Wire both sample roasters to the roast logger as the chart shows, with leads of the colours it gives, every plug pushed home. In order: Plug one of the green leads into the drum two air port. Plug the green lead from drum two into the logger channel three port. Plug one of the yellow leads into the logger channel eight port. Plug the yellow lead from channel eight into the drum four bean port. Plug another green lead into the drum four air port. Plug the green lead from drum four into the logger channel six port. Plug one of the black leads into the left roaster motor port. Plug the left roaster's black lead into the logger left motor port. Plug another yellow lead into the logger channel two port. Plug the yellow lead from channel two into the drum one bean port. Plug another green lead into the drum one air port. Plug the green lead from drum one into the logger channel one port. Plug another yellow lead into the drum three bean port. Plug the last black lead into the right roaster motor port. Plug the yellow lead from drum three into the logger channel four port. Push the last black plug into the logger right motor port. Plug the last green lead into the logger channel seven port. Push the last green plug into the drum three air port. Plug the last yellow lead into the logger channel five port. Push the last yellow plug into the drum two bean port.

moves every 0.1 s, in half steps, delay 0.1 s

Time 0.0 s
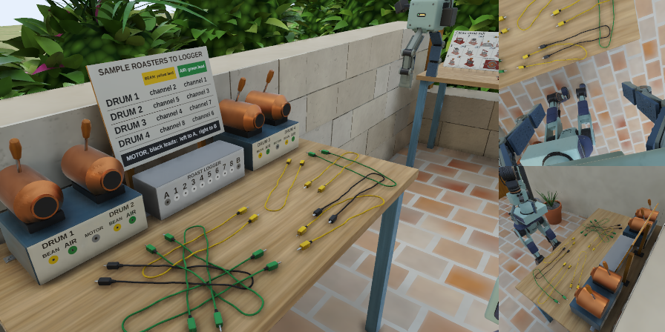C526 R601552469499600499571501570138e619471384

hold
B504501501
B514504503
B527507506
B539510509
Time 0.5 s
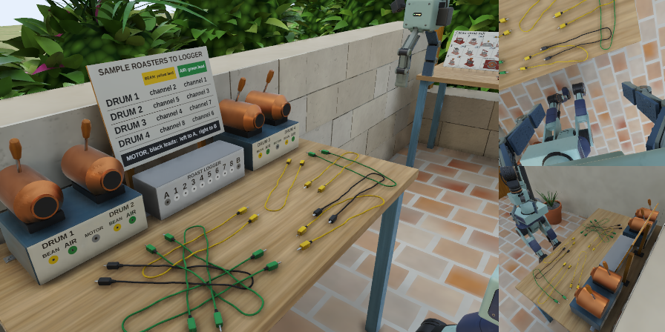C526 R597552470499600499571501570138e616471385

B549513512
B556516513
B558516513
B557516513
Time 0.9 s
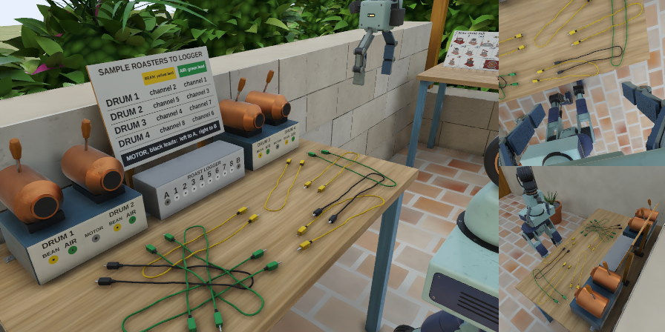C526 R573552480499600499568501573138e598471395

B554515513
B547513511
B536510509
B524506506
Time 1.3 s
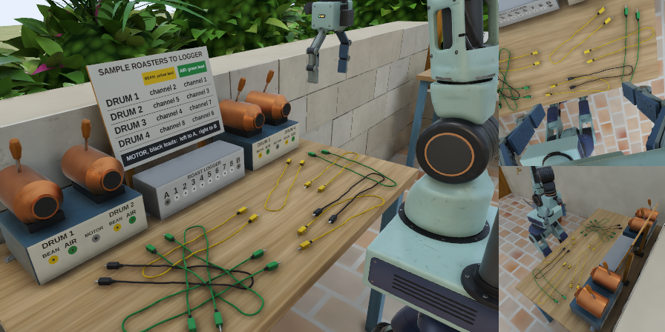C526 R548552490500600499566501575138e575471406

B510502502
hold
hold
hold
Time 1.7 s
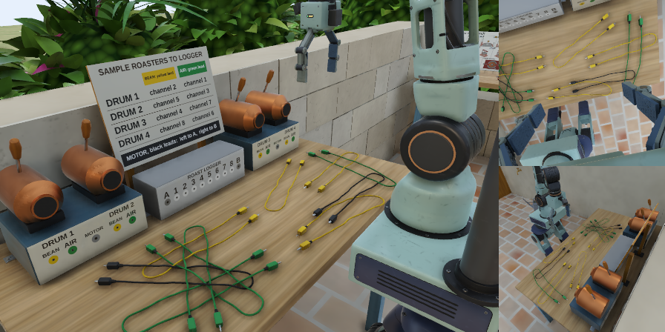C526 R544552491500600499565501576138e569471409

hold
hold
hold
R484510491501500501460
R464522480504500501460
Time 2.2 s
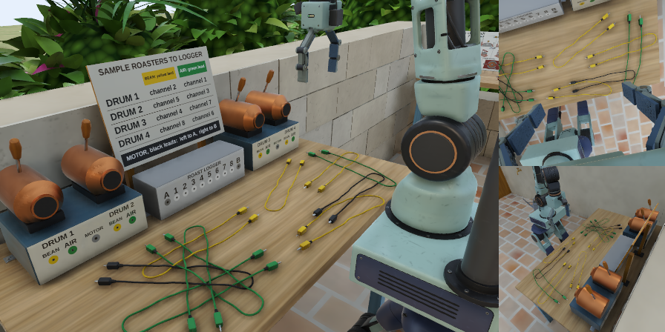C526 R544552491499600499565501576138e569471408

R441534466506500503460
R422544457507502507460
R411552452507502510460
R405556446507500510460
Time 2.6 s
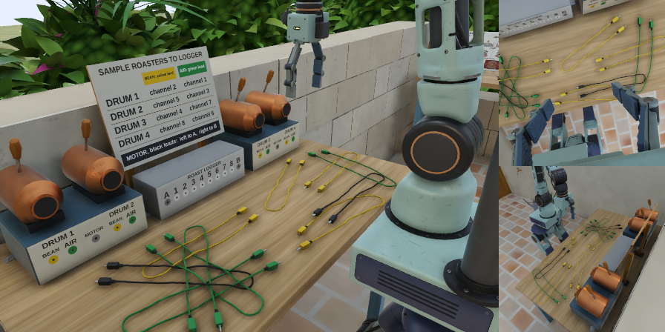C526 R532559485497600503566500575103e570470405

R403558445506500508460
R405558446507502510460
R405558446507502510462
R402558444507500510500
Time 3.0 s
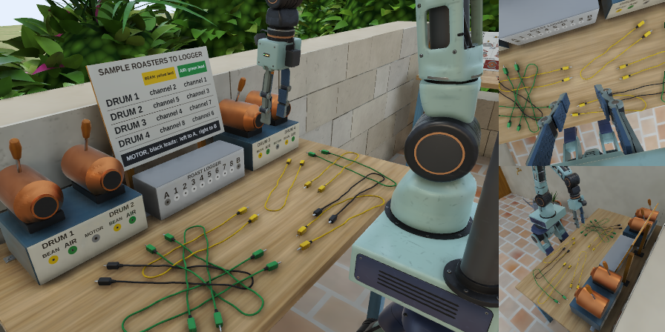C526 R512572473491599509567499574045e568470403

R403556445506500511500
R402558444506502511500
R403556445507502510500
R402558446507500510500
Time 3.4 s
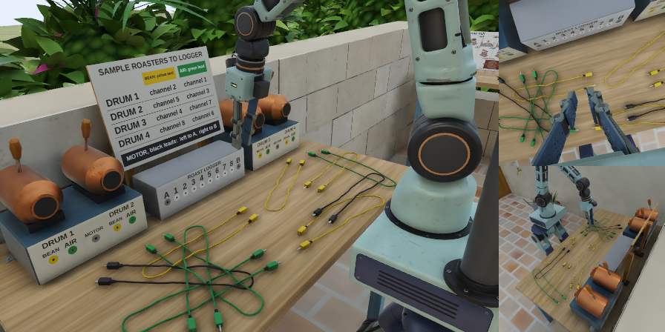C526 R491584461485598514568500574022e560472403

R401558445507500510500
R401558445507500510500
R402558444507502510500
R403558445506502511500
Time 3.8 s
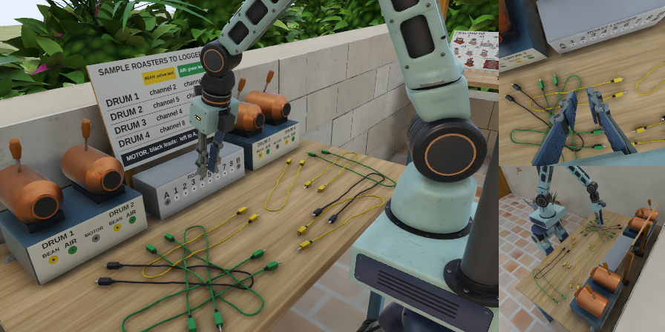C526 R470597449480596520568499573022e545477402

R402558446507500513500
R404558448507500510500
R409558450509500508500
R419556457507502510500
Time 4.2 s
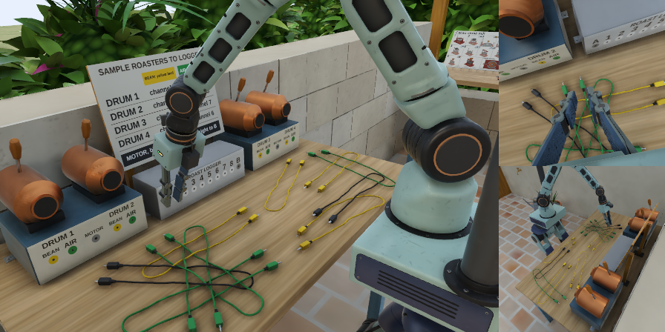C526 R449610437474593525569500572022e527486396

R437554465
R457550479504500504500
R477544492
R491532497
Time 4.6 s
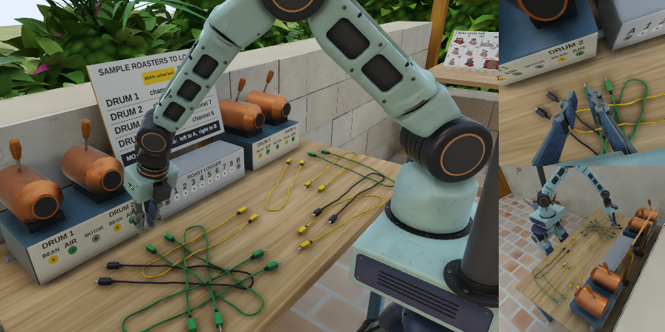C526 R435622429471591529570500572022e515497387

R499516501
hold
hold
hold
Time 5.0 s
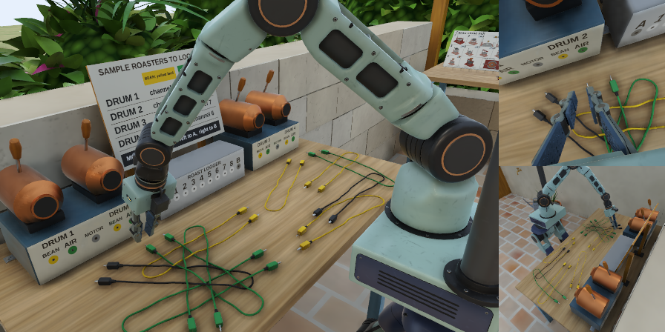C526 R434627428470591530570500572022e512500386

R516510507500494500505
R529522513500488500500
R526534511499490501500
R513544501
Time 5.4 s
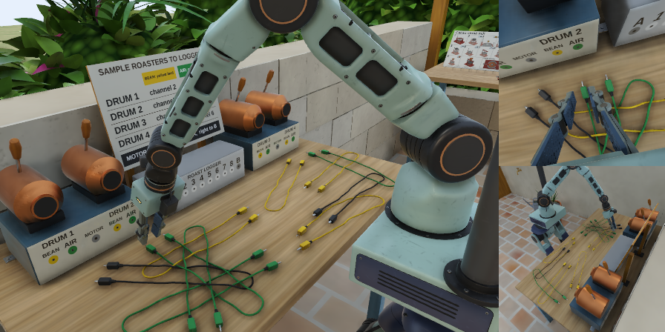C526 R438630430468591528566500575027e512500388

R504544498
R499536501
R496526504
R496518504
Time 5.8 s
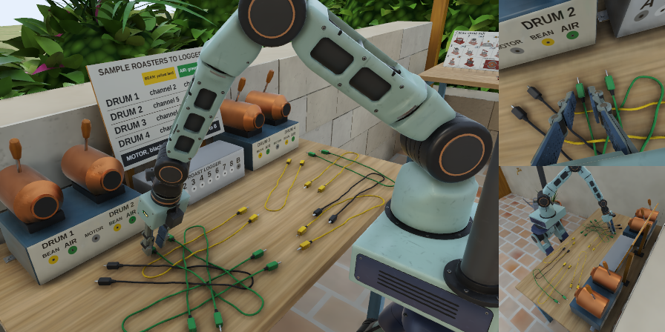C526 R438638431468591527565500576027e509504389

R496510502
hold
hold
R497506500500500500490
R497506500500500500490
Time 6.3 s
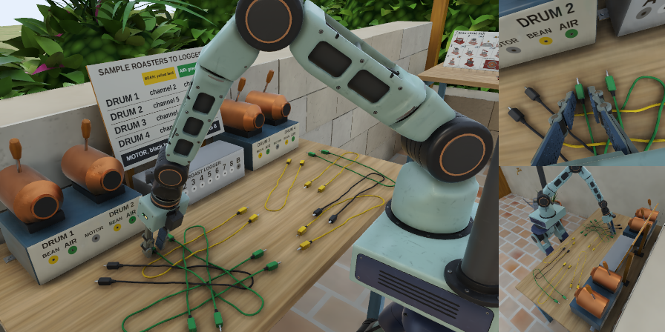C526 R438639431468591527565500576027e508506389

R499506501500500500490
R499504499500500500491
R499504499500498500492
R500504500500498500486
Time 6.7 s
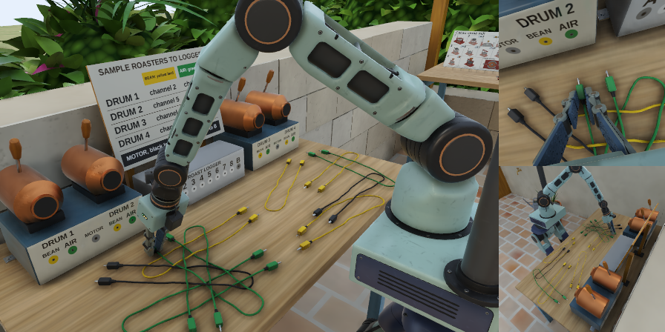C526 R438640431468591528566500576014e507506389

hold
hold
R500492500
R500474500
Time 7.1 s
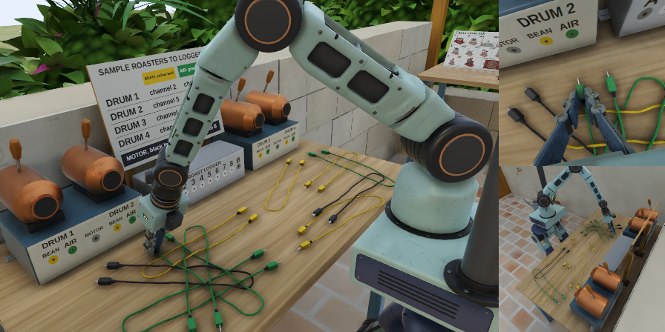C526 R438640431468591528565500576013e507506389

R499446501
R499420504
R491422516500502500500
R481446535
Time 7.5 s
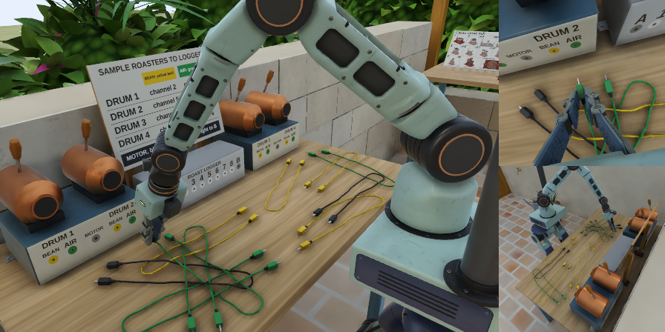C526 R438629431468591527565500576013e513499390

R473482543
R472510539
R477524528
R484524517
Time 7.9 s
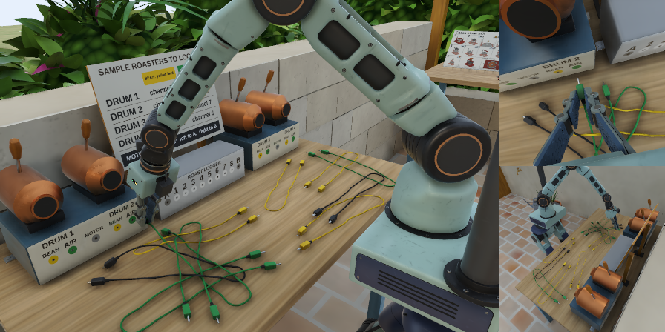C526 R432623439468591527565500576013e513499396

R490516510
hold
hold
hold
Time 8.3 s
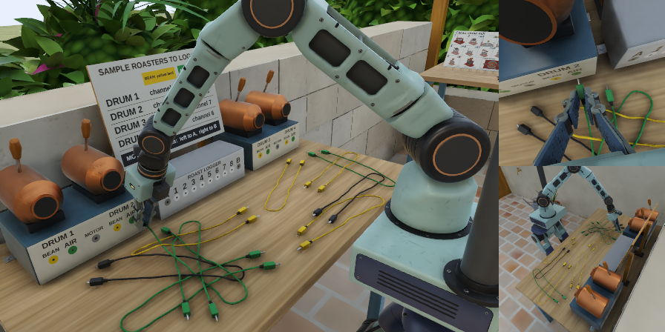C526 R430627441468591528565500576013e510502398

hold
hold
hold
R494504503
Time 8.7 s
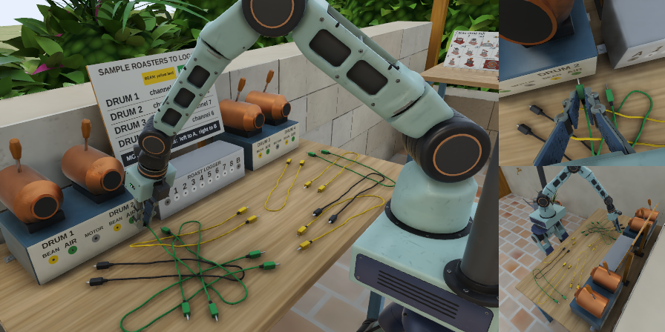C526 R430627441468591528565500576013e511502398

R489508506
R489512509
R490510510
R490504510
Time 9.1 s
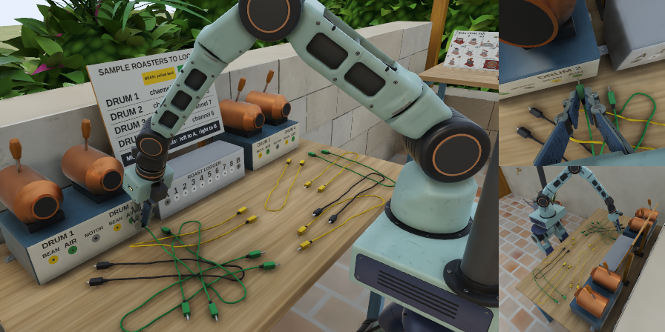C526 R428629442468591528565500576013e509504399

R489500509
R490500507
hold
hold
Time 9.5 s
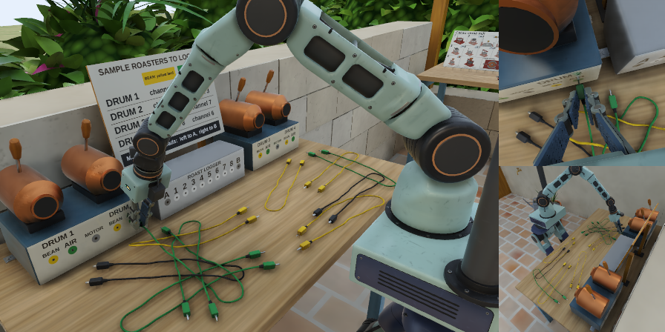C526 R427629444468591527565500576013e508505401

R489502509503500503500
R483502515506500505500
R483504515506500508500
R482504513507500510500
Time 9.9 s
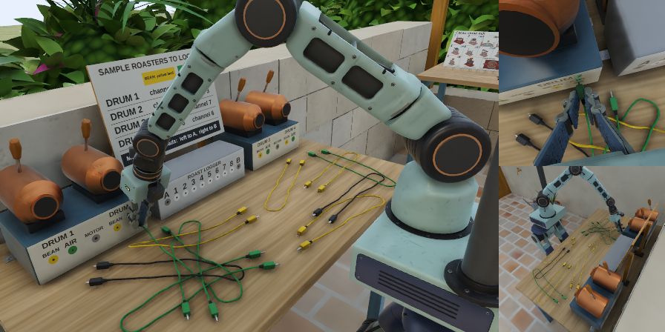C526 R426629445467590529565500576013e507506400

R481502515502500504500
R479498516497500497500
hold
R486500512
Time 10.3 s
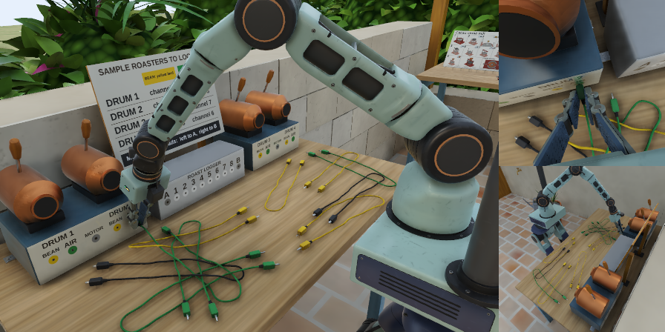C526 R425629445467590529566499575013e507507400

hold
hold
hold
R496500504499498501500
R503498497
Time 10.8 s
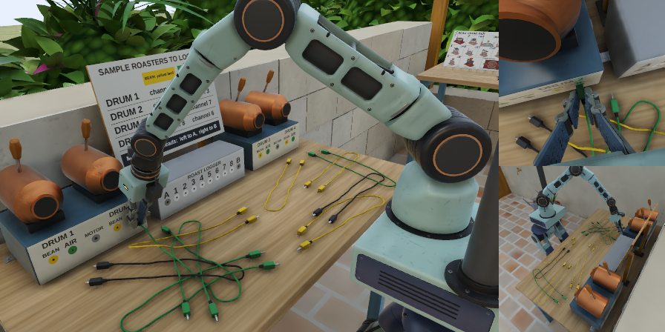C526 R425629445468590529566500575013e507507401

R504498496500500500500
R504498496
hold
hold
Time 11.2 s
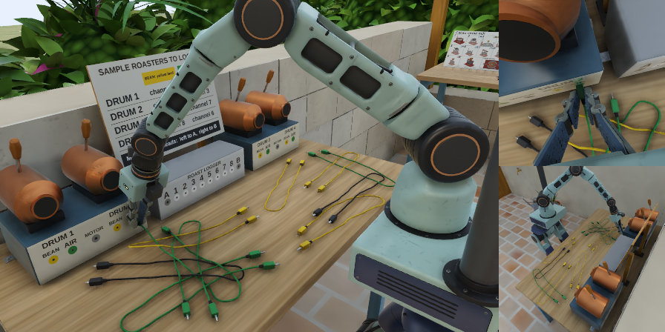C526 R425629445468590528566500575013e508506401

R504498496500500500510
R504498496500500500509
hold
hold
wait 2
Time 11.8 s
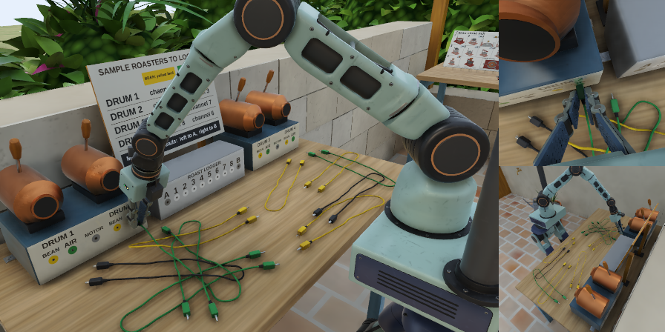C526 R425629445467590528566500575013e508506401

hold
hold
R503490497
R510468493
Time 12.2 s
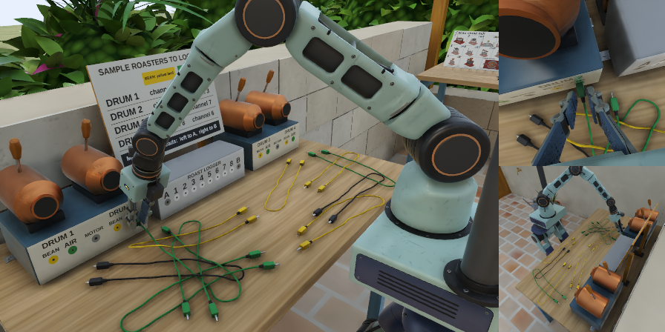C526 R426629445468590528566500575022e508506400

R527452498500502500500
R554452512499506499500
R566470526499508499500
R562496536499508499500
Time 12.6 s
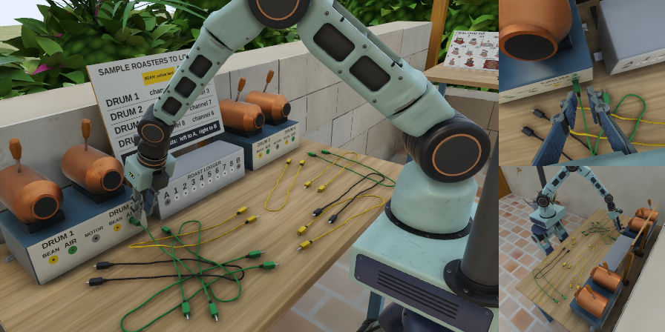C526 R432620445468590529567500574022e514498400

R546518530500506497500
R526528519501504499500
R510524507500502500500
hold
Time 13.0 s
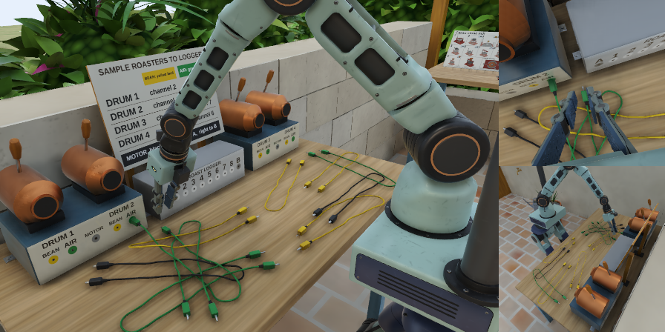C526 R442622451470591530570500571022e517496402

hold
hold
hold
R503522494500500500505
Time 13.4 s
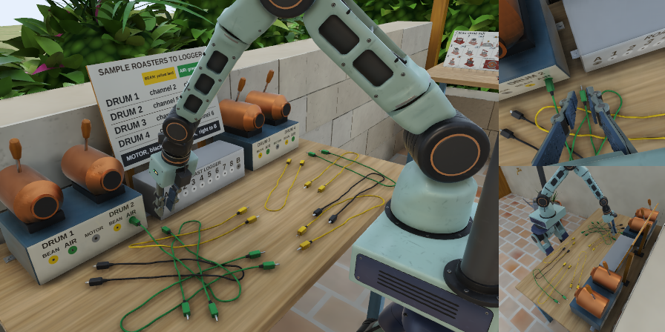C526 R442624451470591530571500571022e516496402

R507546490
R505554489
R505548491
R501540496
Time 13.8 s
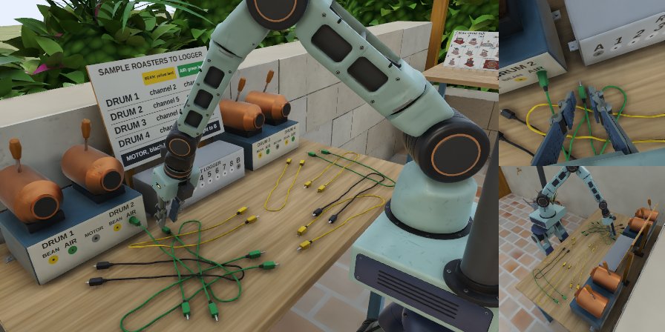C526 R443632449470591530571500571027e513500401

R497536500
R494526503
R496516504
R499508501
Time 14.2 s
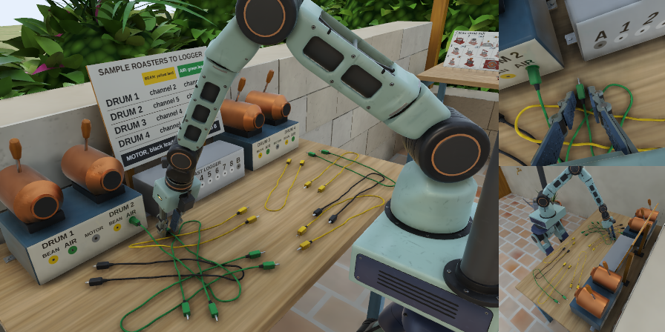C526 R443639450470591530571500571027e509505401

hold
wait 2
R499504501500500500490
R499504501500500500490
R499504501500500500490
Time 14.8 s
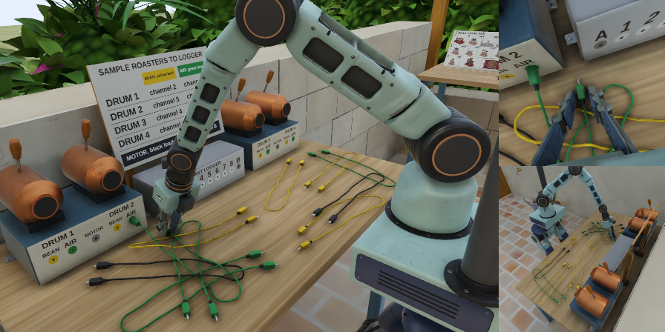C526 R443639450470591530571500571025e508506401

R500504500500498500478
hold
hold
hold
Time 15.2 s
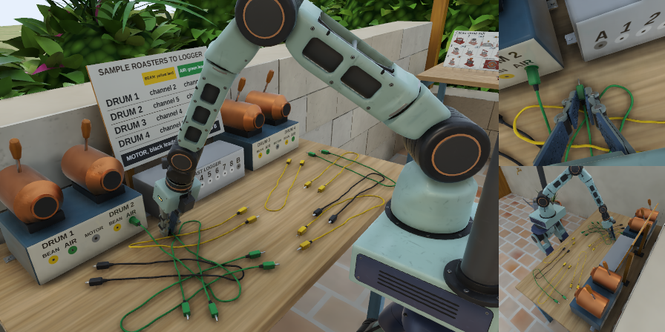C526 R443640450470590530570500571014e508506401

hold
hold
hold
R501492499
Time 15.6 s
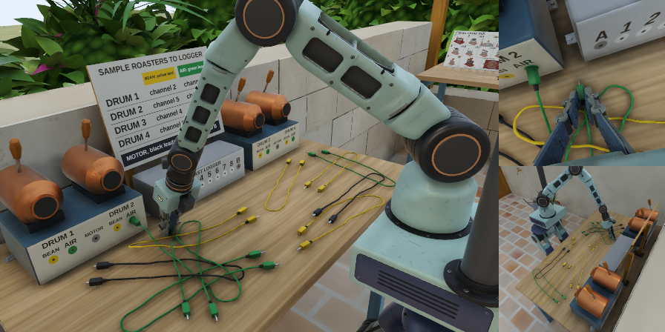C526 R443640450469590530570500571013e508506401

R504474496
R511446497
R523420502
R540422524501498501500
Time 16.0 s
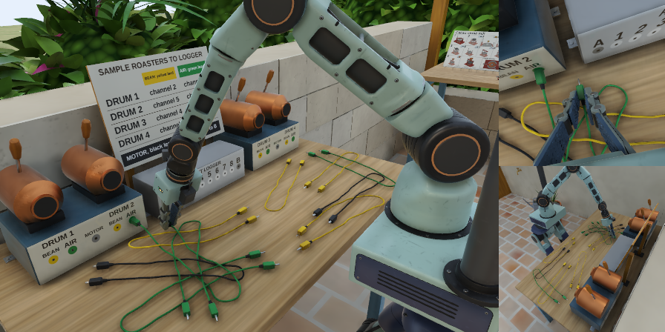C526 R445631449469590530570500571013e512501401

R561444558504496504500
R572470581504496504500
R572488587504496504500
R563502584504496504500
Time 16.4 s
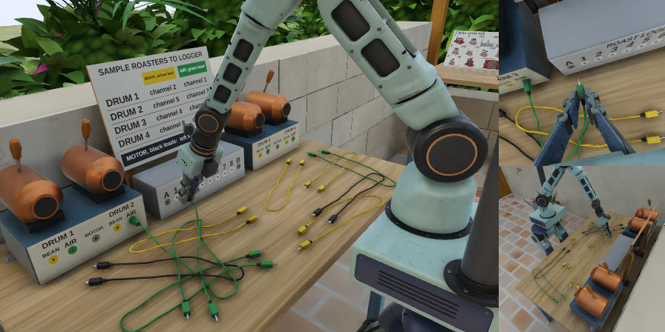C526 R458621462466589532568500573013e524490407

R550508575504496504500
R533516561504496504500
R516524548
R500526535
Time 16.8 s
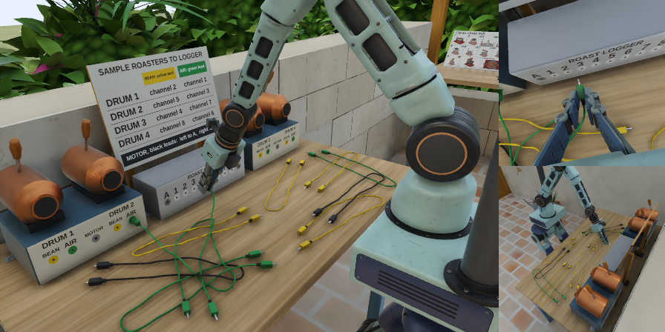C526 R467623477462586533566500575013e531489421

R491522522
R490514510
hold
R500500500501500501500
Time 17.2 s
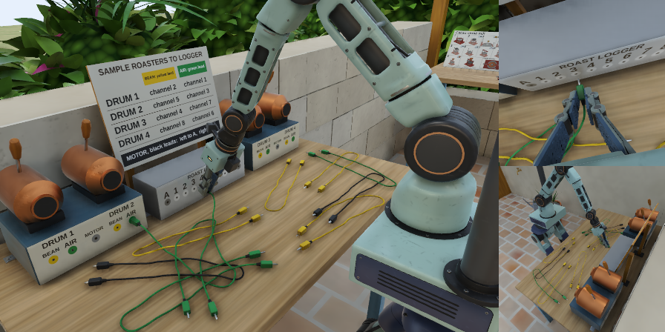C526 R466628481462587533566500575013e529493426

R500500500
hold
R496502502
R490504505
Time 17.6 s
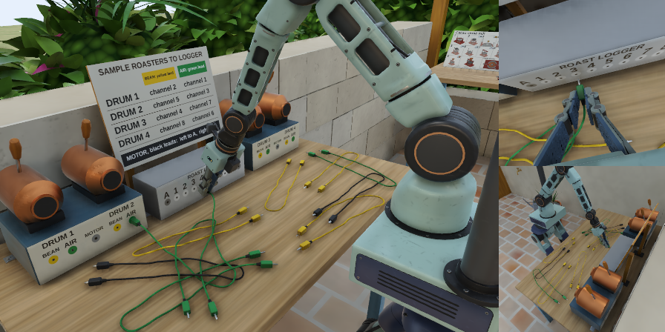C526 R466628481462586533566500575013e528494426

R486508506
R486510509
R489508509
R490502510
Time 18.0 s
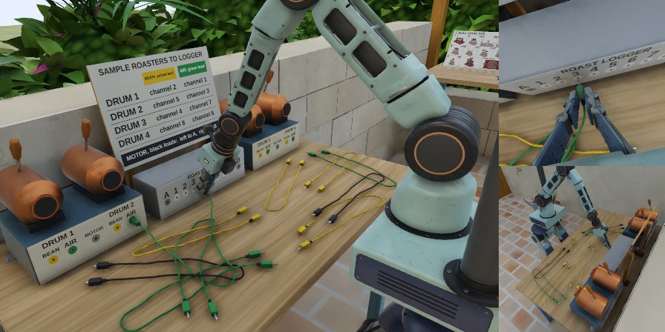C526 R463629483462586533566500575013e526496427

R493500507
hold
R496500504
hold
hold
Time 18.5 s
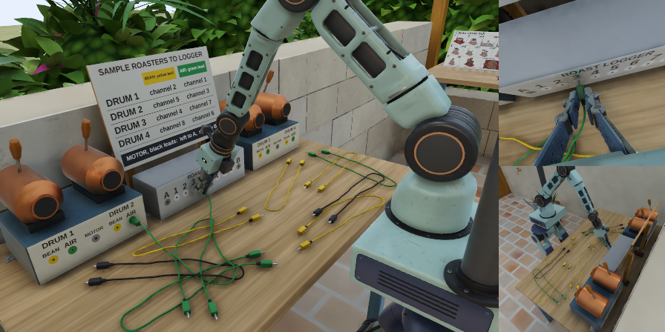C526 R462630484462586533566500576013e526497428

R489500509503500503500
R482502516504500507500
R479504516507500510500
R479504516509500511500
R479502516504500504500
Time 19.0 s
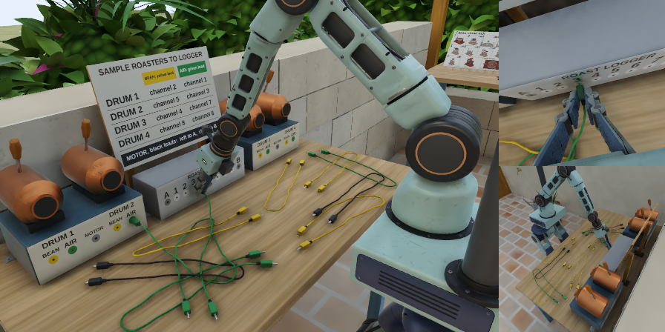C526 R461630485459584535566500576013e524498427

R478498518497500497500
R478498518494500495500
R483496515496500496500
R483500515500500503500
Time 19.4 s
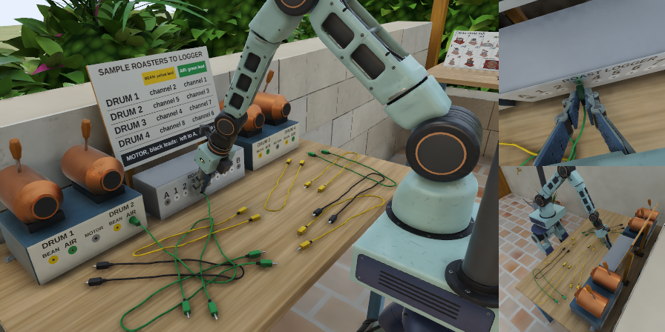C526 R460630485462586533566500575013e525498429

R485502513506500508500
hold
R485500513504500504500
hold
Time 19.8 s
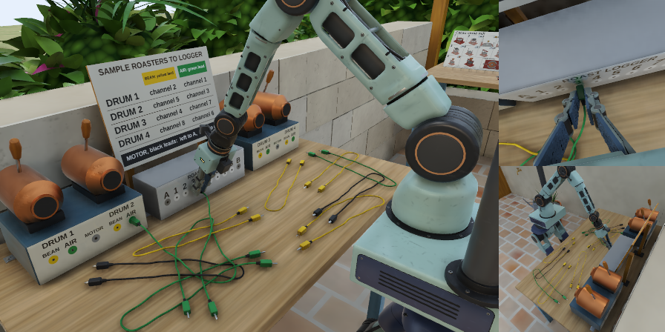C526 R460630485462586534566500575013e525498429

hold
R493500504501500501500
R503498497
R504498496500500500500
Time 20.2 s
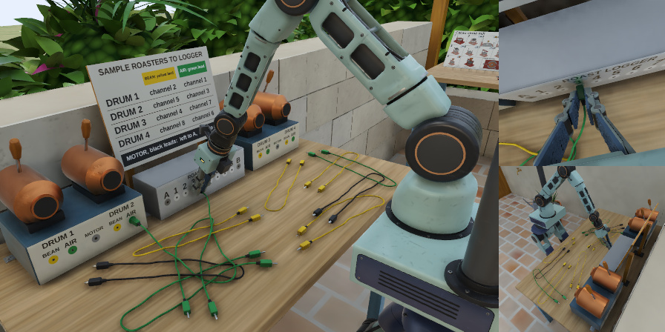C526 R460630485462586534566500575013e525498428

hold
hold
R503500497500500500510
R504500496500500500509
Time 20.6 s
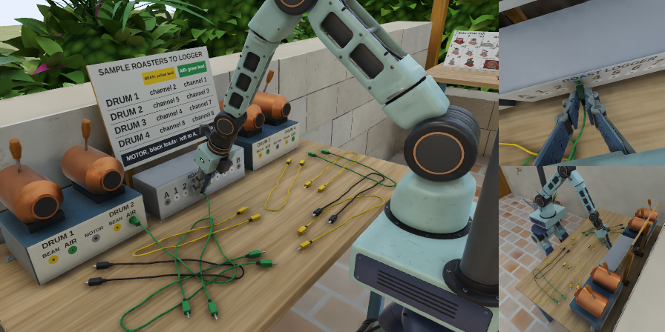C526 R460630485462586534566500575013e525497428

R503498497
hold
R501496499
R507480496
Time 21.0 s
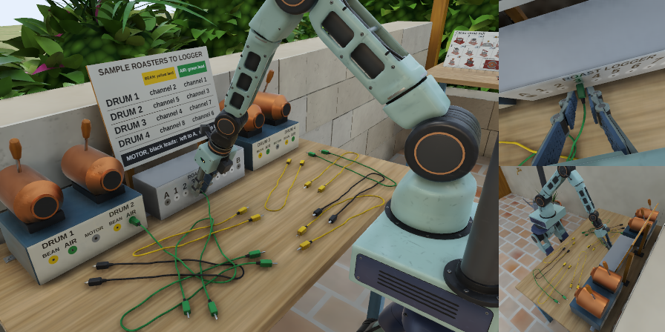C526 R461630485462586534566500575023e525497428

R517460494
R538450509500510500500
R560452526499520499500
R574472544497526497500
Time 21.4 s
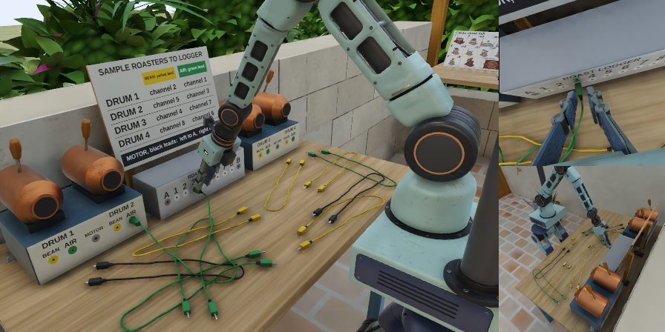C526 R465622485463586535568500573022e530492425

R581490563497532497500
R583502570497536497500
R581502568499536499500
R581502568499534499500
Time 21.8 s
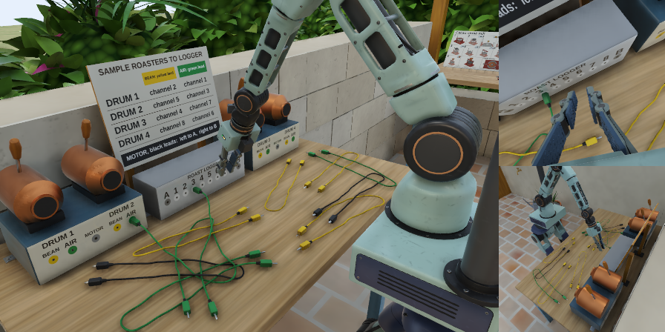C526 R482618497473587541583500556022e535489426

R583502570497534497500
R583502570496534499500
R583502570497536500500
R583500570499536499500
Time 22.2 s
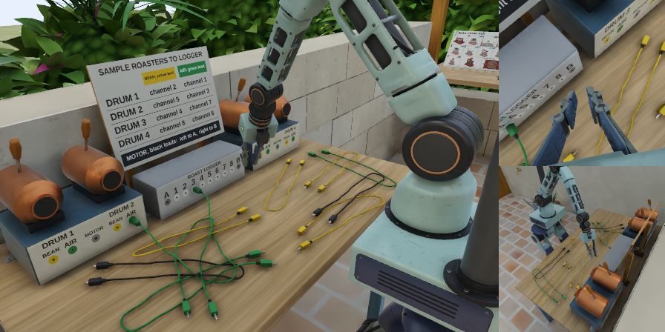C526 R500619512484588544595500532022e537490431

R580502567499534499500
R583502570499534499500
R584502571499534499500e513520539
R581500568497534500500e515522542
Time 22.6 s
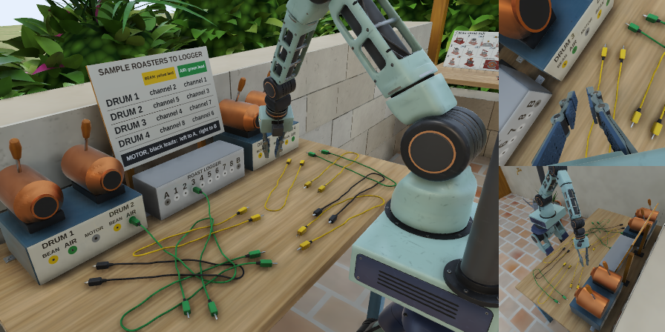C526 R518619527497589545600500506022e539493438

R583500570497534500500e513526542
R577504567497532500500e508530541
R570508560499530499500e508532541
R558516549500524500500e505532538
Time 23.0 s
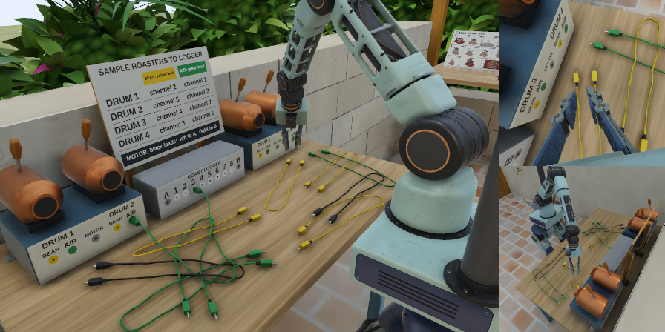C526 R535620542508590542598500481022e542499447

R542526534500516500500
R523532519500510500500
R507530507
R501518501
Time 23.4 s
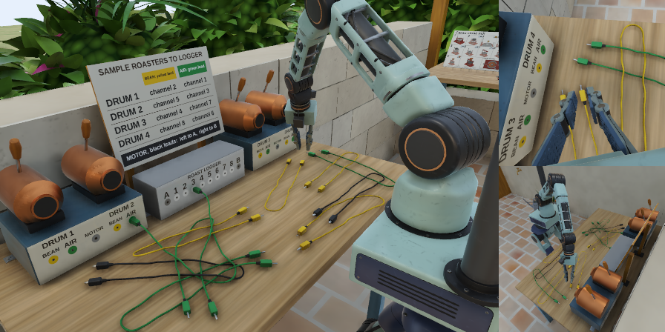C526 R545625550514591539595500467022e543506455

hold
hold
hold
R494516495500500500505
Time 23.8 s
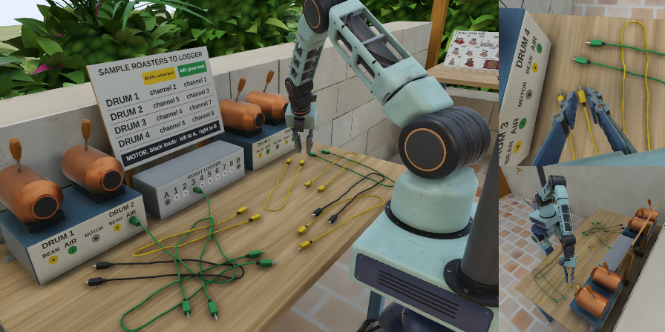C526 R545627550514591540594500467022e542507456

R490534488
R490540488
R493536490
R497532497
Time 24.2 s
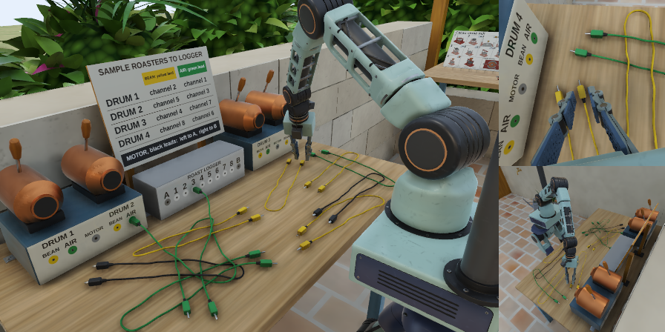C526 R544634548514591540594500467027e540510456

R500528503
R502520504
R502514504
R500508503
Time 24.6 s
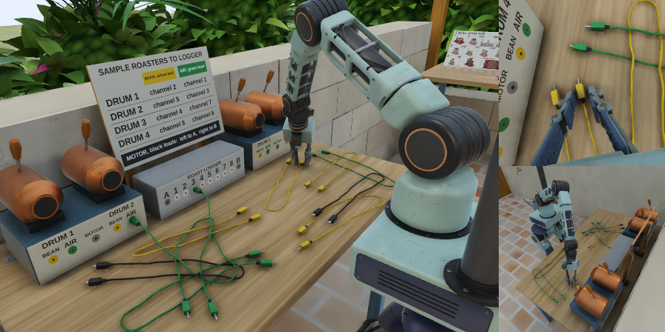C526 R544639548514591540594500467027e538514458

hold
hold
R499504501500498500490
R499504501500498500490
R500504500500500500490
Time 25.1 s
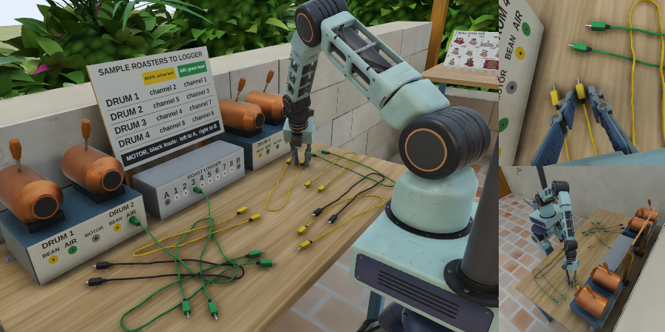C526 R543639549514591540595500468023e539514459

R500502500500500500481
hold
R500502500
hold
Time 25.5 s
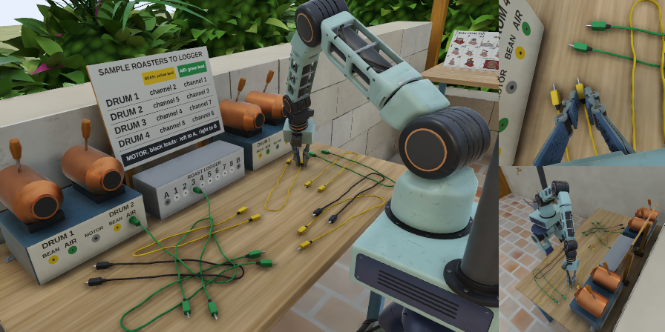C526 R544640549513591540595500468013e539514459

hold
R500492500
R500472500
R497444497500498500500
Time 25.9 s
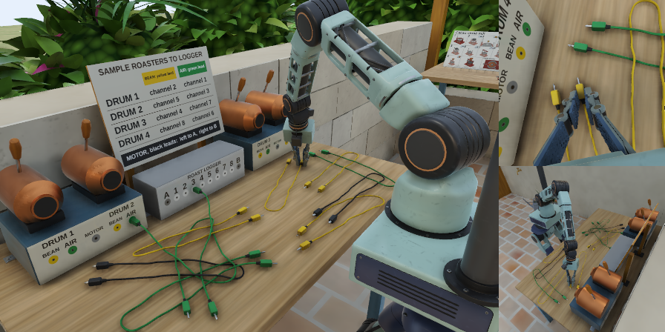C526 R544638549513591540595500468013e539514459

R491420492500494500500
R478424479500484500500
R458444463500470500500
R443470452499460499500
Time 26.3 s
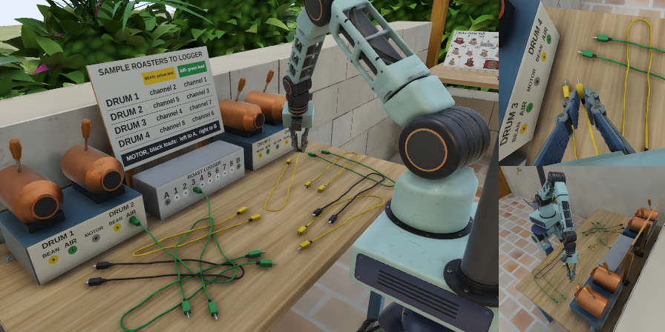C526 R540623545509591541597501477013e542504452

R439488448499456499500
R438498447500456500500
R439500445500456500500
R438500447499454501500
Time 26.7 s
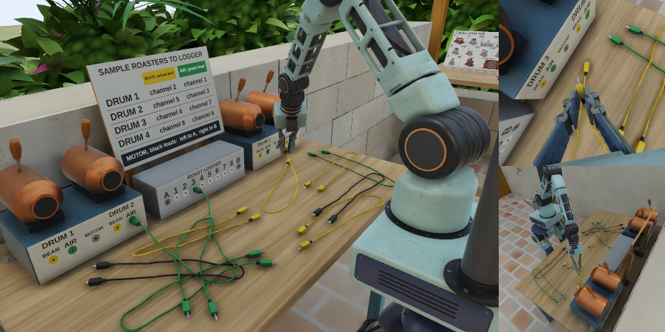C526 R527621534496590543600500510013e546495446

R439500448499454501500
R439500448499456501500
R438500447499456501500
R440500450499456501500
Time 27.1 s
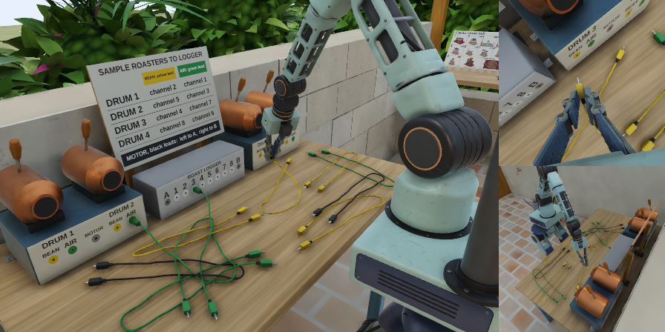C526 R513621522482591539590500543013e552491445

R442500454500458500500
R448504459500464500500
R451508468499468501500
R456516480499474501500
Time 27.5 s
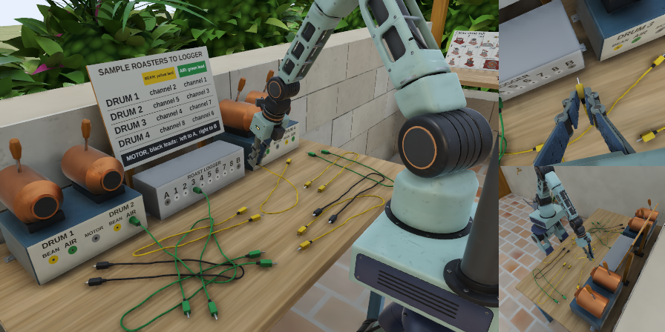C526 R501621512472591532574499567013e557490446

R463522495499484501500
R472524504500492500500
R482520508500496500500
R490514507
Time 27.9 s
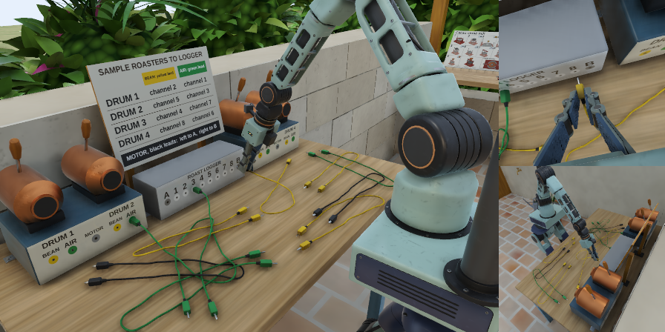C526 R493626511468591528566500575013e557495451

R496506504
hold
hold
hold
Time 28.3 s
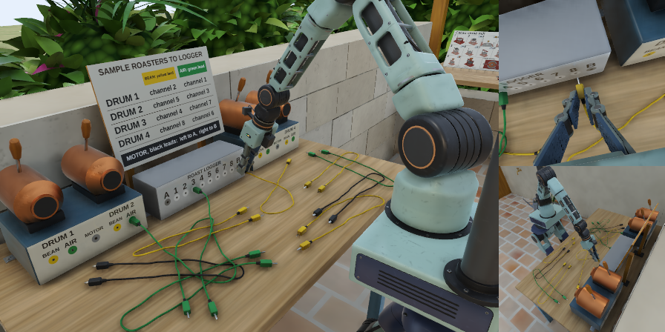C526 R493627512468591528566500575013e556497453

hold
R493506502
R487510505
R486512506
R489510509
R490506510
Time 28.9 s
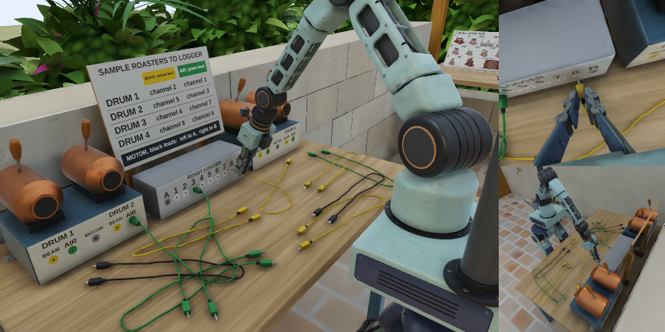C526 R490629513468591527566500575013e554498454

R490500510
R489500509
hold
hold
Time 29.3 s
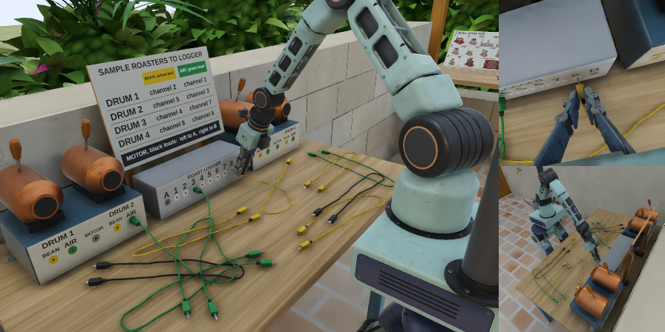C526 R490629514469591527566500575013e553500454

R500500500
R507500493
R512494490
R508484494
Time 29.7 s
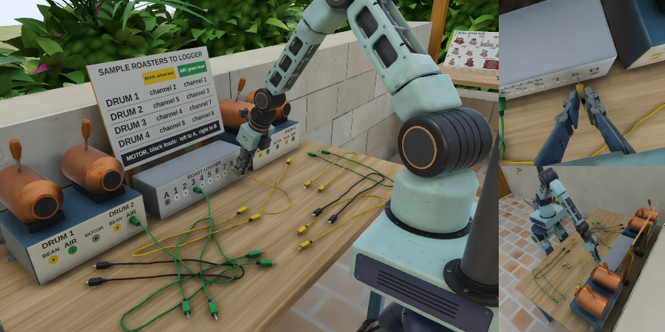C526 R490629513468591528566500575013e553499454

R501490499
R497500503
R493506507
R490510507
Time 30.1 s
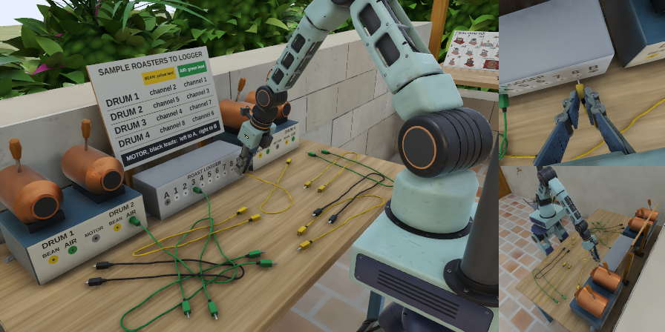C526 R491628512468591528566500575013e554498453

R489508509
R490502510
R492498506
hold
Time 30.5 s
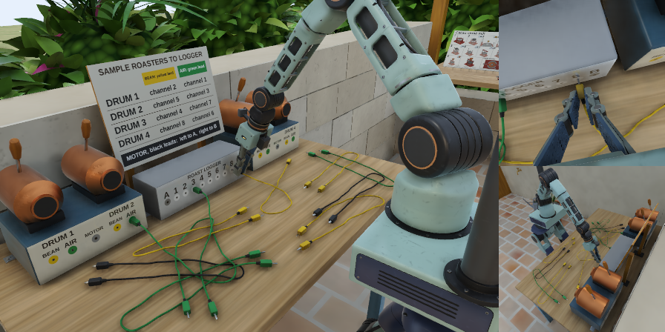C526 R489629514469591527566500575013e553500454

hold
R488500510504500504500
R482502516506500505500
R482502516507500510500
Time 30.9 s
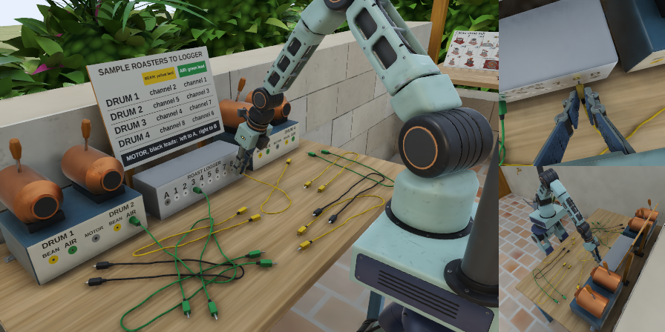C526 R488629515468590528566500575013e552500454

R481502518509500511500
R479500519504500504500
R478498520498500496500
R479498519
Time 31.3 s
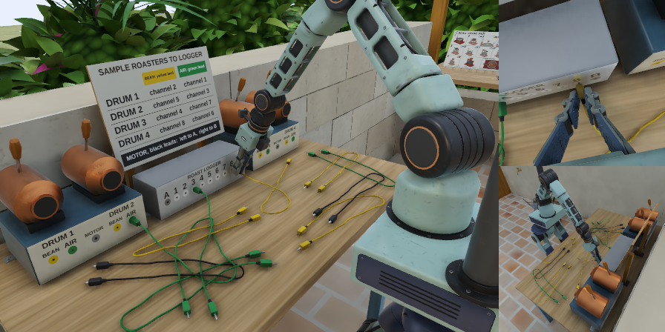C526 R488629515466590529566500575013e553501455

hold
hold
R496500504501500501500
R503498497
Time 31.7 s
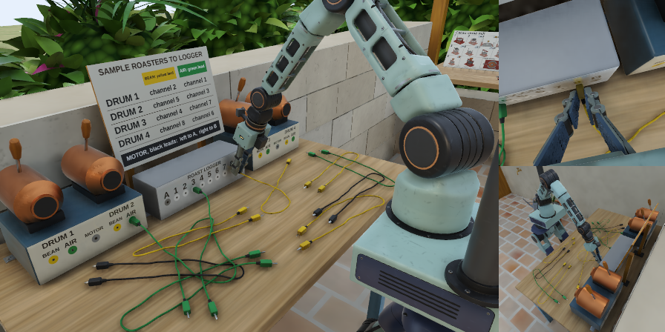C526 R487629516468591528566500575013e552501455

R505498494500500500500
hold
hold
R504498496500500500510
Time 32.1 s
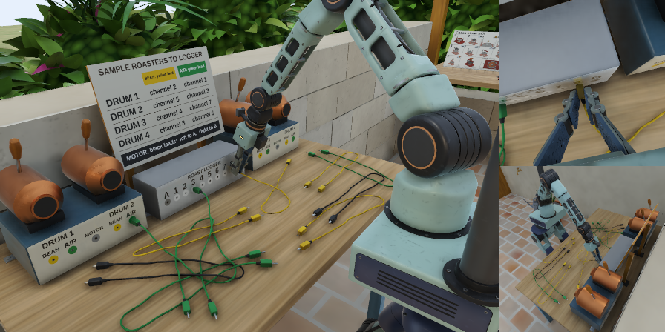C526 R487629516468591528566500575013e552500455

R504498496500500500509
hold
R501500499
R501498499
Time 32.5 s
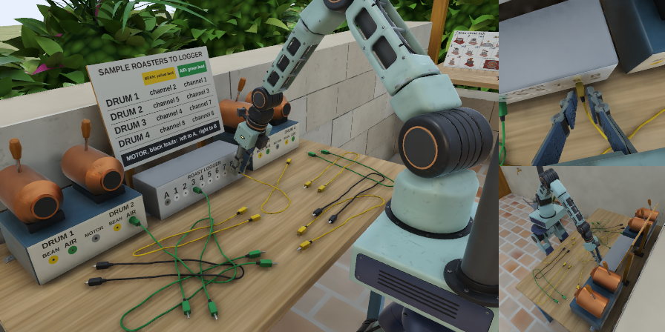C526 R488629515468590528566500575022e552500454

R505482494
R513462493500502500500
R528450502500512500500
R544452517500524500500
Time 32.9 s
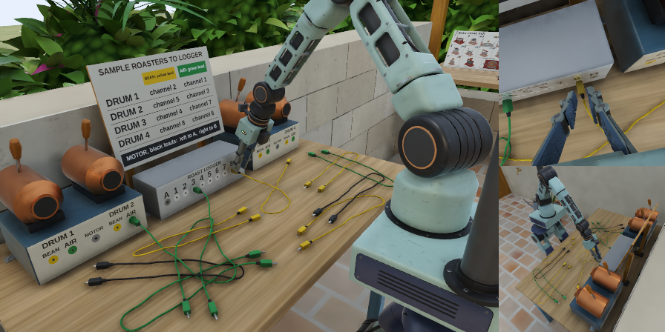C526 R490623514468590529567500574022e554497452

R553470534500534500500
R555490546499540499500
R554500553499544499500
R554502554500546500500
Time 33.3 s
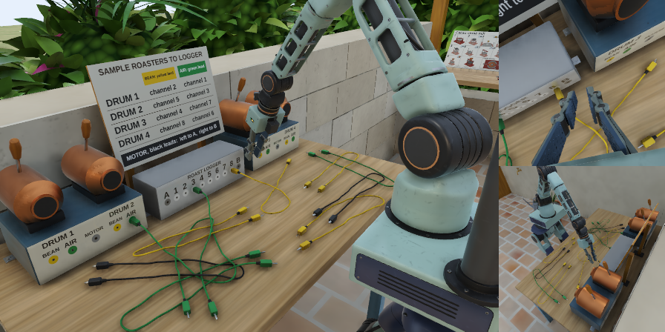C526 R502618522477591536584500554022e554492447

R555502555500546500500
R557504556500546500500
R554504556501546499500e470522505
R555502555501546499500e469526509
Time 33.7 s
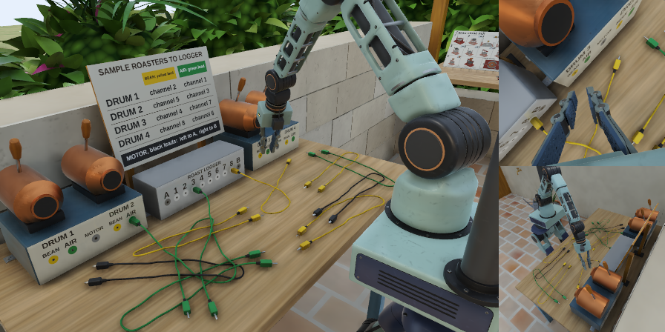C526 R514619534490591541598501521022e547495447

R555502555501544499500e469528512
R554504556501544499500
R550506552500542500500
R547508547500538500500
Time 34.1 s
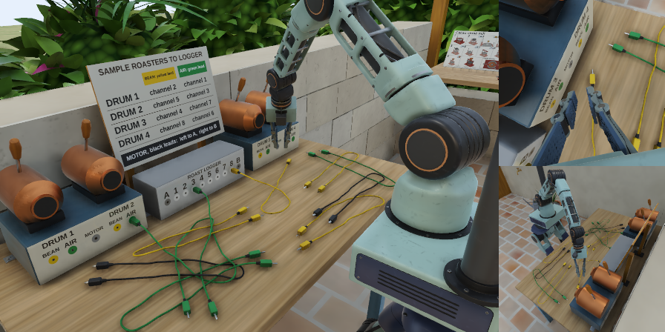C526 R526619547505591541599500488022e542501450

R538520536501530499500
R525530526501522499500
R512532514
R506528505
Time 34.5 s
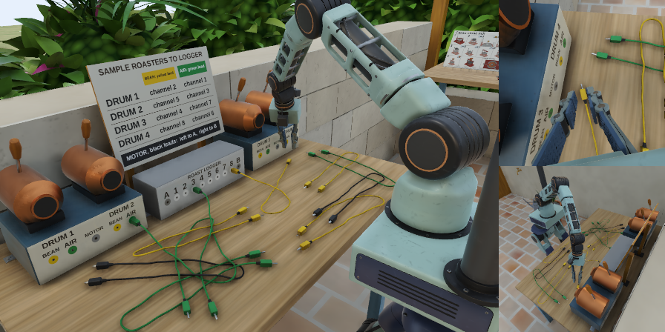C526 R533624554514591539595500468022e538510455

R501516501
R500506500
hold
R499500499500502500500
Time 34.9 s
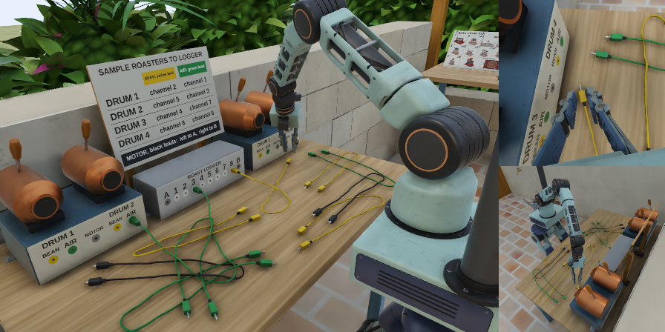C526 R533627554514591540595500468022e537512457

hold
R500500500
hold
hold
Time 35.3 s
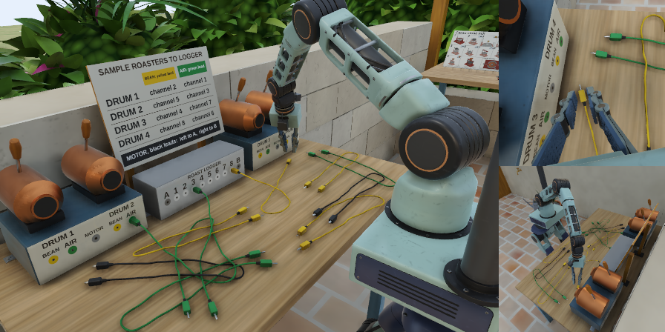C526 R533627554514591540594500467022e537513456

R496516493500498500505
R493534487
R493542487
R494536495
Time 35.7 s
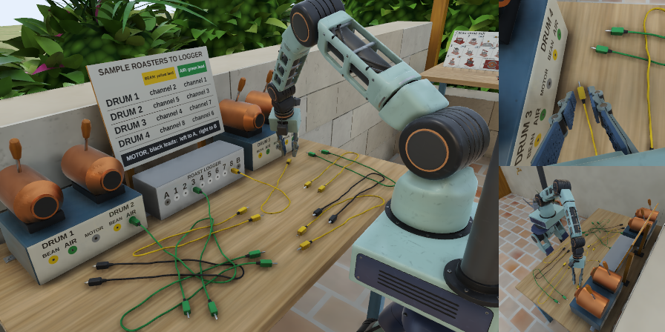C526 R532632552514591540595500468027e536514457

R497532497
R500526503
R502520504
R502514504
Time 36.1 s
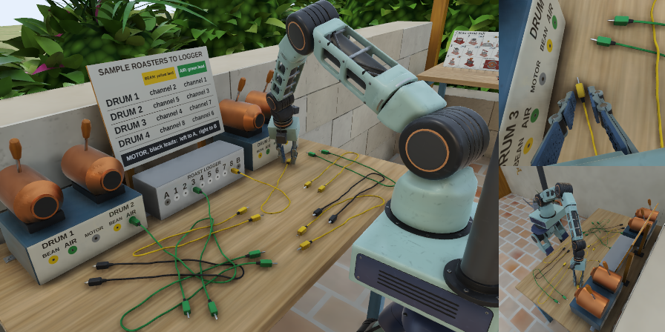C526 R532638552514591540595499467027e534518458

R500508503
hold
hold
R501504501500500500490
R501504501500500500490
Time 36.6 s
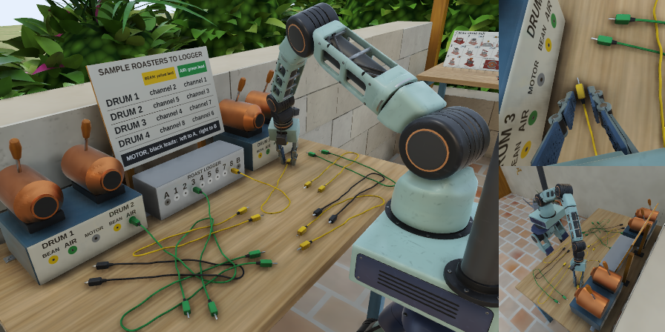C526 R532639553514591540595500468027e534519459

R501504501500500500490
R500502500500500500481
hold
R500502500
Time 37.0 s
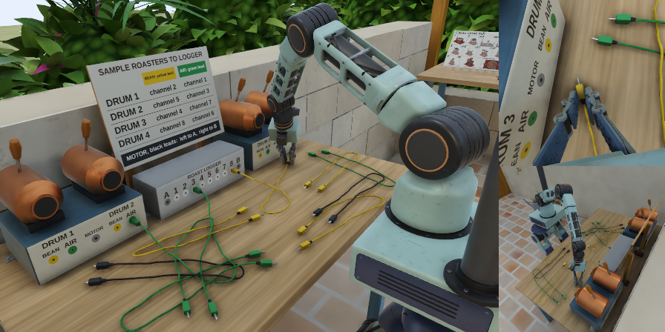C526 R532640553514591540595500468014e534519459

hold
hold
R500490500
R500472500
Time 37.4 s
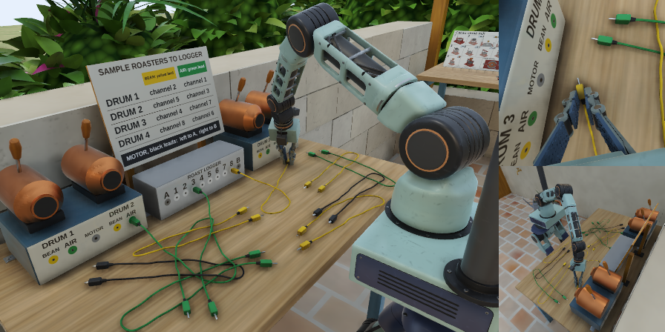C526 R532640553514591540595500468013e534519459

R501444501500496500500
R506418503500490500500
R513420509500476500500
R522446515499458499500
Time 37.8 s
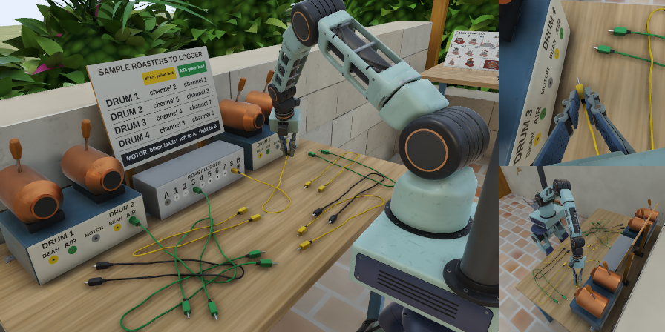C526 R532628553512591541596500471013e538512456

R529474522499444499500
R530490523499438501500
R530498523500438503500
R532500524501438501500
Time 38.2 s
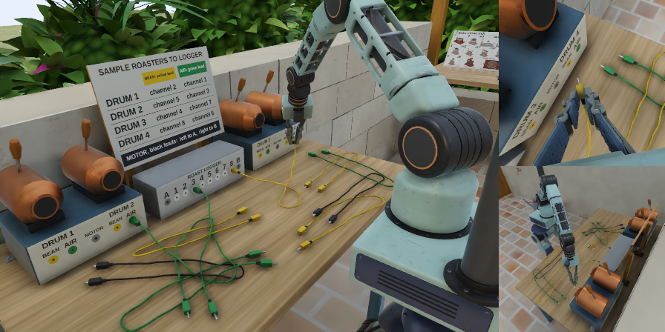C526 R537621557497591542600499509013e557504460

R529500525500440500500
R528500523499442501500
R525502523500448503500
R519506523501454501500
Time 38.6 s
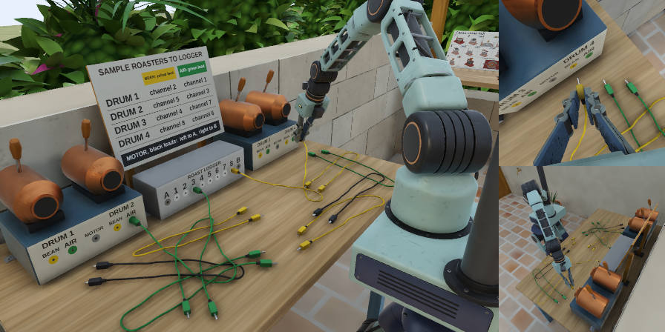C526 R544621562479591536585500552013e582509467

R508514524500464500500
R496524521500476500500
R488528519501486501500
R489524514
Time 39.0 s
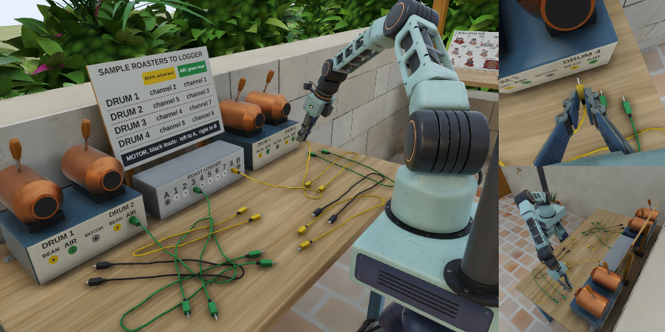C526 R545624567469591528567500574013e592520473

R490516507
R494506503
hold
hold
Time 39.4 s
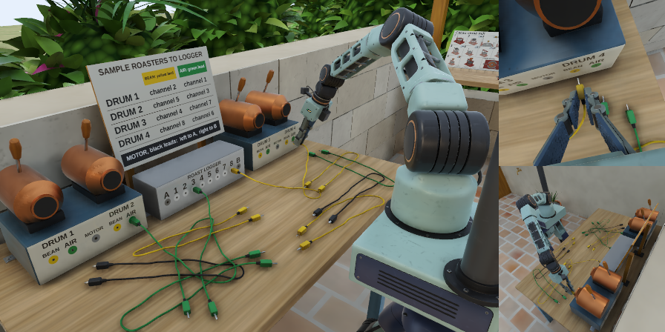C526 R543627569468590528566500575013e591524475

hold
hold
R493500502
R486500503
R487504505
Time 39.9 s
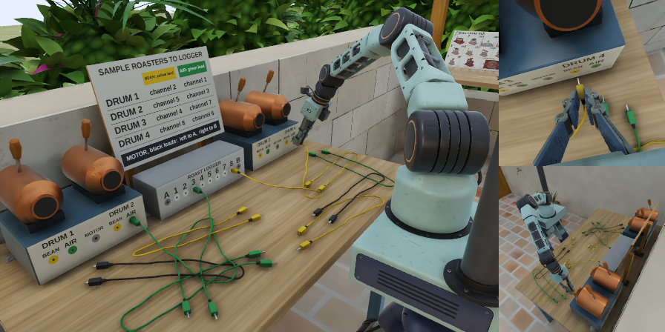C526 R543627569468590528566500575013e591524475

R492506506
R493508507
R492510509
R489508509
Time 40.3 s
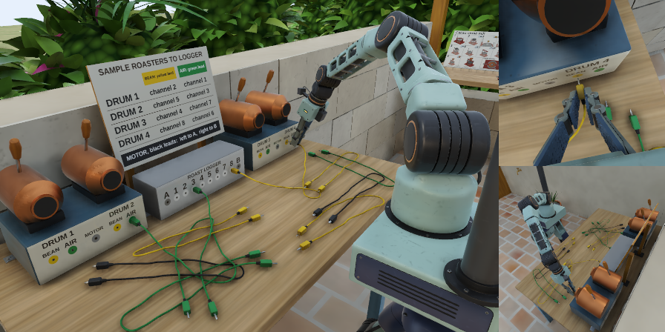C526 R541628570468590528566500575013e589526476

R489502509
R492498509
hold
R497500503
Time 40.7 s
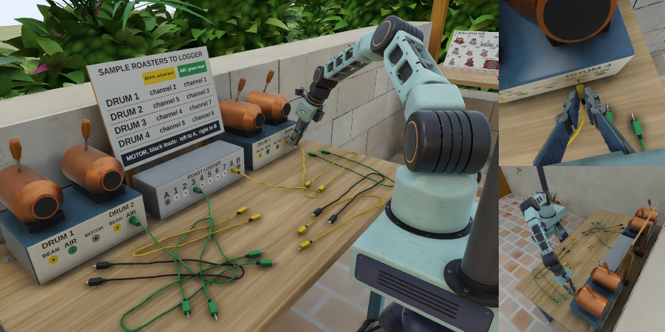C526 R539629572468591528566500575013e587529477

hold
R496500504
R489500509503500503500
R483502515504500504500
R483502515507500507500
R482504516510500510500
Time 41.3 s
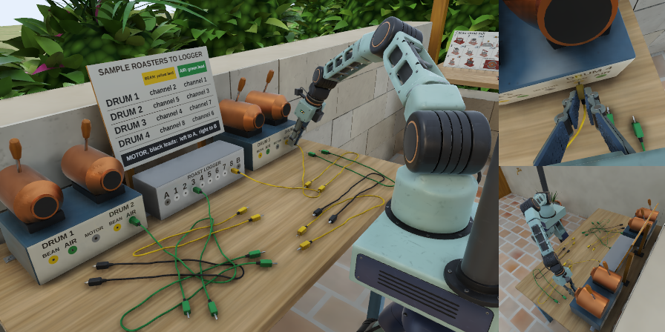C526 R538629573467590528566500575013e587530477

R481502518504500504500
R481498518497502497500
R481498518500502497500
hold
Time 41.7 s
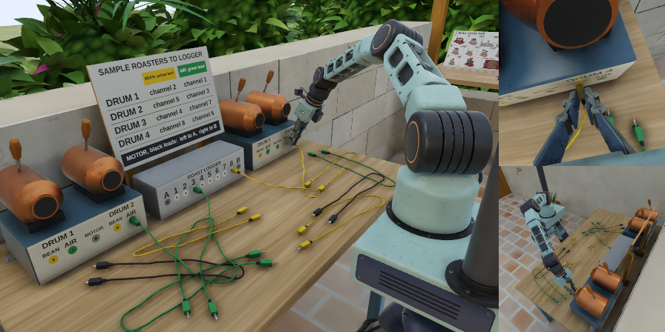C526 R537629573467590528565501576013e586531478

hold
R496500504501500501500
R503498497500500500500
R504498496
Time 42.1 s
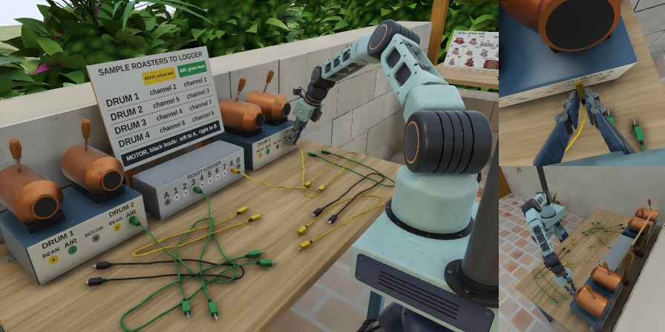C526 R537629573468590528566500575013e585531478

R504498496
R504498496500500500500
hold
hold
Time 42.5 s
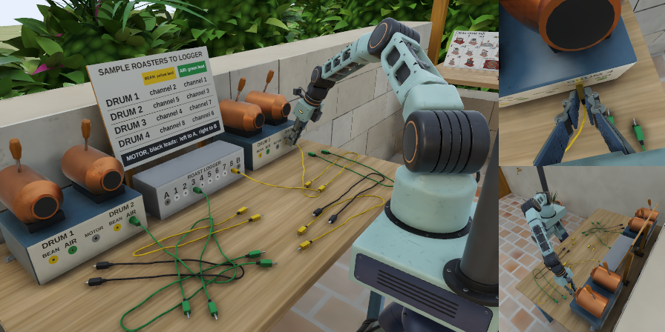C526 R537629573468590528566500575013e586530477

R504498496499500499510
R504498496499500499509
hold
hold
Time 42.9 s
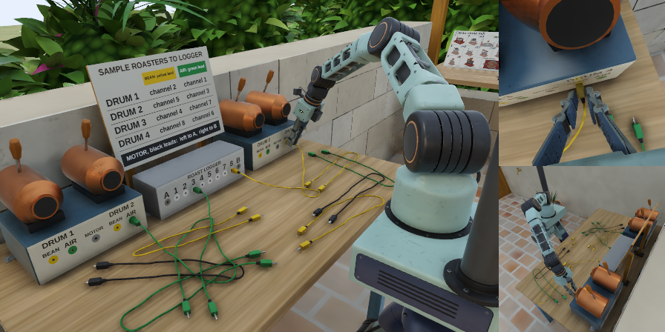C526 R538629573468591528566500575022e586529477

R501498499
R507478496
R518458490
R546450486500502500500
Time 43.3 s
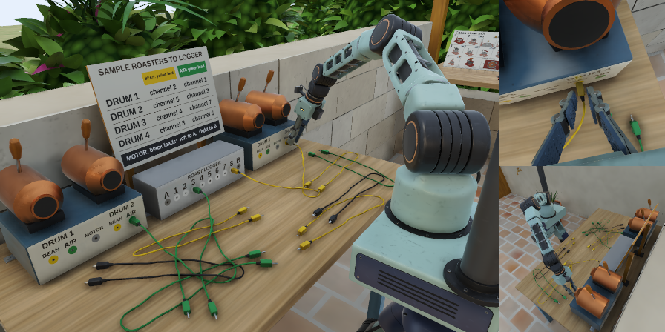C526 R539626572468591528566500575022e586528477

R573460484500506500500
R580484488500508500500
R572508494499508501500
R545526499
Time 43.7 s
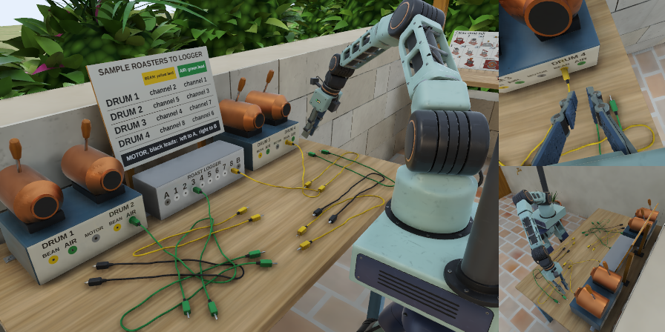C526 R554619569470590530570500572022e594519472

R523530499499502499500
R506518500
hold
hold
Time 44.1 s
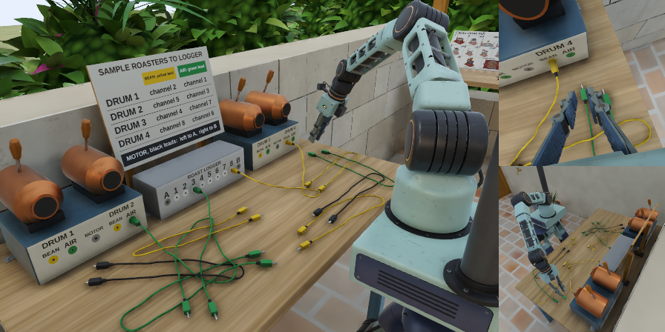C526 R558624569470591530571500571022e598521472

hold
R503522497500502500505
R505544494500504500500
R504552493
R503544494500502500500
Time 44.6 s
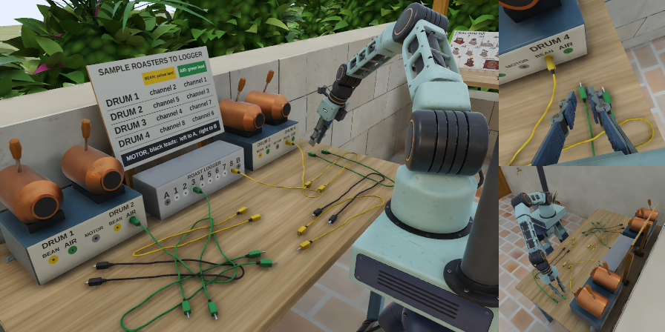C526 R559629568471591530572500570027e598522473

R501538499
R497534503e504524507
R496524504
R497516503
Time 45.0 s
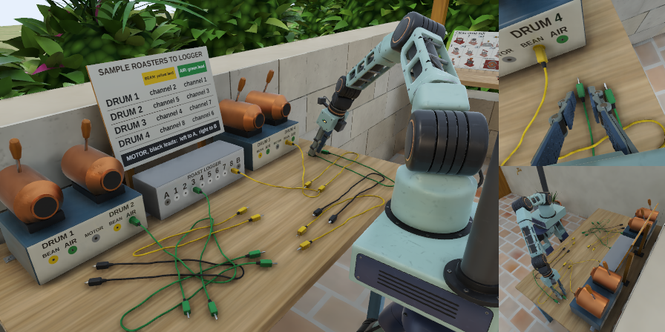C526 R559638568471591530572500569027e598527475

R497508503
hold
hold
R500504500500502500473
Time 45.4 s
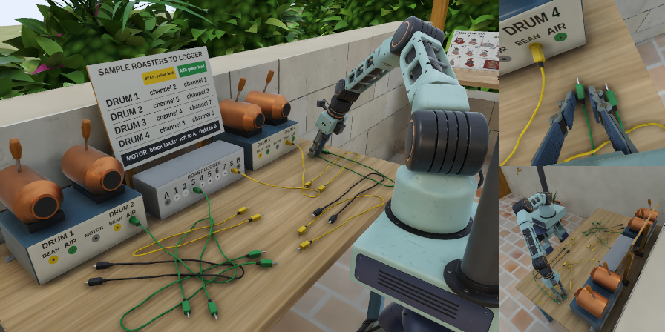C526 R559639569471591530572500569027e598529476

hold
hold
hold
R500502500
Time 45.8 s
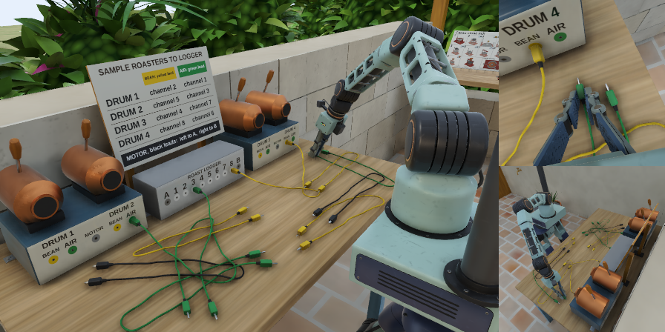C526 R558640569471591530573500568013e598529475

hold
R500490500
R500472500
R499444501500498500500
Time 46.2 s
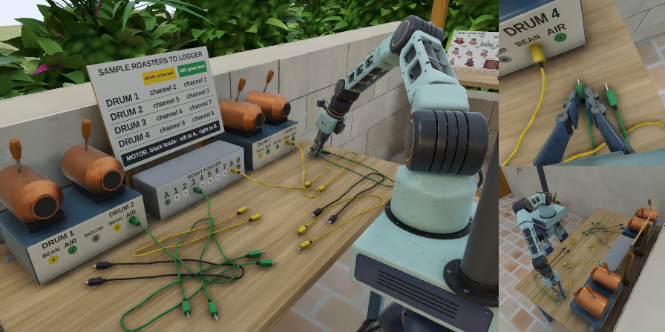C526 R559638568471591530573500568013e598529475

R496420504
R488422513500494500500
R474450528500488500500
R466486536500486500500
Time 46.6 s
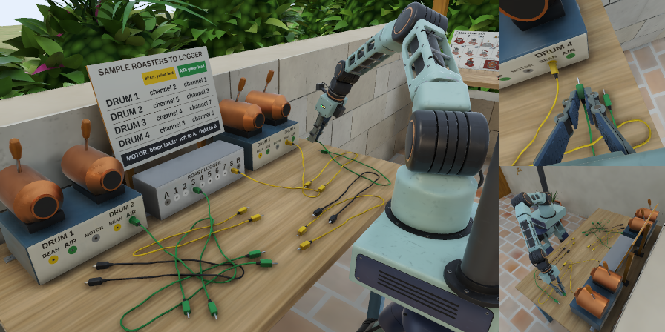C526 R557623570470591530570500571013e597522473

R467516532500490500500
R475526523
R482524516
R490514510
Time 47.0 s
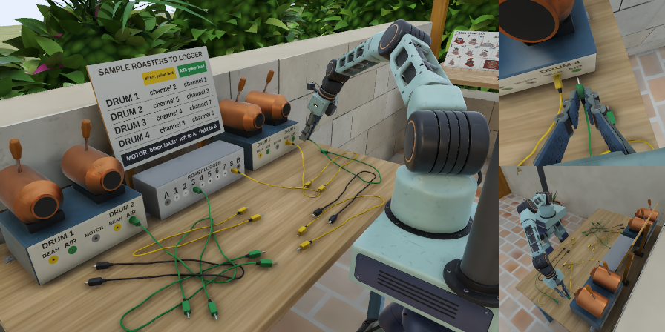C526 R550626577468591527566500575013e592531477

R494506503
hold
hold
hold
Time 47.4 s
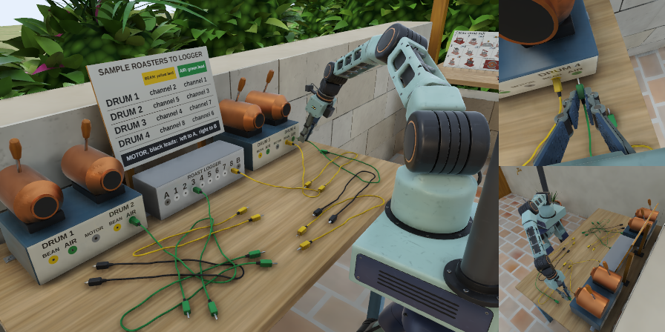C526 R549627577468591528566500575013e591533478

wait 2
R496504504
R490508507
R489512509
R489510509
R488506510
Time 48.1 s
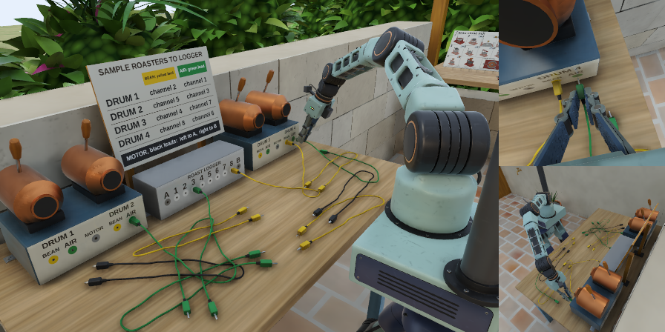C526 R548629579468591528566500575013e589536479

R488500510
hold
hold
hold
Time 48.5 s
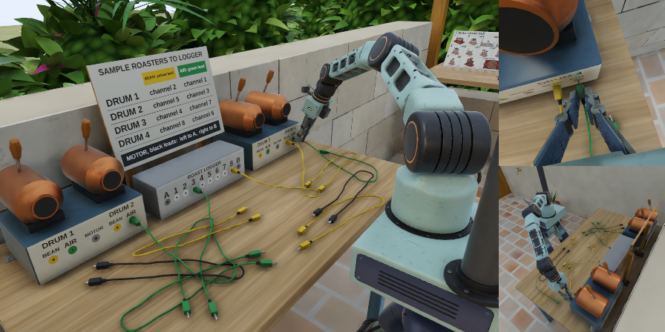C526 R546629580469591527566500575013e587538480

hold
hold
R492502509503500503500
R485502513506500505500
R482504516507500507500
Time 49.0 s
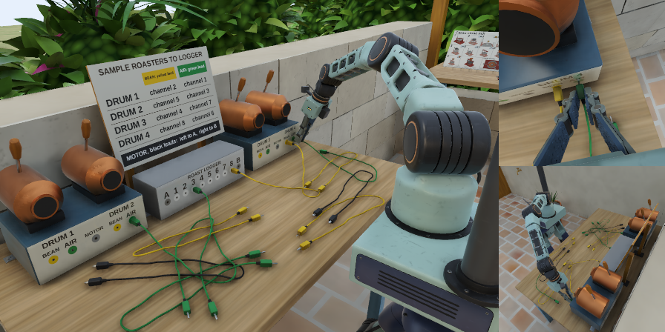C526 R546629581468590528566500575013e587538480

R481504518507500510500
R484502517504500504500
R483500515500502497500
R483500515498502496500
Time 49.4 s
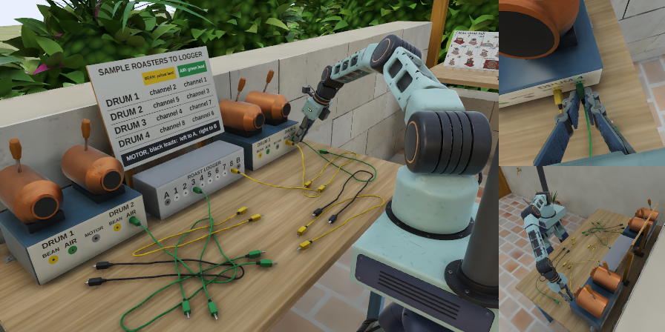C526 R545629582465589529565501576013e588540480

hold
R485502513
hold
R486502512
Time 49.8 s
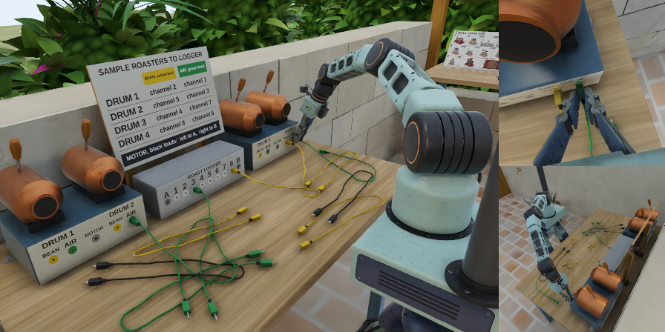C526 R544629582468591527565500576013e585541481

R496500504
R504500498501502501500
R506500497500500500500
hold
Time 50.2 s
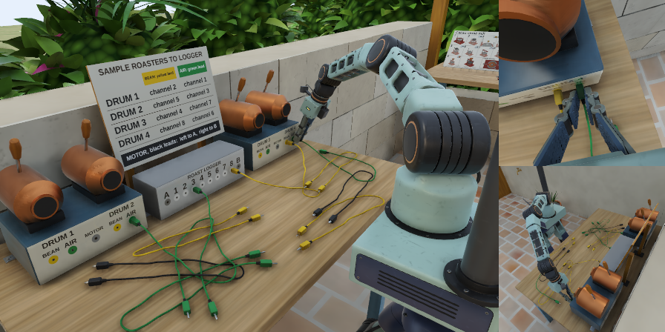C526 R544629582468590528566500575013e586539480

hold
R503498497499500499510
R504498496499500499509
hold
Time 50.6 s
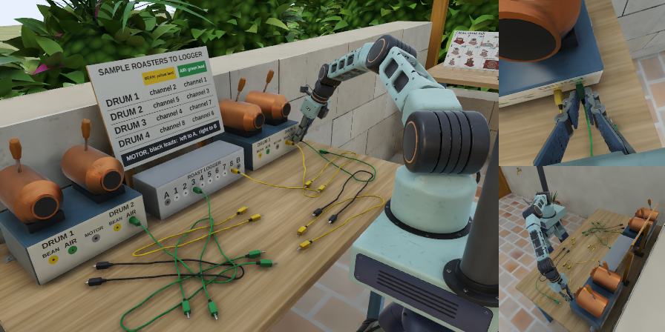C526 R545629582468590528566500575013e586539480

hold
R501492499
R507472496
R527456489
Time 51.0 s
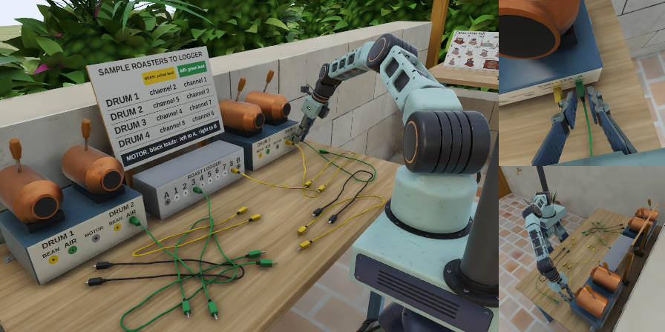C526 R545628581468591528566500575022e587538480

R553452481500498500500
R576464481500494500500
R589488485500492500500
R580514490497492500500
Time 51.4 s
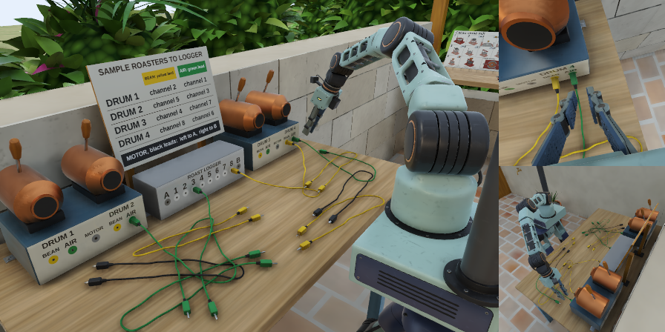C526 R556619578468590528564499577022e595529476

R562530492497494500500
R537536496500496500500
R517534497
R504526498
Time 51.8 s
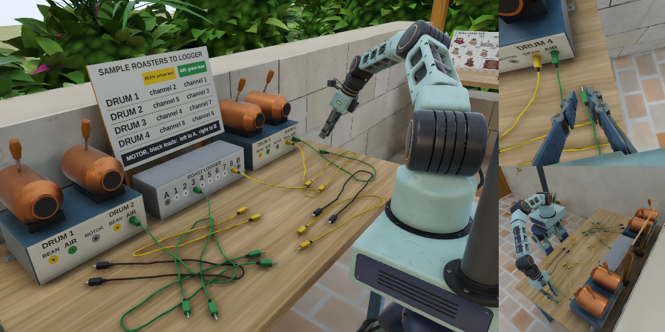C526 R570624576466590526561500579022e603532475

hold
hold
hold
hold
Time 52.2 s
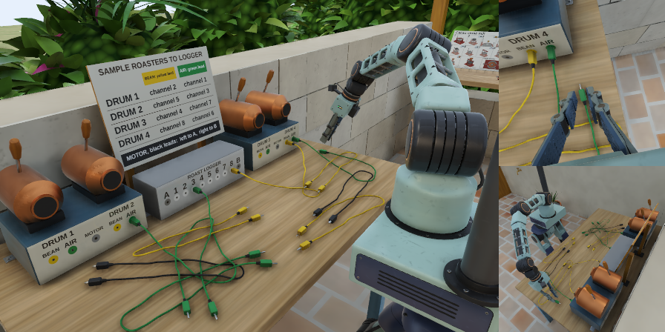C526 R570627576466590526561500580022e603534476

R503518497500498500505
R507534493500496500500
R507542493
R505536494500498500500
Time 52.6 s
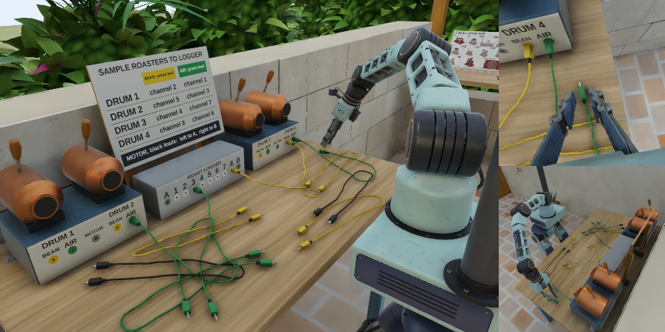C526 R571632575466591525559500581027e604536476

R501532499
R497528503
R494520503
R496514502
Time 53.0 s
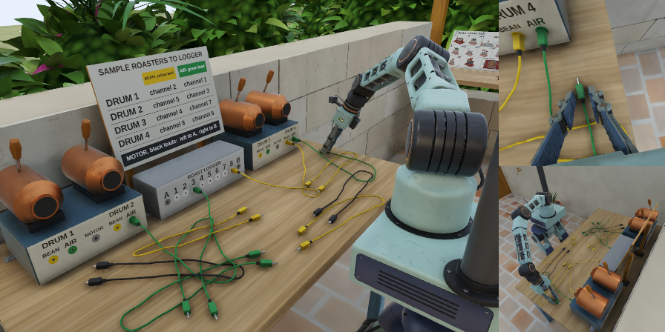C526 R571639575465591525559500581027e604540477

R499506501
hold
hold
R499504501500500500473
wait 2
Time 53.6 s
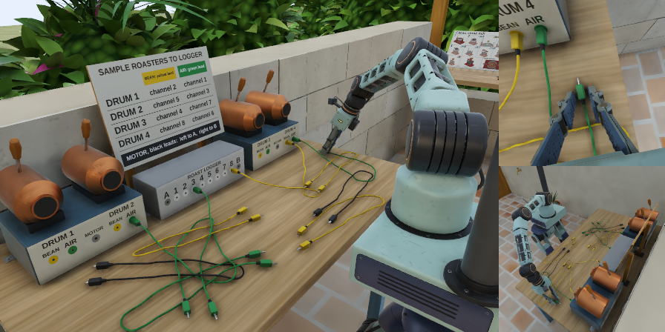C526 R571639575465591525559500581027e604541477

hold
hold
hold
R501492501
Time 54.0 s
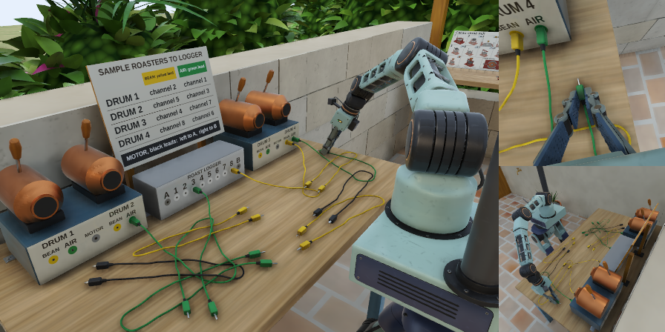C526 R570640575465591525559500581013e604541478

R501470501
R494440495
R481416482e505434480
R459420462e500416470
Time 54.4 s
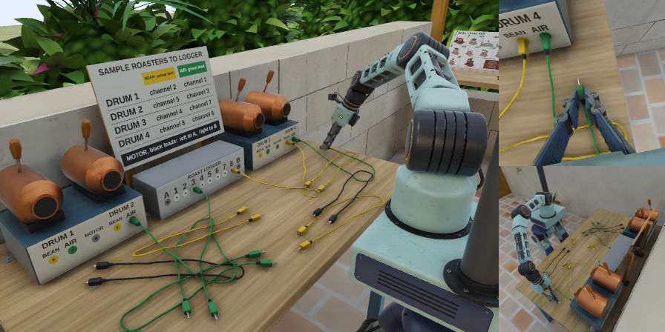C526 R570633575466590525559500581013e604536476

R429446436499502499500e489408465
R407476418e478414465
R400490411499502501500e466424469
R402498411
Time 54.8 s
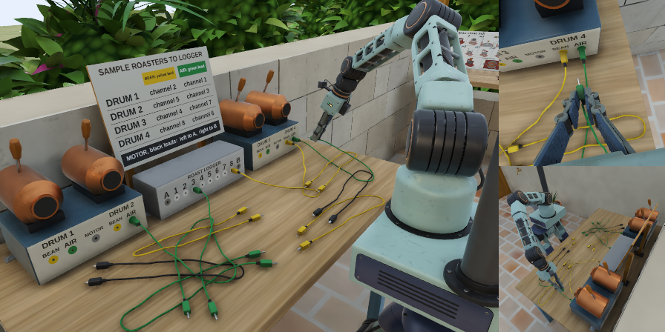C526 R556621562467591526560499580013e602517469

R405500411499502501500
R402500411
R401500410497502500500
R401500410497504500500
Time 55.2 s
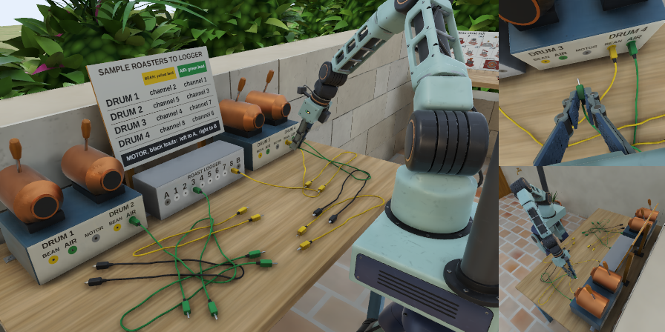C526 R535621542467590527562499579013e592504462

R404500412
R402500411500502500500
R402500411
R405500414499502499500
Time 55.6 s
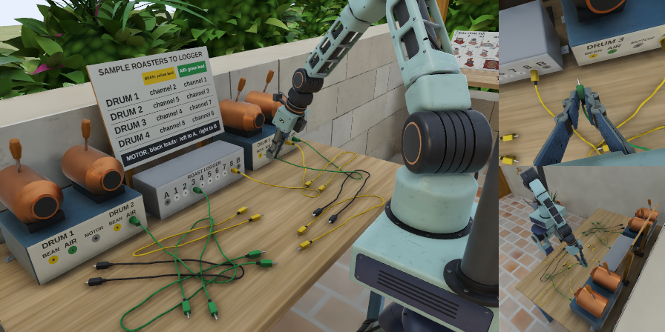C526 R514621523467590527564500577013e575495455

R410500415
R416502423500502500500
R423506436
R433514454499502501500
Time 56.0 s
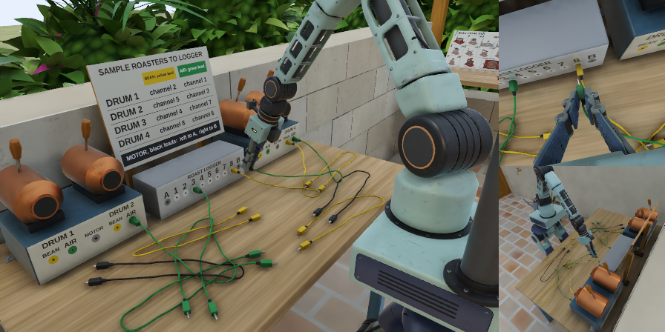C526 R494621504468591528565500576013e556490445

R447522478
R462526497
R476524505500500500500
R487516507
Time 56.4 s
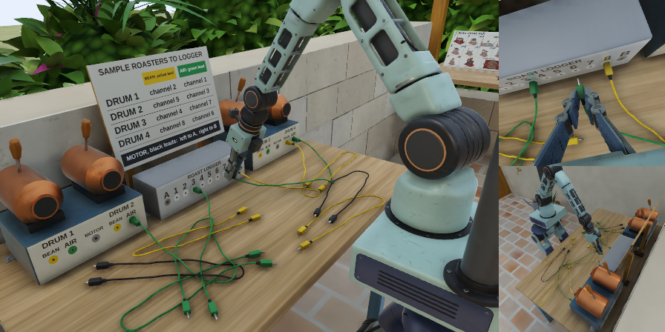C526 R483625498468591527566500576013e545493442

hold
hold
hold
hold
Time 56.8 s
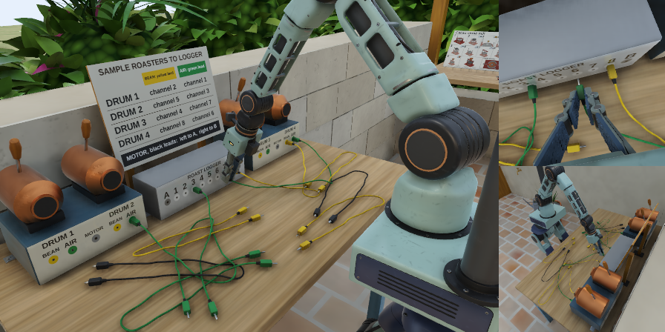C526 R481627499468591527566500575013e543495443

R497502503
R495504506
R490508507
R489510509
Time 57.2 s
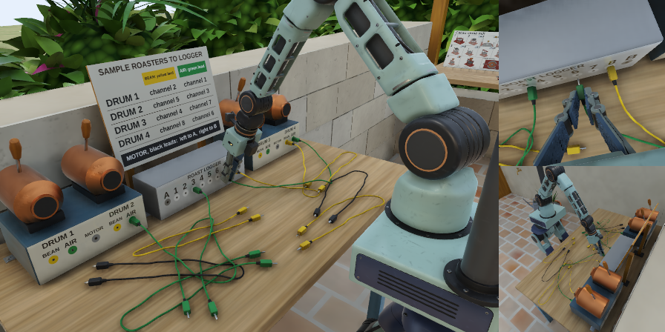C526 R480628500468591527566500575013e543495444

R490506510
R490502510
hold
hold
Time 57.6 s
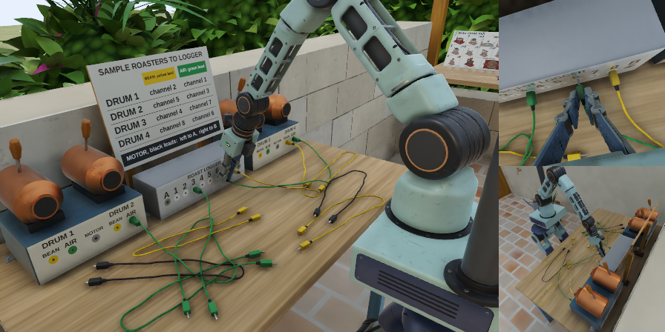C526 R478629502468591527566500575013e541497445

hold
hold
R489500509503500503500
R483502515506500505500
R481504518507500510500
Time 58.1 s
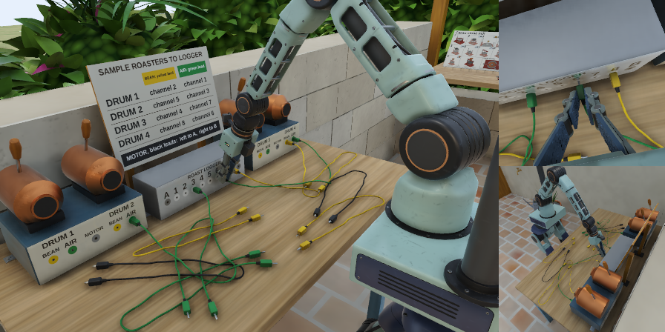C526 R477629503468590528566500575013e541498445

R482504516507500510500
R481500518503500503500
R481498518498502496500
hold
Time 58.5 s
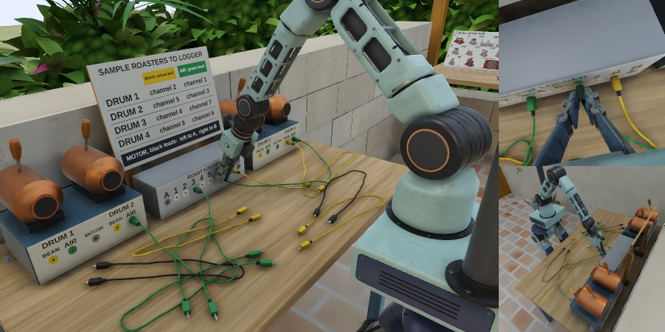C526 R476629504466590529566500575013e541499446

R486500512501500501500
hold
hold
R496500504501500501500
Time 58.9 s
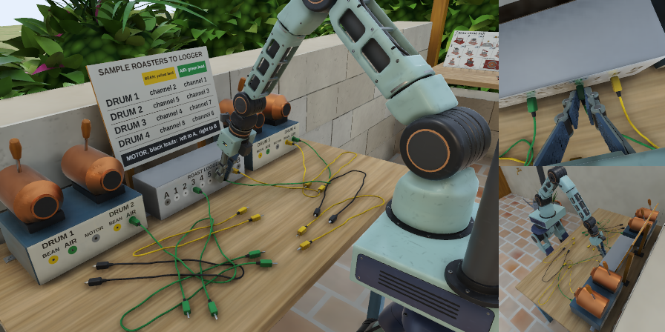C526 R476629504468590528566500575013e540499446

R503500497
R506500497500500500500
R504498496
hold
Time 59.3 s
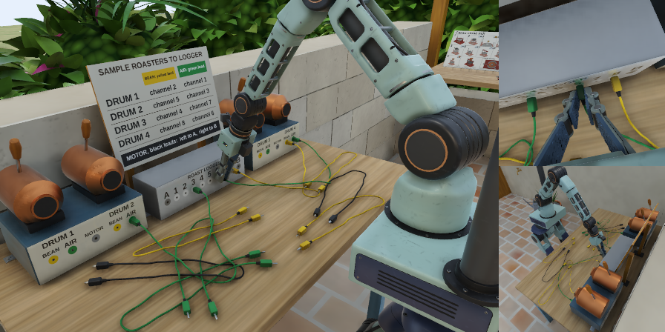C526 R476629504468590528566500575013e540498445

hold
R504500496500500500510
R506500497500500500509
hold
hold
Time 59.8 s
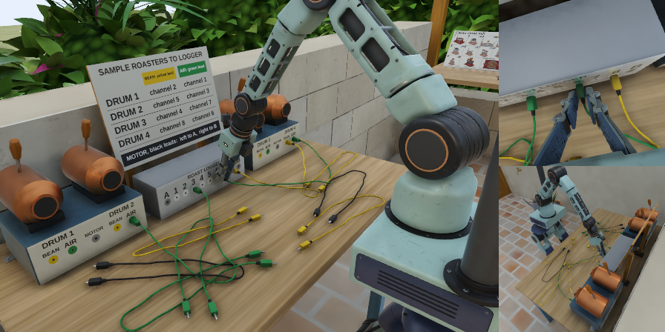C526 R477629503468590528566500575022e540498445

R503488494
R508468491
R501452473500496500500
R480448445499488499500
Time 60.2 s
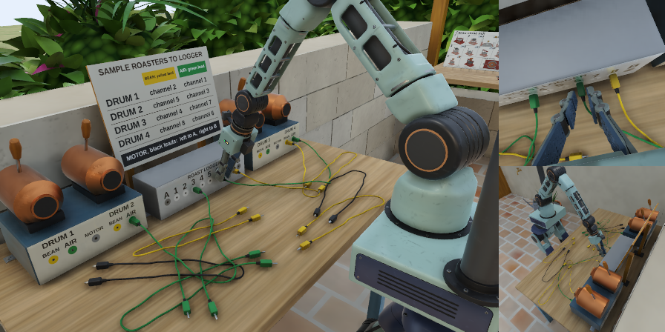C526 R478626502468590528566500575022e542496443

R455462422499482499500
R435484411500478500500
R425498408500476500500
R422502408500476500500
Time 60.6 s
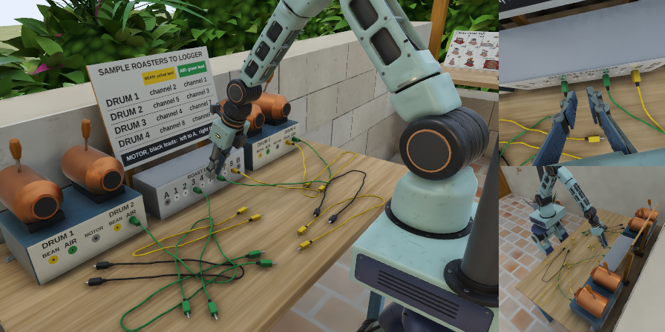C526 R469618487465590524556500583022e542490435

R424502406500476500500
R424502406500476500500
R422502405500476500500
R423504406499476499500
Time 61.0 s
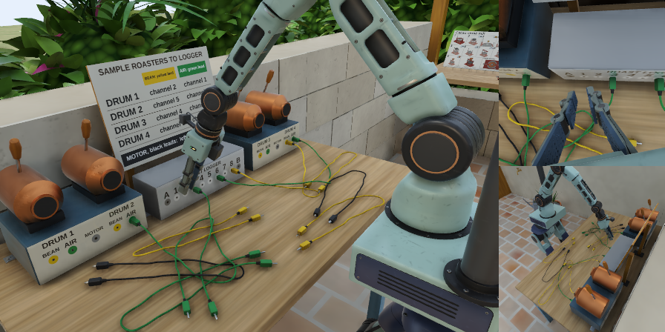C526 R452618467461590518540500591022e534491428

R422504408499474501500
R424502409499474501500
R424502406500476500500
R422502405500476500500
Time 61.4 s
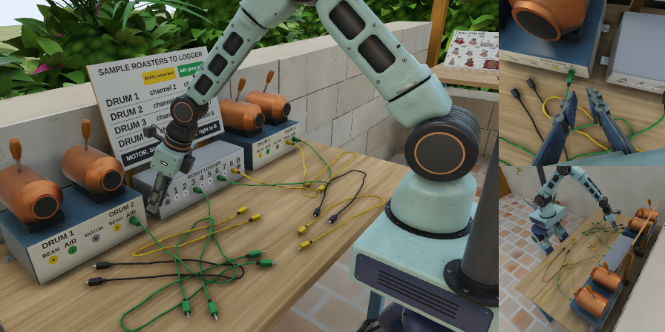C526 R436619446459591509522500597022e525494423

R425502410499478501500
R429504414499478501500
R438512426501480501500
R450522442501484501500
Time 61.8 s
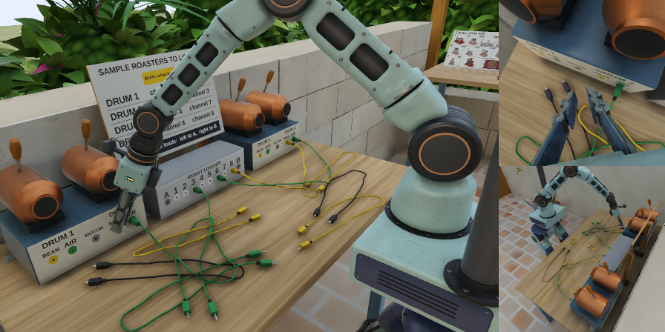C526 R419620426458591502505500600022e516501418

R469530463499490501500
R485532483
R497526497
hold
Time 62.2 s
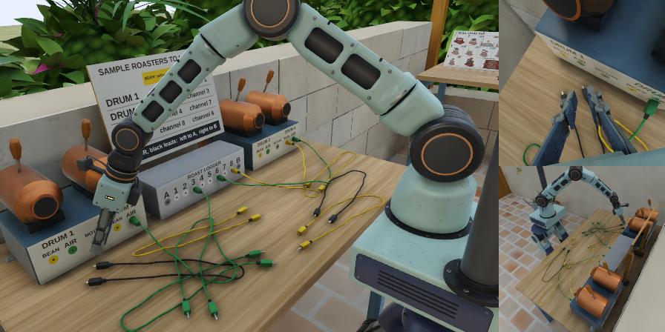C526 R412626417458591499497500600022e510507416

hold
hold
hold
R504516504500494500505
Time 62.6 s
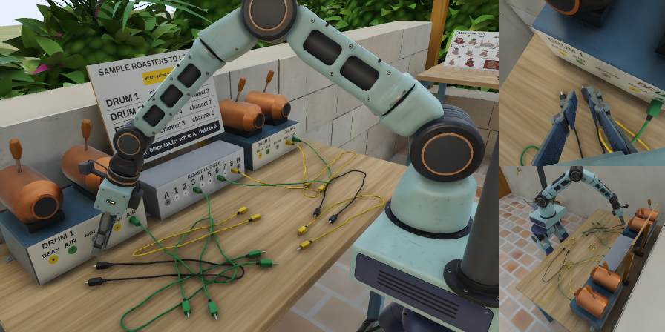C526 R412627417458591499497500600022e510508416

R510534507500490500500
R512540508500488500500
R507536504500490500500
R502532504500494500500
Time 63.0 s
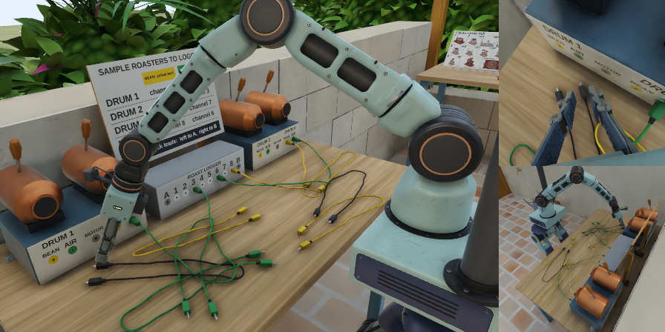C526 R413633418458591496491500600027e509511420

R499530501500496500500
R494522500
R494516500
hold
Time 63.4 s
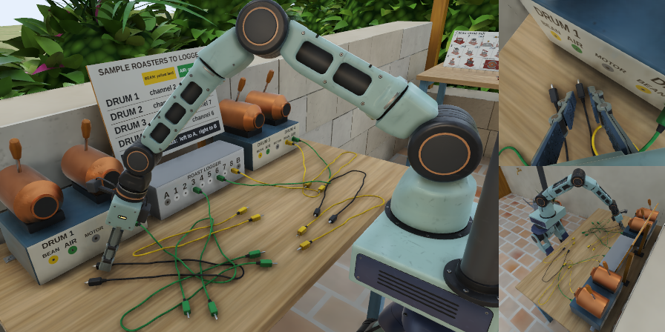C526 R413639419458591495487500599027e507516422

R500504500
hold
hold
R500504500500500500473
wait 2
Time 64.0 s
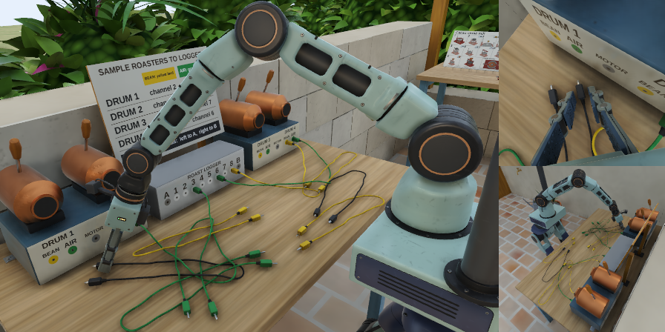C526 R413640419458591495487500599027e507516422

hold
hold
hold
hold
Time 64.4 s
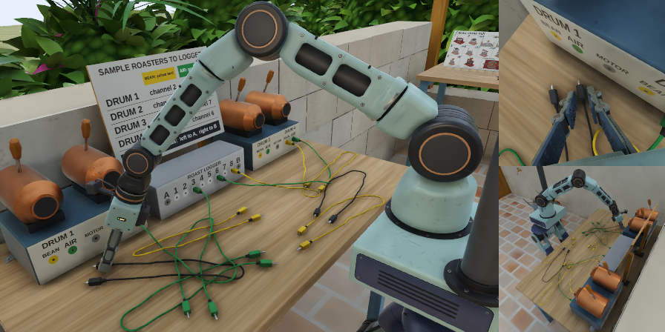C526 R413640419458590494487500599016e507516422

hold
hold
hold
R501492501
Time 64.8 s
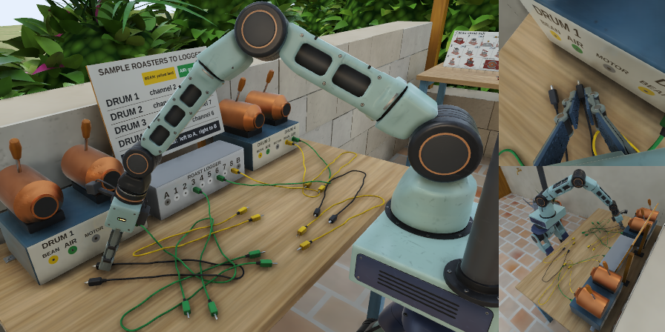C526 R413640419458590494487500599013e507516422

R504476501
R507448501500502500500
R510424501500506500500
R511424500499520499500
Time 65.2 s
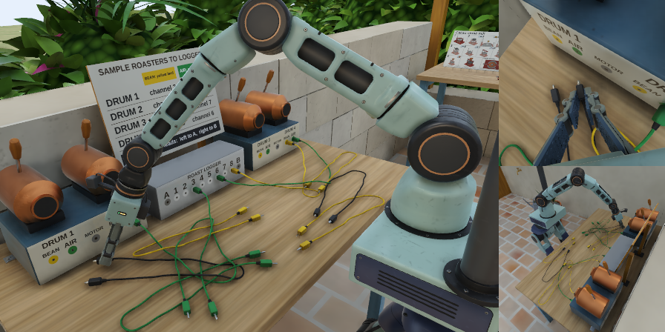C526 R414634419458590495488500599013e509512422

R510440498499538499500
R507466498501550499500
R504486498501556499500
R501498499501558499500
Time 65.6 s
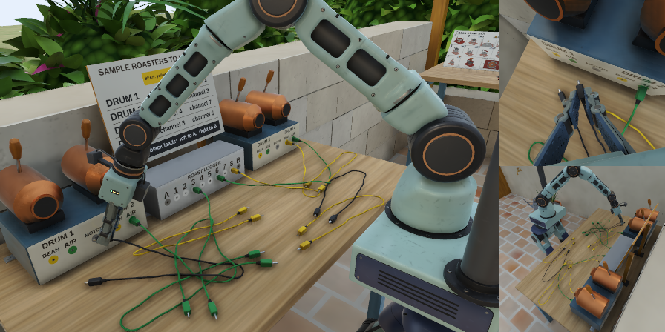C526 R416621419458591505513501599013e513502409

R497500500501556501500
R496502502501550501500
R493508504500542500500
R489516509501532499500
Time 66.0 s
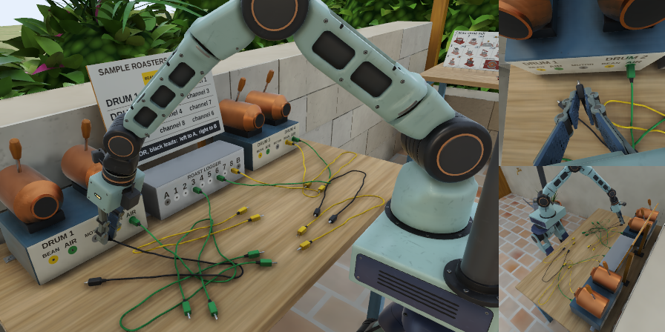C526 R416621419464591521552501586013e509503390

R485524513503520500500
R485526513501510501500
R486522512
R490514507
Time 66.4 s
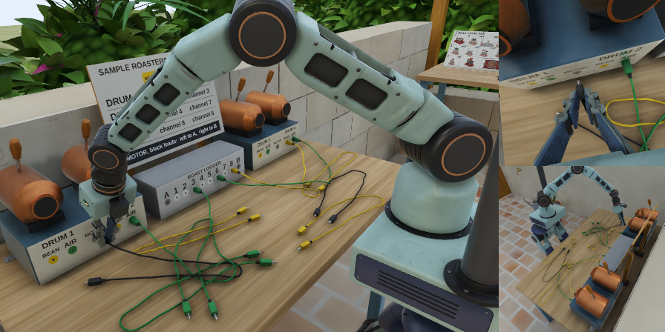C526 R413626422468591528566500575013e504510385

hold
hold
hold
hold
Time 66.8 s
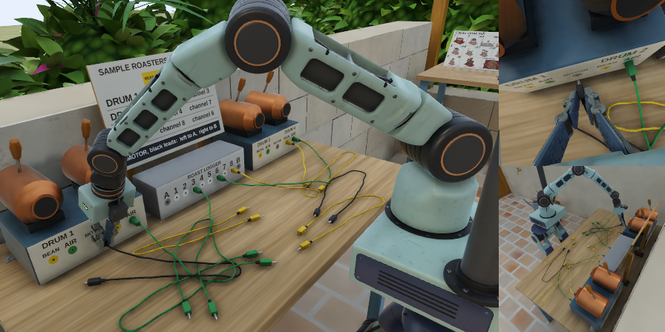C526 R412627423468591528566500575013e503512386

R496502504
R490504507
R489508509
R489510509
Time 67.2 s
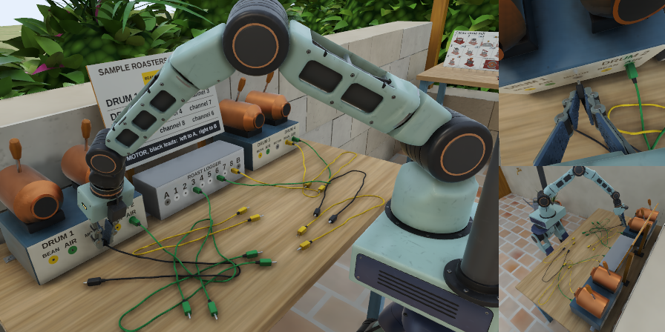C526 R411628424468591528566500575013e503513386

R490506507
R490500507
R492500506
hold
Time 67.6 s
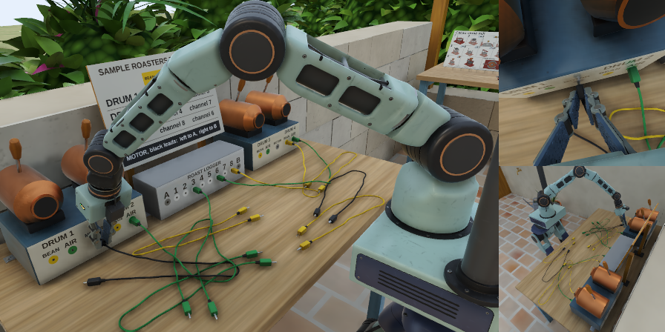C526 R409629425469591528566500575013e501515388

hold
R489500509502500504500
R483502515504500507500
R482504516507500510500
R481504515507500510500
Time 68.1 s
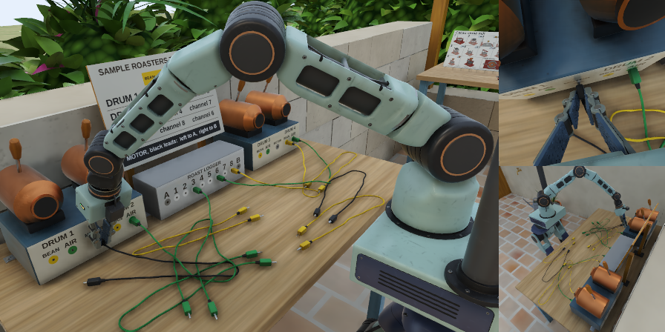C526 R409629426467590529566500575013e501516387

R485500513503500503500
R483498515497498497500
hold
hold
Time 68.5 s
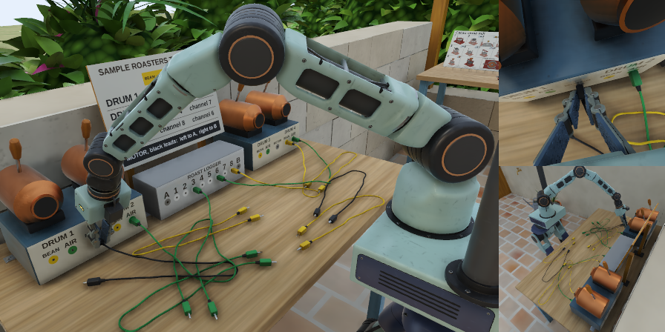C526 R408629426468590529566500575013e501517388

hold
hold
R495500506501500501500
R503498497500500500500
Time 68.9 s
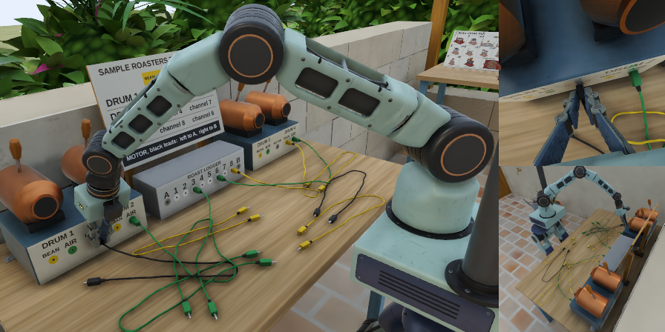C526 R408629426468590528566500575013e501517388

R506498497
hold
hold
R504498498499500499510
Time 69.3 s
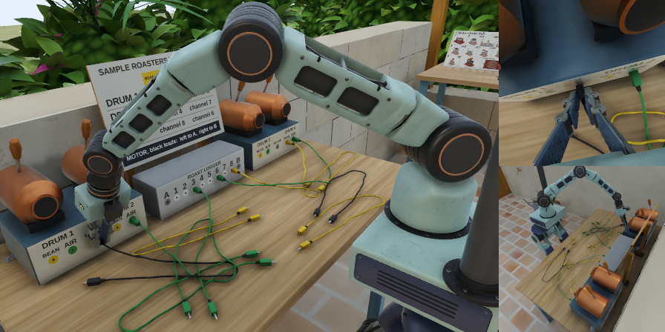C526 R408629426467590528566500575013e501516388

R503498497499500499509
hold
R504500496
hold
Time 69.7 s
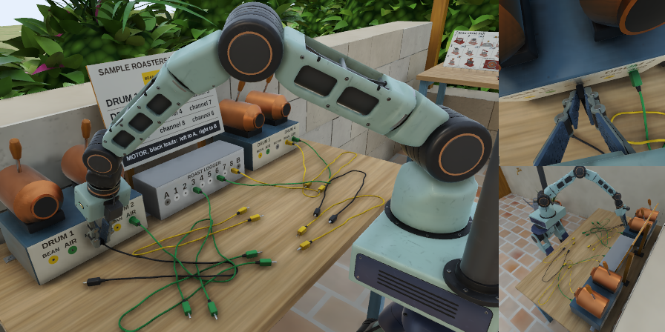C526 R408629426468590528566500575013e501516388

hold
hold
hold
R501496501
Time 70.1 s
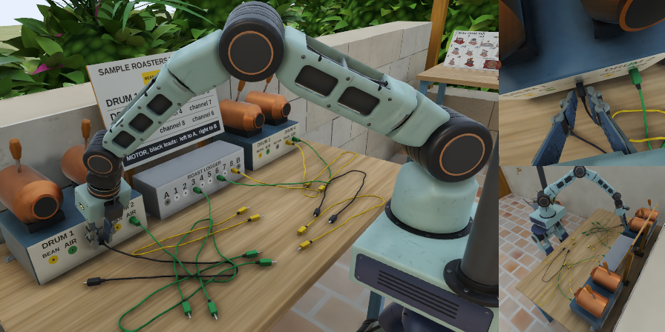C526 R409629426468591528566500575022e501516388

R507478496
R511460488500496500500
R515450475500482500500
R514454464500468500500
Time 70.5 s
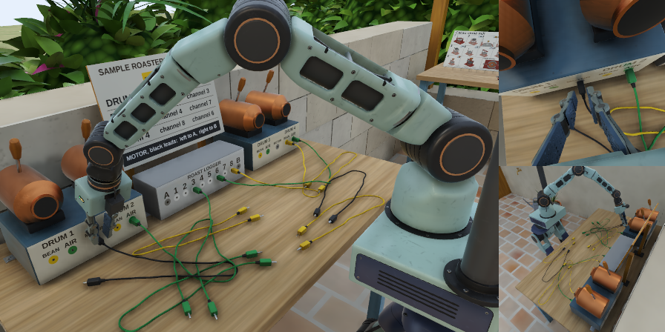C526 R410623424467590527564500577022e503512388

R509472462500454500500
R503492459501444499500
R500504462501442499500
R500506459499440499500
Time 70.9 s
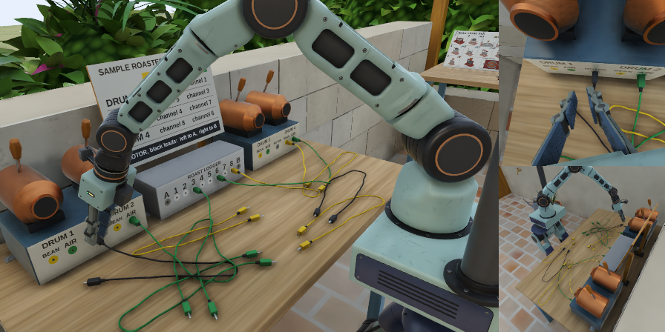C526 R412618415459590514532499595022e510503394

R500508462499444499500
R498510468499450499500
R498520473497458500500
R498528482499470501500
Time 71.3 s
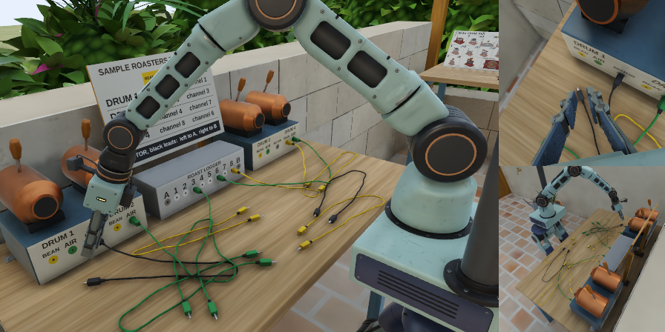C526 R412620407458591497492499600022e511503408

R500532489499484501500
R500532494
R500518500
R500506500500500500500
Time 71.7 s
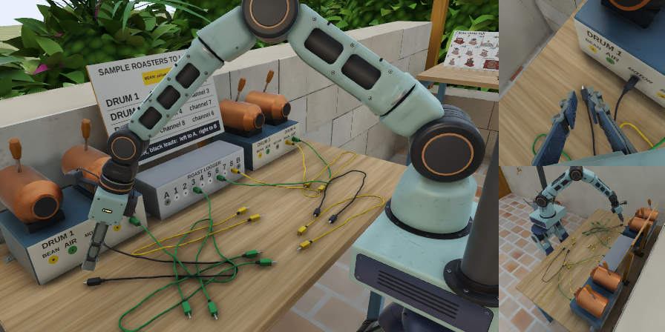C526 R412627405458590492481500598022e509508414

hold
hold
R506518503500502500505
R511536502
R511542502
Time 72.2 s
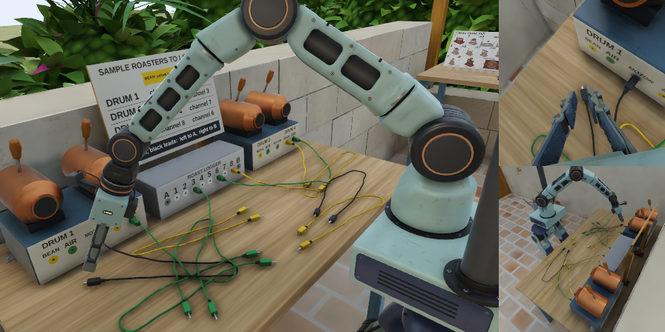C526 R412628405458590492482500598023e509508414

R507538504500502500500
R503532503
R499528499
R496520499
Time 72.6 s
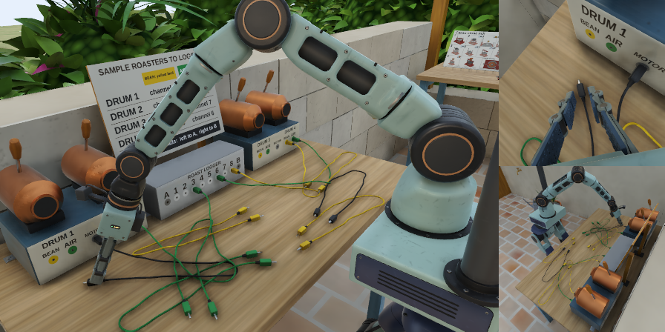C526 R414637406458590493483500599027e506512414

R494514500
hold
R499504499
hold
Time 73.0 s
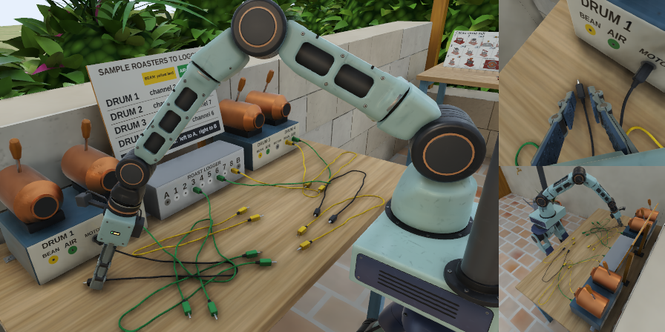C526 R413640406458590493483500599027e505514414

hold
R499504499500500500473
hold
hold
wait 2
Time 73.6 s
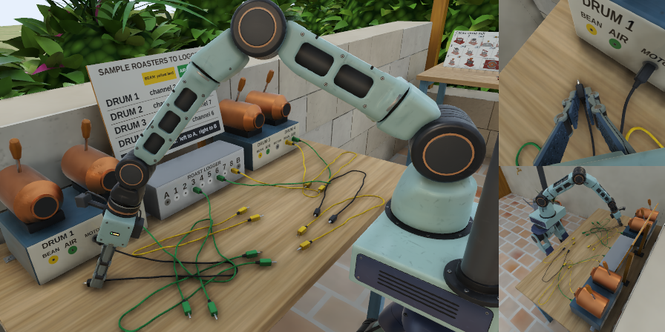C526 R413640405458590492483500598013e505515415

hold
R500492503
R500472503
R503442506500504500500
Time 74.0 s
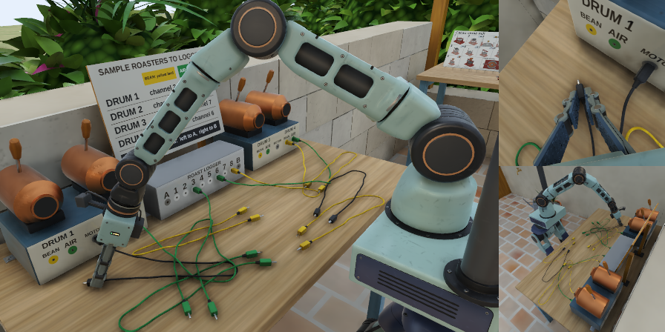C526 R413639406458590493483500599013e505514414

R510418512500508500500
R525422532500514500500
R543446557500526500500
R555474573499534501500
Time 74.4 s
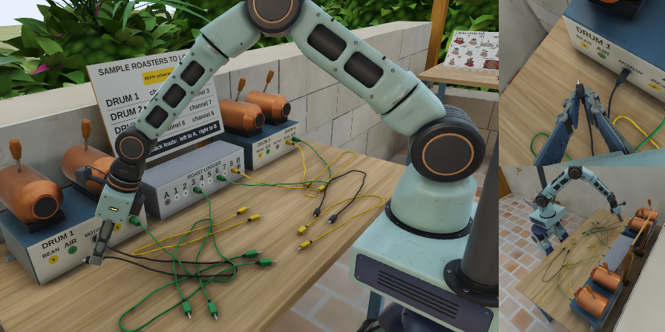C526 R416624409457590496489500599013e512504413

R558490579499538501500
R561498582500540500500
R561500582501540501500
R559502580501538501500
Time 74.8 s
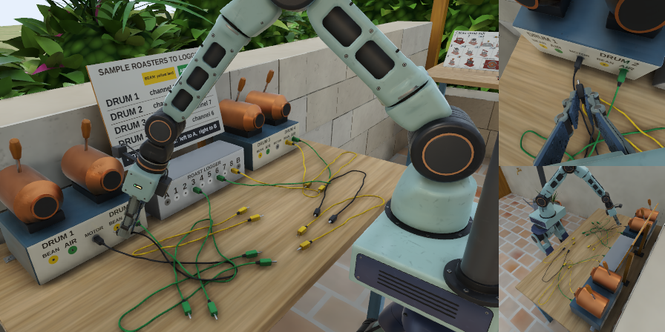C526 R428621426456590507517501599013e519495411

R558502579501538501500
R558500579501538501500
R556500575503536500500
R549502571503534500500
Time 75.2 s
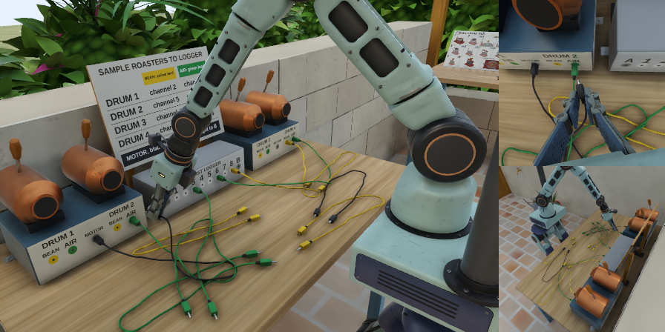C526 R441621444458589520545501589013e523492408

R537508563501528501500
R523516554501522501500
R508524544501516499500
R497526533501508499500
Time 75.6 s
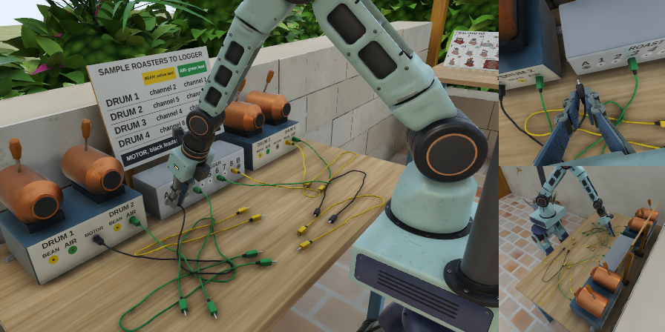C526 R450623458463588529563501578013e521492407

R489522520
R490514510
R497508503
R500502500
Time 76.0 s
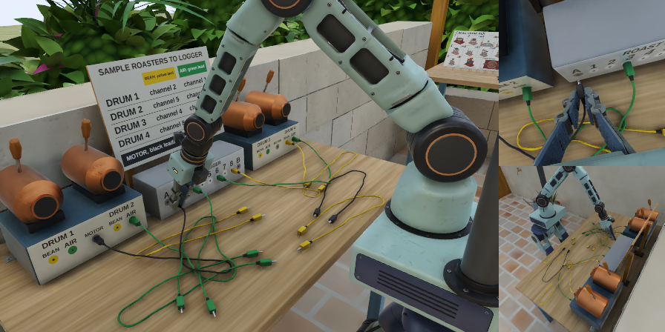C526 R448627463465588531566500575013e517497410

hold
hold
R496502504
R492504509499500499500
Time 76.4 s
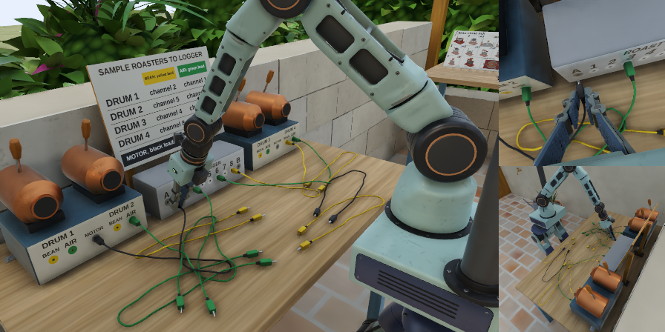C526 R448628463464588531566500576013e517497410

R489508512
R489510512
R490506510
R490500507
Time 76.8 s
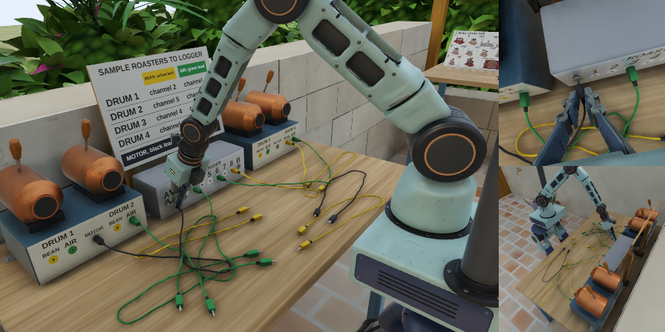C526 R446629465466589530566500575013e516499412

hold
hold
hold
R489500509503500506500
R482500513504500507500
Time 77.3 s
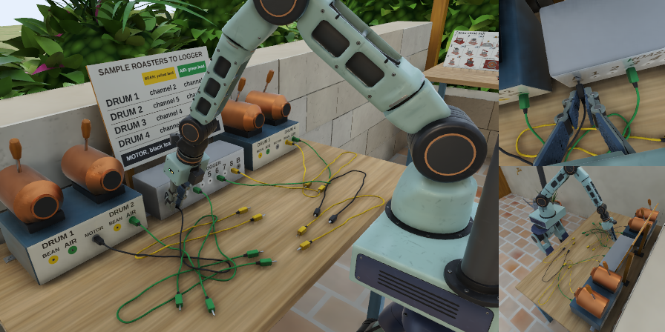C526 R446629465465589530566500575013e516500413

R481502515507500510500
R479502516510500512500
R479500516506500505500
R478498518497500497500
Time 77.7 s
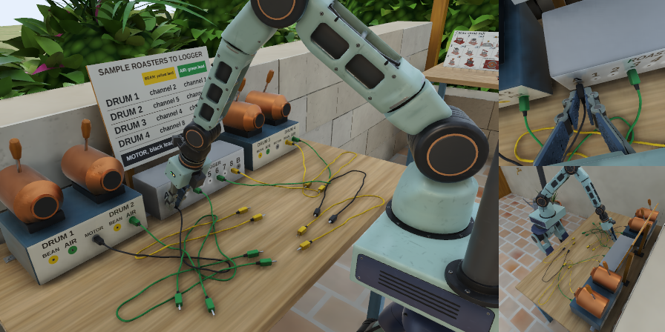C526 R445630466461586534566500575013e514500411

R478496518494500495500
R482496516496500496500
R483500515503498503500
R485502513507498510500
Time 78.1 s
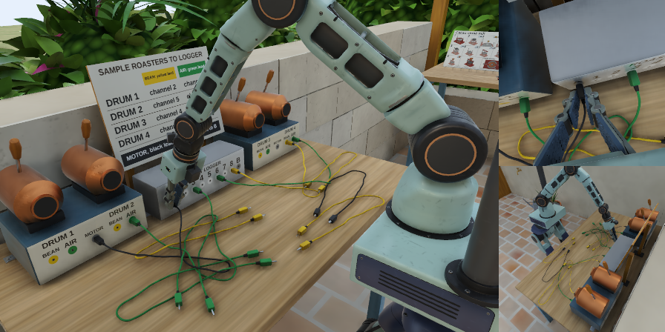C526 R444629466468590529566500575013e515501414

R485502513507500510500
hold
R483500515
hold
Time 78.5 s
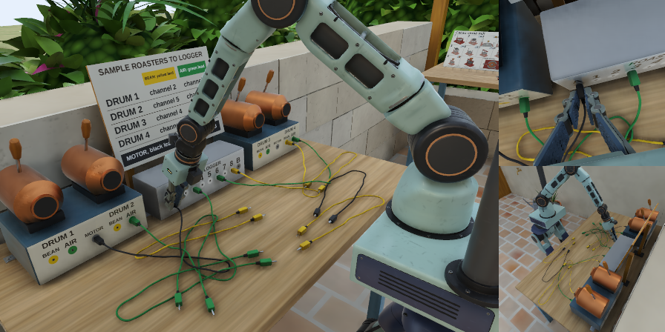C526 R444629466465589531566500575013e514501412

R485500513
R495500506502498504500
R503498497500498503500
R504498496
R504498496
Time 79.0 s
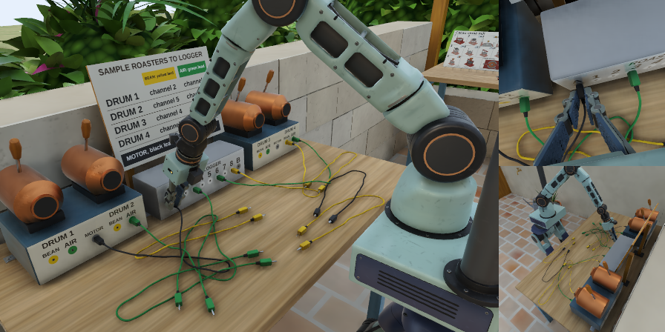C526 R444629466464588530566501575013e515500413

hold
hold
R504498496501500499510
R504498496500500497509
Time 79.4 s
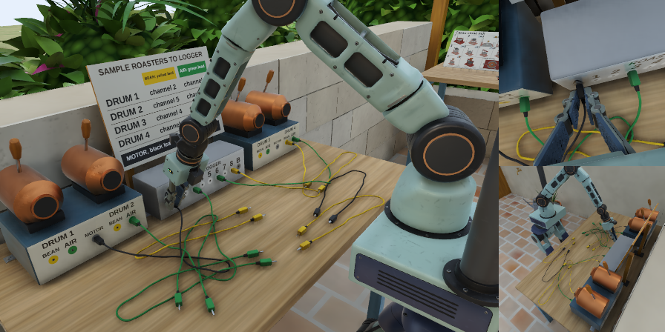C526 R444629466464588531566500575013e515500413

R503498497500500500500
hold
R503490497
R508468491
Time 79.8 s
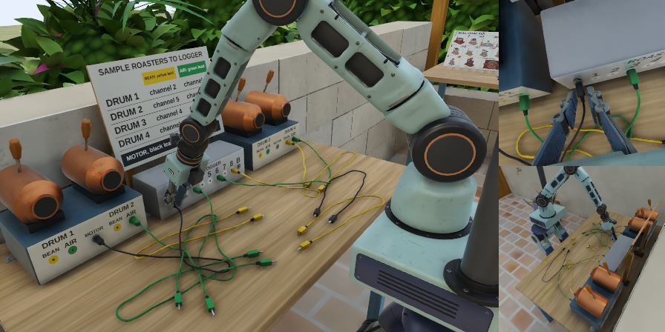C526 R445629466465588531566500575022e515500412

R520454491500510500500
R534450490499526499500
R539462493499540499500
R541482500499550499500e488502425
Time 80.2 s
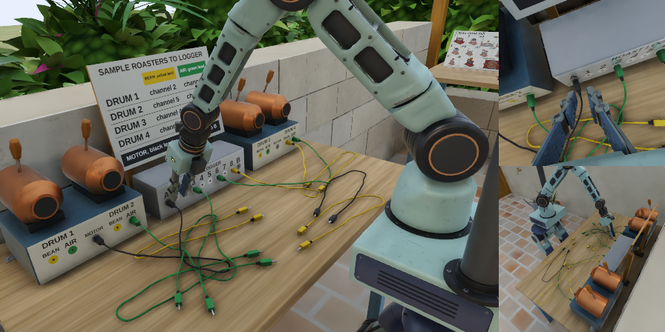C526 R450619464469588534575501567022e519494405

R543496504499558499500e478518427
R543502507500560497500
R541502509500560497500
R543504510499562499500
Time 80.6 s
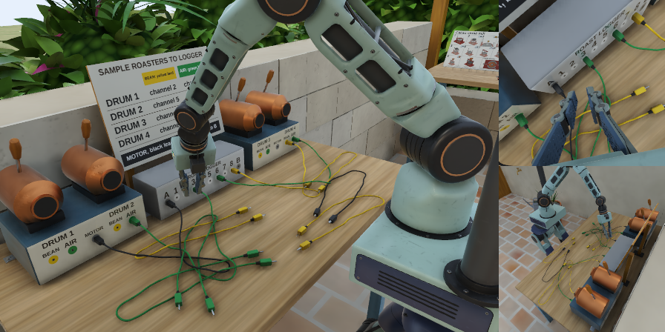C526 R460618465486589543595500530022e516496390

R543504510500560500500
R541504511500558500500
R541502511499560499500
R541502511499560499500
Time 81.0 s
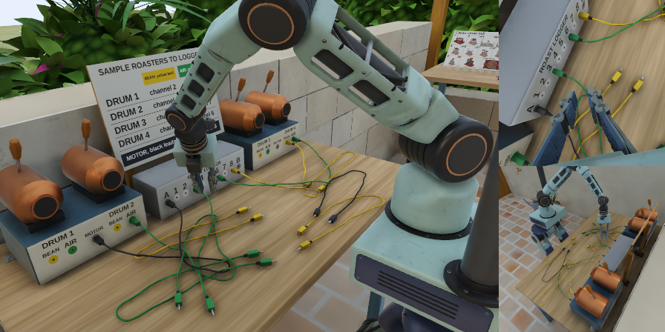C526 R469619467506590544599501485022e510503382

R541502511500560500500
R543504513500558500500
R546504513497558500500
R546504513497560500500
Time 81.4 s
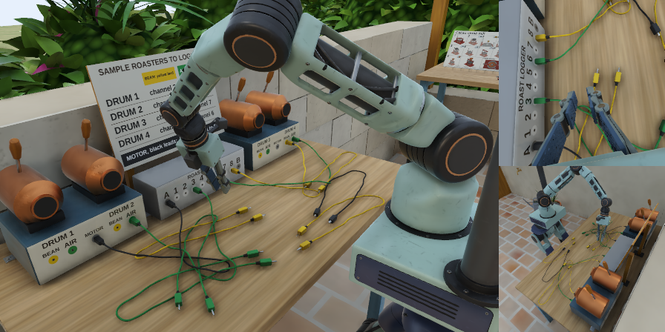C526 R478619469525590536582500443022e505511382

R543502516499558501500
R539506512500552500500
R534512510500544500500
R527522509499534501500
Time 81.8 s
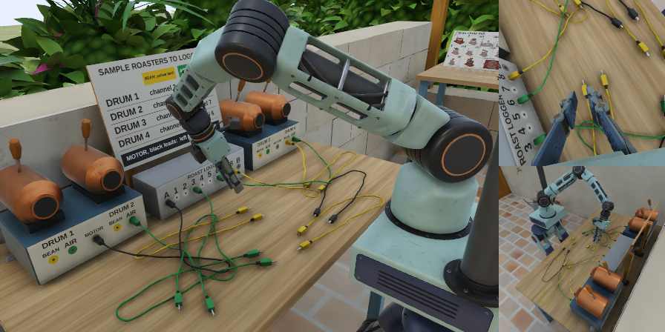C526 R487620472536590522551500414022e501516389

R519530506499522501500
R507534501500510500500
R500526500
hold
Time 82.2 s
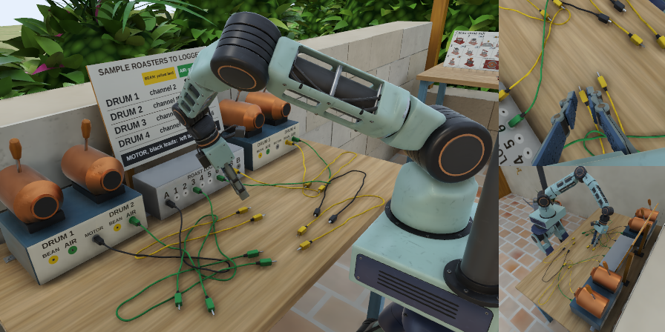C526 R490627473539591516539500408022e499521394

R500502500
hold
hold
R497510497500492500505
R491522495500486500500
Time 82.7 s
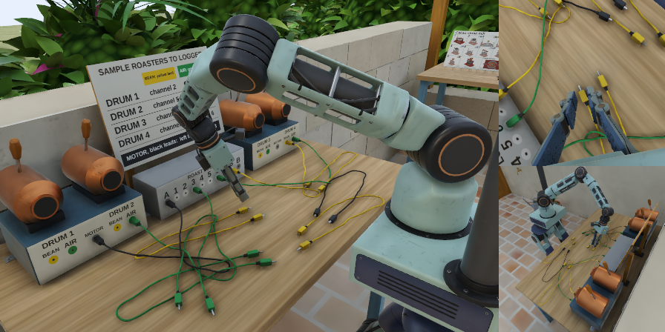C526 R490627473539591517540500408022e498521394

R490528493500482500500
R490528493500482500500
R493526496500484500500
R496524496500488500500
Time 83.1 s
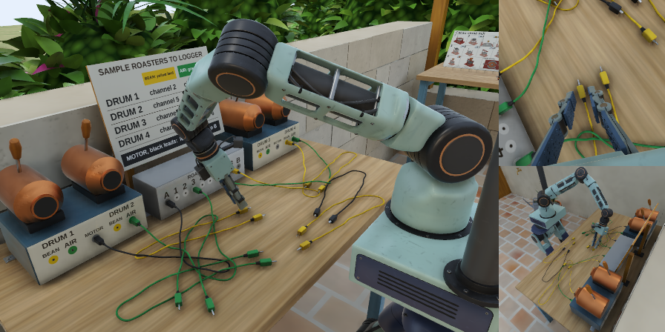C526 R488633472536591521551500414027e498523392

R500524500500492500500
R503522503
R504518504
R504514501
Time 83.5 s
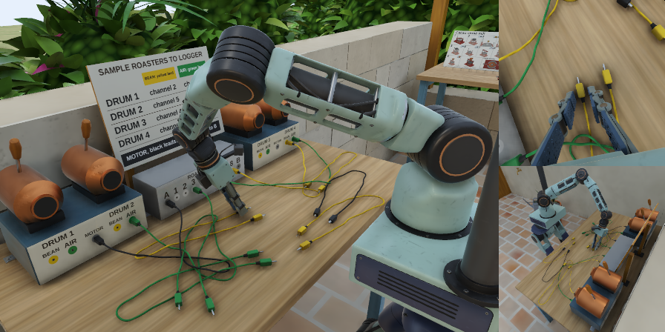C526 R488638472536591523555500417027e497525392

hold
R501504501
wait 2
R501504501500498500490
R501504501500498500490
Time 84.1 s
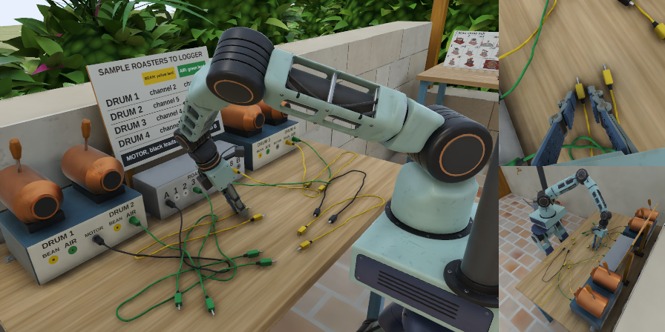C526 R488639472535591523555500417027e496526392

R501504501500500500490
R500504500500500500480
R500502500
hold
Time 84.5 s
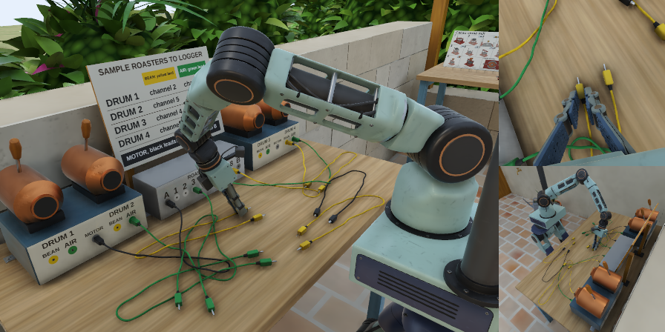C526 R489639472535591523556500417013e496526392

hold
hold
R500492500
R500472500
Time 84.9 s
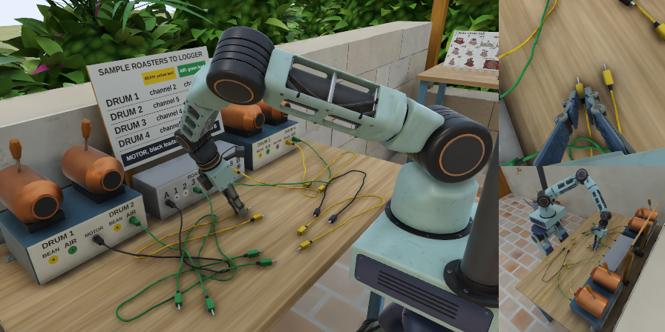C526 R489639472535591523556500417013e496526392

R499444501500498500500
R496420499500492500500
R489422498500478500500
R480446498501460499500
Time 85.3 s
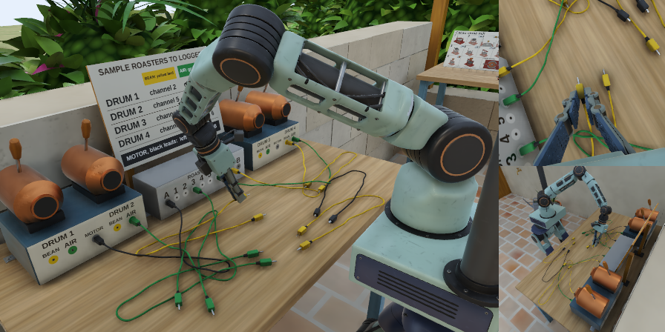C526 R488626472533591525560500420013e500518390

R474470498501446499500
R472488495501440499500
R472496495500438500500
R470500497500438500500
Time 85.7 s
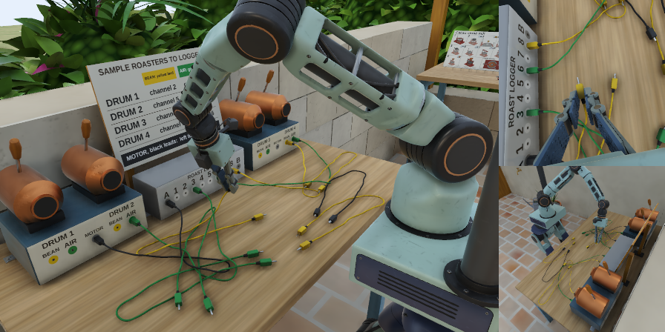C526 R482621471521591537587500451013e506508385

R470500497500438500500
R472500498500440500500
R472500498500440500500
R472500498499440501500
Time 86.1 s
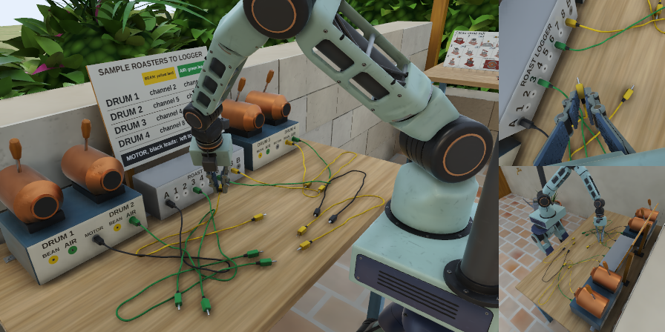C526 R476621471502590543600500495013e512500387

R473498499499440501500
R473498502500440500500
R473500502499442499500
R475502501497446500500
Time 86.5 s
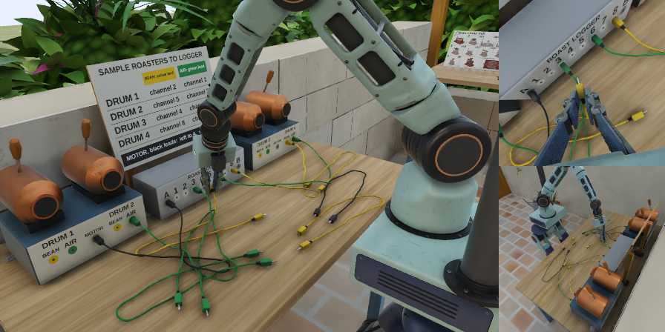C526 R470621471483590539592499540013e519493398

R476502502499448501500
R476504505499456501500
R475512509499466501500
R474522514499478501500
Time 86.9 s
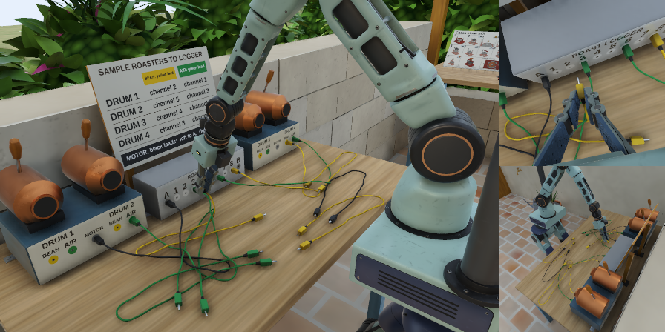C526 R465622472471591531572500570013e527490413

R478526515500488500500
R483524512
R490514507
R497506503
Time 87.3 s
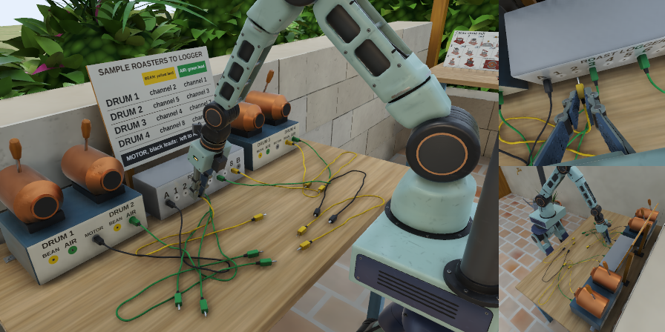C526 R460627474469591528566500575013e526494422

hold
R500500500
hold
R497502503
R492506506
R489510509
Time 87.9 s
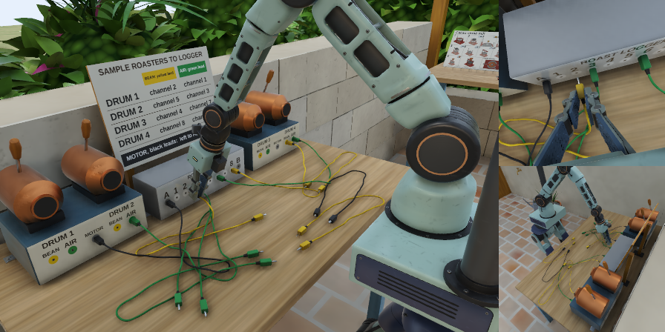C526 R460627475468591528566500575013e525495423

R489510509
R489506509
R489504509
R493500507
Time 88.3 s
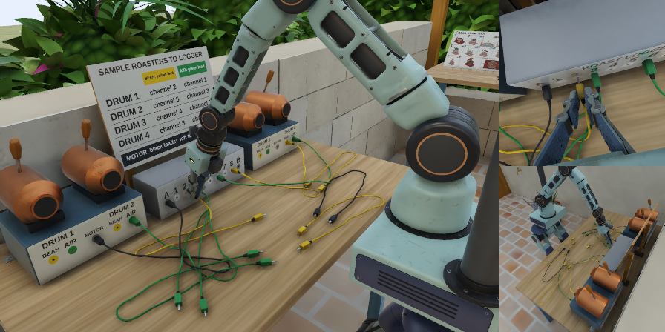C526 R457629477469591528566500575013e523497424

R495500506
hold
R496500504500500503500
hold
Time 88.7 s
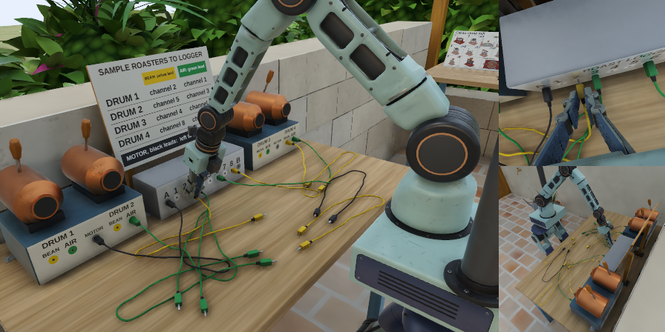C526 R457629477469591528566500575013e523497425

hold
R489500509503500503500
R482502516506500505500
R481502518507500507500
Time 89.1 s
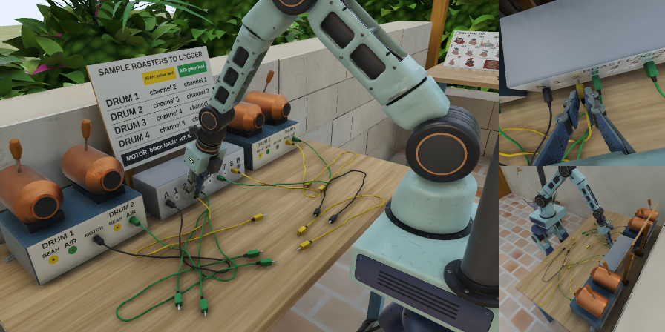C526 R456629478468590528566500575013e523498425

R481504518507500510500
R479502519503500506500
R477498519499500499500
R478498520499500499500
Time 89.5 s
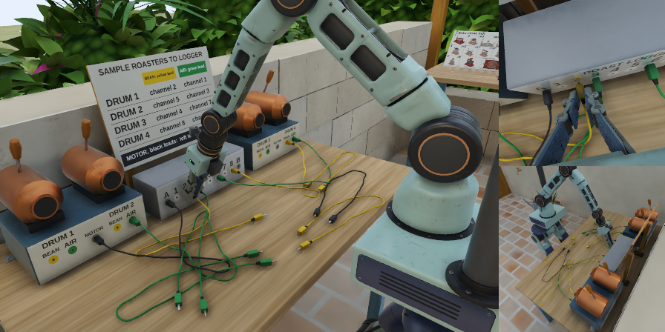C526 R456629478465589530566500575013e522498425

hold
R483500515
hold
hold
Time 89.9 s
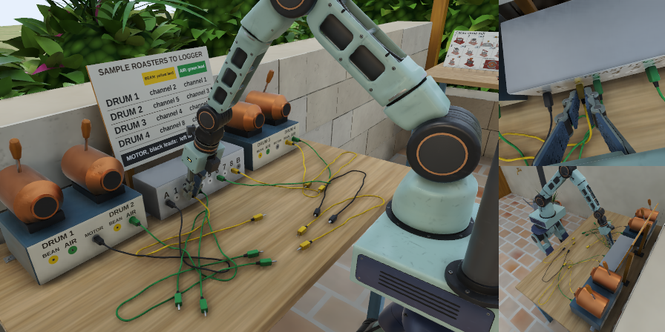C526 R455629479468590528566500575013e523499426

R495500506503500503500
R501500499501500501500
R504498496500500500500
hold
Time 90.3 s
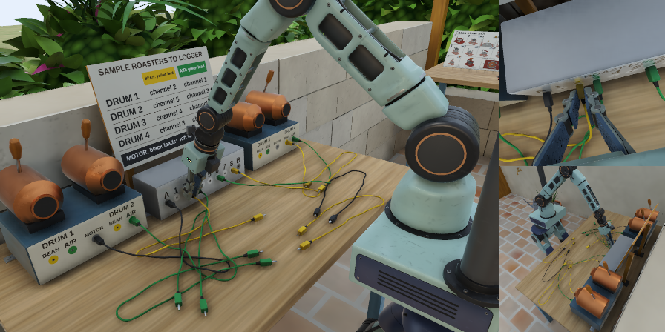C526 R455629479467590528566500575013e523498426

hold
R503498497500500500510
R503498497500500500509
hold
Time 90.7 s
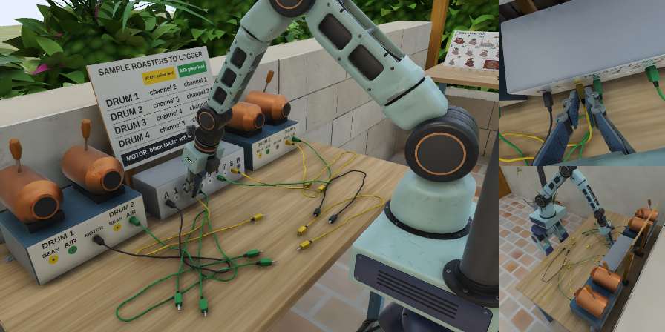C526 R455629479468590528566500575015e523498426

hold
R501498499
R507480496
R515460490500504500500
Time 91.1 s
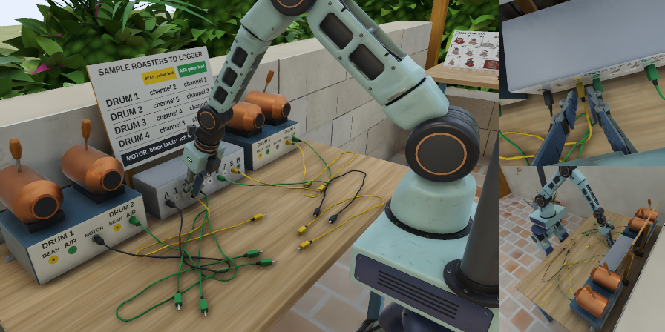C526 R456628478468590528566500575022e523498425

R528450482500516500500
R538452478500530500500
R546472477499544499500
R549492480499554499500
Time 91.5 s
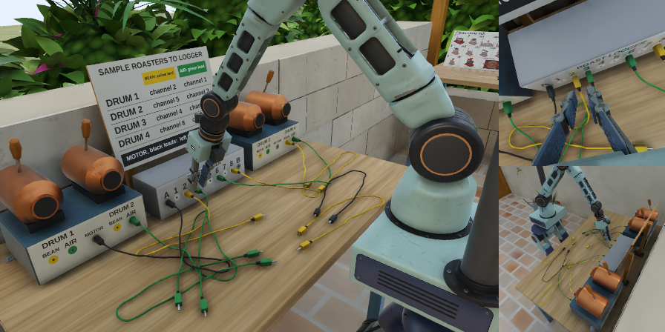C526 R462618474472590533577501564022e527490416

R548500484501558499500
R549502483501558499500
R548502484501558499500
R549504486500558497500
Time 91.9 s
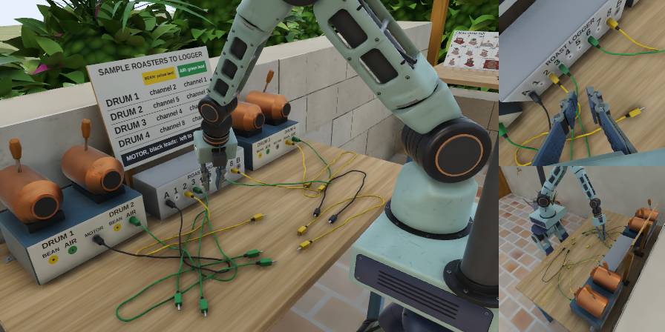C526 R473618470488591541596501526022e521491397

R548504484500558497500
R549504486500560500500
R548504487500558500500
R551504487501558499500
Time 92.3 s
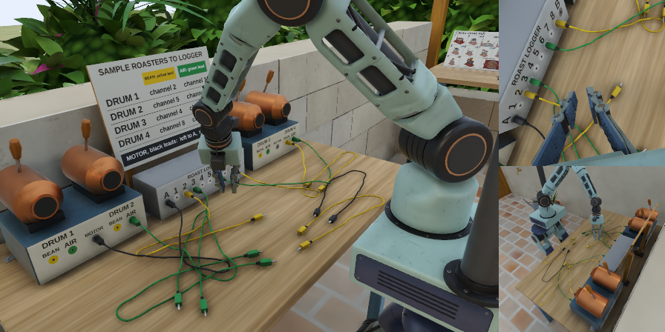C526 R484619467507591541598501482022e516496385

R549504486500558497500
R548502487499556499500
R545504490500554500500
R542508490500548500500
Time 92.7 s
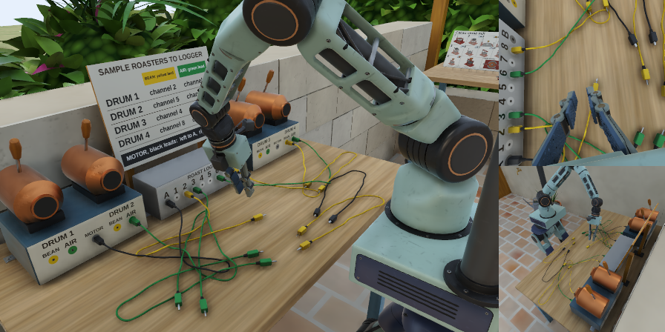C526 R495619464524591534582500442022e512502379

R535518492499538499500
R527528495499530499500
R514534497500516500500
R501530499
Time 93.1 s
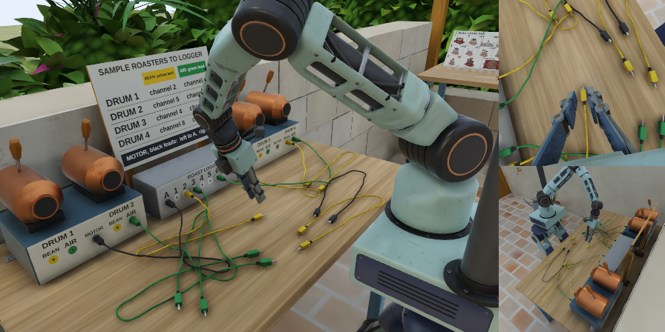C526 R501624463533591526563500422022e508507380

R500518500500500500500
hold
hold
hold
R493516499500506500505
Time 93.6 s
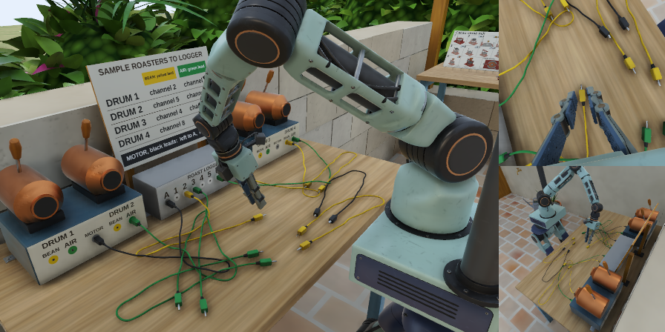C526 R501627463533591526563500422022e506509381

R489532498500514500500
R487538496500516500500
R489534498500514500500
R496530502500508500500
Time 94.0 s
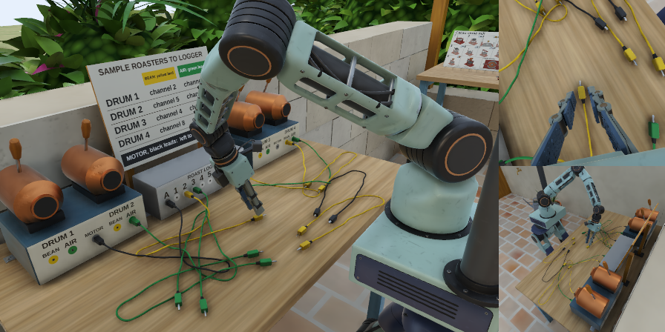C526 R499633462535591524556500417027e502514383

R500530503500504500500
R503522503
R504516501
R504508501
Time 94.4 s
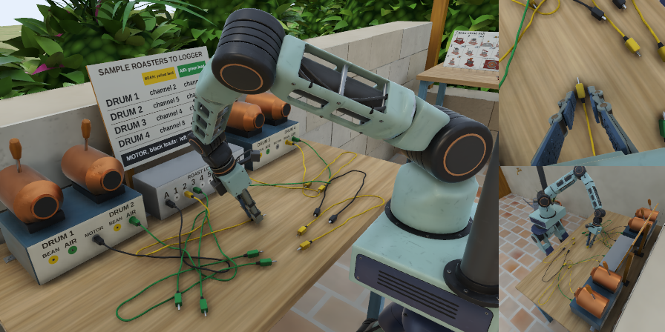C526 R499639462536590522553500415027e500519385

hold
R501504501
hold
R501504501500500500490
R501504501500500500490
R501504501500500500490
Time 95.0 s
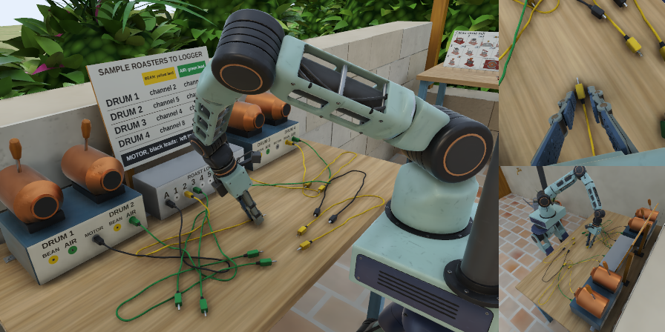C526 R499639462536591522553500415027e499519385

R501502501500500500479
R500502500
hold
hold
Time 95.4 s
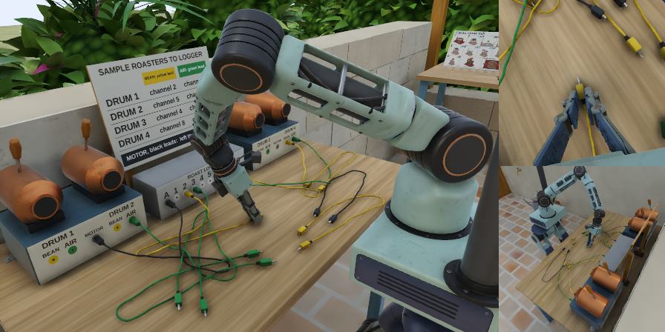C526 R499639463536591522552500415013e499519385

hold
R500498500
R500480500
R499456499
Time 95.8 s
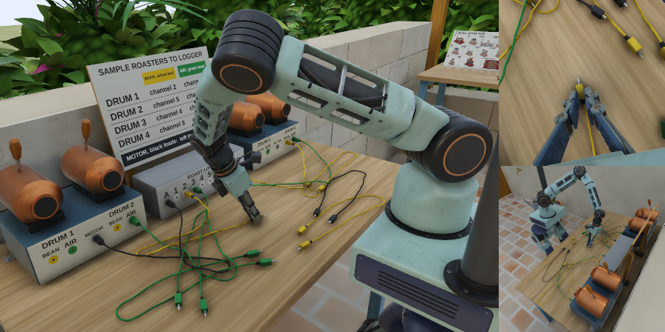C526 R499639463536591522553500415013e499519385

R490428493500494500500
R477412484501488499500
R451432468501476499500
R431464454501464499500
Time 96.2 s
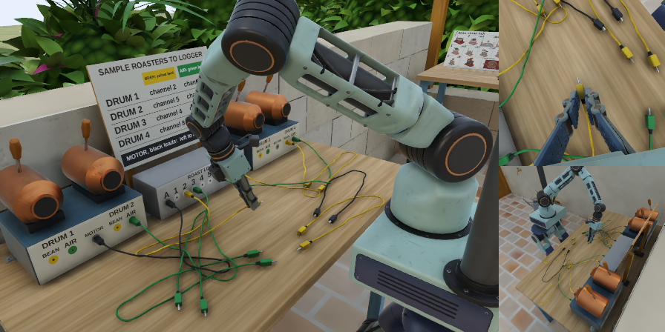C526 R497625461534591524556500417013e505510381

R419486449500456497500
R416496446500456500500
R418500445499456501500
R418500445499456501500
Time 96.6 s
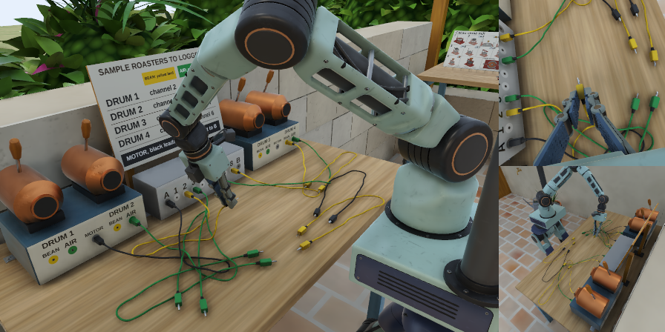C526 R481620450526590533578500438013e509508371

R416500446500456500500
R416500446500454500500e505508472
R419502446499456501500
R418500447499456501500
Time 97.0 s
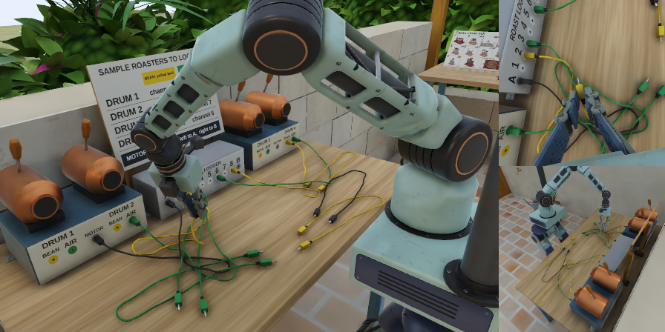C526 R463620438514591540595499468013e510509365

R419500449500456500500
R419500449501456501500
R419500446500454503500
R419500449499456501500
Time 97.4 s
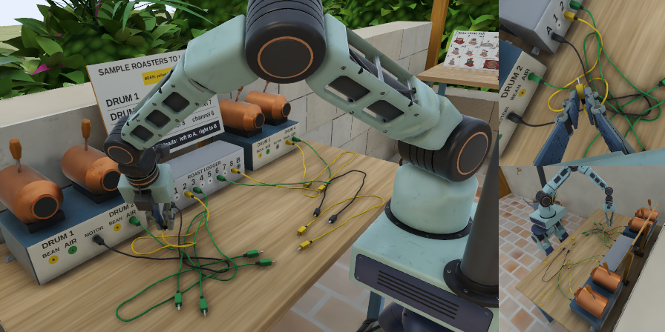C526 R445620427500590543600499501013e510511362

R421500450499456501500
R421500450499456501500
R419498449499456501500
R418500450500456500500
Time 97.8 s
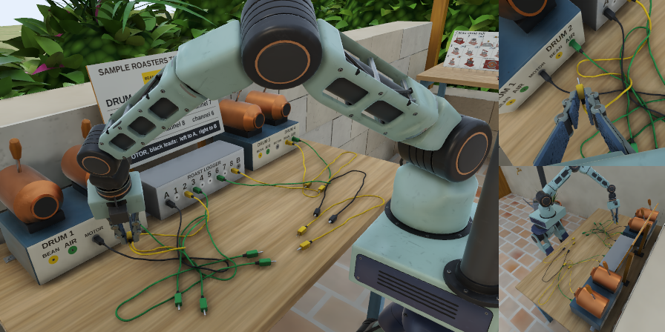C526 R427620416486591540594500534013e509512363

R421500453499458501500
R426500456499460501500
R431502463500464503500
R437510471500468503500
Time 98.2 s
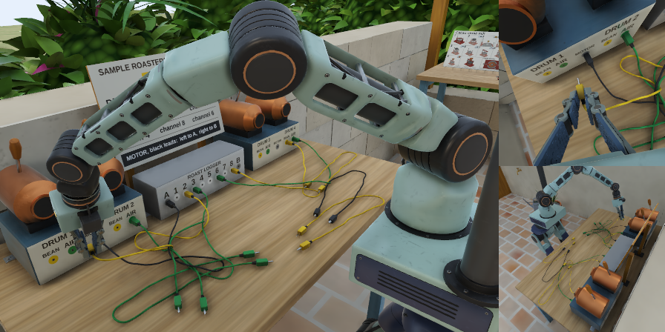C526 R410620405475591533579499562013e505517367

R449518485499478501500
R460524498499486501500
R472526507
R485522510
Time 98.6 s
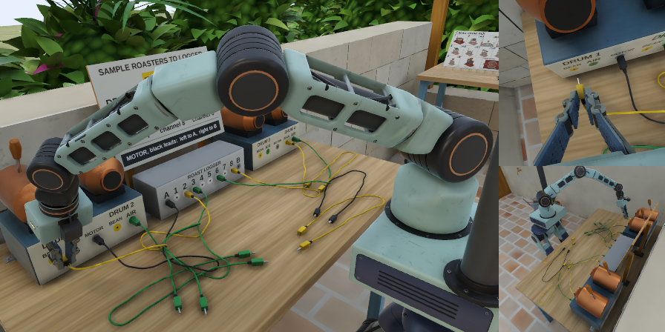C526 R399624401469591528566499575013e500524372

R493510507
R497502503
hold
hold
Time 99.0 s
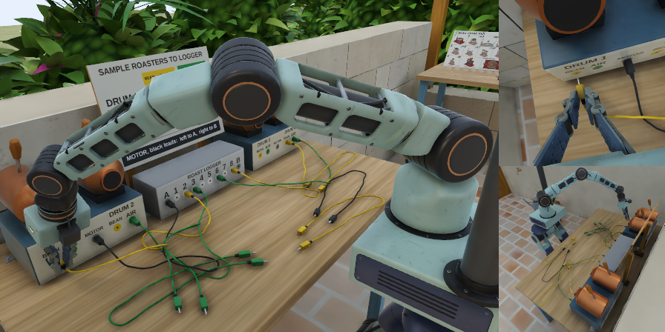C526 R396627403468591528566500575013e498527373

R494506503
R490510507
R488512510
R489510509
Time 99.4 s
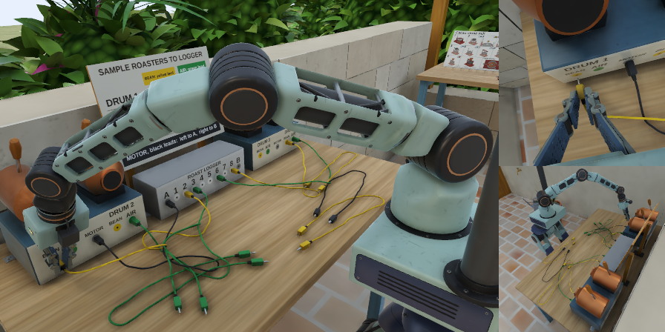C526 R395628404468591528566500575013e497529374

R489506509
R489500509
hold
hold
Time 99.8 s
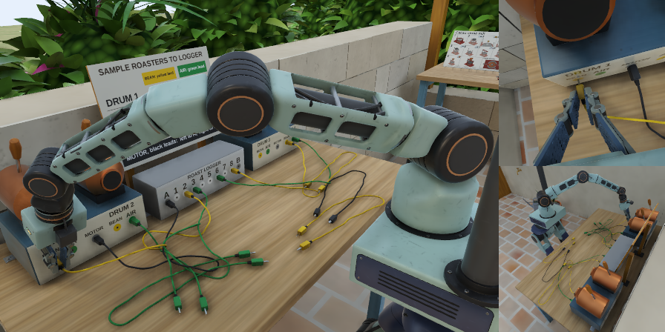C526 R393629405468591528566500575013e496532376

hold
R489502509502500504500
R482502516503500506500
R481504515507500507500
R481504515509500511500
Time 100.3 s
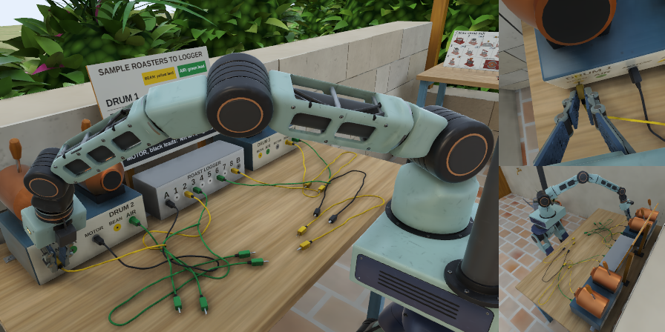C526 R392629406467590528566500575013e495533377

R482502513503498506500
R482500516496498499500
R482500516
hold
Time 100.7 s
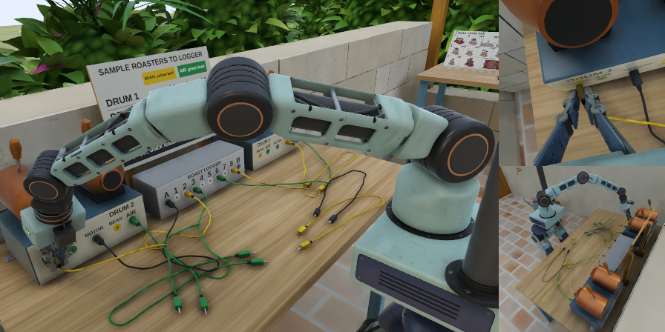C526 R391629407467590529566500575013e495534377

hold
R494500503501500501500
R503500497500498500500
R504500496
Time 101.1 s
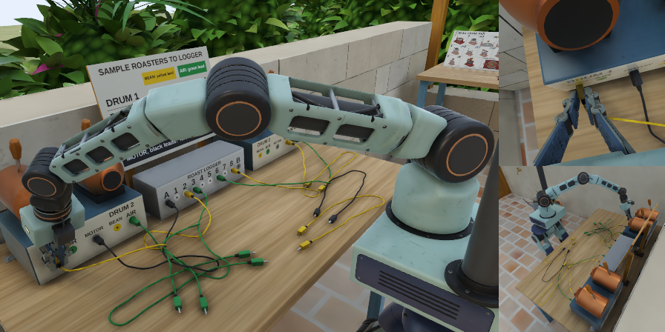C526 R391629407468590528566500575013e495534378

R504500496500500500500
hold
hold
R504500496499500499510
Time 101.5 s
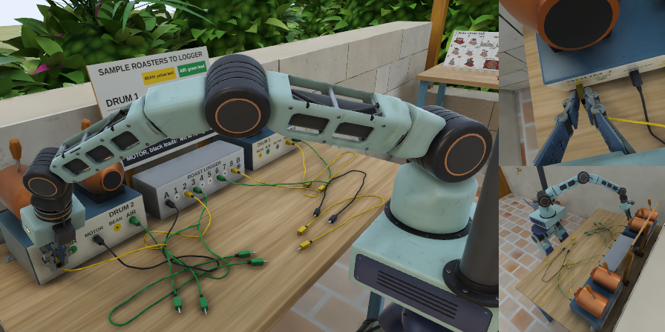C526 R391629407467590528566500575013e495533377

R504500496499500499509
hold
hold
R503490497
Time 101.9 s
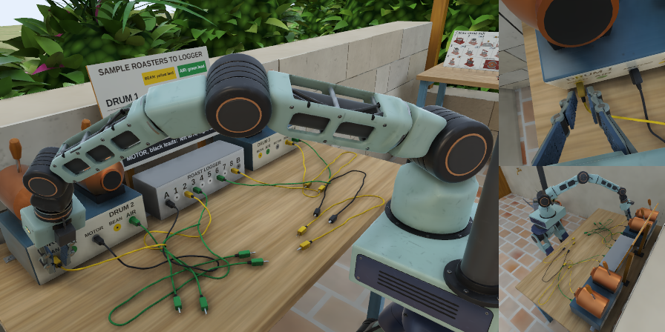C526 R392629406467590528566500575022e495533377

R510468493
R521452487500492500500
R535448483500476500500
R548460484501460499500
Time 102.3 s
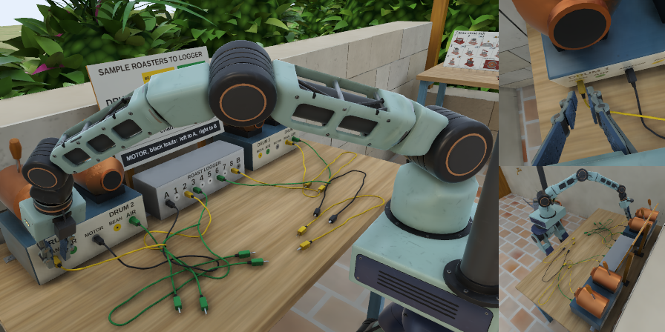C526 R394623405467590527564501577022e498526376

R552480488501448499500
R552496491500442497500
R551502493499442499500
R551500493499442499500
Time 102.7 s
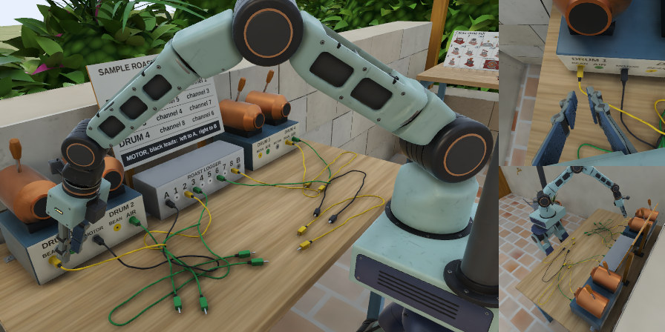C526 R405618402459590514532500595022e507508383

R549500491500440497500
R549502491500440497500
R548504493499440499500
R548500493499440499500
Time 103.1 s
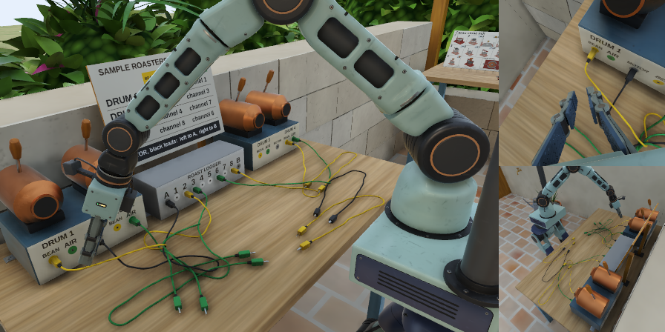C526 R416618400458591496488499599022e514499403

R548500493499440499500
R546502491499440499500
R547504494499442499500
R547504494499440499500
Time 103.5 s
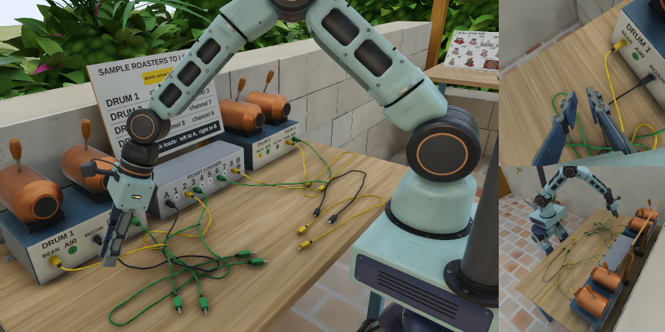C526 R427618398464590478445499584022e520499422

R546504491499440499500e512524555
R545504490500442497500e506524544
R544502489500442497500e503526538
R544502492499442499500e500526533
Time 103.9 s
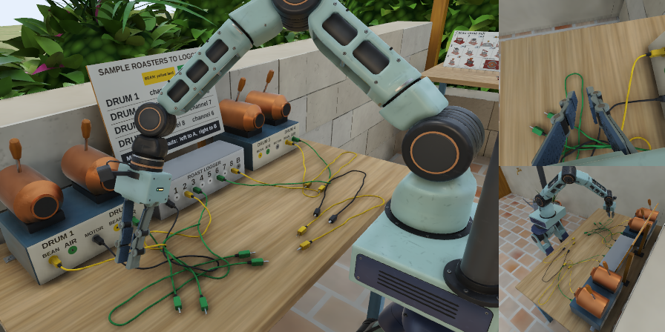C526 R437619396478591464414499551022e523504435

R546504489499440499500e498526526
R545504487501440499500e494524519
R545502487501440499500e491524513
R542502487500444500500e489520506
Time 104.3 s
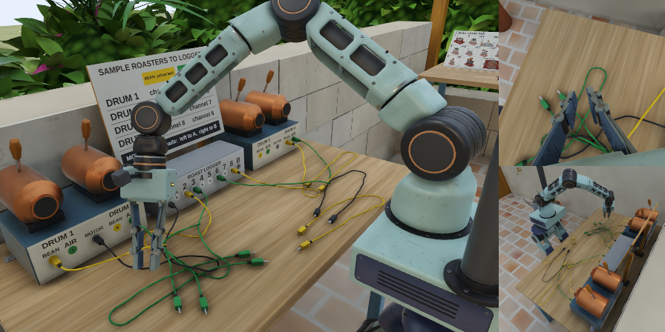C526 R447619393496591458400500508022e522509440

R542506487500448500500
R536512488501454499500
R528522491500462497500
R518530492499474499500
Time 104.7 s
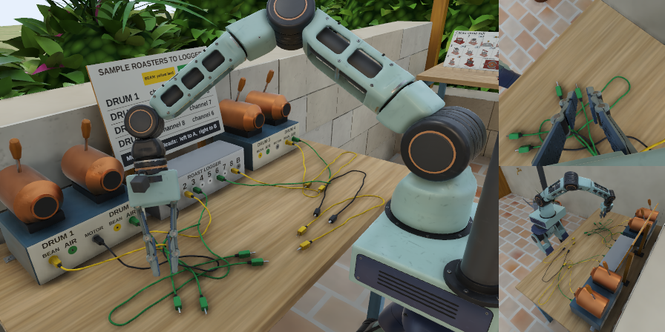C526 R456620391512591460405499469022e520513441

R508534497500490500500
R503526500
R500512500
hold
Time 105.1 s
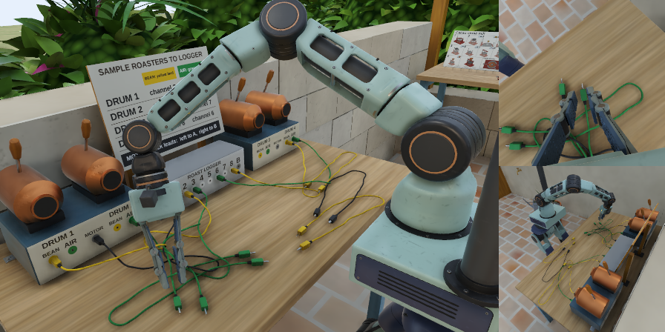C526 R458627390518591461409500458022e517517441

hold
hold
R497516506500504500505
R498532511500508500500
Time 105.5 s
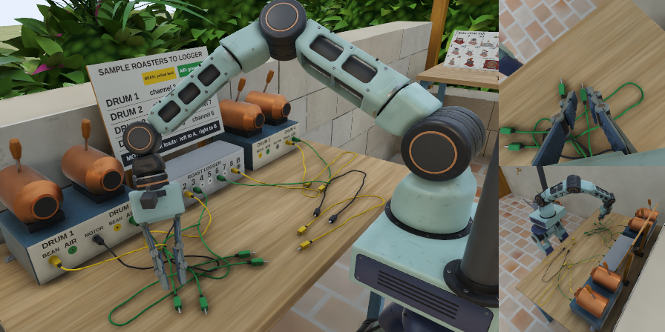C526 R458627390517591461409500458022e517517441

R498540511500510500500
R499536507500510500500
R500532503
R501526499
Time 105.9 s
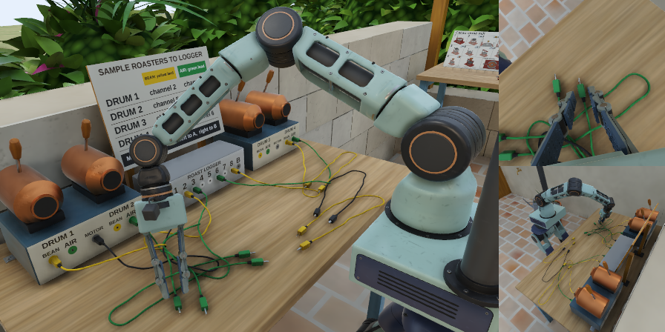C526 R458635392515590460406500465027e516521443

R501520496
R503514494
R500508497
hold
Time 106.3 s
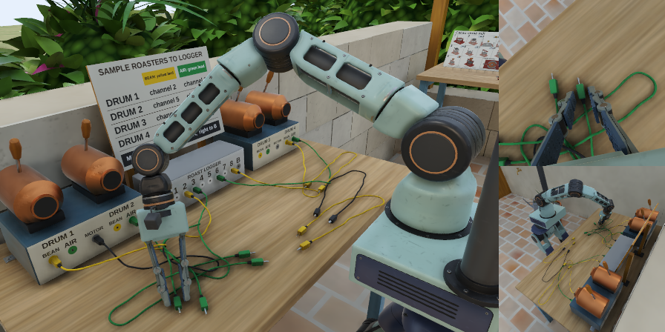C526 R458639391515591460406500465027e515524443

hold
R500504500500502500473
hold
hold
R499502499
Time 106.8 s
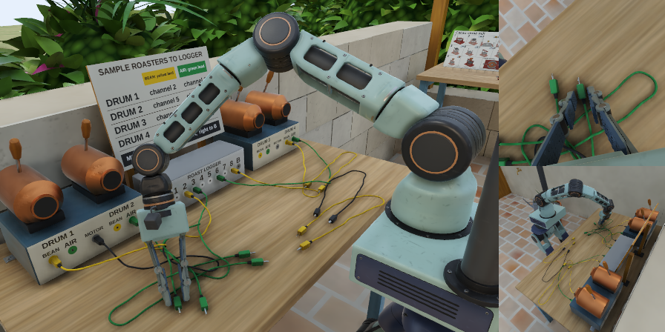C526 R459639391515591461406500465019e514524443

hold
hold
R499490499
R499468499
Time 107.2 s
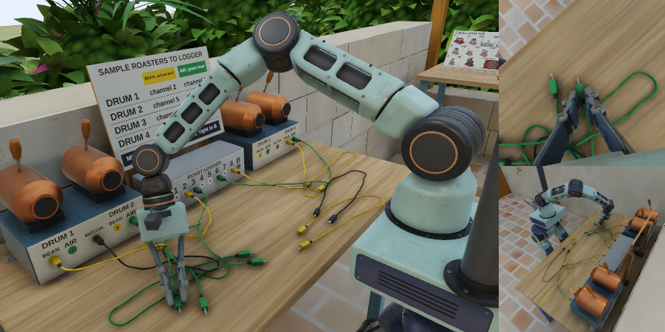C526 R458639391515591460406500465013e515524443

R499440501500504500500
R493416504500512500500
R485420508500526500500
R472448512499544499500
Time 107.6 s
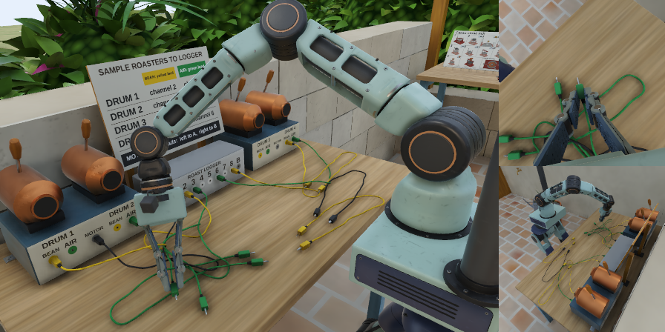C526 R457627391512591460405500470013e519516442

R464476515497556500500
R462492517499562501500
R462498517500562500500
R461500515500562500500
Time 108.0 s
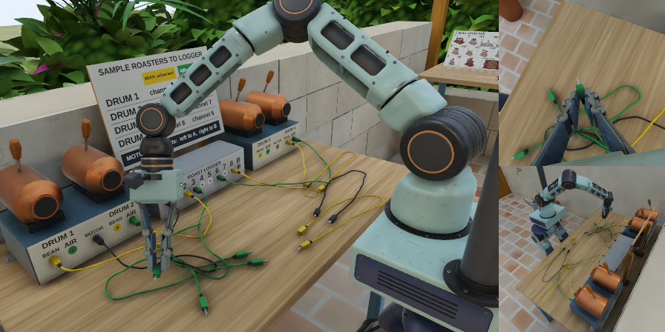C526 R450620394496591458400500508013e524508441

R459500514500562500500
R459498514499562501500
R459498514500562503500
R461500513501562501500
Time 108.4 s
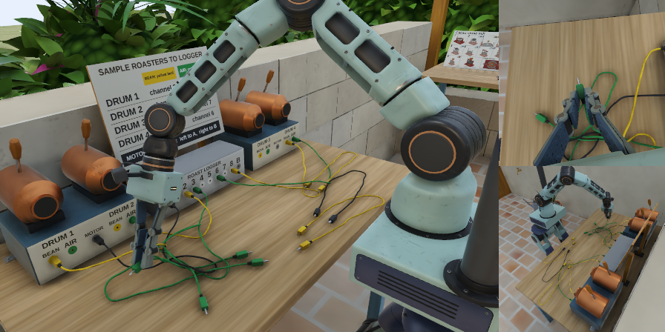C526 R442620398478590464415501553013e525503436

R461498513500562500500
R458498513500564500500
R459500511501562499500
R461500510501562499500
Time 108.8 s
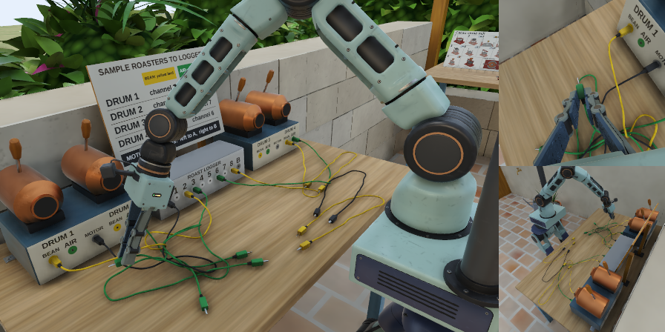C526 R433620401464590478449501586013e523497424

R458498510501562501500
R456500511501562501500
R456500511503564500500
R456500511501564499500
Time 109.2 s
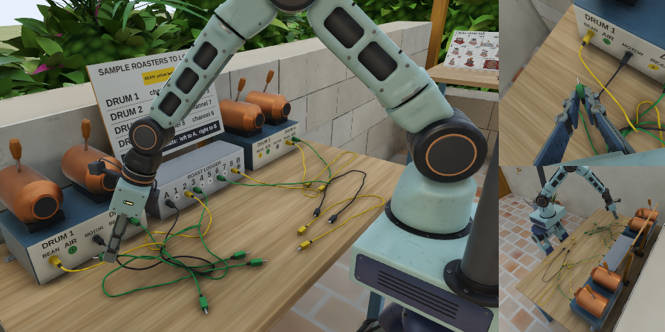C526 R424620403458591497494501600013e516496403

R456498508501562501500
R458500510501558501500
R458502510503554500500
R461508510503548500500
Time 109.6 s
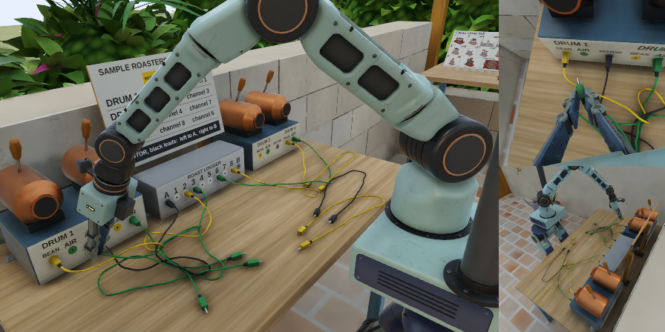C526 R414620406461591516540501592013e510504381

R465516514501538501500
R469526518500524500500
R475528518500512500500
R481524515
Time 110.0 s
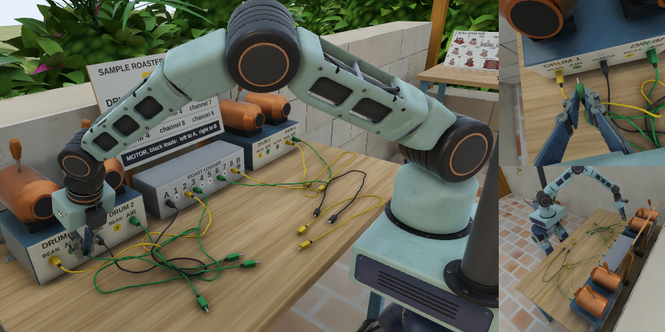C526 R406623409468591527564500577013e503517372

R489516509500502503500
R496506504
hold
R500500500
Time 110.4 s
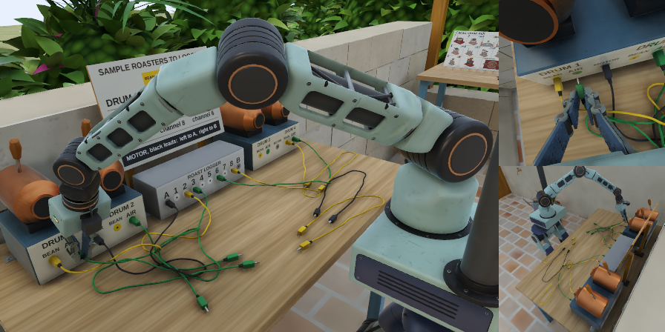C526 R403627411468590528566500575013e501521373

hold
R497504503
R495508506
R490510507
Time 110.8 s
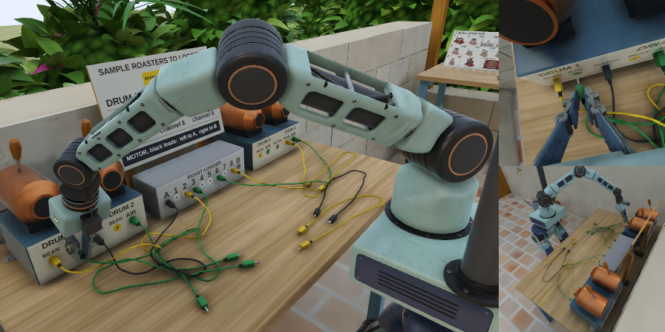C526 R403627411468590528566500575013e500521373

R489510509
R488506510
R489504509
R492500506
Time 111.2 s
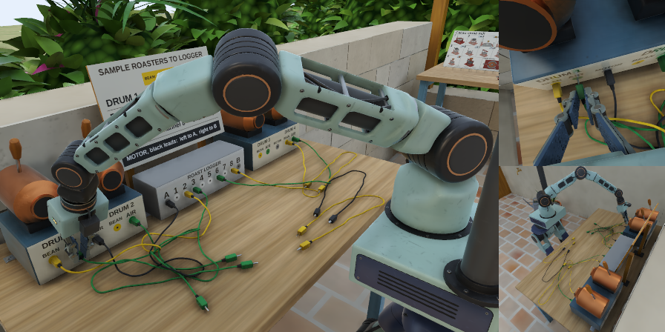C526 R401629413468591528566500575013e499524375

R493500504
hold
hold
R489502509503498503500
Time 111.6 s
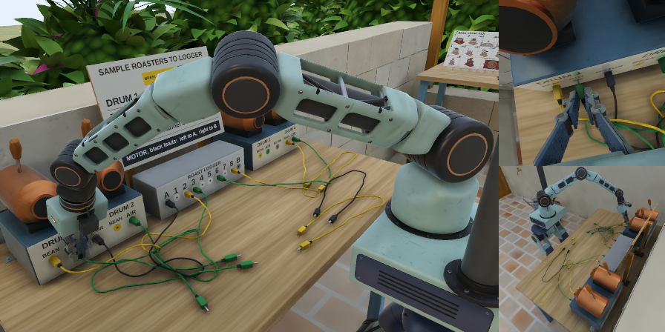C526 R400629414468591528566500575013e498525376

R481502515503498506500
R481504515506500508500
R479504516509500511500
R479502516503500506500
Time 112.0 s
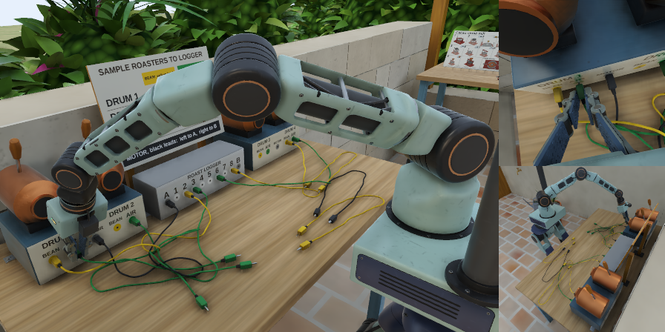C526 R399629415466589530566500575013e498526375

R478500518497498497500
R478500518
hold
hold
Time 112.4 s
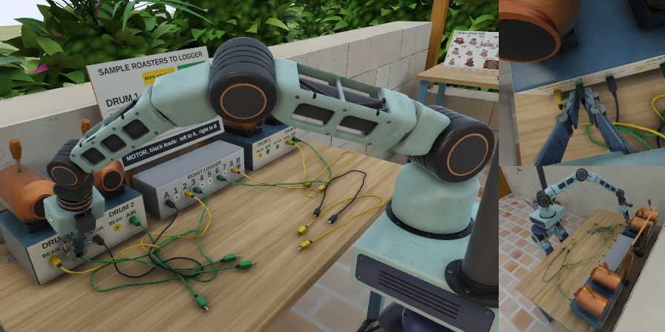C526 R399629415468590529566500575013e497528377

R496500504500500503500
R503500497499498501500
R504500496
R504500496
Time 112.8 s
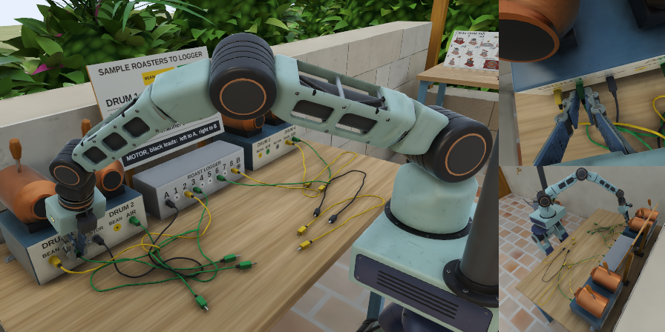C526 R399629415467590528566501575013e497526377

hold
hold
R504500496499500499510
R504500496499500499509
hold
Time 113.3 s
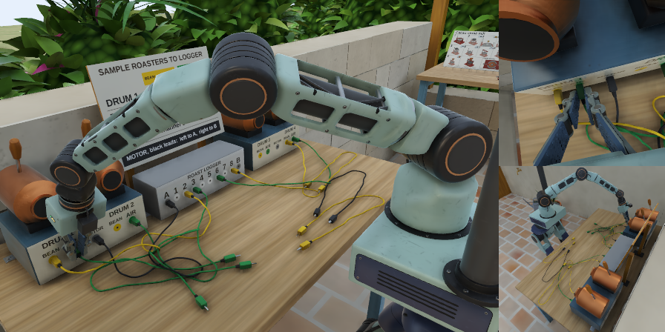C526 R399629415467590528566501575014e498526377

hold
R503488497
R510468493
R521452487500492500500
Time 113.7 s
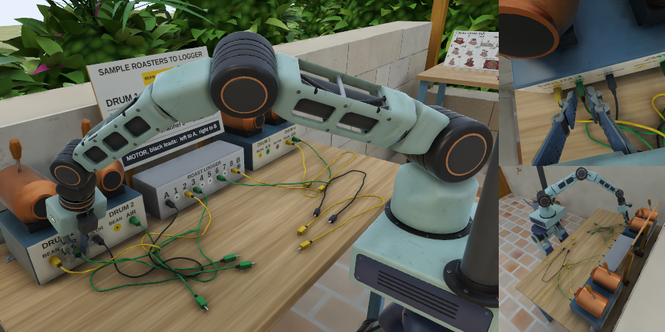C526 R399628414468591527566501576022e498525377

R536448482501476499500
R546460483501460499500
R550482484500450500500
R551498487500444500500
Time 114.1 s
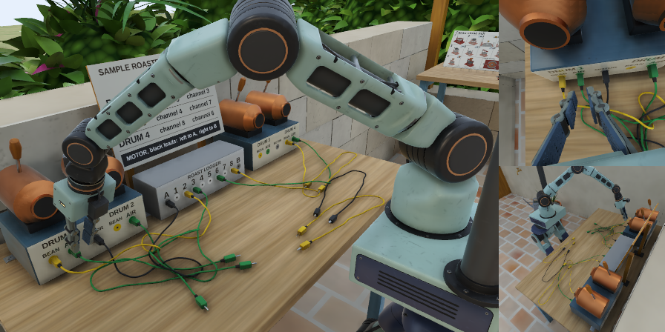C526 R407618411463590522552500586022e506510378

R552502486500440497500
R551500487500440497500
R549500489499440499500
R548500487499442499500
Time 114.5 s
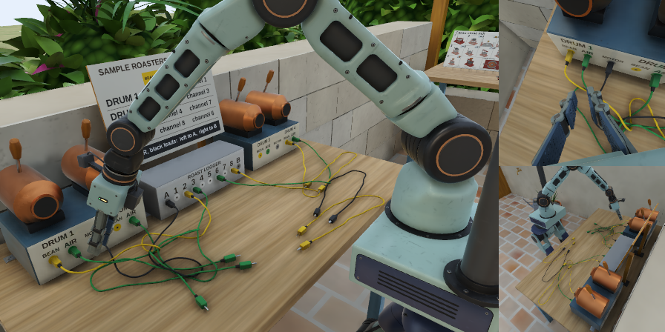C526 R418618408457590505510499599022e514498395

R548502487499442499500
R548502487499442499500
R546500489499440499500
R546502489499440499500
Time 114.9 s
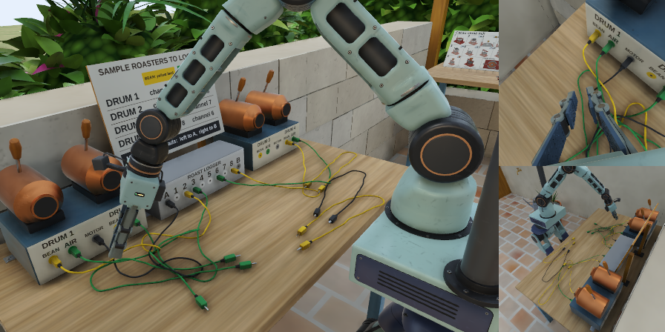C526 R429618405459590487466499594022e521495416

R546504489499440499500e522516570
R548504487499440499500
R546502486499442499500
R546502486500440497500
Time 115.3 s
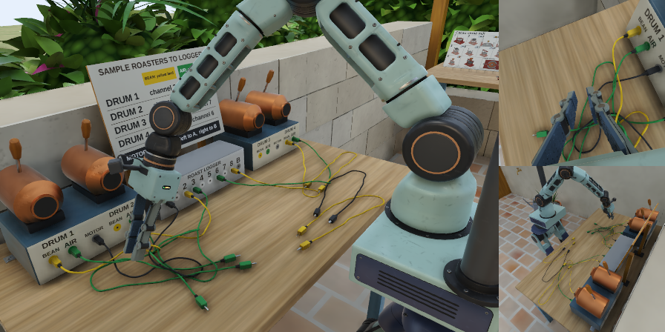C526 R439618402470590470429499570022e526498431

R545502484500442497500
R545504484499442499500
R545504484500442500500
R545502484500440500500
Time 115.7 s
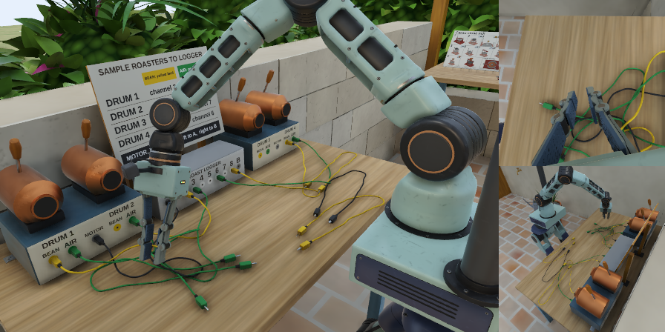C526 R449619398486591460405500532022e528502439

R545502482501440499500
R545502482501442499500
R545502479500442497500
R543504483500444497500
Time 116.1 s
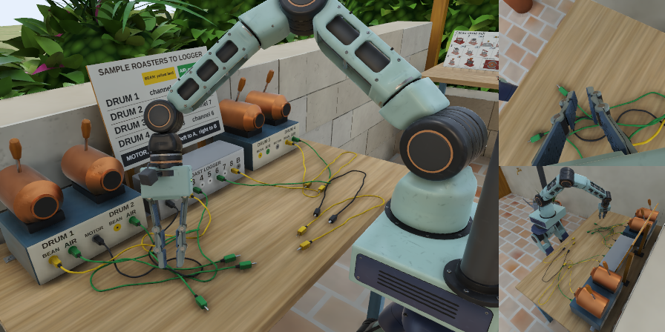C526 R459619394505591458401499487022e527506442

R541506483500446500500
R538512483500452500500
R528522485500464500500
R517530491501476499500
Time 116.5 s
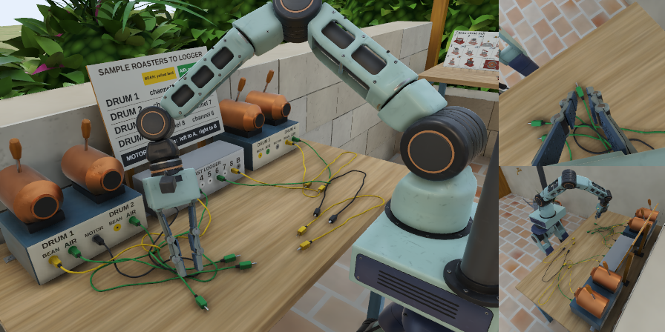C526 R468620391521591464414499449022e523509441

R508532497
R501524499500498500500
hold
R500502500
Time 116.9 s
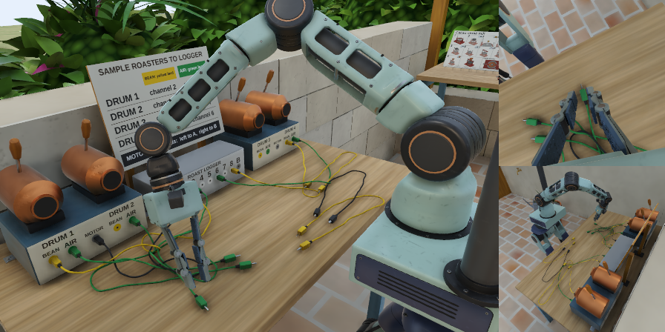C526 R470627390525591466420500440022e520513441

hold
hold
R497518506500498500505
R493534510500496500500
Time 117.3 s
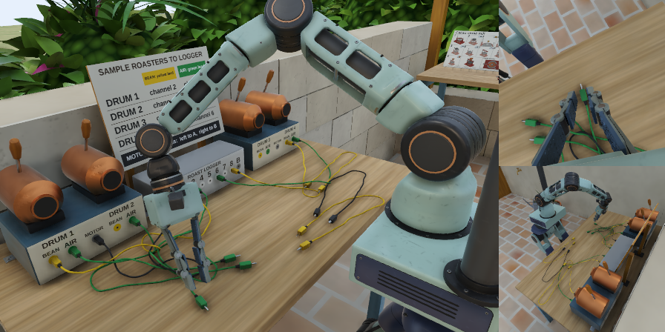C526 R470627390525591466420500440022e520513441

R493540510
R496538507500496500500
R499532501
R501526499
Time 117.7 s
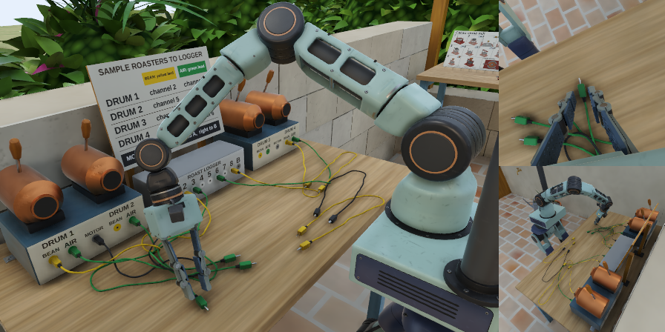C526 R469635391527590467422500437027e516519442

R503520497
R503514497
R501508499
R501504499
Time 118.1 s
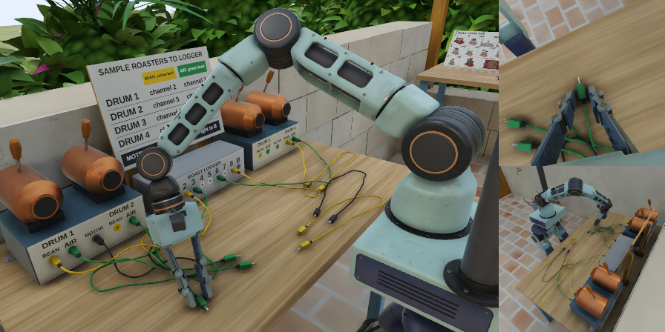C526 R470639391527591467422500437027e515522442

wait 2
R501504499500500500490
R501504499500500500490
R500504497499500501490
R499502499499500501483
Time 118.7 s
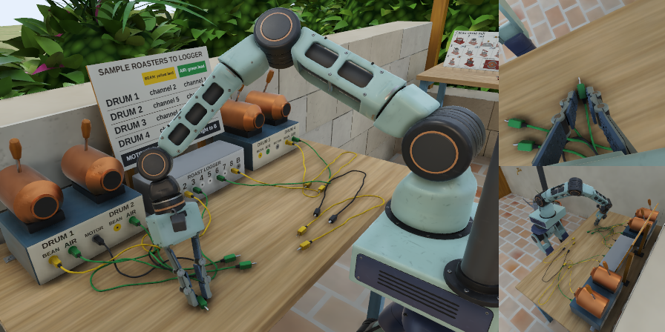C526 R470639391527591467422500437017e515522442

R499502499
hold
hold
hold
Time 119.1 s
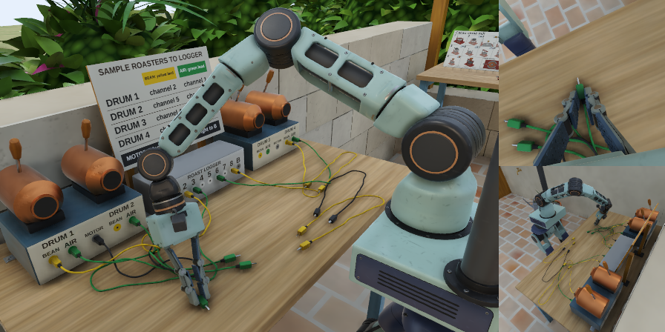C526 R470639391526591467422500437013e515522442

R499490499
R499470499
R500442503500504500500
R499416510501512499500
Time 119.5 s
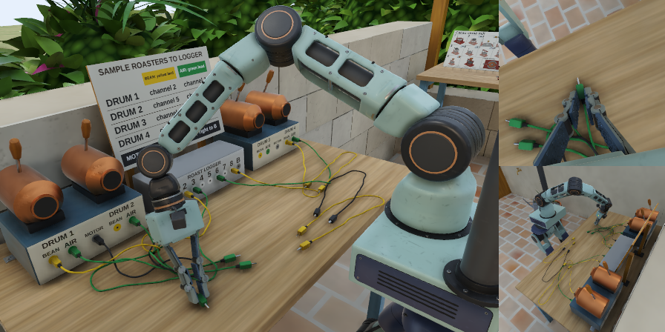C526 R470637391526591467422499437013e516520442

R498420523499524499500
R498448540499540499500
R496474554499554499500
R495490555499558499500
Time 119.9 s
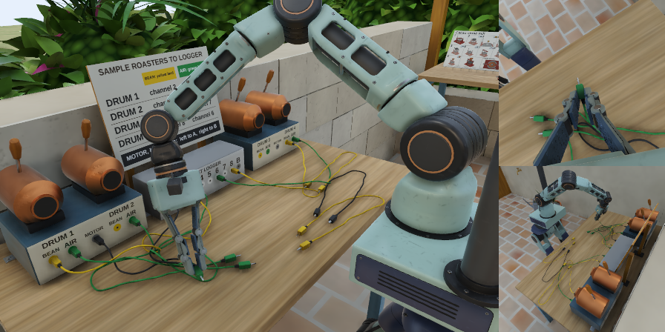C526 R469621396519591463412500453013e526509443

R495498555499560499500
R495500555500560500500
R495500555500560500500
R495500555501560501500
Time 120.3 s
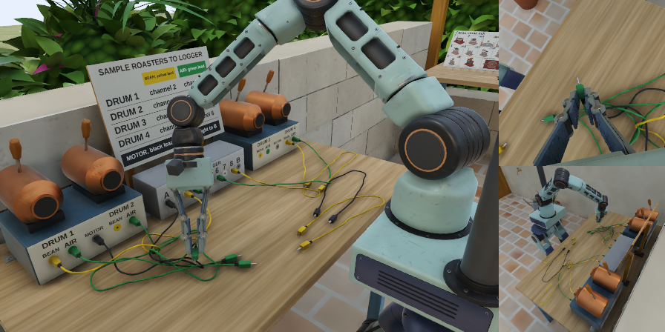C526 R468620408502591458400500497013e536503448

R495500553501558501500
R496500551500558500500
R495500553500558500500
R495500553500558500500
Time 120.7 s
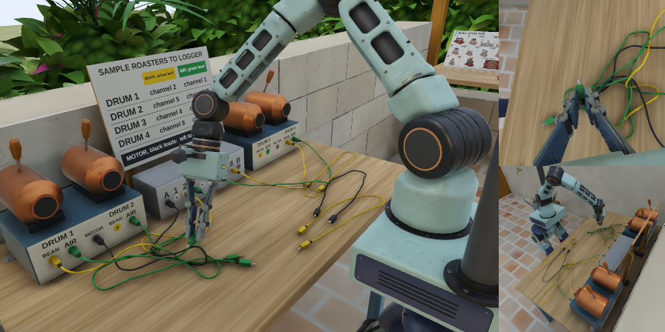C526 R467620420483591462409500541013e544498448

R494500550500560500500
R493500551501560501500
R494500550501558501500
R494498550500560500500
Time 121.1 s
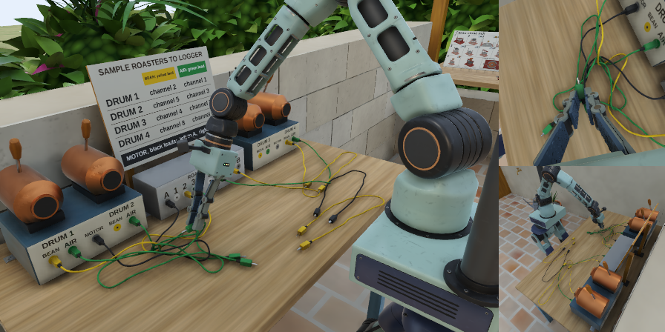C526 R465620431467591473436500577013e548493445

R492498550500558500500
R492500547500558500500
R490500548500560500500
R490498548500558500500
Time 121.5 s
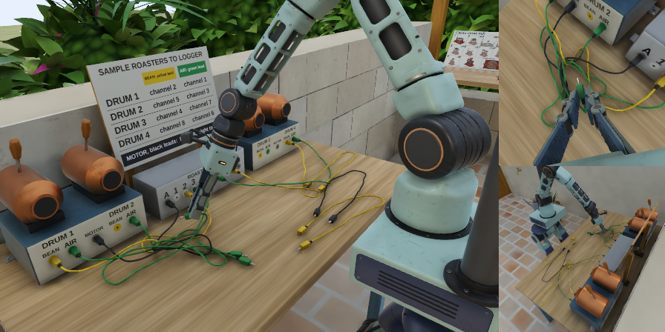C526 R464620442459590490476500597013e547489438

R490500548501558499500
R490500548501560499500
R492500547503558500500
R490500546503554500500
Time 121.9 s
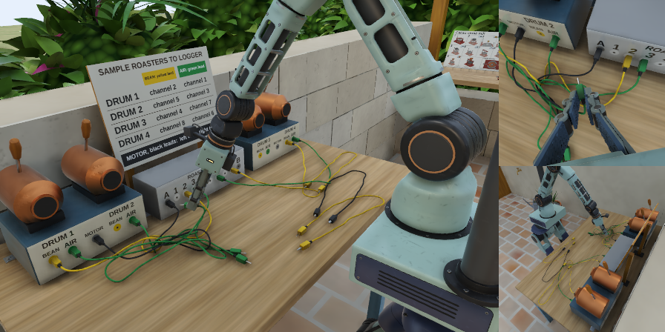C526 R461620453459591508522501598013e539487427

R489502544501550499500
R487506540501544499500
R484514537503534500500
R481522532503522500500
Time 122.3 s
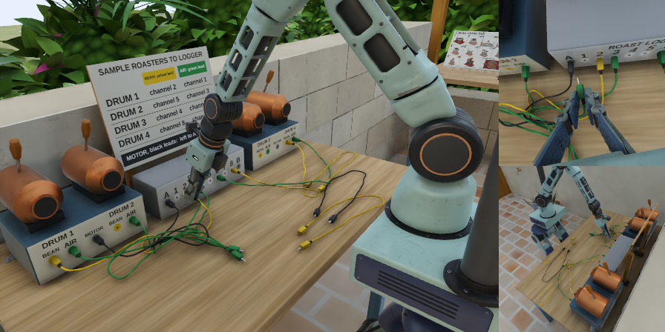C526 R459621462465591523557501582013e527489413

R481526526501512501500
R485524519500506500500
R492516512
R497508503
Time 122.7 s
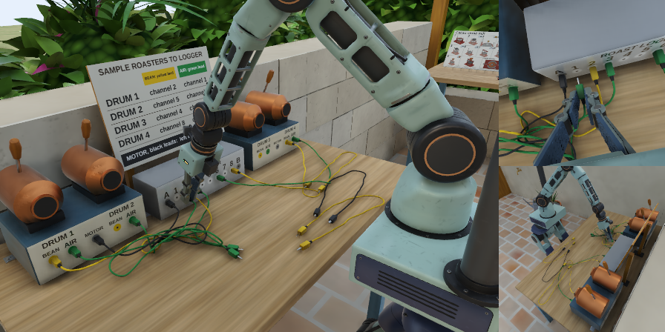C526 R455626468468591528566500575013e520495411

hold
hold
hold
R495504506
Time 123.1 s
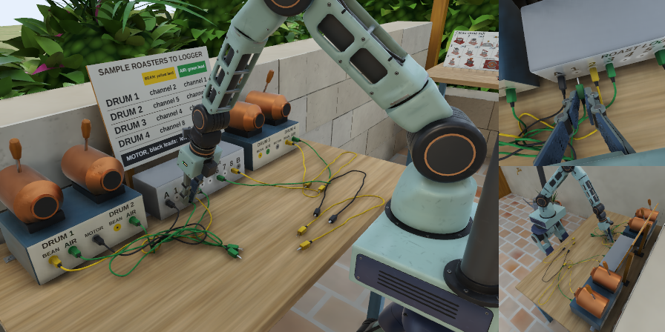C526 R455627468468591528566500575013e519496412

R489506509
R488510510
R490510510
R490506510
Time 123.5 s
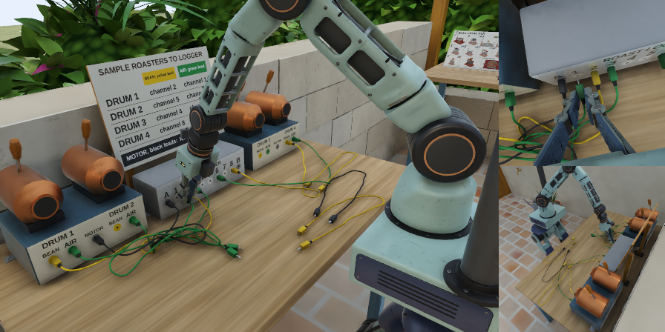C526 R453628470469591528566500575013e517498413

R489500509
hold
hold
hold
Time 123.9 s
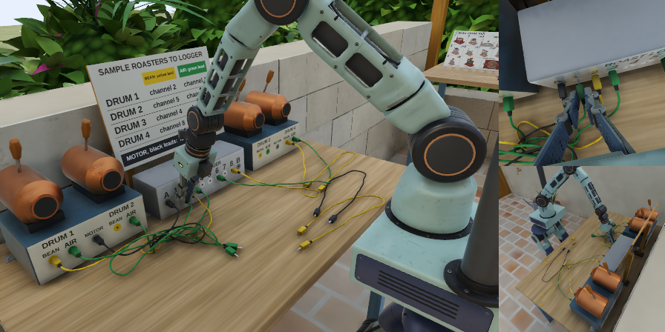C526 R451629471469591527566500575013e516499414

R488500510503500506500
R482500516504500507500
R481502518507500510500
R481502518509500511500
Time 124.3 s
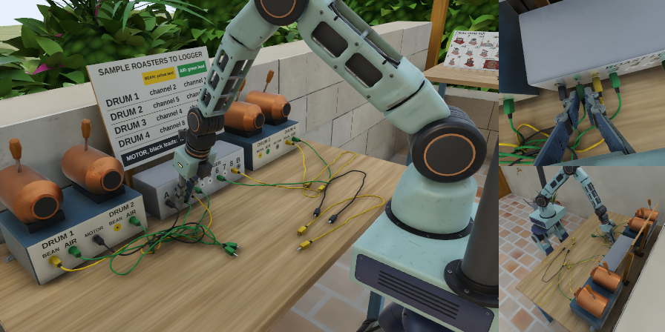C526 R450629472467590528566500575013e516500415

R479500519504500504500
R478498520500500497500
R478498520500500497500
hold
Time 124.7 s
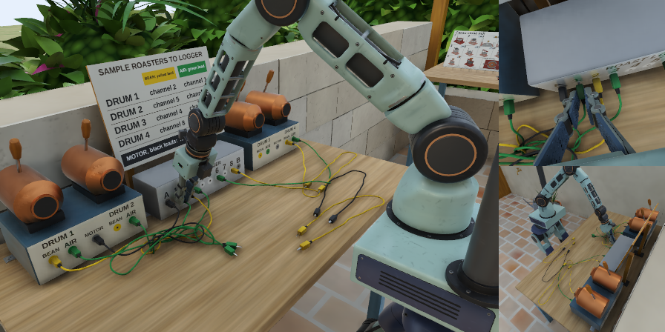C526 R450629472467590529566500575013e516500415

R485500513
hold
R486500512
R495498506502500504500
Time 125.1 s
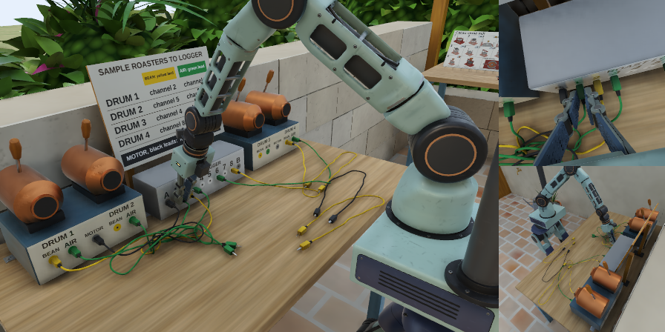C526 R449629473468591528566500575013e515501414

R501498499501500501500
R506498497500498500500
hold
hold
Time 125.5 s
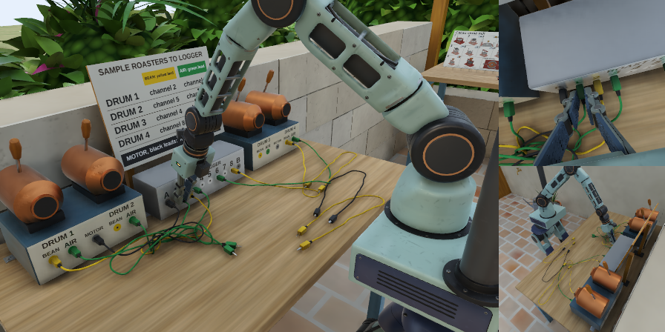C526 R449629473468590528566500575013e516500414

R503498497500500500510
R503498497500502500509
hold
hold
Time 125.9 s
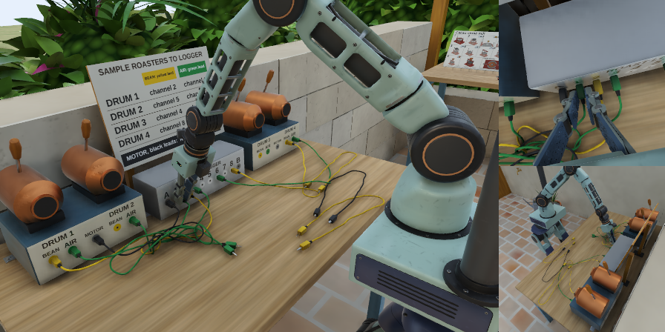C526 R450629473468590528566500575019e516500415

R501498499
R508480494
R517460491500496500500
R538448500500486500500
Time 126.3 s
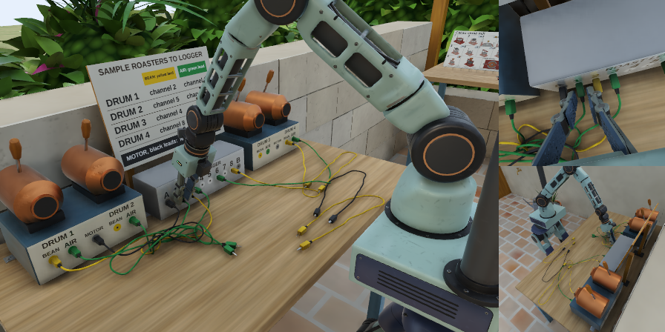C526 R451627472468590528566500575022e517498414

R563452512500476500500e573450536
R579472524499466499500e587458562
R586490534499460499500e593474585
R585500541500458500500e592486589
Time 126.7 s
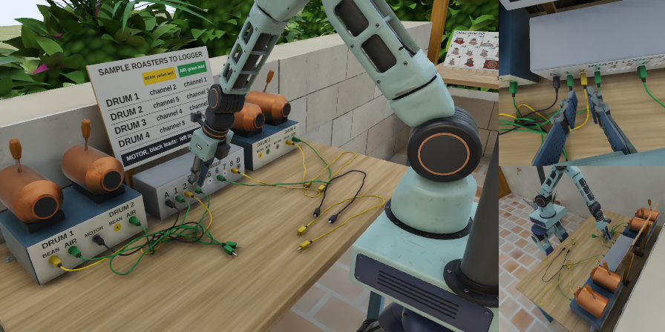C526 R463618474464590522552500585022e532488421

R583500540500458500500e595494583
R583502537499456499500e590502574
R586504540499456499500e584508562
R588504541500456500500e575512554
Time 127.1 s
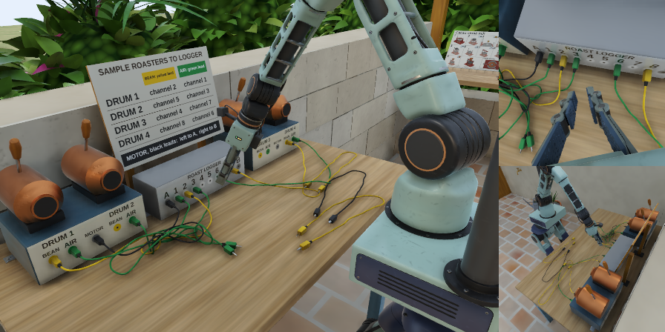C526 R481618482459591510523500597022e552487438

R588504541500456500500
R588502541500456500500
R588504541499454499500
R586504540499456499500
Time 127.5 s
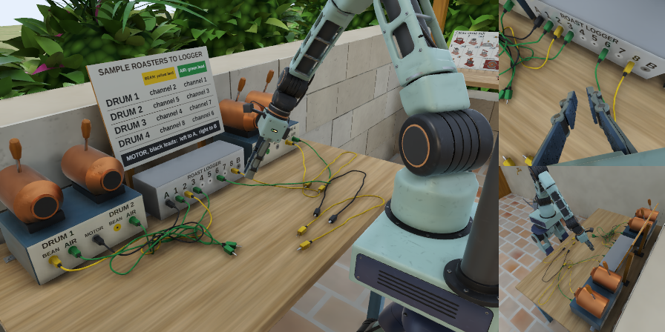C526 R500618491457590496490500599022e567490448

R585504538499456499500
R586502540501456499500
R583502540501458499500
R585504538501456499500
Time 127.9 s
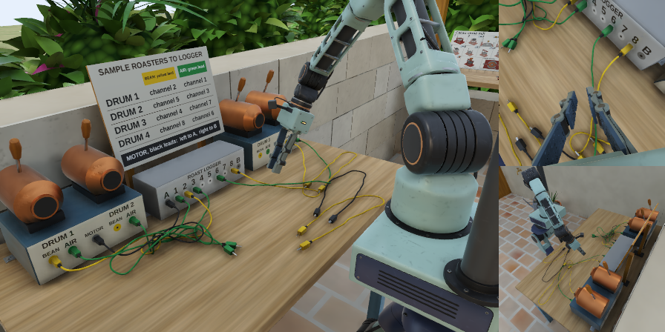C526 R519619500461590482457500590022e577495456

R582504538499456499500
R578504537499460499500
R573508533501462499500
R560518526501470499500
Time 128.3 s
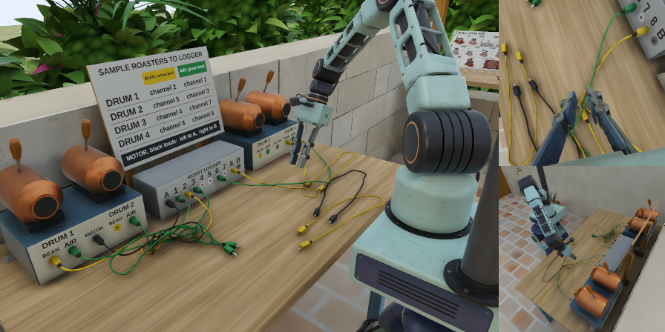C526 R536619508469590470430500572022e583503463

R544528520499478499500
R523532511500486500500
R509532505
R500520500501500499500
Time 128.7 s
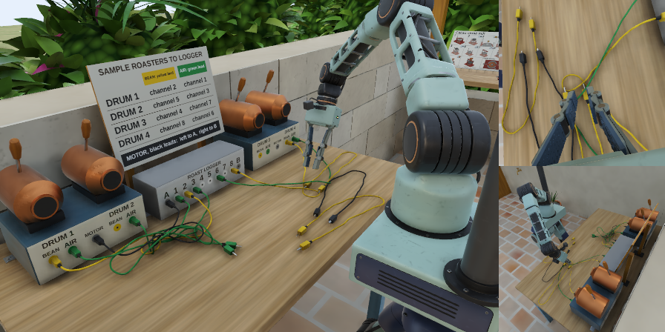C526 R546624513475590465418500558022e586511468

hold
hold
hold
R503480500
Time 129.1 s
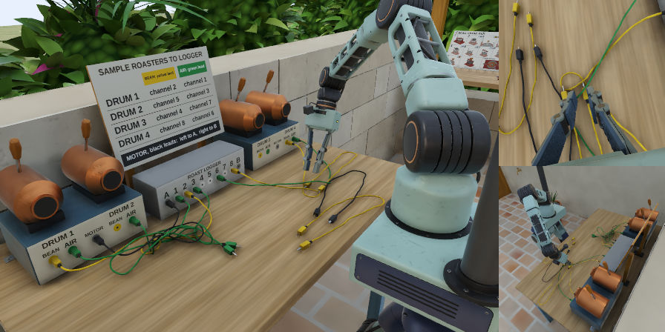C526 R546627513476591465418500558022e586512469

R508464494500504500500
R526464478500512500500
R543478463500518500500
R546500466500516500500
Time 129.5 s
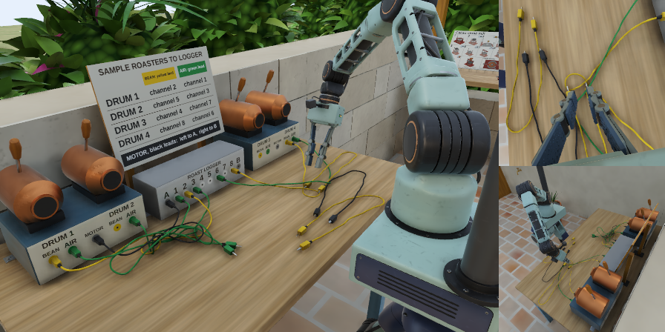C526 R549621511474591467421500561022e587507465

R533522474499512501500
R517532485499508501500
R507530496
R500516500
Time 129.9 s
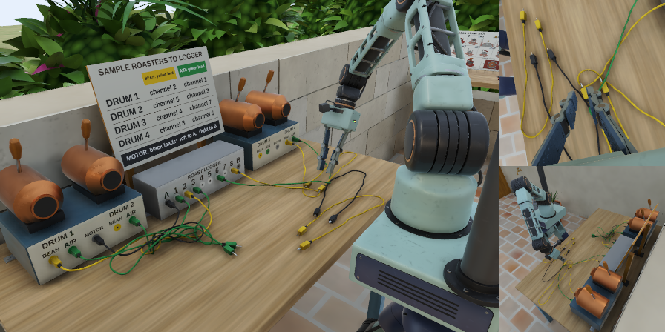C526 R556624505470590469427499569022e593503462

hold
R500500500
hold
hold
hold
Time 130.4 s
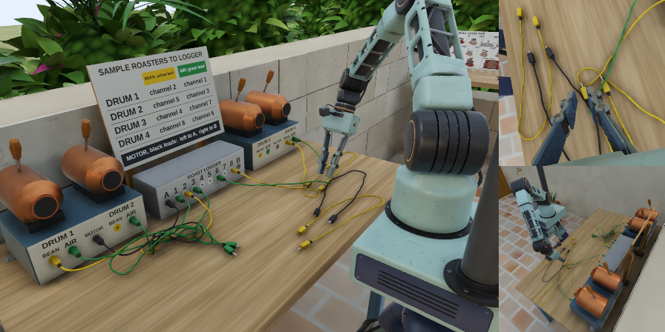C526 R556627505470591469427500569022e593504463

R500514506500490500505
R499526510500482500500
R496532510499482499500
R497530509500484500500
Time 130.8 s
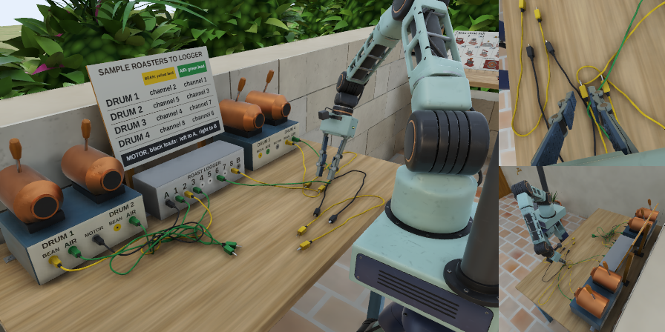C526 R556630506473590467422500562027e592507465

R499528504500488500500
R497526497501492499500
R496522496
R496516496
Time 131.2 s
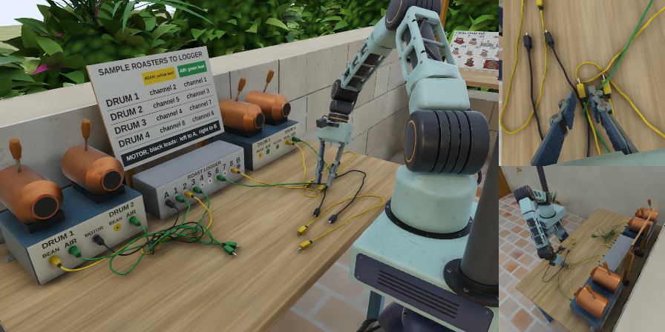C526 R556636506477591465417500556027e591513469

R499510499500500500500
hold
hold
hold
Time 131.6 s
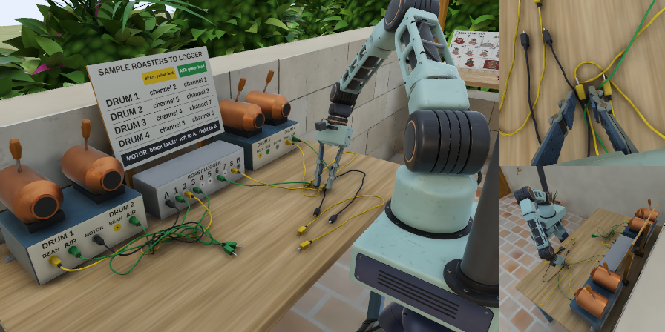C526 R555638506477591465417500556027e590514470

R500500500500500500473
hold
hold
hold
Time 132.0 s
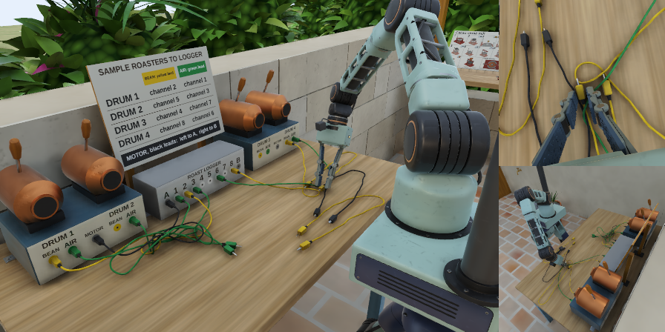C526 R555638506477591465417500556015e590514470

hold
hold
R504492504
R510480515
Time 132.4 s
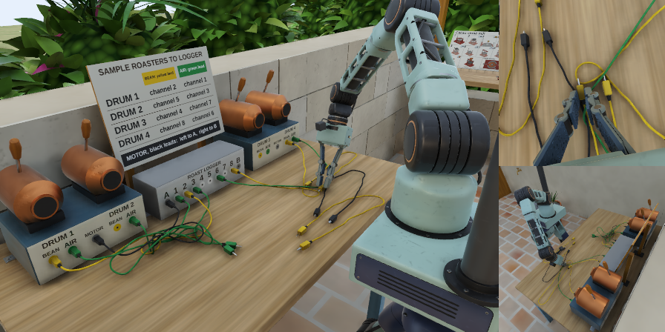C526 R555638506477591465417500556013e591514470

R512454519
R506424514500504500500
R492422512500516500500e492456471
R474446519500536500500
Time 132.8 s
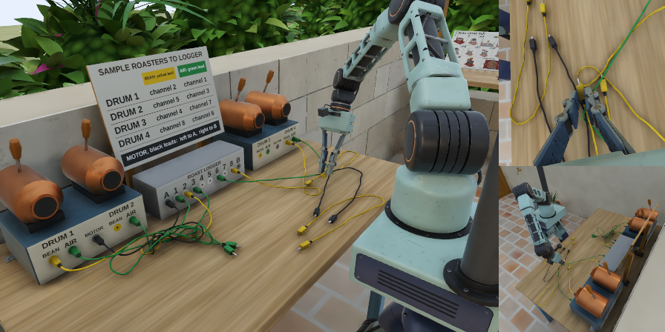C526 R557625510475591466419499558013e591510467

R461474527499550501500
R458490530499556501500
R458498530500558500500
R457500531500558500500
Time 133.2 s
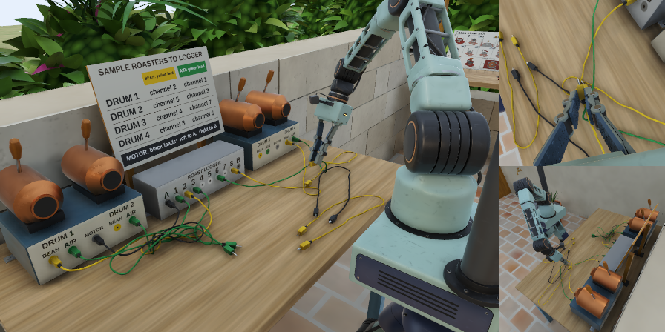C526 R549620515464590477446500584013e589504463

R457500531501556501500
R457500531501556501500
R457500531500558500500
R457498531500558500500
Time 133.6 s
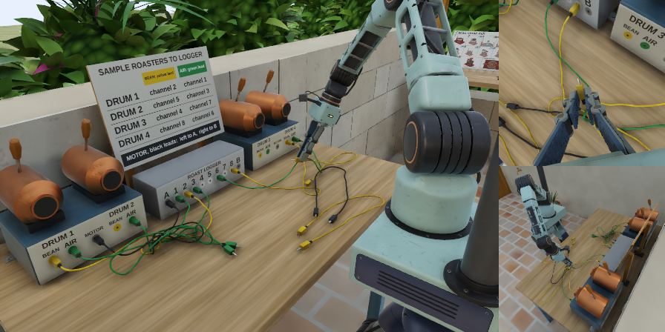C526 R539620522458591494487500599013e586501461

R456498530503556500500
R456498530503556500500
R456498530500556500500
R457500528500554500500
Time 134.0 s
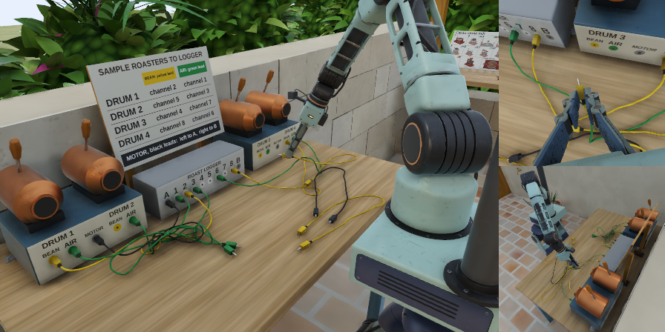C526 R530620529460591512529500596013e578498458

R458502527501548501500
R461504524501540501500
R467510524500530500500
R468516525500522500500
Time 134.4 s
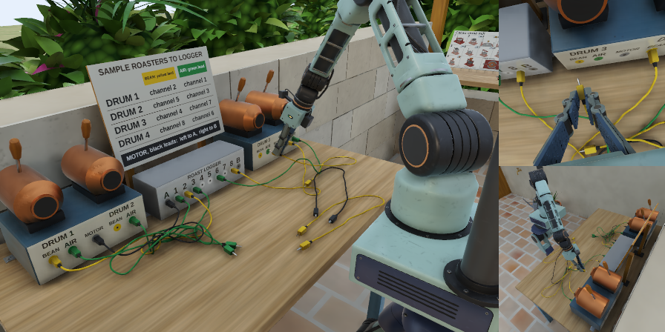C526 R521621534465590525559501581013e567497457

R472518521501514499500
R481518515
R489512509
hold
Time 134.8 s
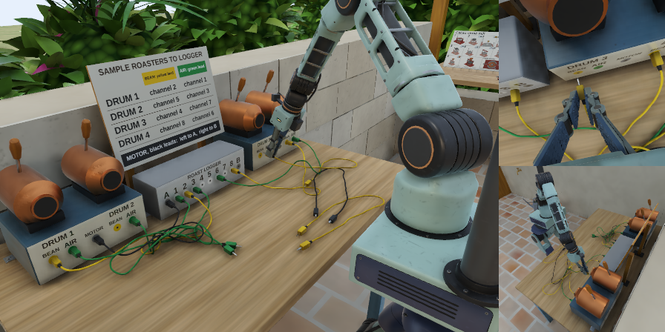C526 R516625539469591528566500575013e559501458

hold
hold
hold
R499502504493500493500
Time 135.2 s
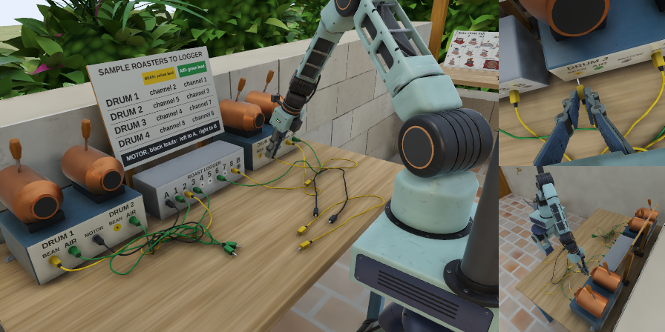C526 R516625539468591528566500575013e559502458

R499502507487500488500
R499502504491500489500
hold
R497504503
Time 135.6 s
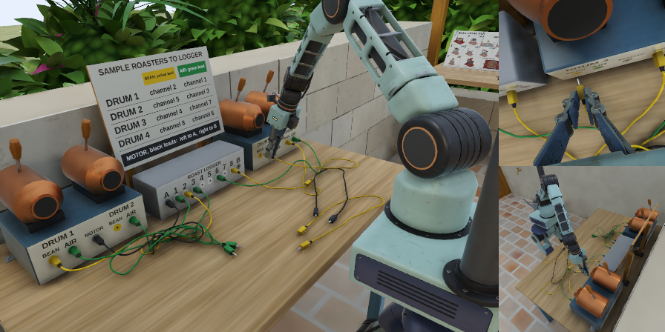C526 R516626540474594522566500575013e553504458

R490508507
R489510509
R493508507
R495506506
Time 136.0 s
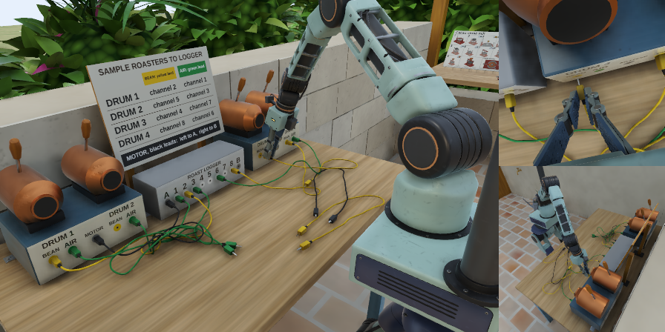C526 R514627541475594522566500575013e551506459

R492506506
R490504507
R489500509
hold
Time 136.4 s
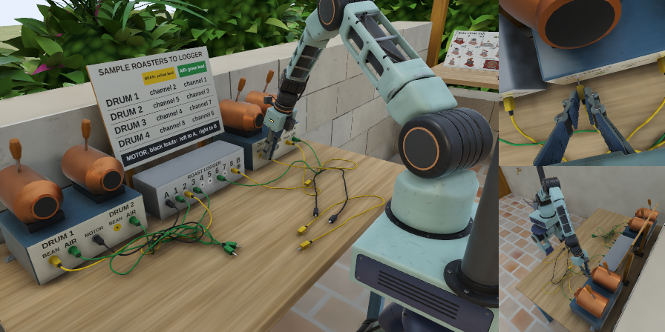C526 R513628542474594522566500575013e551508460

R492500506
hold
R497500503
R496500504
R492500509503500503500
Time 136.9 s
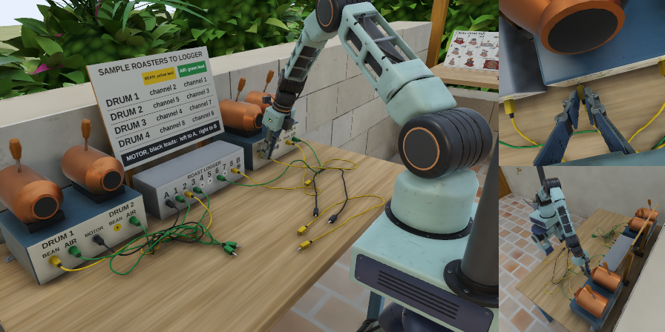C526 R512628543475594522566500575013e550509460

R485502513506500505500
R482504516507500510500
R479504519510500512500
R478502521506502505500
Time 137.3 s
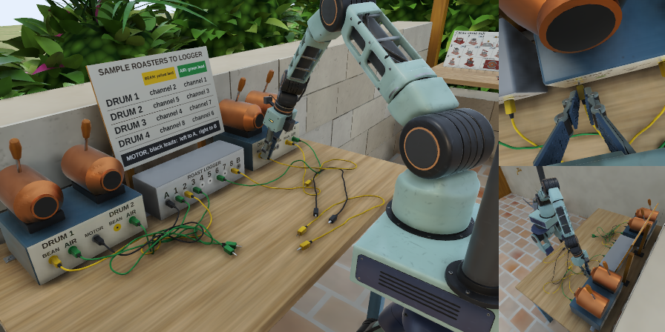C526 R512628543471593524565501576013e552509461

R477500522500502497500
R475500521497500494500
R478500520498500496500
R485502513501500501500
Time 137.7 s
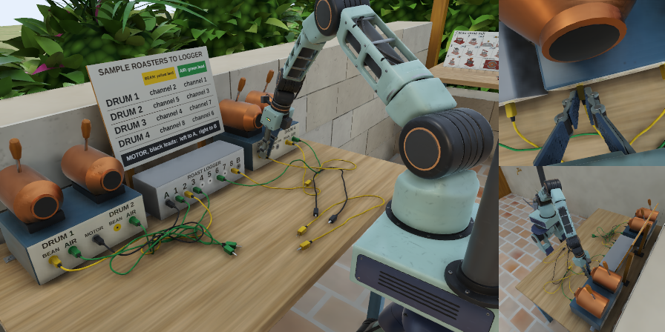C526 R511628544475595521566501575013e549511461

R486504512509500508500
hold
hold
hold
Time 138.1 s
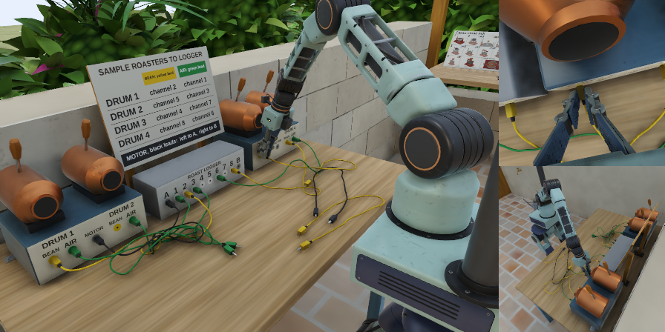C526 R511628544474594522566501575013e549510462

R495502506504500501500
R503500497503500500500
hold
R503500497
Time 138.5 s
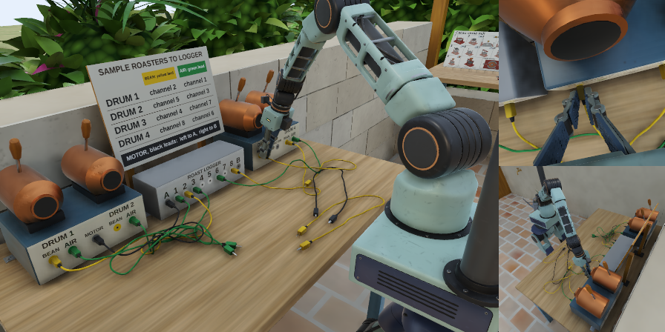C526 R511628544474594523566500575013e549509461

hold
hold
R504500498497500500510
R504500498497500500509
R503500497500500500500
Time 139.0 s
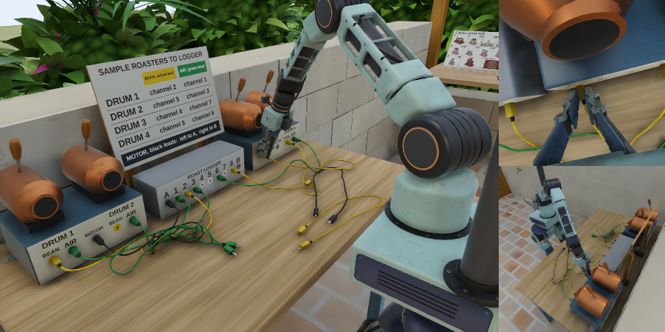C526 R511628544474594522566500575018e550509461

hold
R503488497e496492493
R508468494
R519454482500490500500
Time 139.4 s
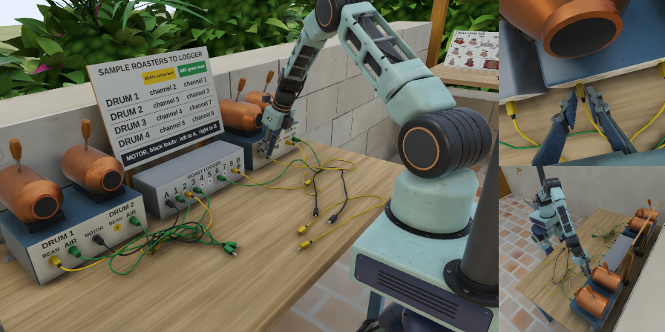C526 R512626543474594522566500575022e549508460

R533450471500476500500
R544462465501462501500
R544482462500450503500
R544498462500444503500
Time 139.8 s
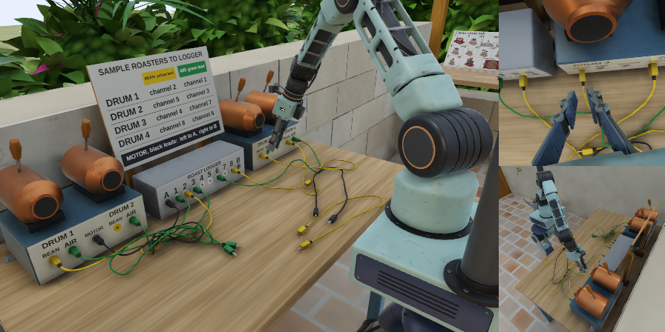C526 R519617536469594518548499587022e558500456

R544504462500442503500
R544506462500442503500
R543506463499442504500
R543506463497442503500
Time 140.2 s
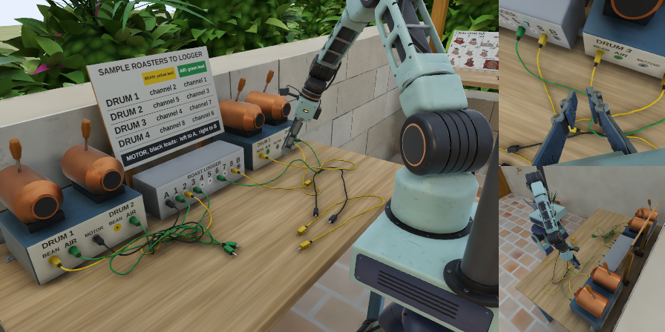C526 R529618528462593503507499600022e572499459

R541504462499442501500
R538504462499442501500
R541506462497442503500
R540506466497446503500e516516512
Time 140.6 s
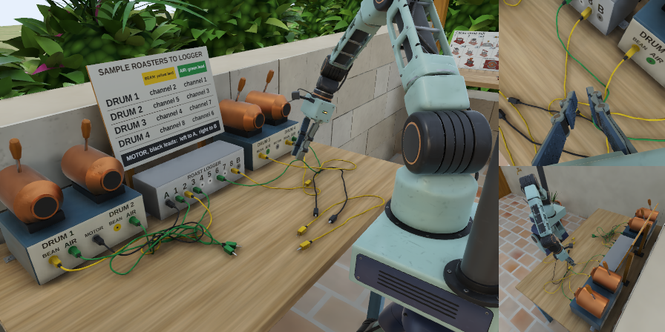C526 R538618520463592486463500593022e580501461

R537508466497448503500e509514511
R529514469499456501500
R522524477497464500500
R515530484497476500500
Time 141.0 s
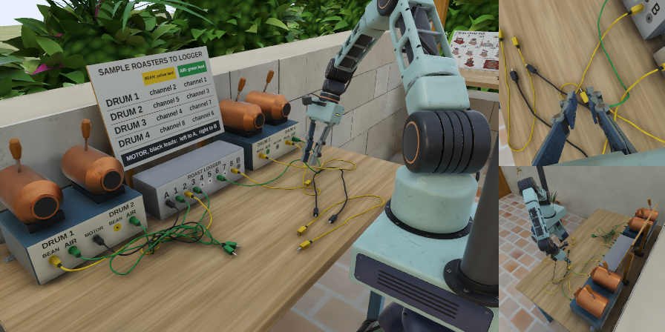C526 R545621513469591472433499574022e583504464

R508536494
R503526500
R500512500
hold
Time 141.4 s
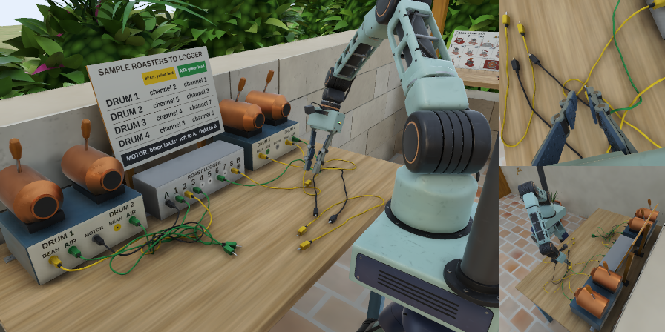C526 R547627512471590469427500569022e584509467

hold
hold
R500482497500498500500
R498466487500494500500
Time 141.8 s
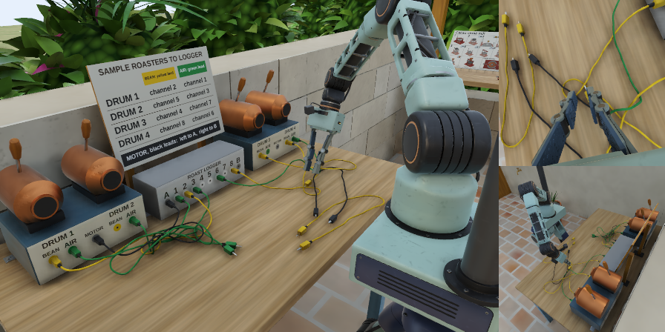C526 R547627511471590469427500569022e584508467

R497466465500486500500
R495478438500476500500
R495488421500468500500
R493494411500464500500
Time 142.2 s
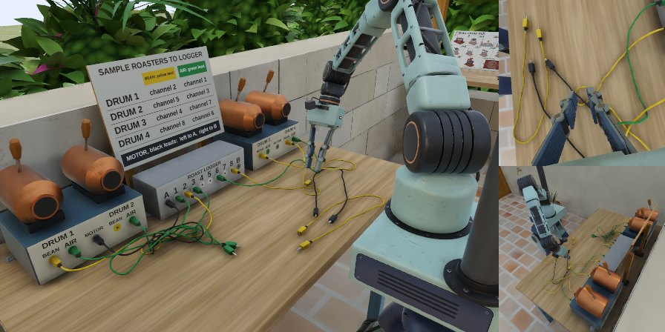C526 R546620502475591466419499558022e583502462

R493496408499464499500
R493496411499466499500
R495500415499468499500
R493506425499470501500
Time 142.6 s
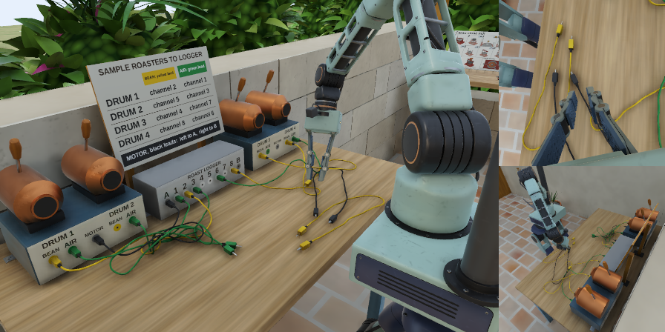C526 R545620482485591461406500535022e581494455

R494516442499476501500
R497526459499484499500
R499530477499492499500
R500526494
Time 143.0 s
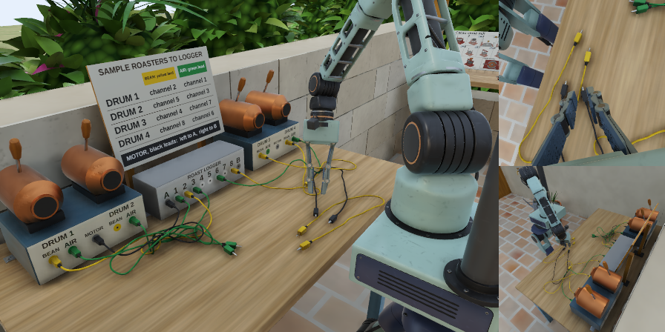C526 R544624470492591459402500520022e579492452

R500516500
hold
hold
hold
R502514510500500500505
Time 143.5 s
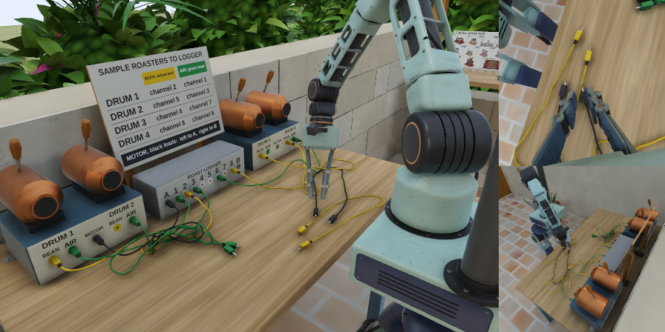C526 R544627470492591459402500520022e579494454

R503528517500502500500
R503534517
R502532513500502500500
R500528506
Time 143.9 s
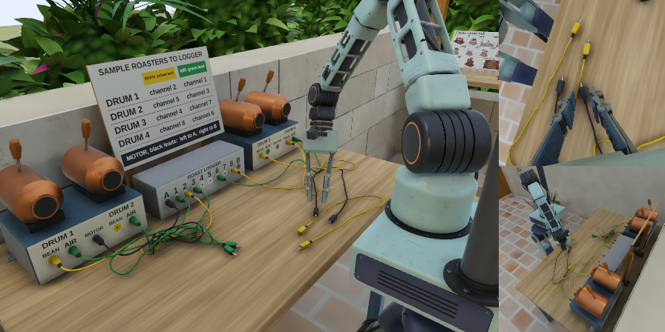C526 R544632473491590458402500520027e579497458

R500524500
R500518497
R498514496
hold
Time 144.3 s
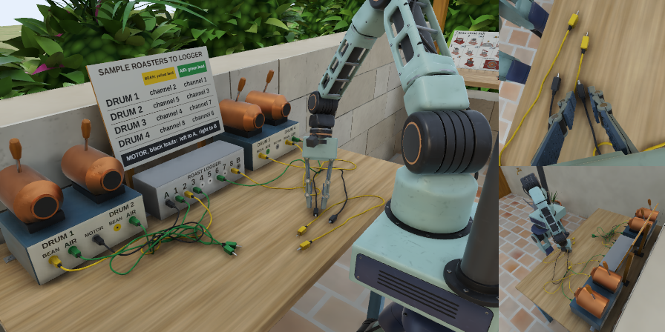C526 R544637473491590458402500521027e578501461

hold
hold
hold
R500500500500500500473
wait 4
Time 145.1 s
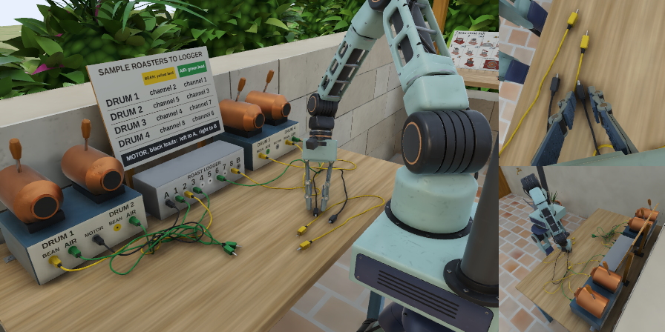C526 R544638473491591458402500521027e578501462

hold
hold
hold
hold
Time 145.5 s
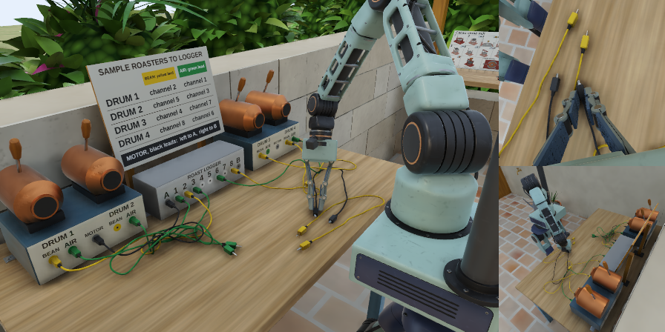C526 R544638473491591458402500521013e578501462

hold
R500498503
R505490518
R508474532
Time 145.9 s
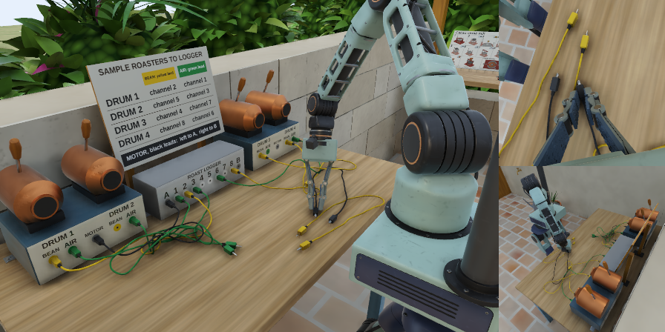C526 R544637474491591458402500521013e578501462

R507440528500504500500
R501414520500508500500
R498426534500526500500
R496460557499544501500
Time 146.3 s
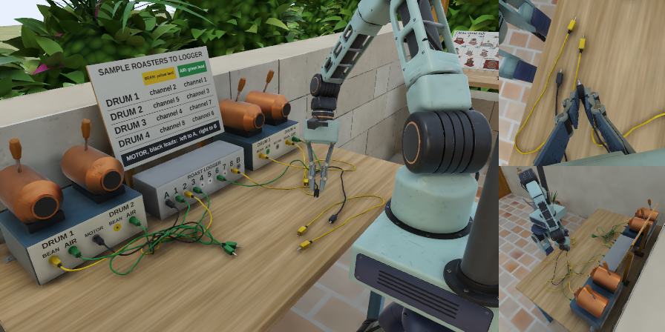C526 R545623480489591460403500526013e580496457

R495486572499554501500
R495498572500556500500
R494500571500554500500e505514513
R495500572501554501500e502512510
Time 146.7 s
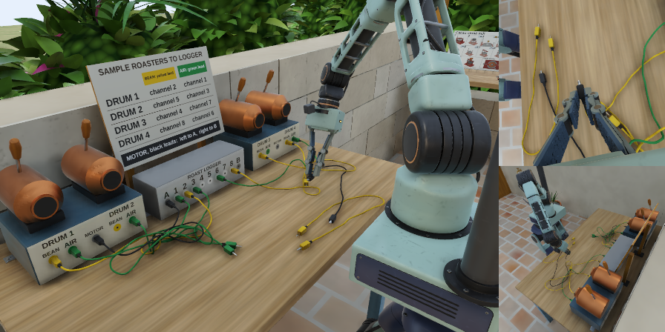C526 R544620495474590466421501562013e583497457

R494500571501556501500e503510508
R495500569500556500500e504508507
R494500571501554499500
R492500570503554500500
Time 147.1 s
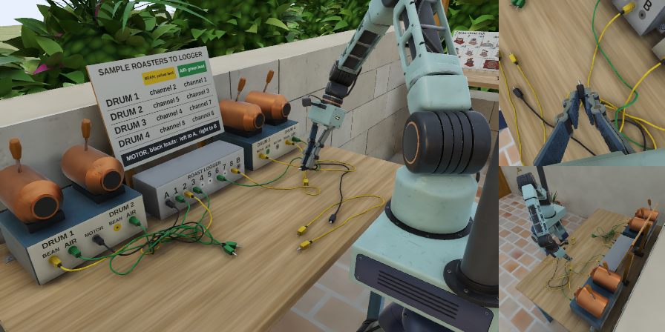C526 R543620511463590479453501588013e584500460

R492500570503554500500
R494500571501556501500
R492500570501554501500
R491500571503554500500
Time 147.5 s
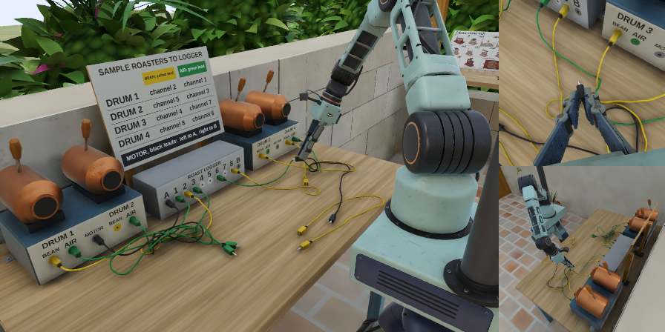C526 R541620526458590496493501600013e583501461

R489500570501556499500
R489500570500556500500
R489498567501552501500
R489500564503548500500
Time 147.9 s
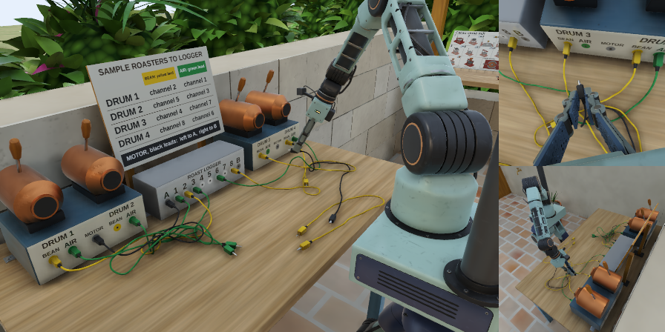C526 R539620542460591514534501594013e578503463

R489502558501544499500
R486506553501538499500
R483512544503528500500
R481518535501518501500
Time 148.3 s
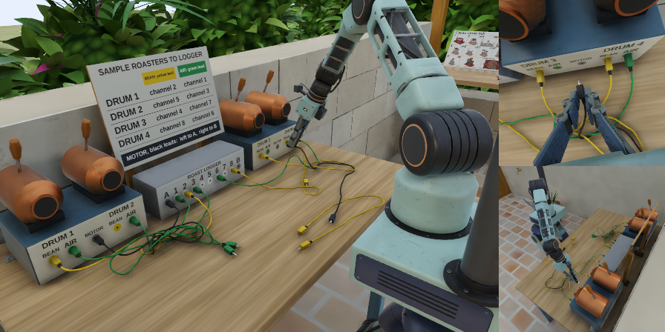C526 R536622554467591525561500579013e570507465

R482520525
R485518516
R492510506501500499500
hold
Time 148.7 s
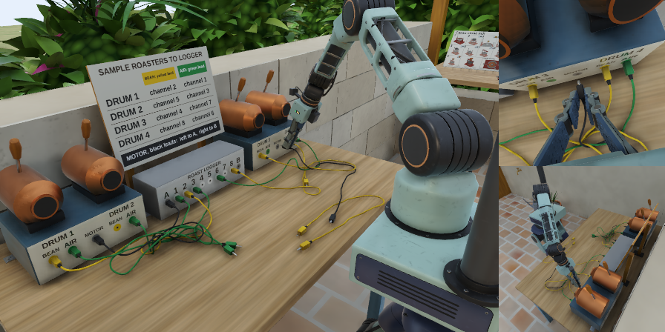C526 R532625559468591527566501575013e566512468

R500498500
hold
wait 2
R500498500
R500496500
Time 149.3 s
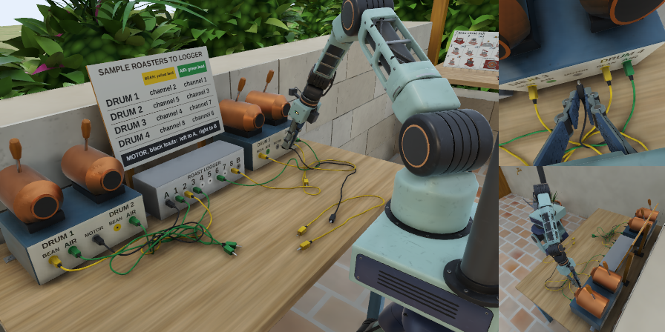C526 R532625559468591528566500575013e565512468

R497498503
R495504506
R492508506
R493508504
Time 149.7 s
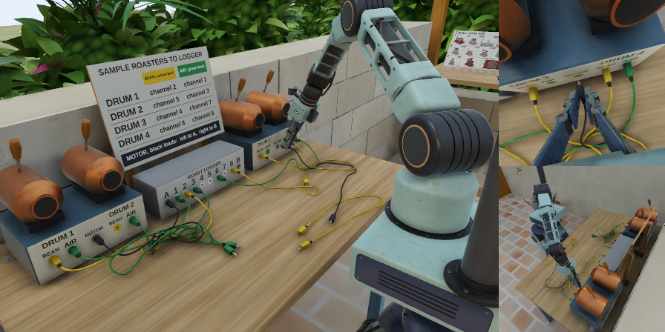C526 R532625559468591528566500575013e564513468

R495506506
R493506507
R492502509
R490500507
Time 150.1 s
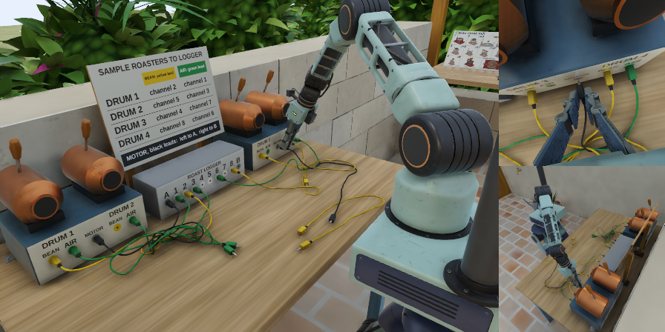C526 R530627561468591528566500575013e564515469

R493498504
hold
hold
R490500507504500504500
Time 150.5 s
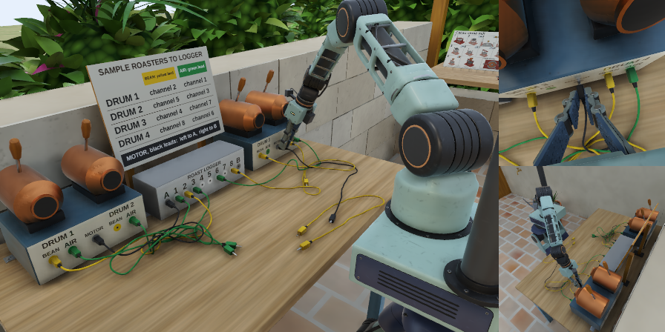C526 R529627561469591527566500575013e563516469

R486500512504500507500
R485502513507500510500
R483502515510500510500
R483500515504502504500
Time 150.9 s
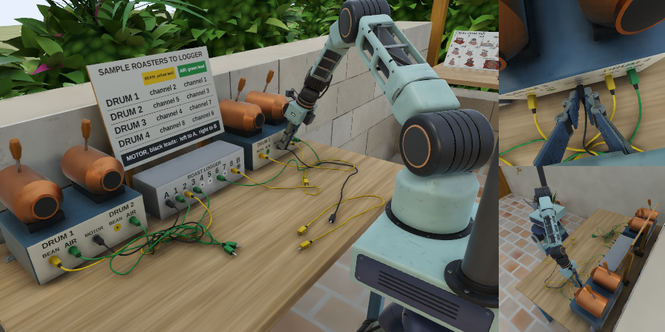C526 R529627562466589529566501576013e565516470

R486496512497502497500
R486496512498500496500
hold
hold
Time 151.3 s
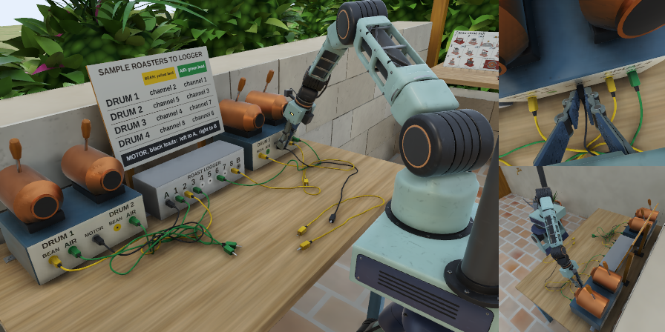C526 R528627563467590528566501575013e563517470

R497498503501500501500
R504498498501500499500
R506498497
hold
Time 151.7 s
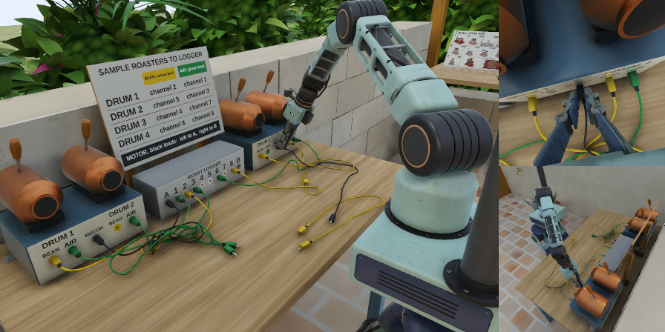C526 R528627563468590528566500575013e563516470

hold
R506498497497500500510
R506498497497500500509
hold
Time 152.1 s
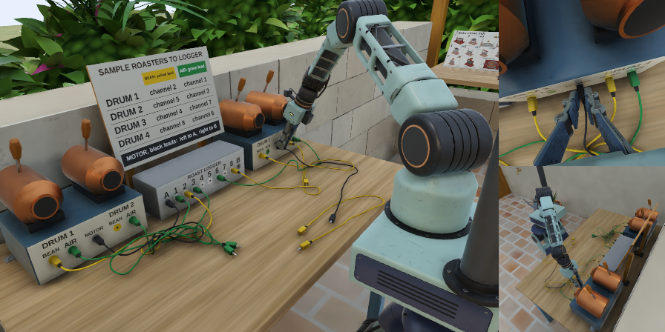C526 R528627563468590528566500575013e563516470

hold
R501490496
R507472493
R515454484501492499500
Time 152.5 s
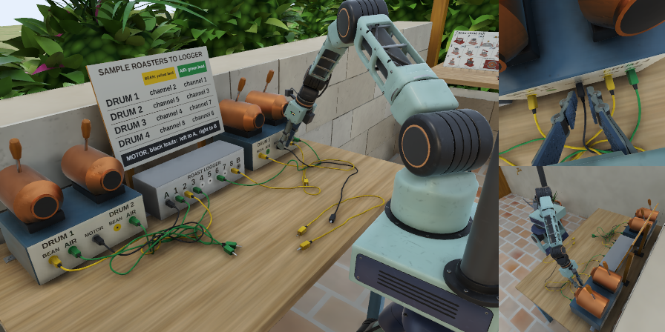C526 R529626562468590528566501575022e563516469

R520450472500476500500
R523460464500460500500e535474489
R521482463499450499500e537494502
R516498463499442499500e539510512
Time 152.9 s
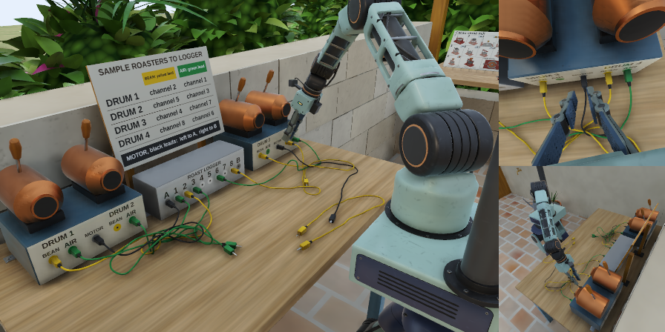C526 R533617557464590523553500585022e569508466

R514504464499440501500
R513504463499440501500
R513506463499442499500
R512504464499440499500
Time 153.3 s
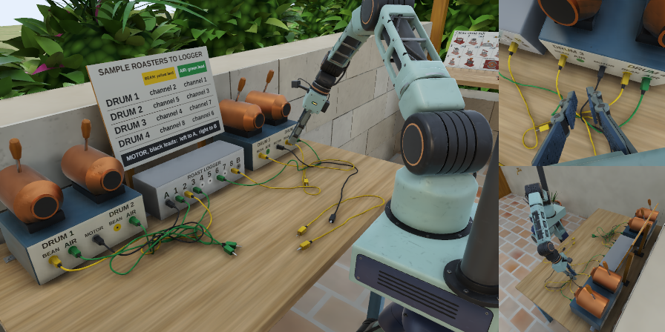C526 R536617548457590505511500599022e576511468

R512504464500440500500
R512504464500442500500
R510506460499442499500
R510506463499442499500
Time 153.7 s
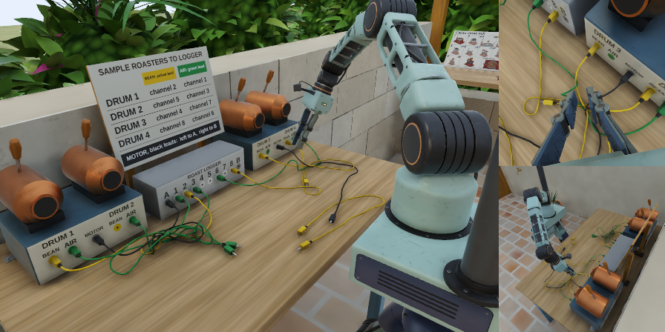C526 R539617540460591486466499594022e579516471

R509504464499442499500
R507504463500440500500
R507504460500442500500
R507504460499442499500
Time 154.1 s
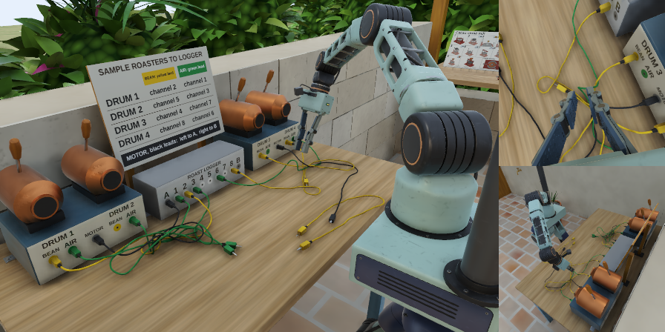C526 R541618532470591470429500570022e578520474

R509502462499442499500
R507504463499442499500
R506506464499446499500
R506514470500456500500
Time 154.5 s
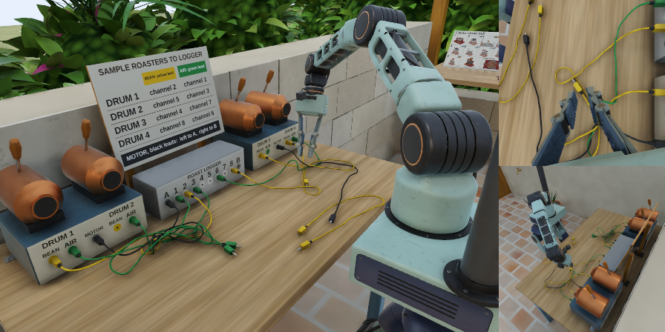C526 R543619524486591460406500533022e574521474

R506524476500466500500
R504530484500478500500
R498534493500490500500
R500524500
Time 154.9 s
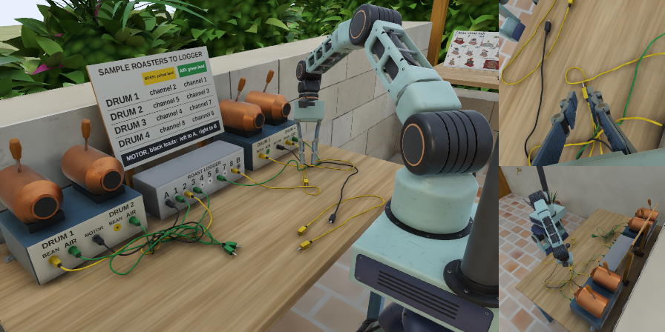C526 R544624518497591458400500507022e572521473

R500512500500500500500
R500502500
hold
hold
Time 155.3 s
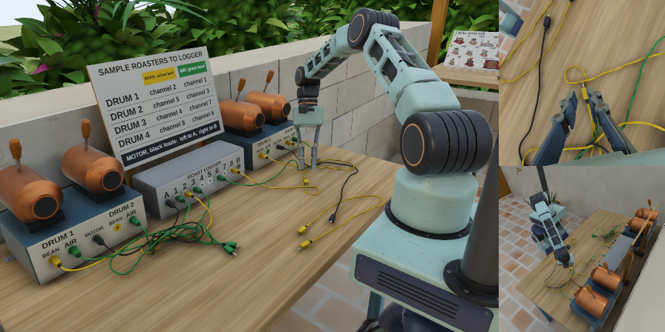C526 R544627518497591458400500506022e571523474

R497514506500498500505
R495528511500494500500
R495534511500494500500
R496532507500496500500
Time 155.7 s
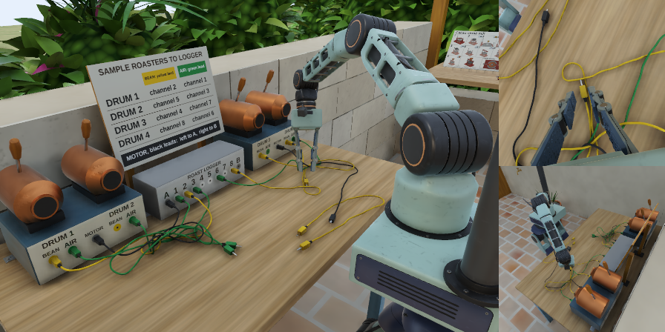C526 R543631520498591458400500503027e571526475

R497528500500496500500
R497524497
R498518496
R500512497
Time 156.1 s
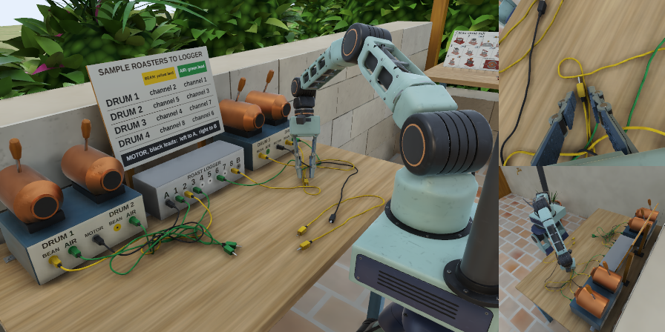C526 R542637520499590457400500501027e569531477

R500506497
hold
hold
hold
R500500500500500500473
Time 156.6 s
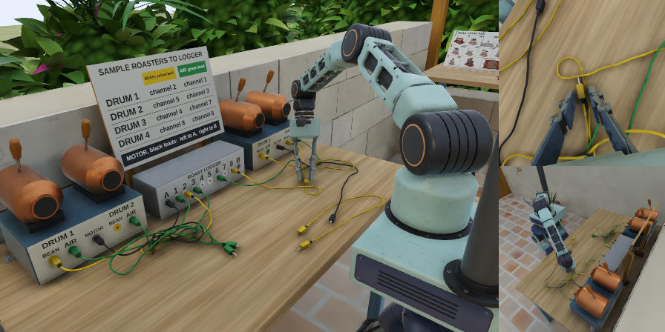C526 R542638519499591458400500501027e569531477

hold
hold
hold
hold
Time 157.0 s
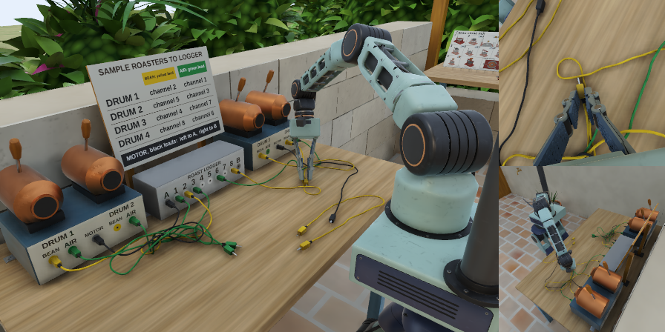C526 R542638519499591458400500501013e569531477

hold
R500498503
R501492517
R501478531
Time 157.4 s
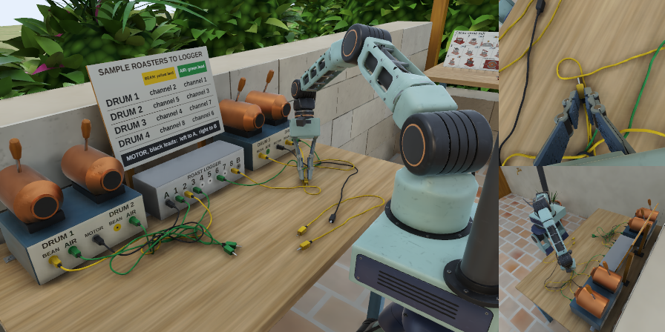C526 R543637520499591458400500501013e569531477

R499444527500502500500
R493418510500506500500
R477424489501524499500e498444482
R458456474500542500500e499442477
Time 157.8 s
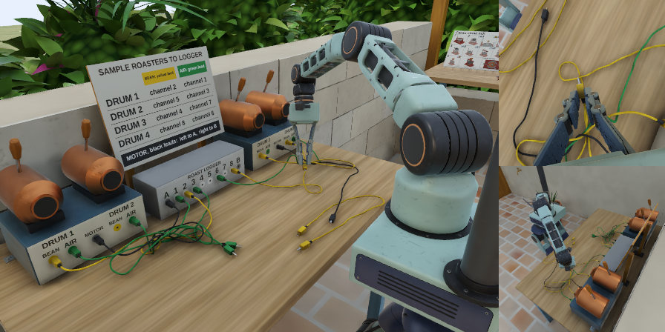C526 R541624524497591458400499505013e569530477

R450480469499550501500
R448494468499554501500
R445498468500556500500
R444500466500556500500
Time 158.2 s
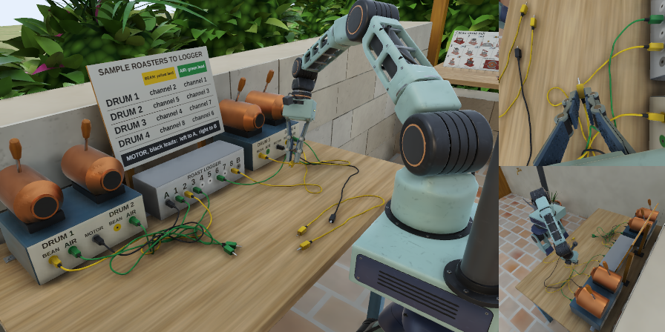C526 R530621517482591462410500543013e569518471

R445498465500554503500
R445498465500556503500
R445498468500556500500
R442500465500554500500
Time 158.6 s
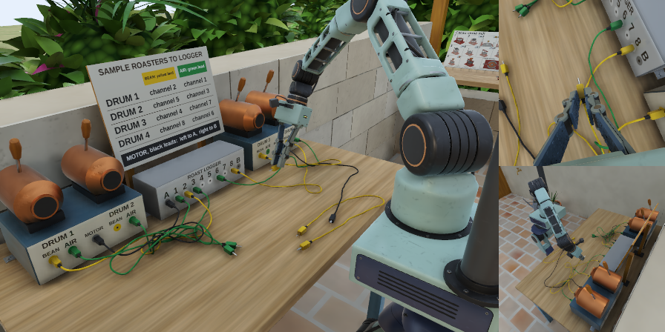C526 R518620510468591473436500576013e570506465

R444500464499554501500
R445498465499554501500
R441498464500554500500
R441498464500554500500
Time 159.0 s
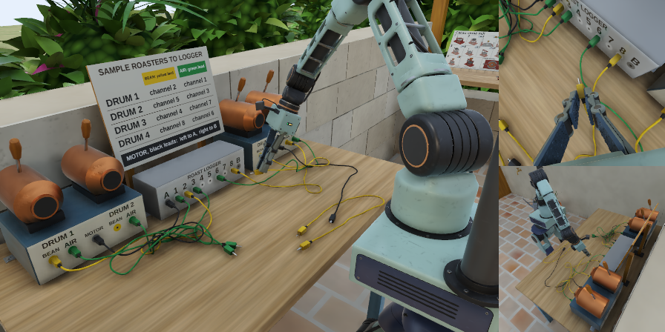C526 R506620502459591488472500596013e566497456

R441498464500556500500
R442498465501556501500
R441500464501554501500
R441500464500554500500
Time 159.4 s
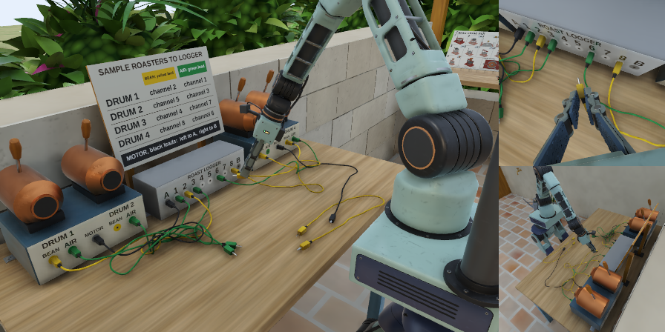C526 R493620494458591506514500599013e559491447

R441498464500552500500
R444500466500548500500
R448502473500544500500
R453508480500538500500
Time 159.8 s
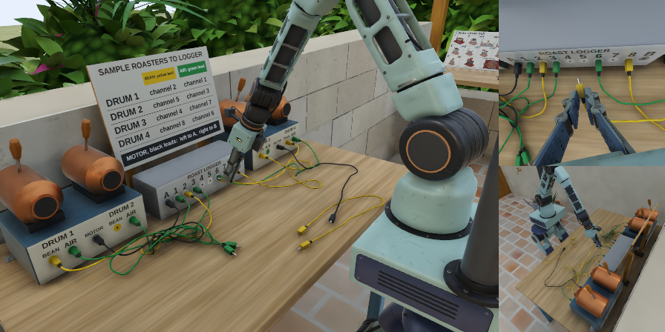C526 R481621487463591521550500587013e545488434

R459512491500528500500
R465518503500518500500
R473520508
R483518509501502501500
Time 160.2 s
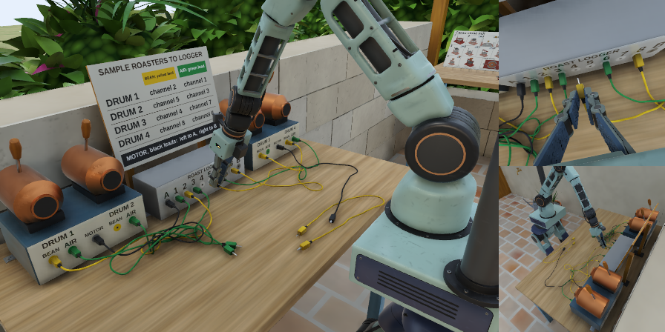C526 R472624486468591527565500576013e531491424

R492508506
hold
hold
hold
hold
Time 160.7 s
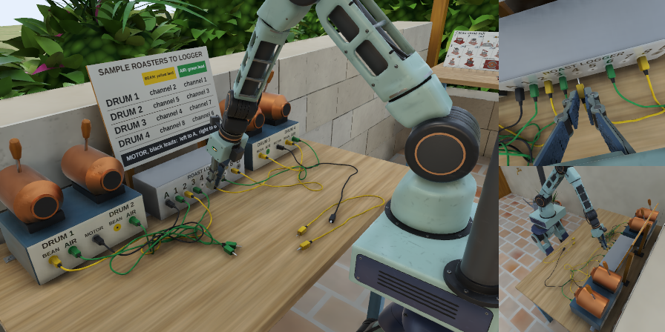C526 R471625487468590528566500575013e528493425

R497504503
R493506504
R492508506
R493508507
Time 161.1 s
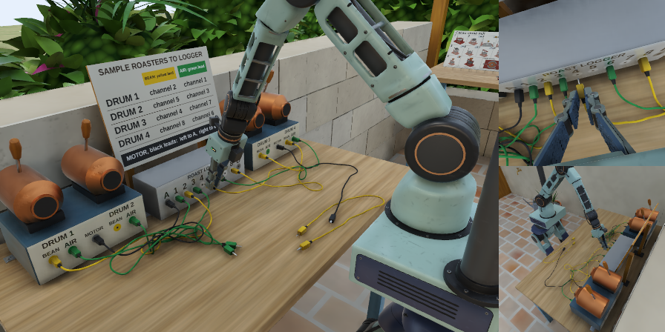C526 R470626487468590528566500575013e528494426

R493508507
R492506506
R490502507
R489498509
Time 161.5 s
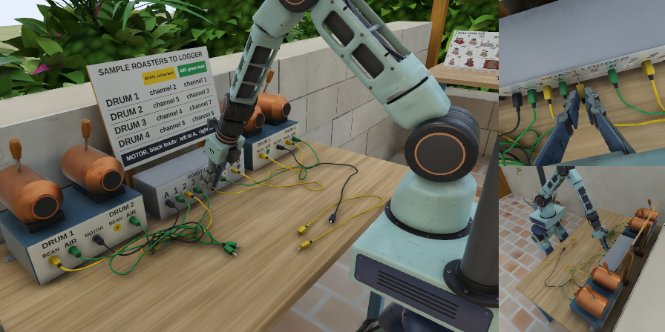C526 R468628489468591528566500575013e526496427

hold
R493498504
hold
hold
R489500509503500503500
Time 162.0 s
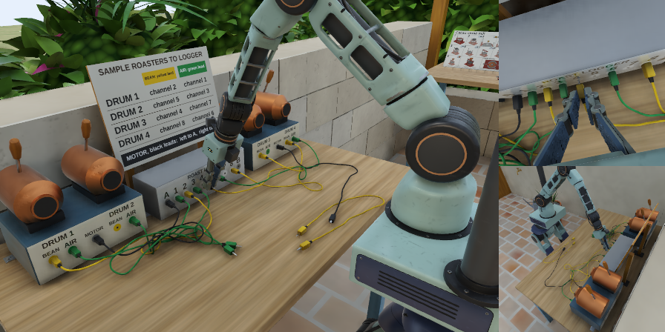C526 R468627490468591527566500575013e525497426

R483502515504500507500
R483504515507500510500
R482504516507500510500
R482504516503500503500
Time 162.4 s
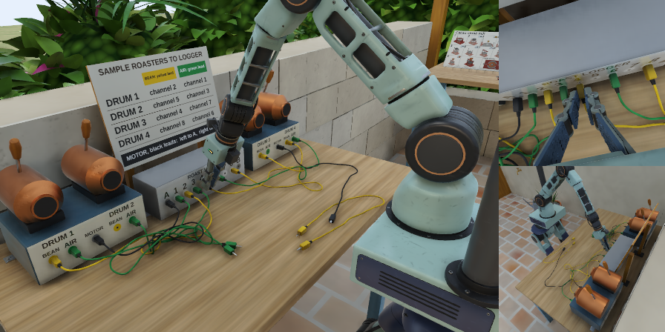C526 R467628490465589530566500575013e527497429

R481500518500500497500e468512476
R479498516500500497500e470512477
hold
hold
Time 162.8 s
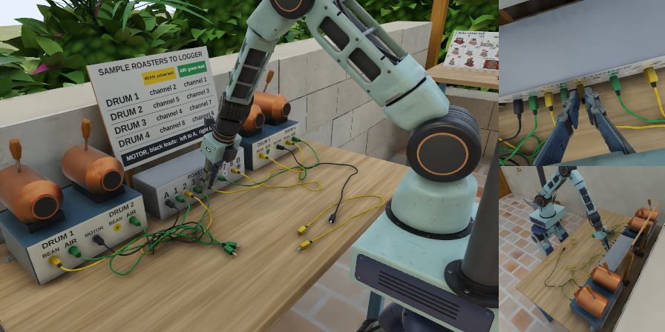C526 R466628491468591527566500575013e523498426

hold
R496500504501500501500
R503500497
R507500496
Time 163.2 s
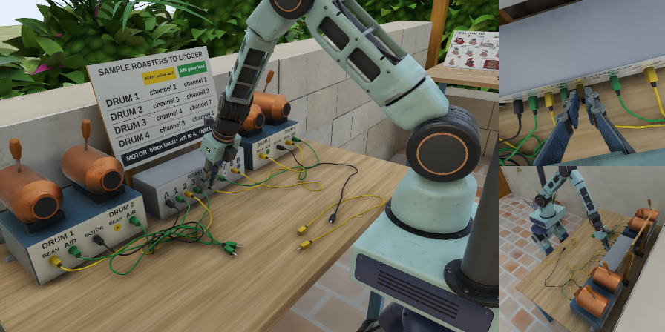C526 R466628491468591528566500575013e523498426

R506498497500500500500
hold
hold
R504498496499500499510
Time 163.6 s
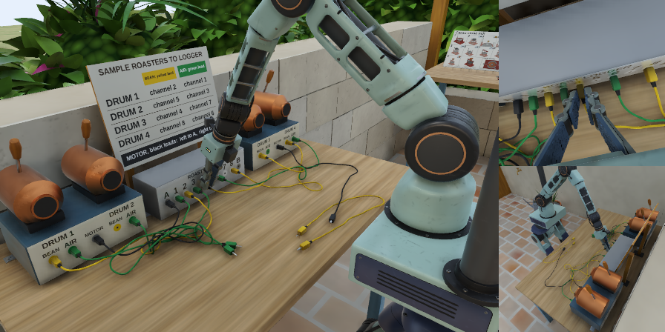C526 R466628491467590528566500575013e524497426

R506498497499500499509
hold
hold
R500498497
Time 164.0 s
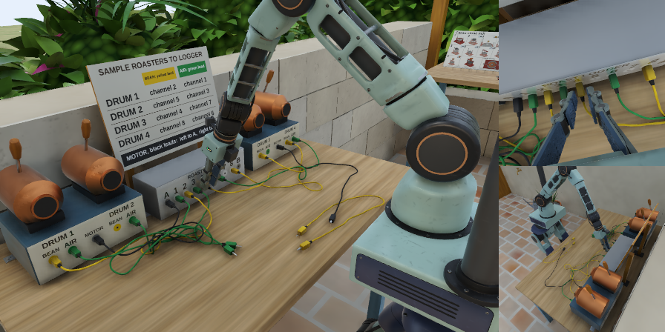C526 R467627491468590528566500575022e524497426

R505480494
R515460490500498500500
R536450482500488500500
R557454477500474500500
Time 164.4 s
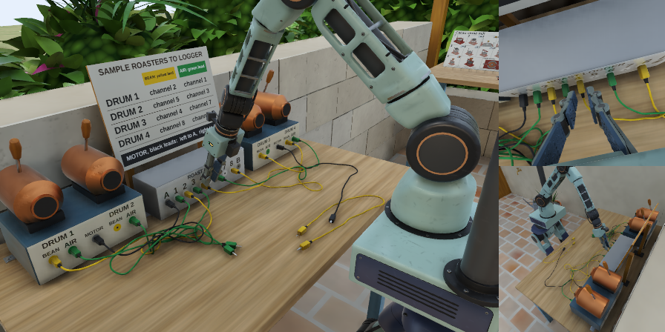C526 R469622489467590527564500577022e526494423

R574472476500462500500
R580492476499454499500
R581502478499450499500e589482545
R580504476499450499500
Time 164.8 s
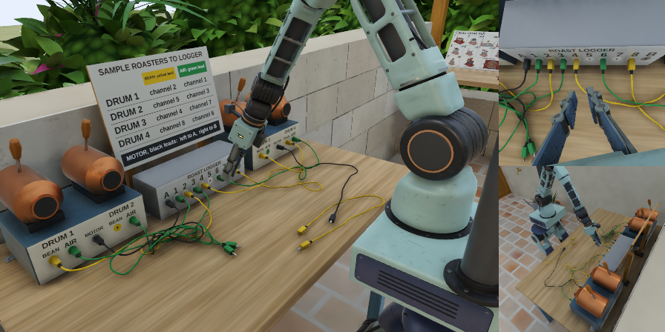C526 R485617483461591517539500592022e546485430

R578504475500450500500
R581504475499448499500
R581504478499450499500
R579506478499450499500
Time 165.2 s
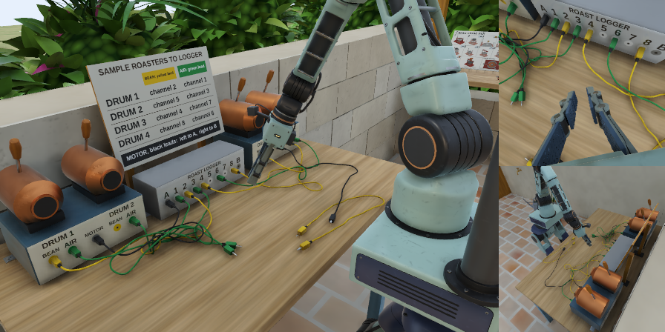C526 R502617478457590502502499600022e562482436

R580506476499450499500
R579506478499450499500
R580506476499450499500
R580504476499450499500
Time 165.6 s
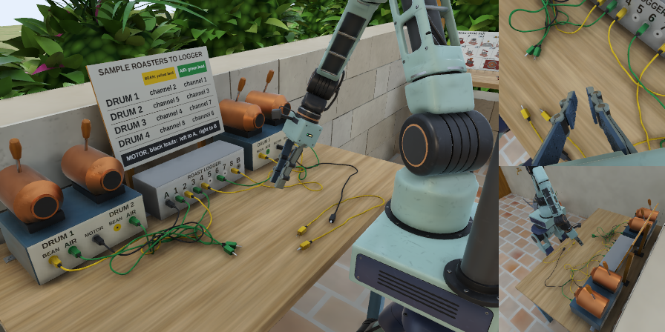C526 R519618473460590486465499594022e571482439

R577504476499450499500
R576504478499450499500
R577506476500450497500
R576504478500452497500
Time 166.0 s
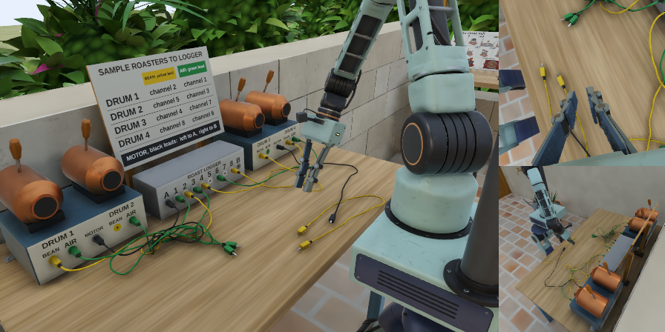C526 R536619468468590472433499574022e576483441

R571506477500454497500
R566510480500456497500
R552518483499464499500
R536528488499474499500
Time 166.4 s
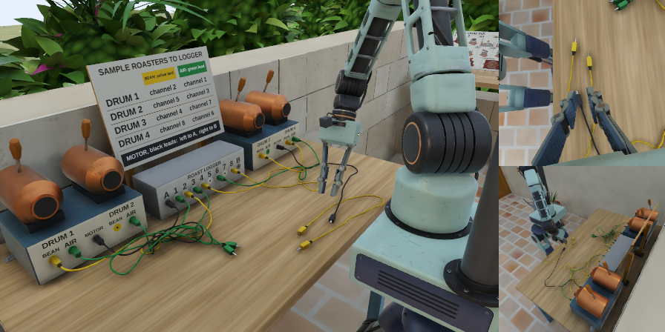C526 R551620463479591463412499547022e580484442

R520532494499486499500
R508532497e491516522
R501520501501500499500e490508510
hold
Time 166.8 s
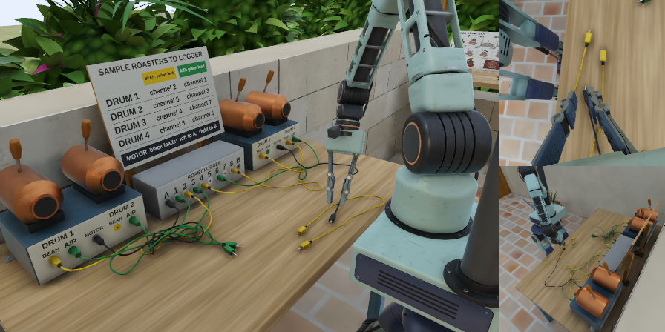C526 R555627462483590461408500539022e580487447

hold
R502516507500504500505
R500532514500508500500
R502538516500508500500
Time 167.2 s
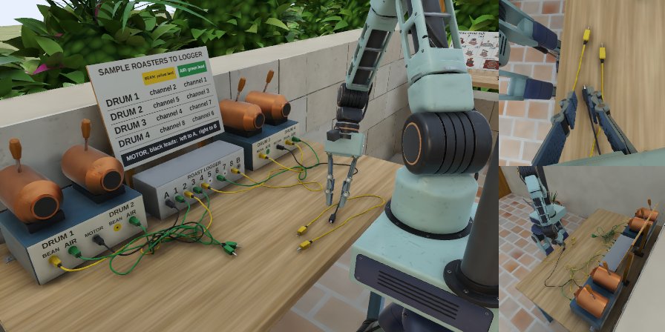C526 R555629463483591461409500541024e579488448

R502534513500508500500
R500530506
R499526499
R496520496503502500500
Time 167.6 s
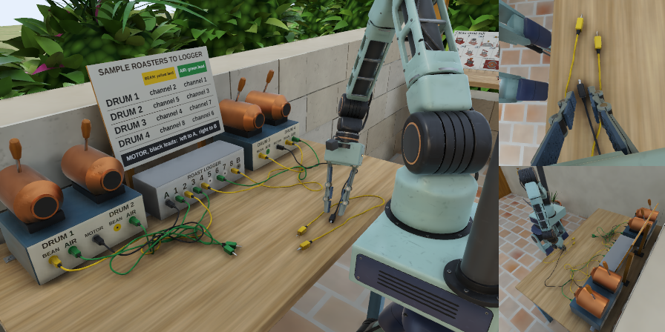C526 R555637465481590462411500545027e580494455

R497516494
R499508499500500500500
hold
hold
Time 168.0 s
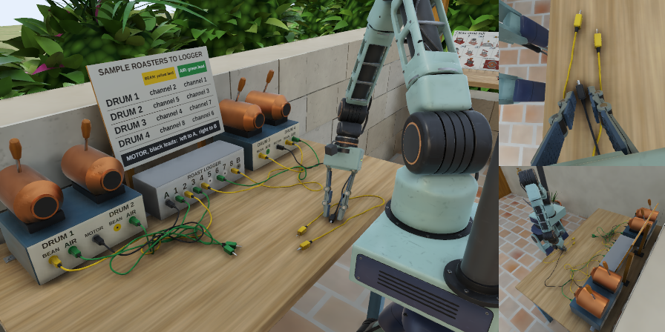C526 R555639464481590462411500546027e580496456

R499504499500500500490
R499504499500500500490
R499504499500500500490
R500502500500500500478
R500502500
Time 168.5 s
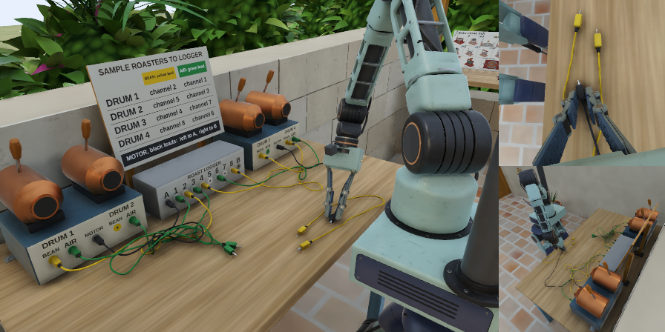C526 R555639464481591462411500546017e580496456

hold
hold
hold
R500498500
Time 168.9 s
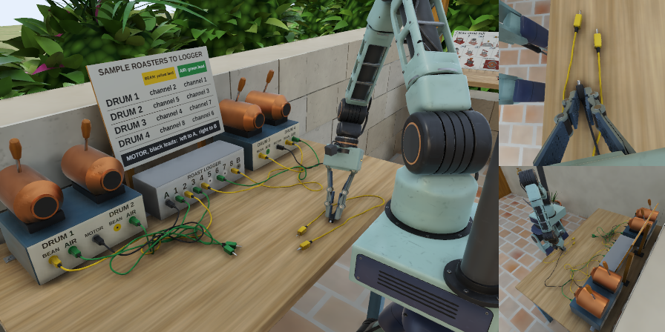C526 R555639464481590462411500546013e580496457

R503482506
R506460511
R502430513500504500500
R493412513500510500500
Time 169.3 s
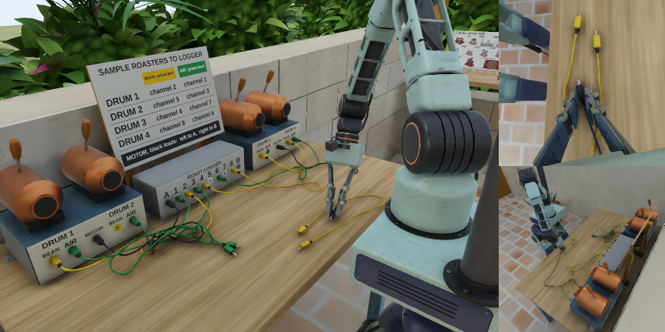C526 R556635465481591462411500546013e581493454

R474430525500526500500
R456460541499542501500
R448486550499550501500
R444496551499554501500
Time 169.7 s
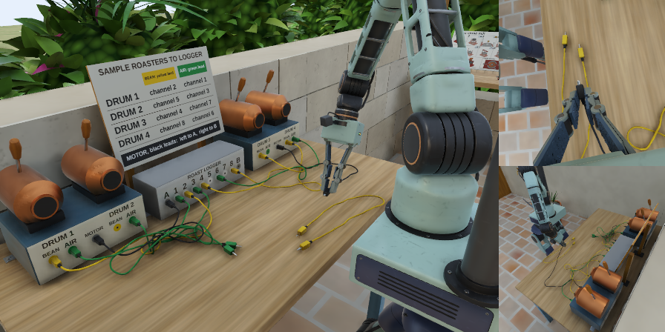C526 R550621471474591467421500562013e580486444

R445500550500554503500
R446500551501556501500
R446500551501556501500
R444500551501554501500e476500499
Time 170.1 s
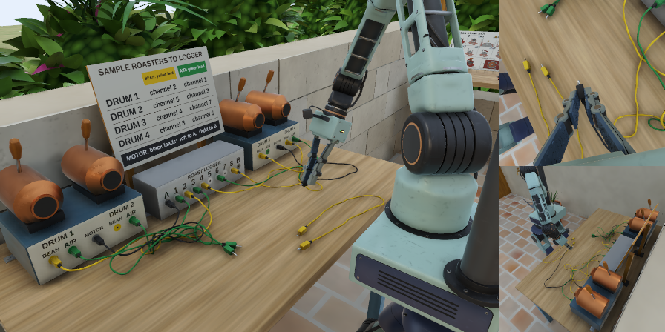C526 R538620482463591479452501588013e578487446

R445500550501552501500
R442500550501554501500
R442500550501554501500
R442500550501554499500
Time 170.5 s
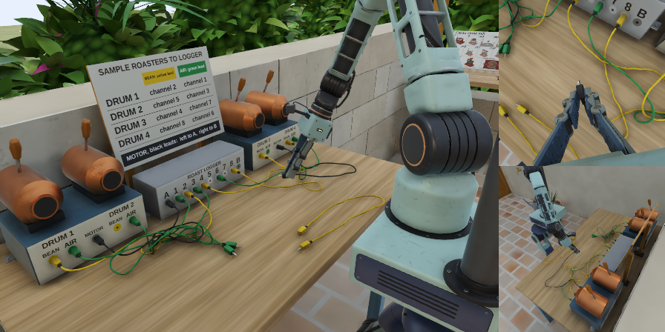C526 R526620493458590496491501600013e573487446

R442498550501554499500
R442498550501554501500
R443500548501552501500
R446500546501548501500
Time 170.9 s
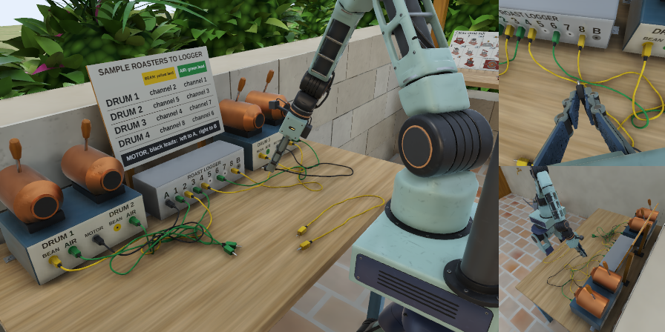C526 R513620504460591513532501595013e563488445

R450504541503544500500
R456510538501536499500
R460518534500524500500
R465524528501514501500
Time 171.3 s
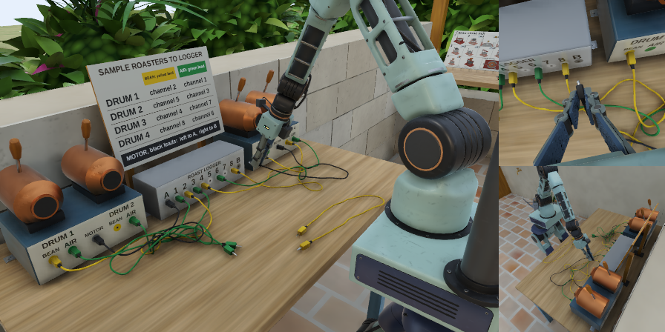C526 R503622513466591525560500580013e550492444

R478524520501508501500
R485520513
R493510507
hold
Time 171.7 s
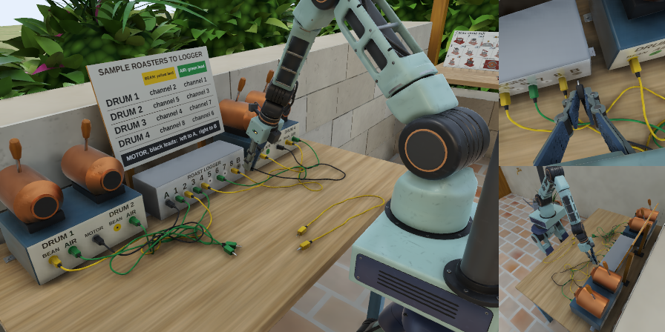C526 R497627518468591527566501575013e543497446

hold
hold
R494504503
R487506507
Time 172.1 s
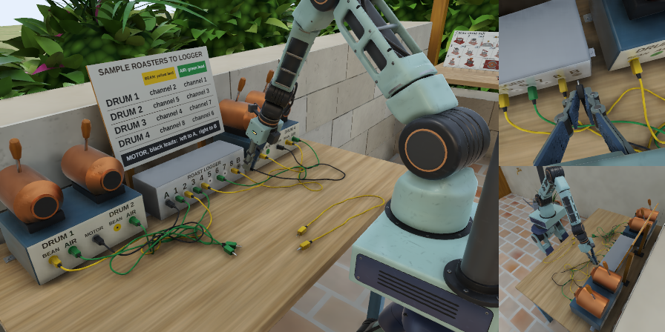C526 R497627519468591528566500575013e543497447

R486508509
R489510509
R492506509
R492500509
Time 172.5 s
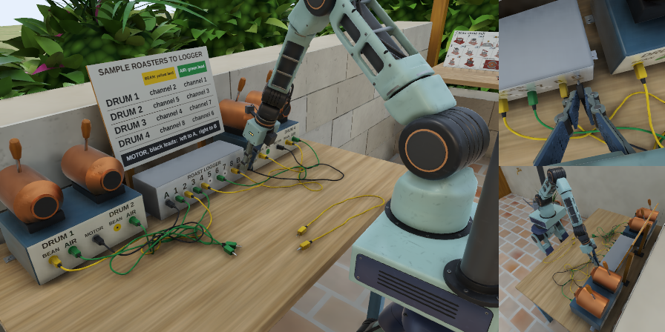C526 R494629520468591528566501575013e541500448

R490498505
hold
hold
R489500509503500503500
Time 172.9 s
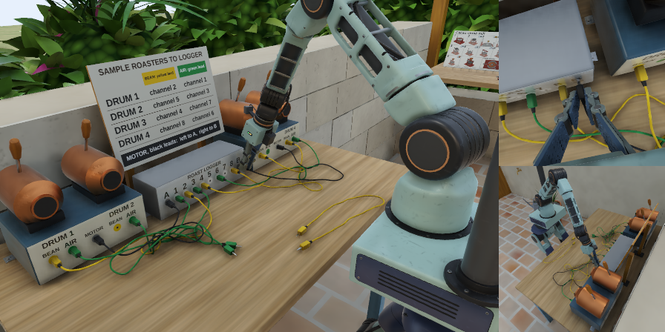C526 R494629521468591527566500575013e540501448

R483502515506500505500
R481504515507500510500
R481504515509500511500
R485502513504498504500
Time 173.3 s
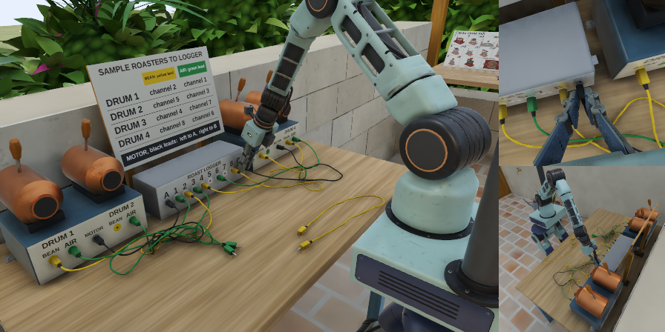C526 R493629522465589530566500575013e542501450

R483498515496498496500e456510480
R482498513498500496500e457510482
Re487506496
hold
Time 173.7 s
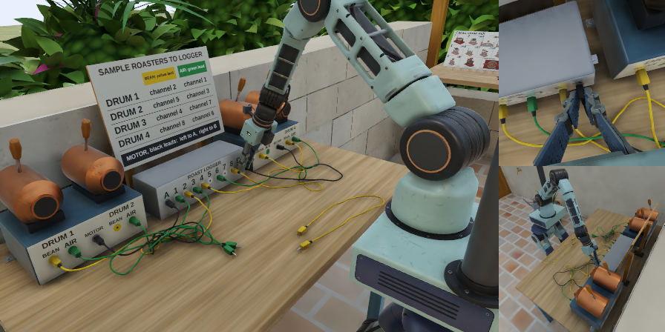C526 R492629522468590528566500575013e538502448

hold
R493500504501500501500
R503500497500500500500
R504500496
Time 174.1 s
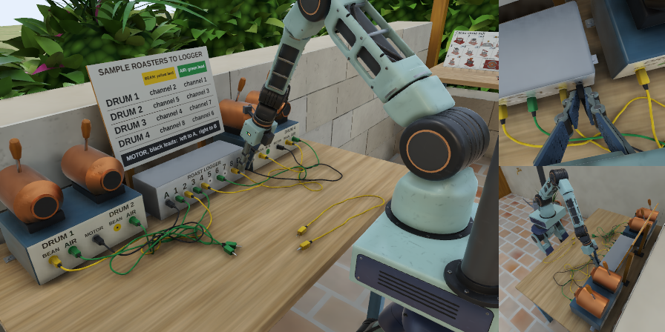C526 R492629522468590528566500575013e538502447

R504500496500498500500
hold
hold
R504500496499500499510
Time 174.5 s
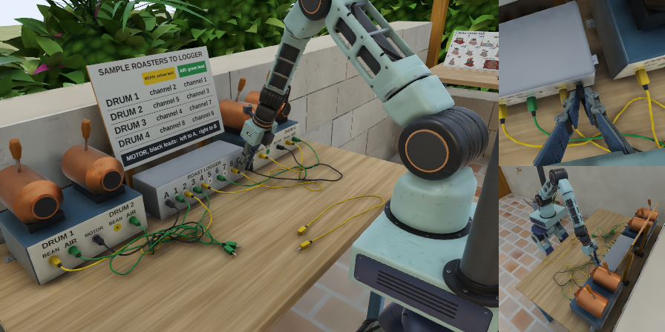C526 R493629522467590528566500575013e539501448

R504500496499500499509
hold
hold
R503488497
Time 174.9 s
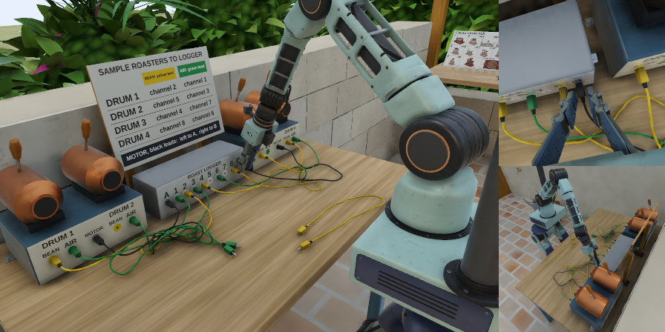C526 R493629522468590528566500575022e539501447

R508468491
R512454478500508500500
R512448461500524500500
R503460445500538500500
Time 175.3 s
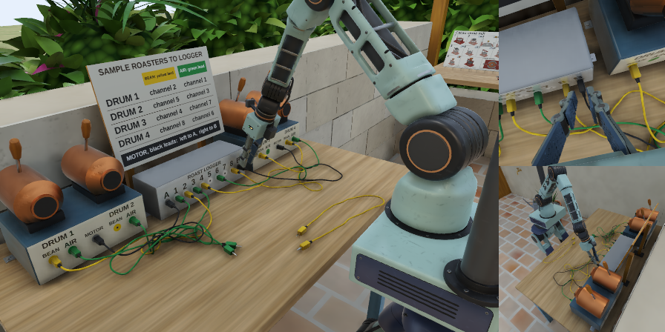C526 R495622518469590529569500572022e540496443

R494480437500550500500
R490498438499554499500
R487502438499556499500
R487502438500558497500
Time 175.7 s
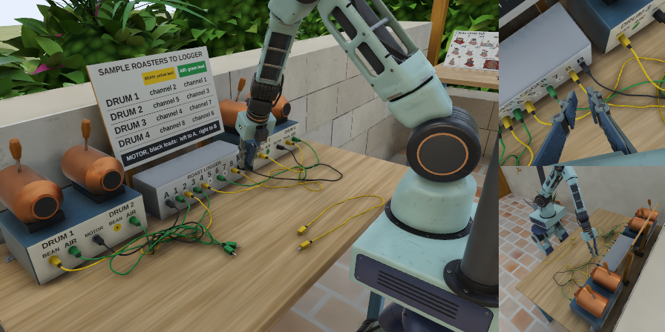C526 R494618505481591538591501542022e529491423

R488504437501558499500
R487502438501558499500
R487502441501558499500
R484500441501556499500
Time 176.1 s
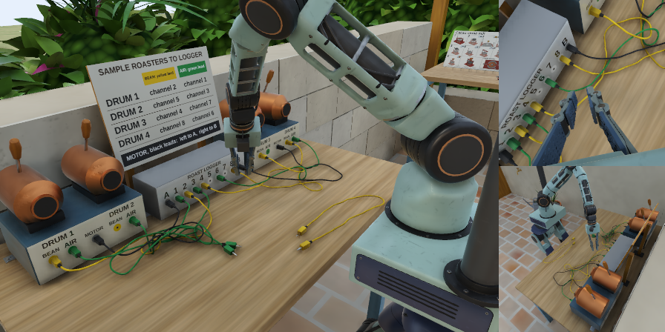C526 R492618491499591542600501500022e511501396

R485502440501556499500
R488502440500558500500
R490504441499558499500
R490504444499556499500
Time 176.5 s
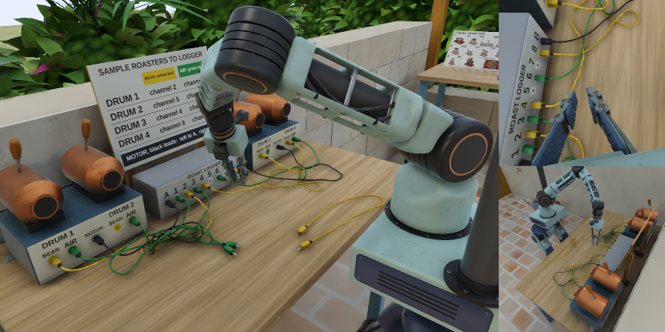C526 R489618478517591539591501458022e502518376

R490504444500556500500e482558472
R490502444500556500500
R490502444500556500500
R493502444500558500500
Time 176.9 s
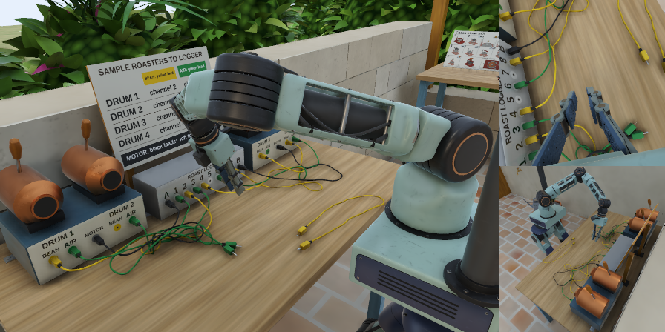C526 R486618465532591528566500425022e498530369

R491504442500558500500
R490504444497556500500
R491502445497556500500
R493502444499558501500e493516507
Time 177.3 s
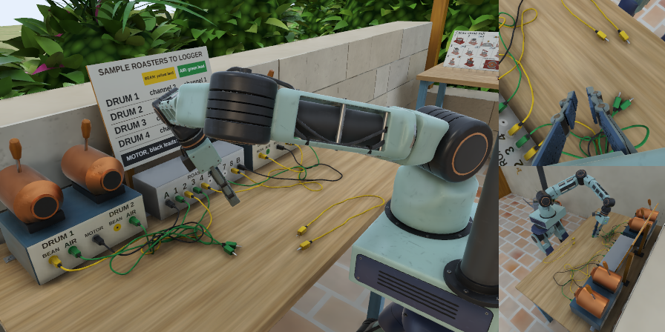C526 R484619453541591512528500404022e496535369

R493504444499558501500
R493504446499554501500
R494504451500552500500
R496512455500546500500
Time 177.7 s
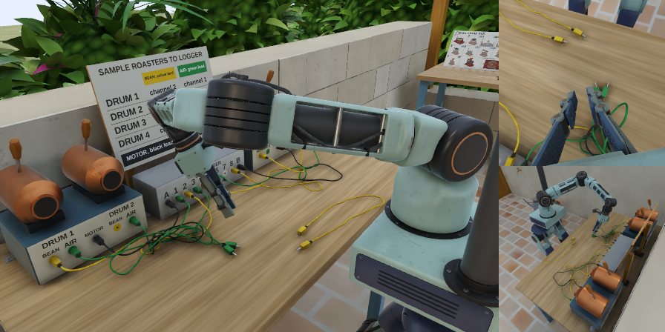C526 R483619441542591495486500401022e495537370

R496524466497534500500
R496530477497522500500
R498532490500510500500
R500524497e497518497
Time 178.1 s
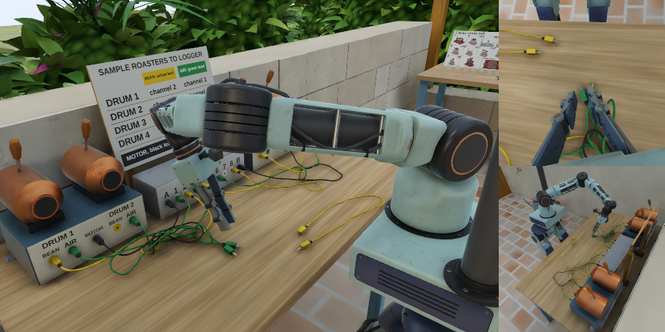C526 R482624434540590485464500407022e495539370

R500512500
R500504500499500501500
hold
hold
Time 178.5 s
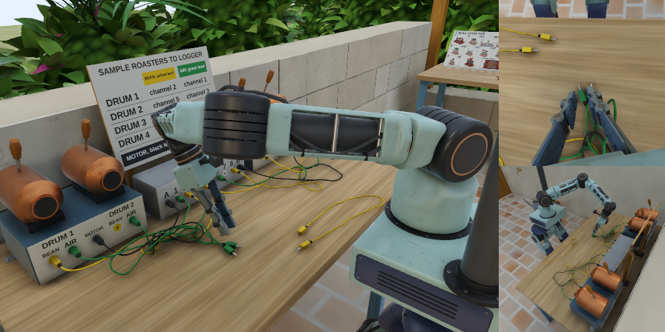C526 R482627434539591485464500407022e494541370

R503500494500508500505
R505500489500514500500
R507500487500516500500
R504502487500516500500
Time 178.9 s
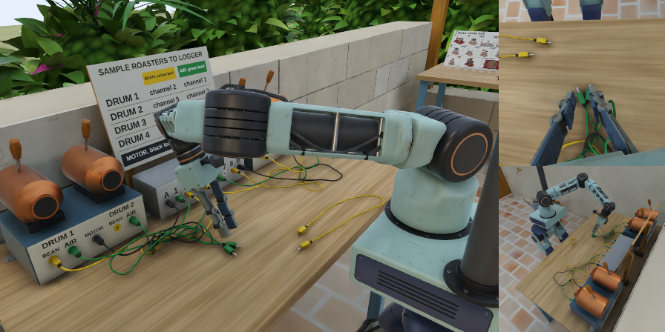C526 R483627433538591482458500409027e495541370

R504502487500516500500
R505502486500516500500
R507502487500518500500
R507502487500518500500
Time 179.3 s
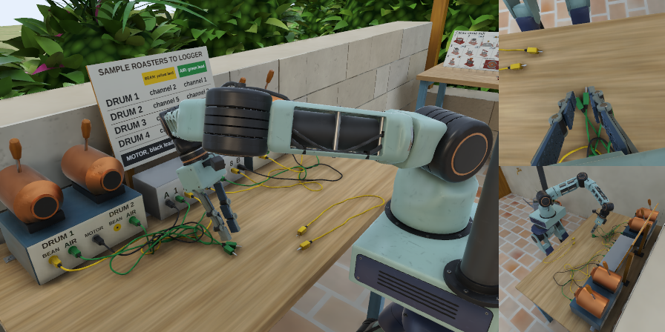C526 R484627430536591477447500415027e495540370

R504500487500516500500
R505500486500516500500e501502493
R507500487500516500500
R507502487500516500500
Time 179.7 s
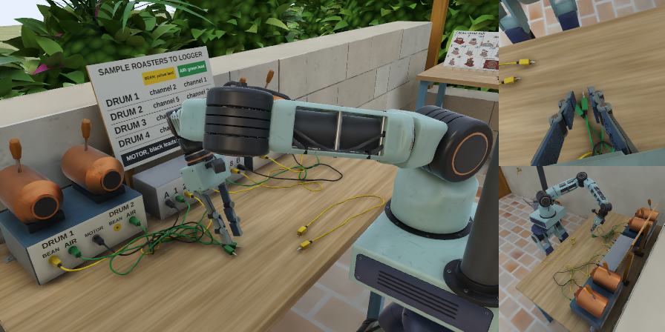C526 R485628427532591473436500423027e495540368

R505508489500516500500
R504516490500512500500
R503526494
R500534497500502500500
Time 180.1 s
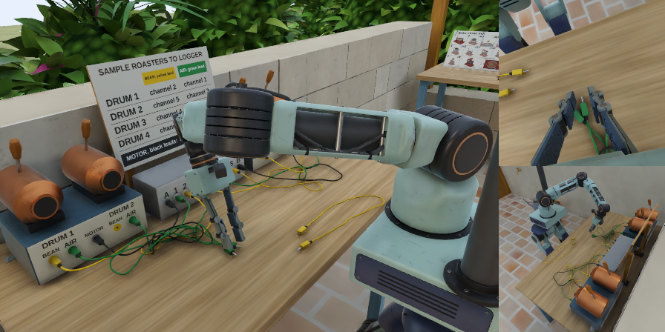C526 R486630424529591470429500430027e495540368

R499538501
R499534504e493526507
R489524512
R481512520500500500500
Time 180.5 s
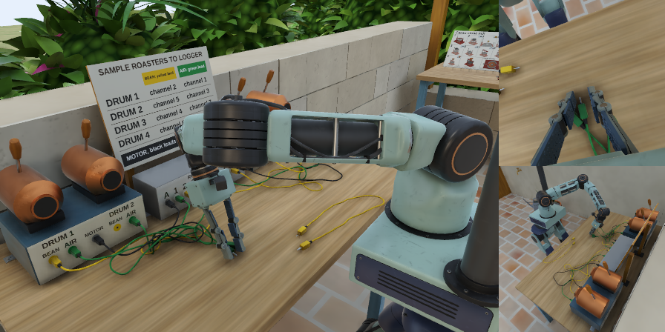C526 R486638425529591470428500430027e494544369

R477504525
R478502523
R482504516
R489506512
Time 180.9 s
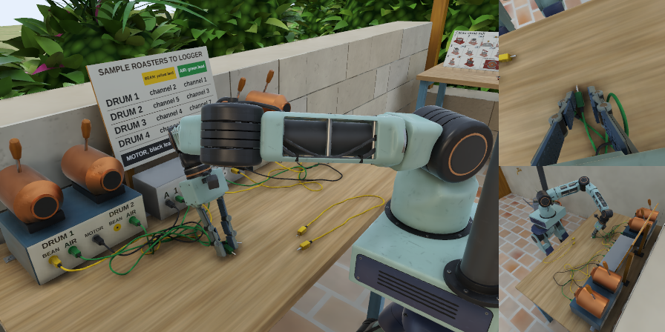C526 R481639430530590470428500430027e493547374

R495506506
hold
hold
hold
R496500504
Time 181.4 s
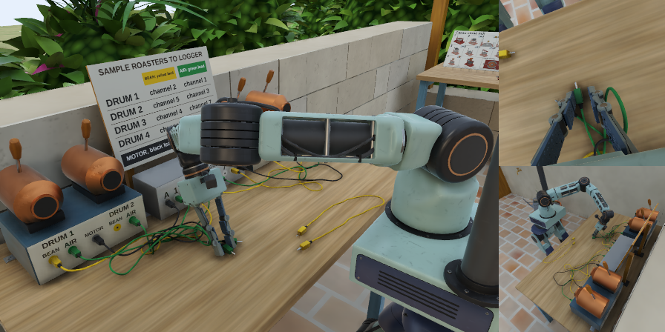C526 R480639431530590469428500430027e492547376

R493498507
R493500507
R495504506
hold
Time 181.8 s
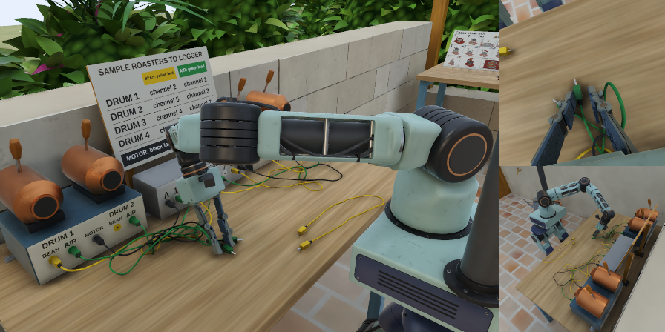C526 R479639432530591470428500430027e492547378

hold
hold
R499502501500500500473
hold
hold
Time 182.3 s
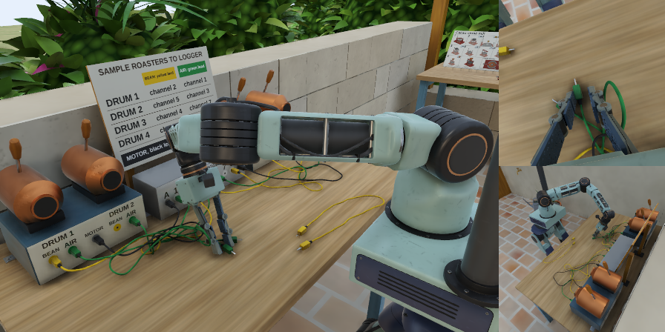C526 R478639432530590469429500430026e492547378

hold
hold
hold
R500490500
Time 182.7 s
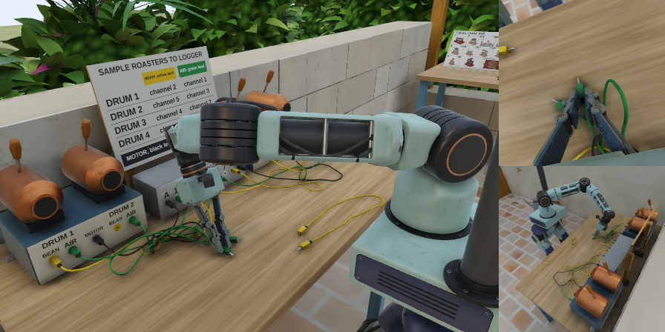C526 R478639432530590469428500430013e492548378

R500470500e504488490
R500442503500496500500e505476491
R500418508500490500500e508460494
R501422517500476500500e507460501
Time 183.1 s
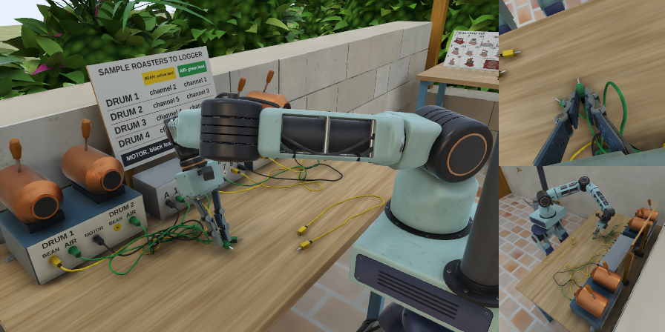C526 R478633433530591470429500429013e492545377

R502448530499458499500e503482506
R503474541498444496500
R503492544500440497500
R504498542500440500500
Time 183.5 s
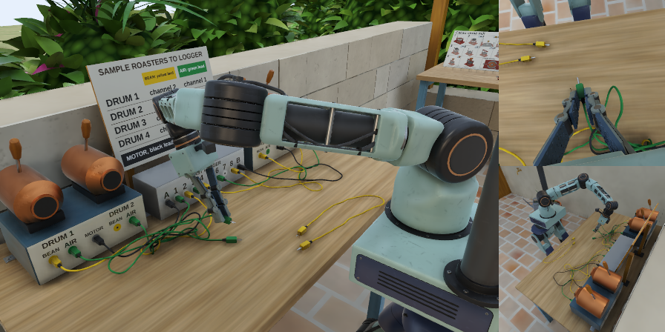C526 R479620439537590479452500412013e493539378

R504500542500440500500
R504500542501438499500e502504480
R504500542501438499500e503504476
R506500541501440499500e505496477
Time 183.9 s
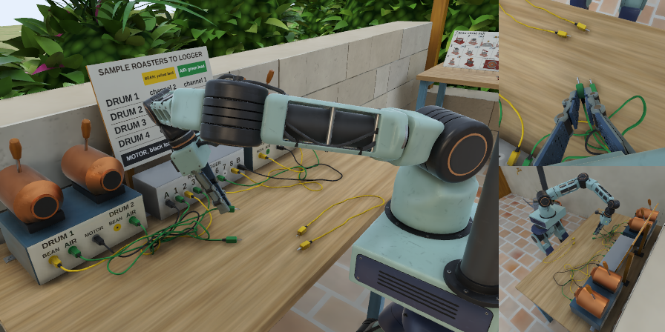C526 R480620448543590498497499400013e494540376

R507500542500442500500e508490474
R507500542500440500500
R507500542501438499500
R507500542501440499500
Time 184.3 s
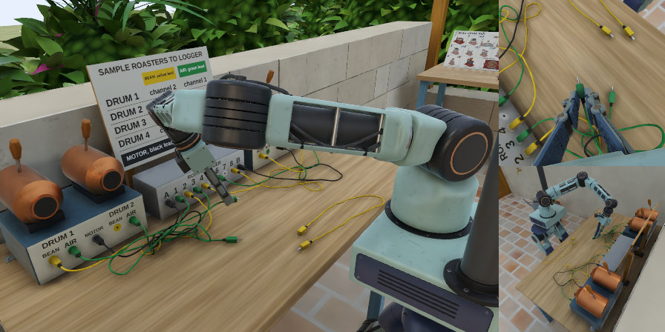C526 R481620457540590517541499409013e495537371

R507498542503440500500
R510498545503438500500e516466483
R510500542500440500500e515462495
R510500542500440500500
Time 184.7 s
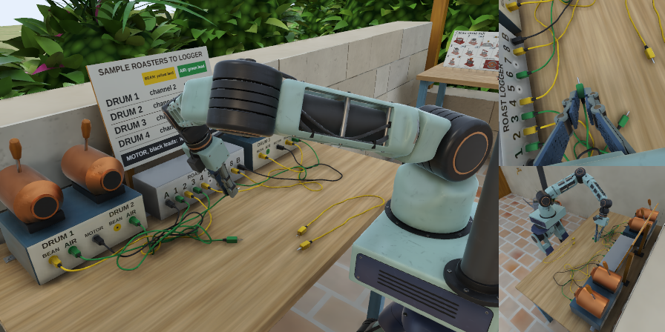C526 R483620467528590534577500437013e498531367

R511498544501440499500
R510498545503440500500
R510500545500440500500
R511500546500440500500
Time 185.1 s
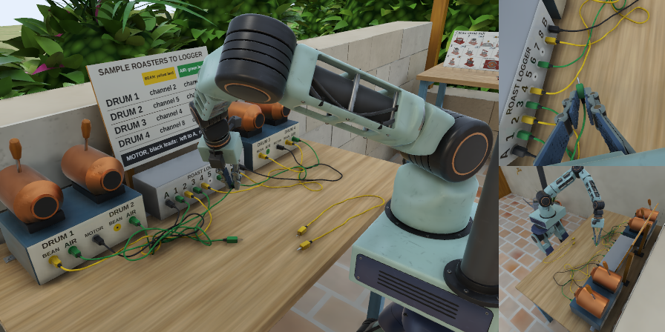C526 R485620477510589544597500477013e503518372

R511500546500440500500
R511500546500442500500
R508498544501446501500e581424633
R507496539500450503500e586442627
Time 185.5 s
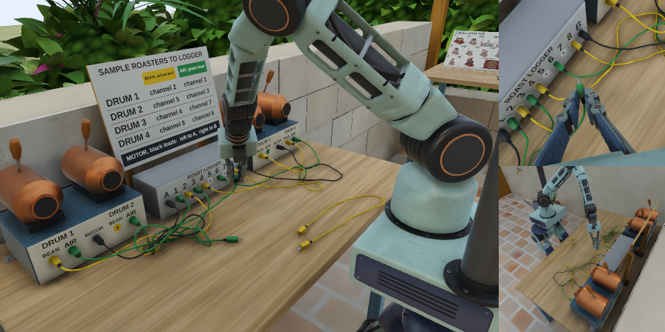C526 R488621487491589544598499521013e514498396

R507498537499454501500e587460620
R508498538500456500500e588474613
R505500538500456500500e584486604
R501504537500458500500e578498598
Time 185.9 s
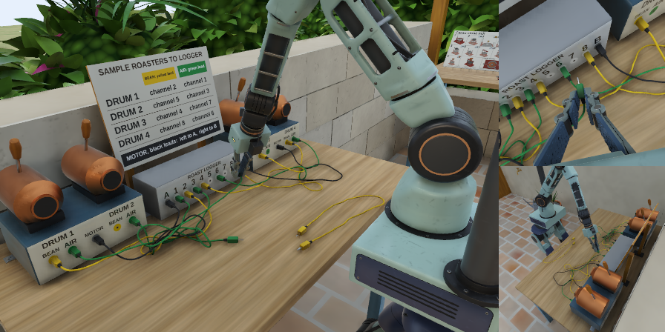C526 R489621495476589539584500554013e532489421

R497512535499464501500e561512584
R490522534500476503500e536524567
R487528526500486503500
R485526516
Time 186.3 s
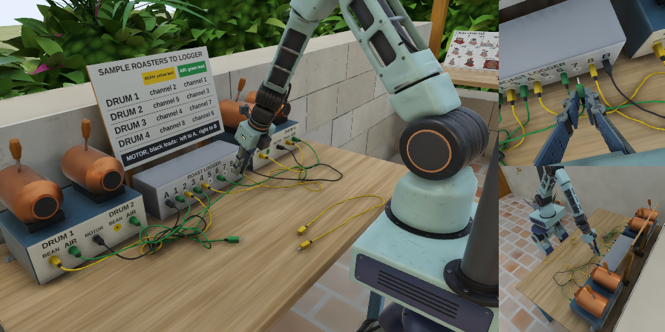C526 R489623503466589532568500573013e544491438

R490518510500498500500
hold
R499502501
hold
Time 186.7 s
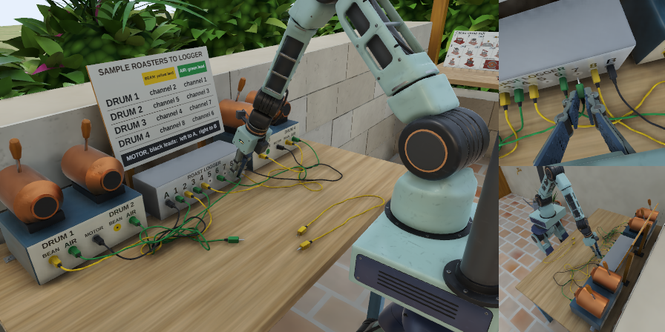C526 R486627505465588531566500575013e544494443

hold
R497504506
R493508510
R490512510
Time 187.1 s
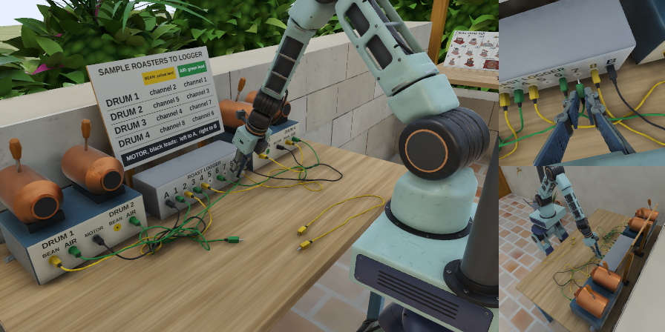C526 R486627506465588531566500575013e543495443

R489510509
R489506509
R490500510
R492500509
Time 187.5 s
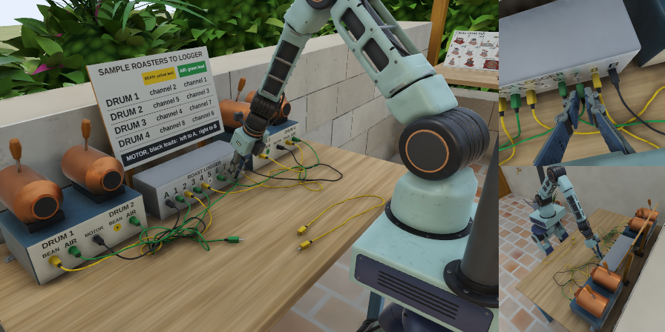C526 R484629508465589530566500575013e541497444

hold
hold
hold
R490502510501500501500
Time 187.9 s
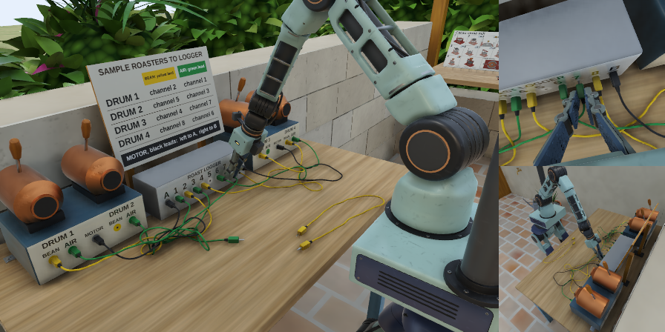C526 R483629508465589530566500575013e540498444

R483504515504500504500
R481510518509500508500
R479510519509500511500
R481512520500500503500
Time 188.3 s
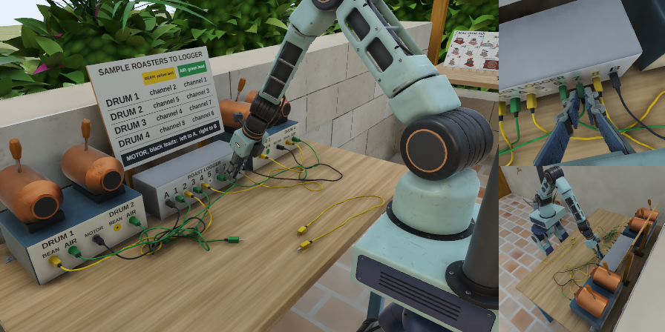C526 R483630508462586534566500575013e544499448

R477504522496500496500e428506460
R474504522497500492500
R474502522498500493500
R477502519503500500500
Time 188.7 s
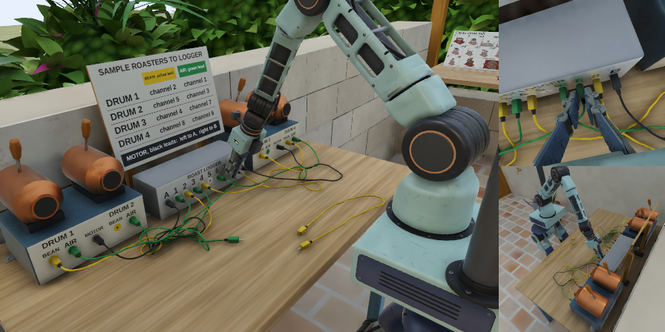C526 R482629510465589529566501576013e535499442

R482504516507500507500e519502521
Re525500523
hold
hold
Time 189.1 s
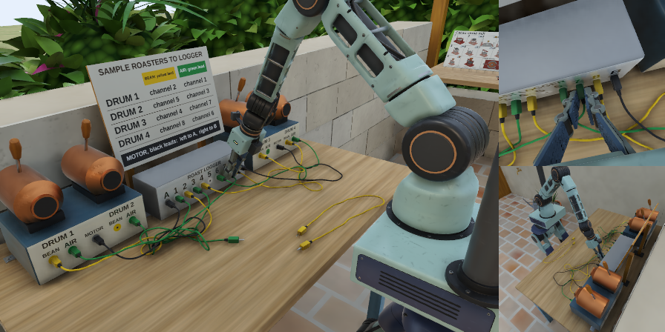C526 R482629509465589530566501575013e534499442

R493500507
R503500497503500500500
R504500496
R504500496500500500500
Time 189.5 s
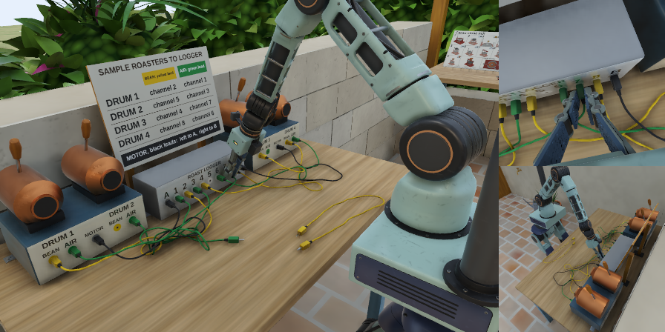C526 R482629509465588531566500575013e536498442

hold
hold
R497502503501500501500
R493506507502500504500
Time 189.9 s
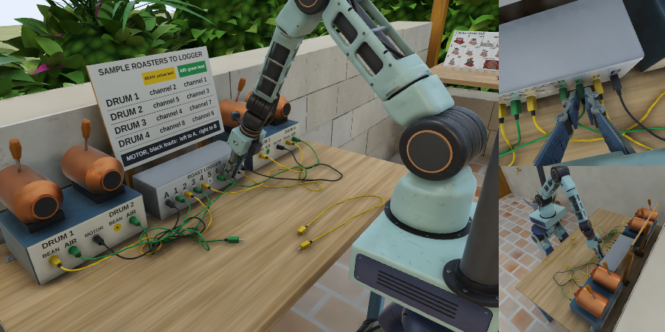C526 R482629509465588531566500575013e536498442

R490518507504498507500
R488516510507500510500
R486516512
R489520512496498499500
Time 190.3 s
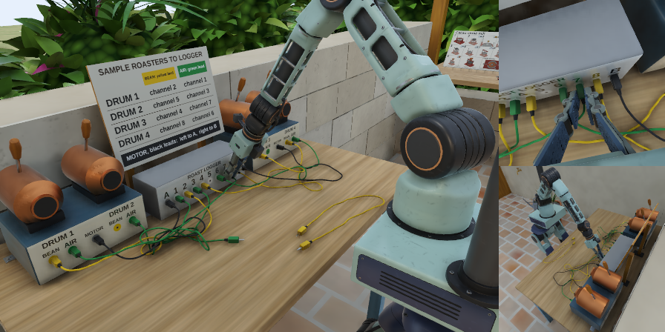C526 R482630509461585535566500575013e549500453

R483508515496500493500
R478502518496500493500
R478500518497500492500
hold
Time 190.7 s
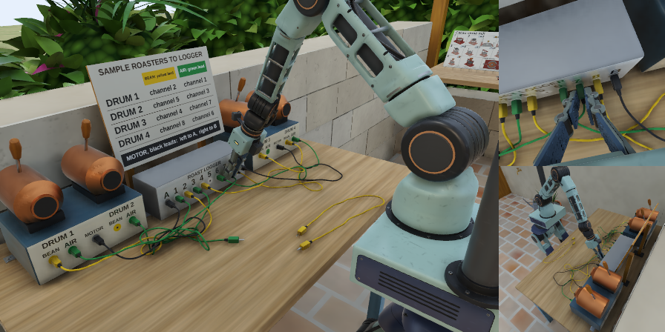C526 R482629509464589529566502575013e535499442

R481504518507500504500
R482504516509500508500
hold
hold
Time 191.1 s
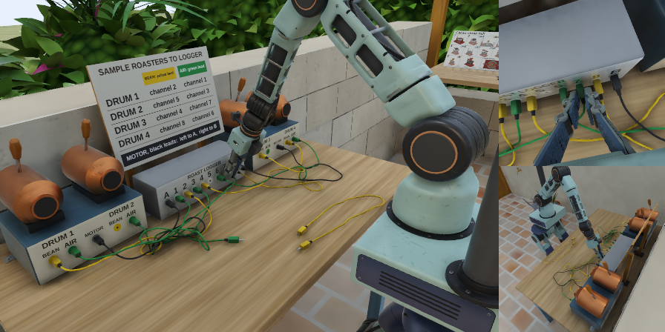C526 R482629509464588531566500575013e534499441

R477506519507500510500e535508539
R481506515509500511500e568506562
R482508510504498507500e539506537
R483508512504498507500e492508503
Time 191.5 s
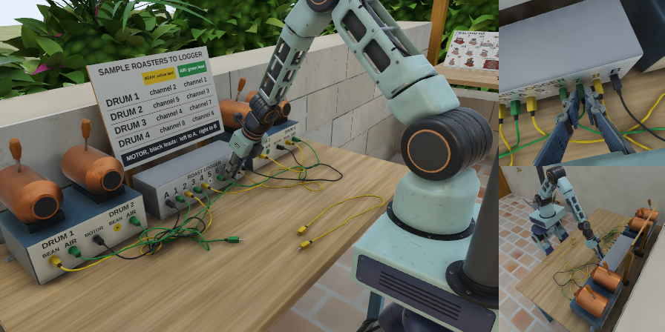C526 R482630509462586534566500575013e541499446

R482514510500498503500
R481506515496498496500
R479504519493498493500
R481500520493500493500e577542570
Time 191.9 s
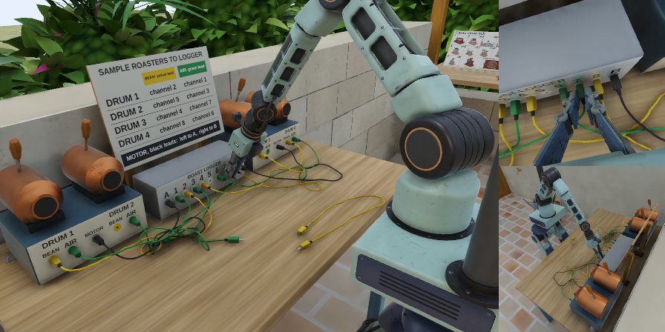C526 R482630509464587533566499575013e549500452

R481502520499500501500
R482504519506498508500
hold
R481502518503500506500
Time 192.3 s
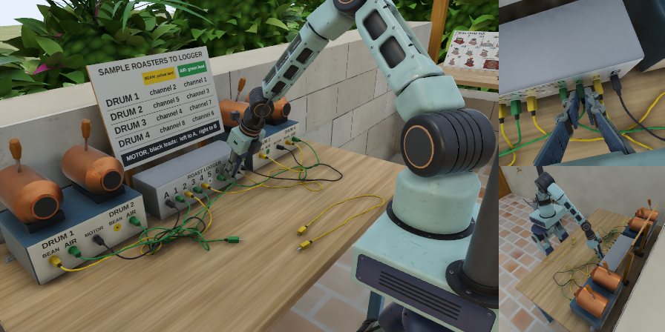C526 R482629509465588531566500575013e558503460

R482502519503500506500
hold
hold
R493502507501500501500
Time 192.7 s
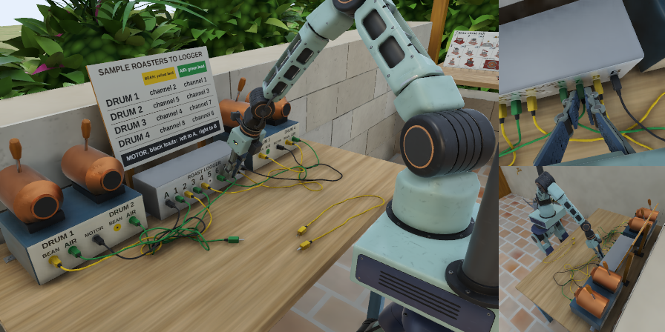C526 R482629509465588531566500575013e558503459

R501500499
R504500496500500500500
hold
hold
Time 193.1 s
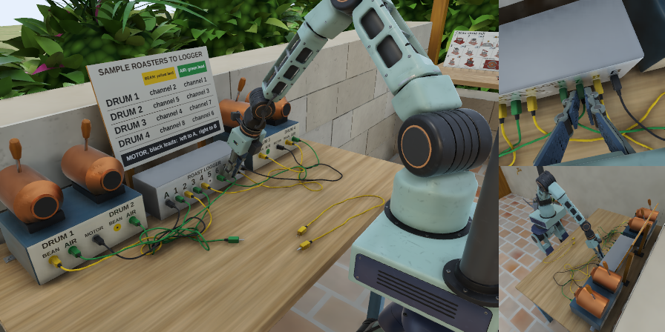C526 R482629509465588531566500575013e557502458

R504500498500500500510
R506500497500500500509
hold
hold
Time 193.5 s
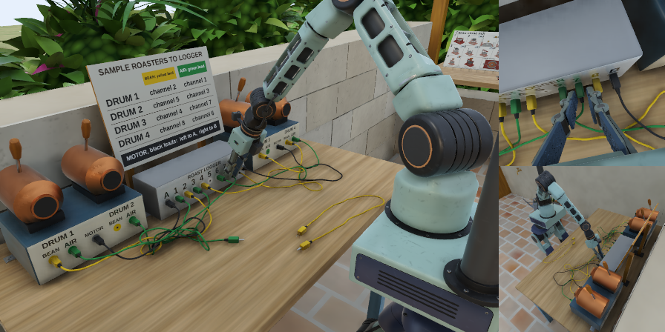C526 R483629509465588531566500575022e558502458

R499498499
R505480494
R512460487500502500500
R513450471500514500500
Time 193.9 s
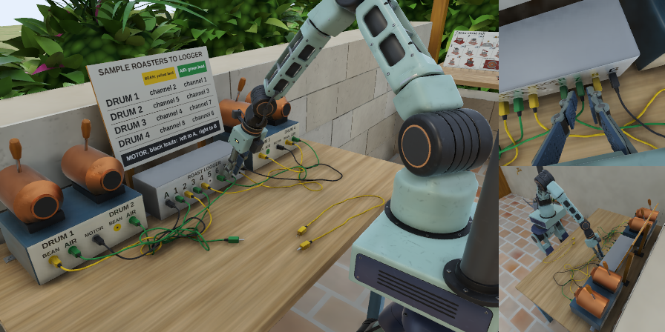C526 R484626508465588531566500575022e559501458

R510454454499530499500
R504472443499544499500
R501488441499554499500e424466415
R495498441499558499500
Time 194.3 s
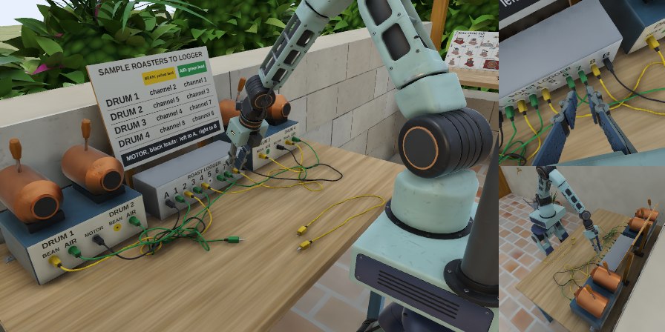C526 R486618498474589538583501556022e554490444

R495500441499556499500
R497502442499556499500
R497502442499558499500
R495504441499558499500
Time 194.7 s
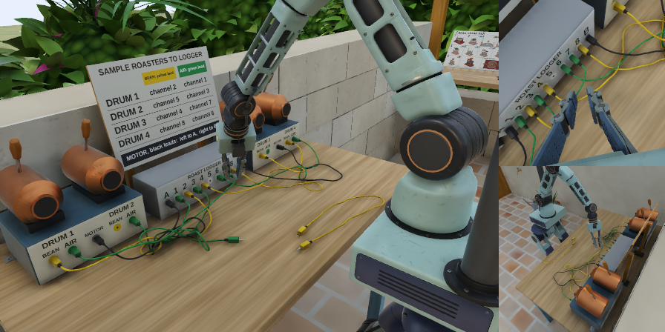C526 R485618485492589545599501516022e542487432

R495502444500556500500
R497502445499556501500
R497502445497556500500
R498504443497556500500
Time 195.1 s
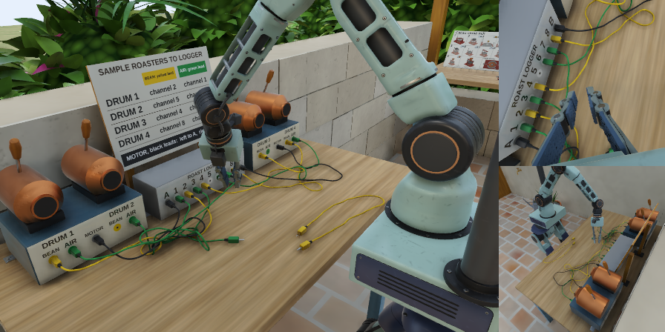C526 R484618473512589543596501472022e534490427

R498504446499556499500
R498502446499556499500
R498502446499556501500
R498502446499556501500
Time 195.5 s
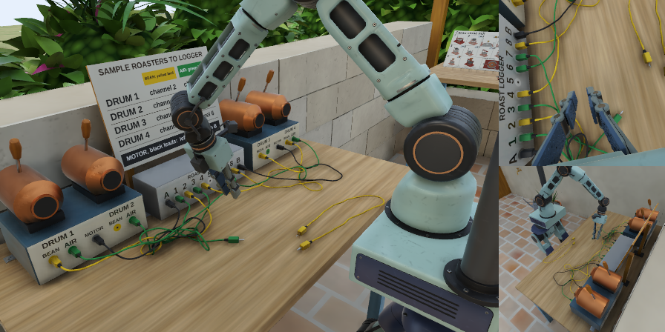C526 R484619461529590533576500435022e527494426

R498502446499558501500e478516491
R500502448499556501500e483516495
R500502448499554501500e492516514
R501504452499554501500e500518533
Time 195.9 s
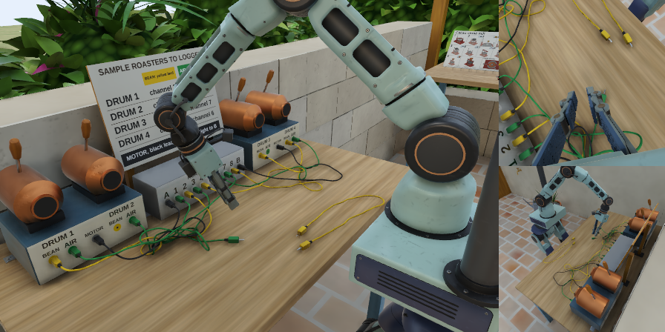C526 R484619448539590518542501409022e522498424

R502508458499548501500e503518538
R500518465499538501500e503520535
R501528473499530501500e498524534
R500532486499516501500e497526530
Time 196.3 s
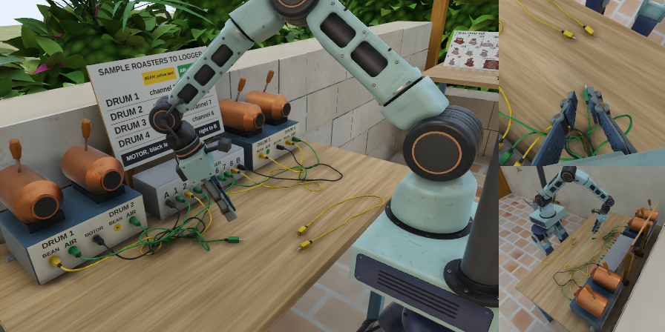C526 R484622440542591504510500400022e522502431

R501530496e495522520
R500518500500500500500
R500506500
hold
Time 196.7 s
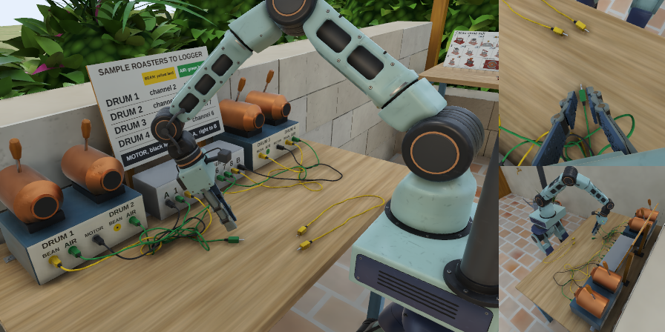C526 R484627439542591502505500400022e521506435

hold
R493516502500506500505e495518514
R487532505500510500500e490536529
R489540506499510499500
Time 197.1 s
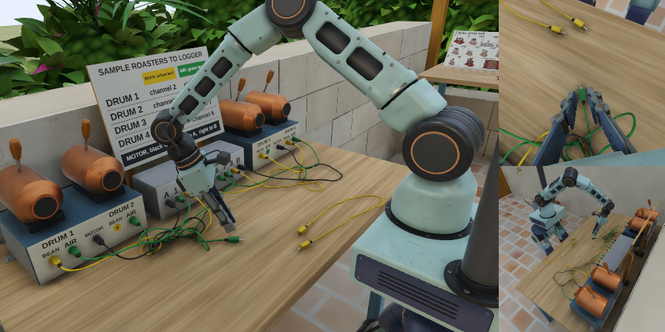C526 R483629439542591501502500400024e521508437

R492536503500508500500
R496532502501506501500
R501528501
R504522501
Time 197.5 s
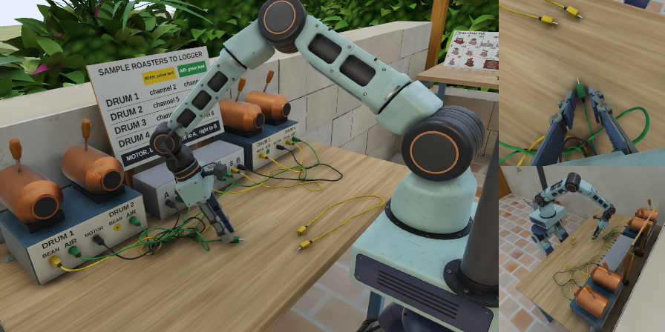C526 R482637439543591499497500400027e518515440

R506516500
hold
hold
R503504500500500500473
hold
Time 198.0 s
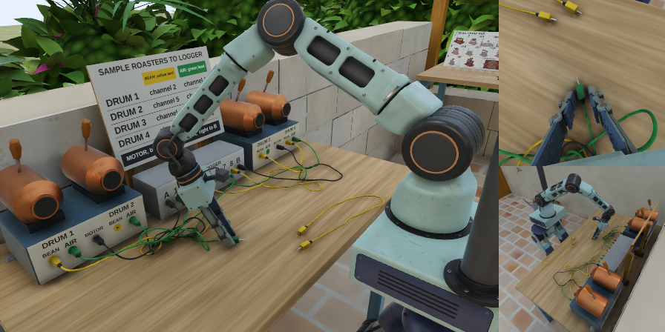C526 R482639440542591499497500400027e517516441

hold
hold
hold
hold
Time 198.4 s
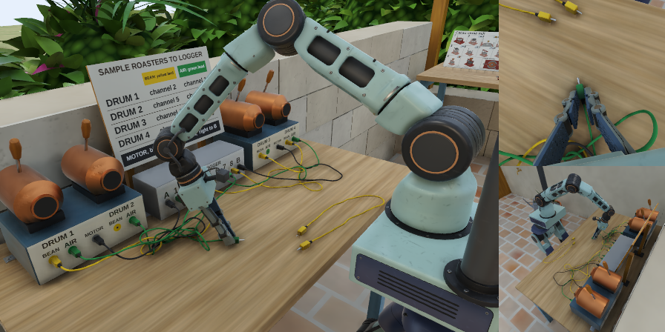C526 R482639439542591499497500400013e518516441

R500498500
R500482500
R501458501
R504430507500496500500
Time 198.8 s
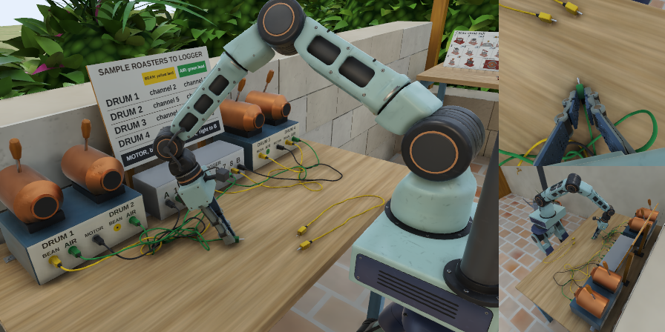C526 R482638440542591499497500400013e518515441

R508414518499488499500
R517430541499474499500
R524460559499460499500
R529482568500452497500
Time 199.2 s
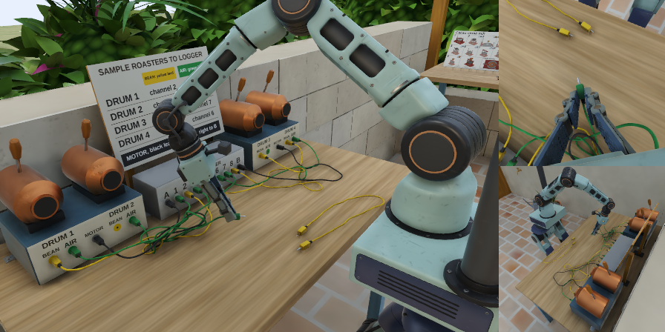C526 R484623444541591503507500400013e525505439

R530494570501450499500
R530500570501450499500
R529500571501450499500
R531500573500450500500
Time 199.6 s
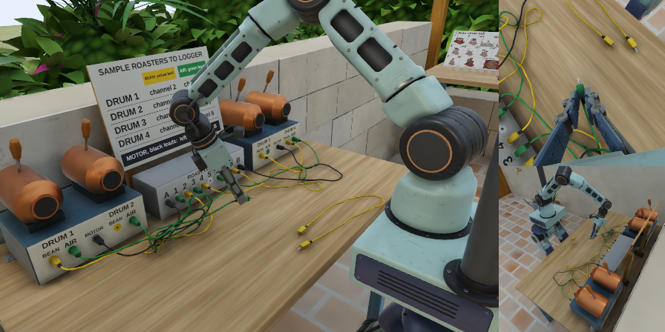C526 R491621459538591518543500410013e532501442

R532498571501452501500
R533498570501452501500
R533500573501450499500
R536500575501450499500
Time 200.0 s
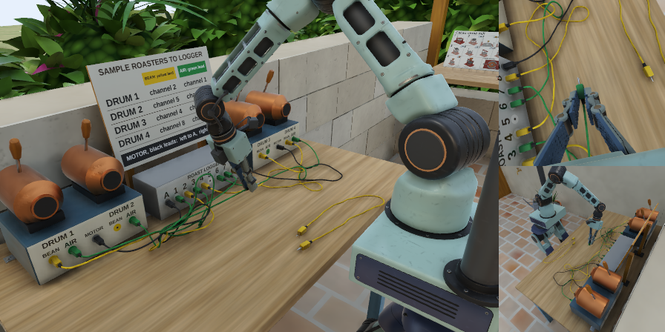C526 R497620474528591530573500432013e541496444

R536500575501452499500
R538498577501452499500
R539498578501450499500
R542500581501450499500
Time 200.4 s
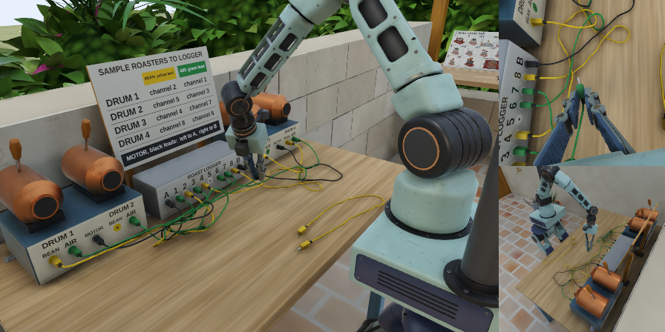C526 R504621490515591539593500464013e551493446

R544500582503452500500
R546500585503452500500
R546500585503450497500
R546500585503452497500
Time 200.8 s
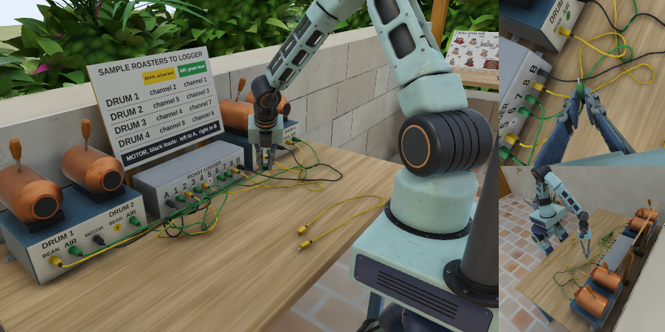C526 R510621506498591541600501501013e564491449

R548500586503452497500
R551500589503452497500
R551500592503452497500
R551500589503456500500
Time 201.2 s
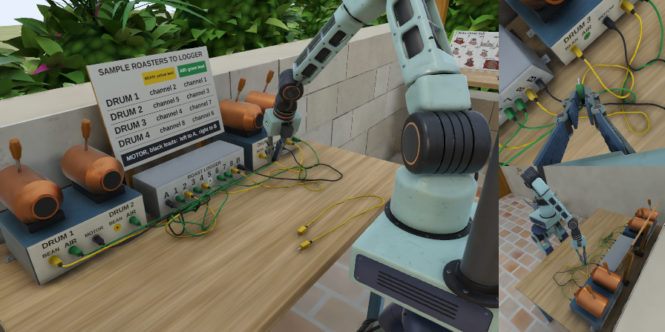C526 R516621521483591538592501539013e580496457

R551500586503460500500
R549504585504466498500
R542510578504472496500e562582533
R528520567504482496500e541580530
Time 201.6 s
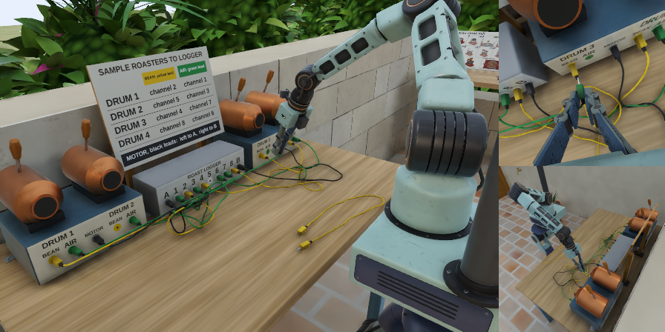C526 R522621536470591529573503568013e601513467

R516524556506490497500e534590532
R510524545e520572522
R510520534e505542513
R511512521503504497500
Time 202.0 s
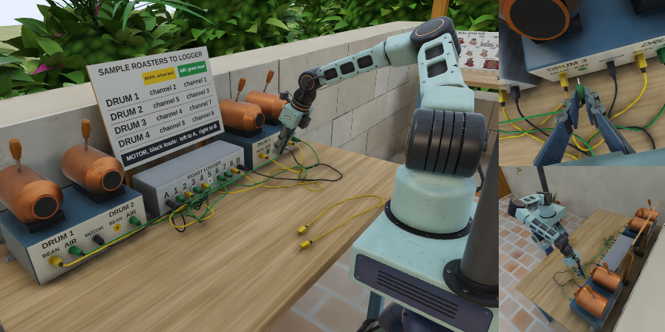C526 R522625545466591526565502576013e609532473

hold
R513500512
hold
hold
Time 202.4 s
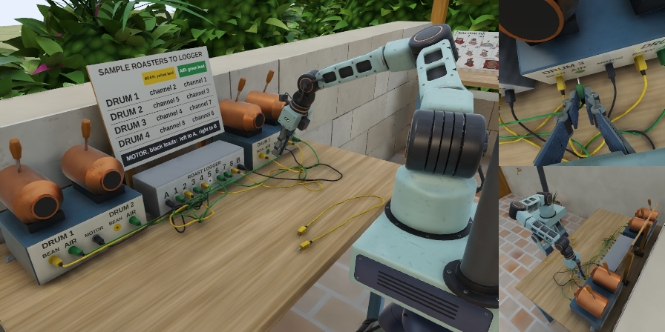C526 R522627546467591527565501576013e609534474

hold
R513500512
R513498512
R515498514
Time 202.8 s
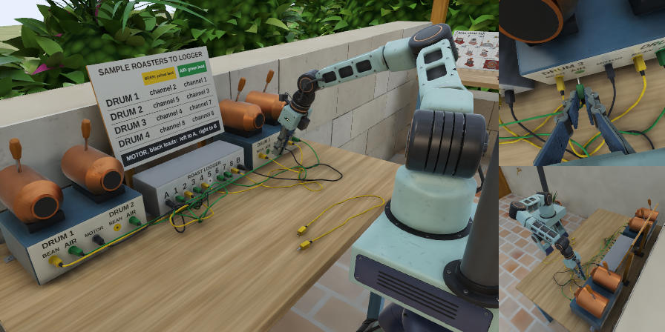C526 R522627546467591527565501576013e609534474

R516498515e507510501
R515498514e507510501
hold
hold
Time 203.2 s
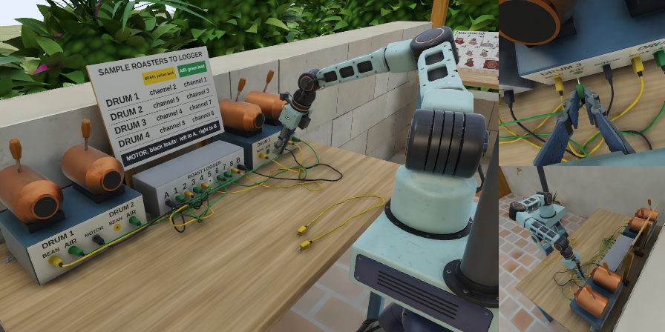C526 R523626547467591526565502576013e610535474

hold
hold
hold
R513496512e510516501
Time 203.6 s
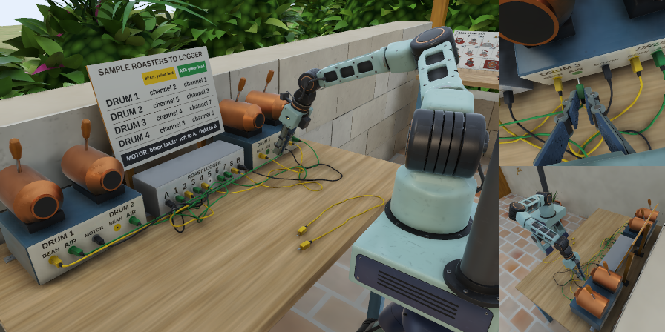C526 R523626547467591527565501576013e610535474

R516492518e517532502
R519492518e523546502
R520490519e521554504
R519490521e520580505
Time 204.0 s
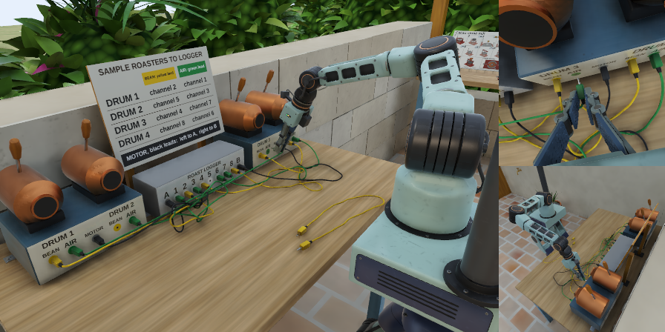C526 R524624548467591526565501576013e613542475

R525492523503506497500e521600501
R528498520e514570500
hold
hold
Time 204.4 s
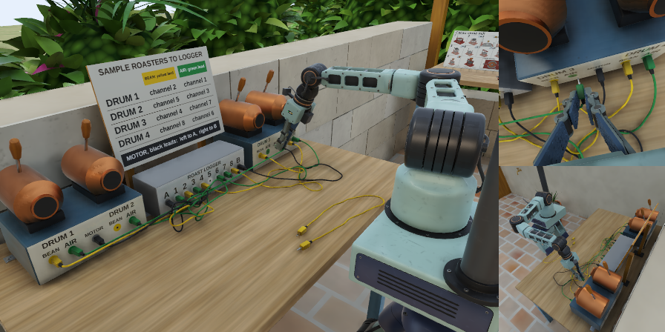C526 R525622550467590527565502576013e617558475

hold
hold
R519498515e503504500
R522496518503506497500
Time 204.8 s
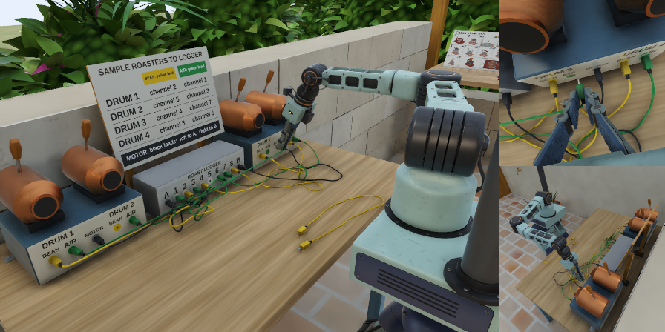C526 R526622550467590527565501576013e617559475

R520496516
hold
hold
hold
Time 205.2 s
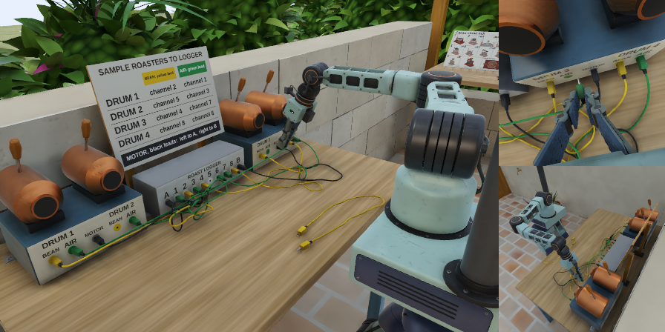C526 R527622551468590528566500575013e617559475

hold
hold
hold
R512500511
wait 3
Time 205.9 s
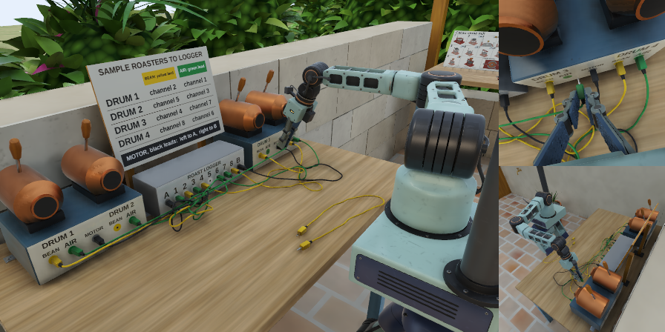C526 R527622551468590528566500575013e617559475

hold
R512502511501506499500
R515500514501512499500
R516500515501514499500
R516500515501514499500e503510500
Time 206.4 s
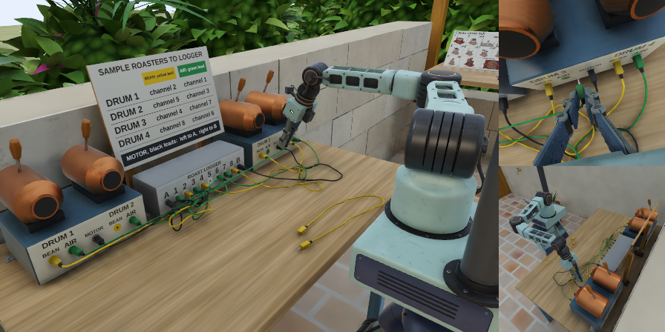C526 R527622552469590530570500572013e617559475

R517502516501514499500e503512500
R519502515501514499500
R519500515501514499500
R517500516503514497500
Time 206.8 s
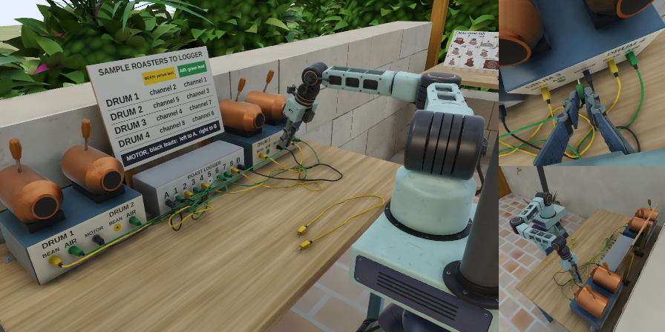C526 R529622553471590532575501566013e617560475

R517500516503514497500
R517500516501514499500
R519500515501514499500
R519502515500512497500
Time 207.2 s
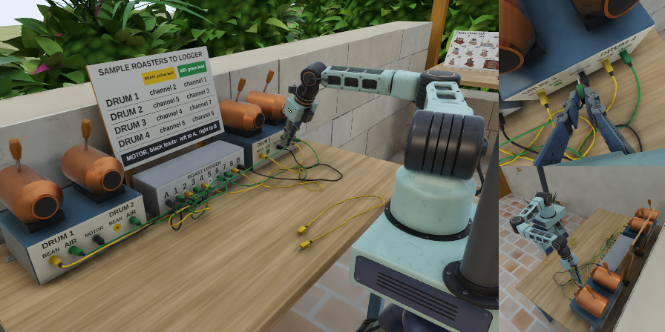C526 R529622554474590534580501559013e616559475

hold
R515502514503506497500
hold
hold
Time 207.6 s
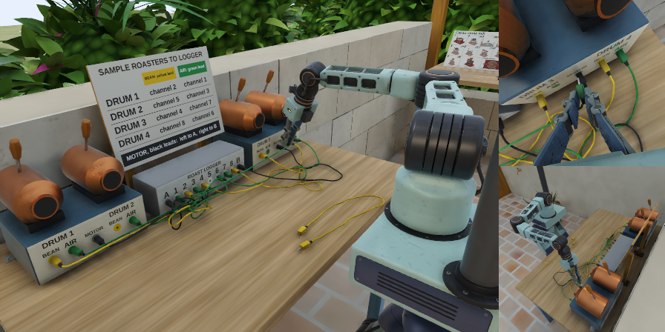C526 R530622555476590535583500556013e616558475

hold
R517502514501506499500
R522502518501510499500
R523502522501512499500
R525502523500514497500
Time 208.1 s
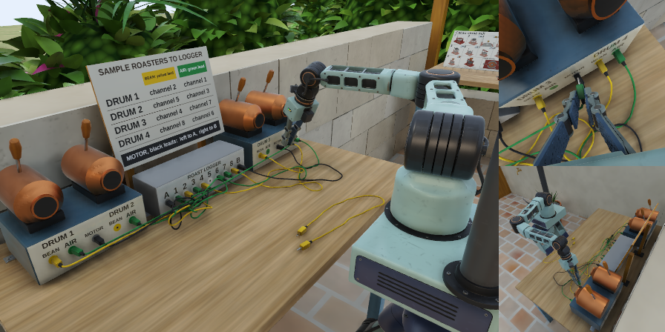C526 R531622556476590536584500554013e616558475

R526502525500514497500
R526500525503512497500
R523500519
hold
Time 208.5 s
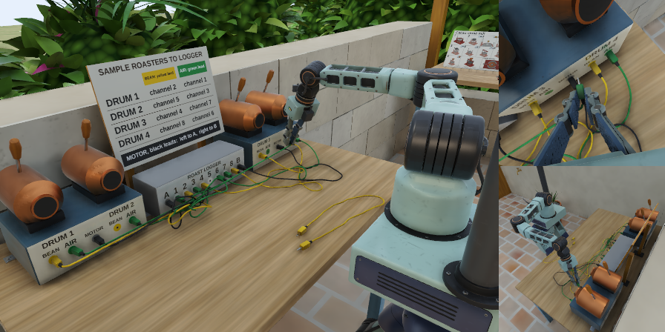C526 R533622558479591537587501549013e615558476

hold
hold
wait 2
R507502504503498497500e504508498
R500502494501490499500
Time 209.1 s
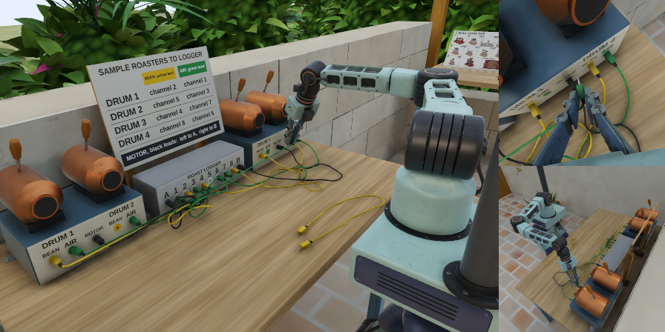C526 R533622559479590537588501548013e615558475

R494502486501484499500
R488502481500480497500
R482502478499480499500
R479502475497480500500
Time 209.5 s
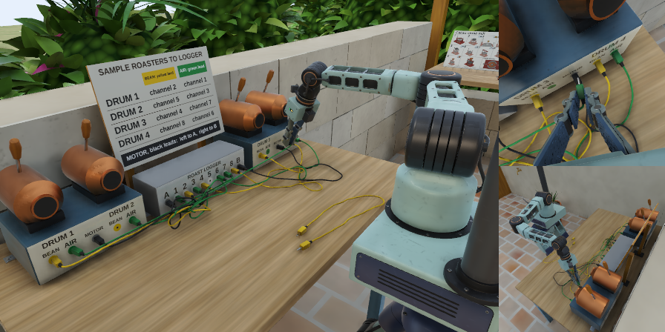C526 R531622556476590536581499558013e617559475

R478500474499478501500
R478502474500480500500
R477512475500482500500
R478522479497486500500e496518502
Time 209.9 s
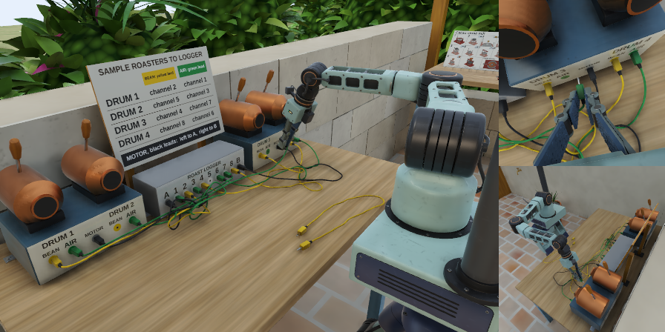C526 R527622550471590531571499570013e617559475

R484526488e492524503
R490522496e492516503
R496512499
hold
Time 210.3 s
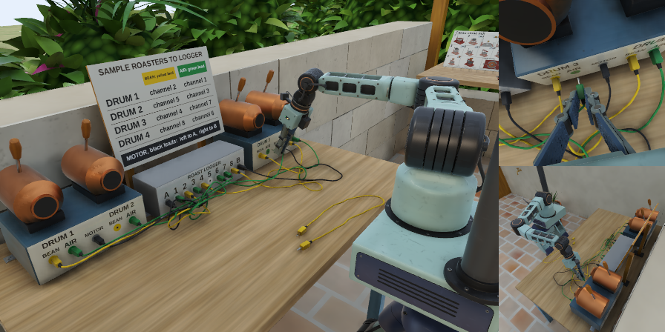C526 R523626547469591528567500574013e616562475

R500500500
hold
R499500501
R493500504500498500500
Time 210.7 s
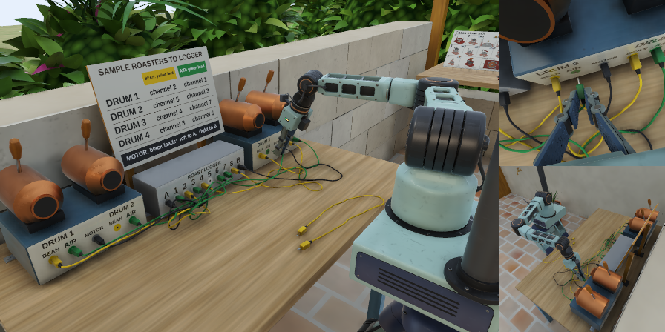C526 R523627547469591528567500574013e616563475

R486502509500496500500
R485506508
R489510509
R489506509
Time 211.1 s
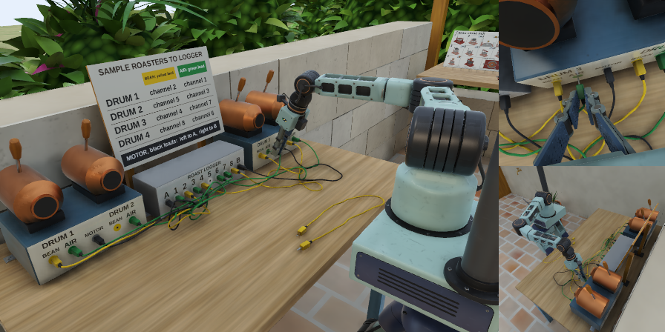C526 R521628549469591528565500576013e613563476

R489500509501500501500
R492498506
hold
hold
R489500509503500503500
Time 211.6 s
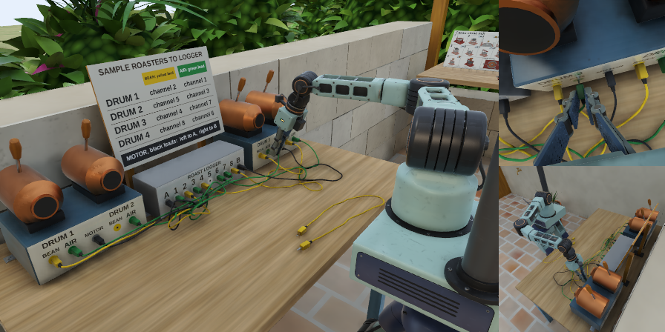C526 R519629550469591528566500575013e611563477

R482502516506500505500
R482502516509500508500
R481504518509500511500
R485500513503500506500
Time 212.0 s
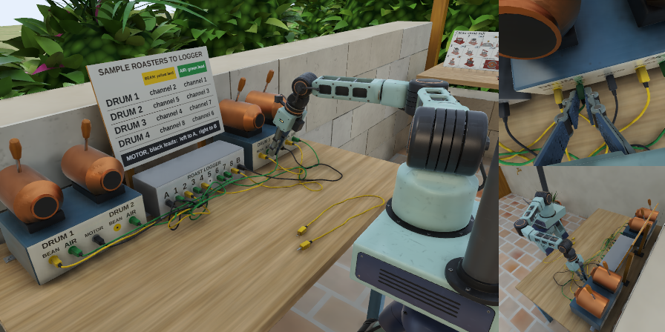C526 R518629551466589530566499575013e611564477

R483498515499500499500
R483498515500500497500
hold
hold
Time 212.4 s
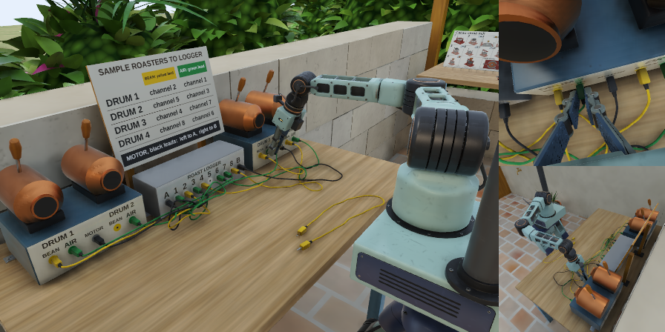C526 R518629552468591528565500576013e609563478

R495500506503502503500
R503498497501502501500e513504495
R504498496
hold
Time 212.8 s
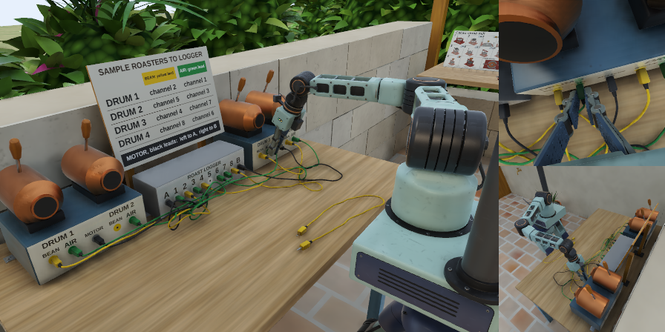C526 R518629551468591528566499575013e610563477

R503498497
hold
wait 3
R503498497499500499510
R503498497499500499509
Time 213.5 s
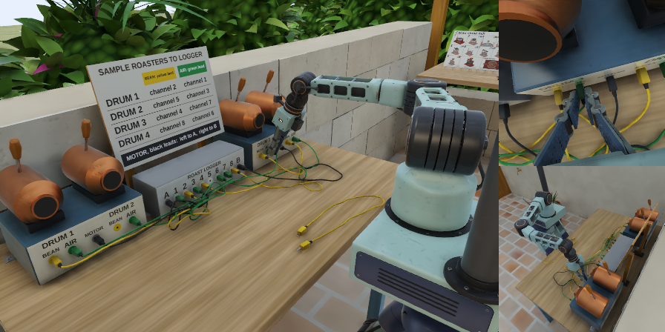C526 R518629551468590529566499575013e610564477

hold
R503500500
R503498500
R505482494
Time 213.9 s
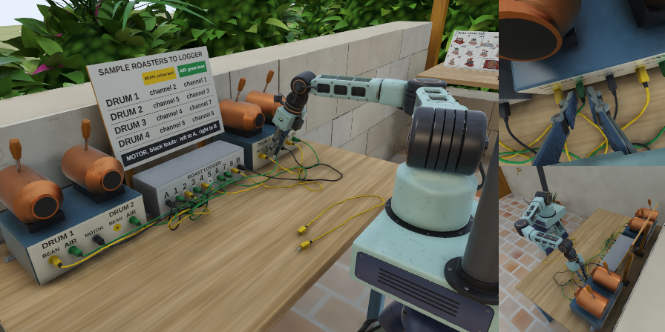C526 R518628551468591528566500575022e610564477

R511460488
R524440468500502500500
R539426446500504500500e560462474
R549430425500508500500e571464465
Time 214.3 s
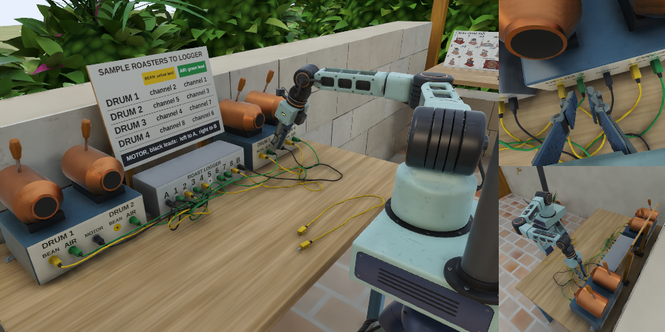C526 R521621548469591529566499575022e615559476

R551442416499510501500e575470458
R547454421497508500500e565474460
R538466434497506500500
R527476451497506500500
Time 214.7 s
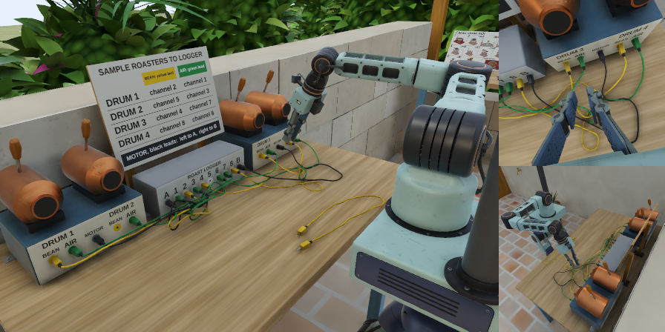C526 R532607531470590531571499571022e630552467

R522482465499504499500
R512492481
hold
R500500500
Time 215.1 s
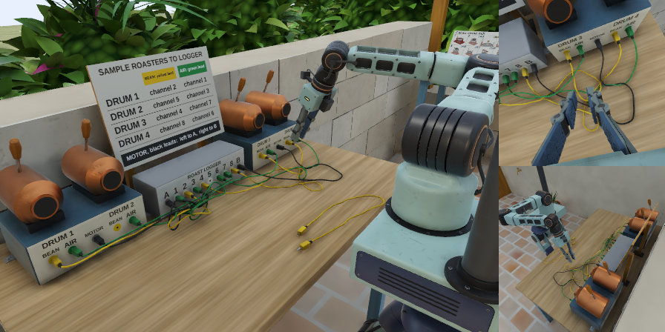C526 R537603523471590532573499568022e636548463

hold
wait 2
R499500501
R493500502
R483502506506498500500
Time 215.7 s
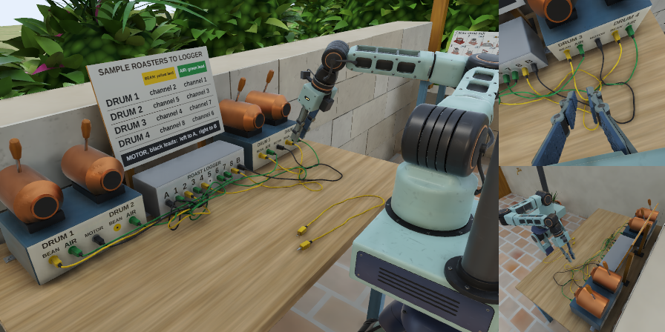C526 R536603523471590532573499568022e636548463

R468504511513494501500e489484506
R454504511517490502500e486472506
R441502513520486505500e478466509
R428502509524482506500e471458511
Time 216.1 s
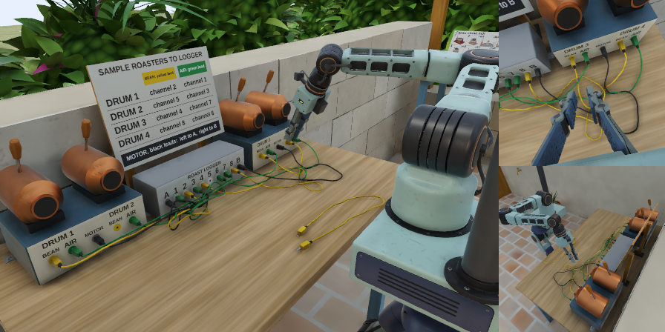C526 R530604525469588537570494571022e633545464

R416502498526476508500e465452511
R409502486527470509500e461448510
R403506472529462508500e454442509
R402508455528452505500e446432504
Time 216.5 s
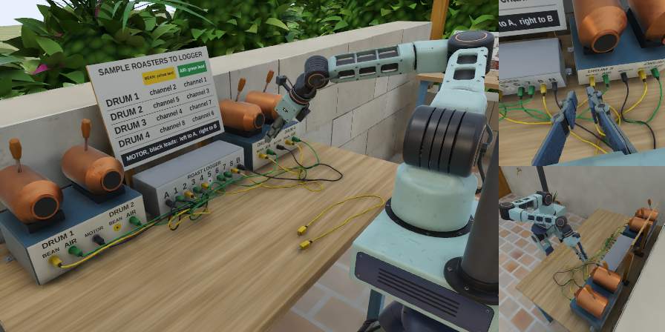C526 R512605525458578547558483580022e625535467

R409512434527442501500e442424498
R421520412525434496500e435418491
R441530390520428494500e433418484
R471538374511428488500e436418475
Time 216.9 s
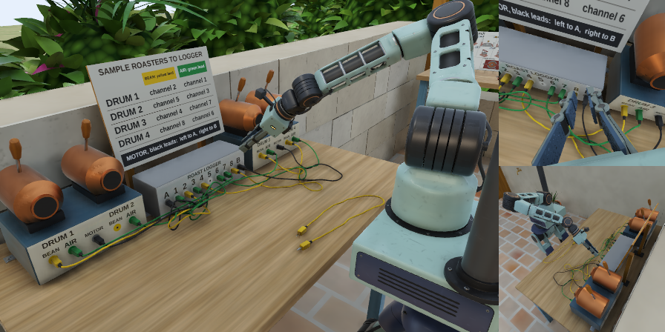C526 R493608511439568540521466591022e612519467

R500546363504428481500e432418467
R531548362498432479500e432422461
R558542371492436476500e435424455
R585536380488442469500e436430451
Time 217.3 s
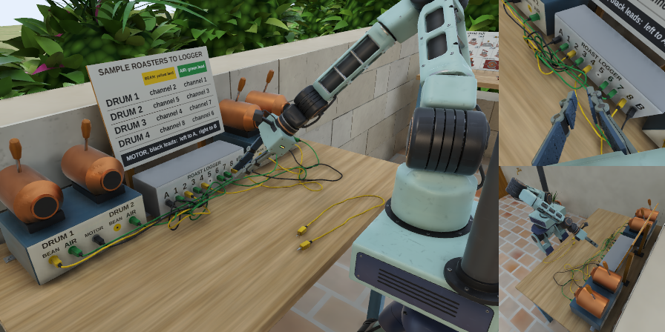C526 R492617483433574509469462587022e599503461

R601530395486450465500e443438449
R606520410485456467500
R602508426486464468500
R593500442488472472500
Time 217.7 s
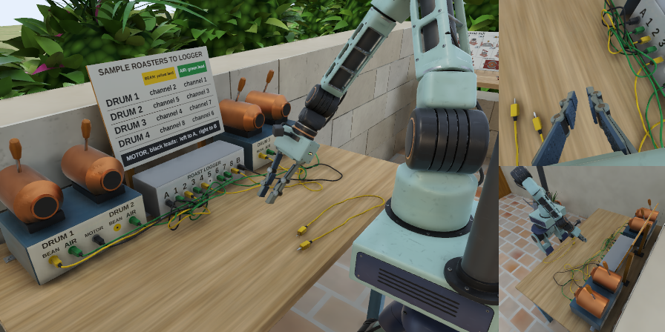C526 R512623460453586479432480571022e589490451

R578496458489480476500
R561496470491484480500
R538496480495490487500
R517498491498496493500
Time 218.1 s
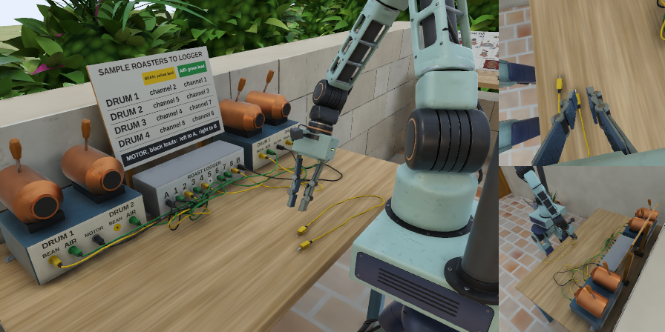C526 R530622450472590467420497559022e585484444

hold
hold
hold
R500504500500500500505
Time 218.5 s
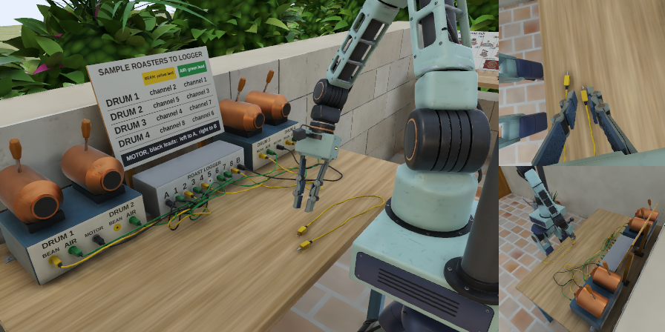C526 R532622449476591466418500558022e584484443

R503524506
R507544510500504500500
R509552511499506501500
R509550508
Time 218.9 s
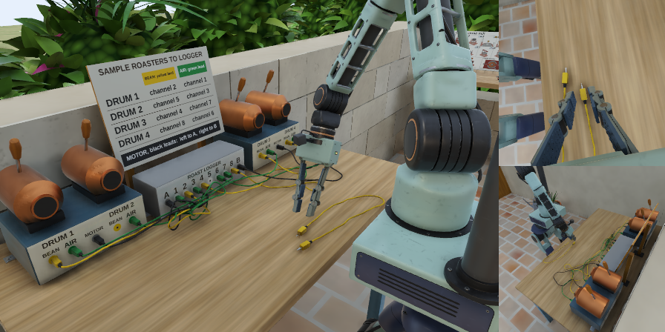C526 R533627450475591466419500559027e584487448

R504544504500502500500
R499536499501502499500
R496528496501502499500
R496518496
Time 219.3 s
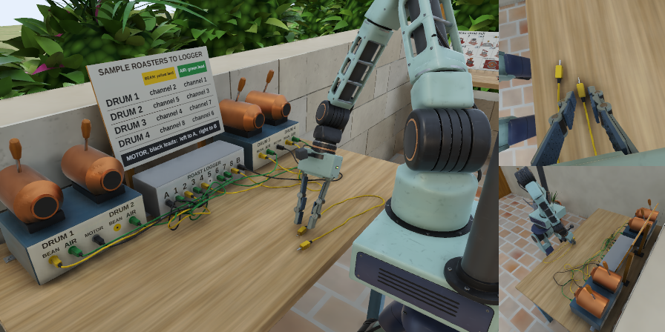C526 R533637451474590466420500561027e584494456

R499510499
R500504500
hold
hold
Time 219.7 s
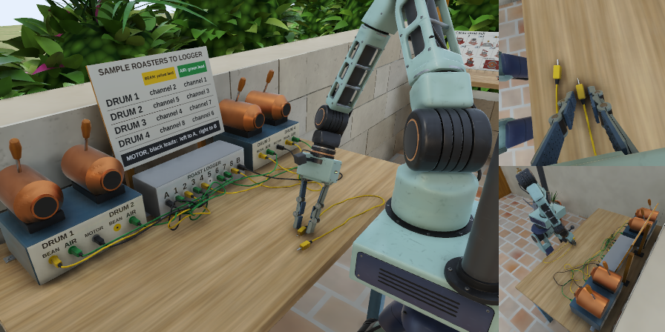C526 R533639450474590466421500561027e583496457

R500504500500500500490
R500504500500500500490
R500504500500500500490
R500504500501500501479
hold
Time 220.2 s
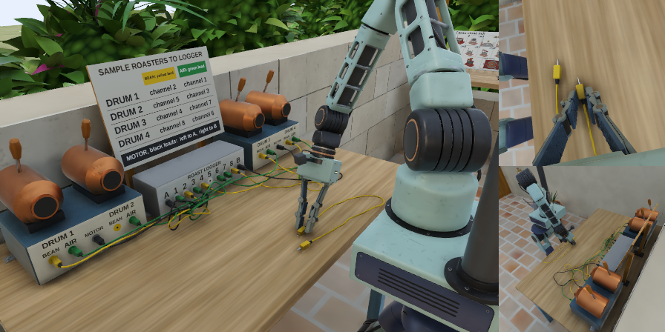C526 R533639450474590466421501561017e583496457

R499502501500500500500
hold
hold
R499492501
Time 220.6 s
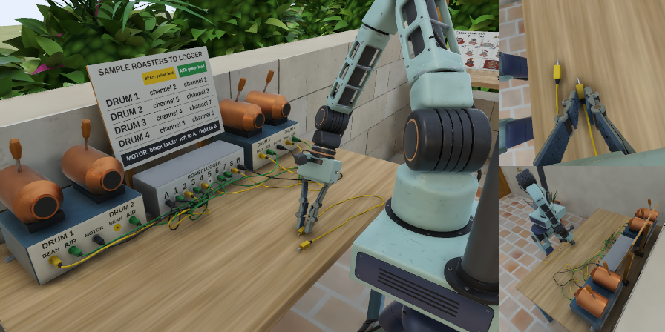C526 R533639450474590466421501561013e584496458

R499472501
R496444502500502500500
R492418506500508500500e501442432
R478420518500520500500
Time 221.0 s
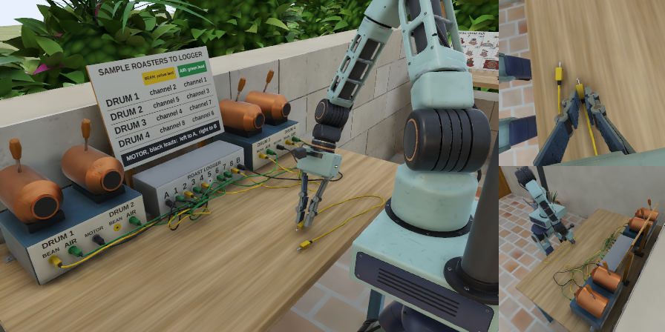C526 R533633451474591467421500561013e584491452

R457440531499534501500
R446466543497544500500
R439482547499550501500
R439492547500552503500
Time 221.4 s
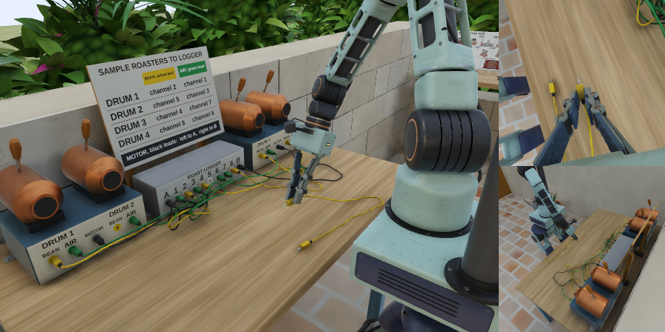C526 R525620457468591473437501578013e582483442

R438494546500552503500
R439494547501550501500
R439494547500550500500
R438494546500550500500
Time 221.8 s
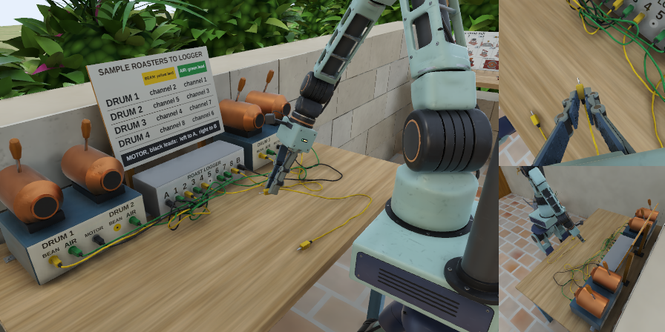C526 R511618467459591487471501596013e577483442

R438494546501550501500
R436494544501550501500
R438494546503550500500
R438494546501550499500
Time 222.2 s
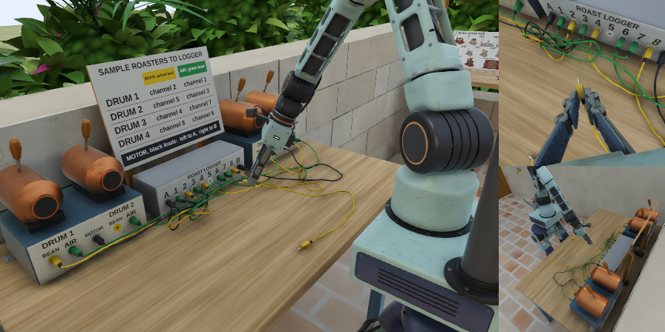C526 R498617477458591503509501600013e567483441

R438494543500550500500
R440496540500548500500
R446500537503542500500
R453506533503536500500
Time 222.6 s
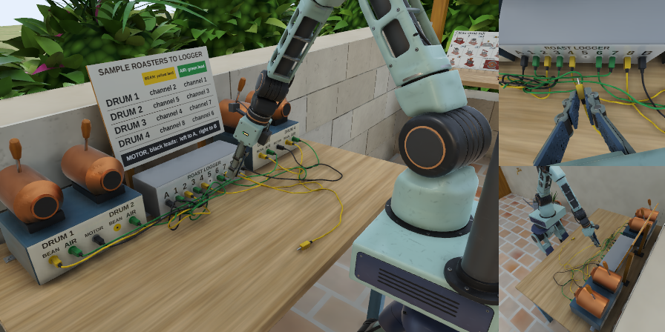C526 R484616487462591518545501589013e549485434

R461518527503530500500
R472532521500522500500
R486542512500512500500
R496540504
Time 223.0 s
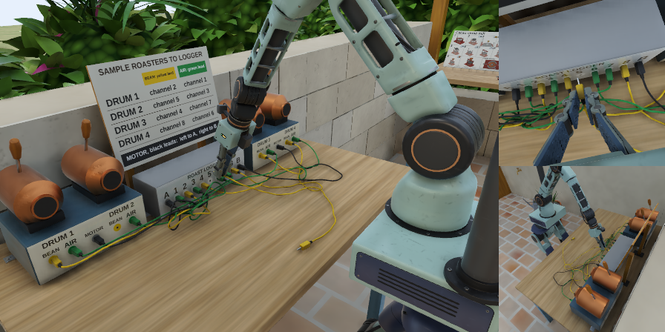C526 R475620493468591527564500577013e534490430

R499530501
R500518500
hold
hold
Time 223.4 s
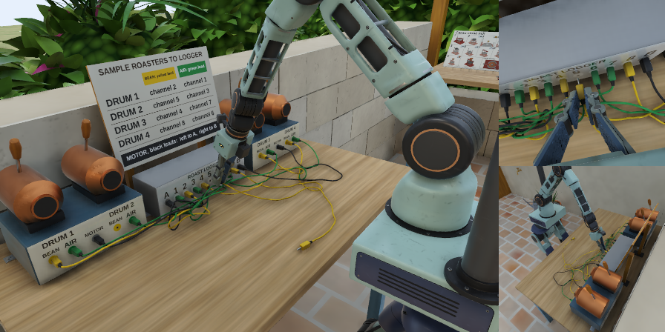C526 R475627494468591527566500576013e532494434

hold
hold
R499506501
R497510506
R493514507
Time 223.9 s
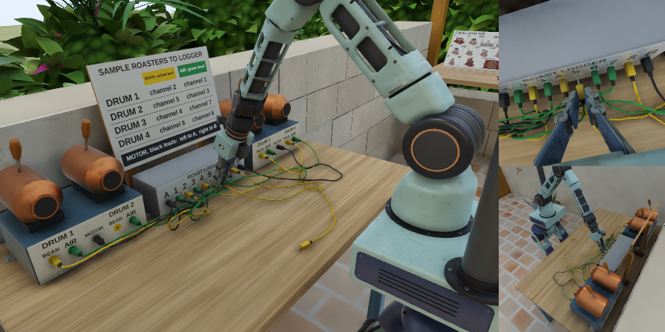C526 R475628494468591527565500576013e532494434

R492512509
R489508512
R488504513
hold
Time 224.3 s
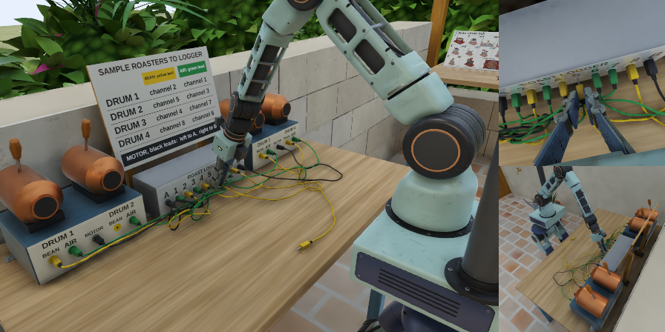C526 R473629495469591527566501576013e530496435

hold
R501502499
R508502491
R511494491
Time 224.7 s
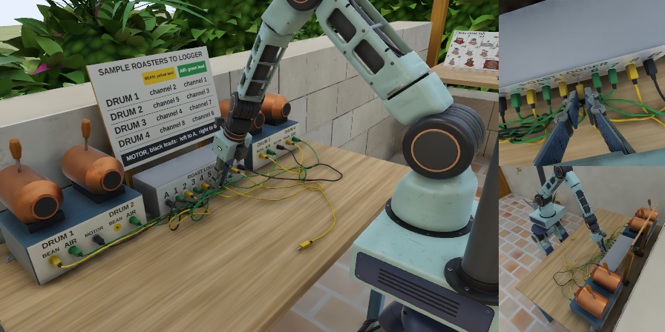C526 R474629495469591527566500576013e530496435

R507490496
R501494499
R497502503
R493506507
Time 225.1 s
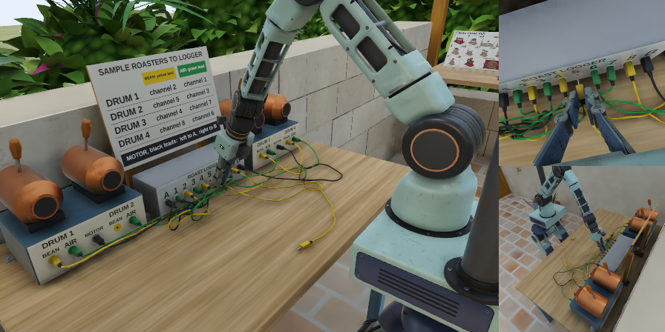C526 R475627494468591527565500576013e532494434

R489510509
R488506510
R488502510
hold
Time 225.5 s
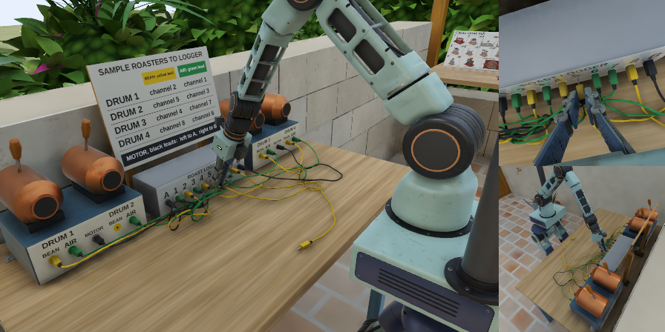C526 R473629495469591527566500576013e530496435

R492500506
hold
hold
R488502510504500504500
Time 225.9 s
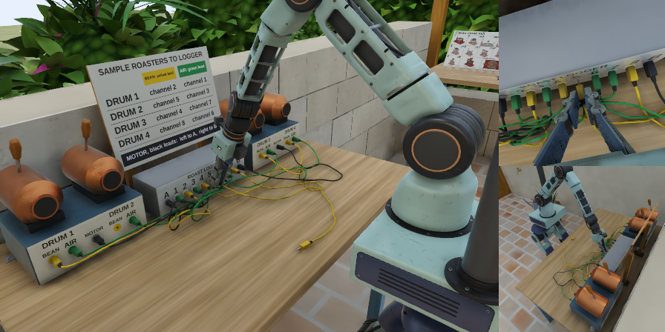C526 R473629496469591527566500575013e530497435

R479504516507500507500
R478506518507500510500
R479504516507500510500
R478504518503498503500
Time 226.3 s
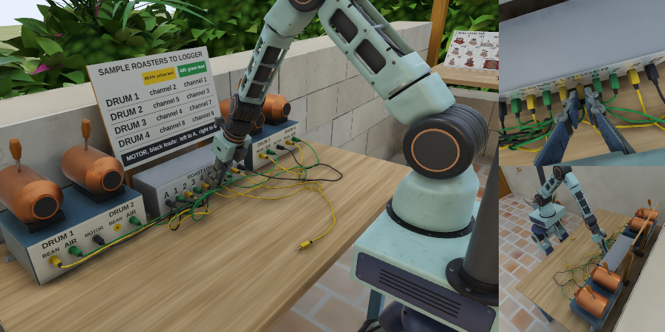C526 R472629497465589530566501575013e531497437

R477500519500498497500
R478500518501500499500
R483500512501500501500e491506497
Re496506504
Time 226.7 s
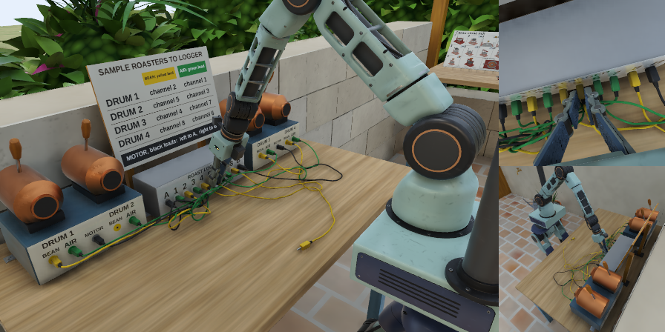C526 R471629497468590528566500575013e529498436

hold
hold
R493502504
R503502497500498500500
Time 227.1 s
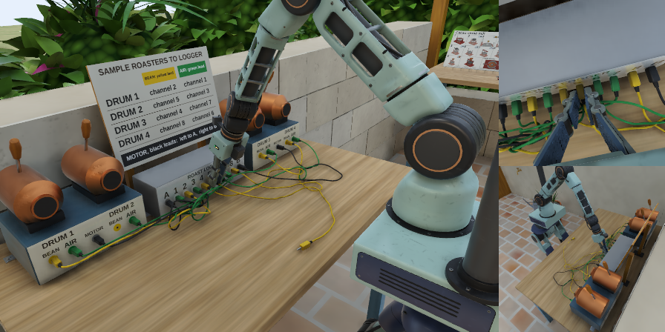C526 R471629497468591528566500575013e528498435

R504500496
R504500496500500500500
hold
hold
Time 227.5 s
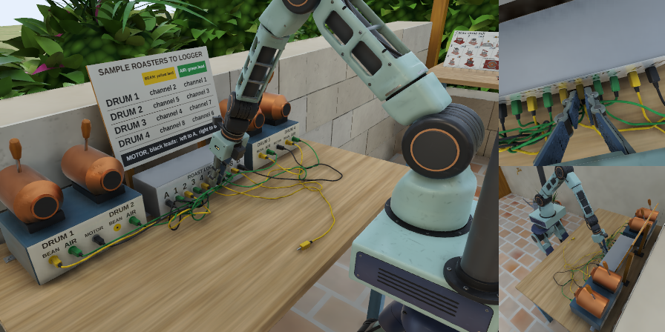C526 R471629497468590528566500576013e529497435

R504500496499500499510
R504500496499500499509
R503500497500500500500
hold
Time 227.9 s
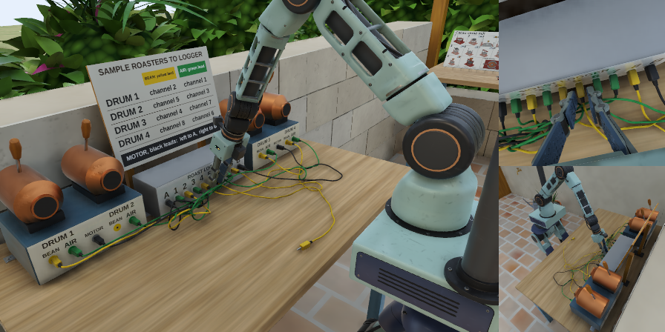C526 R472629497468591527566500576022e529497435

R499498499
R503480494
R510458490
R523436481500494500500
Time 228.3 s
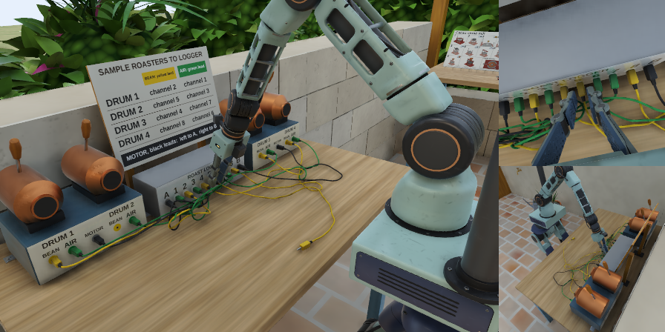C526 R472626496468591528566500576022e530496434

R537430466500486500500
R552448450500476500500
R563476436499468499500
R567496431499462499500
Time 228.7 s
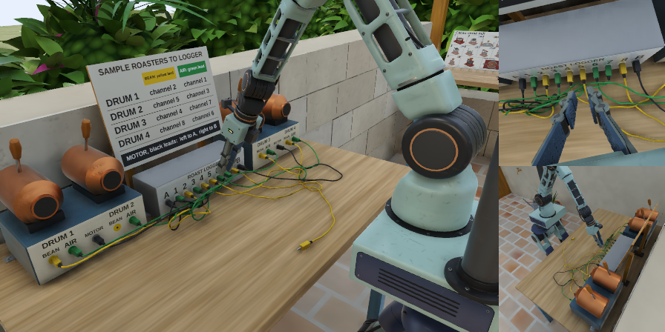C526 R481614487464590524555500583022e542485428

R569504430500460500500e588476517
R567506431500460500500e583484514
R569506430499460499500
R569508430497460500500
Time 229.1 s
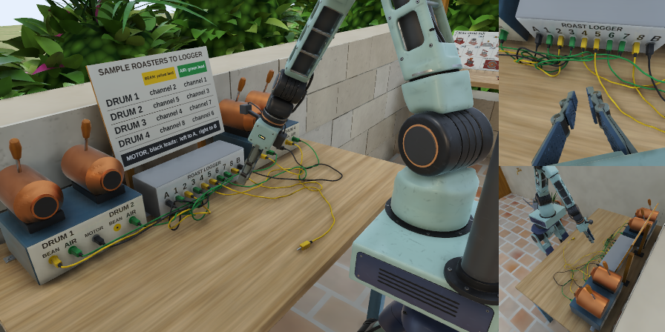C526 R496614472459590513529499596022e561479431

R567508429497460500500
R567508431499460499500
R566508430499460499500
R565508437499458499500
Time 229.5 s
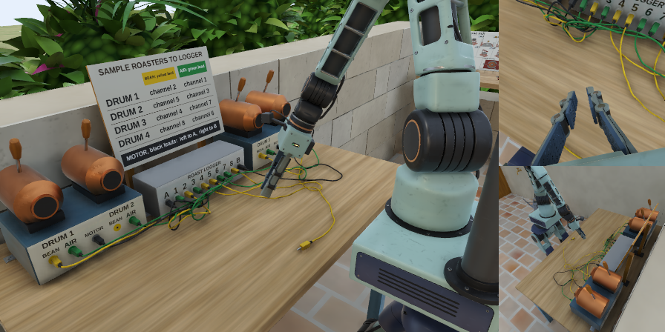C526 R511616457458591500499499600022e577477431

R565508443499456499500
R560510457497456500500
R554516469497458500500
R540530480499468499500
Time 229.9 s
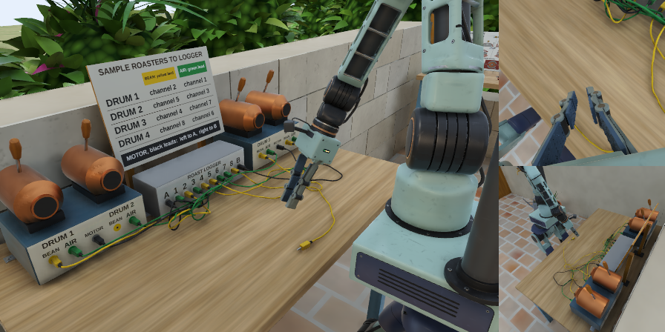C526 R524617446459590486467500594022e586477430

R525542488500480497500
R513542495500488497500
R504532498
R501518499500500500500
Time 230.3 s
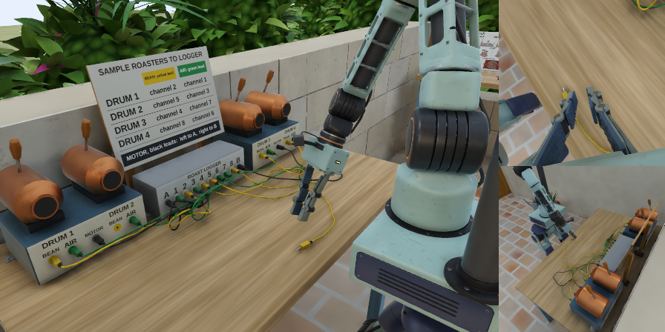C526 R529626443462590480454500589022e589482439

hold
hold
hold
R500484500
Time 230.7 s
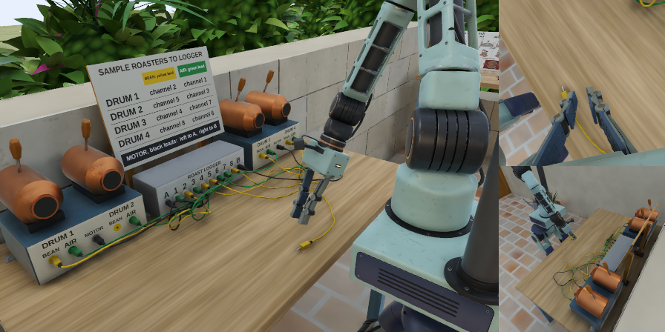C526 R529627443462590480454500589022e589484442

R500468500
R500460500
R500458500e484468444
R501464501e484474452
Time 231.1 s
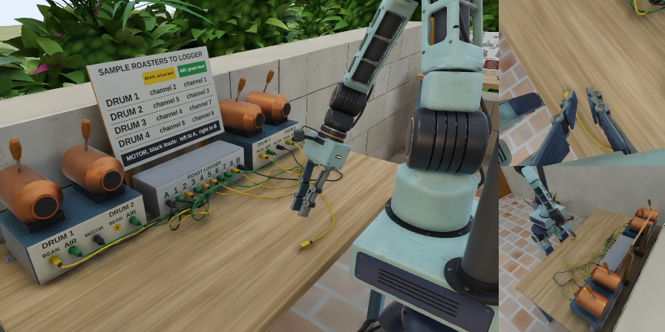C526 R529620443462591481455500589022e588479435

R500476500e492484468
R499488501e500494486
hold
R500500500
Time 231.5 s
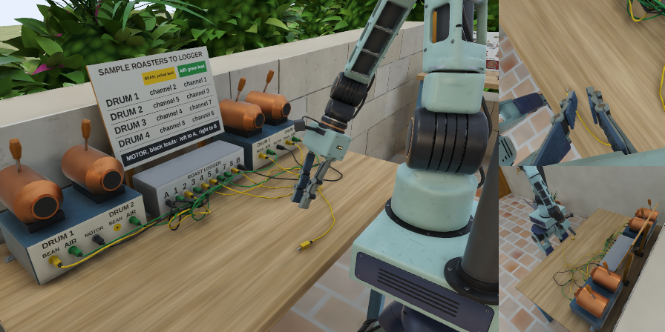C526 R529615443462591481455500589022e586475427

hold
hold
hold
B496501500
B487504500
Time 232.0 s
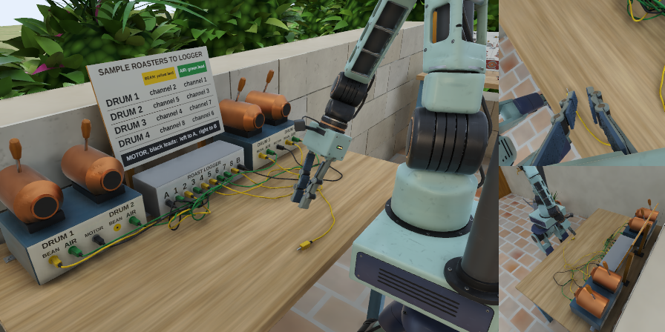C526 R529615443462590480455500589022e586475427

B479507500
B481506500
hold
hold
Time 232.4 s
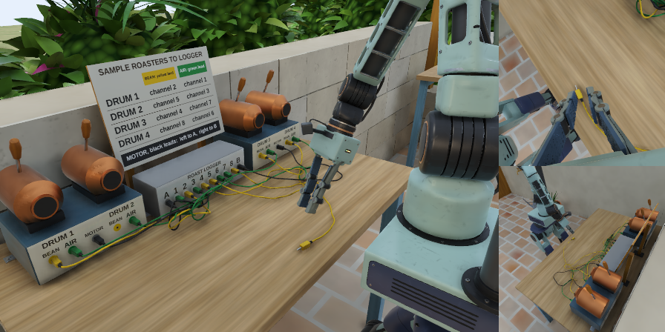C526 R533615437462590480454500589022e590475421

hold
hold
hold
hold
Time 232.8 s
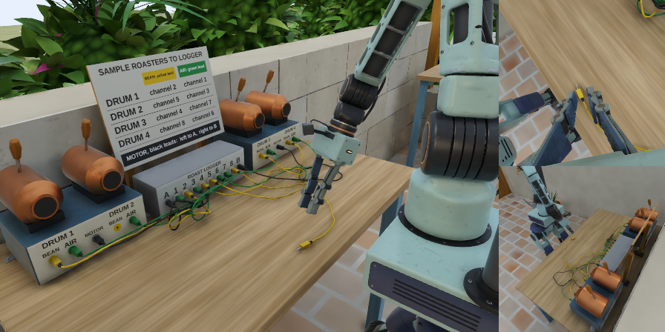C526 R533615437462590480455500589022e590475421

R500514494500492500500
R498530487500484500500
R497542486500480500500
R498544484501478499500
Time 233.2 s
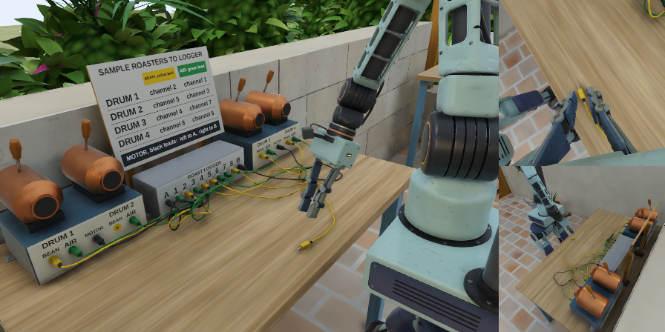C526 R533619436463590478449500586022e591477426

R498536487501480499500
R498524490500486500500
R500512494500494500500
hold
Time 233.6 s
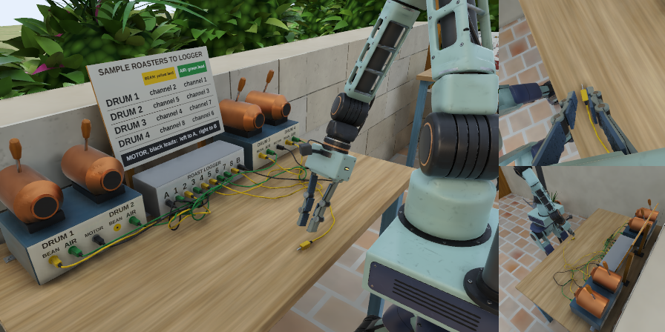C526 R533626433467590473438500578022e589483436

hold
hold
R504516507500502500505
R509534511
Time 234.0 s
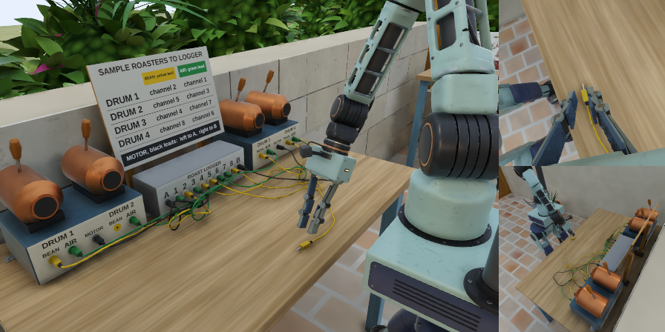C526 R533627433467591473437500578022e589483436

R509540511500502500500
R506538508
R503532503501502499500
R499526499
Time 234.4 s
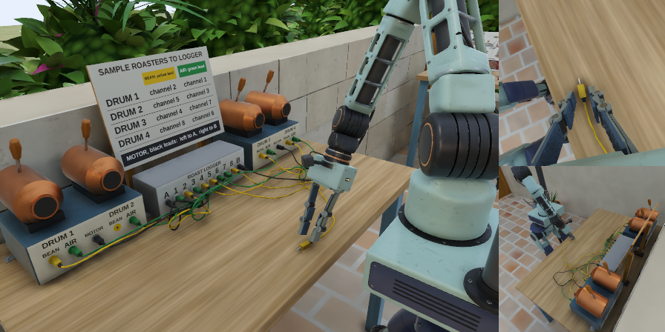C526 R534635435467590473438500579027e590490445

R494518497
R496514499
hold
hold
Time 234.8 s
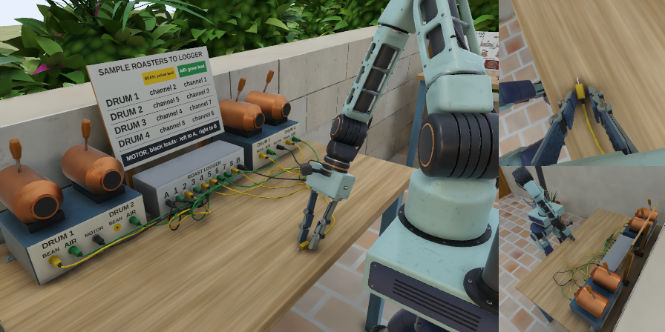C526 R534639434467591474439500579027e589494449

R500504500500502500490
R500504500500502500490
R499504499501500501490
R499504501501500501478
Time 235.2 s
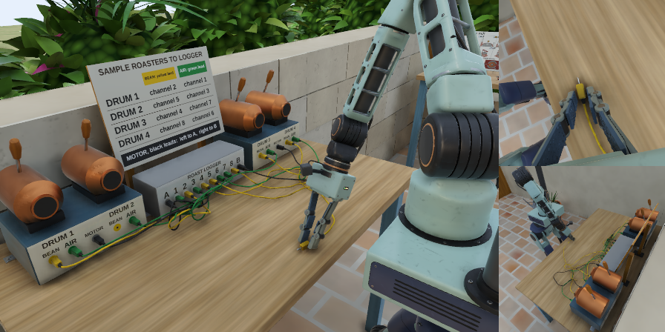C526 R534639434467591474439501580017e589494449

R499502501
hold
hold
hold
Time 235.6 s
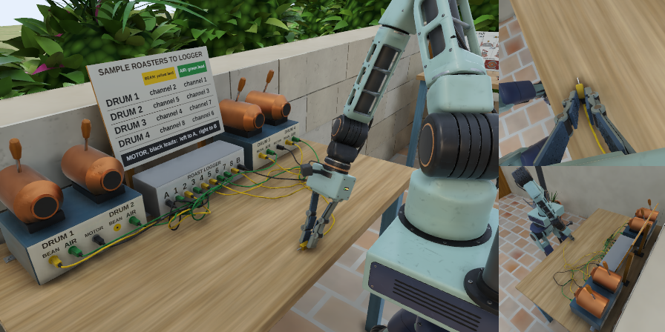C526 R534639434467591474439500579013e590494449

R499498501
R499482501
R497458500
R490430499500504500500
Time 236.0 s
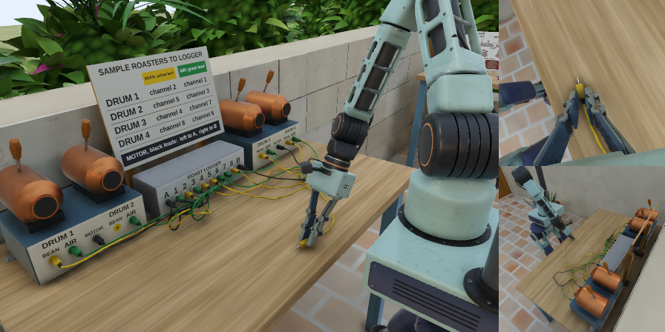C526 R534637435466591475440500580013e590493448

R474416498500510500500
R443430499499520501500
R414456498499530501500
R398480498499534501500
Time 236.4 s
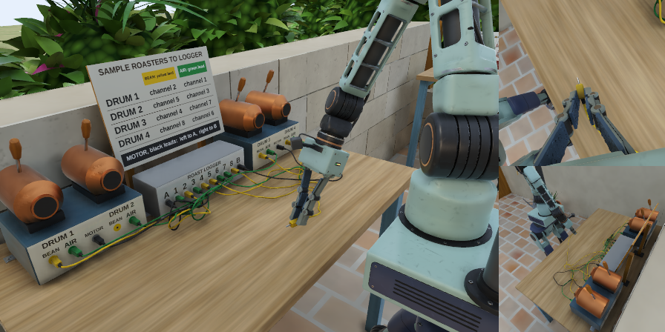C526 R525621434464591479449500586013e588480432

R394492496499536501500
R395496498500538503500
R395496500500540503500
R397496496500538503500
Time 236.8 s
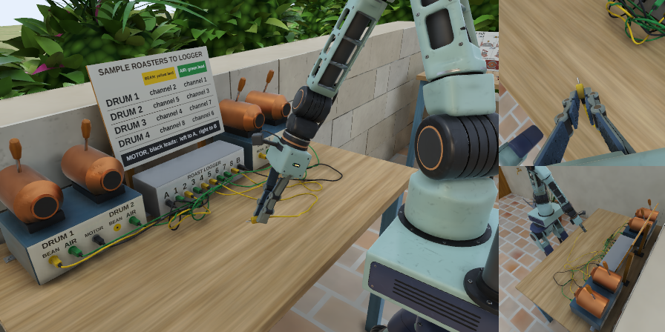C526 R502620434460591489475500597013e575480429

R397496496500536503500
R401496497500536500500
R408496499500534500500
R409496497501532501500
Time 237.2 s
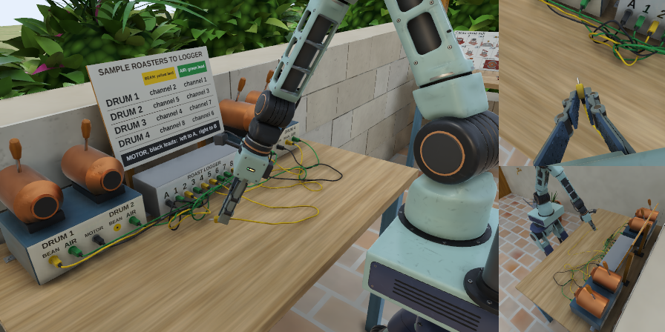C526 R480619433458591500502501600013e556481423

R411496499501532501500e421512432
R412498497501532501500e423518425
R407496497501534501500e421526415
R405496496501534501500e424534409
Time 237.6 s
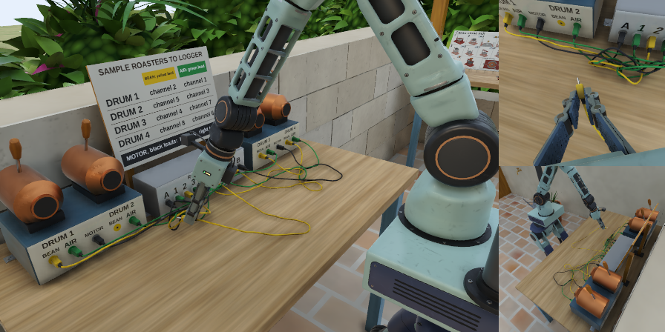C526 R461619433459591510526501597013e539483407

R404498497501534499500e423544403
R402498499501536501500
R408498499501534501500
R418500497501530501500
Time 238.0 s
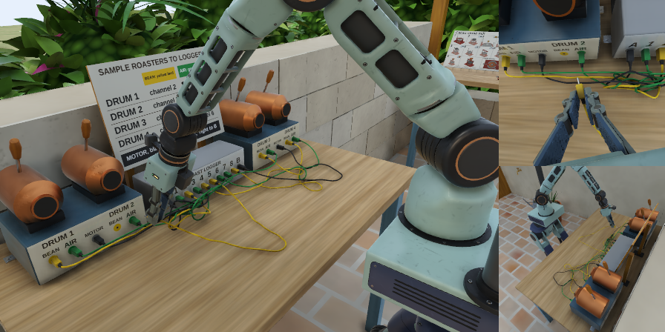C526 R439618432464591520550500587013e522493387

R428510498501524501500
R441520499501520501500
R462530503501512501500
R479536505500506503500
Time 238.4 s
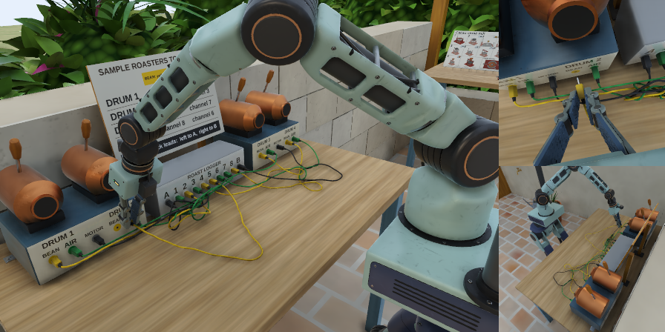C526 R425621432469591527564499577013e510507376

R490532505
R496522502
R500512500500500500500
hold
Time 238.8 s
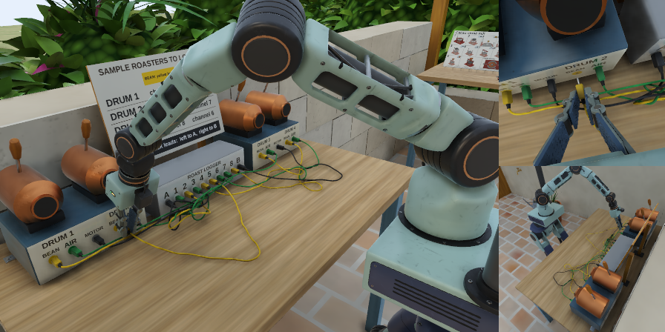C526 R423627433468591528566500575013e507513376

hold
R499500501
R495504506
R492510509
R490512510
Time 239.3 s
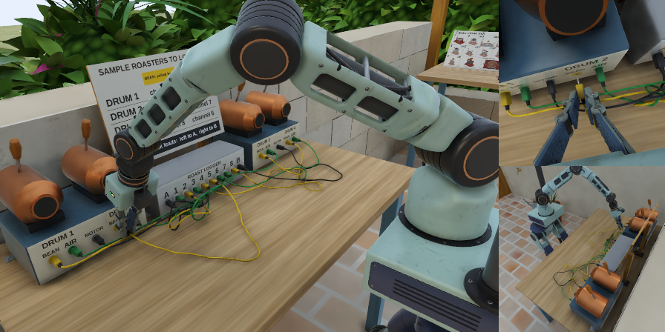C526 R422627433468591528566500575013e506514376

R490512510
R490508510
R488502510
hold
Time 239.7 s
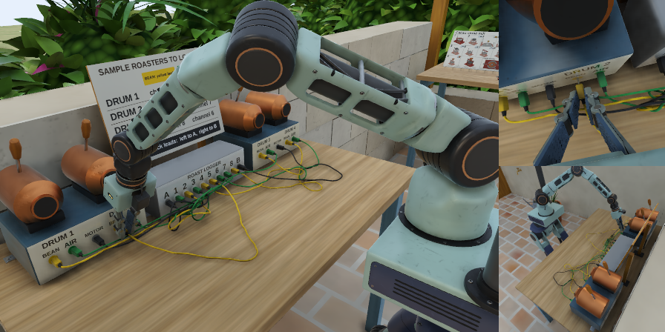C526 R420629435468591527566500576013e504516378

hold
hold
R489502512503500503500
R481502518504500507500
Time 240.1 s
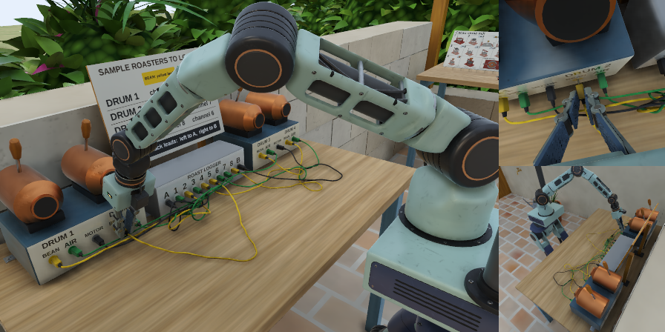C526 R420629435469591527566500576013e504517379

R479504519507500510500
R479504519509500511500
R479502519504500504500
R478498520499500499500
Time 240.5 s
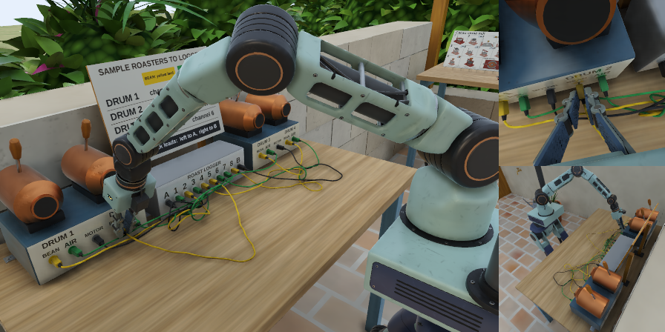C526 R419629436466589530566500575013e504518378

hold
hold
hold
R495500506502500504500
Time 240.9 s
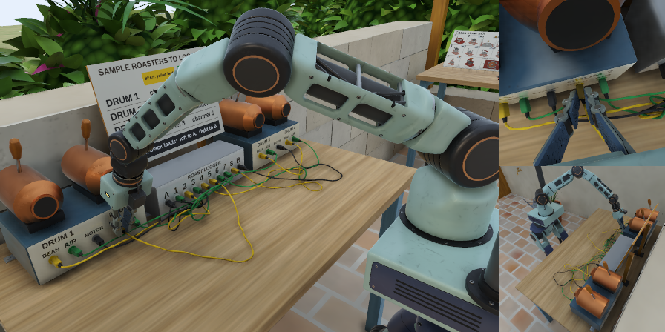C526 R418629437468591528566500575013e503519380

R504498498501500501500
R506498497500500500500
R506498497
hold
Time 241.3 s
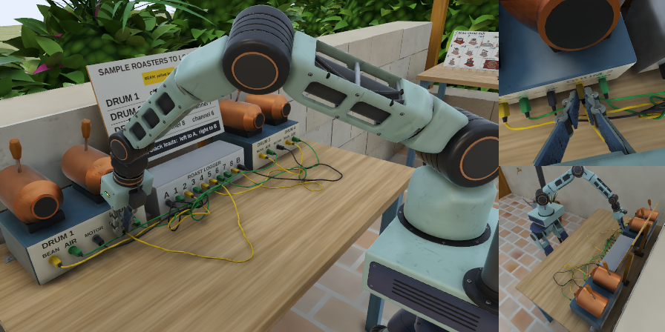C526 R418629437468591528566500576013e503518380

hold
R504498498500500500515
hold
hold
hold
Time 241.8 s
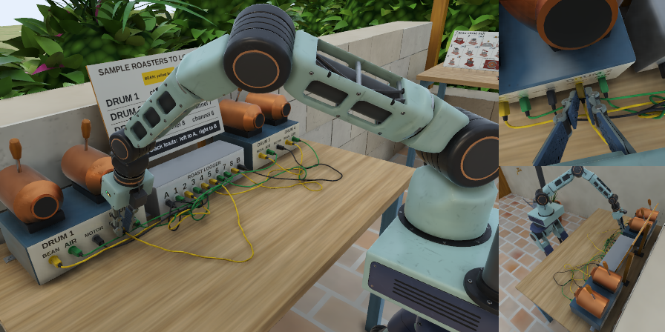C526 R419629437468591527565500576019e504517380

hold
hold
R503492497
R505472494
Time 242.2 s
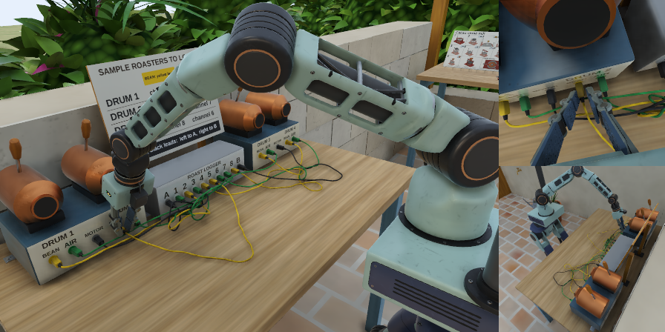C526 R419628436468591527565500576026e504517379

R517448491501500501500
R538428489503498503500
R562422490504496504500e560418477
R588430497506492505500e576408486
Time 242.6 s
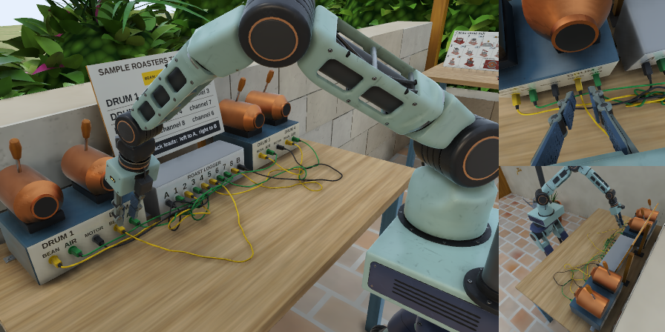C526 R425616434466590529565500576028e509508377

R598446501506490505500
R598456507507492507500
R585468506506492505500
R574474503504492504500
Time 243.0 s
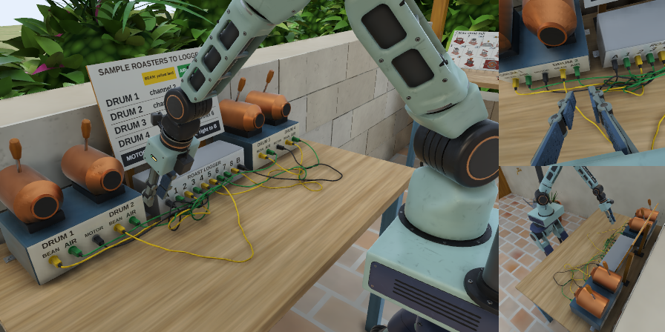C526 R445604435459586530559500580028e527489377

R557480504503496503500
R540486504501498501500
R523492502501498501500
hold
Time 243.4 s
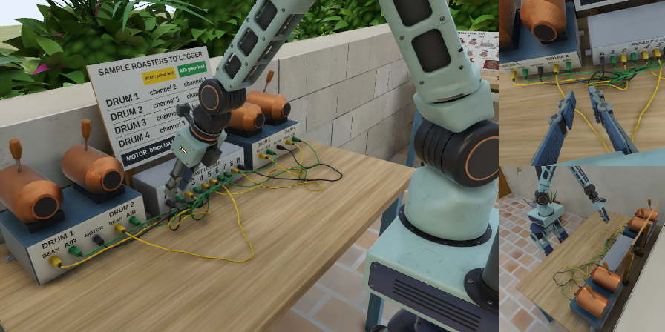C526 R456600436455584531556500583028e539480381

hold
hold
hold
hold
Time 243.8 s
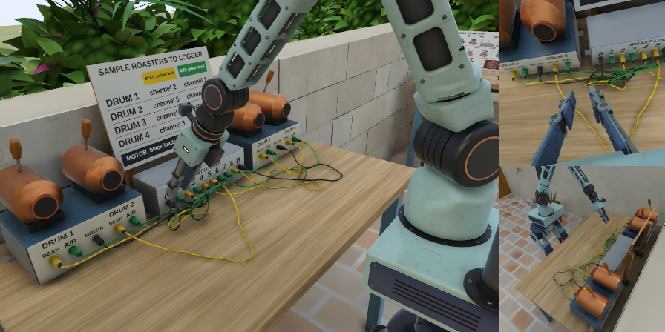C526 R457600436455584531556500583028e541479381

hold
hold
hold
hold
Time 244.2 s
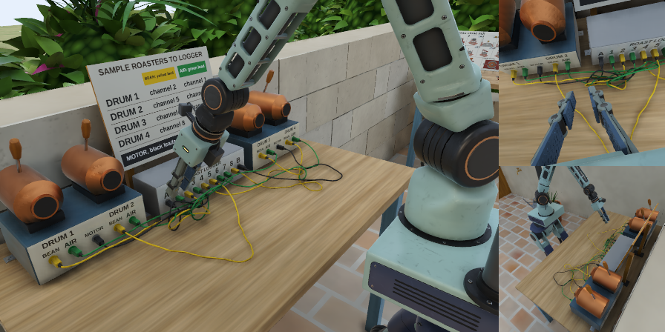C526 R457600436455584531556500583028e541479381

hold
hold
hold
hold
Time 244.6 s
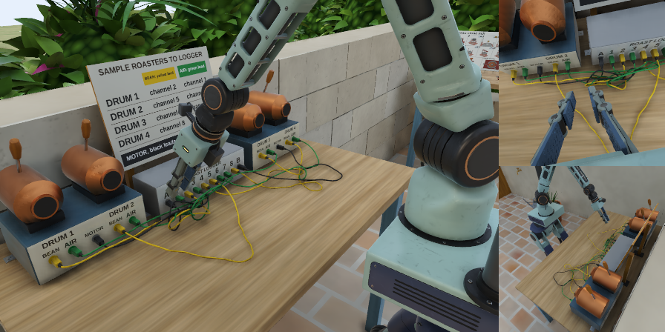C526 R457600436455584531556500583028e541479381

done
